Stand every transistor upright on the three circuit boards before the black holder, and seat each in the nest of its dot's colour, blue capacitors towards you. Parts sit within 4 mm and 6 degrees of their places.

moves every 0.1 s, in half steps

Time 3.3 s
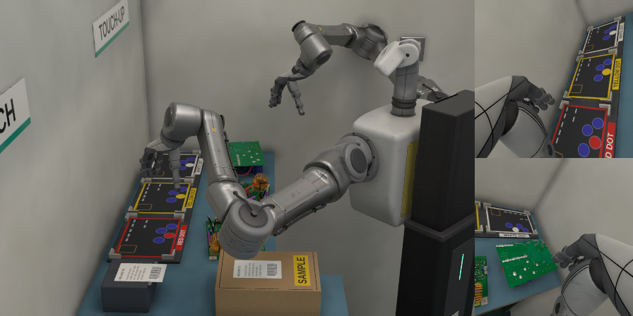C524 R541672737500600500434500575104t509490633i525612635m507613635r489613631e615629784 L454688635500600500566500425104t509510633i525388635m507387635r489387631e508676546

R503498499 L503498499
R503496499 L503494499
R503486499e498490499 L503486499e499486502
R504474500e499476502 L504472500e499472502
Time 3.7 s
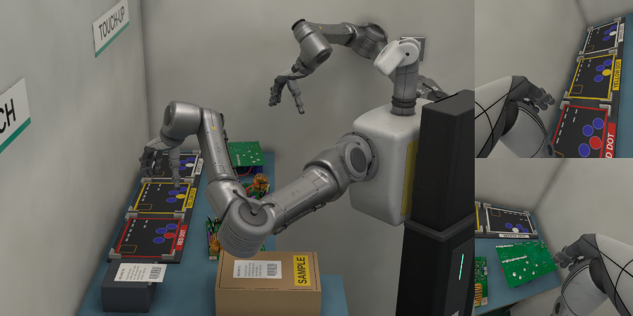C524 R541670737500600500434500575104t509490633i525612635m507613635r489613631e615628783 L454686635500600500566500425104t509510633i525388635m507387635r489387631e508675546

R504462500e497464501 L504460500e500460500
R504454500e498458499 L504452500e499454502
R503446499e499454497 L503446499e495452504
R503448499e499456497 L502448501e496454503
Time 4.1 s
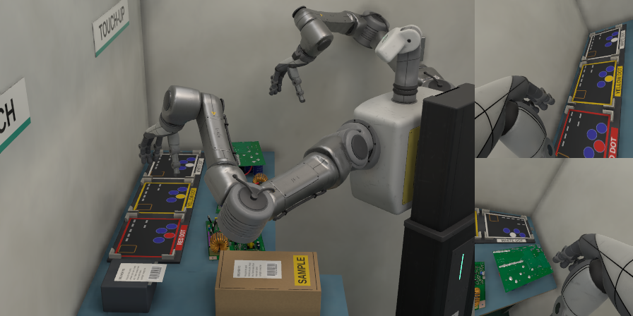C524 R541660737500600500434500575104t509490633i525612635m507613635r489613631e615619783 L454675635500600500566500425104t509510633i525388635m507387635r489387631e507666546

R503456499e498460499 L503454499e497456501
R503462499e497464501 L503460499e500460500
R503460499e497462501 L503458499e499460502
R504458500e497460501 L503456499e499458502
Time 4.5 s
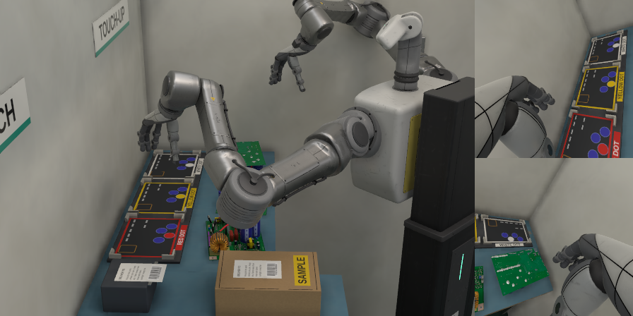C524 R541651737500600500434500575104t509490633i525612635m507613635r489613631e615610783 L454667635500600500566500425104t509510633i525388635m507387635r489387631e507657546

R504456500e498458499 L503456499e500456500
R504458500e498460499 L504458500e500458500
R503458499e497462501 L504458500e499458502
R502456501e497460501 L503456499e499456502
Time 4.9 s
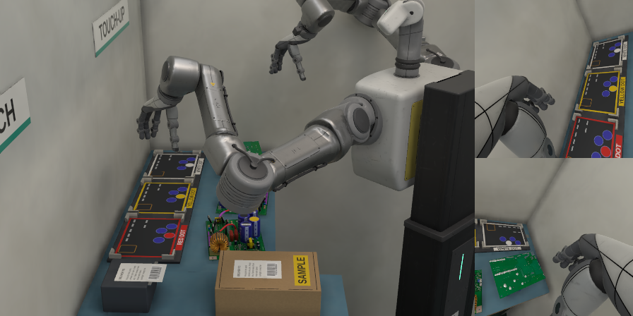C524 R541642737500600500434500575104t509490633i525612635m507613635r489613631e615601783 L454658635500600500566500425104t509510633i525388635m507387635r489387631e507648546

R502456501e498458499 L503454499e499454502
R504458500e498460499 L504456500e499456502
R505458498e497462501 L504458500e499458502
R503456499e497460501 L503456499e499456502
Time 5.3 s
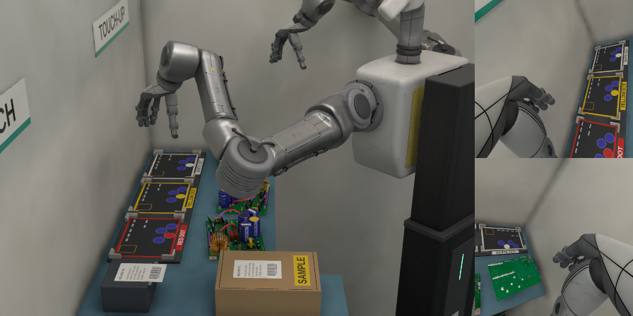C524 R541633737500600500434500575104t509490633i525612635m507613635r489613631e615592783 L454649635500600500566500425104t509510633i525388635m507387635r489387631e507639546

R503460499e497460501 L503458499e500456500
R503470499e496464503 L503468499e503460499
R504482500 L504480500e500476500
Re497494501 Le500490500
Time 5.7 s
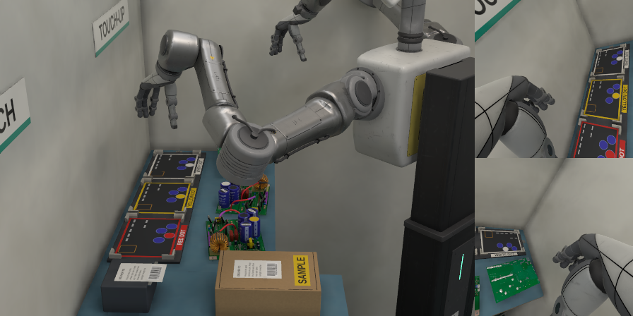C524 R541628737500600500434500575104t509490633i525612635m507613635r489613631e615585784 L454644635500600500566500425104t509510633i525388635m507387635r489387631e508632546

hold
L502496501
hold
hold
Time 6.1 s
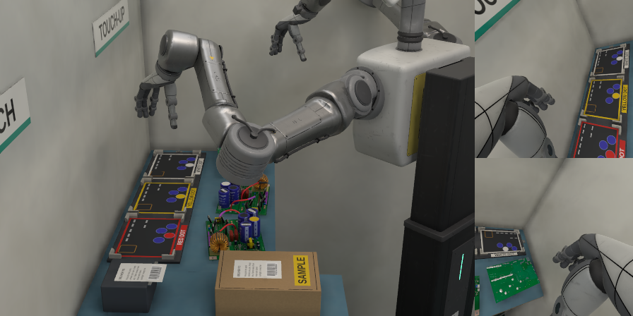C524 R541628737500600500434500575104t509490633i525612635m507613635r489613631e615585784 L454643635500600500566500425104t509510633i525388635m507387635r489387631e508631546

B499500502
B495502511
B488505525
B481508540
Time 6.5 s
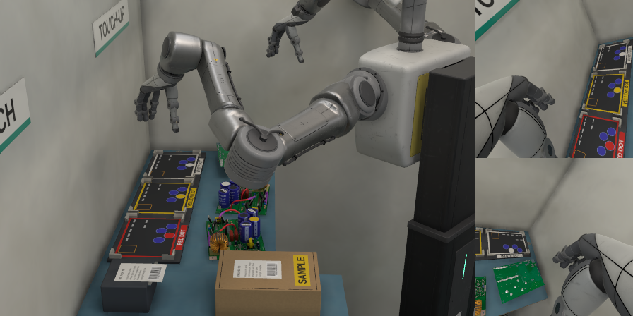C524 R538628731500600499430501572104t509490633i525612635m507613635r489613631e611585781 L455643624500600499570499428104t509510633i525388635m507387635r489387631e512632540

B475510553
B471511562
B468512569
B466513573
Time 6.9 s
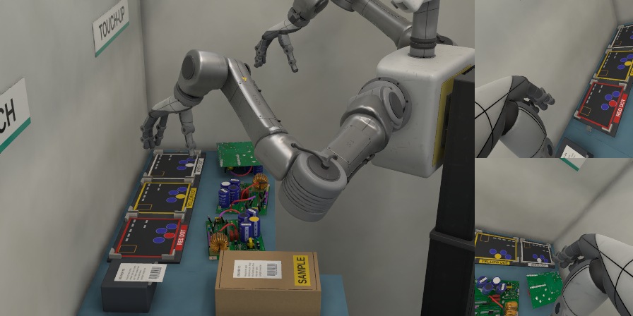C524 R529628698500600500418500557104t509490633i525612635m507613635r489613631e592584764 L468644579500600500582500443104t509510633i525388635m507387635r489387631e538632510

B466513573
B467512570
B470511564
B475510554
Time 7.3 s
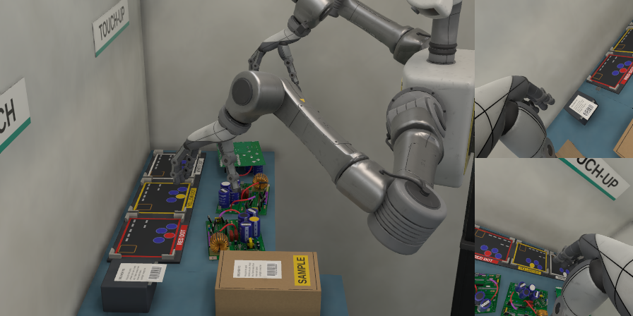C524 R527628665500600500408500539104t509490633i525612635m507613635r489613631e575585742 L491643536500600501592500461104t509510633i525388635m507387635r489387631e574631481

B481508542
B488505527
B495502513
B497505511
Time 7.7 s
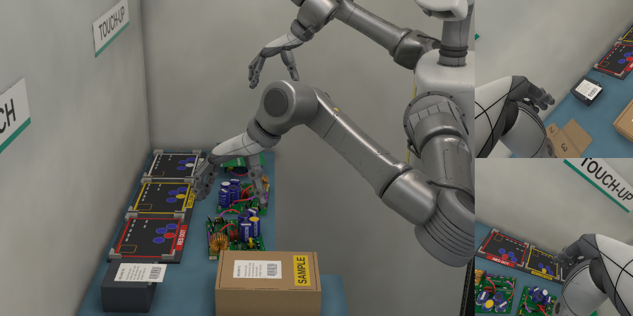C524 R527628654500600500406500533104t509490633i525612635m507613635r489613631e569585732 L501643522500600500594500467104t509510633i525388635m507387635r489387631e591631471

B495513523
B491522541
B488529555
B485534563
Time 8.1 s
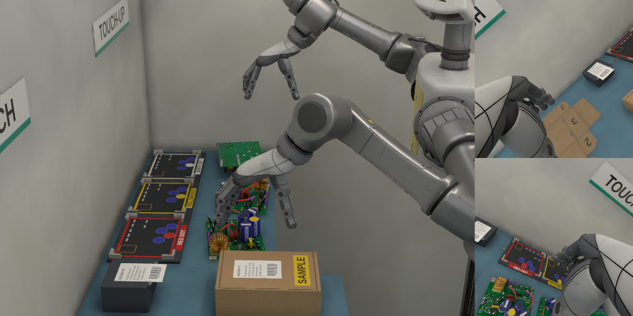C524 R524628628500600500402500520104t509490633i525612635m507613635r489613631e557585713 L515643494500600500598500480104t509510633i525388635m507387635r489387631e608632458

B485535564
B487531558
B490524546
B493515530
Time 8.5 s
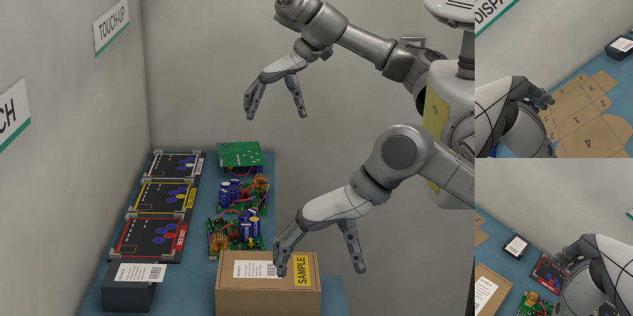C524 R526628595500600501400500505104t509490633i525612635m507613635r489613631e544585683 L538644461500600501600500496104t509510633i525388635m507387635r489387631e637631440

B498506513
B507499504
B516496502
B518496502
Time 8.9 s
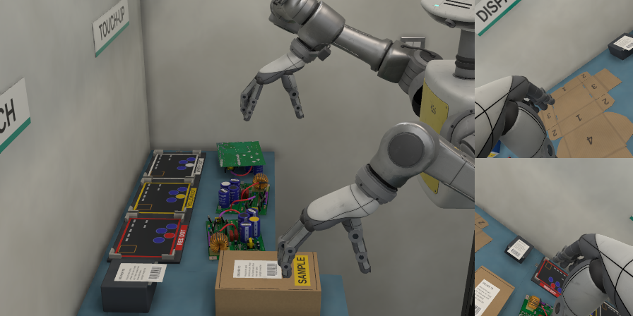C524 R522628595500600500400500503104t509490633i525612635m507613635r489613631e539585680 L536643461500600500600500497104t509510633i525388635m507387635r489387631e639631439

B511498501
hold
hold
hold
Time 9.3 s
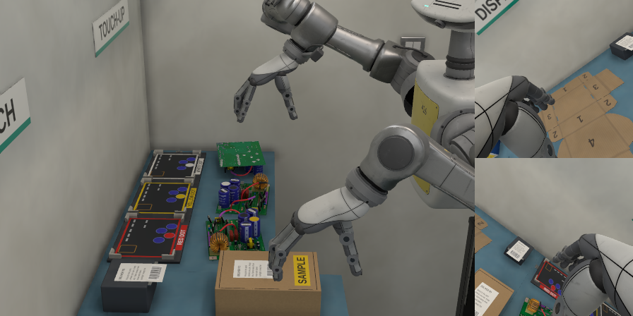C524 R520627594500600500400500503104t509490633i525612635m507613635r489613631e536584680 L535643460500600500600500497104t509510633i525388635m507387635r489387631e637632439

hold
hold
hold
hold
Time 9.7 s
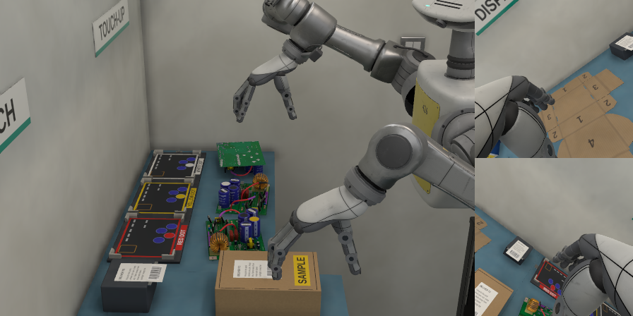C524 R519628594500600500400500503104t509490633i525612635m507613635r489613631e536585680 L534643461500600500600500497104t509510633i525388635m507387635r489387631e636631439

hold
hold
hold
hold
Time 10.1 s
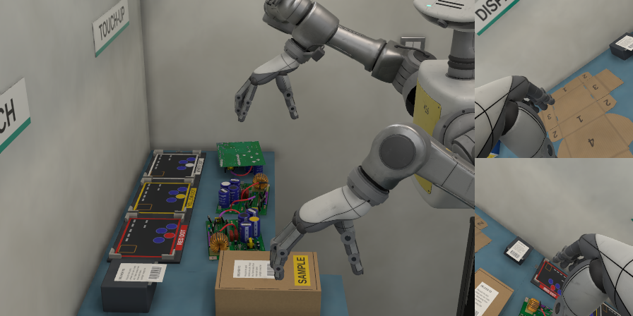C524 R520628594500600500400500503104t509490633i525612635m507613635r489613631e536585680 L535643460500600500600500497104t509510633i525388635m507387635r489387631e637631439

Rr499483501
Rr499454491
Ri501500500r500435460
Rr501454443
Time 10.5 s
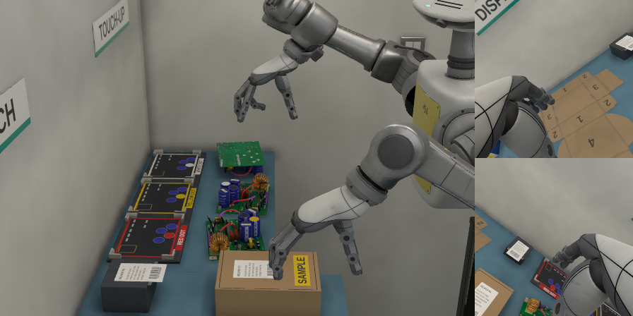C524 R520628594500600500400500503104t509490633i525612635m507613635r488550604e536585680 L534643461500600500600500497104t509510633i525388635m507387635r489387631e637631439

Rr502482455
hold
Rr500500494
Rt500503501i500499501m500499500r500500498
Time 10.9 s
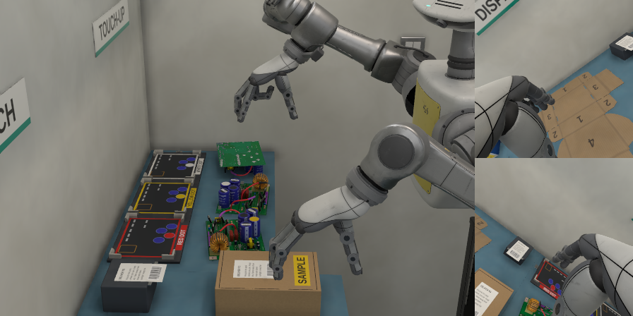C524 R520628594500600500400500503104t509490633i526612635m507613635r489543572e536585680 L534643461500600500600500497104t509510633i525388635m507387635r489387631e637631439

R511498483493494501500t501506501i500495501m500495500e503490495
R525496459487486500500t501509501i500492501m500492500e504482488
R540492438479480500500t502510500i500492499m500490500e497492480
R552488426475476500500t502509500i500497498m500490500
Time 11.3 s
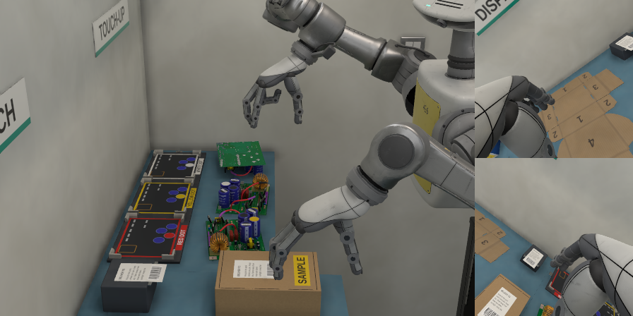C524 R526627583501599489400500492084t511502634i525600637m506603635r489543571e536582678 L535643461500600500600500497104t509510633i525388635m507387635r489387631e637631439

R558486422471474498500t501508500i500498498m500490500
R561484426470474497500t501509500i500497499m500490500
R565480430469474495500t502509500i500493500m500489500
R566474436470476493500t501509500i500490500m500489500
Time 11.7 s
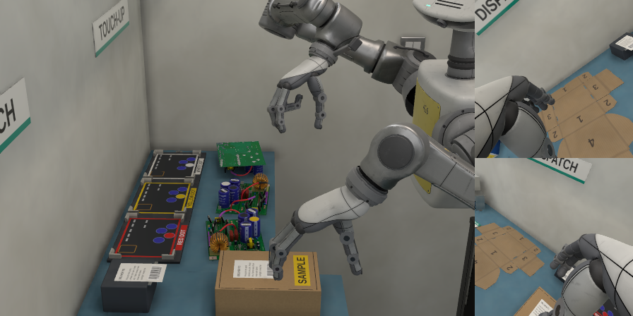C524 R539623567507595470404499473063t512513634i525595636m506589635r489543571e533585672 L534643461500600500600500497104t509510633i525388635m507387635r489387631e637631439

R571472440470476493500t501509500i500490500m500489500
R573470444470476493500t501509500i500490500m500490500
R575466450469474490500t501509500i500490500m500495500
R576462457470476488500t501508500i500489500m500495500
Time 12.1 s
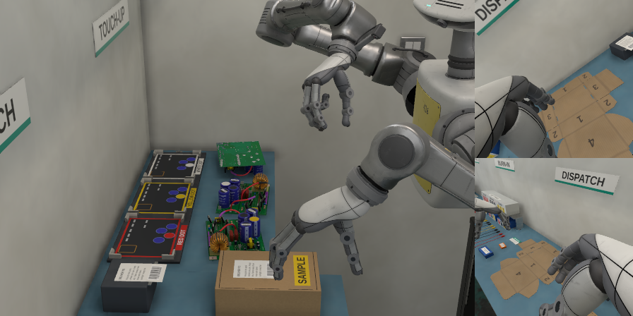C524 R554616554520586453410497457040t514524634i525581636m506578635r489543571e531589667 L535643460500600500600500497104t509510633i525388635m507387635r489387631e637631439

R575458466470476488500t500503500i500495500m500496500
R578456469470476488500t500502500i500495500
R577454476469476486500t500504499m500498499
R577452480469476486500t500501500i500499500m501500500
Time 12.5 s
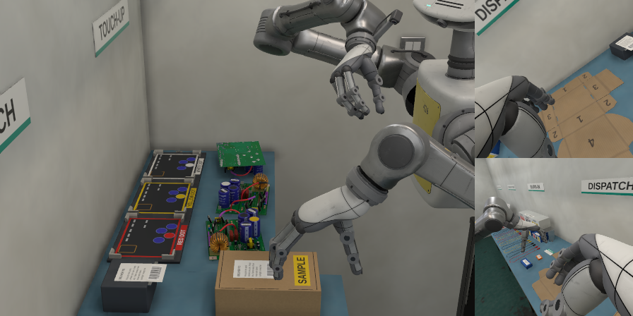C524 R571607547536572441418494443030t515528634i525575636m506574635r489543571e529594662 L535643461500600500600500497104t509510633i525388635m507387635r489387631e636631439

R573450487472478485500i500499500
R572448493472478485500
R570446501472476485500
R570444506473476483500
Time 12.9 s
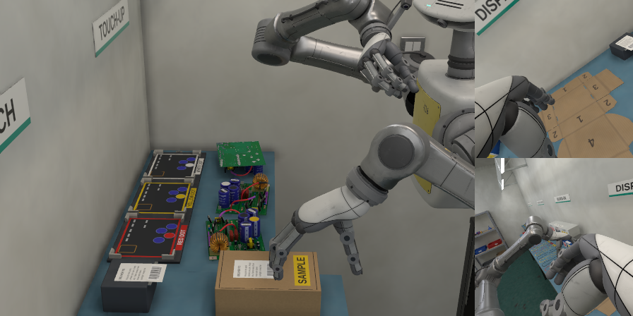C524 R587595545554555436428490431031t515527634i525574636m507574635r489543571e527600658 L535643461500600500600500497104t509510633i525388635m507387635r489387631e636631439

R566442513472478480500
R563440518472478480500
R559440525473476483500
R557440529474476481500
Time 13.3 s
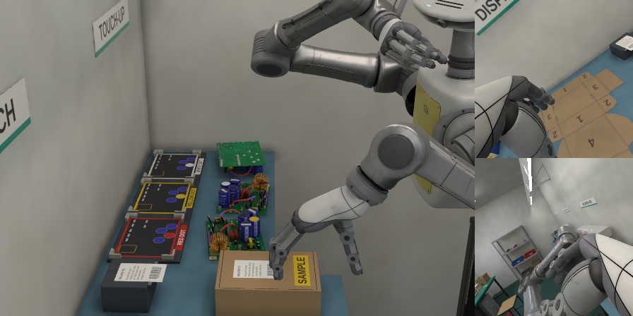C524 R600581549570534437438485423031t515527634i525574636m507574635r489543571e525606654 L535643461500600500600500497104t509510633i525388635m507387635r489387631e636631439

R552438535474478481500
R549438540475478480500
R538448539477480483500
R522472523487488491500
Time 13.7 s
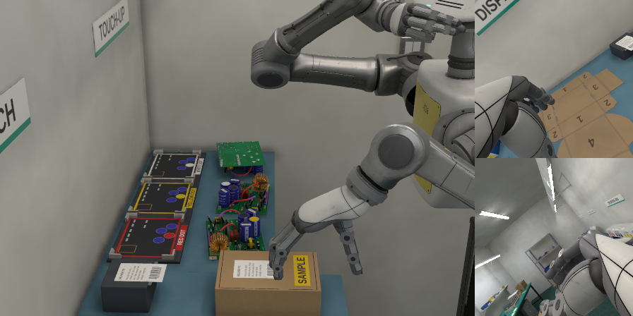C524 R609569557582515444448478418031t515527634i525574636m507574635r489543571e525613651 L535643461500600500600500497104t509510633i525388635m507387635r489387631e636631439

hold
R504498502
hold
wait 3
R504500505
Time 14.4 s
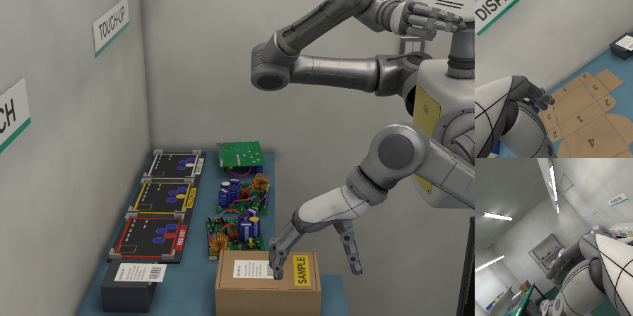C524 R609568557582514445448478417031t515527634i525574636m507574635r489543571e525614650 L535643461500600500600500497104t509510633i525388635m507387635r489387631e636631439

R506498506
R506498506
hold
hold
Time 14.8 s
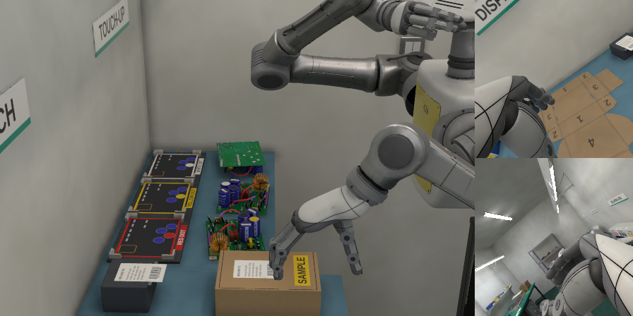C524 R610568557582514445448479417031t515527634i525574636m507574635r489543571e525614650 L535643461500600500600500497104t509510633i525388635m507387635r489387631e636631439

R498482512493496492500
R491466525489494483500
R485452537484492475500
R480446546481490472500
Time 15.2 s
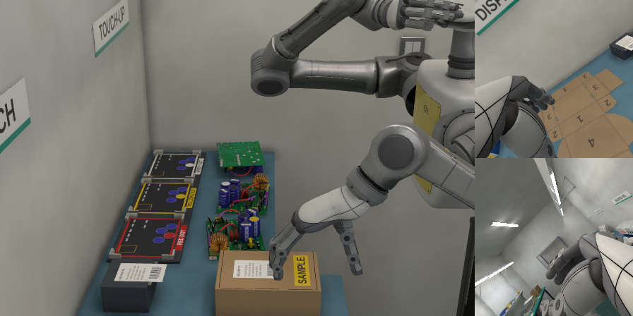C524 R608562562585501448449478417031t515527634i525574636m507574635r489543571e524619651 L535643460500600500600500497104t509510633i525388635m507387635r489387631e636631439

R475444550479488471500
R471444553479488471500
R466446554478488470500
R461448559478488470500
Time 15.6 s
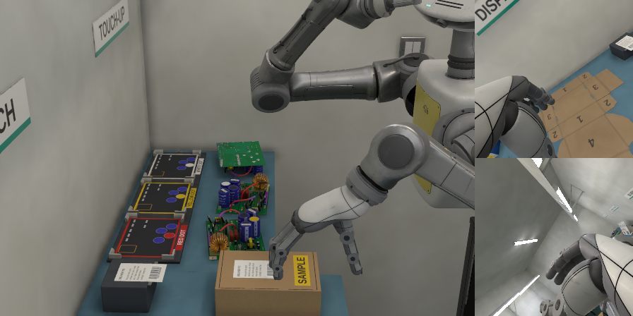C524 R601549573586475457451477416031t515527634i525574636m507574635r489543571e525631652 L535643461500600500600500497104t509510633i525388635m507387635r489387631e637631439

R459452564477488472500
R457454568477488472500
R453458570477490472500e508544518
R452462572477490472500e508542523
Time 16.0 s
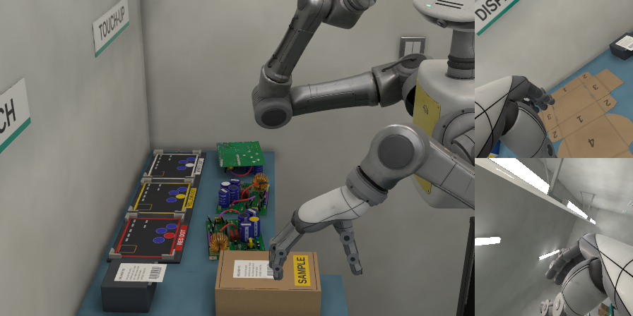C524 R590538587582451469452474416031t515527634i525574636m507574635r489543571e526641654 L534643460500600500600500497104t509510633i525388635m507387635r489387631e637631439

R448466579475488471500e511552508
R446472580475488471500
R447476581476488473500
R450480584475488475500e517558468
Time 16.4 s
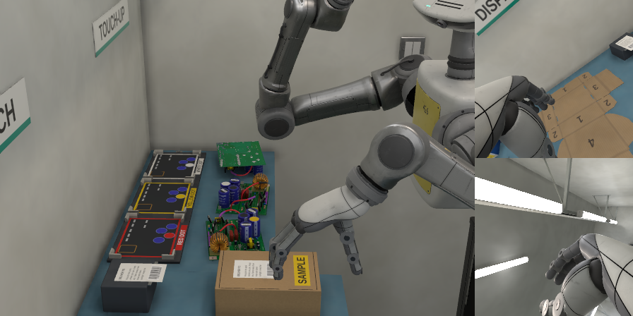C524 R578531604571431486453469417031t515527634i525574636m507574635r489543571e529651656 L534643461500600500600500497104t509510633i525388635m507387635r489387631e636631439

R452486590472488476500e520558463
R453490591471488478500e520552472
R459494594472486480500e519544478
R462500595471486482500
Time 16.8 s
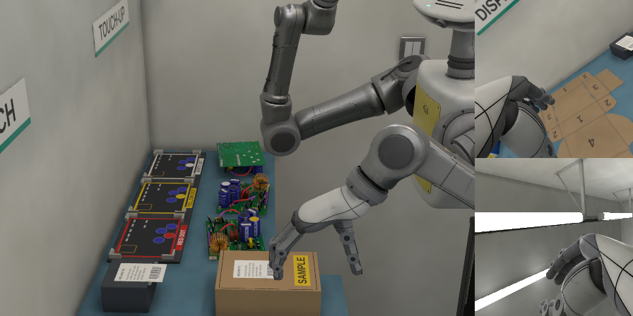C524 R566528624559419506455461420031t515527634i525574636m507574635r489543571e532662652 L535643460500600500600500497104t509510633i525388635m507387635r489387631e637631439

R467504598470486484500
R469508599468486483500
R475514598467484485500
R478518600468484487500
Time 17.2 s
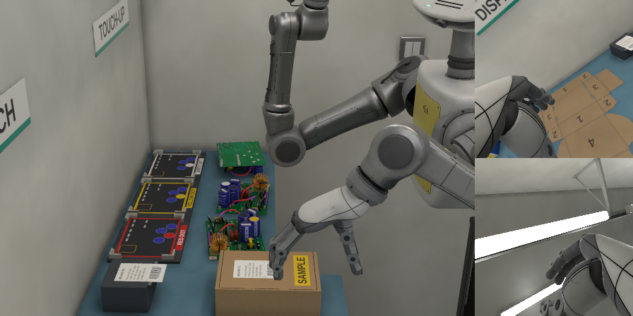C524 R558530646547417530457449425031t515527634i525574636m507575635r489543571e536669649 L535643461500600500600500497104t509510633i525388635m507387635r489387631e637631439

R481520599468484487500
R483524598467484489500
R485528599466484491500
R486532597466482491500
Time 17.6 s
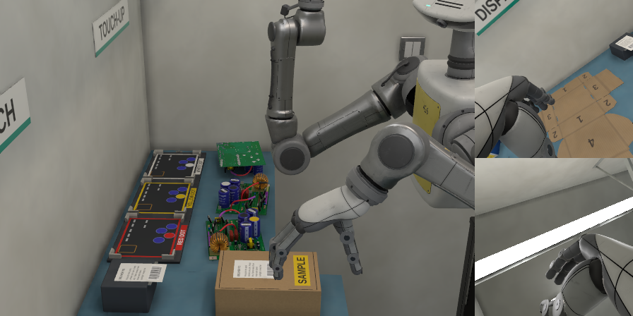C524 R552536667535423553460437434031t515527634i525574636m507575635r489543571e539674648 L535643461500600500600500497104t509510633i525388635m507387635r489387631e637631439

R488534594465482493500
R488538594465482493500
R486542588465480493500
R486544585467480494500
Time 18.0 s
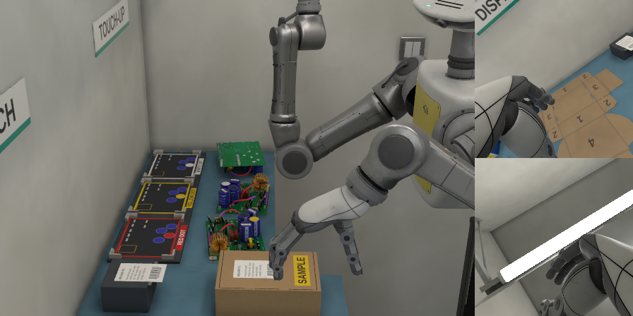C524 R548545688522436574464424446031t515527634i525574636m507575635r489543571e541678649 L535643461500600500600500497104t509510633i525388635m507387635r489387631e637631439

R483548582467482494500e512516504
R480552580467482494500e515522531
R474556577467480494500e522528555
R475554571469480495500e525526563
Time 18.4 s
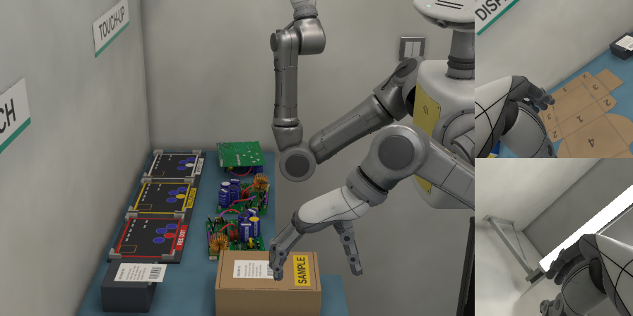C524 R541557705508455589466415460031t515527634i525574636m507575635r489543571e545684657 L535643460500600500600500497104t509510633i525388635m507387635r489387631e636631439

R485536544480488496500e517516541
Re506504515
hold
hold
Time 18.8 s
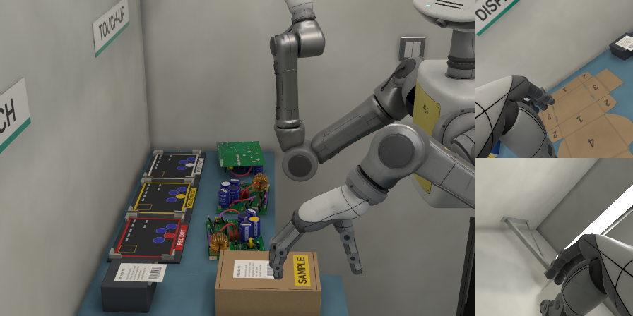C524 R539562710502462593466412465031t515527634i525574636m507575635r489543571e547686663 L535643461500600500600500497104t509510633i525388635m507387635r489387631e637631439

hold
hold
R505500507
hold
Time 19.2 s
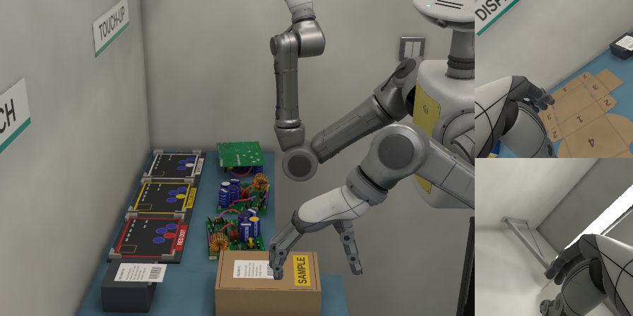C524 R539562711502463593466412465031t515527634i525574636m507575635r489543571e547686663 L535643461500600500600500497104t509510633i525388635m507387635r489387631e636631439

R504498505
hold
hold
hold
R487530529487492495500e517516527
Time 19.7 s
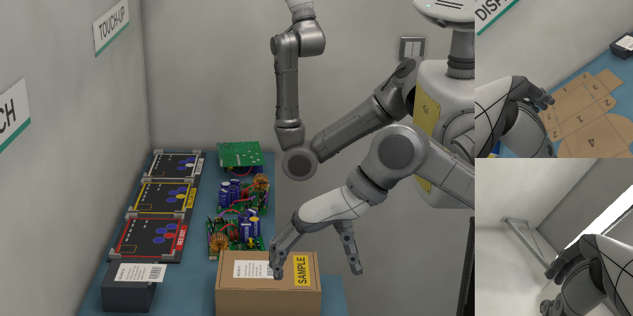C524 R539562711502463593466412465031t515527634i525574636m507575635r489543571e547686663 L535643461500600500600500497104t509510633i525388635m507387635r489387631e637631439

R471558555474484493500e536528556
R462572566471480491500e538532539
R461576563473480490500e530530507
R460578553474480488500e526530494
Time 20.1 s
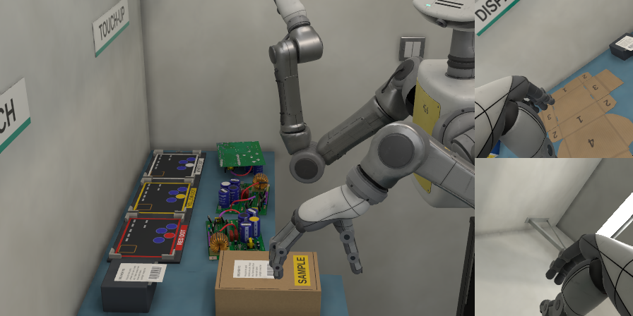C524 R532575722490478597465410476031t515527634i525574636m507575635r489543571e555692671 L535643461500600500600500497104t509510633i525388635m507387635r489387631e637631439

R456578547474482488500e530528500
R457580545475482487500e539530512
R461582547477482488500e547532527
R463586548477482488500e546532525
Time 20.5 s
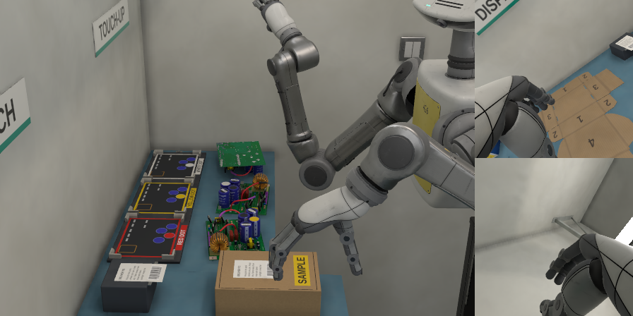C524 R520595732474499597458410488031t515527634i525574636m507575635r489543571e563699674 L534643460500600500600500497104t509510633i525388635m507387635r489387631e637631439

R463588544478482486500
R464588537478482486500
R468588535477482488500
R469592536477482488500
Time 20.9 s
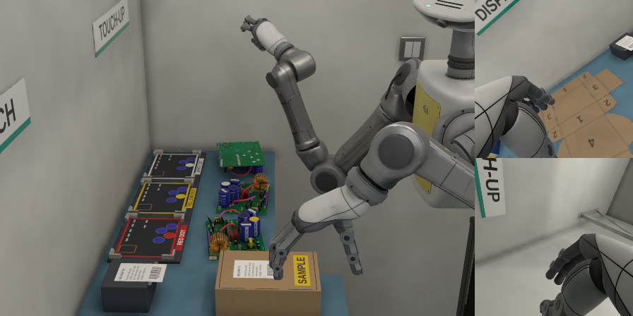C524 R511615741462517591450413496031t515527634i525574636m507575635r489543571e572705676 L534643461500600500600500497104t509510633i525388635m507387635r489387631e637631439

R474594536477482488500
R477596533477480488500
R479598530477480488500
R481598526477480488500
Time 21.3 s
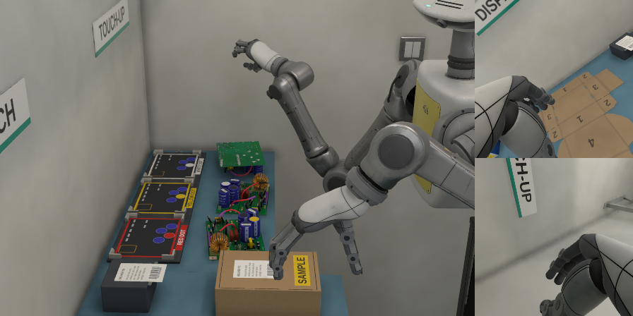C524 R505637747453535581443418502031t515527634i525574636m507575635r489543571e582710679 L535643461500600500600500497104t509510633i525388635m507387635r489387631e636631439

R484598525474478488500
R489600524474476488500
R495600522474476488500
R500602521473476490500
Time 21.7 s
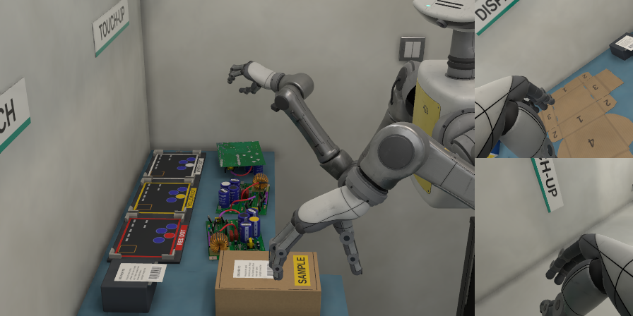C524 R501659751445553564435424506031t515527634i525574636m507575635r489543571e596713685 L535643461500600500600500497104t509510633i525388635m507387635r489387631e636631439

R504598518473476490500
R510594515473474490500
R517588511473474490500
R522584510474472493500
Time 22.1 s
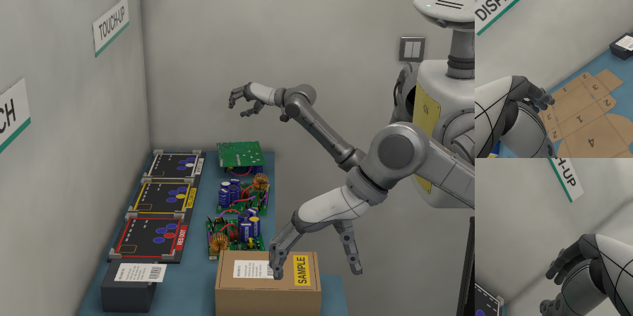C524 R503681753439568542428431508031t515527634i525574636m507575635r489543571e612714694 L535643461500600500600500497104t509510633i525388635m507387635r489387631e636631439

R527578508473472495500
R533568506475470496500e584472555
R538560505474470497500e583464556
R544550503476470498500
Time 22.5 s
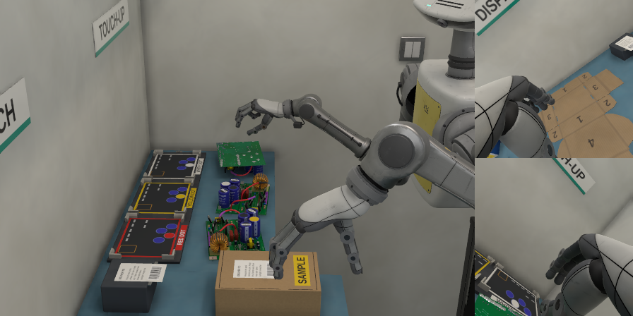C524 R509697753436575515425435505031t515527634i525574636m507575635r489543571e630708706 L535643461500600500600500497104t509510633i525388635m507387635r489387631e636631439

R551540503475470500500
R555528503476470503500
R560516503478470504500e551458537
R564502503477470506500
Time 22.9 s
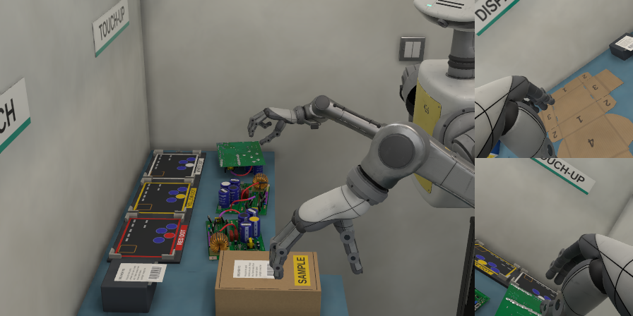C524 R520704752435575488425434500031t515527634i525574636m507575635r489543571e645698717 L535643461500600500600500497104t509510633i525388635m507387635r489387631e636631439

R565490501480470507500
R566480499488482509500
R561478497497494510500
R539484496
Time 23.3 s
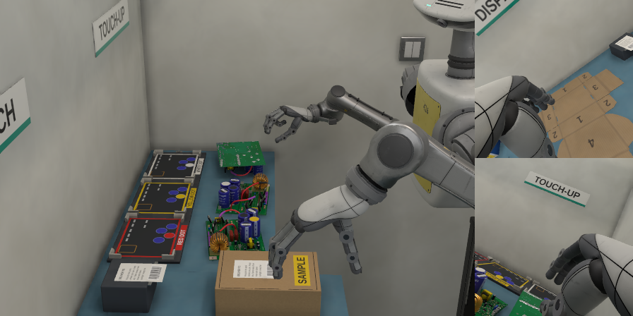C524 R534701752433569473429429497031t515527634i525574636m507575635r489543571e652696716 L534643461500600500600500497104t509510633i525388635m507387635r489387631e636631439

hold
hold
hold
R502500501
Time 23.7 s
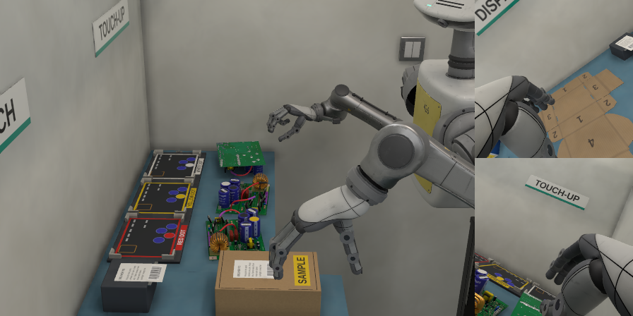C524 R535700751432568473430429496031t515527634i525574636m507575635r489543571e653696715 L534643461500600500600500497104t509510633i525388635m507387635r489387631e636631439

hold
R503498499
R502498496
hold
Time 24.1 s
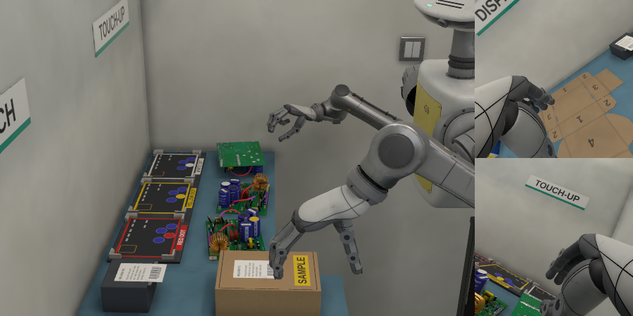C524 R535700751432568473430429496031t515527634i525574636m507575635r489543571e653696715 L535643461500600500600500497104t509510633i525388635m507387635r489387631e636631439

R501498498
hold
hold
hold
Re476528478
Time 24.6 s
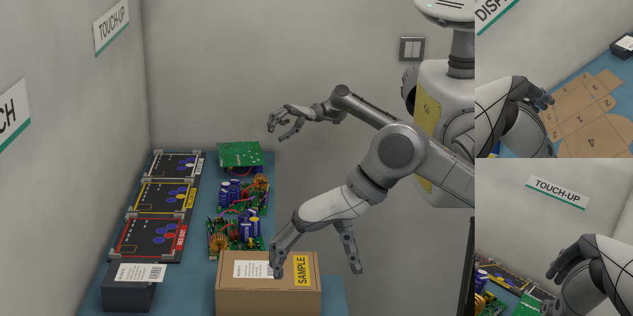C524 R535700751432568473430429496031t515527634i525574636m507575635r489543571e653696715 L535643461500600500600500497104t509510633i525388635m507387635r489387631e636631439

Re449550459
Re437554452
Re435544456
Re456528472
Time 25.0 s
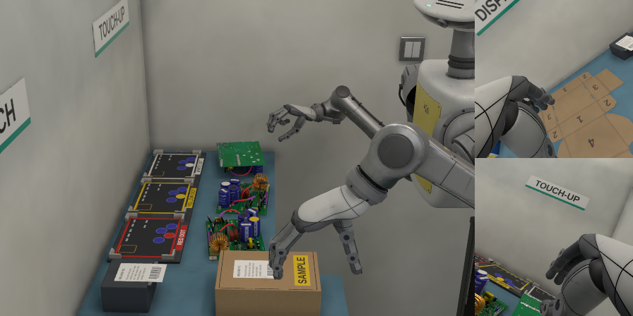C524 R535700751432568473430429496031t515527634i525574636m507575635r489543571e641707706 L534643461500600500600500497104t509510633i525388635m507387635r489387631e636631439

hold
hold
hold
hold
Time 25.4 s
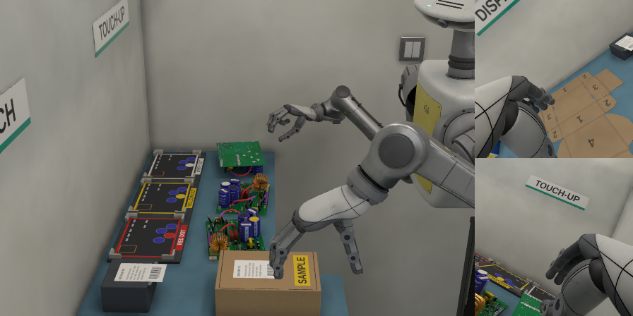C524 R535700751432568473430429496031t515527634i525574636m507575635r489543571e639708705 L535643461500600500600500497104t509510633i525388635m507387635r489387631e636631439

R501518494501500512500t500502500i500498500m499498500
R502538488501500523500t500504499
R503550486502500530500t501509498i500496499m500496499r500500498
R503552486502500535500t500501500i500499500m500499500r499500500
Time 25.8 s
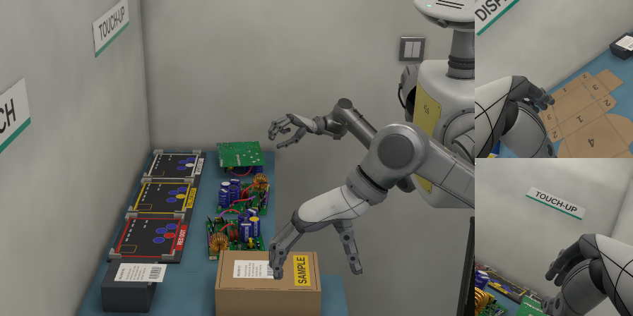C524 R535707748421556474443418495022t516533633i525571635m507571635r489543570e637712697 L534643461500600500600500497104t509510633i525388635m507387635r489387631e636631439

R501554485501500537500r500500501
R499552486500500538500t499496501i500501500r500500501
R496554486501498539500
R490554485503498536500
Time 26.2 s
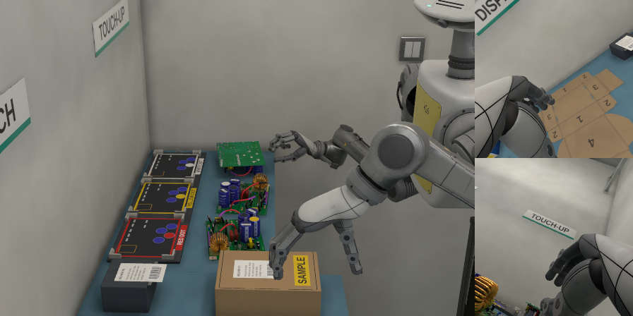C524 R533718745409531474469405495026t515529634i525572635m507572635r489543571e628717689 L534643461500600500600500497104t509510633i525388635m507387635r489387631e636631439

R472546489501500528500
R458534493499500518500
R456516497501500507500
R468504501
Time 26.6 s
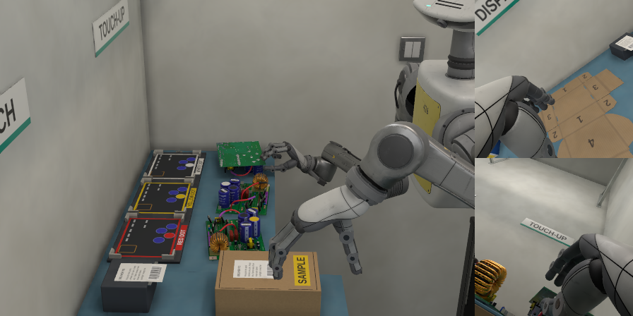C524 R525724743406520474480402494026t515529634i525572635m507572635r489543571e617717689 L534643461500600500600500497104t509510633i525388635m507387635r489387631e636631439

R485498503
R497498501
hold
Rt500502500i500499500m500498500
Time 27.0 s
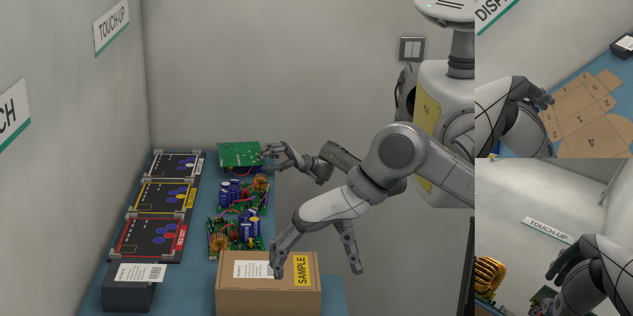C524 R523724744406521474480402494026t515529634i525572635m507572635r489543571e615716690 L535643461500600500600500497104t509510633i525388635m507387635r489387631e636631439

Rt501506500i500496500m500495500
hold
Rt501505500i500496500m500495500
Rt501504500i500496500m500495500
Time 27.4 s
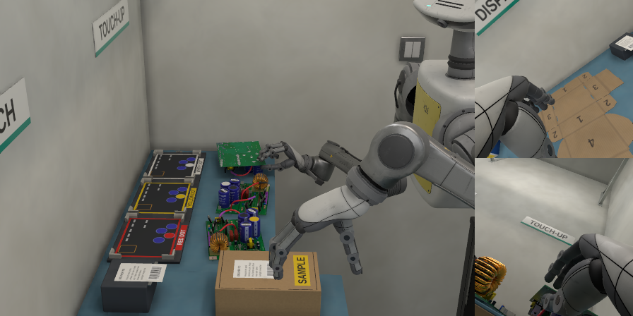C524 R523724744406521474479402494014t516536634i525567635m507566635r489543571e616716690 L535643461500600500600500497104t509510633i525388635m507387635r489387631e636631439

Rt501504500i500496500m500495500
Rt501504500i500496500m500495500
Rt501504500i500496500m500495500
Rt501504500i500495500m500495500
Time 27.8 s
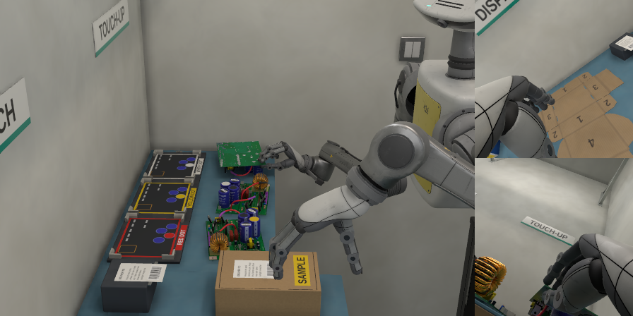C524 R523724744406521474479402494004t517540634i526562635m507559635r489543571e616716690 L535643461500600500600500497104t509510633i525388635m507387635r489387631e636631439

Rt501504500i500495500m500495500
Rt500499500i500495500
Rt500501499i500498500m500499499
Rt501513496i499496498m500495497r500500498
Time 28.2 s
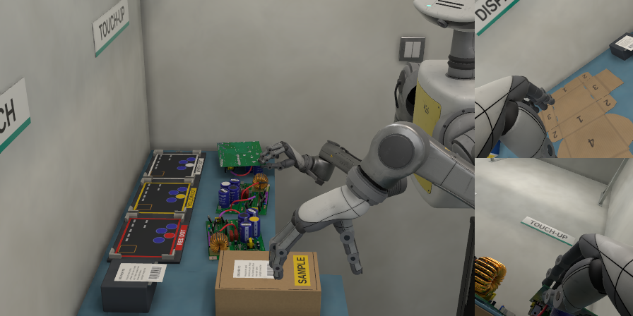C524 R523724743406521474480402494000t517541634i526557635m507557635r489543571e616716690 L535643461500600500600500497104t509510633i525388635m507387635r489387631e636631439

Rt503524491i498492496m499490495r500500497
Rt503530486i497488494m499487492r500500497
Rt503528487r500500497
Rt503528487m498487493r500500497
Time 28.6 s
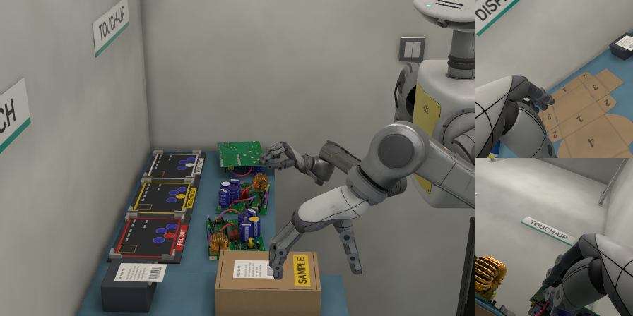C524 R523724744406521474480402494000t517543634i525556634m510556635r489543567e616716690 L535643461500600500600500497104t509510633i525388635m507387635r489387631e636631439

R501498503t503528487m496486493r500500497
R499498502t503528487r500501497
Rt503528487r500501497
R499498502t503528487r500501497
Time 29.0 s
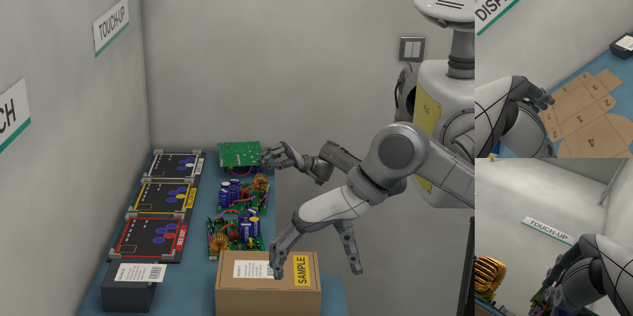C524 R523724743406521474480402494000t517543634i525556634m505555635r489544563e615716690 L535643461500600500600500497104t509510633i525388635m507387635r489387631e636631439

R501498503t503528487r500501497
Rt503528487
R502488501495500497500t503528487r500501499
R501470503489500492500t503528487r500502499
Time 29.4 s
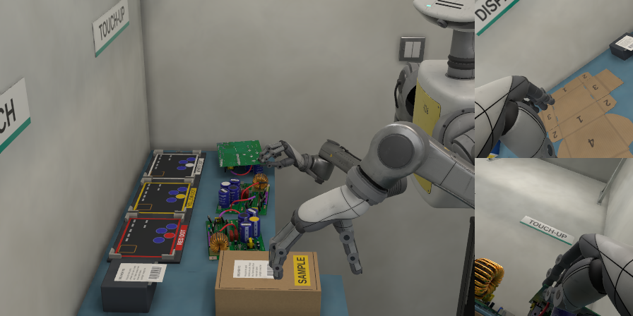C524 R523722744406522473478402497000t517543634i525555634m505556635r489546561e616716689 L534643461500600500600500497104t509510633i525388635m507387635r489387631e636631439

R502452501481500485500t503529487i498490496
R502438501475500480500t503529487
R503430499470500479500t502529487m500486492
R503430499470500479500t502529487
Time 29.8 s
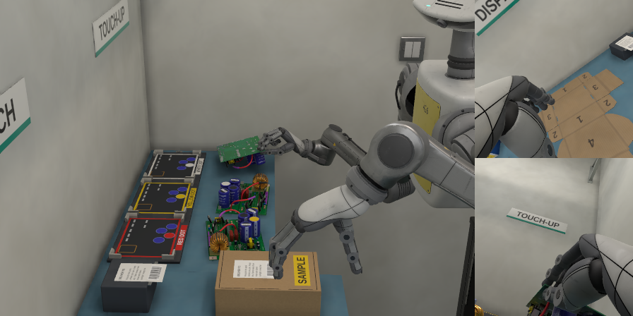C524 R523710744410530468464408514000t517543634i526555634m507556635r489547560e622717688 L535643461500600500600500497104t509510633i525388635m507387635r489387631e636631439

R503434499469500477500t502529487
R502436501469502477500t502529487
R504438502471502478500t502529487
R504440502470500479500t502529487
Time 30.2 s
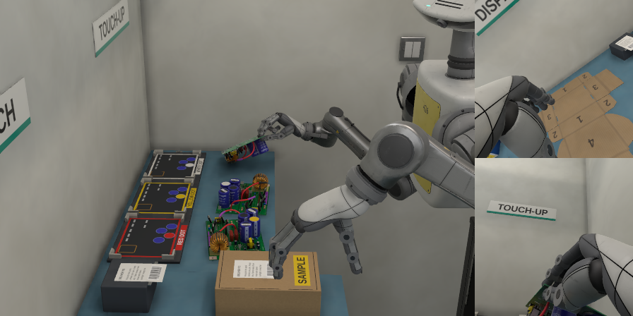C524 R523698744416538461449420532000t517543634i526555634m509556635r489547560e630716691 L534643461500600500600500497104t509510633i525388635m507387635r489387631e636631439

R502442501470500479500t502529487
R502446501470502479500t503529487
R502450501469502477500t503529487i497491496
R501456503469500477500t503529487
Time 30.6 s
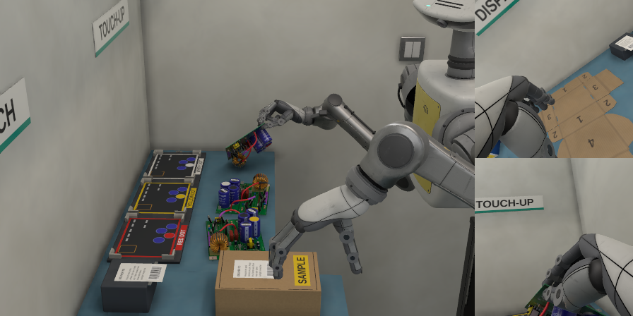C524 R523688744423542452437439548000t517543634i525555635m509556635r489547560e636712699 L534643461500600500600500497104t509510633i525388635m507387635r489387631e636631439

R500458500471502478500t503529487
R499460497471502478500t503529487
R497458489470504479500t503529486
R491456479472508480500t503529486m497486491
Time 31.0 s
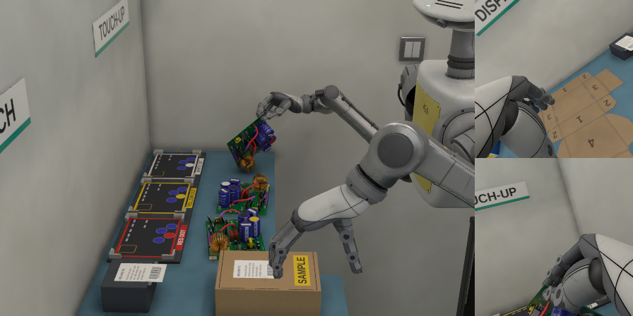C524 R522681743429543445430462560000t517543634i525555635m508556635r489547560e638707706 L534643461500600500600500497104t509510633i525388635m507387635r489387631e636631439

R483458473473514479500t503529486e474500502
R474464472474518481500t503529487m499486492e457508495
R464470478476520482500t503529486m502488493
R456476485477522483500t503529486m503490495
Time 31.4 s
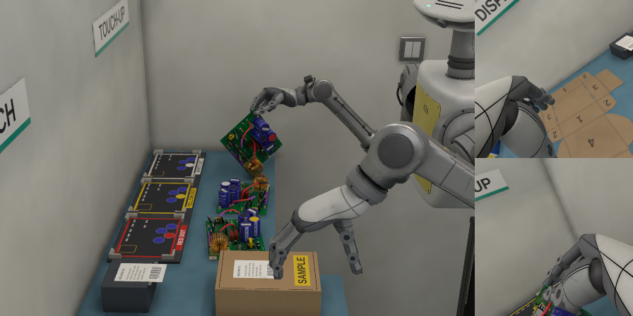C524 R515675738428543446435484574000t517543634i525556635m502554634r489547560e630708706 L534643461500600500600500497104t509510633i525388635m507387635r489387631e636631439

R453480495476524485500t502530486
R452482504475526487500t502529486
R456484510479524489500t502529486i498489495m502489493
R463488514482520490500t501529486m502488492
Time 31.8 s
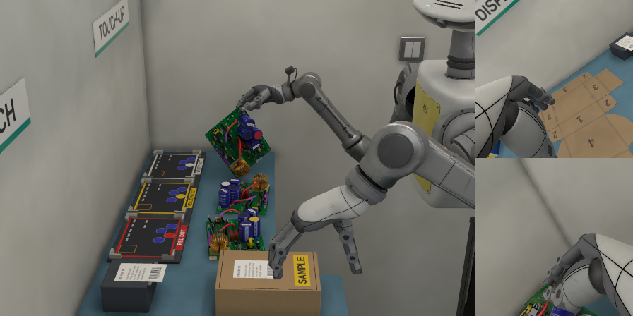C524 R504673739423542452448504586000t517543634i526555634m507556635r489547560e615709704 L534643461500600500600500497104t509510633i525388635m507387635r489387631e636631439

R477494513488514493500t501528486i497490495m500486492
R493494508495508497500t501529486i497492496
Rt501529486i498493497
R505492498t502529486
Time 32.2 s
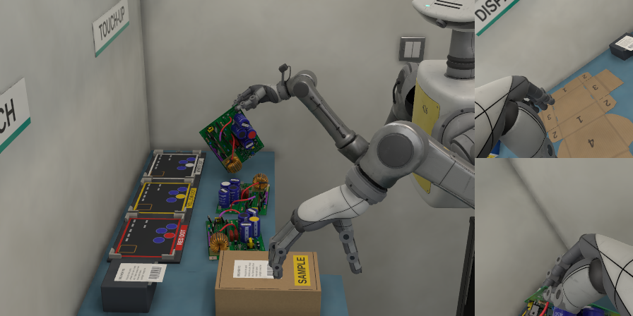C524 R502673741422542454453508588000t517543634i525554634m510556635r489547560e610708704 L534643461500600500600500497104t509510633i525388635m507387635r489387631e636632439

Rt502529486i498494497
Rt502529486i498493497
Rt502529486
Rt502529486
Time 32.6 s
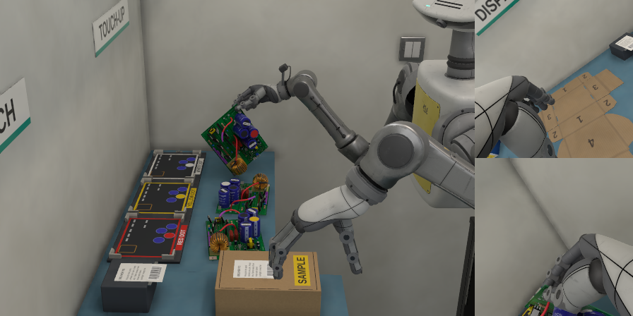C524 R502673741422542454453508588000t517543634i525555634m509556635r489547560e610708704 L534643461500600500600500497104t509510633i525388635m507387635r489387631e636631439

Rt502529486m496485492
R504494497t502529486i498494497
Rt502529487m497484491
Rt502529486
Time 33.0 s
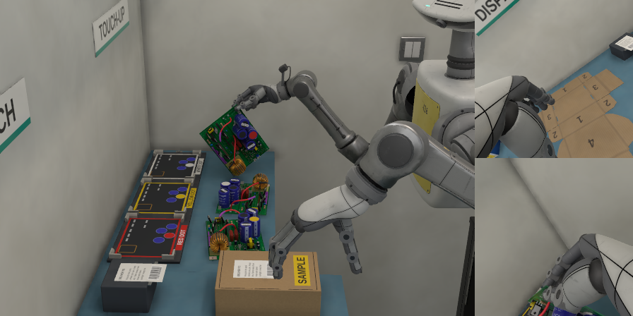C524 R501673740422542454453508588000t517543634i525555634m506556635r489547560e610708704 L534643461500600500600500497104t509510633i525388635m507387635r489387631e636632439

R504494500t502529486i499493497m500485492
Rt502529486i499492497m499486492
Rt502529486
R502494501497500501500t502529486i498493497
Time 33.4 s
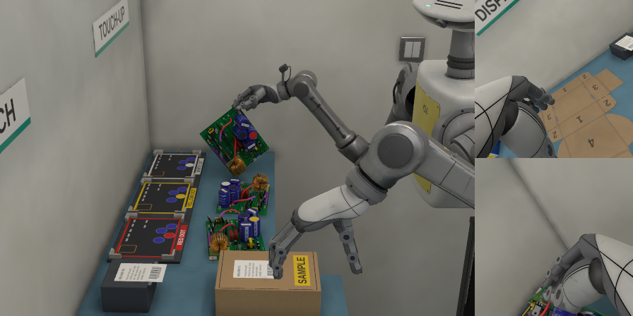C524 R502673741422542454453508588000t517543634i525555634m506556635r489547560e610708704 L534643461500600500600500497104t509510633i525388635m507387635r489387631e636632439

R494494511492506498500t501529486
R484494521485514494500t501529486
R480498532481522492500t501529486
R483504541477528492500t501529486
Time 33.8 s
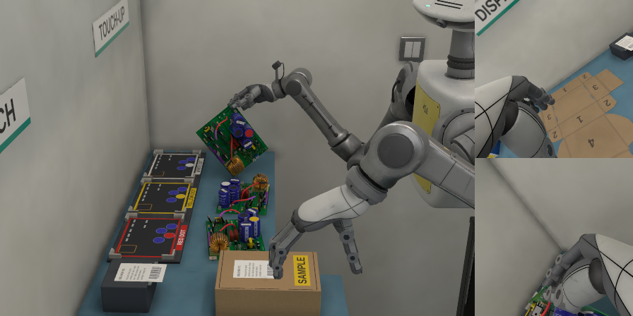C524 R498673745419541458462517591000t517543634i525555634m506556635r489547560e604707704 L534643461500600500600500497104t509510633i525388635m507387635r489387631e636631439

R493510546475528491500t501529486
R504512548476528494500t501529486
R516514547475530496500t501529486i499494498m499483491
R522520544475530496500t501529486
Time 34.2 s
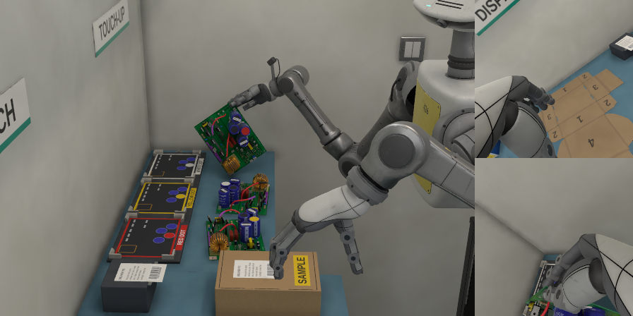C524 R498676757412537470485537592000t517543634i525555634m506557636r489547560e597706702 L535643461500600500600500497104t509510633i525388635m507387635r489387631e636632439

R526524541472528496500t501529486i499495498
R528528540472528496500t501529486m499483490
R535534537473528499500t501529486
R539538533472528501500t500529486
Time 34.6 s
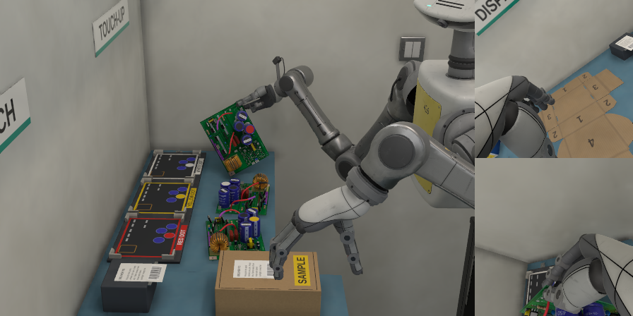C524 R505679766407532483502553585000t517544634i525554634m506558636r489547560e594706700 L535643461500600500600500497104t509510633i525388635m507387635r489387631e636631439

R542542527471528503500t500528486m499481489
R544544524473526504500t500528487
R546548520472526505500t500528487
R549550515471526507500t500527487
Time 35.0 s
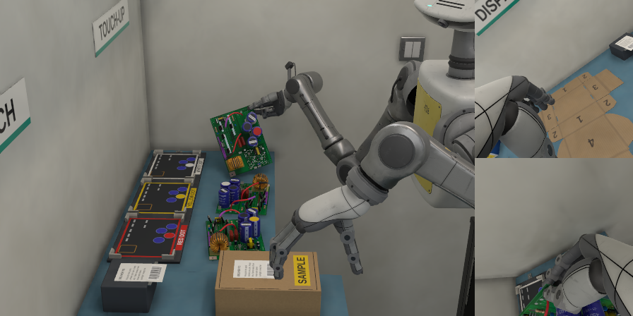C524 R515686773403524497515569571000t518544633i526555634m508559636r489547560e594709695 L535643461500600500600500497104t509510633i525388635m507387635r489387631e636631439

R549554510472524510500t500527487m497480488
R549556506474524511500t500527487m497479488
R549560502473522513500t500526488i498495498
R553554503474522518500t500526488
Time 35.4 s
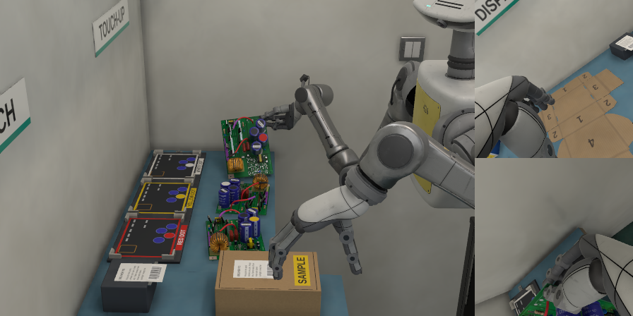C524 R526697776402515510518582554000t518545633i525556634m507560636r489547560e596713686 L534643461500600500600500497104t509510633i525388635m507387635r489387631e636631439

R554560502473520520500t499526488
R551566503473518520500t499526488m498478487
R545570506472512522500t499526488i499493497e523514467
R538576509471508525500t499525488e526512478
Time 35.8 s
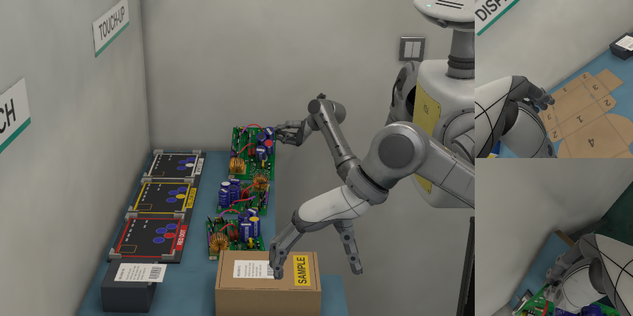C524 R535708777402504519511592538000t518545633i525556635m508559636r489547560e599717678 L535643461500600500600500497104t509510633i525388635m507387635r489387631e636631439

R531580510471504525500t499525488
R524582511472502526500t499525488i498494497
R518584510472500526500t499525488
R514582508474498527500t499525489
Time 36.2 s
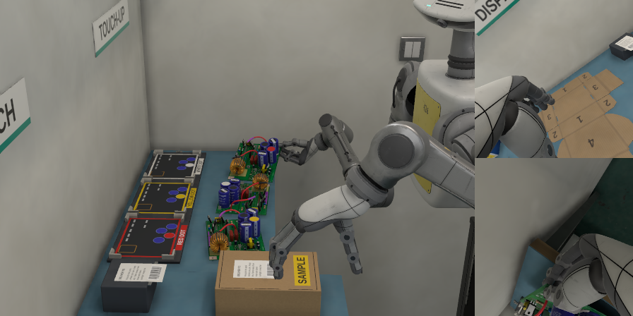C524 R540727780403487523491598516000t518545633i525557634m508558636r489547560e603718676 L535643461500600500600500497104t509510633i525388635m507387635r489387631e636631439

R509572505476498523500t499525488i498492497m497480488
R506558501483500518500t499519492i499494498m497485492
R504534500490500510500t500507498i500498500m499495498
Rt500500499i500501500m503501500
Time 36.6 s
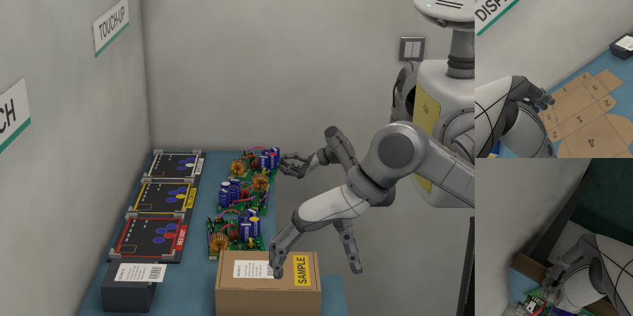C524 R540737781405479525479598505000t517544634i526558635m504558636r489547560e605718678 L535643461500600500600500497104t509510633i525388635m507387635r489387631e636631439

R503498499t500500499
Rm502501499
Rt500499500i500500499m501501499
Rt500497500i500502499m501503499
Rt499493501i500507500m500508500r500498503
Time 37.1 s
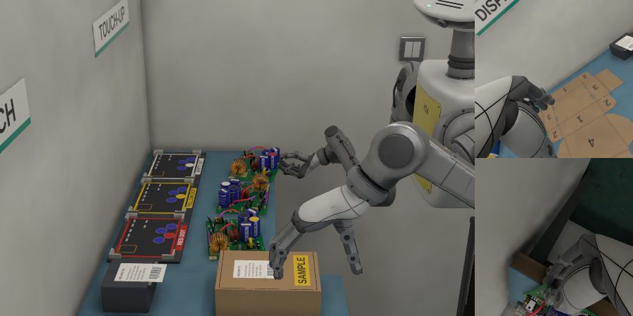C524 R541737781405479524480598505003t517542633i526560634m508561635r489547560e605718678 L535643461500600500600500497104t509510633i525388635m507387635r489387631e636631439

Rt499492501i500510501r500499505
Ri500507501m499505501r500499506
Ri500502500m499501500r500499506
Rt500498500i500499500r500499505
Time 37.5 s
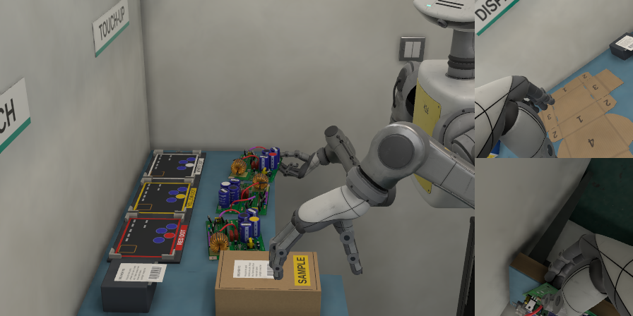C524 R541737781405479524480598505018t516534634i526569635m507568636r489545567e605718678 L535643461500600500600500497104t509510633i525388635m507387635r489387631e636631439

Rr500498504
hold
hold
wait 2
R501502503
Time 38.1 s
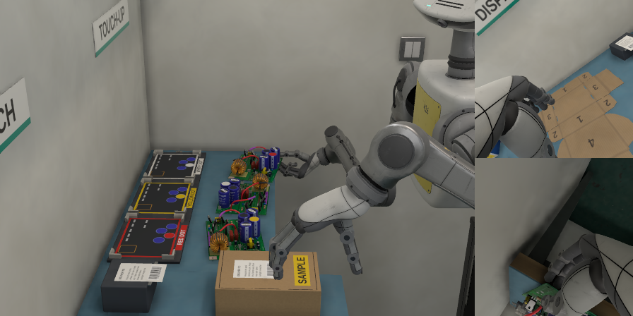C524 R541737781405479524480598505018t516533634i526568635m507568635r489543571e605718678 L535643461500600500600500497104t509510633i525388635m507387635r489387631e636631439

hold
hold
hold
R512500499
R525500500
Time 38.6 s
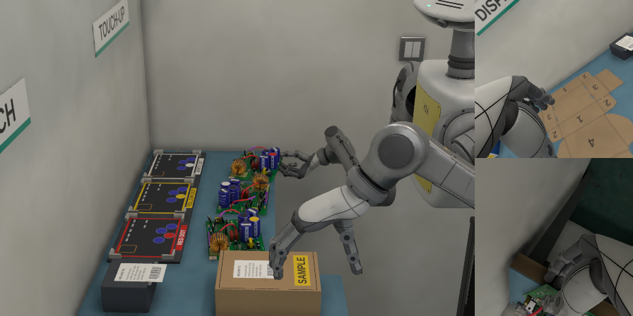C524 R541737781405479524480598505018t516533634i526568635m507568635r489543571e606718678 L535643461500600500600500497104t509510633i525388635m507387635r489387631e636631439

R539500499
R551496498
R565484497
R572466498
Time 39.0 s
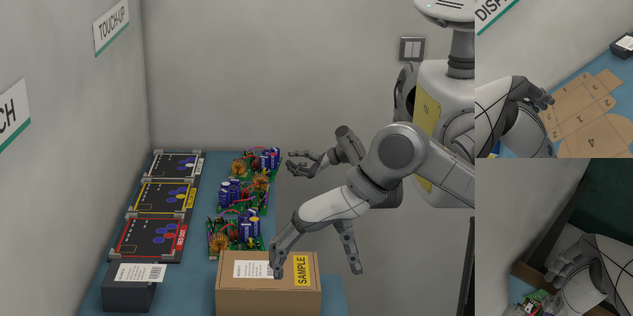C524 R552736781405479525480598505019t516533634i526568635m507568635r489543571e612720677 L535643461500600500600500497104t509510633i525388635m507387635r489387631e636631439

R548438499
R521416500
R504406502
R501406503
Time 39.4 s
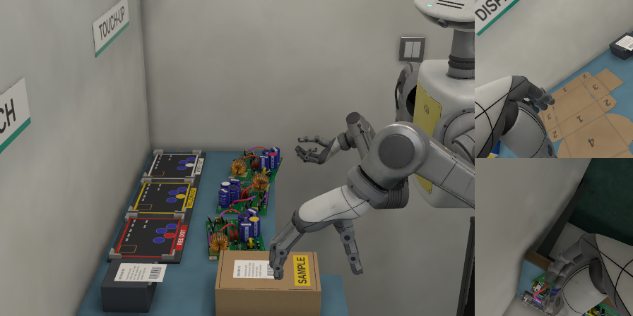C524 R558720780405480525480598505019t516533634i526568635m507568635r489543571e615720678 L535643461500600500600500497104t509510633i525388635m507387635r489387631e636631439

R502416501
R502434501e490494518
R502462501e492496511
Re495498504
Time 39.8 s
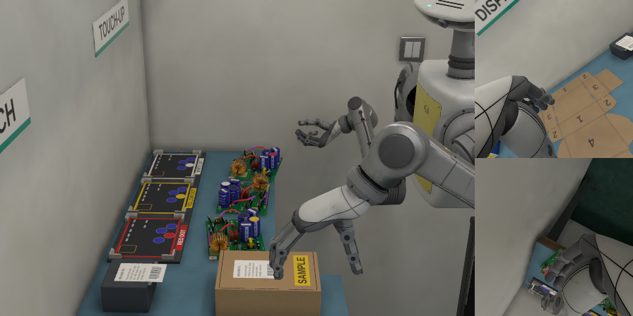C524 R558706780405480525480598505019t516533634i526568635m507568635r489543571e614719682 L535643461500600500600500497104t509510633i525388635m507387635r489387631e636631439

hold
hold
Rt500502500i500505501m500501500
Rt503516499i502525502m500513504r500499508
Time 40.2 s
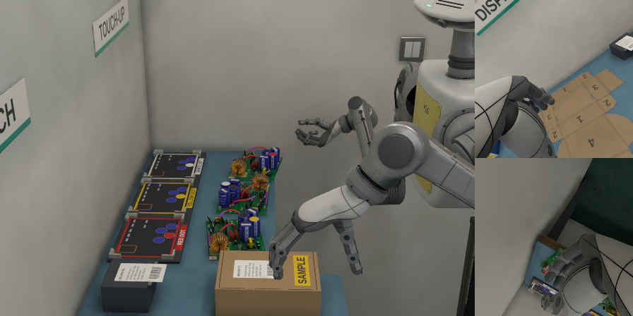C524 R558706780405479524480598505019t516534634i526569635m507568635r489543571e614719682 L535643461500600500600500497104t509510633i525388635m507387635r489387631e636631439

Rt508543489i503555492m500547504r499508536
Rt512560474i502567478m499576489r495553557
Rt511551470i501556470m497570477r493601532
Rt506527480r493596497
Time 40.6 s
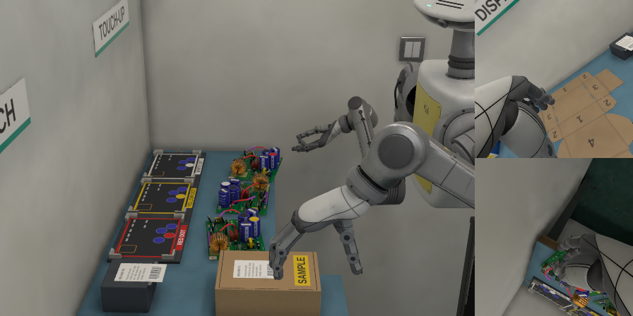C524 R558706780405479524480598505035t527592613i529643617m506644628r485598631e614719682 L535643461500600500600500497104t509510633i525388635m507387635r489387631e636631439

Rt502508493m499516488
Ri498499501m500504497
Rt499496501i492475520m499482512r500495504
Rt497481498i489441531m499424516r503452519
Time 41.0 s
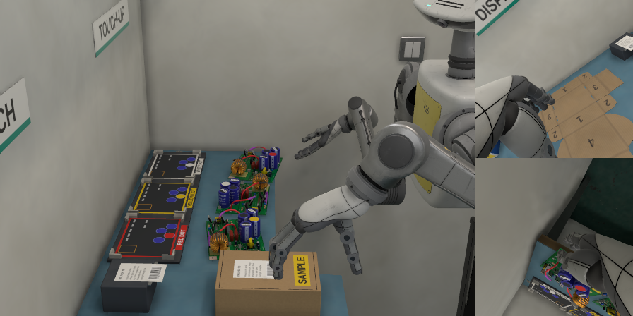C524 R558706780405479524480598505034t529600606i526645614m505654621r481649613e614719682 L535643461500600500600500497104t509510633i525388635m507387635r489387631e636631439

Rt495462489i493414522m501396480r506406499
Rt494455483i498429506m503420449r507409457
Ri502457497m502468452r505449447
Ri501482497m501495479
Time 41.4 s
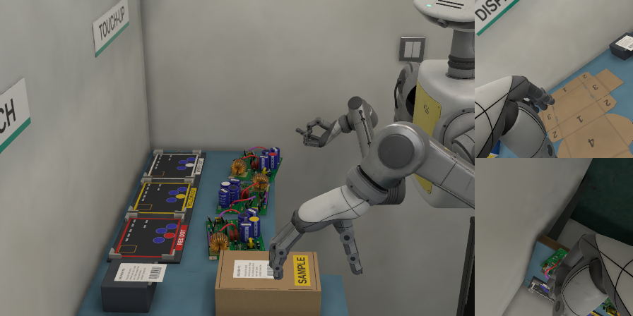C524 R558706780405479524480598505000t523554591i519558636m506547587r489544585e614719682 L535643461500600500600500497104t509510633i525388635m507387635r489387631e636631439

Rt500496496m500500494
Rt500497498i500497499m500500498r500500494
Ri500498499r500501495 Lt500497501i500497499m500499500
Rt500499499 Lt503477505i501486494m500491499r500497499
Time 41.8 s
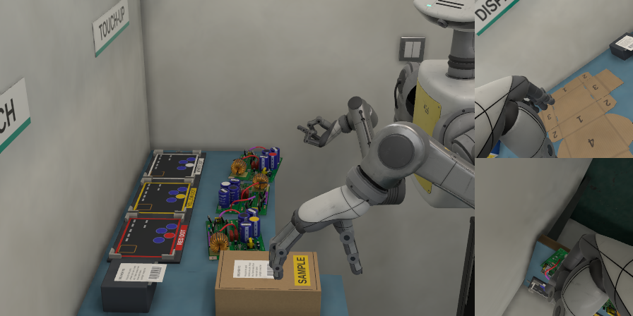C524 R558706780405479524480598505000t522548588i519551634m506547581r489543573e614719682 L535643461500600500600500497104t509509633i525387635m507387635r489387631e636631439

Rt500500499 Lt510438501i503471483m499476495r498485495
Lt516409482i503466476m499461485r495472488
Ri500502501 Lt516417468i503471474m498465482r494466480
Lt512446466i502485485m499476483r495479485
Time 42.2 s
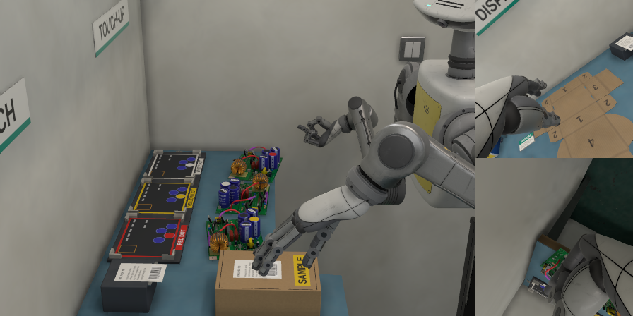C524 R558706780405479524480598505000t522547587i519549634m506547580r489544572e614719682 L535643461500600500600500497054t524420622i528351612m505347622r484357618e636631439

Lm499488489r497490491
Lt502492491i499501501m500496496
Lt499505500i493522518m499523516r500508507
Lt496521500i489556528m499575522r502551521
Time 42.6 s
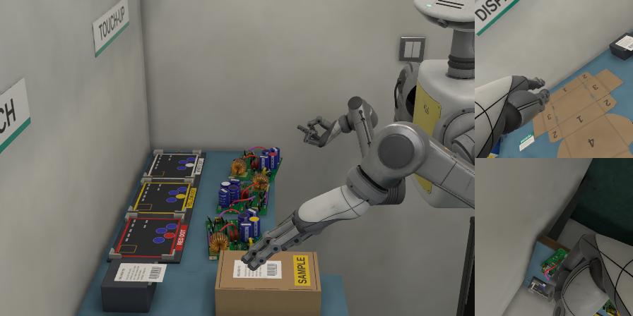C524 R558706780405479524480598505000t522548587i519551634m506547580r489544572e614719682 L535643461500600500600500497032t530397602i526356616m504343618r481350612e636631439

Lt494541493i492583521m501606486r506595500
Lt494548484i498570506m503582453r507591457
Li501538498m502536454r505550442
Lt499512487i501515497
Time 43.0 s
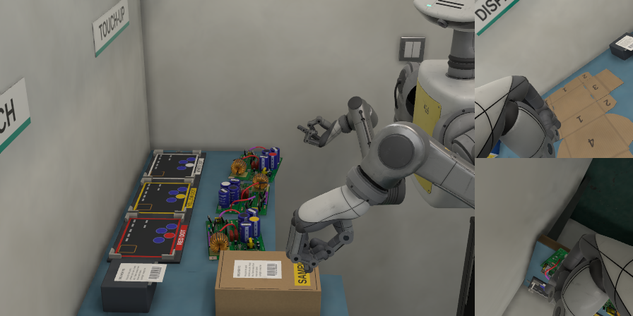C524 R558706780405479524480598505000t522548587i519551634m506547580r489544572e614719682 L535643461500600500600500497000t523448590i518440637m506452589r489456584e636631439

Lt500504497i500505499m500502492
Lt500502499m500500495r500500497
R490494497504496500500 L501502510500504500500i500504499
R472486489512488499500 L497508526499512502500i500504499
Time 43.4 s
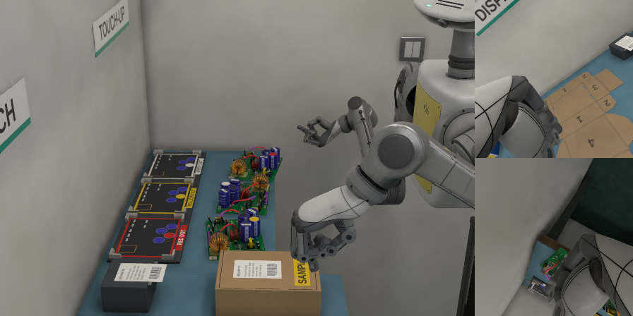C524 R557706780405479523480598506000t522548587i519551634m506547580r489544572e613719682 L535644461500600500600500496000t523452587i518445635m506453581r489457571e636631439

R453478482517482498500 L494514540499518502500
R440474472523476499500 L494518549501524503500
R434472467525474500500 L495520552501528503500
R433472464527472501500 L497520548501528503500
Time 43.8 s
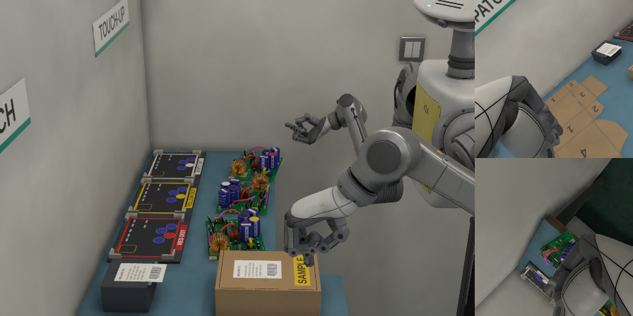C524 R545701773403478504479596518000t522548587i519551634m506547580r489544572e611718683 L533648471499600500598501480000t522452587i518448635m506453580r489457571e634632439

R435472460527472501500 L496516546503528504500
R437474457527474501500 L497516544504528502500
R438474455527474501500 L495516543501528503500
R439474453526472503500 L496516541501528503500
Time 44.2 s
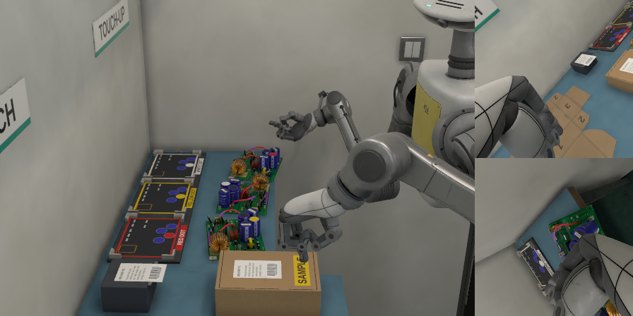C524 R530695763404479480473591532000t522548587i519551634m506547580r489544572e609717685 L531652480497600501591503460000t522452587i519448635m506453580r489457571e632631439

R442476453526472503500 L497514539504528502500
R445478450528472504500 L496514537504528502500
R446480448528472504500e479494505 L496512537503528504500e482484499
R447480446527474505500 L496512537503528504500
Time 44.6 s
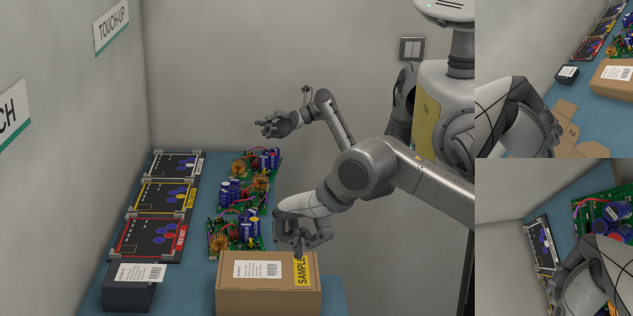C524 R518691751411483457463582543000t522548587i519551634m506547580r489544572e605716687 L529655489496600503581505441000t522452587i519448635m506453580r489457571e628629439

R451482444527474505500 L496514537504528502500
R452482442527472505500 L497514535502528501500
R454484441525472504500 L498512533502528501500
R457484440524472506500 L497512535504528502500
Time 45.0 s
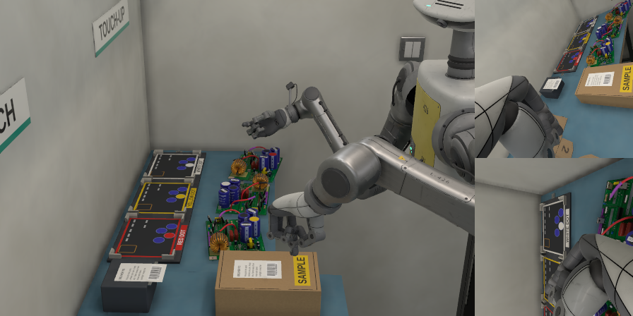C524 R508688738423491437451572550000t522548587i519551634m506547580r489544572e602714688 L528658496496600505567506426000t522452587i519448635m506453580r489457571e623626438

R460486440526474507500 L497512535504528502500
R460488440526474507500 L496512532503528504500
R463488439525472509500 L496512532504528502500
R466490436525472509500e478492499 L496512532504528502500
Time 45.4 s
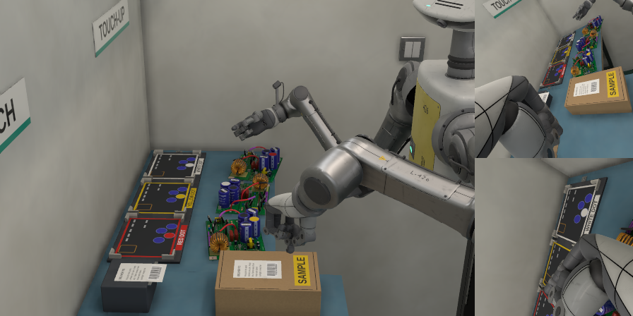C524 R499685723437500422437559551000t522548587i519551634m506547580r489544572e598713689 L527661504496600508549509413000t522452587i519448635m506453580r489457571e617622439

R470492438525474509500e477494497 L496510532502528501500
R470492438524474511500 L498512533502528501500
R472492437524472511500 L496512532504526502500
R475494437524472511500 L496512532504526502500
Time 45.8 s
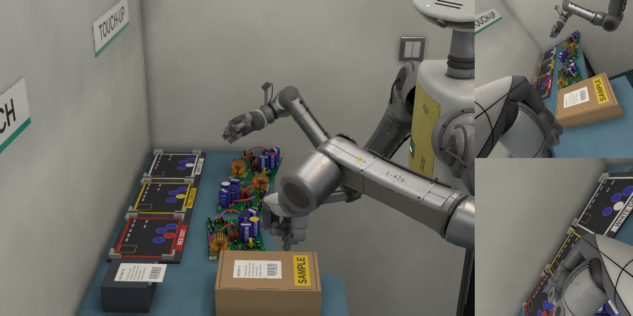C524 R493685709453512412424545547000t522548587i519551634m506547580r489544572e594711689 L525664511497599510530510405000t522452587i519448635m506453580r489457571e608623440

R478494436524472511500 L498512533503528499500
R478496436524472511500 L498512533503528499500
R480498437524472511500 L495512534504528502500
R483500439523472512500 L495512534504528502500
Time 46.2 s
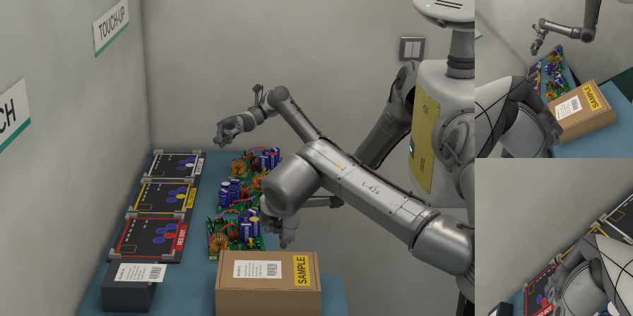C524 R489685696469523408413532538000t522548587i519551634m506547580r489544572e590710690 L524667517499599512513512402000t522452587i519448635m506453580r489457571e597634442

R485500440522474514500e476492494 L497512535503528499500
R486500438522472514500e474492493 L497512535503528499500
R490502451518478510500 L497508526502522501500
R498500478509490505500 L500502513
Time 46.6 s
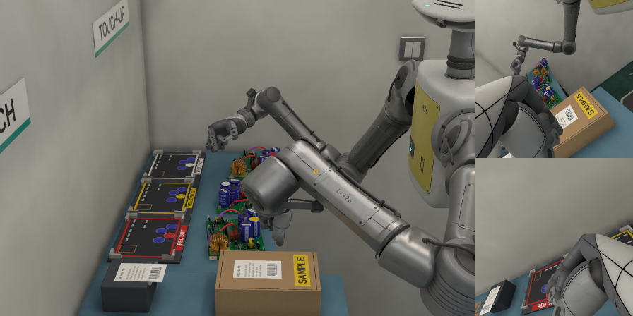C524 R486686682486538408404518522000t522548587i519551634m506547580r489544572e586708689 L523670524501599514490514401000t522452587i519448635m506453580r489457571e587642446

L503498504500502500500
hold
hold
hold
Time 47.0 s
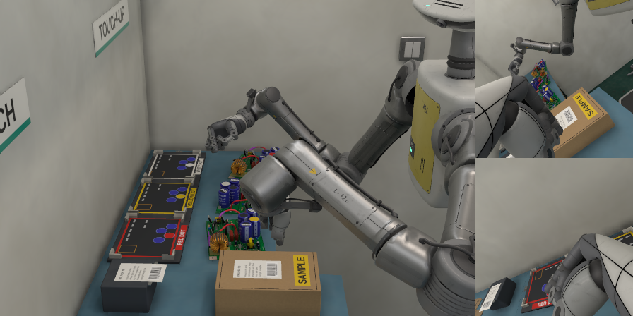C524 R486686682486538409404517522000t522548587i519551634m506547580r489544572e586708689 L523670525502599514489514402000t522452587i519448635m506453580r489457571e586642446

R494502477508488507500 L499504515500512500500
R490504451517476511500 L497510530502524501500
R488506441522472514500 L494514536503528499500
R493506442522472514500 L494514536503528499500
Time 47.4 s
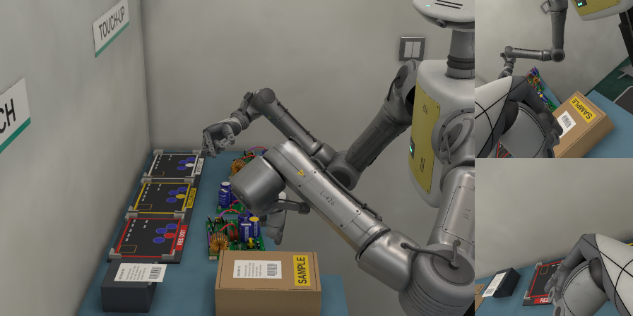C524 R484687674496547412401508509000t522548587i519551634m506547580r489544572e583707689 L522672530504599515476515404000t522452587i519448635m506453580r489457571e579647450

R496504444522472514500 L496514537503528499500
R497506446519472515500 L496512537503528499500
R496508448519472515500 L495512538502528501500
R498508449519472515500e475490491 L494514540502526501500
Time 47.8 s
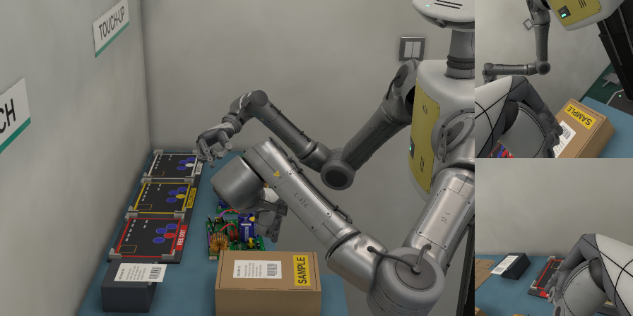C524 R484689662508560420401498489000t522548587i519551634m506547580r489544572e579705689 L521675538507598516456517412000t522452587i519448635m506453580r489457571e568652458

R499510452518470517500e473490490 L493516542501526498500
R499510452518470517500 L493516542501528498500
R500510454519472515500 L494516545503528499500
R501512455519472515500 L496516546503528499500
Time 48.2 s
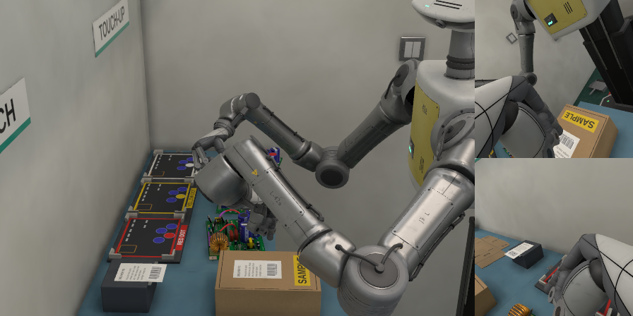C524 R483693652516572433406490467000t522548587i519551634m506547580r489544572e575703688 L519679547512598515439519423000t522452587i519448635m506453580r489457571e558657468

R502512458518470517500 L495518547501528498500
R501512460518470517500 L493518551501528498500e451506558
R500512462517470516500 L492520557502526501500e450490555
R502512462517470516500 L490522561502524501500e451488558
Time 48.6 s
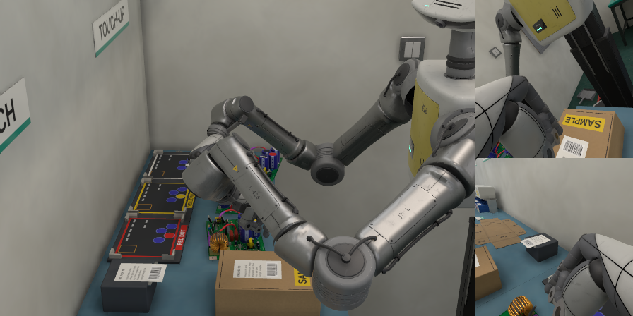C524 R483696643520583447418485445000t522548587i519551634m506547580r489544572e570700687 L517684557516598513425521437000t522452587i519448635m506453580r489457571e548658479

R503514465516470517500 L489526567500514500500e458504561
R501514469516470517500 L491528572500504500500e467516562
R500514470517472516500 L490528574
R502512471517472516500 L490528574
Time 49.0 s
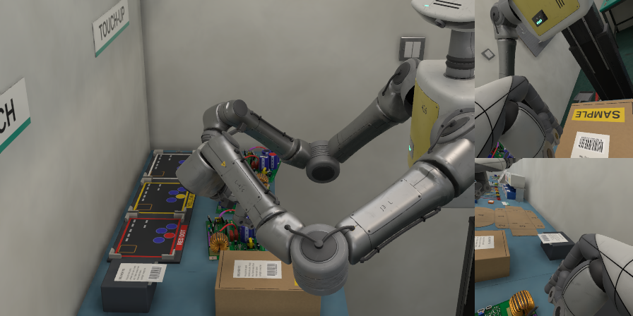C524 R483700637520591462434484426000t522548587i519551634m506547580r489544572e566697686 L514690572518598512421521442000t522452587i519448635m506453580r489457571e540660492

R501514473517470516500 L490530574
R499514477517468516500 L490530574
R498512478516470517500 L490530574
R497514480514470517500 L490528574
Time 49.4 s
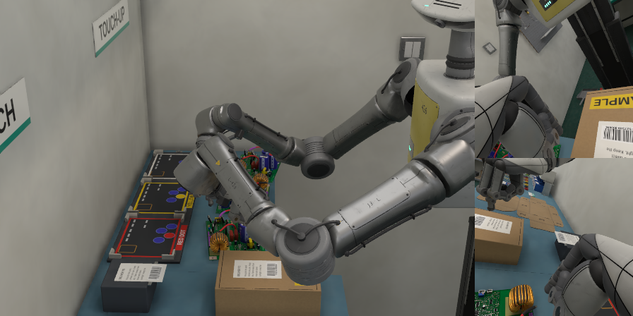C524 R482704632515596478455487412000t522548587i519551634m506547580r489544572e562694685 L511697589518598512421521442000t522452587i519448635m506453580r489457571e536664506

R498512483515470515500 L490528574
R497510485517468516500 L490528574
R494510485517468516500 L490530574
R492510489515470515500 L489528571
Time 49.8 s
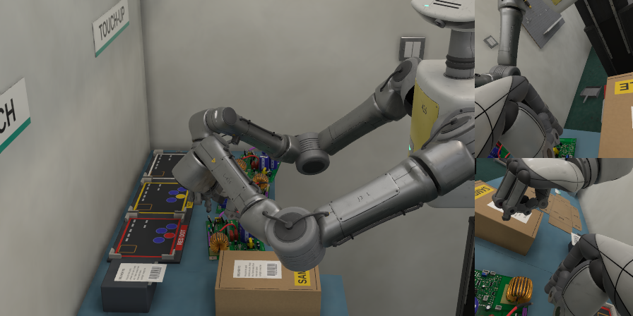C524 R481707630507599492478494403000t522548587i519551634m506547580r489544572e557690684 L509704605518598512421521442000t522452587i519448635m506453580r489457571e532666521

R493508492512474511500 L490524561
R496506495510478510500 L494520549
L496510528
hold
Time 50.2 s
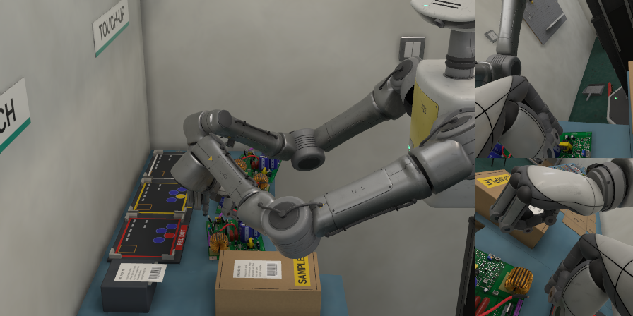C524 R479709629501600500493500400000t522548587i519551634m506547580r489544572e554687683 L507708616518598512421521442000t522452587i519448635m506453580r489457571e531666532

R503496499500500500500
hold
R501498498
hold
hold
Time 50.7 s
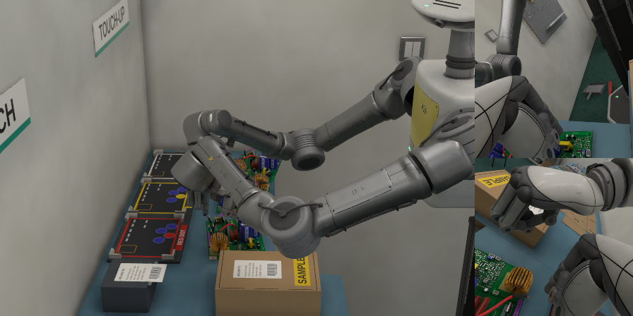C524 R479709629501600500494500400000t522548587i519551634m506547580r489544572e554687683 L506708616517598512421521442000t522452587i519448635m506453580r489457571e532666531

L504496497
hold
hold
hold
B500496499
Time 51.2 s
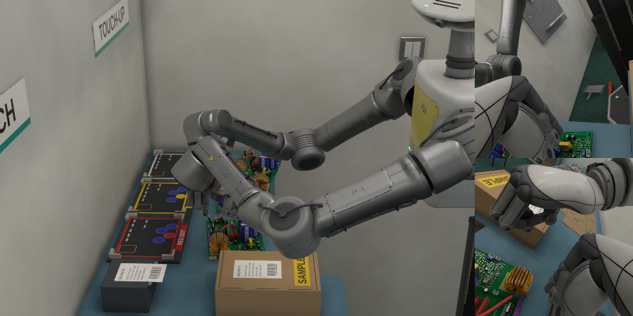C524 R479709629501600500493500400000t522548587i519551634m506547580r489544572e554687683 L507708615517598512421521442000t522452587i519448635m506453580r489457571e532666531

B501483498
B501468496
B501459495
B500459495
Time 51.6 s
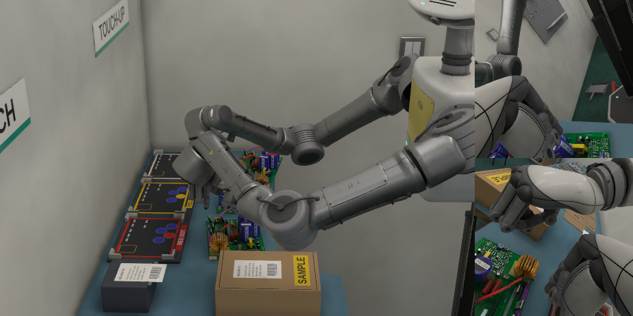C524 R479709642501600500492500400000t522548587i519551634m506547580r489544572e555687696 L507708628517598512421521443000t522452587i519448635m506453580r489457571e531666544

B500468496
B500484498
hold
hold
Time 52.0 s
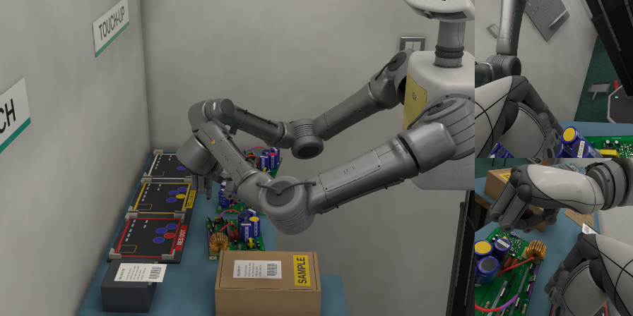C524 R480709653501600499492499400000t522548587i519551634m506547580r489544572e555687705 L507708638517598512420521443000t522452587i519448635m506453580r489457571e531667553

R503498495502500501500
hold
hold
hold
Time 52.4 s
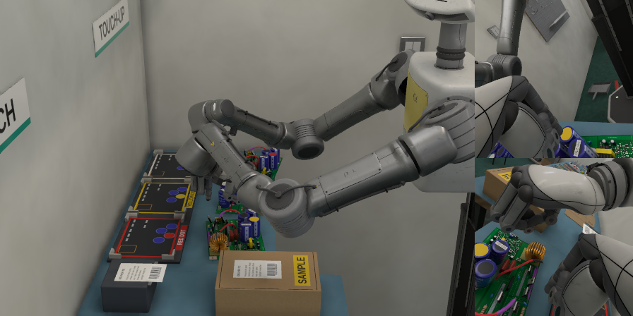C524 R480709652500600500492500400000t522548587i519551634m506547580r489544572e556687705 L507708638517598512420521443000t522452587i519448635m506453580r489457571e531666553

hold
hold
R502498496500494500500 L503498495507498504500
R502498496500488500500 L505498496515496510500
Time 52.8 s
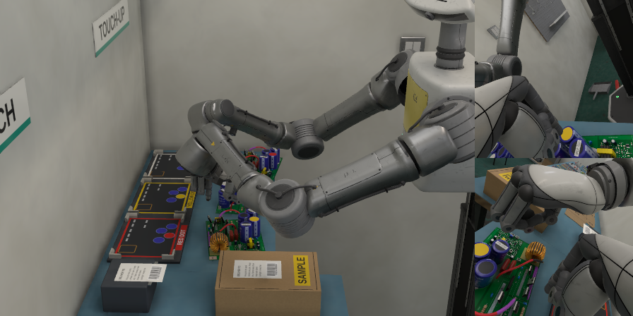C524 R480709652500600500493500400000t522548587i519551634m506547580r489544572e555686705 L507708637516598514420521443000t522452587i519448635m506453580r489457571e531667552

R503496495500484500500 L505500491519494515500
R503496495502482501500 L506500489524494515500
R502496496502482501500 L504502488525494516500
R502498496500486500500 L505502491526494519500
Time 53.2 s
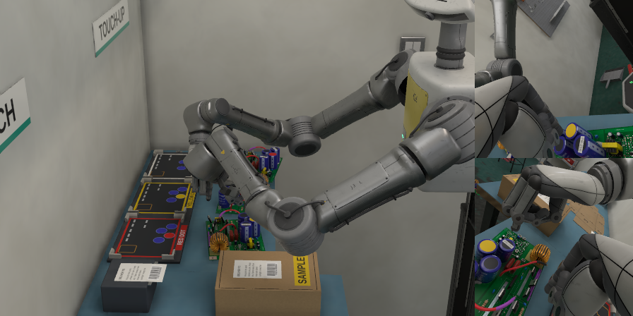C524 R480709651500600501506501400000t522548587i519551634m506547580r489544572e553684704 L507708637504595530420521443000t522452587i519448635m506453580r489457571e536674542

L504502493523494517500
L503500495517496511500
L504498497510498507500
hold
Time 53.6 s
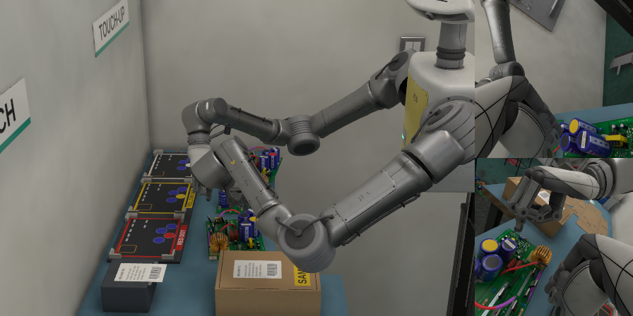C524 R480709651500600500509500400000t522548587i519551634m506547580r489544572e552683704 L507708636494591542420521443000t522452587i519448635m506453580r489457571e540679536

hold
R501498498500498500500
hold
R503498499
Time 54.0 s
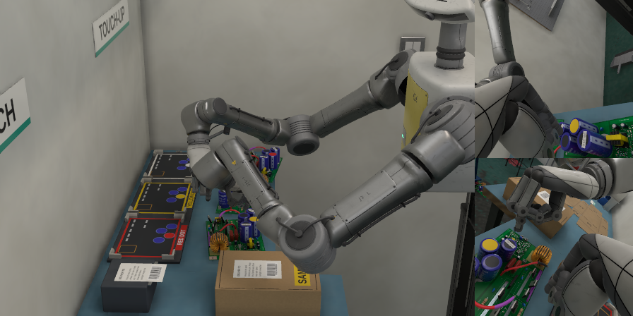C524 R480709651500600500510500400000t522548587i519551634m506547580r489544572e552683703 L507708636494591542420521443000t522452587i519448635m506453580r489457571e540679535

hold
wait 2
R504496500 L504500500
hold
hold
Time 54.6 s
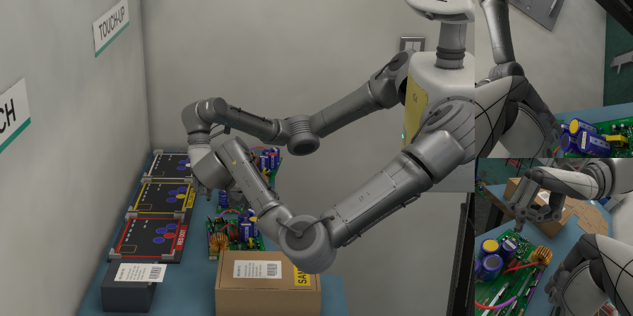C524 R480708651500600500510500400000t522548587i519551634m506547580r489544572e552683704 L507708636494591542420521443000t522452587i519448635m506453580r489457571e541679535

hold
R497516510 L503518499
R490534522 L503538499
R485550533 L502546501
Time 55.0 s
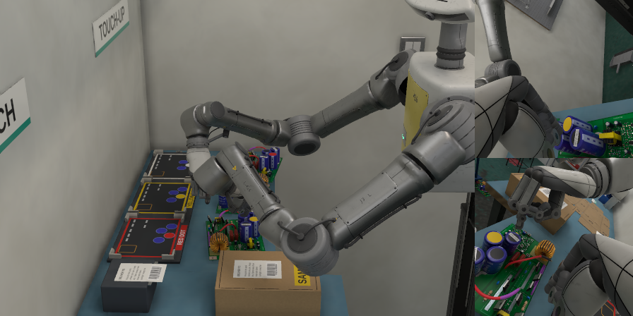C524 R479713654501600500510500400000t522548587i519551634m506547580r489544572e552683704 L507714636494591542420521443000t522452587i519448635m506453580r489457571e542681536

R483556536 L502542501
R488554530 L503532499
R496548516 L502522496
R500544504 L502518496
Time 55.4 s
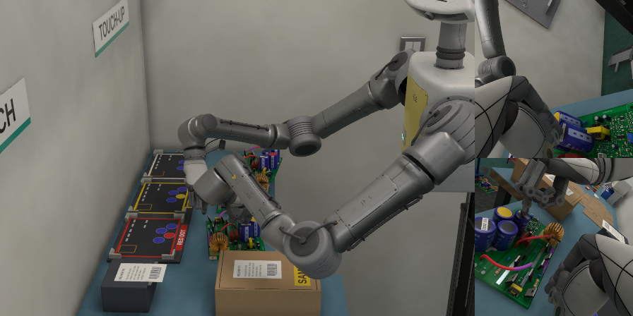C524 R476725659501600500510500400000t522548587i519551634m506547580r489544572e553684704 L507720636494590542420521443000t522452587i518448635m506453580r489457571e543683537

R504540500 L501520498
R515524501 L503520499
R526506503
R526496503 L503520499
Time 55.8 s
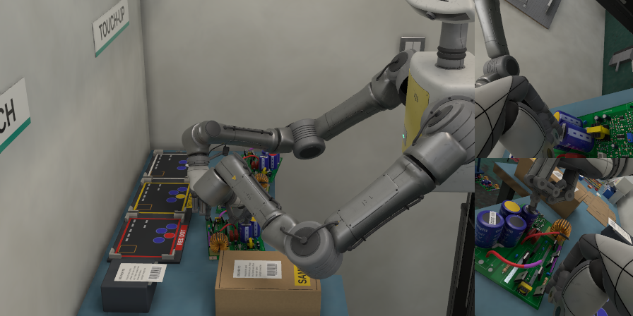C524 R479729659500600500510500400000t522548587i519551634m506547580r489544572e556687705 L507720636494590543420521443000t522452587i518448635m506453580r489457571e544684537

R520494502500500500500 Li500501500
R498486499i499501500
R488480498
R514478499
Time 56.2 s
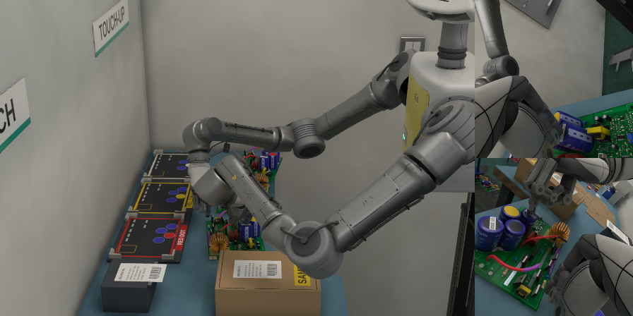C524 R479726659500600500509500400000t522548587i519550634m506547580r489544572e556687706 L507720636494590543420521444000t522452587i519448635m506453580r489457571e544684537

R549488502i500502501
R545508501i500502501
R520524502
R513520500
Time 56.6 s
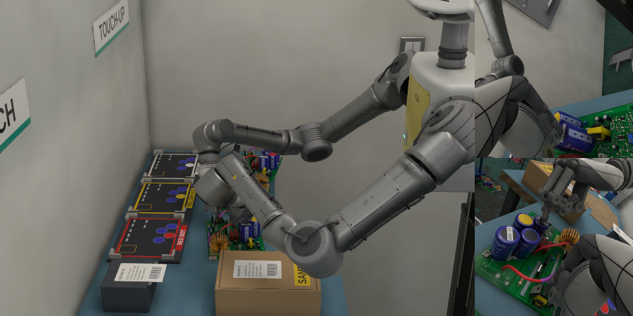C524 R486728660500600500509500400000t522548587i519551634m506547580r489544572e562691709 L507720636494590543420521444000t522452587i519449634m506453580r489457571e544684537

R522506501
R524500502
R519500503
R500492500
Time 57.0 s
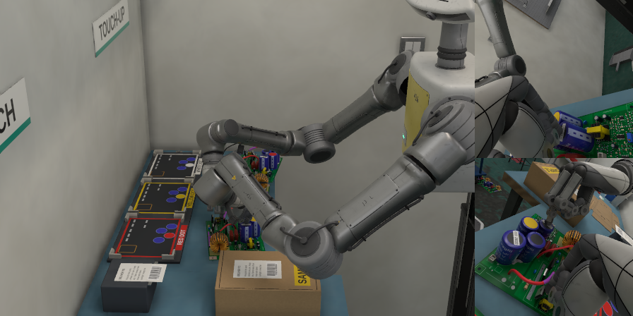C524 R489728660499600500509500400000t522548587i519552635m506547580r489544572e565693710 L507720636494590543420521444000t522452587i518448635m506453580r489457571e544684537

R487482495i500501500 Li500502499
R491480479
R505488466 Li500502499
R507512474i499502501 Li501503499
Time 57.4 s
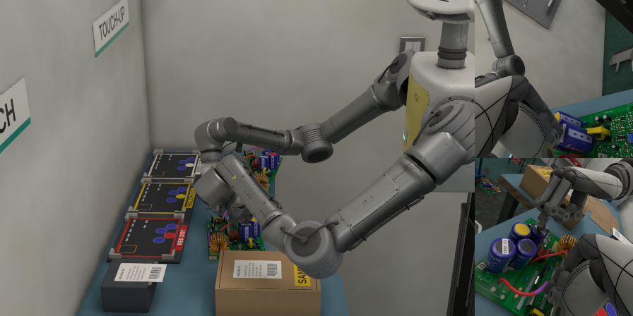C524 R488725655500600500510500400000t522547587i519550634m506547580r489544572e562692708 L507720636494590543420521444000t522452587i519448634m506453580r489457571e544684537

R501530489 L501522498i500502500
R486524497
R474506497
R474494497 Li501500500
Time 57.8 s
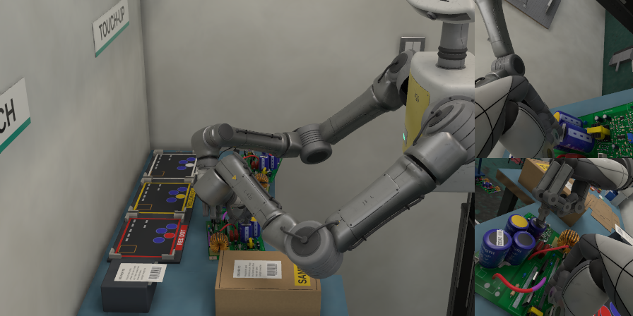C524 R485729654500600500510500400000t522548587i519551634m506547580r489544572e561692706 L507720637494590543420521444000t522453587i519449634m506453580r489457571e544684537

R485492499i500501500 Li500499500
R504486500
R519478503e511508506
R517482502i500501501
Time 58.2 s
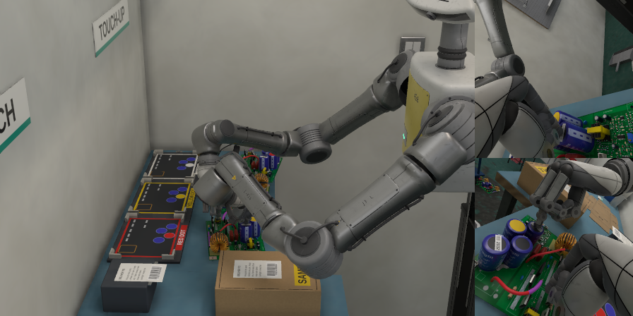C524 R487726655500600500509500400000t522548587i519552634m506547580r489544572e561691706 L507720637494590543420521444000t522453587i519449634m506453580r489457571e544684537

Li500498501
hold
hold
Li501500500
Li500501500
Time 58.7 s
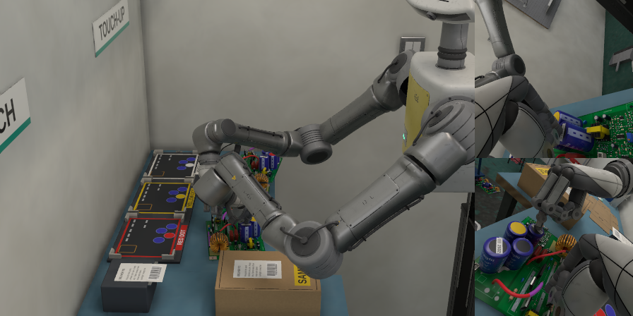C524 R487726655500600500510500400000t522548587i519552635m506547580r489544572e561692706 L507720636494590543420521444000t522453587i518447635m506453580r489457571e543684537

hold
R499500502
hold
hold
hold
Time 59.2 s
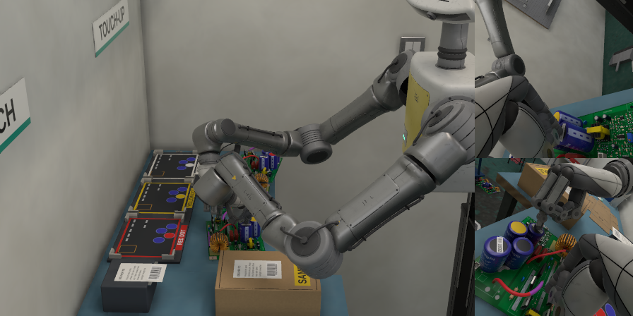C524 R487726655500600500510500400000t522548587i519552635m506547580r489544572e561692706 L507720636494590543420521444000t522453587i519448634m506453580r489457571e544684537

R538496500485500499500 Li500499500
R570496501471500498500
R555514503479500498500
R519530499
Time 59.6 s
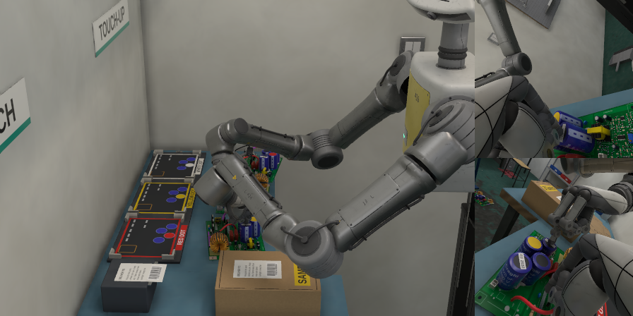C524 R497727655501599487510487401000t522548587i519552635m506547580r489544572e571698710 L508720637494590543420521443000t522453587i519450634m506453580r489457571e544684537

R490524497498500499500 Li500499500
R477508497 Li500499500
R480496496 Li500499500
R489492499500500500500i500499500
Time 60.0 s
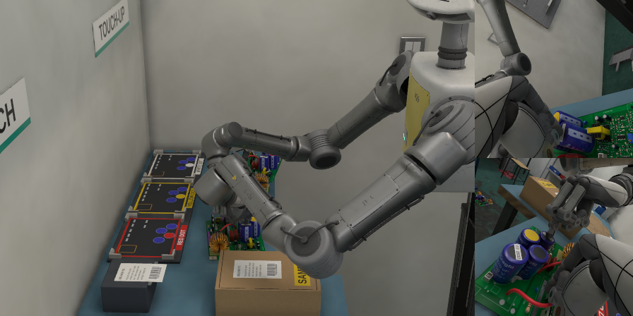C524 R493729654501599487510486401000t522548587i519551634m506547580r489544572e569697708 L507720637494590543420521444000t522453587i519450634m506453580r489457571e544684537

R506484501
R514478496i499500500
R483482473
R443490446 Li500498500
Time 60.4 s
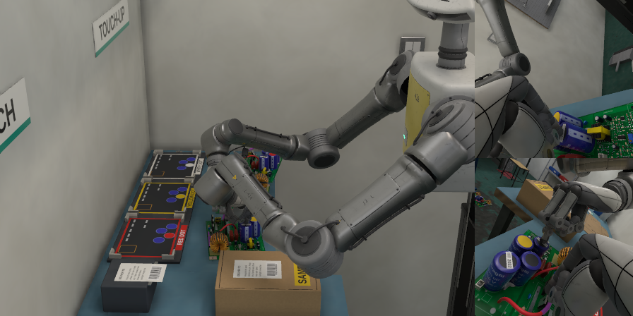C524 R491725650501599486510486401000t522548587i519551634m506547580r489544572e567696708 L508720637494590543420521443000t522453587i519450634m506453580r489457571e544684537

R419494431i500501500
R421498432
R452514458 Li500498500
R487530486i500502501 Li500498500
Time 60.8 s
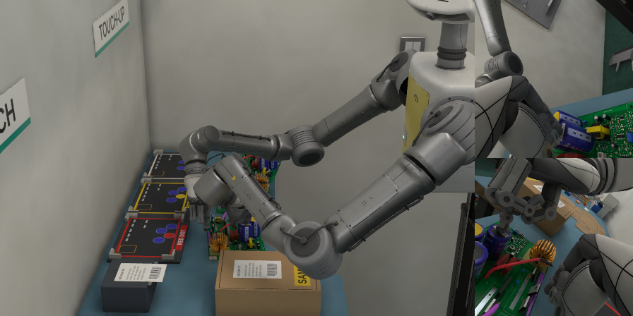C524 R478728639502599487510487401000t522547587i519549634m506547580r489544572e554689696 L507720636494590543420522444000t522453587i519448634m506453580r489457571e543684537

R512522502 Li500497500
R523504503
R521496502
R515496501 Li500496501
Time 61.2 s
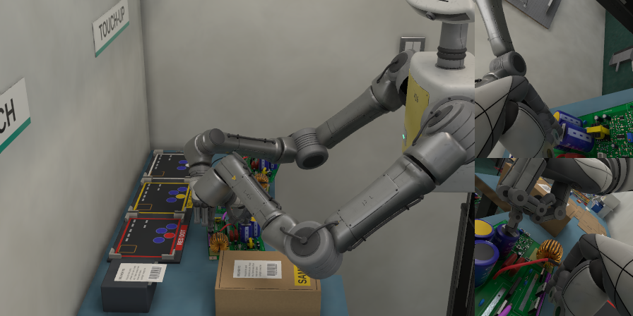C524 R481729640501599487510487401000t522548587i519551634m506547580r489544572e557691697 L507720636494590543420521443000t522453587i519448634m506453580r489457571e544684537

R498488499 Li499495501
R491478495i499501500 Li499494501
R527478480
R565490469i500501500 Li499493501
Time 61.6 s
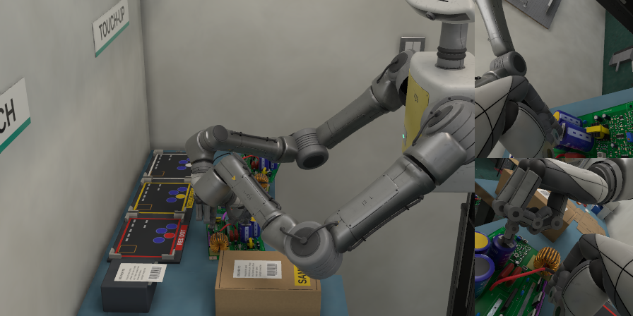C524 R485725637501599487509487401000t522548587i519550634m506547580r489544572e557692697 L507720636494590543420521443000t522453587i518448635m506453580r489457571e544684537

R557514479e539538496
R521530491i500502501 Li499493501
R488524496 Li499492502
R474508497
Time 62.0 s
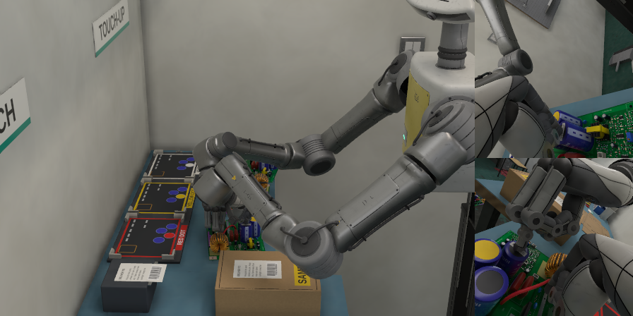C524 R488729635501599487510487401000t522547587i519550634m506547580r489544572e562696696 L507720636494590543420521443000t522453587i518447635m506453580r489457571e544684537

R478498499i499502501 Li499491502
R487494500i499503501
R504486500i499503501 Li499491502
R519474503 Li499490502
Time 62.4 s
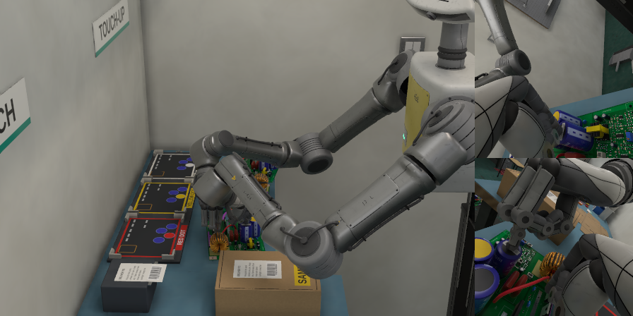C524 R487727635501599487509487401000t522548587i518553635m506547580r489544572e560695695 L507720636494590543420521443000t522453587i518447635m506453580r489457571e544684537

R514456508504500500500
R500440516507500499500i500499500 Li499490502
R479434539512500502500 Li499490502
R467438562515500501500
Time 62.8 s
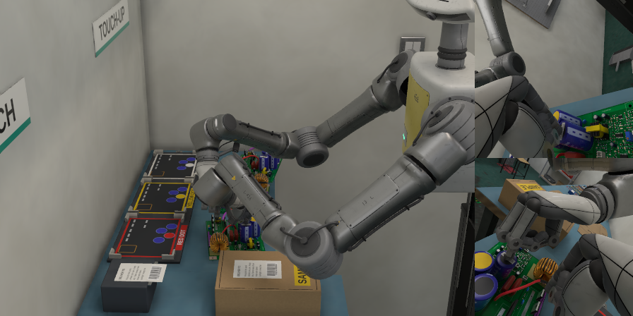C524 R485715641500600494510494401000t522548587i519552635m506547580r489544572e558691699 L507720636494590543420521443000t522453587i518446635m506453580r489457571e544684537

R465448565513500500500 Li499490502
R471460555512500499500
R483478532 Li499489502
R494492511
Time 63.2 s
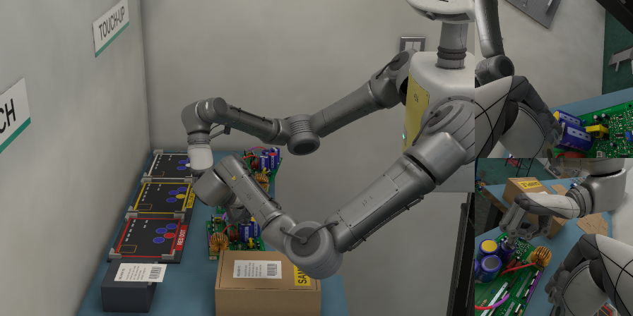C524 R480708650500600500510500400000t522548587i519552635m506547580r489544572e552683703 L507720636494590543420521443000t522453587i518447635m506453580r489457571e544684537

R501500503
Li499489502
Li499489502
Li499488502
L506512501
L506500501
L504478497498500499500
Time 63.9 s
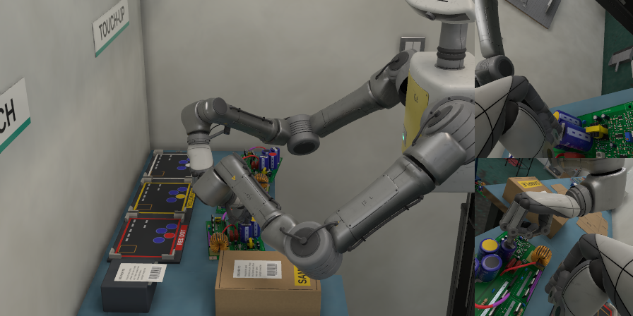C524 R480709651500600500509500400000t522548587i519552635m506547580r489544572e552683704 L507720636494590542420521443000t522453587i518443636m506453580r489457571e544684537

L499450488497496496500i499491502
L494440465496490491500i500504499
L486454433495482484500i501509498
L478472415494474477500i501509498
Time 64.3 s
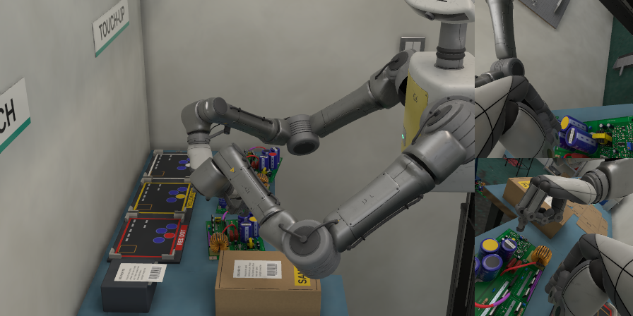C524 R480708651500600500509500400000t522548587i519552635m506547580r489544572e552683704 L505710629497592539426524437000t522453587i518443636m506453580r489457571e543680530

L476486414495472472500i501505498
L477494420495474472500e513488450
L479496425496474473500e513488455
L481498426498472474500i500503499
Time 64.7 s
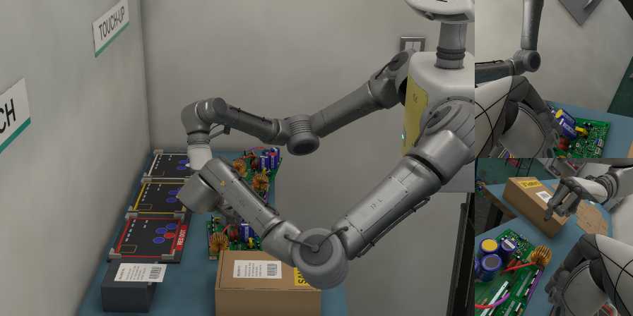C524 R480708651500600500509500400000t522548587i519552635m506547580r489544572e552683704 L501708611508593537447535423000t522453587i519448634m506453580r489457571e546678519

L483500427498472474500
R508498486500498500500 L481500426501474473500i500502500
R516498458500494500500 L480502423501474473500
R524498431500488500500 L480502419503472474500i500498501
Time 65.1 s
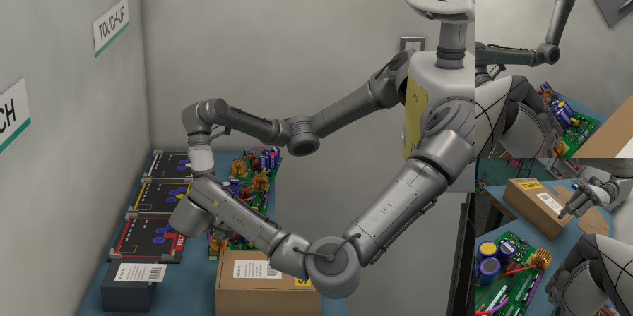C524 R481708647500600500511500401000t522548587i519552635m506547580r489544572e552683702 L497708595519590540472543415000t522453587i519450634m506453580r489457571e551677509

R532498411500484500500 L480502414504472475500
R537498402500480500500 L480500414505476478500
R536498399499478502500 L481500422504480480500
R536498399499476502500e483500434 L486500447503486486500e503488486
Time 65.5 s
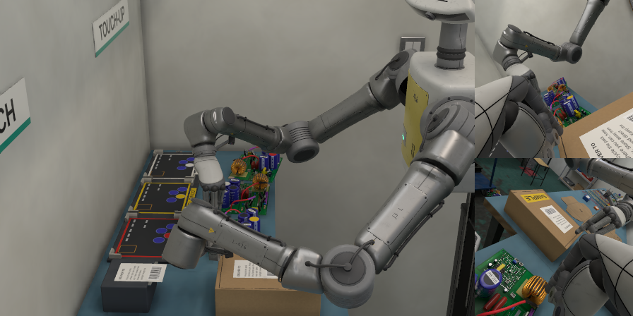C524 R488708626500600501525501403000t522548587i519552635m506547580r489544572e549684692 L492708577526584547496550413000t522453587i519449634m506453580r489457571e556677502

R537498402500476500500e482494433 L494500477
R538498400500474500500e472474451
R535496401498474499500e463456467
R536498404498476499500e462450466
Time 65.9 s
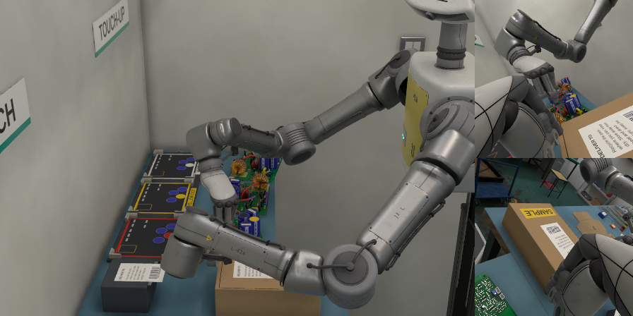C524 R496708604500600501543501410000t523548587i519552635m506547580r489544572e544680681 L491709574527583548499550414000t522453587i519449634m506453580r489457571e557675501

R537498402497476501500e461444459
R535498401497478501500e466448445
R534498403498480499500e478462427
R533496409498482499500
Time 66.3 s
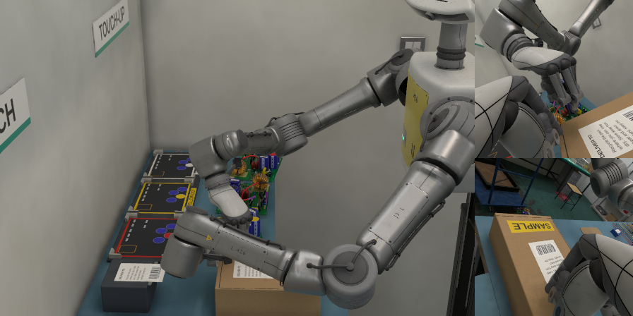C524 R503708583500600501558501418000t522548587i519552635m506547580r489544572e538670670 L491709574527584548499550413000t522453587i519449634m506453580r489457571e557675501

R530496423497486501500
R521498448497492501500
R511498479
hold
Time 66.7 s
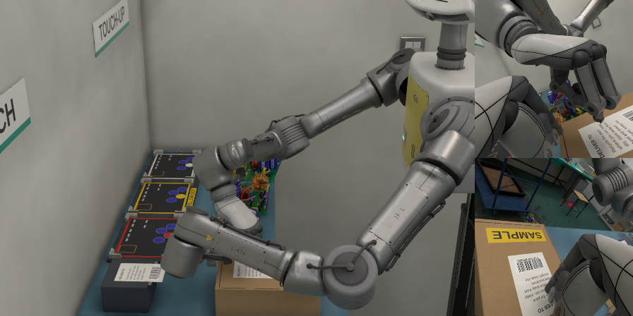C524 R507708571500600500563500423000t523548587i519552635m506547580r489544572e538668659 L491709574527584548499550413000t522453587i519449634m506453580r489457571e556675501

hold
hold
hold
hold
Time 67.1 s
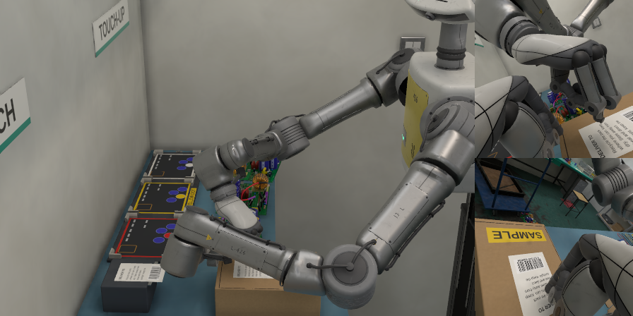C524 R507708571500600500563500422000t523548587i519552635m506547580r489544572e538668659 L491709574527584548499550413000t522453587i519449634m506453580r489457571e557675501

hold
R503496504
hold
hold
hold
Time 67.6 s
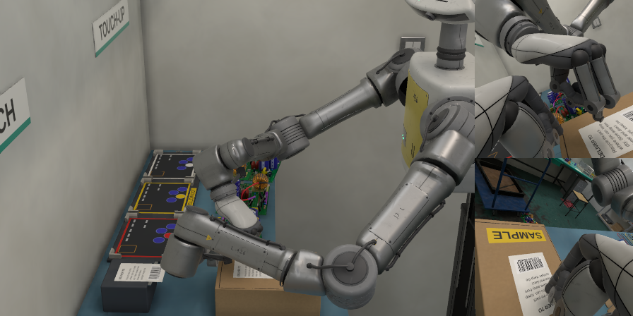C524 R507708571500600500563500422000t522548587i519552635m506547580r489544572e538668660 L491709574527584548499550413000t522453587i519449634m506453580r489457571e557675501

B500500497
B502499488
B504497476
B505496465
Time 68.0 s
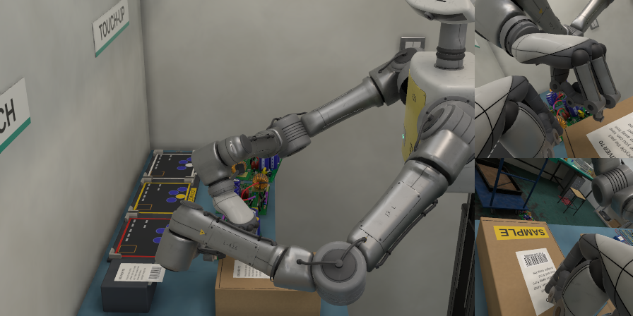C524 R505708578500600500559500419000t522548587i519552635m506547580r489544572e539668664 L489709582529583547495550414000t522453587i519449634m506453580r489457571e552675504

B506495454
B508493443
B509492435
B510492429
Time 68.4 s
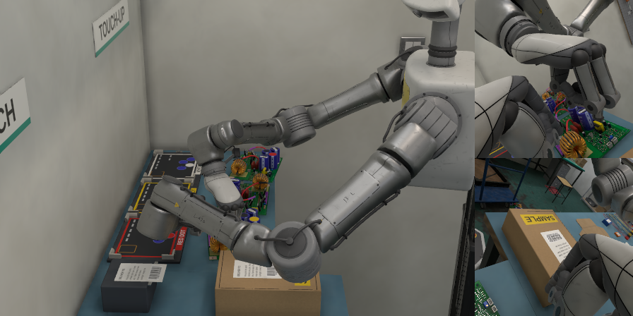C524 R497708606500600500544500410000t523548587i519552635m506547580r489544572e545668683 L482709612537584541480550416000t522453587i519449634m506453580r489457571e532675523

B510491424
B511491422
B511491422
B510491424
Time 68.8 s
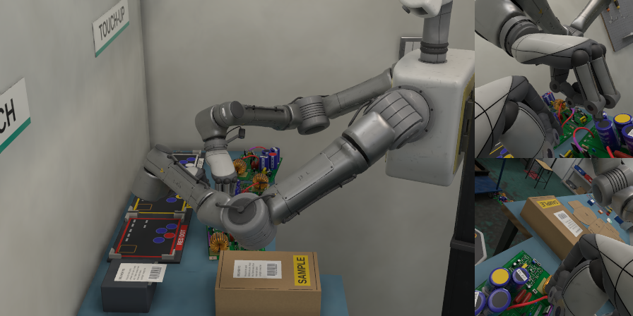C524 R495708644500600500522500403000t523548587i519552635m506547580r489544572e559668707 L482709653545584531461550423000t522453587i519449634m506453580r489457571e510675555

B510491428
B509493434
B508494442
B507494451
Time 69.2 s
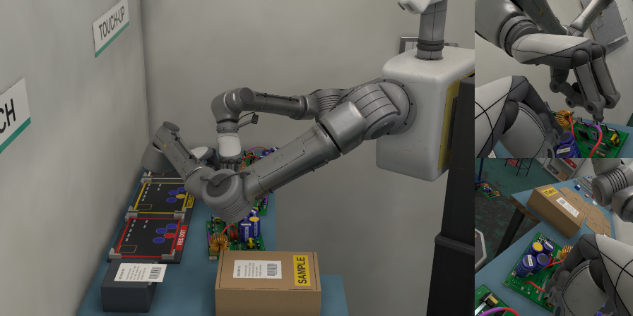C524 R500708675500600500504500400000t522548587i519552635m506547580r489544572e576668725 L489709686550584522447550431000t522453587i519449634m506453580r489457571e498675585

B506495462
B504497474
B501499486
B501499490
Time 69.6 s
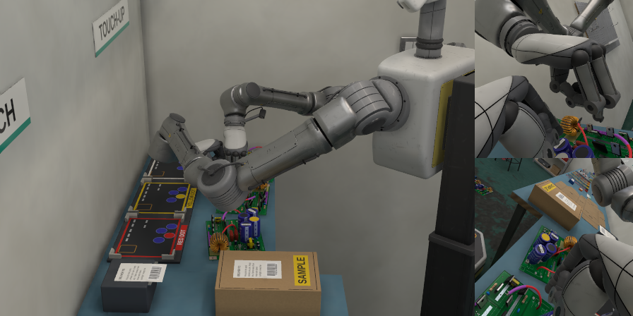C524 R503708685500600500497500400000t522548587i519552635m506547580r489544572e584668732 L493709698552584519442550435000t522453587i519449634m506453580r489457571e494675599

B502498482
B504497471
R505500507500500500500 B504498469
B502499481
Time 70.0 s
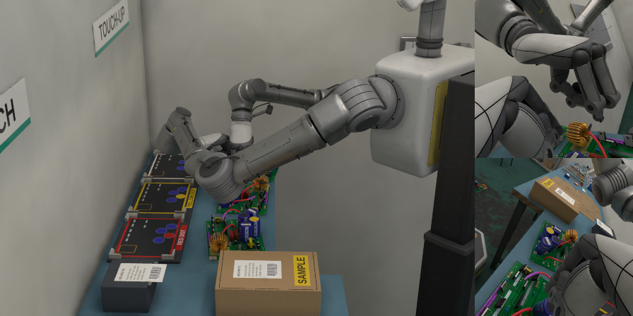C524 R508708697500600500489500401000t522548587i519552635m506547580r489544572e591668737 L499709711553584515438550440000t522453587i519449634m506453580r489457571e492675611

R502498496
hold
hold
hold
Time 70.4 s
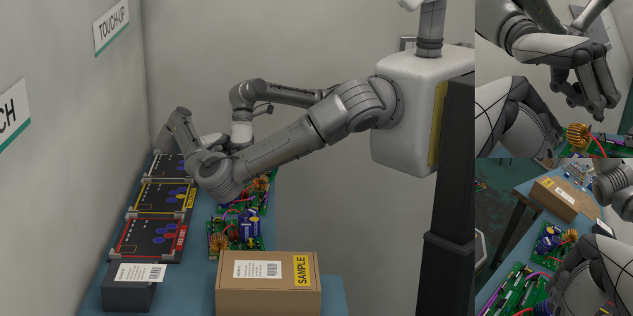C524 R508708696500600501489501401000t522548587i519552635m506547580r489544572e592668737 L498708709553584515438550440000t522453587i519449634m506453580r489457571e492675612

hold
hold
hold
hold
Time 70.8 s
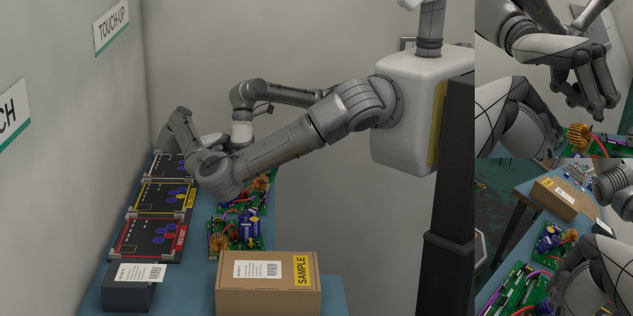C524 R508708697500600500489500401000t523548587i519552635m506547580r489544572e592668737 L499709710553584515438550440000t522453587i519449634m506453580r489457571e492675612

R512516504 L501518494
R521536511 L499538490
R530552516 L499546493500498500500
R531558514499498502500 L499542497
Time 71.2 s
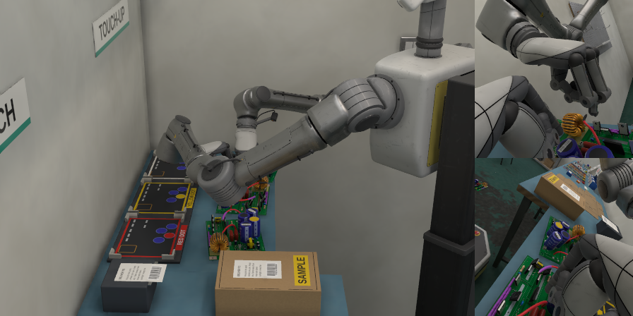C524 R512717699500600500489500401000t522548587i519552635m506547580r489544572e596672738 L498717709553583515438550440000t522453587i519449634m506453580r489457571e494678612

R526556512 L501532498
R517550507500498500500 L504524497
R508546502 L504520497
R505540498 L503516499
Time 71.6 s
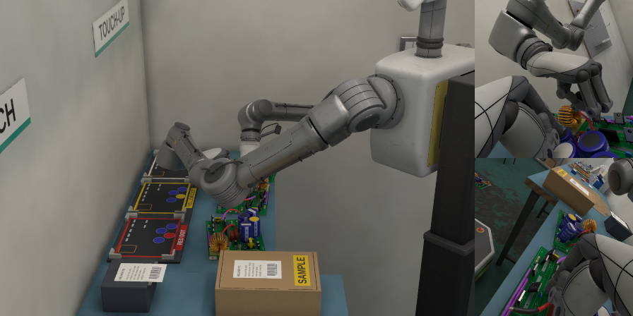C524 R514728700500600500490500400000t523548587i519552635m506547580r489544572e599678738 L498721708553583516438551440000t522453587i519448635m506453580r489457571e495680613

R517522498 L503514499
R528504499
R526496503i500499500
R518494501
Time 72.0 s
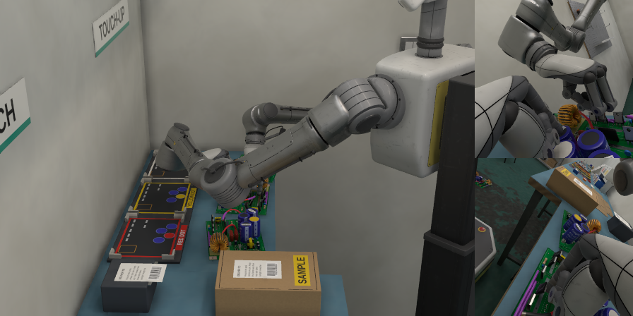C524 R518729700499600500490500400000t522548587i518553635m506547580r489544572e603680739 L497721708553583516438551440000t522453587i519447635m506453580r489457571e495680614

R499486502 Li499503499
R493478505
R528478520
R564488532 L504514502i500503499
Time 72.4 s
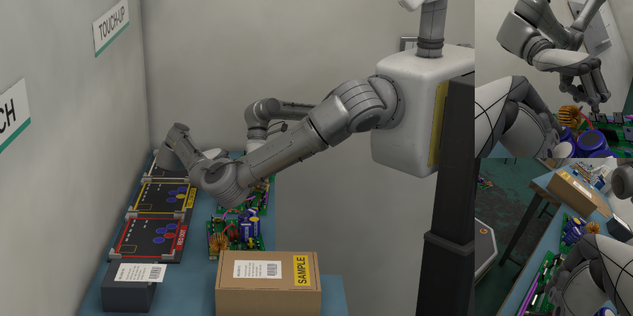C524 R522725703500600500490500400000t522548587i519550634m506547580r489544572e604680741 L498721708553583516438551440000t522453587i518447635m506453580r489457571e495680614

R556512526i500501500 Li500504499
R521530511
R489524503
R474506502
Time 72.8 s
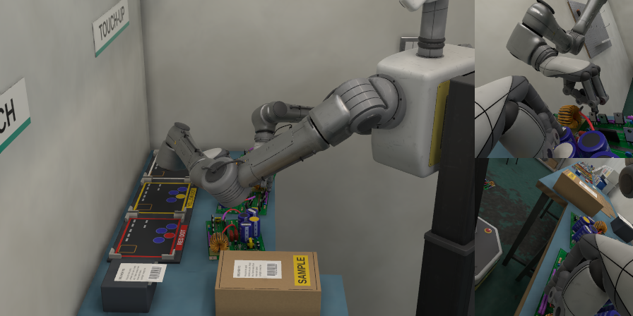C524 R525730705500600500490500400000t522547587i519549633m506547580r489544572e610683743 L498721708553583516438551440000t522453587i518447635m506453580r489457571e495680614

R478494502
R489492503i499505502
R506484501 Li500504498
R517476493i499503501 Li500504498
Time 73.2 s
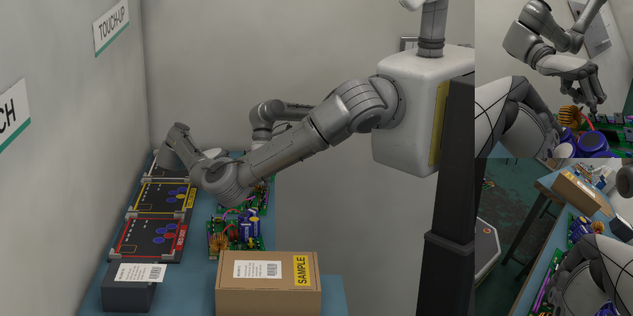C524 R524727705500600500490500400000t522547587i519551634m506547580r489544572e608681743 L498721708553583516438551440000t522453587i518447635m506453580r489457571e495680614

R518480476i499503501 Li500505498
R510490456i500501500 Li501506498
R505494444
R502498446i500499500
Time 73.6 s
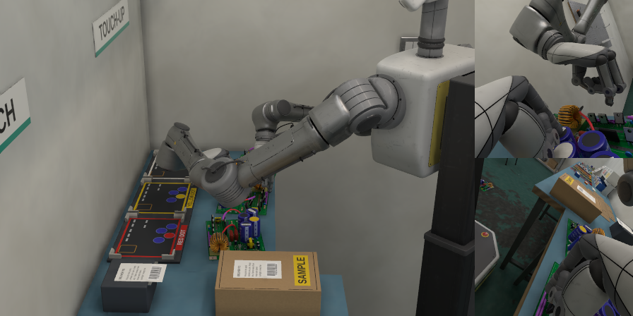C524 R526725695500600500490500400000t522548587i519552634m506547580r489544572e609683742 L498721708553583516438551440000t522453587i519447635m506453580r489457571e495680614

R502516467i500499500
R499530488
R487522502
R474506506 Li500506498
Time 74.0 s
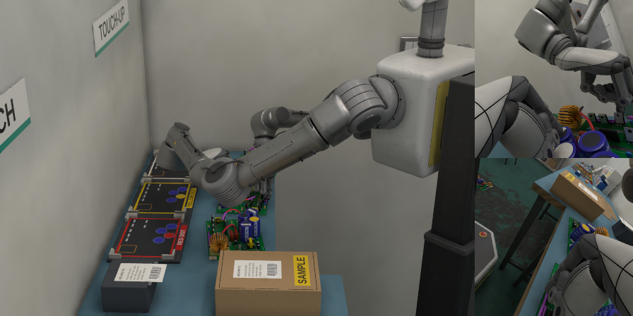C524 R524730693500600500490500400000t522548587i519551634m506547580r489544572e607685739 L498721708553583516438551440000t522453587i519448635m506453580r489457571e495680614

R475496505 Li500507498
R485492503i500501500 Li500506498
R504486502
R521478500i499502501
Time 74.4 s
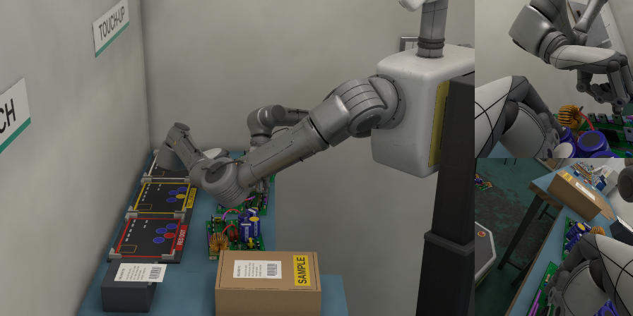C524 R523727693500600500490500400000t522547587i519549634m506547580r489544572e605683738 L498721708553583516438551440000t522453587i518448635m506453580r489457571e495680614

R520482502
hold
hold
hold
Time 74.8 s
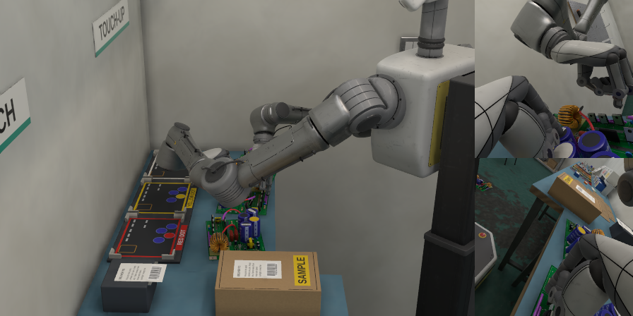C524 R524726693500600500490500400000t522548587i518552635m506547580r489544572e607684739 L498721708553583516438551440000t522453587i518448635m506453580r489457571e495680614

Ri500499500
hold
hold
R499500502
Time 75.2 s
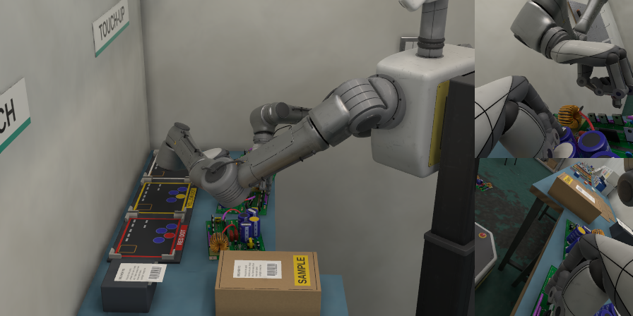C524 R524726693500600500490500400000t522548587i519551634m506547580r489544572e607684739 L498721708553583516438551440000t522453587i518448635m506453580r489457571e495680614

Li501506498
hold
hold
R506496544514500499500
R506496581529500497500
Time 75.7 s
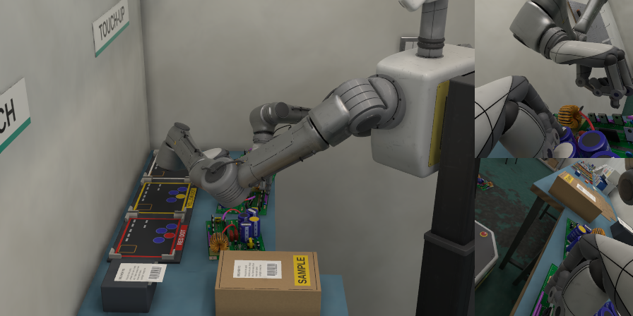C524 R524726696500600504490504401000t522548587i519551634m506547580r489544572e607682741 L498721708553583516438551440000t522453587i519448635m506453580r489457571e495680614

R504512564522500498500
R500530525
R491524504 Li500505498
R483506502
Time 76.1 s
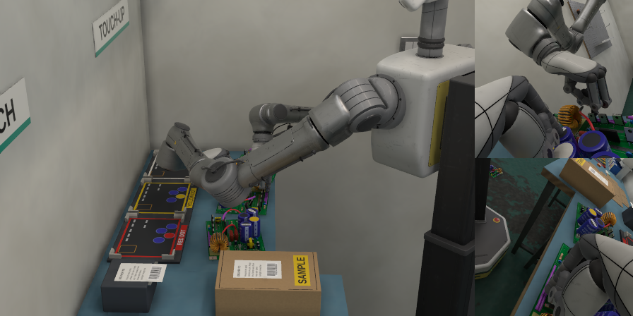C524 R524730705501599513490513401000t522548587i519551634m506547580r489544572e606680743 L498721709553583516438551440000t522453587i519449634m506453580r489457571e495680614

R486496501 Li500505498
R492492502502500501500i500502501
R506482501
R515474492 Li500505498
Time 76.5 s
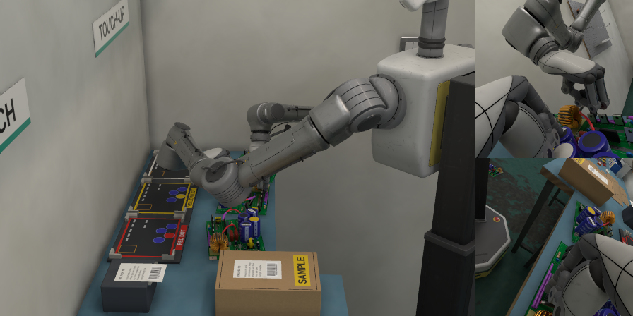C524 R523728705501599514491514401000t522548587i519552635m506547580r489544572e605679743 L498721709553583516438551440000t522453587i519449634m506453580r489457571e495680614

R499480463i499501500
R473490436i499500500 Li500505498
R458494418
R458498423i500499500
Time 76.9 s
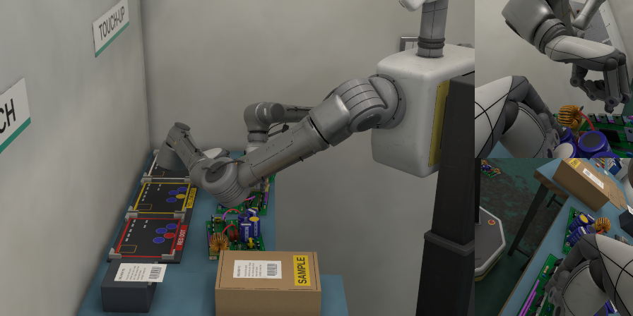C524 R519725694501599514491514401000t522548587i518553635m506547580r489544572e600678737 L498721709553583516438551440000t522453587i519449634m506453580r489457571e495680614

R474516452 Li500504498
R490530485
R486522501 Li500504499
R476506503i500502501
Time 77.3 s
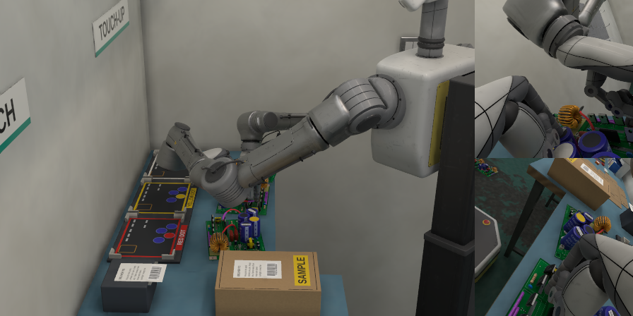C524 R514729688502599514491514401000t522548587i519550634m506547580r489544572e595679731 L498721709553583516438551440000t522453587i519450634m506453580r489457571e495680614

R476496503
R486494501i499503501 Li500502499
R506486501i499504501 Li500502499
R521476495i499505501 Li499501499
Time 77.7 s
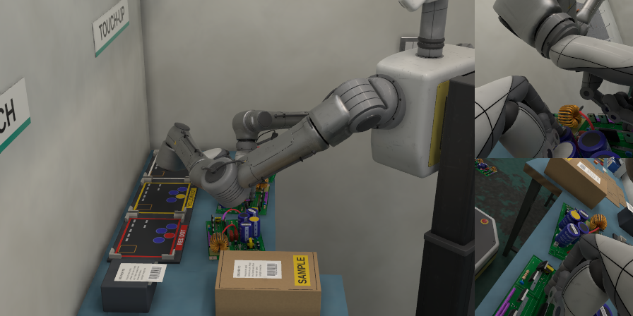C524 R512728688501599514491514401000t522548587i519550634m506547580r489544572e593677730 L498721709553583516438551440000t522453587i519449634m506453580r489457571e495680614

R514478474
R501488453i499503501e485488490
R496510461i500502501e482482495
R500526487e494492499
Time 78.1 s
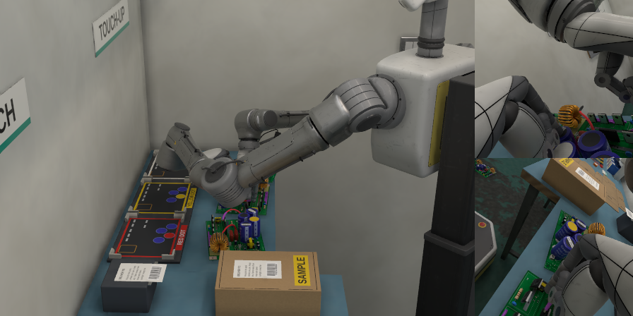C524 R513726680501599515491515402000t522548587i518552635m506547580r489544572e592675730 L498721708553583516438551440000t522453587i519448634m506453580r489457571e495680614

R513520500i500499500 Li499500500
R524506502i500499500 Li499499500
R522500501
R513498500
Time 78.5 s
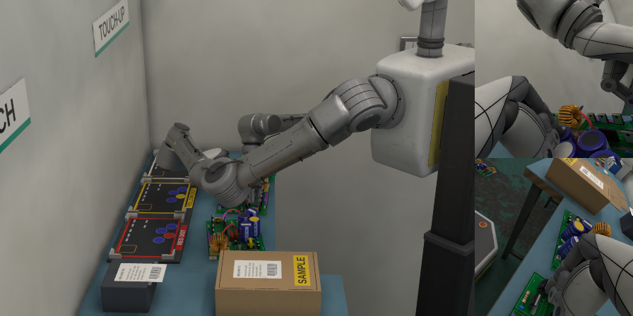C524 R516729680501599514491514401000t522548587i519552634m506547580r489544572e595677732 L498721708553583516438551440000t522453587i518448634m506453580r489457571e495680614

R497490501 Li499498500
R478480504
R445480509e451452478 Li499497501
R424490511e432424470
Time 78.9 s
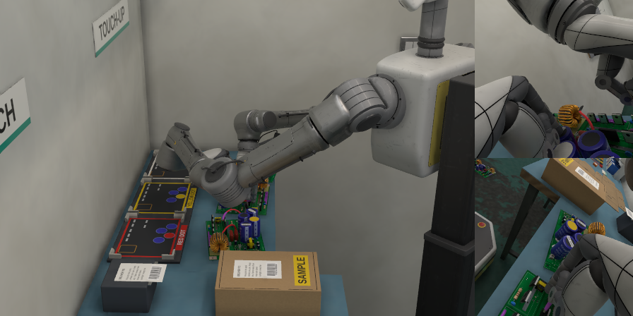C524 R511726681501599514491514401000t522548587i519552634m506547580r489544572e590672730 L498721708553583516438551440000t522453587i518448635m506453580r489457571e495680614

R443512508e449436477
R478528506e478468490 Li499498500
R512520502i499503501e503488515
R530504500e514498528
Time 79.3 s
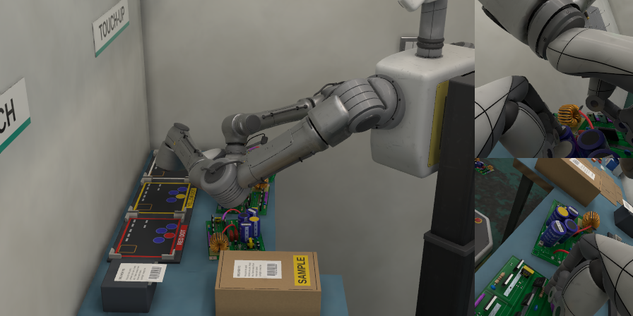C524 R504729682502599514491514402000t522548587i519551634m506547580r489544572e584663728 L497721708553583516438551440000t522453587i518447635m506453580r489457571e495680614

R528496499i500501500e513502523 Li499499500
R517496498 Li499498500
R500488500i500499500 Li499497500
R487476502498500499500i500498500e481472492 Li499497500
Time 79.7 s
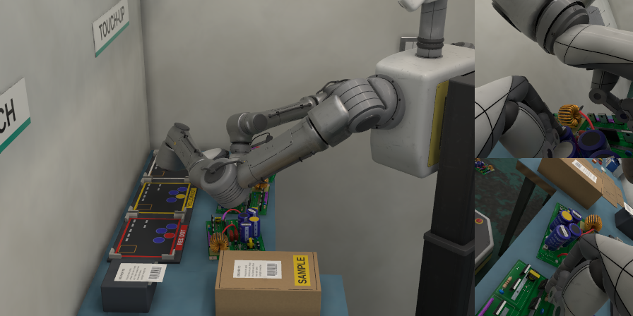C524 R506728682501599514491514401000t522548587i518553635m506547580r489544572e585663731 L498721708553583516438551440000t522453587i518448635m506453580r489457571e495680614

R488458505496500500500i500497499e483454507 Li498496501
R498444512493500501500i500499500
R508436536486500501500 Li498496501
R513436559483500502500i500502501 Li498495501
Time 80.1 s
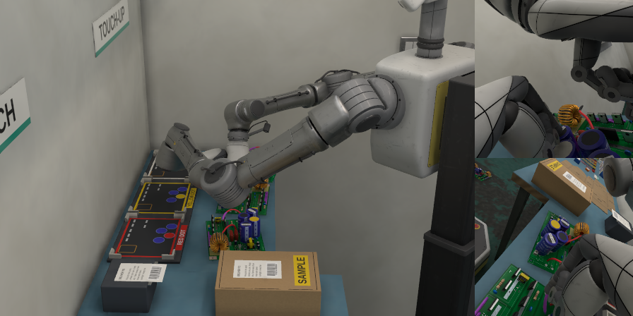C524 R505717685500600509490509401000t522548587i519551634m506547580r489544572e585655737 L497721708553583516438551440000t522453587i518446635m506453580r489457571e495680614

R515446565484500500500
R512460554488500501500
R506478531 Li498494501
hold
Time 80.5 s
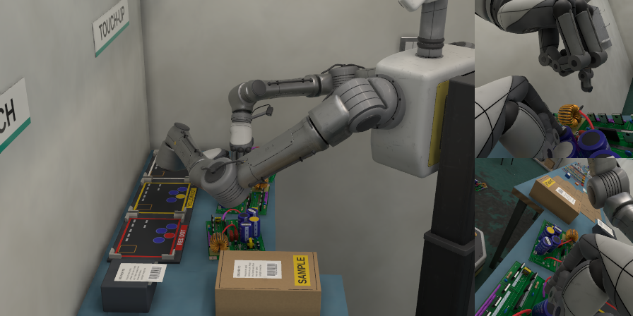C524 R507709695499600500491500400000t522548587i519551634m506547580r489544572e590653744 L497721708553583516438551440000t522453587i518447635m506453580r489457571e495680614

Li498493501
hold
R503502499
R500514484503500499500
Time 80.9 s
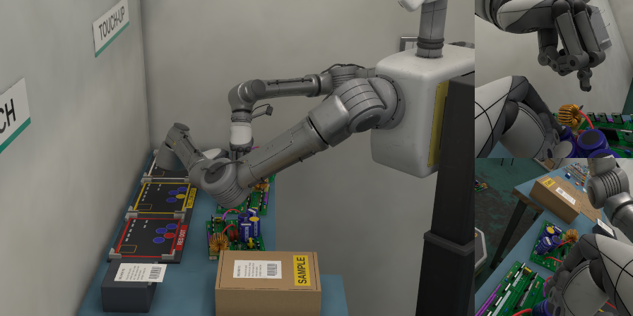C524 R507709695500600501490500400000t522548587i519551634m506547580r489544572e590653744 L497721708553583516438551440000t522453587i518446635m506453580r489457571e495680614

R497532464507500499500
R495548447513500498500 Li498493501
R493556442517500498500
R493556453516500500500e475510454
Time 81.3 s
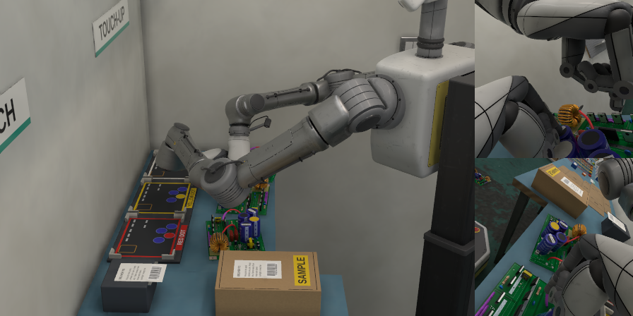C524 R506716687501600507491507401000t522548587i519551634m506547580r489544572e585656736 L497721708553583516438551440000t522453587i518446635m506453580r489457571e495680614

R497552471511500501500e482510465 Li498493501
R499548488
R504542497502500501500
R513524500
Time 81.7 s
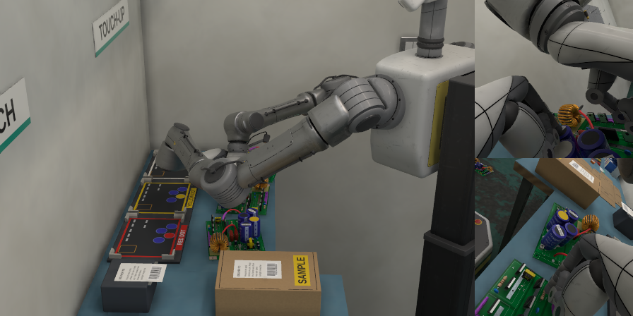C524 R505729682502599514490514401000t522548587i519551634m506547580r489544572e583659731 L497721708553583516438551440000t522453587i518446635m506453580r489457571e495680614

R521504500
R519494499
R513492498
R496484500
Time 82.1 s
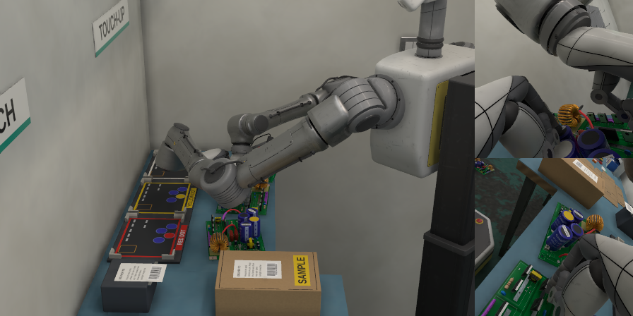C524 R507729682501599514490515402000t522548587i519552635m506547580r489544572e585660733 L497721708553583516438551440000t522453587i518446635m506453580r489457571e495680614

R483472502
R485456506496500500500
R495444513491500500500
R507436538486500501500
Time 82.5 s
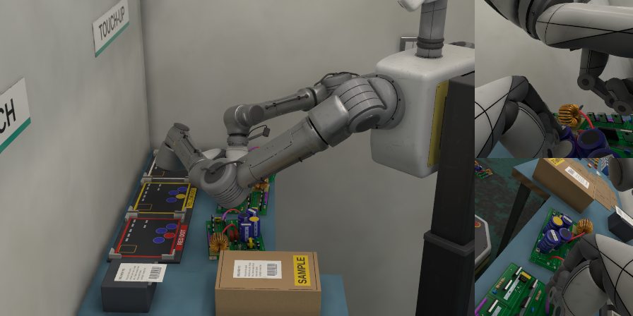C524 R505721683501599511490511401000t522548587i519551634m506547580r489544572e584656734 L497721708553583516438551440000t522453587i518446635m506453580r489457571e495680614

R513436559483500502500
R515446565486500501500
R512460554488500501500
R507478529
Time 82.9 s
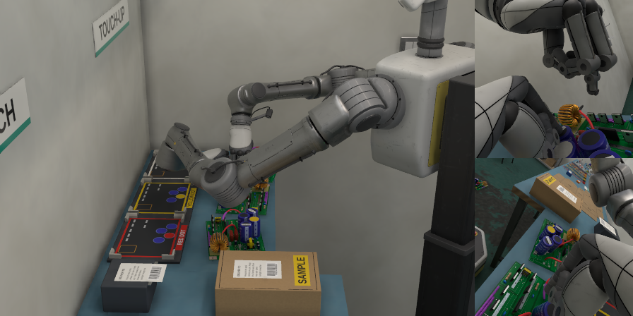C524 R507709694500600501490501400000t522548587i519551634m506547580r489544572e589654744 L497721708553583516438551440000t522453587i518446635m506453580r489457571e495680614

R504492509
hold
hold
R508500511498510499500e509498512 Li498493501
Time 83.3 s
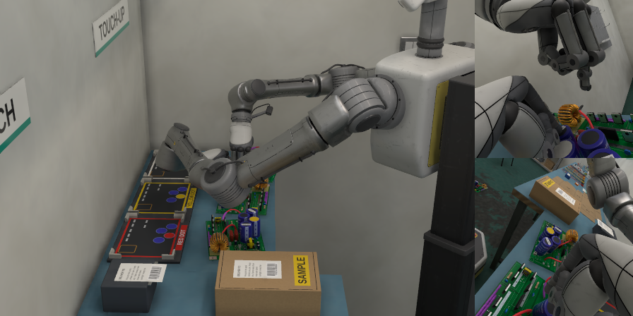C524 R507708695500600500490500400000t522548587i519551634m506547580r489544572e590654744 L497721708553583516438551440000t522453587i518445635m506453580r489457571e495680614

R515500522496520500500
R520500531494530499500
R521500532491534500500
R521498532491536500500
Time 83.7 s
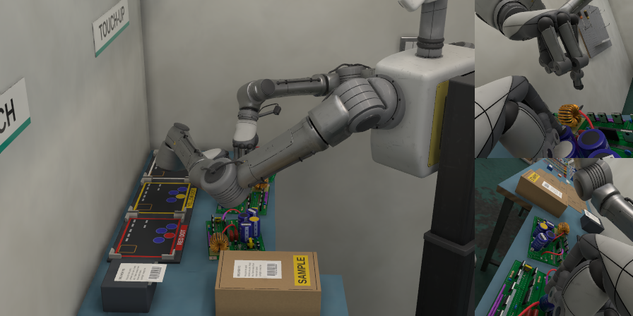C524 R510708700500600496471496404000t522548587i519551634m506547580r489544572e598656752 L497721708553583516438551440000t522453587i518446635m506453580r489457571e495680614

R521500529491536500500
R520500527491536500500
R518500526490536501500
R518500526490538501500
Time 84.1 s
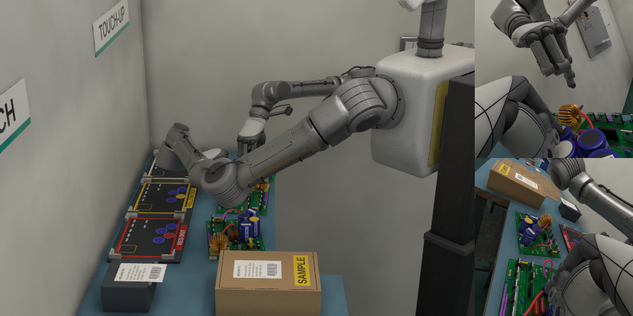C524 R514708706498599490446490416000t522548587i519551634m506547580r489544572e610660759 L497721708553583516438551440000t522453587i518446635m506453580r489457571e495680614

R518500526492538502500
R519500524492536502500
R518500521491536504500
R516500520493536505500 L506506501
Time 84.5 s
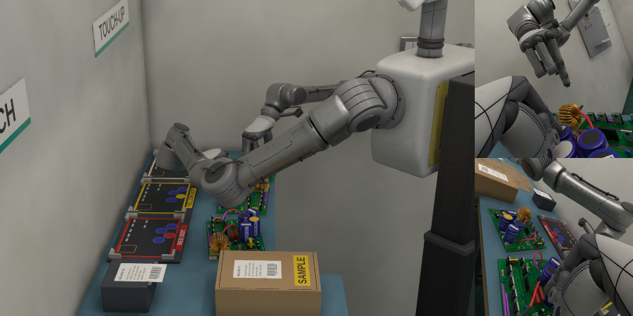C524 R517708711493599484426485435000t522548587i519551634m506547580r489544572e621665764 L497721708553583516438551440000t522453587i518446635m506453580r489457571e495680614

R517500523493536505500 L506498501
R518500521493536505500 L506486501
R519500519493536505500 L506474501
R520500518494538506500 L505460503501498503500i499499500
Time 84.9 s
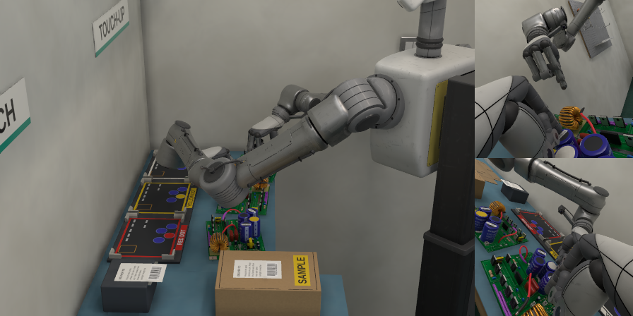C524 R520708716485597482412479458000t522548587i519551634m506547580r489544572e632674764 L498719709553584515438550439000t522453587i518444636m506453580r489457571e495680613

R518500517494538506500 L507452508500496504500i500503499
R518500517494536506500 L512456525499490506500i501504499e489482499
R517500518496536507500 L518466542497484510500
R517502518496536507500 L522476548497480514500
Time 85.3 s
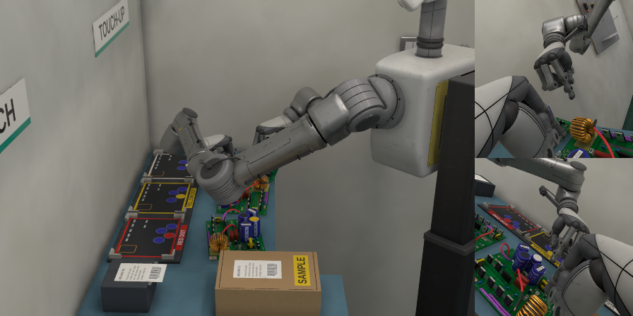C524 R523708720476596483405474485000t522548587i519551634m506547580r489544572e641686759 L499711714548586518440546435000t522453587i519449634m506453580r489457571e493676611

R517500518496538507500 L524484549497480514500
R518500517498538508500 L521488545497480514500
R517502516500536509500 L520492543497480514500
R517502516500536509500 L520496543497478514500
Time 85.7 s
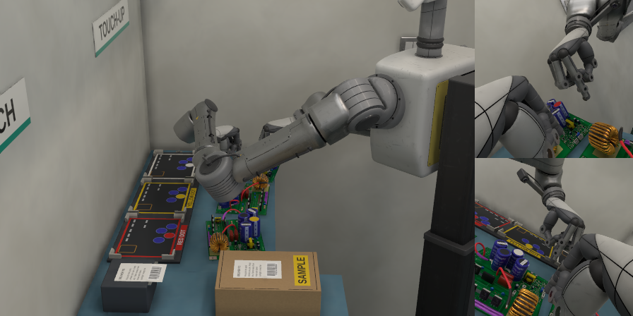C524 R526708724466594489406468512000t522548587i519551634m506547580r489544572e648698748 L503708724536591520446538425000t522453587i519448635m506453580r489457571e492675612

R517502516498536508500 L520496543495478513500
R516500517500536509500 L520496543495480513500
R517500518501538507500 L520498543495480513500
R518502517501538507500 L520500543495480513500
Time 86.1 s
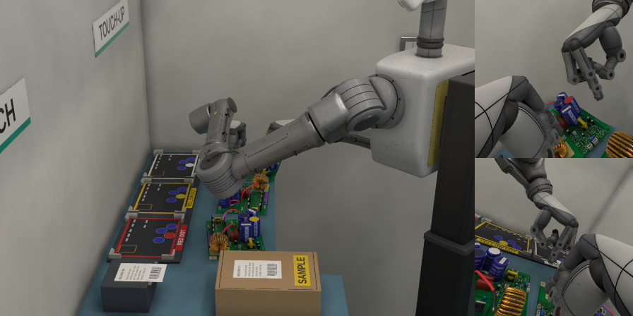C524 R529708728459591497415463537000t522548587i519551634m506547580r489544572e651708735 L506708733524595521455530416000t522453587i519448635m506453580r489457571e492675616

R517502516502536508500e502534442 L520498543495480513500
R516500517502536508500e498528444 L520498543493480512500
R517500518502538508500e495526443 L522498548492480511500
R519502519503538506500 L523498551492480511500
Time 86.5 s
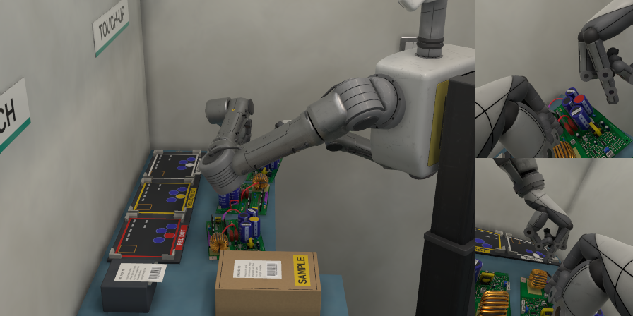C524 R532708733454588510431457558000t522548587i519551634m506547580r489544572e651714723 L509708743513597518465522409000t522453587i519448635m506453580r489457571e494675625

R518504521505536507500e494514465 L523498554493480512500
R517502523505536507500e493504487 L521498550493482512500
R519500524505536507500e490498501 L517500544493486508500
R518498521503532506500e490494510 L512498525497492505500
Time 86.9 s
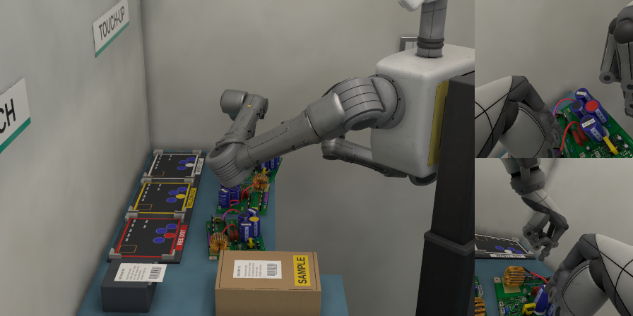C524 R536708739454585525451452573000t522548587i519551634m506547580r489544572e651716718 L513708753504599514476514404000t522453587i519448635m506453580r489457571e498676636

R515500519504526505500e490496506
R509500509504514502500
hold
hold
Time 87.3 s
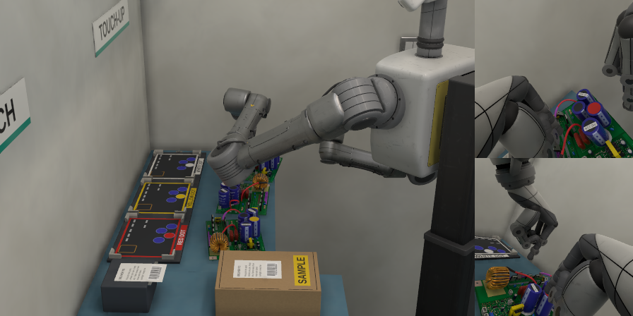C524 R538708742455584532461450577000t522548587i519551634m506547580r489544572e650716719 L513708754503599514477514404000t522453587i519448635m506453580r489457571e498676637

hold
hold
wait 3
B504500500
R503498499 B514499501
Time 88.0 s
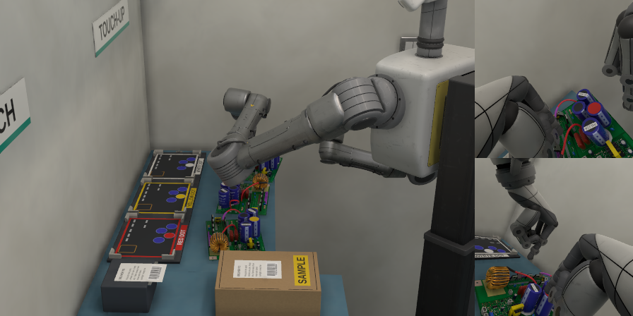C524 R538709742455584532461450577000t522548587i519551634m506547580r489544572e649716719 L513708754503599514477514404000t522453587i519448635m506453580r489457571e498676638

B526498502
B535498503
B538498503
R501498498 B534498503
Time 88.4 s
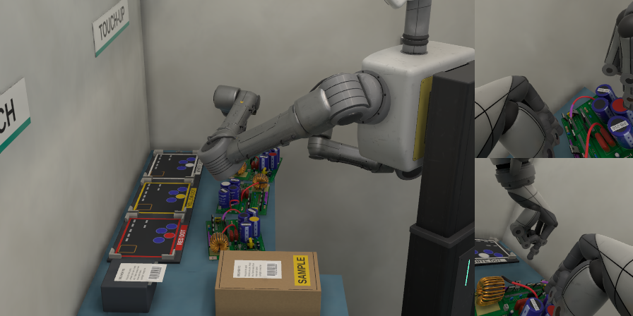C524 R528709753455584531460450577000t522548587i519551634m506547580r489544572e640716730 L503709765503599513478514403000t522453587i519448635m506453580r489457571e490676647

B522498502
hold
hold
L507494495
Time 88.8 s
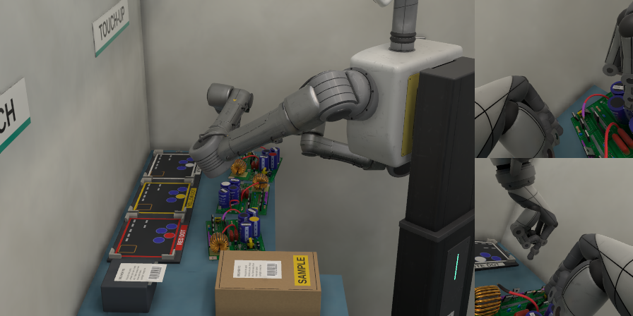C524 R525708756455584531460450577000t522548587i519551634m506547580r489544572e637716734 L500708768503599514478514403000t522453587i519448635m506453580r489457571e486676651

hold
hold
hold
hold
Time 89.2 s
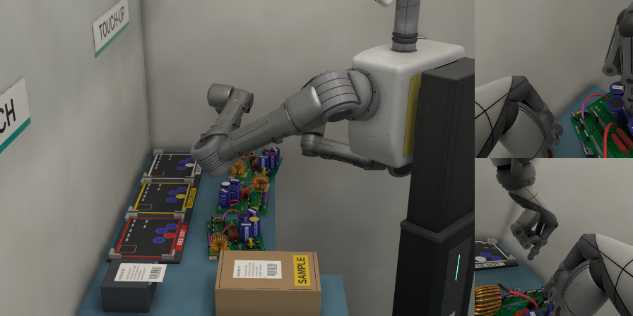C524 R525709756455584531460450577000t522548587i519551634m506547580r489544572e637716734 L500708769503599514478514403000t522453587i519448635m506453580r489457571e486676651

hold
hold
hold
R502500501504492502500 L503500506496500500500
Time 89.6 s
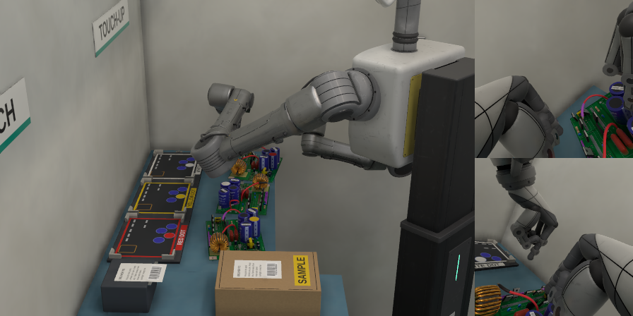C524 R525708756455584531460450577000t522548587i519551634m506547580r489544572e637716734 L500708768503599514478514403000t522453587i519448635m506453580r489457571e486676651

R504500502509484505500 L506498515492500502500
R506502501511478508500 L507498520486500504500
R506502501513474509500 L507500520485500503500
R506502501512472511500 L508500518486500504500
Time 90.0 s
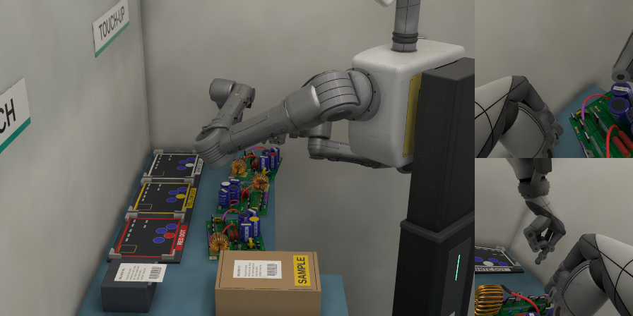C524 R525709756447579531452442566000t522548587i519551634m506547580r489544572e645715739 L501709772501600505478505403000t522453587i519448635m506453580r489457571e487673658

R506500501512470511500 L506498515489500503500
R504500500510474510500e547480539
R504502500509480509500
R503500499503488506500
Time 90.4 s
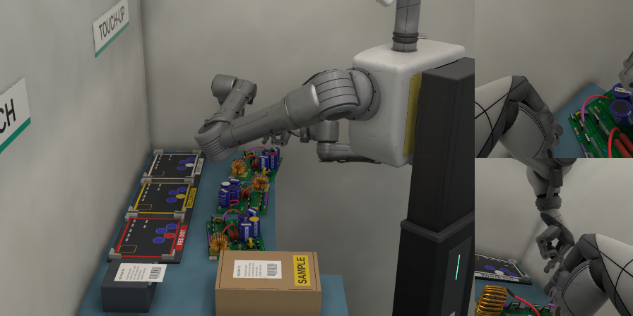C524 R526709756436573526446434552000t522548587i519551634m506547580r489544572e655711746 L502709774500600500478500403000t522453587i519448635m506453580r489457571e488670662

hold
hold
hold
hold
hold
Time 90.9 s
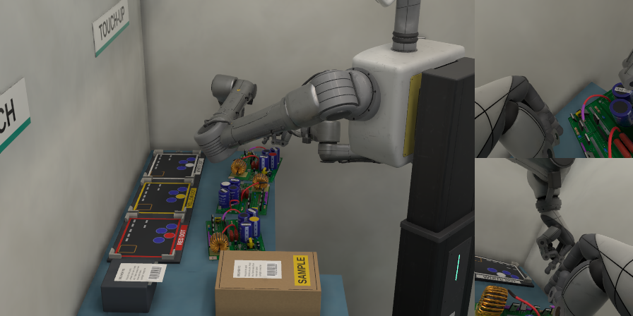C524 R526709756435572524445433551000t522548587i519551634m506547580r489544572e656711747 L501709774500600500478500403000t522453587i519448635m506453580r489457571e488670662

R501520498 L507514483
R501540498 L515532465
R501544498e506508485 L521548448
R501540498e504506488 L523556444
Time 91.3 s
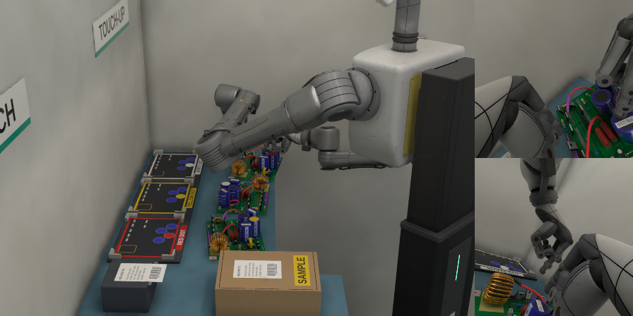C524 R525717756435572525445433551000t522548587i519551634m506547580r489544572e658712744 L505716766500600500478500403000t522453587i519448635m506453580r489457571e488675656

R501534498e504506488 L518556455
R501524498 L512552473
R501518498 L508550486
R503518499 L500544496
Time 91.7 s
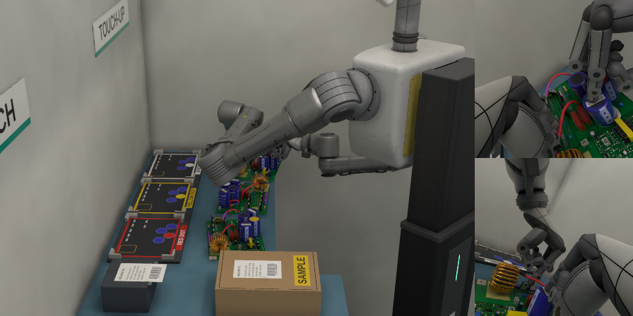C524 R526721756435572525446433551000t522548587i519552635m506547580r489544572e658714742 L507728761500600500478500402000t522453587i519448635m506453580r489457571e490683649

L487522502
Ri500499500 L477504506
R498512504i500497499 L477496506
L483492502
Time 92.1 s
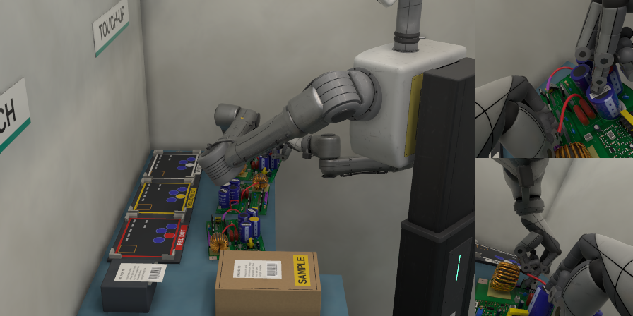C524 R526722756434571524446433550000t522548587i518555635m506547580r489544572e659714741 L504729761500600500478500403000t522453587i519449634m506453580r489457571e490682650

L501484498
Ri500495498 L509476500i499498500
L481478526
L447488551i500499500
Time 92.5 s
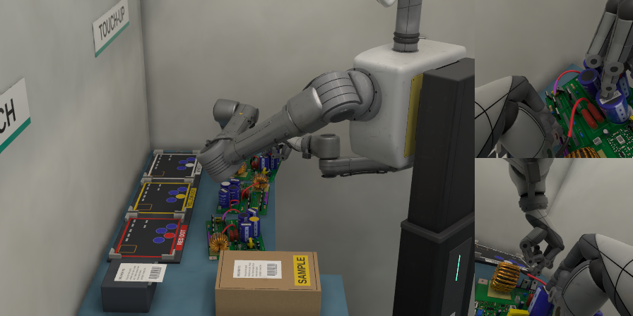C524 R526722756434571525446433550000t522548587i518555635m506547580r489544572e659714741 L501726765500600500478500403000t522453587i519450634m506453580r489457571e490681652

Ri501494498 L455510542
Ri501493498 L485528515i500498501
L514522496
L525504491
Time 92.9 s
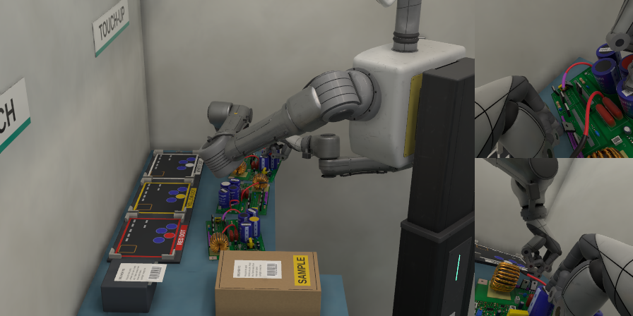C524 R526722756434571525446433550000t522548587i518554635m506547580r489544572e659714741 L499729768500600500478500403000t522453587i519449634m506453580r489457571e491679657

Ri501493498 L524496493
L515494497
L499486502
Ri501492497 L492478507i499500500
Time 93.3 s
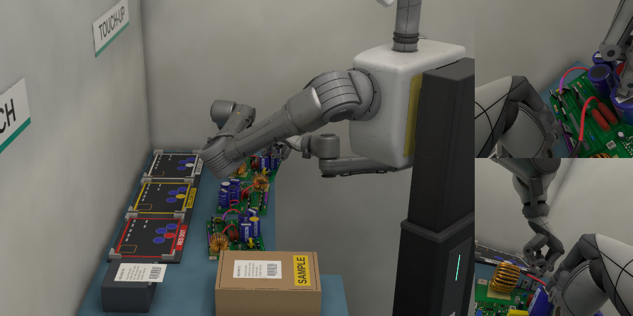C524 R526722756434571524446433550000t522548587i518553635m506547580r489544572e659714741 L500728768500600500478500402000t522453587i519448635m506453580r489457571e491680656

L527478521
L567490532
L558512522
Ri501491497 L521530507
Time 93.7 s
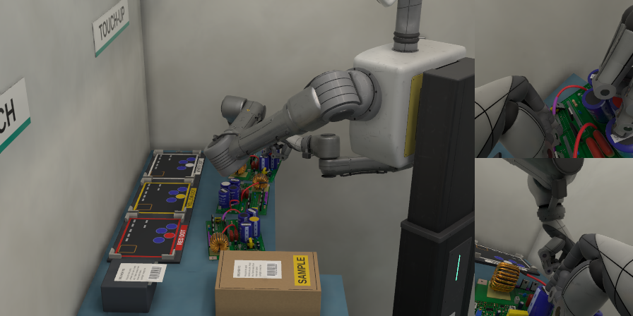C524 R526722756434571524446433550000t522548587i518553635m506547580r489544572e659714741 L509727773500600500478500403000t522453587i519448634m506453580r489457571e494681661

L490524501
L478506504
Ri501491497 L479494505
L487492502i500499500
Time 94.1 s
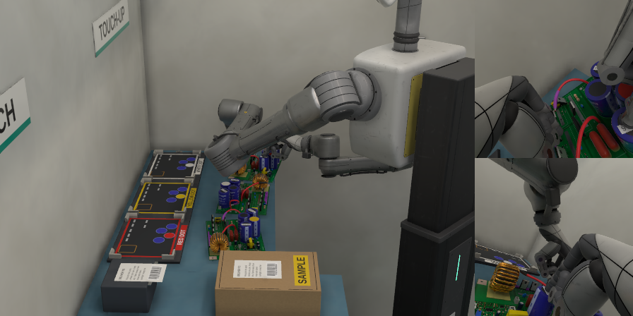C524 R526722756434571524446433550000t522548587i518552635m506547580r489544572e659714741 L506729773500600500478500403000t522453587i519449634m506453580r489457571e495681662

L504484497
L515476494
L516484495i500500501
L508494498i500502500
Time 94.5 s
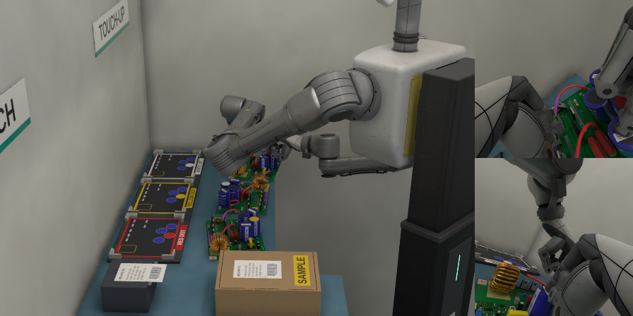C524 R526722756434571525446433550000t522548587i518553635m506547580r489544572e659714741 L509726773500600500478500402000t522453587i519448635m506453580r489457571e494680661

Ri502490496 Li500501500
hold
Li500499500
hold
Ri501489496 L498498499
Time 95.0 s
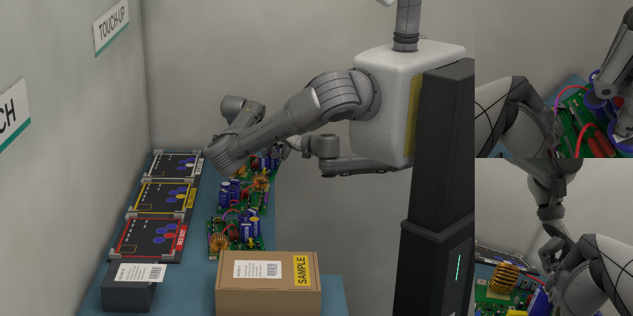C524 R526721756434571525446433550000t522548587i519553635m506547580r489544572e659714741 L509726773500600500478500403000t522453587i519451634m506453580r489457571e494680661

Li500498501
L498500499
L500500500
hold
hold
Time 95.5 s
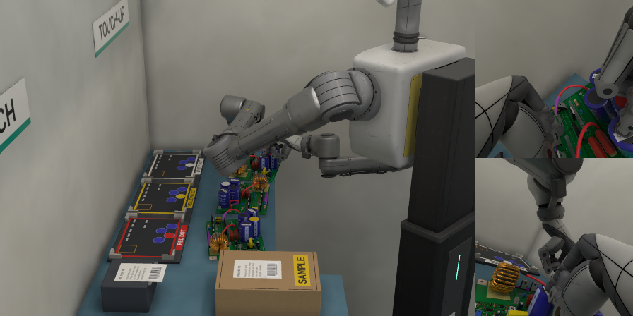C524 R526721756434571525446433550000t522548587i518552635m506547580r489544572e659714741 L508726773500600500478500403000t522453587i519449634m506453580r489457571e494680661

Ri502489496 L506498515500510500500
L513496527500520500500
L515494535500524500500
L515496531500522500500
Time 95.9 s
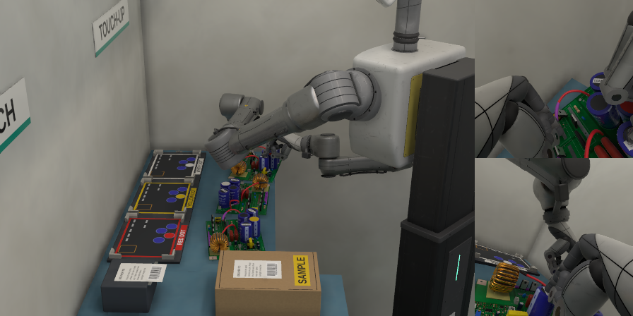C524 R525721756434571525446433550000t522548587i519551634m506547580r489544572e659714741 L510726778500600500466500406000t522453587i519449634m506453580r489457571e495677667

L510512519500512500500i499499500
L503530506500504500500i499498501
Ri501491496 L487524502
L473506504i499497501
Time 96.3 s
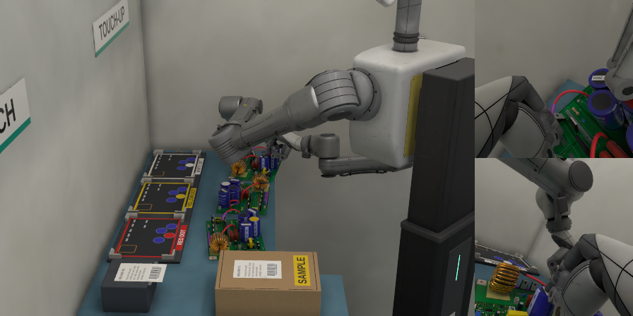C524 R526721756434571525446433550000t522548587i519551634m506547580r489544572e659714741 L511730780500600500461500408000t522453587i519449634m506453580r489457571e497676671

L472494505
Ri502490496 L480494503
L499486497i499497501
L517478493499500502500
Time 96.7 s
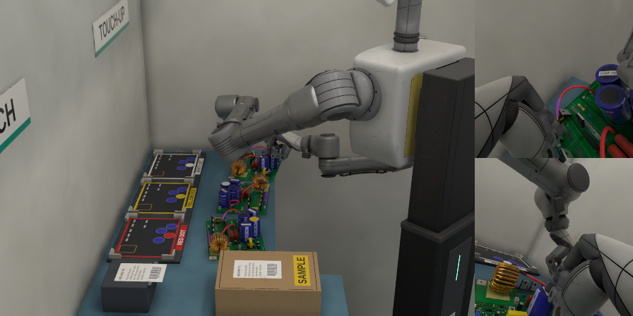C524 R525721756434571525446433550000t522547587i519551634m506547580r489544572e658714741 L508728781500600500461500408000t522453587i519448635m506453580r489457571e496675671

L535480489494510503500
L546488486487518507500
L551492486484522509500
Ri501491496 L548498487484522509500
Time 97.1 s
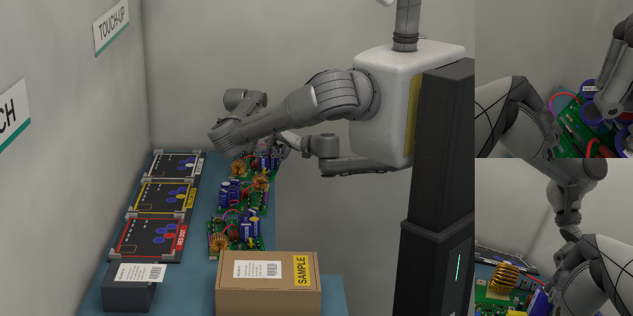C524 R525721756434571525446433550000t522547587i519551634m506547580r489544572e659714741 L516725778495600493452491413000t522453587i518448635m506453580r489457571e497672674

L530514491491514504500
L509530496496506500500
Ri501492497 L488524501
L475506505500500500500
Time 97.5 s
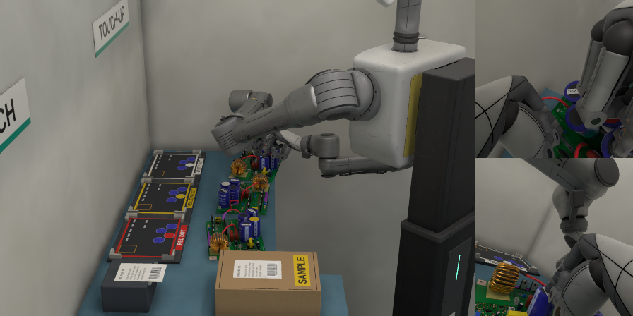C524 R525721756434571525446433550000t522547587i519551634m506547580r489544572e658714741 L519730777493599488446486417000t522453587i518447635m506453580r489457571e499672677

L475496505
Ri501493497 L483494502
L501486498
Ri501493497 L515474494i500501500e490490497
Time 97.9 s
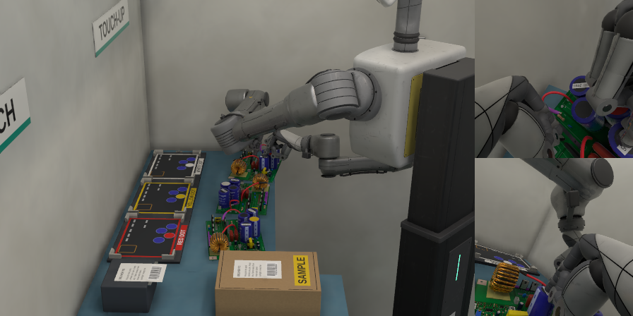C524 R526721756434571524446433550000t522548587i519551634m506547580r489544572e659714741 L517728778493599488446486417000t522453587i518447635m506453580r489457571e498671677

Ri501493497 L512458495503492499500e484488491
Ri501493497 L497448496505484498500
L476448494507478495500
L458452489510474494500
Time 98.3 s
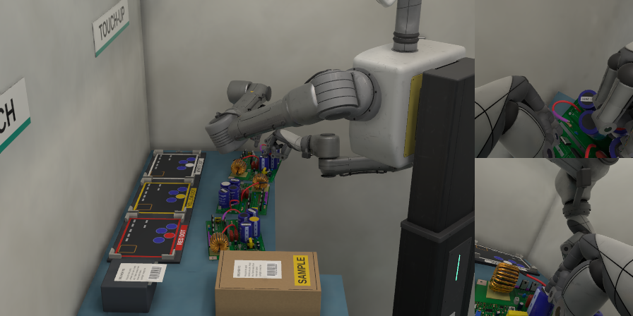C524 R526721756434571524446433550000t522548587i519551634m506547580r489544572e658714741 L516718777495599491455490411000t522453587i519448635m506453580r489457571e494669673

L447460485510472494500
Ri500494497 L442464485511472497500
Ri500495497 L445468488509476496500
Ri500495498 L454472489506480497500
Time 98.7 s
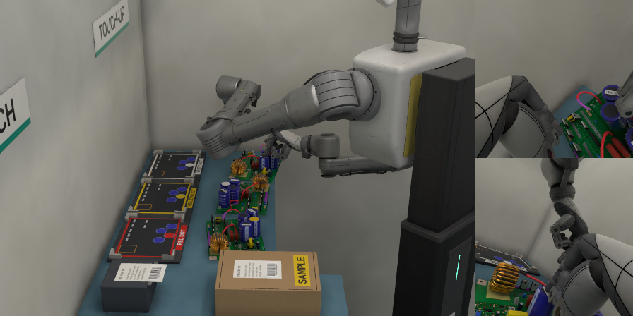C524 R525721756434571525446433550000t522547587i519551634m506547580r489544572e659714741 L505710775500600498473498404000t522453587i519448635m506453580r489457571e489669665

Ri500496498 L472484494
Ri500496498 L490494497502496501500
Ri500497498
Ri499498499
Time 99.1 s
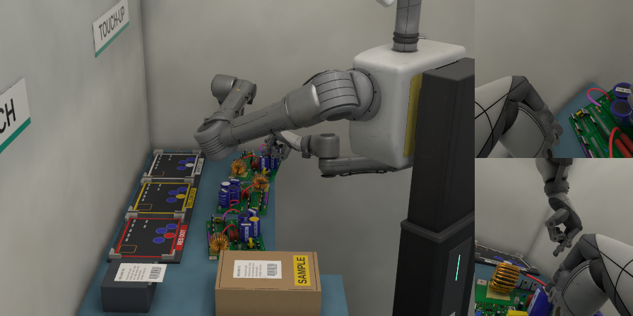C524 R526721756434571524446433550000t522548587i519552634m506547580r489544572e659714741 L501708774500600500478500402000t522453587i519448635m506453580r489457571e487669663

L501502498
Ri499499499 L498518492
Ri499499499 L492536485
Ri499499499 L489552478
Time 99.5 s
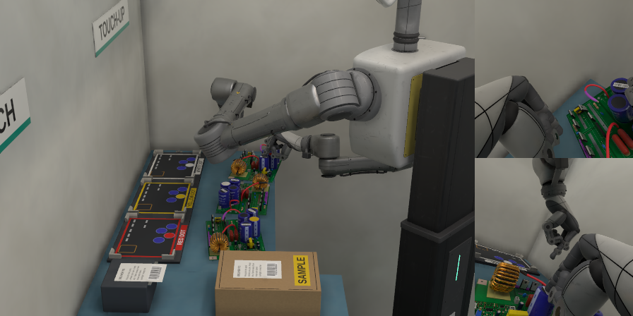C524 R526722756434571524446433550000t522548587i518552635m506547580r489544572e659714741 L501712772500600500478500402000t522453587i519448635m506453580r489457571e488671661

Ri499500499 L488560475
L493558480
Ri499500499 L495550488
Ri499501500 L497546496
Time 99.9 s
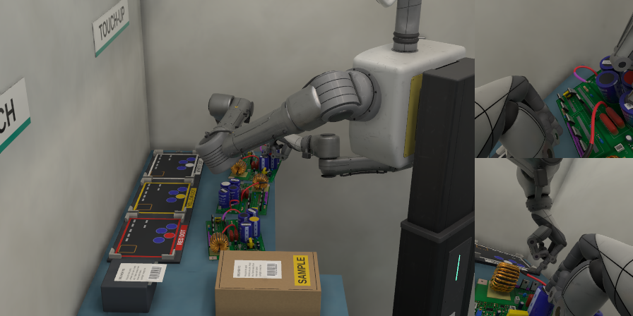C524 R526722756434571524446433550000t522548587i518553635m506547580r489544572e659714741 L499724768500600500478500402000t522453587i519448635m506453580r489457571e489677656

L501540498
L511522497
Ri498501500 L519504494
L518496496
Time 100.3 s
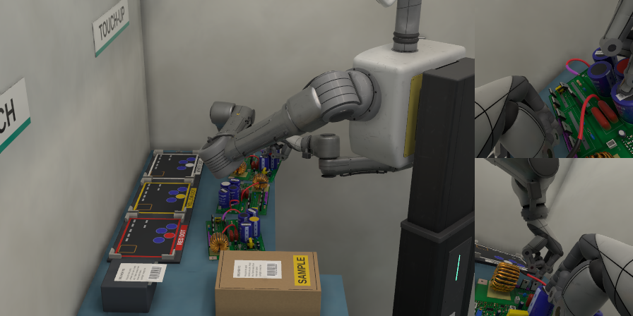C524 R526722756434571524446433550000t522548587i518553635m506547580r489544572e659714741 L500730768500600500478500402000t522453587i519448635m506453580r489457571e491680656

Ri498502500 L508494498i500501500
L492486502
L481476510
L488478530
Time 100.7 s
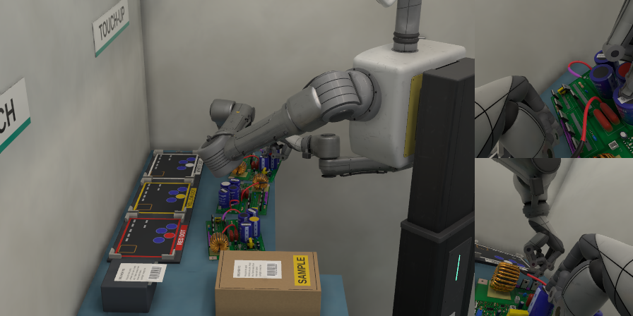C524 R526722756434571524446433550000t522548587i518554635m506547580r489544572e659714741 L499727768500600500478500402000t522453587i519450634m506453580r489457571e490678657

Ri498502500 L505490546i500499500
L511512535
L507530513
L508522498
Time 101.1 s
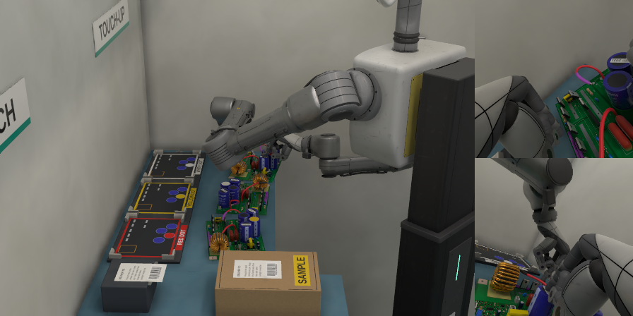C524 R526722756434571524446433550000t522548587i518554635m506547580r489544572e659714741 L500729775500600500478500402000t522453587i519451633m506453580r489457571e493677663

L515506494i500498501
Ri498503500 L516496495
L508494498
L493486501i499498501
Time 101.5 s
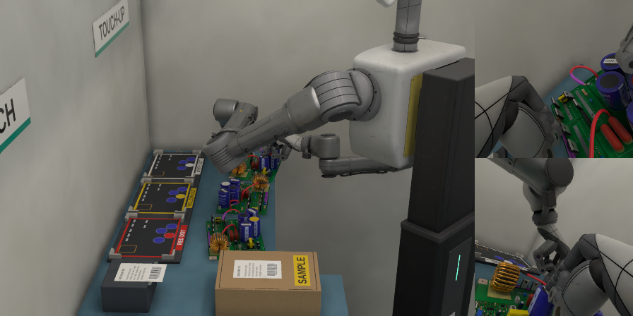C524 R526722756434571524446433550000t522548587i518554635m506547580r489544572e659714741 L502729774500600500478500402000t522453587i519450634m506453580r489457571e494679662

L484476509
L492478532
Ri498503500 L508490552
L512512541
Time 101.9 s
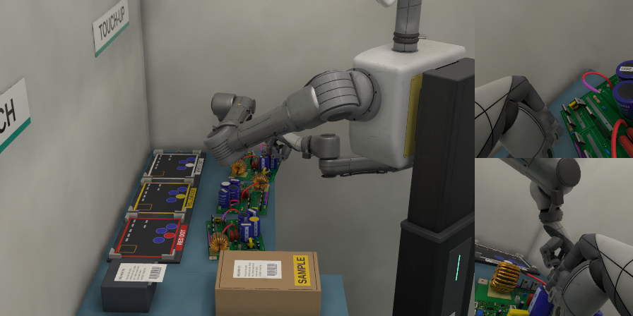C524 R526722756434571525446433550000t522548587i518554635m506547580r489544572e659714741 L501726781500600500478500402000t522453587i519449634m506453580r489457571e495675669

L506530515
L509524496
L515506492
L515496497
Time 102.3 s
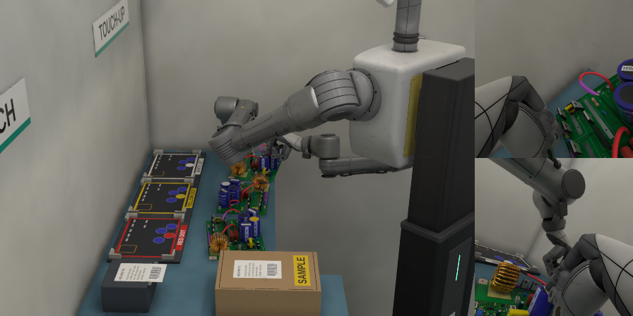C524 R526722756434571524446433550000t522548587i518554635m506547580r489544572e659714741 L504730782500600500478500402000t522453587i519449634m506453580r489457571e497677670

Ri498503500 L507492499
L493484501
L482476504
L482482504
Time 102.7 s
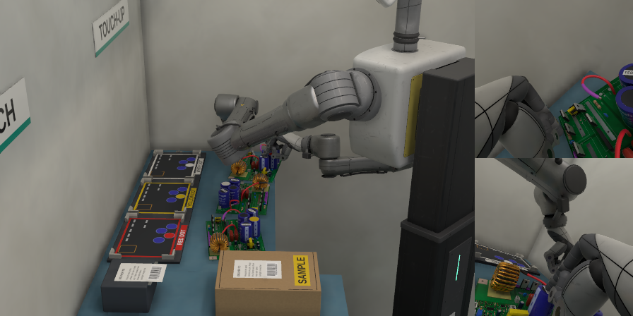C524 R526722756434571524446433550000t522548587i518554635m506547580r489544572e659714741 L502727782500600500478500402000t522453587i519449634m506453580r489457571e496675670

Ri498503500
Ri498503500
hold
L501498498
L503496499
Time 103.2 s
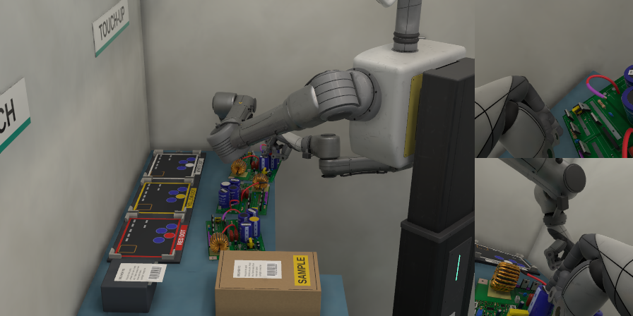C524 R526722756434571524446433550000t522548587i518554635m506547580r489544572e659714741 L501726782500600500478500402000t522453587i519449634m506453580r489457571e496675671

L504496500
L503512499
L504530497
L512524495
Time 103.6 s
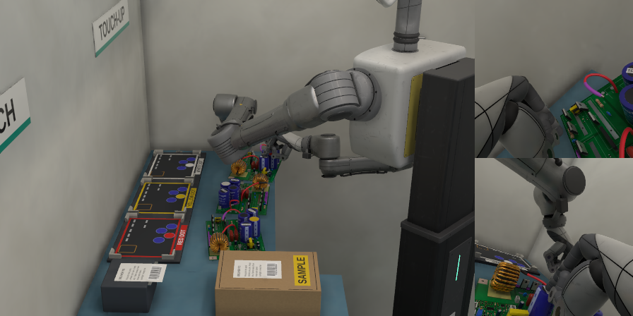C524 R526722756434571524446433550000t522548587i518554635m506547580r489544572e659714741 L502729782500600500478500402000t522453587i519449634m506453580r489457571e497676671

L519506494e501502498
L516496495
Ri498504500 L508492498
L494484503
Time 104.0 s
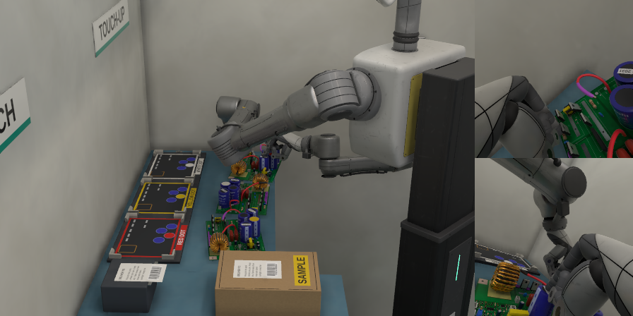C524 R526722756434571524446433550000t522548587i518554635m506547580r489544572e659714741 L504729782500600500478500402000t522453587i519448634m506453580r489457571e497676670

L484476505500504500500
L497480496500510500500
L523490487500518500500
L541494483500522500500
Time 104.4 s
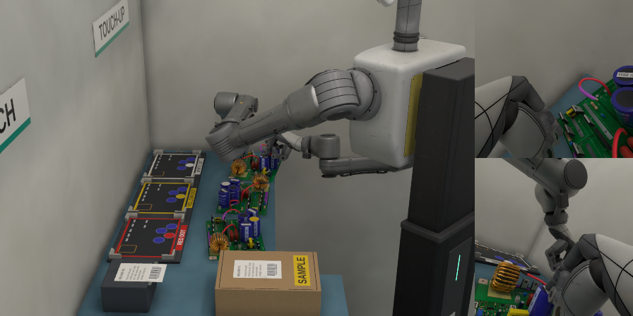C524 R526722756434571524446433550000t522548587i518555635m506547580r489544572e659714741 L505726781500600500471500404000t522453587i519449634m506453580r489457571e495674670

Ri498503500 L541498483498522499500
L525516491498514499500
L509532496
L511524497
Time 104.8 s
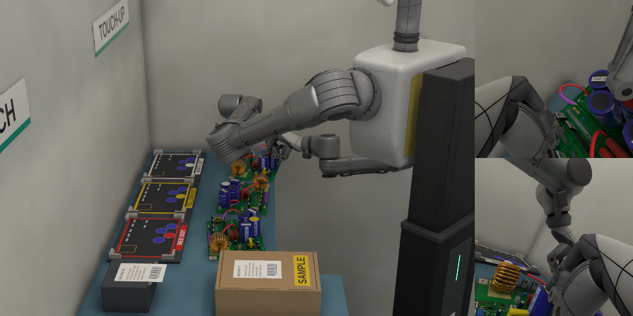C524 R526722756434571524446433550000t522548587i518555635m506547580r489544572e659714741 L511729779500600500461500408000t522453587i519449634m506453580r489457571e496675669

L518506496
L515494497
L508492498
L493484501
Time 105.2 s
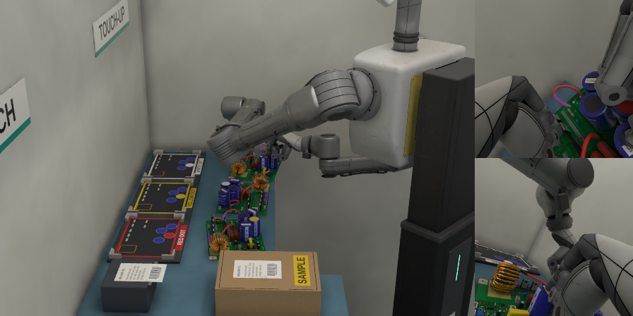C524 R526722756434571524446433550000t522548587i518554635m506547580r489544572e659714741 L513729778500600500461500408000t522453587i519449634m506453580r489457571e496676669

L480476507503502499500
L480478528515500494500
L489490542525500488500
L497512530519500490500
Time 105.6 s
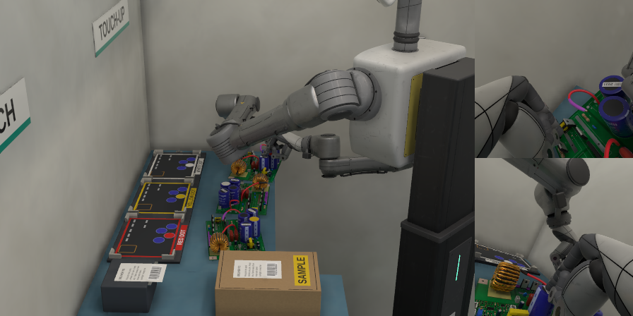C524 R526722756434571524446433550000t522548587i518555635m506547580r489544572e659714741 L510725784504600509461510408000t522453587i519449634m506453580r489457571e496675670

L501526510
L515520497
L530506491502500501500
L529500493
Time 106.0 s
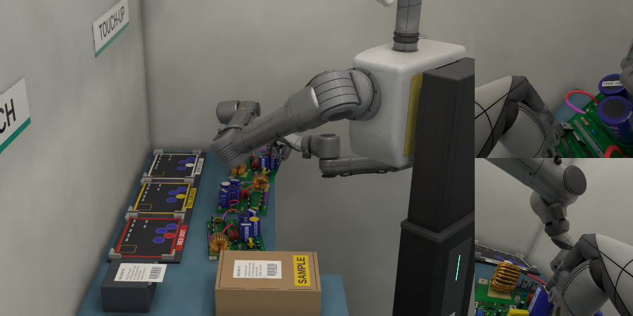C524 R526722756434571524446433550000t522548587i518554635m506547580r489544572e659714741 L513729785505599513461514409000t522453587i519449634m506453580r489457571e498679669

L518500496
L497492501
L480478503
L479458500496494503500
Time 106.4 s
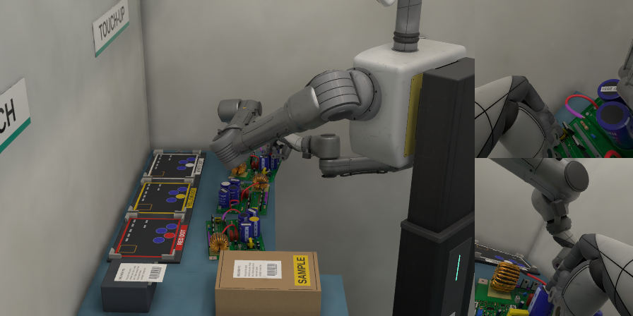C524 R526722756434571524446433550000t522548587i518554635m506547580r489544572e659714741 L512726785506599513461514409000t522453587i519450634m506453580r489457571e497678669

L484442491492490502500
L474436472486484504500
L459436458484480505500
L456448451486482504500
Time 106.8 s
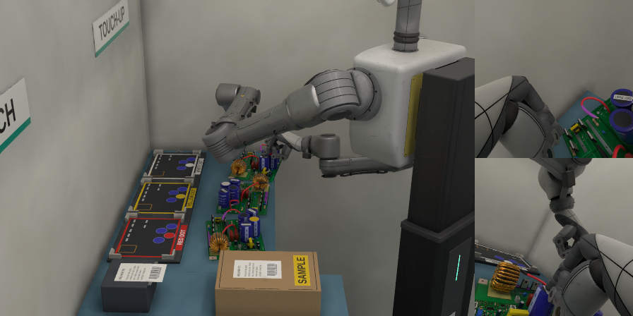C524 R526722756434571524446433550000t522548587i518554635m506547580r489544572e659714741 L506714780501600505471505404000t522453587i519450634m506453580r489457571e492672666

L464460458489486503500
L479478475
L492492493
hold
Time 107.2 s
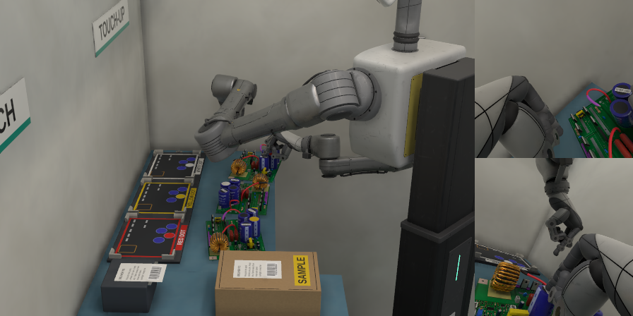C524 R526722756434571524446433550000t522548587i518554635m506547580r489544572e659714741 L501708774500600501477501403000t522453587i519450634m506453580r489457571e488670663

L500500500
L504502502
L514516512503504499500
L527532526508510498500
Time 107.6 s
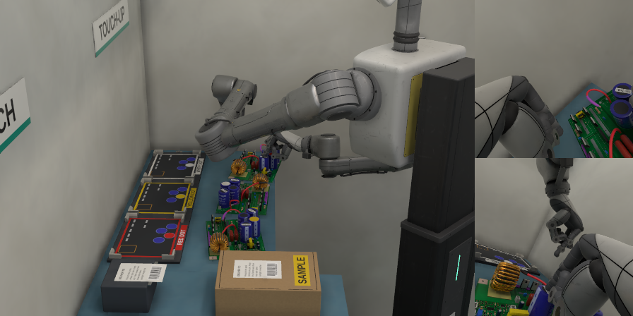C524 R526722756434571524446433550000t522548587i518554635m506547580r489544572e659714741 L503710775500600501476501403000t522453587i519450634m506453580r489457571e489670664

L538548539514516496500
L544558544516520495500
L536558535514518496500
Ri499503500 L522554523511514497500
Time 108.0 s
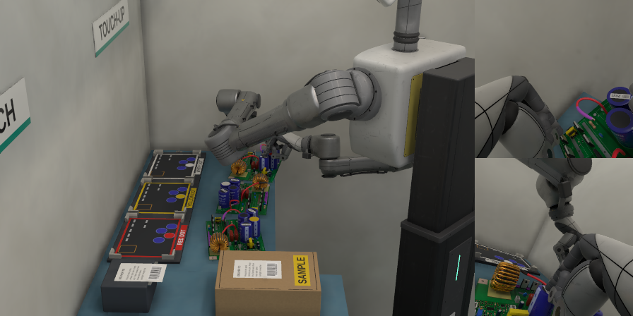C524 R526722756434571524446433550000t522548587i518554635m506547580r489544572e659714741 L511721784504599510464511407000t522453587i519450634m506453580r489457571e495676668

L510546510
L506538501
L512522495
L520508493
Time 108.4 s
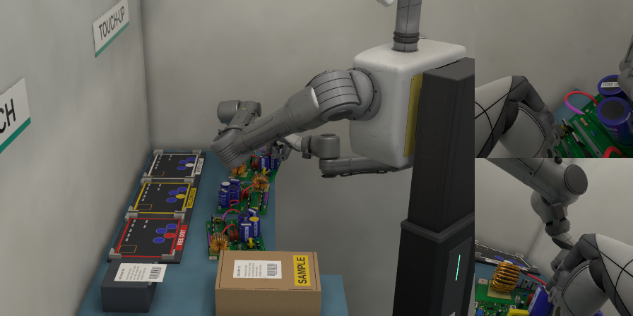C524 R526722756434571524446433550000t522548587i518554635m506547580r489544572e659714741 L513729785505599512461514409000t522453587i519450634m506453580r489457571e498679669

L518498496
L508496498
L492488502
L478474504
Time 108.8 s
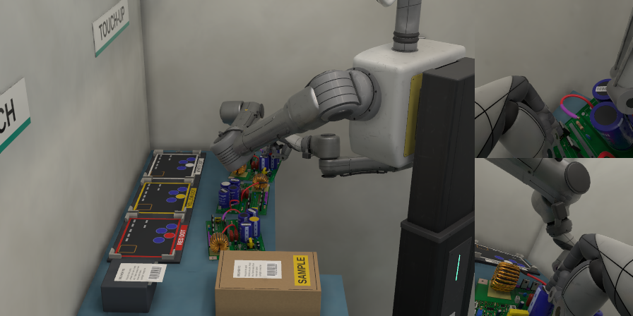C524 R526722756434571524446433550000t522548587i518554635m506547580r489544572e659714741 L514728785505599513461514409000t522453587i519449634m506453580r489457571e498679669

L477456501497496501500
L483442493492490502500
L473436474486484504500e467468489
L460436456484480505500e460466478
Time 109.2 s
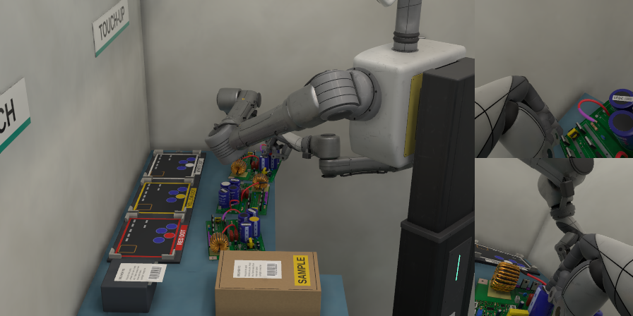C524 R526722756434571524446433550000t522548587i518554635m506547580r489544572e659714741 L509717782503600508468508406000t522453587i519449634m506453580r489457571e494674668

L456448451486482504500e463470476
L463460459489486503500
L479478475
L493492492497498501500
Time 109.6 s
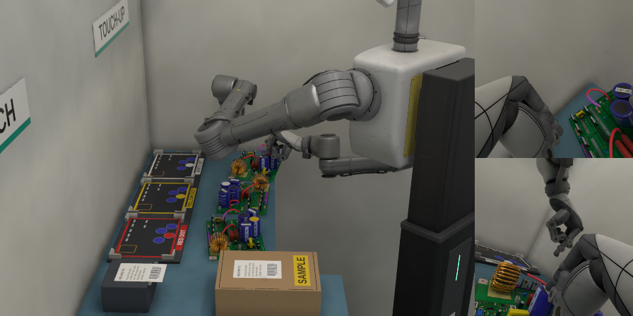C524 R526722756434571524446433550000t522548587i518554635m506547580r489544572e659714741 L501708774500600501477500403000t522453587i519449634m506453580r489457571e487669663

hold
hold
R498502504
R498490504
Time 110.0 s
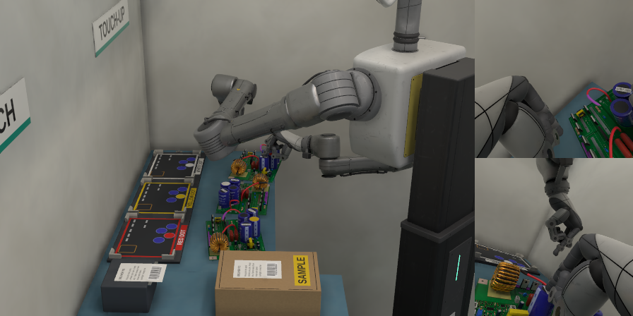C524 R526722756434571524446433551000t522548587i518554635m506547580r489544572e659714741 L501708774500600500477500403000t522453587i519449634m506453580r489457571e487669663

R499476502
R500460500i498505501e490490522
R504450497i500501500e488486526
R502450496i500499500e488488523
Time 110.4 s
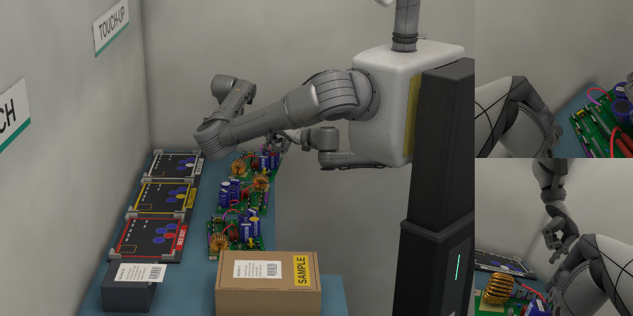C524 R525714757435572524445433551000t522548587i518552635m506547580r489544572e657712745 L501709774500600500477500403000t522453587i519449634m506453580r489457571e487669663

R501470498
R501488498
hold
hold
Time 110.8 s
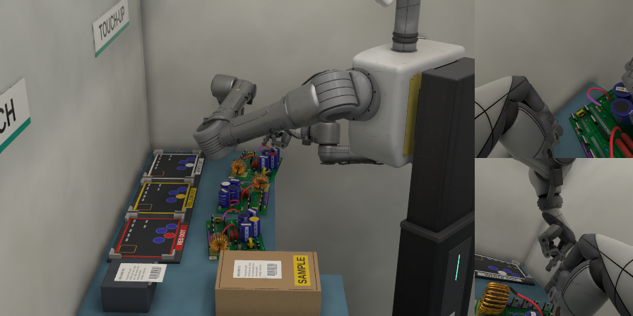C524 R526711756435572524445433551000t522548587i519552635m506547580r489544572e656711746 L501709774500600500477500403000t522453587i519449634m506453580r489457571e487669663

hold
Lt500498506i499490503m500500504
Lt496508531i499471505m499498521
Lt490533546i501454503m499477544
Lt488553536i506454499m500443547
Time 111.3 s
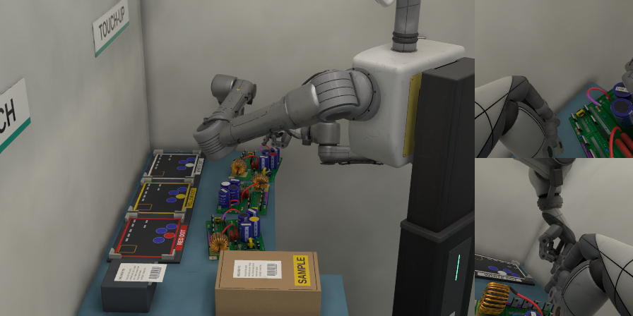C524 R526711756435572524445433551000t522548587i519552635m506547580r489544572e656711746 L501709774500600500477500403010t518462620i518423639m505449607r489457571e487669663

Lt491545514i506470497m501446529
Lt496526499i505483496m501466507
Lt499510498i503491498m501483500
Lt499505499i502492498
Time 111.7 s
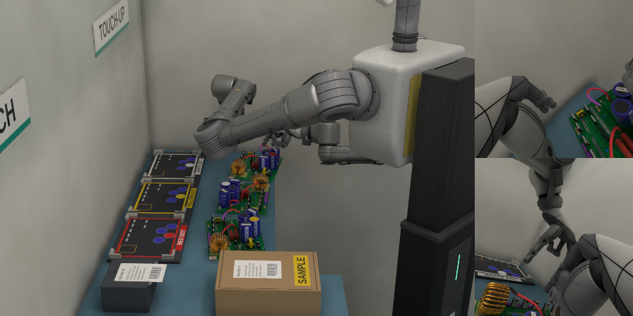C524 R526711756435572524445433551000t522548587i519552635m506547580r489544572e656711746 L501709774500600500477500403099t509508633i525393636m506393635r489457571e487669663

hold
R504498500 L504498497t501497501i501500500m500503500
R519494508 L517500498497508501500t501495501i500504501m500505500
R535488515 L533500497492516502500t501495500i500504500m500505500
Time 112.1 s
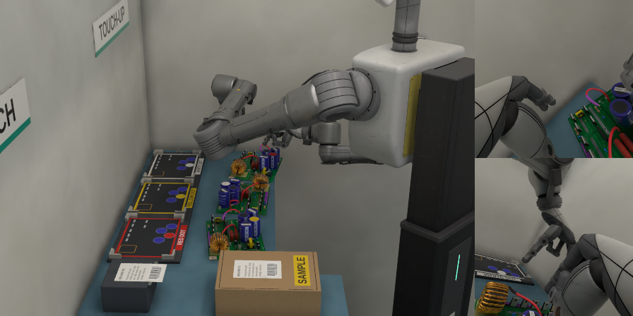C524 R527710757435572525445433551000t522548587i519552635m506547580r489544572e658711747 L502709774500600499475499403100t509507634i526391636m507391635r489457571e487669663

R553482520 L543500496489524503500t501496500m500504500
R565480524e558478522 L545500497488528505500
R565478526e564472525 L543498496488530505500i500496498
R565478526e564470521 L542498498488530505500t500499500i500491498
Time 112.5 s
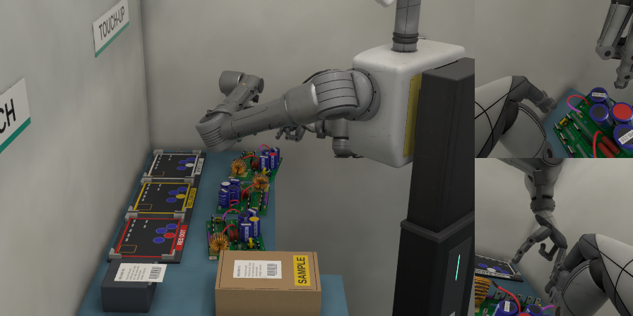C524 R539706762435572524445433551000t522548587i518552635m506547580r489544572e671707751 L511709773495600491457490410091t510503634i525397638m507395635r489457571e489665669

R564478525e565470515 L539498496488530505500t500494501i500494498m500503500r500499499
R565478526e566468513 L539500496487532507500t500501500i500493498m501500500r500499500
R566478524e567464511 L540500497489530508500t500502500i500499499m500499500
R566480524e568460509 L541500495491530509500r500500501
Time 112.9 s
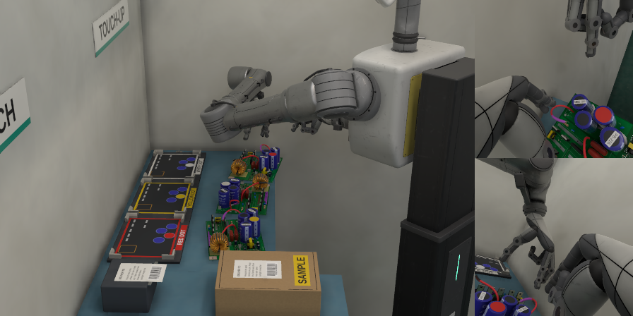C524 R553702768435572524445433551000t522548587i518552635m506547580r489544572e686700753 L519709773487598485439480423092t510502634i525393636m507395635r489456571e492661677

R564480525e565458506 L544500494491530509500
R562480524e564458503 L544498494491530509500i501497498
R555480521e555462500 L542500493491526509500i501496498
R542484516e541468500 L537500495494520506500i501493498
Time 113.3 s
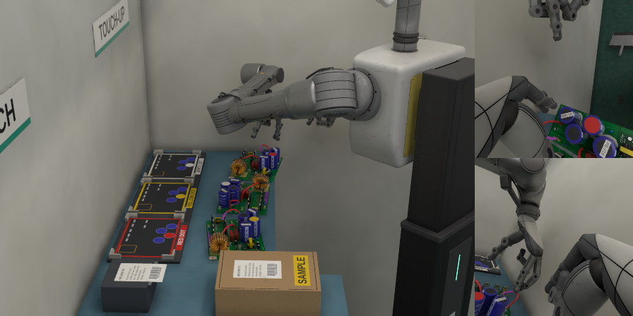C524 R567698774435572524445433551000t522548587i518552635m506547580r489544572e700691754 L528710772477596482426471440091t510503634i525397637m507395635r489456572e496657684

R523492508 L523500494498510504500t500493501i500495499m500504500r500500499
L507498495499504502500t500484502i500499500m500508500r500500497
L499498497t500479501i500505501m500511500
Lt499507499i500495499m500496500r500500501
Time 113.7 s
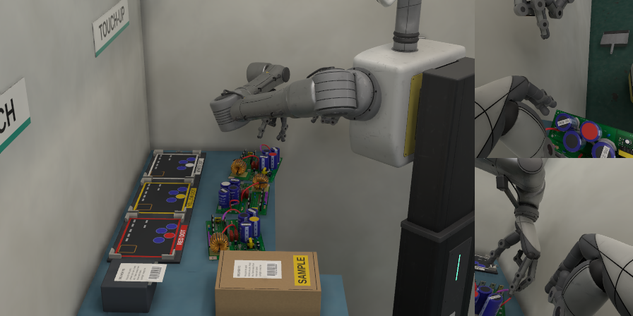C524 R569697775435572524445433551000t522548587i518552635m506547580r489544572e703688754 L531710772474595482423469444074t512489636i525396637m507403635r489456569e497657685

Lt498514498i500497498
Li500499498
L502496496
hold
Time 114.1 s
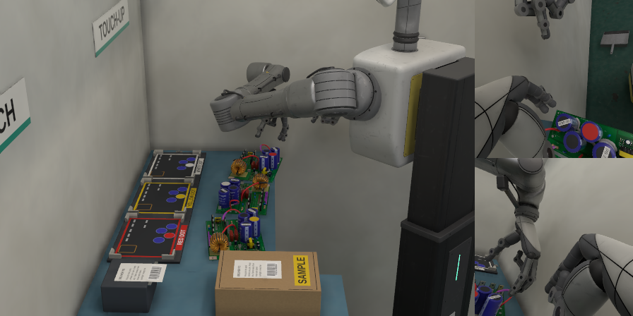C524 R570697775435572524445433551000t522548587i518552635m506547580r489544572e703688754 L531710772475595482423469444091t510503634i525395635m507395635r489456571e498657686

L500498496
L500498496
hold
R500496496
L499514497
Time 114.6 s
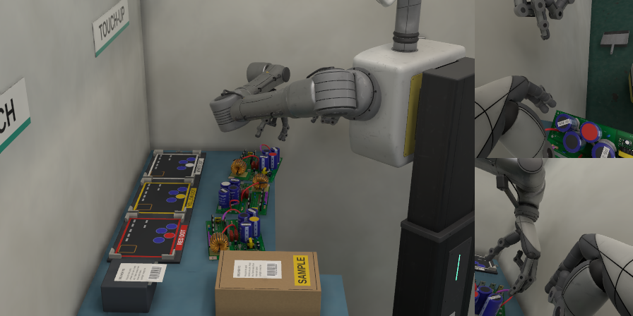C524 R570697775435572524445433551000t522548587i518552635m506547580r489544572e703688754 L531710772475595482423469444092t510503634i525395635m507395635r489456571e497657685

R499498497 L499540497
L500558496
L500564496
L499554497
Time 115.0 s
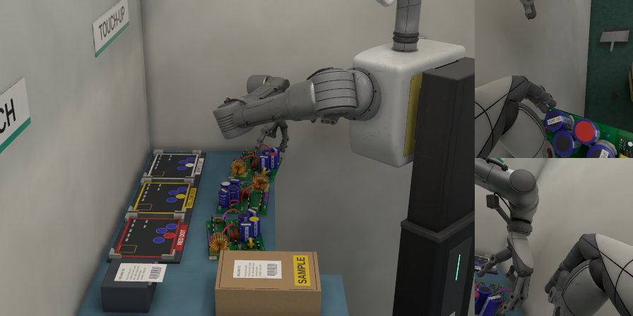C524 R569697775435572524445433551000t522548587i518552635m506547580r489544572e703688754 L531722771475595481423469444092t510503634i525395635m507395635r489456571e500662685

L499540497
L502522496
hold
hold
L499498497t500499500i500503500m500502500
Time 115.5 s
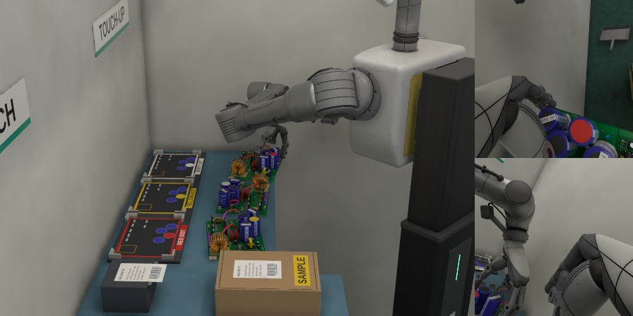C524 R569697775435572524445433551000t522548587i518552635m506547580r489544572e703688754 L531727771475595482423469444092t510503634i525395635m507395635r489456571e501665684

Lt501496500i500506500m500505500
Li500506500
Lt501496500i500506500m500505500
Lt501496500i500506500m500505500
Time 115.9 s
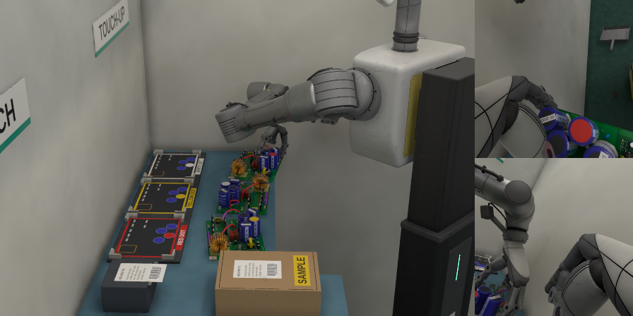C524 R569697775435572524445433551000t522548587i518552635m506547580r489544572e703688754 L531727771475595482423469444079t511498634i525403635m507401635r489456571e501665684

Lt501496500i500506500m500505500
Lt501496500i500501500m500505500
Lt501496500m500505500
Lt501496500m500505500
Lt500496500i500504500m500502499
Lt500484500i500510501m500508499r500500498
Lt501473498i499516500m500514498r500500497
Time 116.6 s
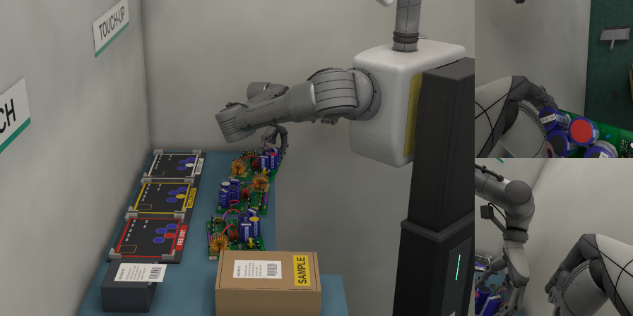C524 R569697775435572524445433551000t522548587i518552635m506547580r489544572e703688754 L531727771475595482423469444069t512492634i526405635m507407635r489456571e501665684

Lt501470496i499517499m500515497r500500497
Lt502470495i498518498m500516497r500500497
Lt501470495r500500497
Lt501471496i498518499r500500497
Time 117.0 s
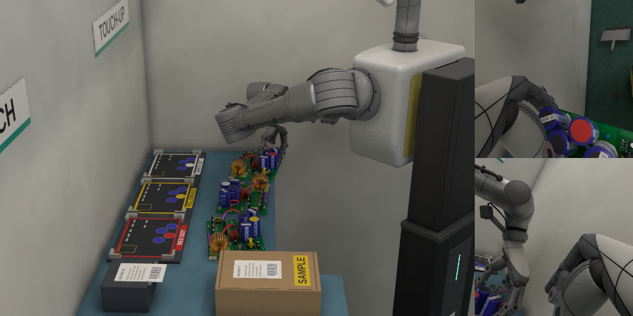C524 R569697775435572524445433551000t522548587i518552635m506547580r489544572e703688754 L531727771475595482423470444067t512490634i526406635m506407635r489456566e501665684

Lt501471496r500499497
L501496498t501470496r500499497
L501486498t501470496r500499497
L501472498t501470496r500499497
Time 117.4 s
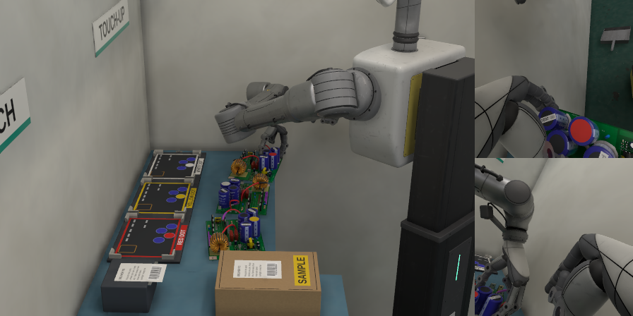C524 R569697775435572524445433551000t522548587i518552635m506547580r489544572e703688754 L531726771475595482423470444067t512490634i526406635m506407635r489455562e501665684

L501450498t501471496
L498430495499498502500t501471496r500499499
L490414481t501471496
L477406463497498505500t501471496
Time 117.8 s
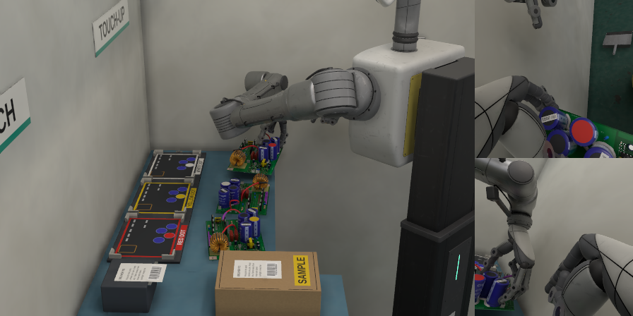C524 R569697775435572524445433551000t522548587i518552635m506547580r489544572e703688754 L530714770477596483423472443068t512490634i527406635m506407635r489454560e497661682

L460424440495498504500t501471496
L447450421495496504500t501471496
L439474410t501471496e444488427
L438486408495496504500t501471496e449490422
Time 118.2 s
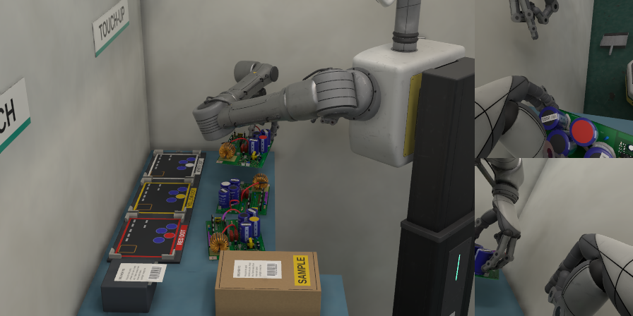C524 R569697775435572524445433551000t522548587i518552635m506547580r489544572e703688754 L520704755477596483424472441067t512490634i527406635m506407635r489454560e485657668

L438492408494496503500t501471496e455492419
L438494408494496503500t501471496e461492417
L438494408495496504500t501471496e464488415
L438496408495496504500t501471496e469486415
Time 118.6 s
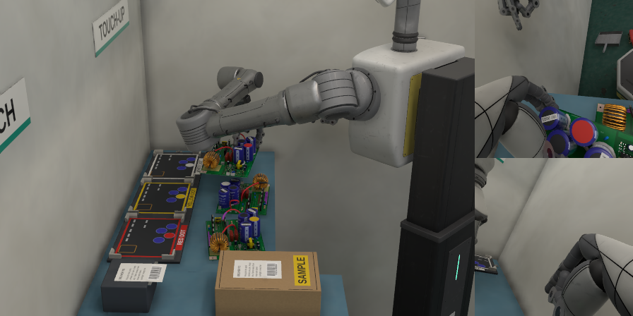C524 R569697775435572524445433551000t522548587i518552635m506547580r489544572e703688754 L507703736478596483426472439068t512490634i527406635m506407635r489454560e475657648

L438494408495496504500t501471496e472482412
L438494408495496504500t501471496e477478412
L438494409493494505500t501471496
L438494409t501471496m501517498
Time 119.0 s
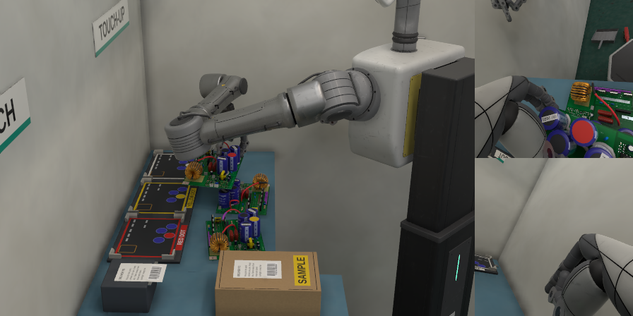C524 R569697775435572524445433551000t522548587i518552635m506547580r489544572e703688754 L494704717478596482428472437068t512490634i527406635m506407635r489454560e471654626

L439494410495496504500t501471496
L440494409495496504500t501471496
L440494409495496504500t501471496
L441492411495496504500t501471496
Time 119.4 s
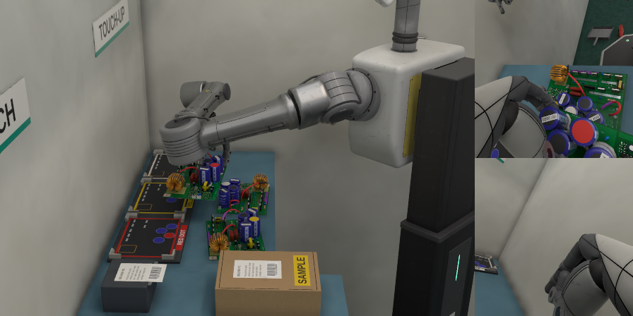C524 R569697775435572524445433551000t522548587i518552635m506547580r489544572e703688754 L480704697479596481430472435068t512490634i527406635m507407635r489454560e470647605

L441494411495496504500t501471496i497519499
L441494411494496506500t501471496
L441492411493496505500t501471496
L441492411494496503500t501471495
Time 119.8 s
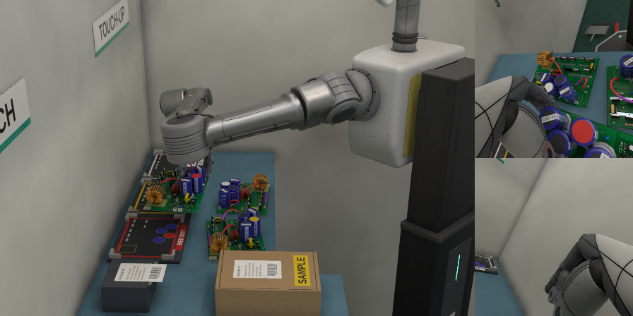C524 R569697775435572524445433551000t522548587i518552635m506547580r489544572e703688754 L467704678480596481432472433068t512490634i527406636m507407635r489454560e473639588

L441494411495496504500t501471495
L442500410t501471495
L445510413494498506500t501471495i496519498
L451524423t501471496
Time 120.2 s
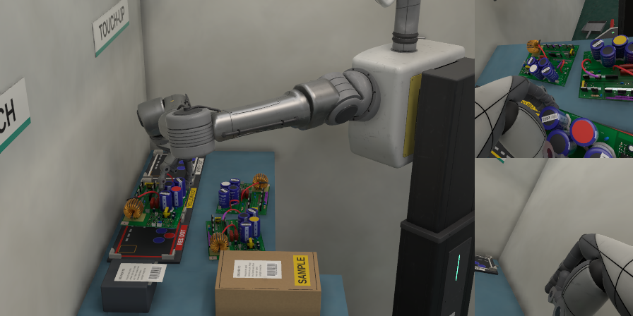C524 R569697775435572524445433551000t522548587i519552635m506547580r489544572e703688754 L454706659480596480433472431067t512490634i527406636m507407635r489454560e478631576

L469542452494498503500t501471496
L490550481t501471496
L504532497t501470496i497518499
Lt501470496
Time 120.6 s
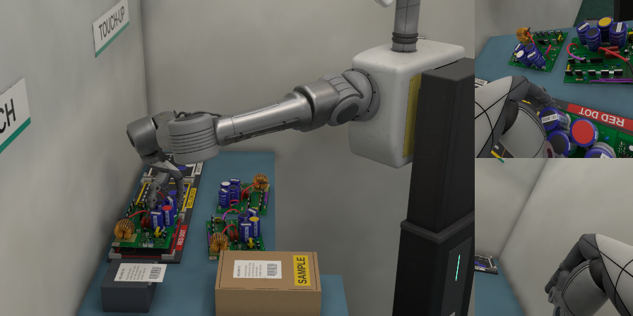C524 R569697775435572525445433551000t522548587i518552635m506547580r489544572e703688754 L450716653481596479433472431068t512491634i526406635m506407635r489454560e479634574

L506492501t501470496
Lt501470495
L504492500494500506500t501470495
L502492501493500508500t501470495
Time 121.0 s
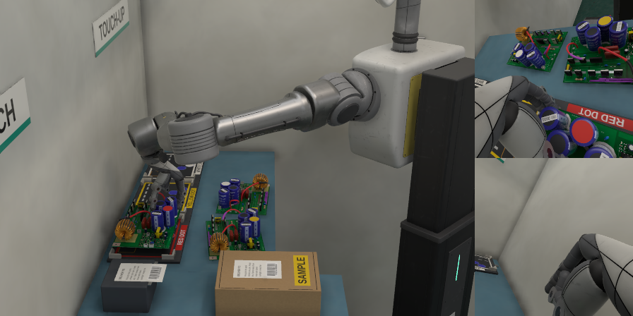C524 R569697775435572525445433551000t522548587i519552635m506547580r489544572e703688754 L450716653480596479434471431068t512490634i526406635m506407635r489454560e479634574

L501498503492498507500t501471495
L502512505488496505500t501471495
L502520505486494504500t501471495e491518520
L504522502t501471495e492516519
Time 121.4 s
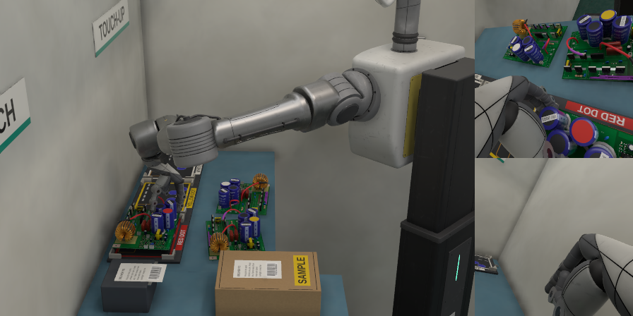C524 R569697775435572525445433551000t522548587i518552635m506547580r489544572e703688754 L449719653480595475435468431067t512490634i526406636m506407635r489454560e478637577

L504518502493498505500t501471496
L504516500t501471496
L503512499497500501500t500485499i498510500m501509499
L503504499t500499500i500501500m500501500
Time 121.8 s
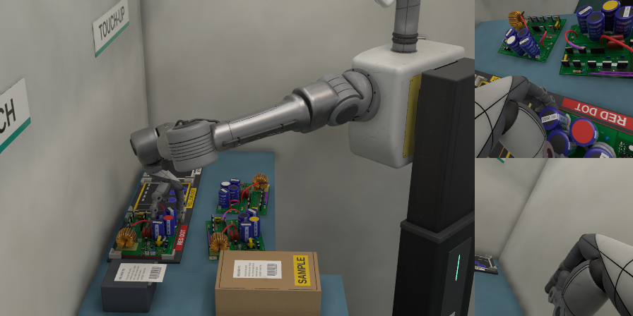C524 R569697775435572525445433551000t522548587i518552635m506547580r489544572e703688754 L449725653481594473436467430068t512491634i526406636m507407635r489454560e478640578

Lt500499500i500499500m500499500
Lt500499500i500499500m500499500
Lt500499500i500499500m500499500
L503498499499500502500t500500499i500499500m500499500
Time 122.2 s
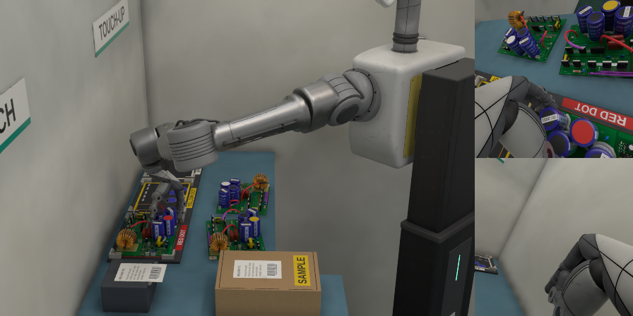C524 R569697775435572525445433551000t522548587i518552635m506547580r489544572e703688754 L449725653481594472436466431072t511493634i527404635m506405635r489454560e477640578

Lt499504499i500495500m500495500
Lt499509500i499492500m500490500r500502505
Lt498511500i499491500m500489500r500501506
Lt499507500i499493500m500494500r500501506
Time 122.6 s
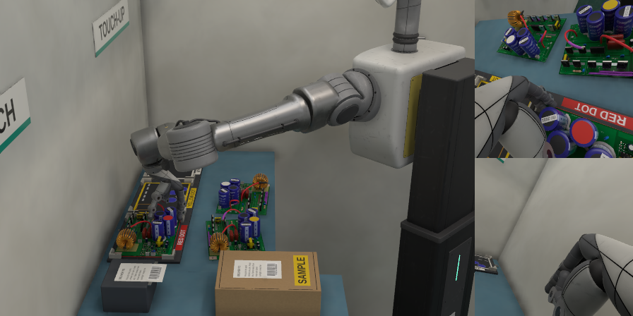C524 R569697775435572525445433551000t522548587i518552635m506547580r489544572e703688754 L449725653480594472437466431090t510502634i526395636m506396635r489455565e477640578

L503498499t500502500i500498500m500499500r500501506
Lt500499500i500501500
Lr500501503
Li500501500
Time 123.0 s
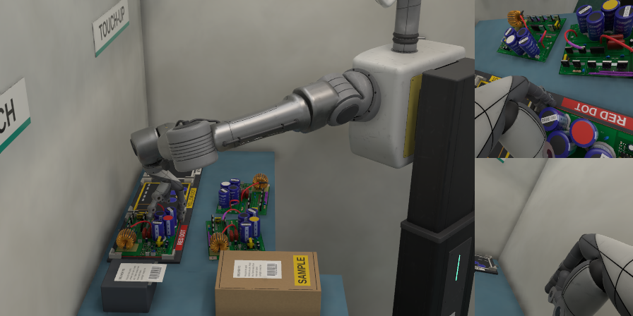C524 R569697775435572525445433551000t522548587i518552635m506547580r489544572e703688754 L450725653480594472437466431093t510503634i526394636m506394635r489457571e477640578

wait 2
L503488499
L503476499
L503462499
L503452499
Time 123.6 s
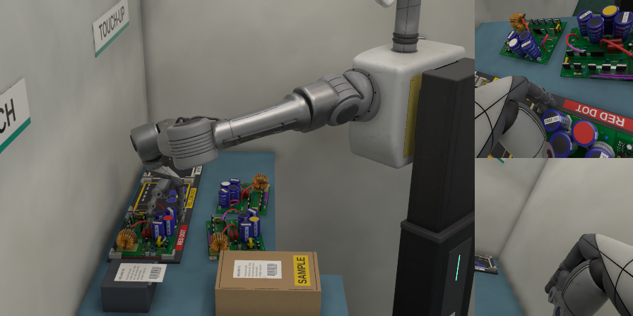C524 R569697775435572525445433551000t522548587i518552635m506547580r489544572e703688754 L450721653480594472437466431093t510503634i526394636m506394635r489457571e478638578

L502444501
L503446499
L501464498
hold
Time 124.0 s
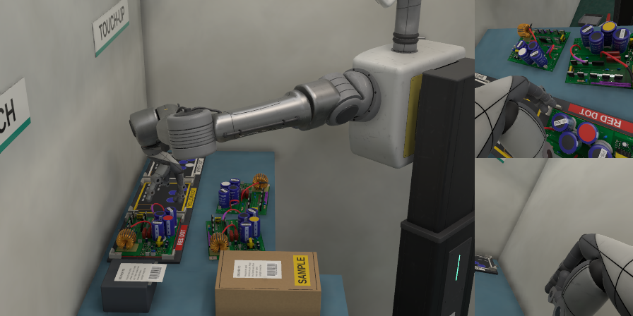C524 R569697775435572525445433551000t522548587i519552635m506547580r489544572e703688754 L450711653480594472437466431093t510503633i526394636m506394635r489457571e478632576

hold
hold
hold
hold
L504498500
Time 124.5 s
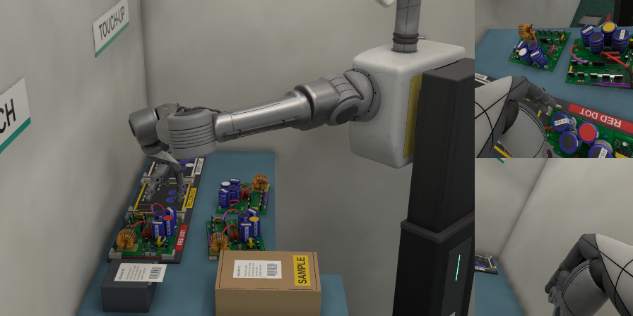C524 R569697775435572525445433551000t522548587i518552635m506547580r489544572e703688754 L449711653480594472437466431093t510503633i526394636m506394635r489457571e478632576

hold
hold
L502498501
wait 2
R503496499 L503496499
R503486499e498488499 L503486499e499486502
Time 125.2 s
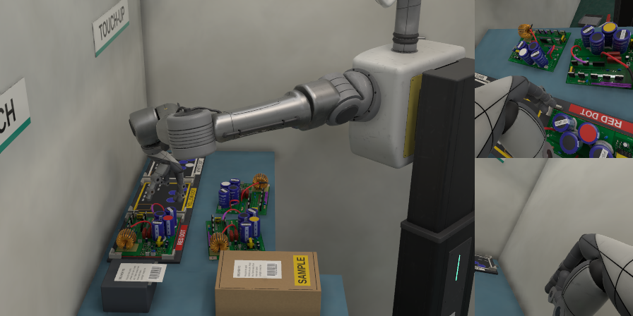C524 R569697775435572525445433551000t522548587i518552635m506547580r489544572e703688754 L450711653480594472437466431093t510503633i526394636m506394635r489457571e478632577

R503472499e498474499 L503472499e498472504
R503462499e497462501 L503460499e499464502
R503452499e497456505 L503450499e499460502
R503448499e496454507 L503446499e499456502
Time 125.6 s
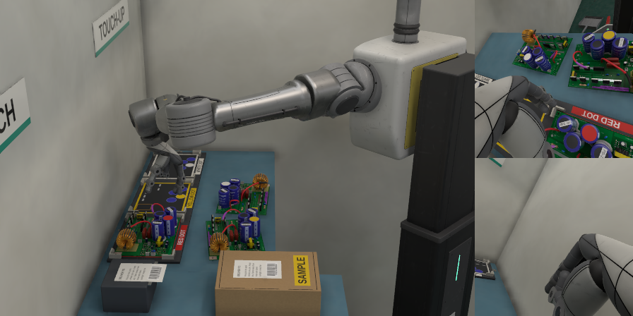C524 R569689775435572525445433551000t522548587i518552635m506547580r489544572e703681754 L450703653480594472437466431093t510503633i526394636m506394635r489457571e478624576

R503454499e497456505 L503452499e499458502
R503458499e496460503 L501458498e499462502
R502458501e497460501 L501458498e499464502
R503458499e497460501 L503456499e499462502
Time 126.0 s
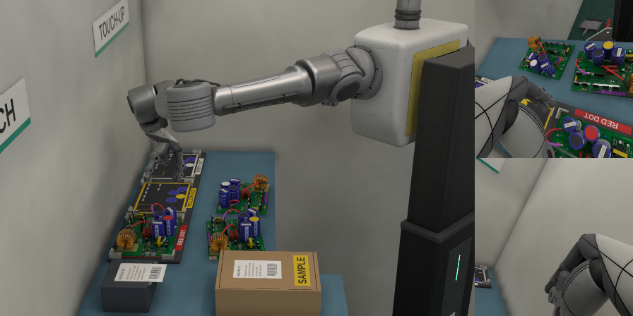C524 R569679775435572524445433551000t522548587i518552635m506547580r489544572e703672755 L450693653480594472437466431093t510503633i526394636m506394635r489457571e478615576

R503460499e497460501 L503460499e498462504
R503460499e497460501 L503460499e498464504
R503458499e497460501 L503456499e498462504
R503458499e497460501 L503456499e499462502
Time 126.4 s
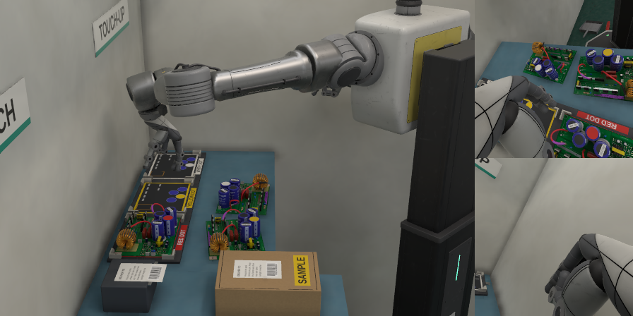C524 R569672775435572525445433551000t522548587i518552635m506547580r489544572e703663755 L450686653480594472437466431093t510503633i526394636m506394635r489457571e478606576

R503460499e497460501 L503460499e498464504
R503458499e497460501 L503458499e498462504
R503458499e497460501 L503458499e498462504
R503466499e497464496 L503464499e498466504
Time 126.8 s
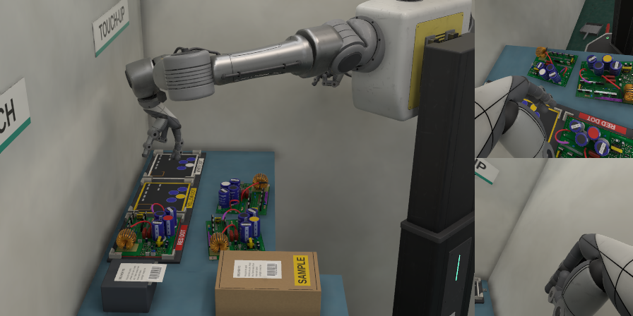C524 R569662775435572525445433551000t522548587i518552635m506547580r489544572e703654755 L450676653480594472437466431093t510503633i526394636m506394635r489457571e478597576

R503480499e499474493 L503478499e498476504
R503492499 L503490499
hold
hold
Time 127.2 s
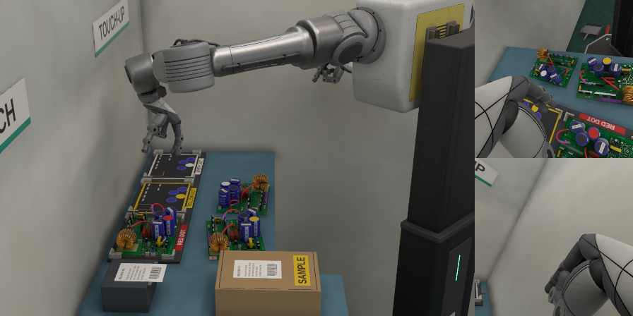C524 R569660775435572525445433551000t522548587i518552635m506547580r489544572e703651754 L450673653480594472437466431093t510503633i526394636m506394635r489457571e478594577

L502496501
hold
L510500499
L530514498
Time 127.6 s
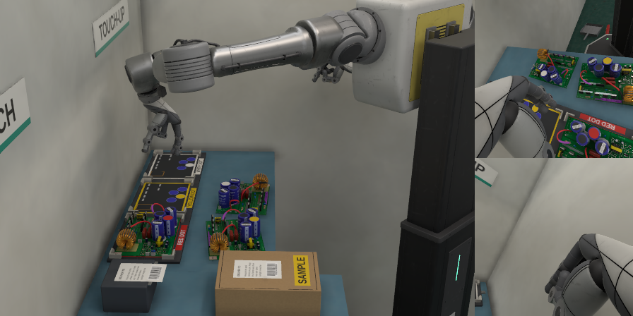C524 R569660775435572525445433551000t522548587i518552635m506547580r489544572e703651754 L450673653480594472437466431093t510503633i526394636m506394635r489457571e478594576

L555530500502498501500
L575542500502496501500
L588548497502496501500
L590550497503496499500
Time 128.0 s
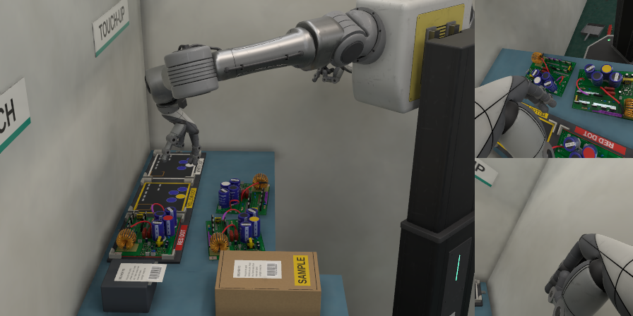C524 R569659775435572525445433551000t522548587i518552635m506547580r489544572e703651754 L464682653480594472438466429093t510503633i526394636m506394635r489457571e480596573

L590552498504496500500
L590552498504496500500
L591552499504494500500
L590552497
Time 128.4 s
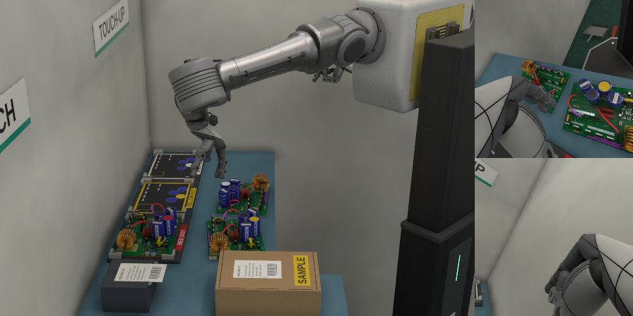C524 R569659775435572524445433551000t522548587i518552635m506547580r489544572e703651754 L483694653481594473441467426093t510503633i526394636m506394635r489457571e483604570

L590552498503496499500
L591552499504496500500
L587550499504496502500
L574544497
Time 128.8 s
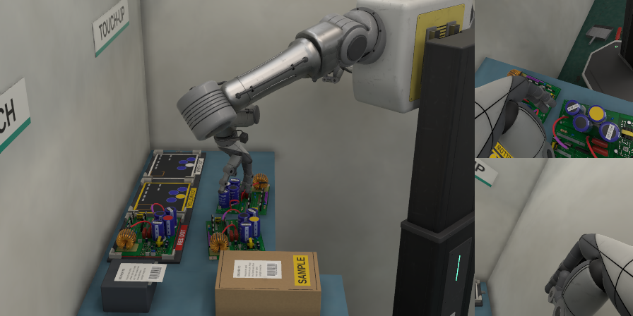C524 R569659775435572524445433551000t522548587i518552635m506547580r489544572e703651754 L502705653482595474444468424093t510503633i526394636m506394635r489457571e488618568

L556532498502498501500
L530516498
hold
hold
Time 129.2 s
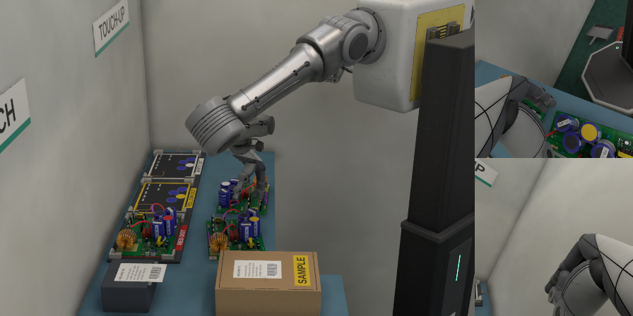C524 R569659775435572524445433551000t522548587i518552635m506547580r489544572e703651754 L510710653481595475445469423093t510503633i526394636m506394635r489457571e491624567

hold
hold
L503526499
R503498499 L503554499
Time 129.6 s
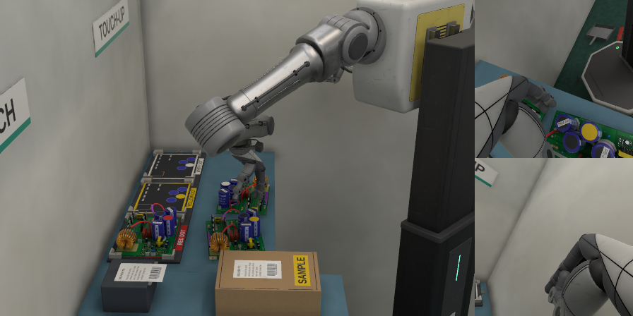C524 R569659775435572524445433551000t522548587i518552635m506547580r489544572e703651754 L509712653482595475445469423093t510503633i526394636m506394635r489457571e491626567

L501566498
L501560498
L501546498
L501530498
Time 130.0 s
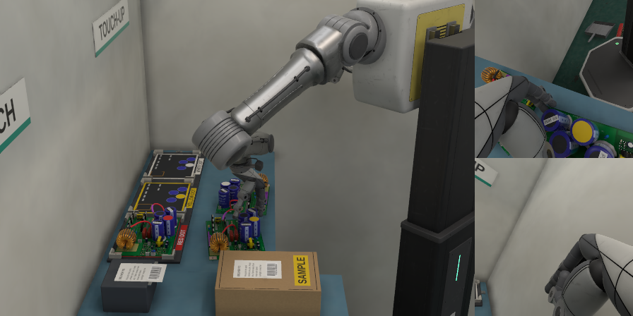C524 R569659775435572524445433551000t522548587i518552635m506547580r489544572e703651754 L509725653482595475445469423093t510503633i526394636m506394635r489457571e495634569

L503514499
L503504499500500500500
hold
Lt500497500i500501500m500502500
L501498498t501494500i500504500m500505500
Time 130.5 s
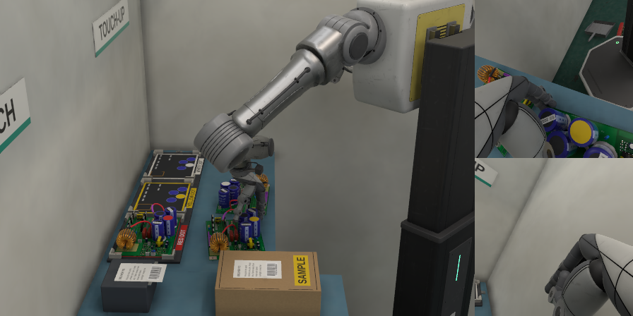C524 R569659775435572524445433551000t522548587i518552635m506547580r489544572e703651754 L510727653482595475445469423091t510502634i526395636m506395635r489457571e495635569

Lt501494500i500504500
Lt501494500i500504500m500505500
Lt501494500i500504500m500505500
Lt501494500i500504500m500505500
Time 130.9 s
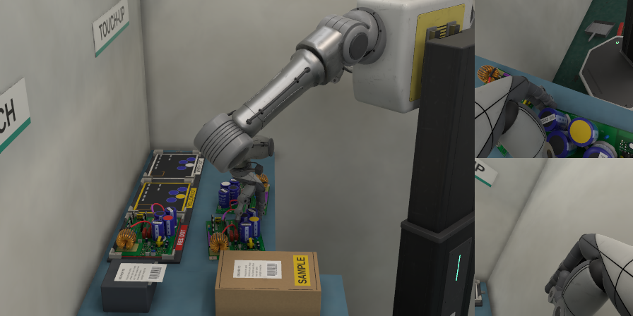C524 R569659775435572524445433551000t522548587i518552635m506547580r489544572e703651754 L509727653482595475445469423077t511494634i526401636m506402635r489457571e495635569

Lt501494500i500504500m500505500
Lt500499500i500504500m500505500
Li500504500m501500500
Lt500499501i500499500m501500500
Lt501486500i500504500m500505499r500500499
Lt502474498i499510500m500512499r500500497
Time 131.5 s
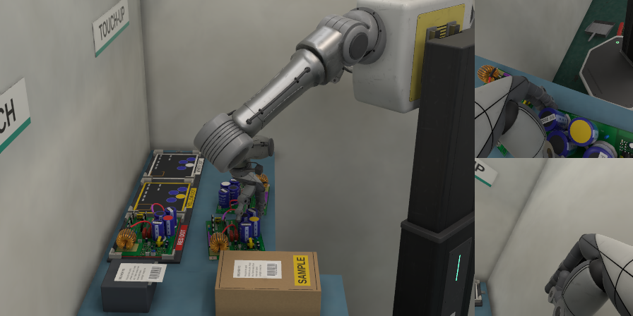C524 R569659775435572524445433551000t522548587i518552635m506547580r489544572e703651754 L509727653482595475445469423070t512491634i526405636m507405635r489457570e495635569

Lt502467495i499515500m500516498
Lt502469495r500500497
Lt502468494i499516499m500516497r500500497
Lt502468495r500500497
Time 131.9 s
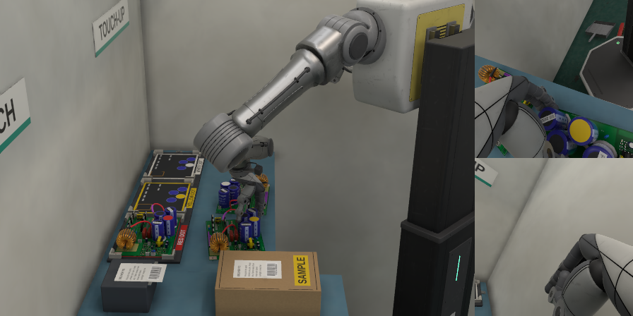C524 R569659775435572525445433551000t522548587i518552635m506547580r489544572e703651754 L509727653482595475445470423067t512489634i526406636m507406635r489457566e495635569

Lt502469495r500499497
Lt502468495i498515499r500499497
L503488499t502468495r500499497
L503472499t502468495r500499497
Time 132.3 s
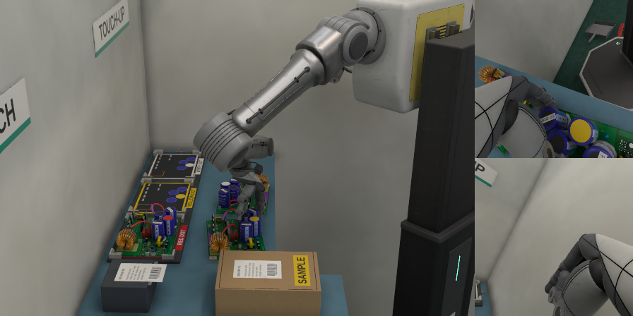C524 R569659775435572525445433551000t522548587i518552635m506547580r489544572e703651754 L510726653482595475444470423067t512489634i526405635m507406635r489455562e495634569

L502452501t502469495
L500436504t502469495m500517498r500499499
L490412515496502503500t502470495m500518498r500498499
L478406529496504503500t502470495
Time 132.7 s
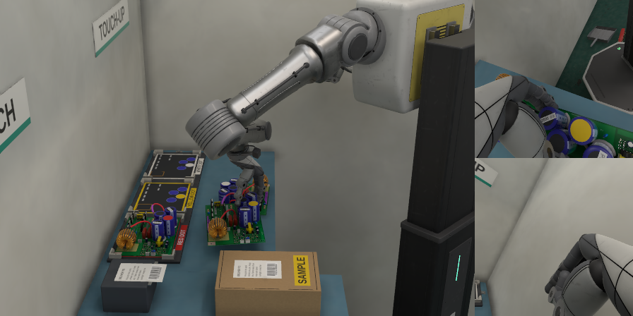C524 R569659775435572525445433551000t522548587i518552635m506547580r489544572e703651754 L509714654483596477444471422068t512489634i527405635m506405635r489454561e491626568

L457426550495504504500t502470494i498517499
L441454568494504503500t502470494
L432474579495506502500t502470494
L431484581496506503500t502470494
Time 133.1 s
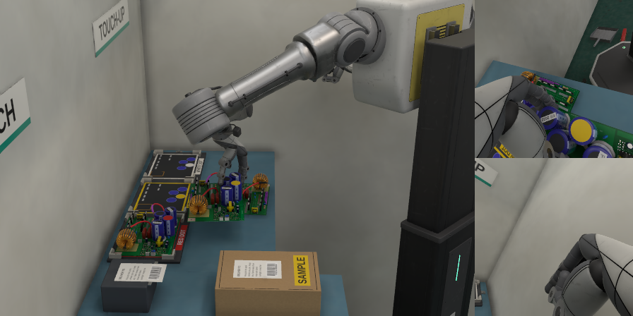C524 R569659775435572525445433551000t522548587i518552635m506547580r489544572e703651754 L495704670483596477440471425067t512488634i527405635m506405635r489453560e483623579

L431490577497504505500t502470495
L431492577497504505500t502470495
L433492578495506504500t502470495
L432492579497506505500t502470495
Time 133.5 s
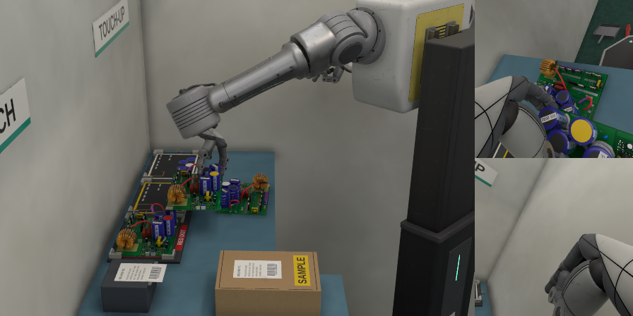C524 R569659775435572525445433551000t522548587i519552635m506547580r489544572e703651754 L479704686482596478437471427067t512489634i527405635m506405635r489453560e478626595

L432492579497506505500t502470495
L431492577t502470495
L431492577497504505500t502470495
L434498576497504505500t502470495
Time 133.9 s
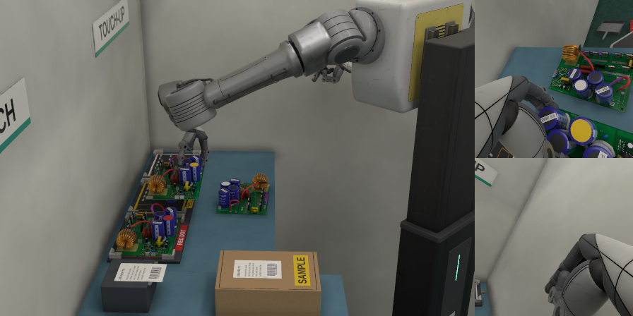C524 R569659775435572525445433551000t522548587i518552635m506547580r489544572e703651754 L464704703481596479435472429067t512489634i527405635m506405635r489453560e475628613

L435510574497504505500t502470495
L441524568496504507500t502470495
L464540542t502470495
L487548516t502470495
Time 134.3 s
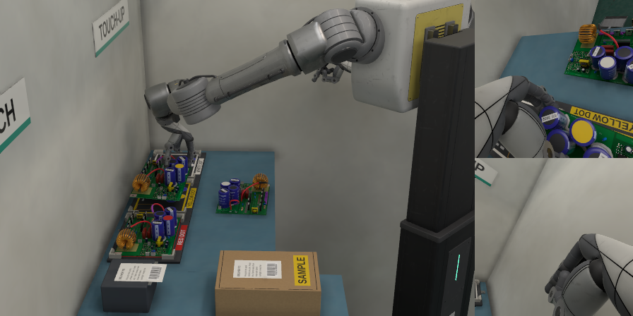C524 R569660775435572524445433551000t522548587i518552635m506547580r489544572e703651754 L453712715481596479433472431067t512489634i527405635m506405635r489453560e477631633

L501532498t502470495
L503508495t502470494i497517499
Lt502470494
Lt502470494
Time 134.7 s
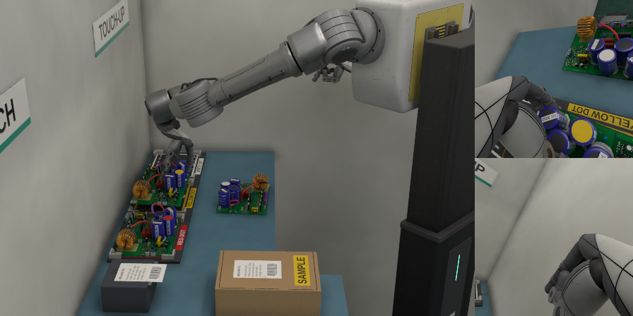C524 R569659775435572525445433551000t522548587i519552635m506547580r489544572e703651753 L453716715480596479434471431067t512488634i527405635m506405635r489453560e479633634

Lt502470495
Lt501470495
Lt501470495
Lt501470494
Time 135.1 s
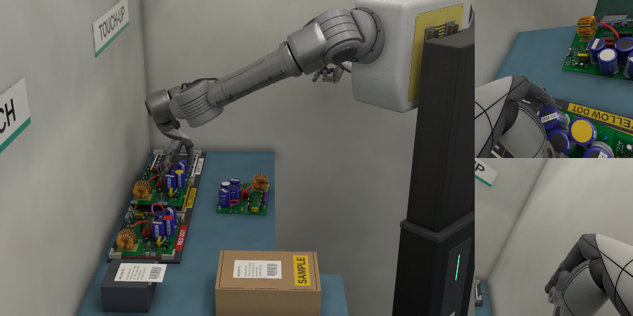C524 R569659775435572524445433551000t522548587i518552635m506547580r489544572e703651754 L453716715480596479434471431067t512489634i527405635m506405635r489453560e479633634

L501502498490496501500t501470494
L500514500485492499500t501470494
L502520501485494499500t501470495
L500520500487496502500t501470495
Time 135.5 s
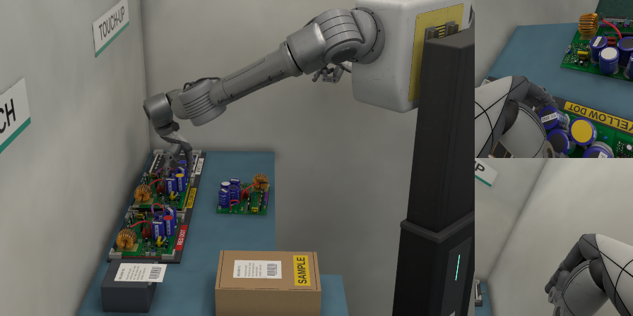C524 R569660775435572525445433551000t522548587i518552635m506547580r489544572e703651754 L453720715484595472436469430067t512488634i527405635m506405635r489453560e480635640

L501518498491498504500t501470494
L504518497494498503500t501474496i497515500m501515498
L504508497t500489499i499506500m501507499
L503498499t500501500i501500500m500500501
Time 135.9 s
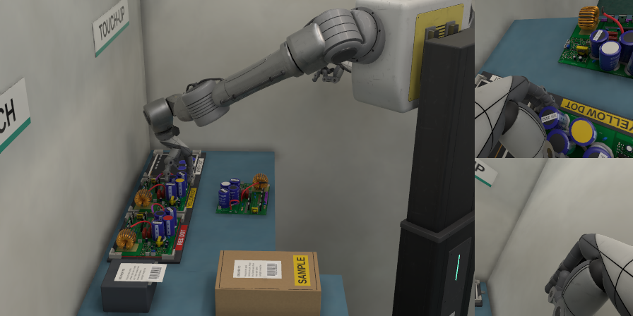C524 R569659775435572525445433551000t522548587i518552635m506547580r489544572e703651754 L453724715485594470436467430068t512489634i527404635m506405635r489453560e482636644

Li500499500m500499500
Lm500499500
Lt500500499i499499500m500499500
Lt500501500i500498500m500498500
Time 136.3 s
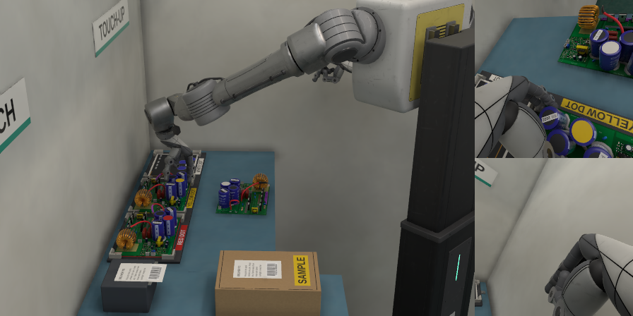C524 R569659775435572524445433551000t522548587i518552635m506547580r489544572e703651754 L453724715483594469437466430073t512491634i527402635m506403635r489453560e482636644

Lt499506500i499494500m500494500r500501502
Lt498512500i499491500m500491500r500503506
Lm500490500r500503507
Li500495500r500502507
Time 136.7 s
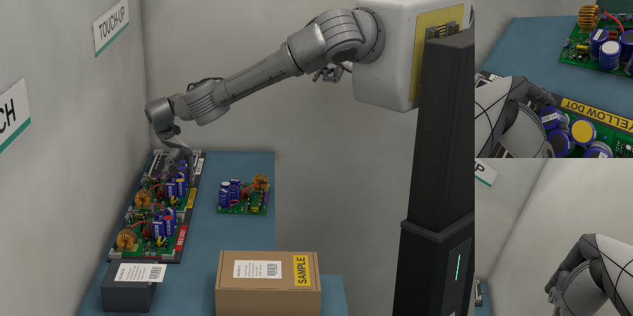C524 R569659775435572524445433551000t522548587i518552635m506547580r489544572e703651754 L452724715483594469437465431094t510503634i526393635m506392635r489456567e482636644

Li500498500m501498500r500501505
Li500501500m501501500
Lm500502500r500500502
Li500502500m500503500
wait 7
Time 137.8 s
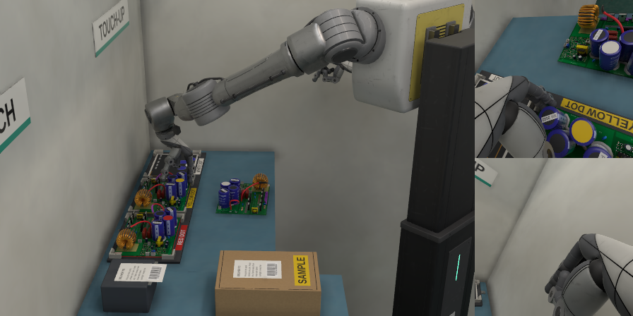C524 R569659775435572524445433551000t522548587i518552635m506547580r489544572e703651754 L453724715483593469437465431093t510504634i526394635m507394635r489457571e482636644

L499488497
L501476498
L501464498
L502454496
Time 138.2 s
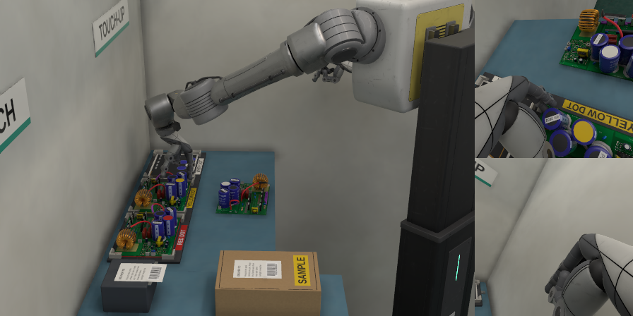C524 R569659775435572524445433551000t522548587i518552635m506547580r489544572e703651754 L452720715483593469437465431093t510504634i526394635m507394635r489457571e481634642

L502446496
L503448499
L501468498
L501488498
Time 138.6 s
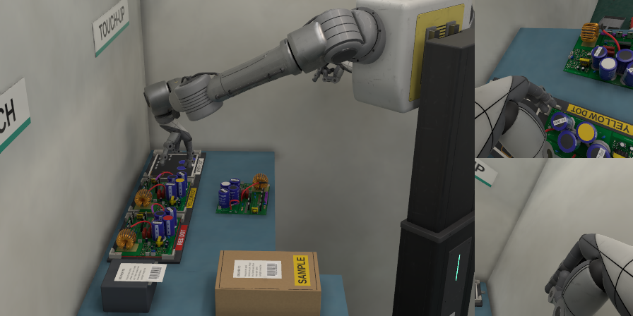C524 R569659775435572524445433551000t522548587i518552635m506547580r489544572e703651754 L452710715483594469437465430093t510504634i526394635m507394635r489457571e478631639

hold
hold
Rt500500502i500503501
Rt498500516i499518504m500501512
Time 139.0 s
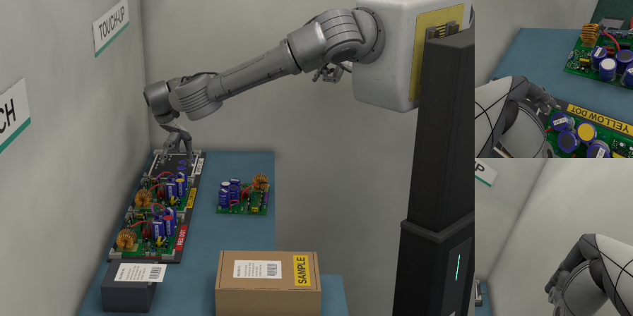C524 R569659775435572524445433551000t522548587i518553635m506547580r489544572e703651754 L452710715483594469437465431093t510504634i526394635m507394635r489457571e478631639

Rt494483539i501539504m499511533
Rt488454543i505547501m499541549
Rt489448527i506537498m501555540
Rt493462506i506521497m501545517
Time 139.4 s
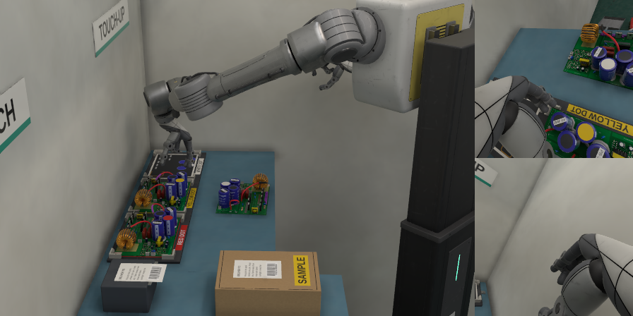C524 R569659775435572524445433551069t511507635i522600638m506584633r489544572e703651754 L452710715483594469437465431093t510504634i526394635m507394635r489457571e478631639

Rt497483498i503512497m501525502
Rm501513499
hold
hold
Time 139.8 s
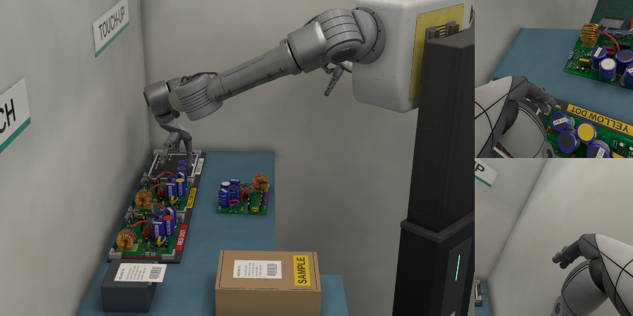C524 R569659775435572524445433551104t509490633i525612635m507612635r489544572e703651754 L452710715483594469437465431093t510504634i526394635m507394635r489457571e478631639

R503504495509504496500t501505500i500497500m500495500 L519492494
R502510492518508492500t501506500i500496500 L536486492
R502514488527512487500t501505500i500495500m500495500 L551482489
R502518488531516485500t500504501r500500499 L561478488
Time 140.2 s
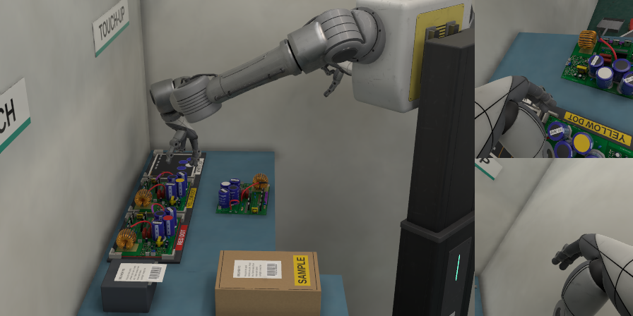C524 R570662774440572536444431545094t510496633i525607635m507607635r489544572e701654752 L459708714483593469437465431093t510504634i526394635m507394635r489457571e477631634

R502522488529516484500t500501500e469532486 L566478488e495496472
R504524488530516482500m500499500e469530486 L566478488
R504524488530516482500t500499500e468532483 L565480490
R504526488528516481500r500500501e468534480 L563480489
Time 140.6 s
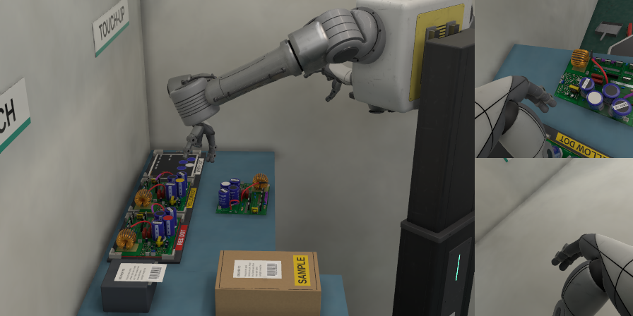C524 R571666773455567559441428536092t510497634i525605635m507606635r489544571e695661747 L473704711483593469437465431093t510504634i526394635m507394635r489457571e476630627

R506528489528518481500e467532477 L566478488
R506530489527518480500 L566478488
R506532489525518479500 L566478488
R507534490525520479500 L563478489
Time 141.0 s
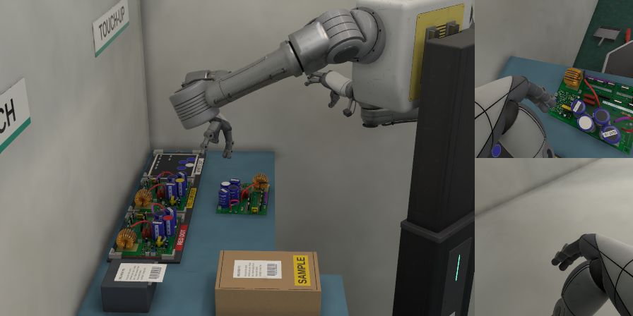C524 R573673772473559576435431530092t510497634i525605635m507605635r489544572e689668742 L486699709483593469437465430093t510504634i526394635m507394635r489457571e476631623

R511538492521522477500 L555480491
R513542493518524476500 L545486492
R517548493512524474500 L528492495
R521554495503524474500e470524468
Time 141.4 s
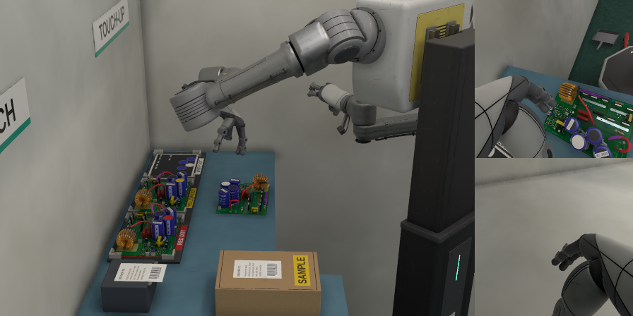C524 R576682771496550587429438533092t510497634i525605635m507605635r489544572e682674734 L496696708483594469437465430093t510504634i526394635m507394635r489457571e477631621

R525554500488522475500e478520470
R528548504476520480500e486514472
R528540506469514486500
R526532507465506488500
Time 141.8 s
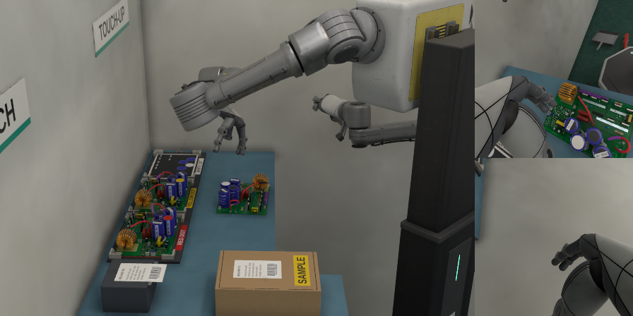C524 R582693772516560578426455550092t510497634i525605635m507605635r489544572e680677728 L496696708483594469437466430093t510504634i526394635m507394635r489457571e477631621

R526526507463502489500
R525522509462500491500
R520520509464498492500
R518516510463494493500
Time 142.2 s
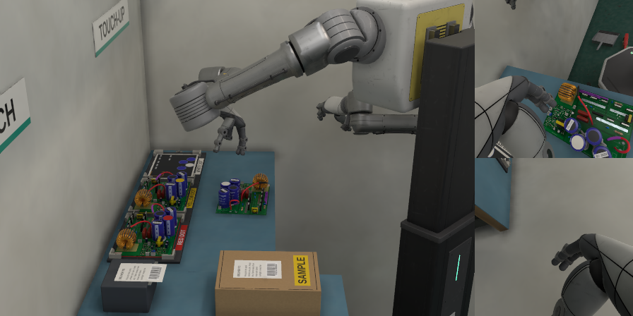C524 R587699773522578559423477560092t510497634i525605635m507605635r489544572e682677728 L496696708483594469437466430093t510504634i526394635m507394635r489457571e477631621

R518514510463492493500e512486532
R519514510463492493500e514482537
R519512510464490494500
R518512510464490494500
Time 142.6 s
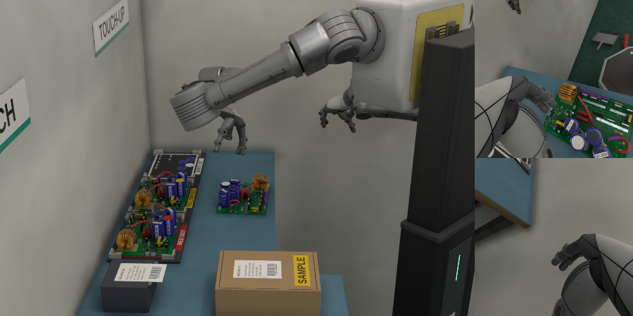C524 R591703774523590537419497558092t510497634i525605635m507605635r489544572e686673734 L496696708483594469437466430093t510504634i526394635m507394635r489457571e477631621

R518512510465488493500
R516512509465486493500
R515510510464486494500
R517510511464486494500
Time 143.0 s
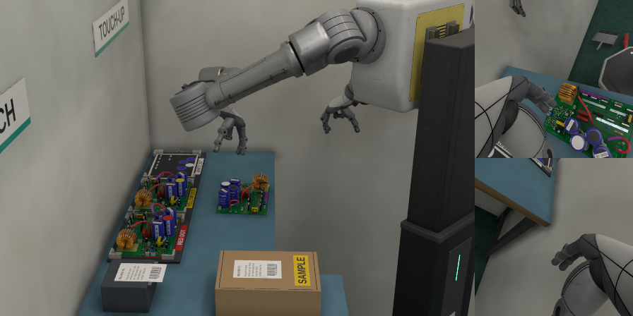C524 R594706776526595515414516548092t510497634i525605635m507605635r489544572e689667743 L496696708483594469437466430093t510504634i526394635m507394635r489457571e477631621

R515510510466484495500
R513510509468482496500 L501498498
R512508507471484498500
R511504506477488497500
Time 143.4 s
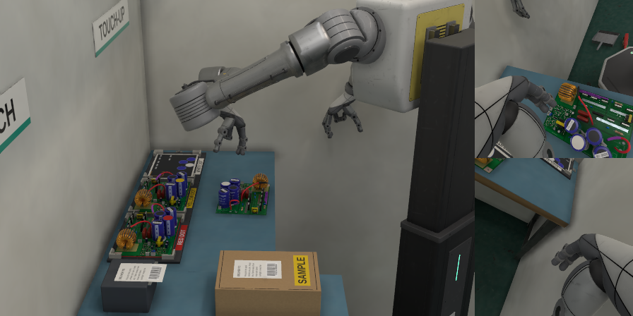C524 R597709777528596498410527534092t510497634i525605635m507605635r489544572e691661752 L496696708483594469437465431093t510504634i526394635m507394635r489457571e477631621

R506502501487492500500
R503500499496498500500
hold
hold
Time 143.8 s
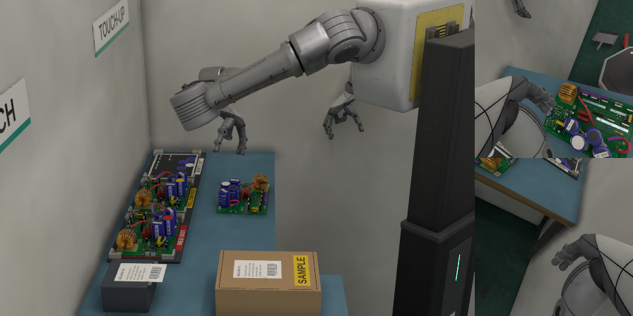C524 R598709778530595492409531527092t510497634i525605635m507605635r489544572e691659754 L496696708483594469437465431093t510504634i526394635m507394635r489457571e477631621

hold
B500500505
B500500514
B499500524
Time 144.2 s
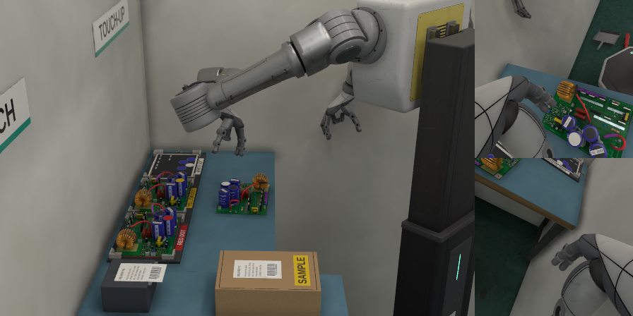C524 R594709777530595492408531525092t510497634i525605635m507605635r489544572e689659755 L494696704484593468439465429093t510504634i526394635m507394635r489457571e477631619

B499499533
B498499542
B498499551
B498500559
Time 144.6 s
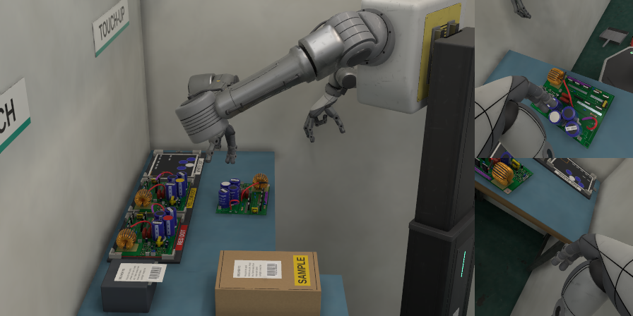C524 R578709772530595496406531512092t510497634i525605635m507605635r489544572e676659762 L488696687488593466449465421093t510504634i526394635m507394635r489457571e482631601

B498500565
B498499571
B497499575
B497499578
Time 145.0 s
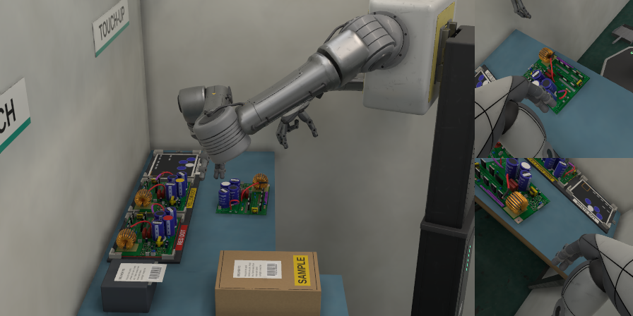C524 R552709759531595503405531492092t510497634i525605635m507605635r489544572e651659771 L483696657496594465467466412093t510504634i526394635m507394635r489457571e495631573

B497499581
B497499582
B497499582
B498499580
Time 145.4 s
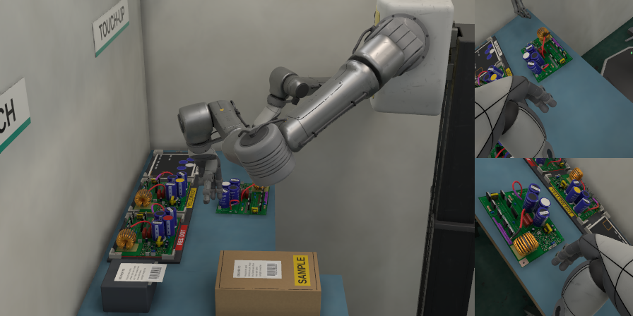C524 R531709742529595510409531472092t510497634i525605635m507605635r489544572e622659774 L485696627503594465486466407093t510504634i526394635m507394635r489457571e518631544

B498499577
B497499573
B497499567
B498499561
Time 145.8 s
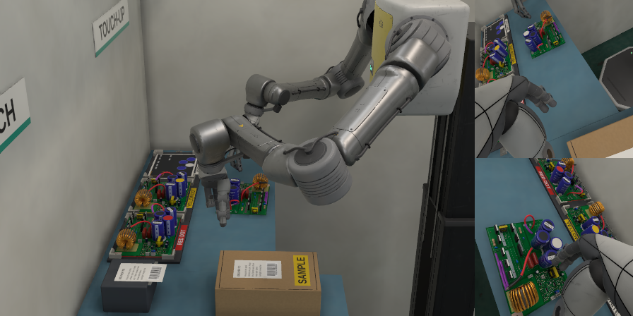C524 R512709717526595516418531451092t510497634i525605635m507605635r489544572e595659770 L495696594512594467509466407093t510504634i526394635m507394635r489457571e543631524

B498499554
B499500546
B499500536
B499500527
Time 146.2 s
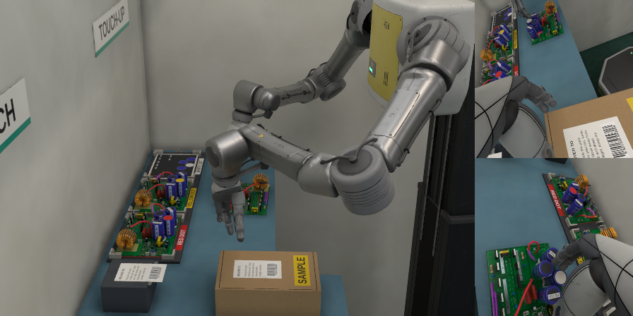C524 R504709702524595520425531441092t510497634i525605635m507605635r489544572e578659765 L503696578516594469521466408093t510504634i526394635m507394635r489457571e562631514

B499499518
B500500509
B506499508
B513497515
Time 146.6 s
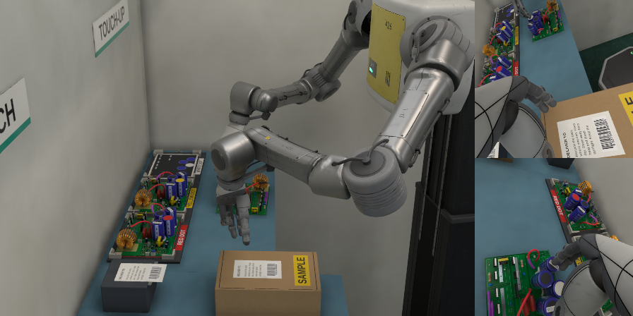C524 R501709698523595520427530438092t510497634i525605635m507605635r489544572e573659763 L505696574517594469524466409093t510504634i526394635m507394635r489457571e566631512

B517496520
B512497514
hold
hold
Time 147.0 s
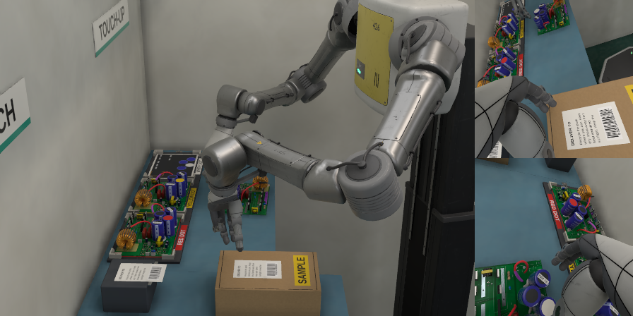C524 R493710694523595521430531436092t510497634i525605635m507605635r489544572e563659761 L501697570519593470527465410093t510504634i526394635m507394635r489457571e567631510

hold
hold
hold
hold
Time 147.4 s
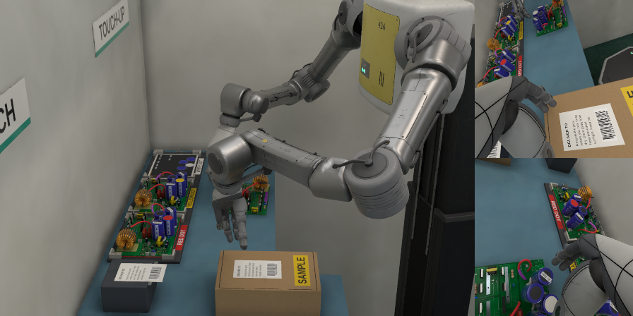C524 R495709694522595521430531436092t510497634i525605635m507605635r489544572e563659762 L503696570518594470527465410093t510504634i526394635m507394635r489457571e567631510

hold
hold
hold
R504526493
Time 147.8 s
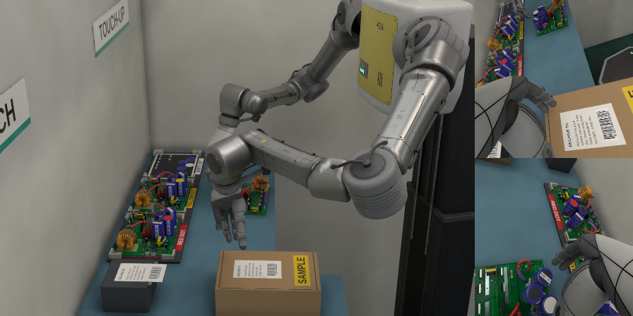C524 R495710694522595521430531436092t510497634i525605635m507605635r489544572e563659762 L503696571518594470527465410093t510504634i526394635m507394635r489457571e567631510

R502554488500498500500
R502566488
R501562494
R504550497
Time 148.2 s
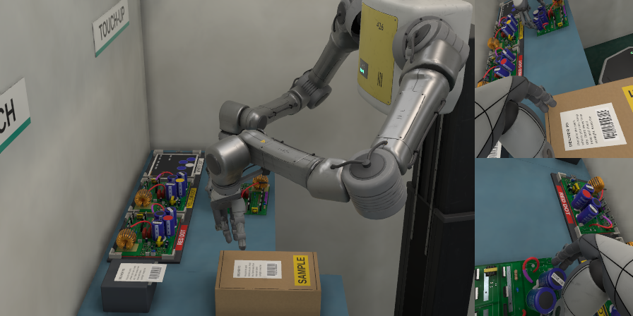C524 R495724692523595521430531435092t510497634i525605635m507605635r489544572e565663757 L502696570518594470527466410093t510504634i526394635m507394635r489457571e567631510

R504532500
R504514500500498500500
R502504501
hold
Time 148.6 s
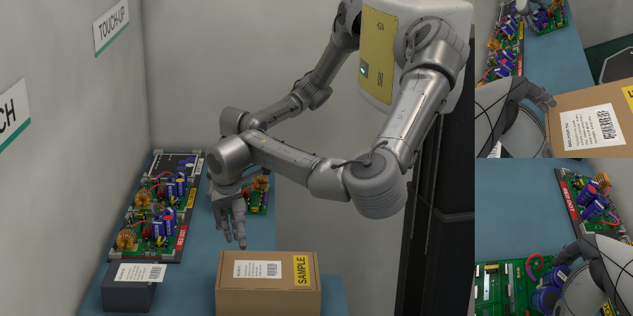C524 R495727692523595522431531435092t510497634i525605635m507605635r489544572e566664756 L502696571518594470527465410093t510504634i526394635m507394635r489457571e567631510

Rt500501500i500498500m500498500
Rt501504500i500495500m500494500
hold
R503498499t501504500i500495500m500495500
Rt501504500i500495500m500495500
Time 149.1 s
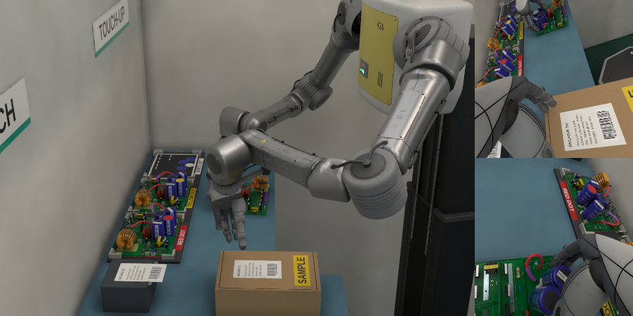C524 R495727692523595522431531435083t510501634i525601635m507600635r489544572e566664756 L502696571518594470527466410093t510504634i526394635m507394635r489457571e567631510

Rt501504500i500495500m500499500
Rt501504500i500495500
Rt501504500i500495500
Rt501504500i501500500
Rt501504500i500501500
Rt501504500
Rt501504500
Rt500505500i500496500m500496500r500500499
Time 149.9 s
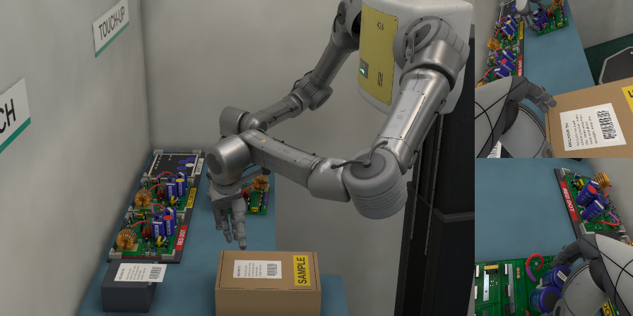C524 R495727692523595521431531435072t512510634i525596635m507600635r489544572e566664756 L502696571518594470527465410093t510504634i526394635m507394635r489457571e567631510

Rt501517499i500490500m500490500r500500497
Rt502528496i499484499m500485498
Rt502530495i499484499m500484498r500500497
Rt502531495i498483499m500483498r500500497
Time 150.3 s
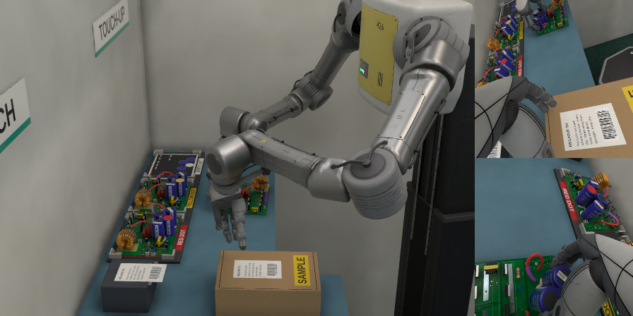C524 R495727692522595521431531435067t512512634i526593635m507597635r489544568e566664756 L502696571518594470527465410093t510504634i526394635m507394635r489457571e567631510

Rt502531495r500500497
Rt502530494r500500497
Rt502530494r500501497
Rt502530494m500483498r500501497
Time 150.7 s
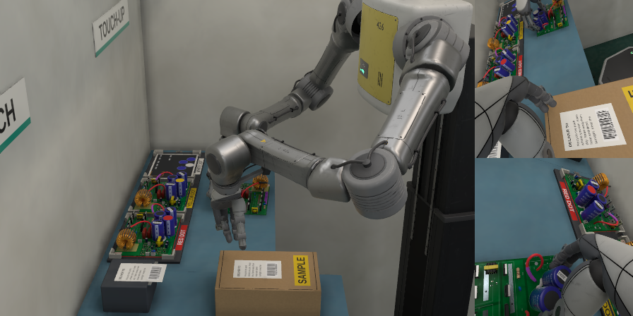C524 R495727692522595521431531435067t512512634i526593635m507597635r489544564e566664756 L502696571518594470527465410093t510504634i526394635m507394635r489457571e567631510

R502496501t502530495r500501497
R503486499t501530495
R501472498t501530495r500501498
R500450500t501530495
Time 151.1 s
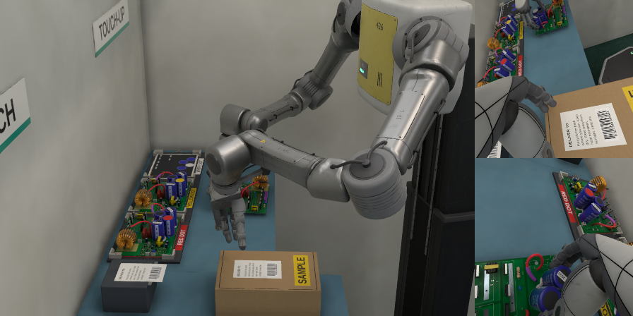C524 R495724692522595520431530434067t512512634i526594635m507598635r489546561e566664757 L502696571518593470527465410093t510504634i526394635m507394635r489457571e567631510

R498432504t501530495r500501499
R486410513t501531494
R470406529t501531494
R450428550t501530494
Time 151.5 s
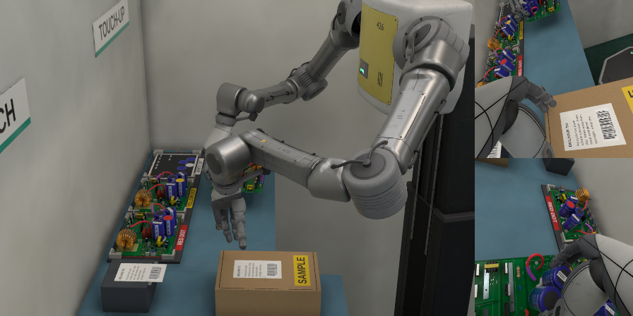C524 R491707696521596520430529434067t512512634i526594635m507598635r489546560e562658762 L502696571518594470527465410093t510504634i526394635m507394635r489457571e567631510

R437456562t501530494
R457476542t501530494
R485486515t501530494
R503494499t501530494
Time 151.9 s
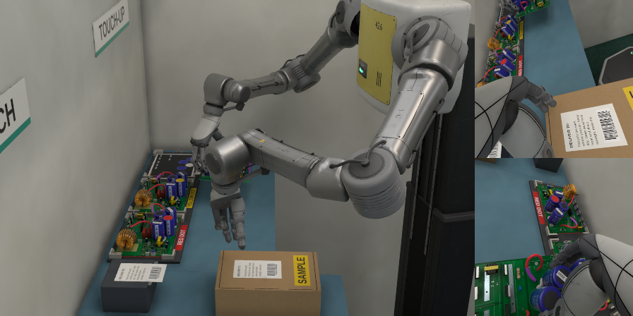C524 R483704704521596520431529434067t512512634i526594635m507598635r489546560e557652766 L502696571518593469527465410093t510504634i526394635m507394635r489457571e567631510

Rt501530494
Rt501530494
R503492499507500495500t501530494
Rt501530494
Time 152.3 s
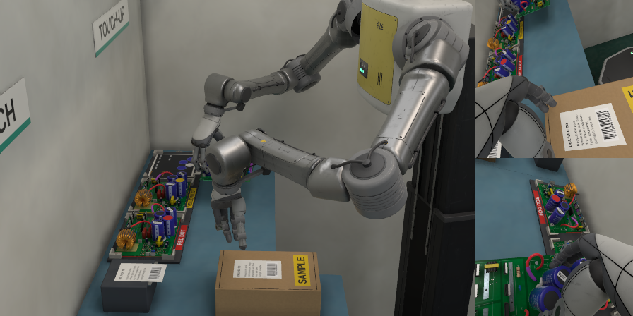C524 R483704704522595521431530435067t512512634i526594635m507598635r489546560e557652766 L502696571518593470527465410093t510504634i526394635m507394635r489457571e567631510

Rt501530494
Rt501530494
R500492500t501530494
R474492527505502496500t501530494
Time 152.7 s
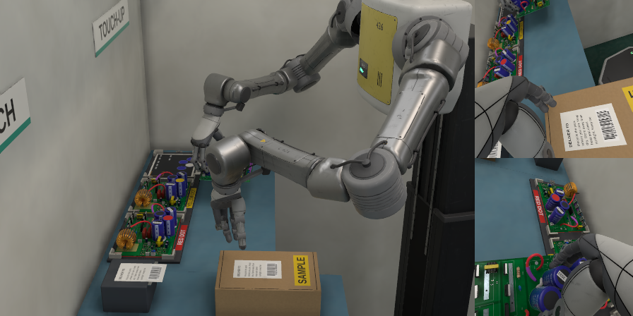C524 R482704704522595521431530434067t512512634i526594635m507598635r489546560e557652766 L502696571518593470527465410093t510504634i526394635m507394635r489457571e567631510

R445492556t501530494
R439490563505514496500t501530494i498482499
R450492555505528496500t500530495
R463492544505536498500t500530494
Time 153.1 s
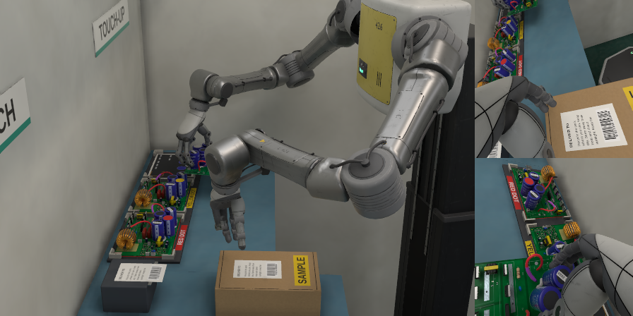C524 R470704717526595518423531445067t512512634i527594635m507598635r489546560e552649767 L502696571518593469527465410093t510504634i526394635m507394635r489457571e567631510

R470492538505538498500t500530494
R472490539505538498500t500530494
R472490539505538498500t500530494
R475492539505538496500t500530494
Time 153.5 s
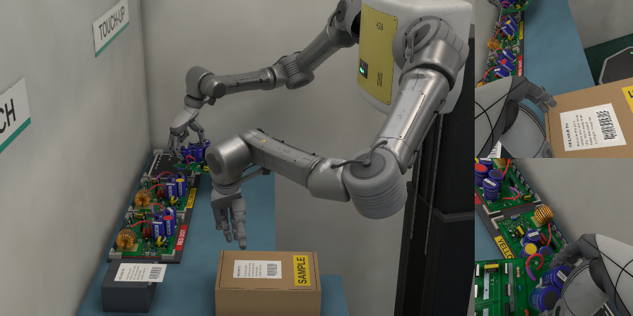C524 R464704725529595510410531469067t512512634i527594635m507598635r489546560e552650766 L502696571518593469527465410093t510504634i526394635m507394635r489457571e567631510

R476494540505538496500t500530494
R480492537504538497500t500530494
R483492536504538497500t500530494
R485490537505536496500t500530494
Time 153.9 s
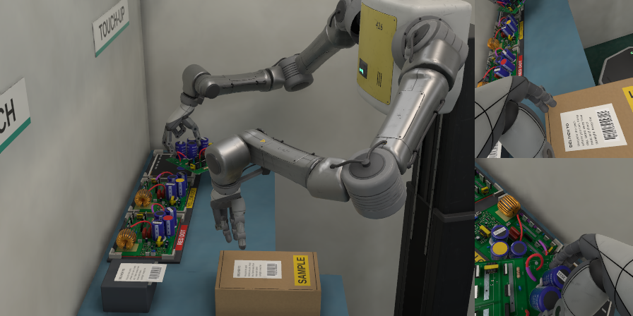C524 R459704734530595502405530496067t512512634i527594635m507598635r489546560e552651764 L502696571518593469527465410093t510504634i526394635m507394635r489457571e567631510

R485492537503536495500t500530494
R487492536502536496500t500530494
R489492537502536496500t500530494
R492492536502538496500t500530494m501482498
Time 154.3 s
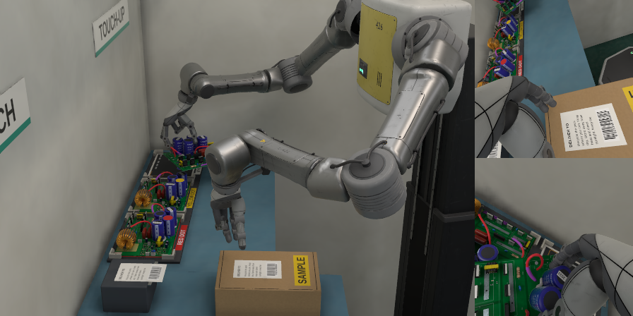C524 R456704742529595494407530522067t512512634i527594635m507598635r489546560e551652763 L502696571518593469527465410093t510504634i526394635m507394635r489457571e567631510

R493490535502538496500t500530494
R495492534502536496500t500530494
R495492534500536496500t500530494
R498492533500538496500t500530494
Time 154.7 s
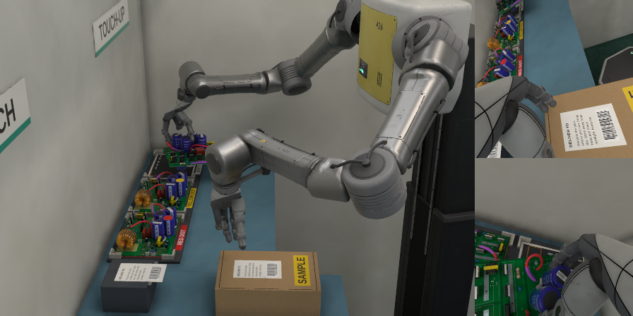C524 R454704749526596487417529547067t512512634i527594635m508598635r489546560e550653761 L502696571518593469527465410093t510504634i526394635m507394635r489457571e567631510

R501490532500538496500t500530494
R503490533500536496500t500530494
R502492530500536496500t500530494i497482499
R503492529498536495500t500530494
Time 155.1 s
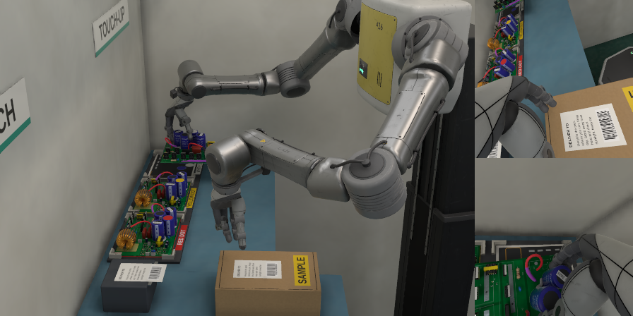C524 R453704756521596481433529568067t512512634i527594635m508598635r489546560e549655759 L502696571518593469527465410093t510504634i526394635m507394635r489457571e567631510

R504492530497538496500t500530494
R505490528497538496500t500530494
R506490526499536497500t500530494
R507490524499536497500t500530494
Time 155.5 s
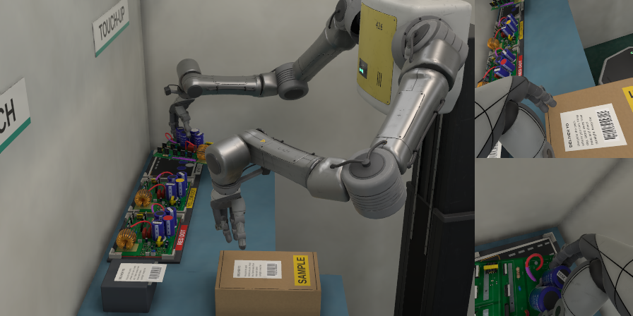C524 R454704762515596476454528584067t512512634i527594635m508598635r489546560e548656757 L502696571518593469527465410093t510504634i526394635m507394635r489457571e567631510

R508492523497538496500t500530494
R509492521496536498500t500530494
R509492521496536498500t500530494
R509492521496538498500t500530494
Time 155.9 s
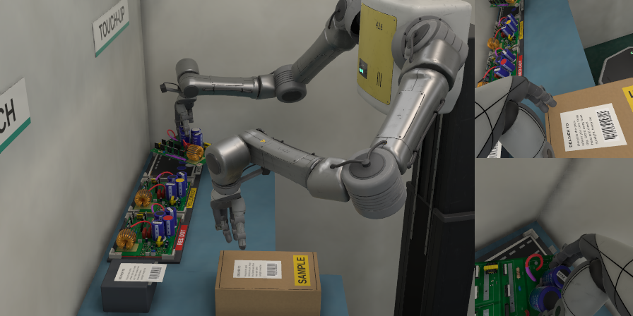C524 R455704767507596473479528594067t512512634i527594635m508598635r489546560e547657754 L502696571518593469527465410093t510504634i526394635m507394635r489457571e567631510

R510492519496538498500t500530494
R509492516496536498500t500530494
R509492516496536498500t500530494
R510492515496536500500t500530494
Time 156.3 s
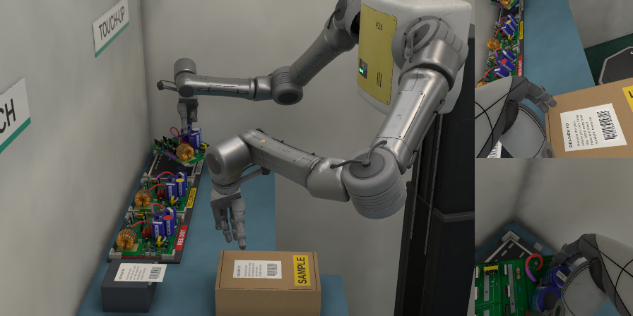C524 R456705771500596473506527596067t512512634i527594635m508598635r489546560e544658751 L502696571518593469527465410093t510504634i526394635m507394635r489457571e567631510

R509492514497536501500t501530494
R508492511497538501500t501530494
R508494511496538500500t501530494
R507494508495536502500t501530494
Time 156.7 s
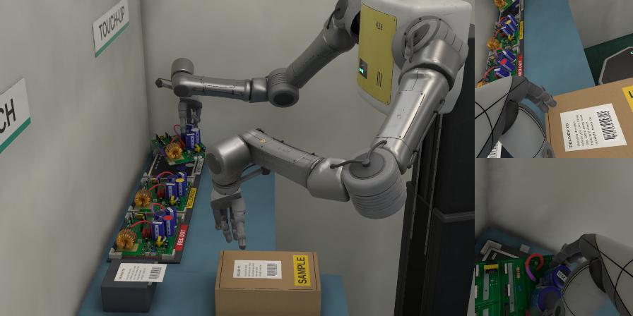C524 R456705774492596474532527591067t512512634i527594635m507598635r489546560e541658747 L502696571518593469527465410093t510504634i526394635m507394635r489457571e567631510

R504494509496536503500t501530494
R504496509496538503500t501530494
R502500508496538503500t501530494
R501504507496536503500t501530494e476488489
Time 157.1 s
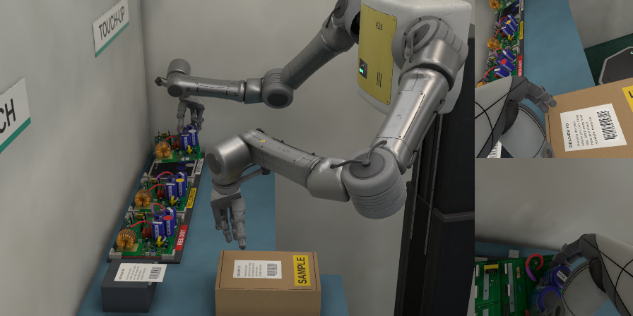C524 R456706776485596478553527580067t512512634i527594635m507598635r489546560e536657743 L502696571518593469527465410093t510504634i526394635m507394635r489457571e567631510

R501510507496534503500t501530494
R502528505496524503500t501530494
R501544503t501530494
R503532499t501530494i497482499
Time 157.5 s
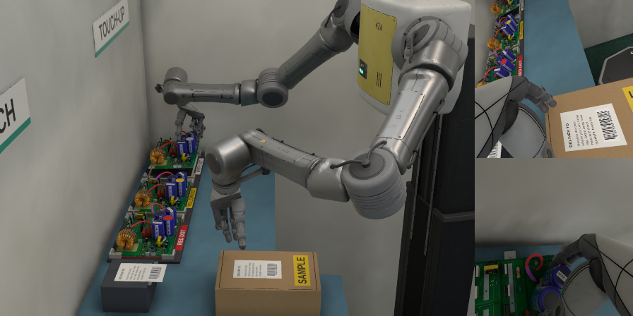C524 R455715778482596481567526570067t512512634i527594635m507598635r489546560e532656741 L502696571518593469527465410093t510504634i526394635m507394635r489457571e567631510

R504508497t501530494
Rt501530494
R504490497495500504500t501530494
Rt501530494
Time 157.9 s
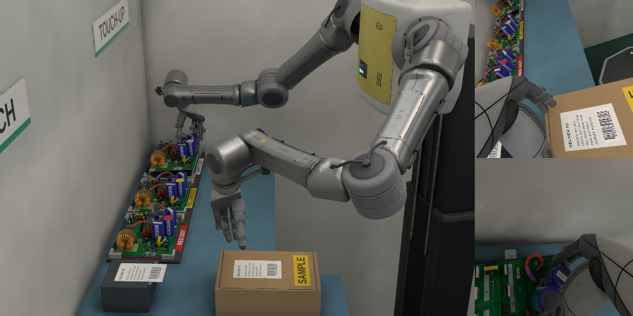C524 R455716778482596481567526570067t512512634i527594635m507598635r489546560e532656740 L502696571518593469527465410093t510504634i526394635m507394635r489457571e567631510

Rt501530494
Rt501530494
Rt501530494
Rt501530494
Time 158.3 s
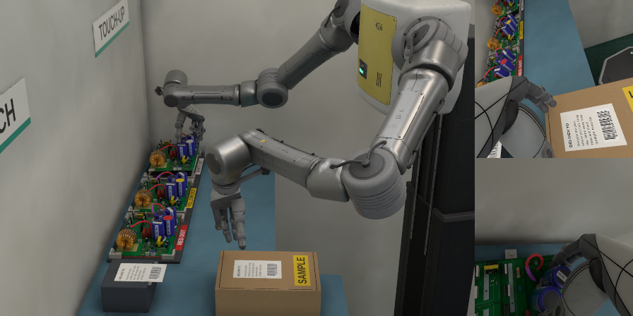C524 R455716778482596481566526570067t512512634i527594635m507598635r489546560e532656740 L502696571518593469527465410093t510504634i526394635m507394635r489457571e567631510

R502502496493502508500t501530494
R499516493491502513500t501530494
R500522491491502513500t501530494
R502520496493502510500t501530494
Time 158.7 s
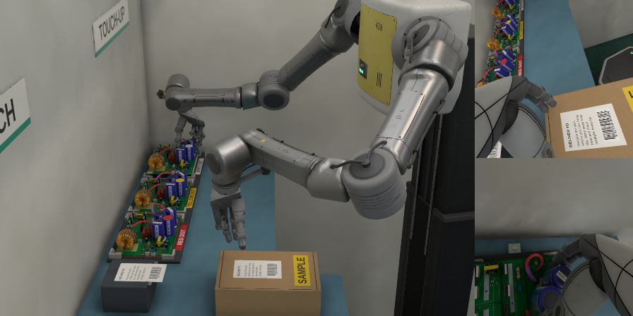C524 R454720777477595478566531568067t512512634i527594635m507598635r489546560e533658739 L502696571518593469527465410093t510504634i526394635m507394635r489457571e567631510

R504516500t501530494
R505518498491500509500t501526496i497485500m500485499
R504510497t500511499i499494500m500494500
Rt500499500i500500499m501500500
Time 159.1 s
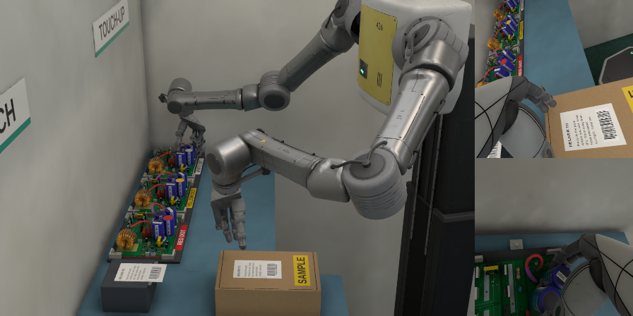C524 R454725776475594476565535567069t512511634i526594635m507598635r489546560e533658739 L502696571518594470527465410093t510504634i526394635m507394635r489457571e567631510

Ri500501500m500501500
Rt500501500i500501500m500501500
Rt500501500i500501500m500501500
Rt500500499i500502500m500502500
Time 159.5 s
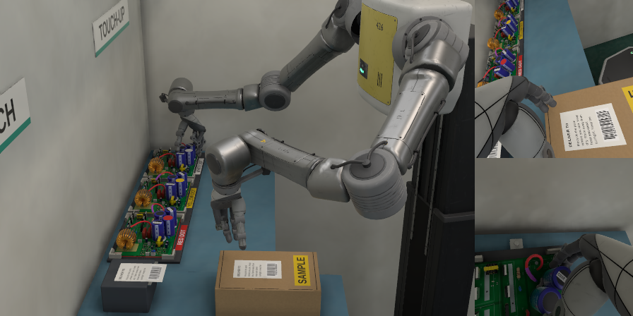C524 R454725776474593474565537567073t512508634i527596635m507600635r489546560e533658739 L502696571518593470527465410093t510504634i526394635m507394635r489457571e567631510

Rt499496499i499506500m500506500r500499502
Rt498489499i499509500m500511500r500499506
Rt498487500i499508500m500516500r500497507
Rt499492500i500505500m499517500r500498507
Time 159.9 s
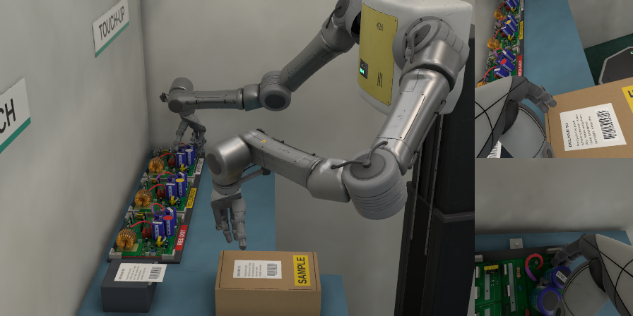C524 R454725776473593474565537566095t510496633i526606635m507609635r489544567e534658739 L502696571518594470527465410093t510504634i526394635m507394635r489457571e567631510

Rt500498500m499508500r500499505
Ri500499500
Rm500507499
Rr500500501
hold
Rm500508498
R504500500m500509498
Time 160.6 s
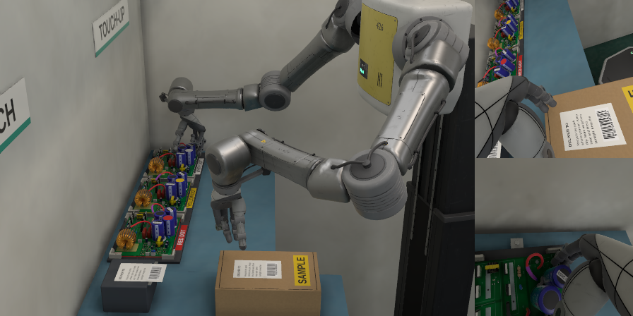C524 R454724776473593474565537566095t510496633i526605635m507610636r489543571e534658739 L502696570518594470527466410093t510504634i526394635m507394635r489457571e567631510

R504490500
R504476500
R504456502m499508499
R503438499t500499500i500501500m500499500
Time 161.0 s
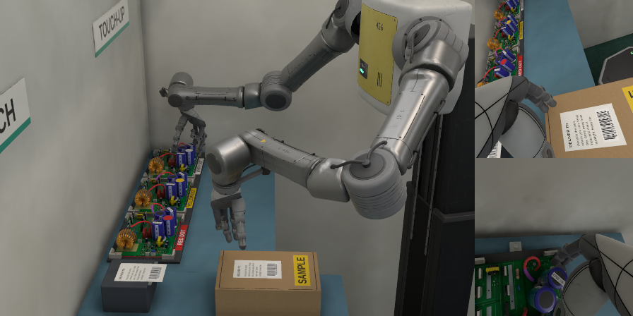C524 R455718776473593474565537566100t510496633i526605635m506619634r489543571e535659740 L502696571518593469527465410093t510504634i526394635m507394635r489457571e567631510

R504432497501490498500t499495500i499502501m500495501
R505436496505478496500t499494500i499503501m500494501
R507450495505470496500e509492521
R511460492505466496500i500504499e514494524
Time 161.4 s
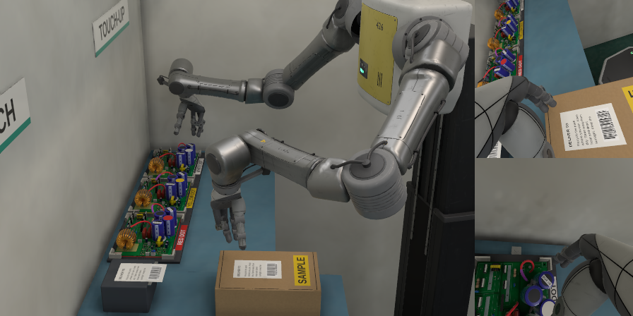C524 R456706775480594473554534577104t509490633i525609636m507613635r489543571e537658743 L502696571518594470527465410093t510504634i526394635m507394635r489457571e567631510

R514468491505464496500
R515474490506464497500
R514476487506464497500
R517478486506464497500
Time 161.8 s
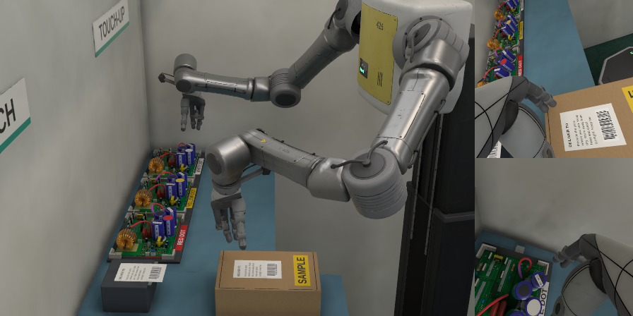C524 R459701773490596474532528591104t509490633i525612635m507613635r489543571e542659748 L502696571518593470527465410093t510504634i526394635m507394635r489457571e567631510

R518480487506464497500
R519484485506464497500
R519486485507464499500
R519486485507464499500
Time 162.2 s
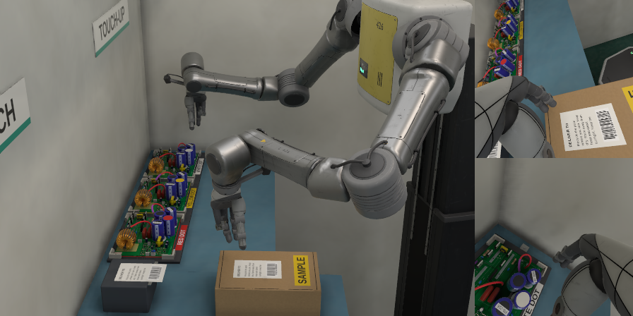C524 R463698771498597478506522597104t509490633i525612635m507613635r489543571e549660752 L502696571518593470527465410093t510504634i526394635m507394635r489457571e567631510

R521486486507466499500
R522488485506466501500e535496528
R522490485506464501500
R522490485506464501500
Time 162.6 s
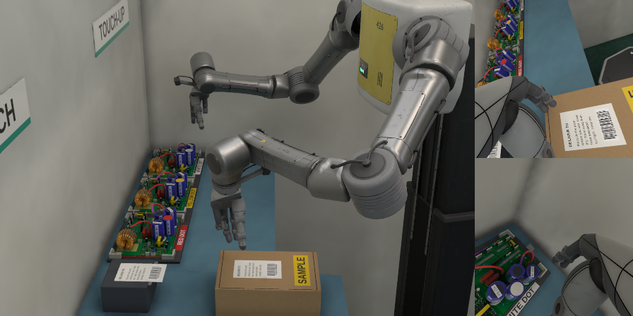C524 R467696768503599484480517597104t509490633i525612635m507613635r489543571e557659758 L502696571518593470527465410093t510504634i526394635m507394635r489457571e567631510

R523490483506464501500
R523490483507464504500
R525490484507464504500
R526490482505464503500
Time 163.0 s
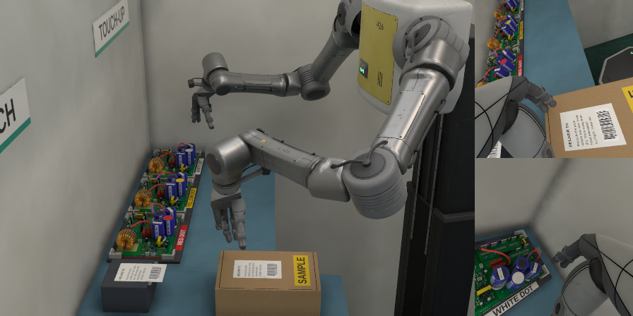C524 R472694765505599490455511589104t509490633i525612635m507613635r489543571e566659763 L502696571518593470527465410093t510504634i526394635m507394635r489457571e567631510

R528488481505466503500
R529488479504466505500
R529488479504468505500e540484526
R527488483504474505500
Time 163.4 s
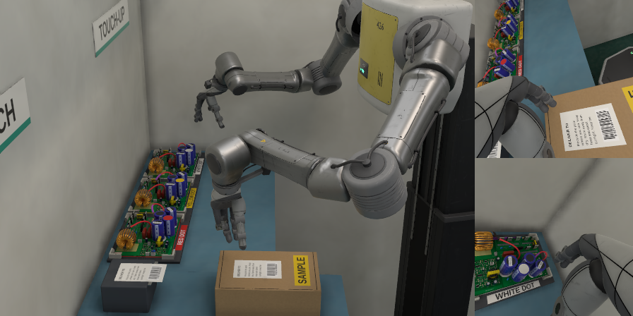C524 R477692761503600496434505575104t509490633i525612635m507613635r489543571e576656769 L502696571518593470527465410093t510504634i526394635m507394635r489457571e567631510

R517492489501484503500
R507496495500494500500
hold
hold
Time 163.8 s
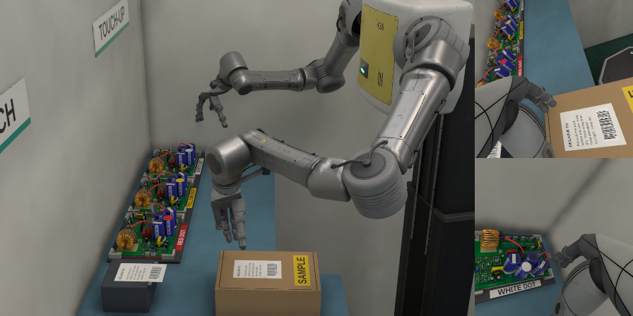C524 R479692760503600496431505572104t509490633i525612635m507613635r489543571e579655771 L502696571518593470527465410093t510504634i526394635m507394635r489457571e567631510

hold
hold
hold
hold
hold
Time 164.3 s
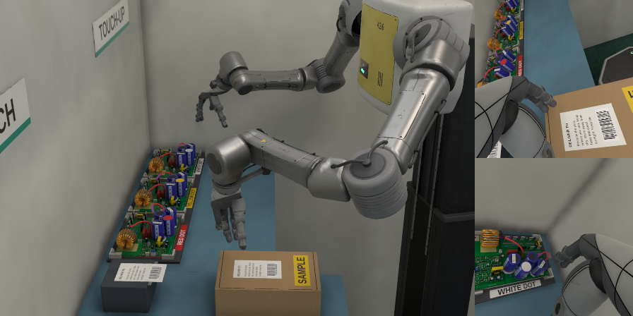C524 R479692760503600496431505572104t509490633i525612635m507613635r489543571e579655771 L502696571518594470527465410093t510504634i526394635m507394635r489457571e567631510

hold
hold
hold
hold
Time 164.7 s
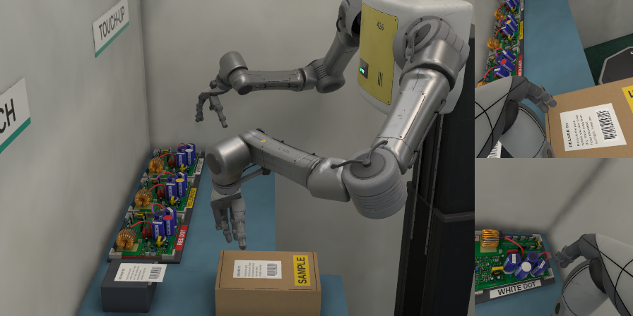C524 R479692760503600496431505572104t509490633i525612635m507613635r489543571e579655771 L502696571518593470527465410093t510504634i526394635m507394635r489457571e567631510

hold
hold
hold
hold
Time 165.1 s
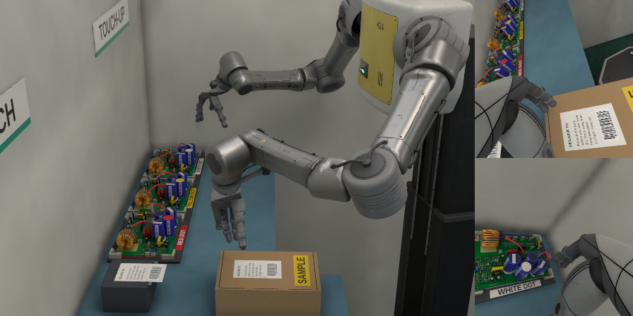C524 R479692760503600496431505572104t509490633i525612635m507613635r489543571e579655771 L502696571518593470527465410093t510504634i526394635m507394635r489457571e567631510

done
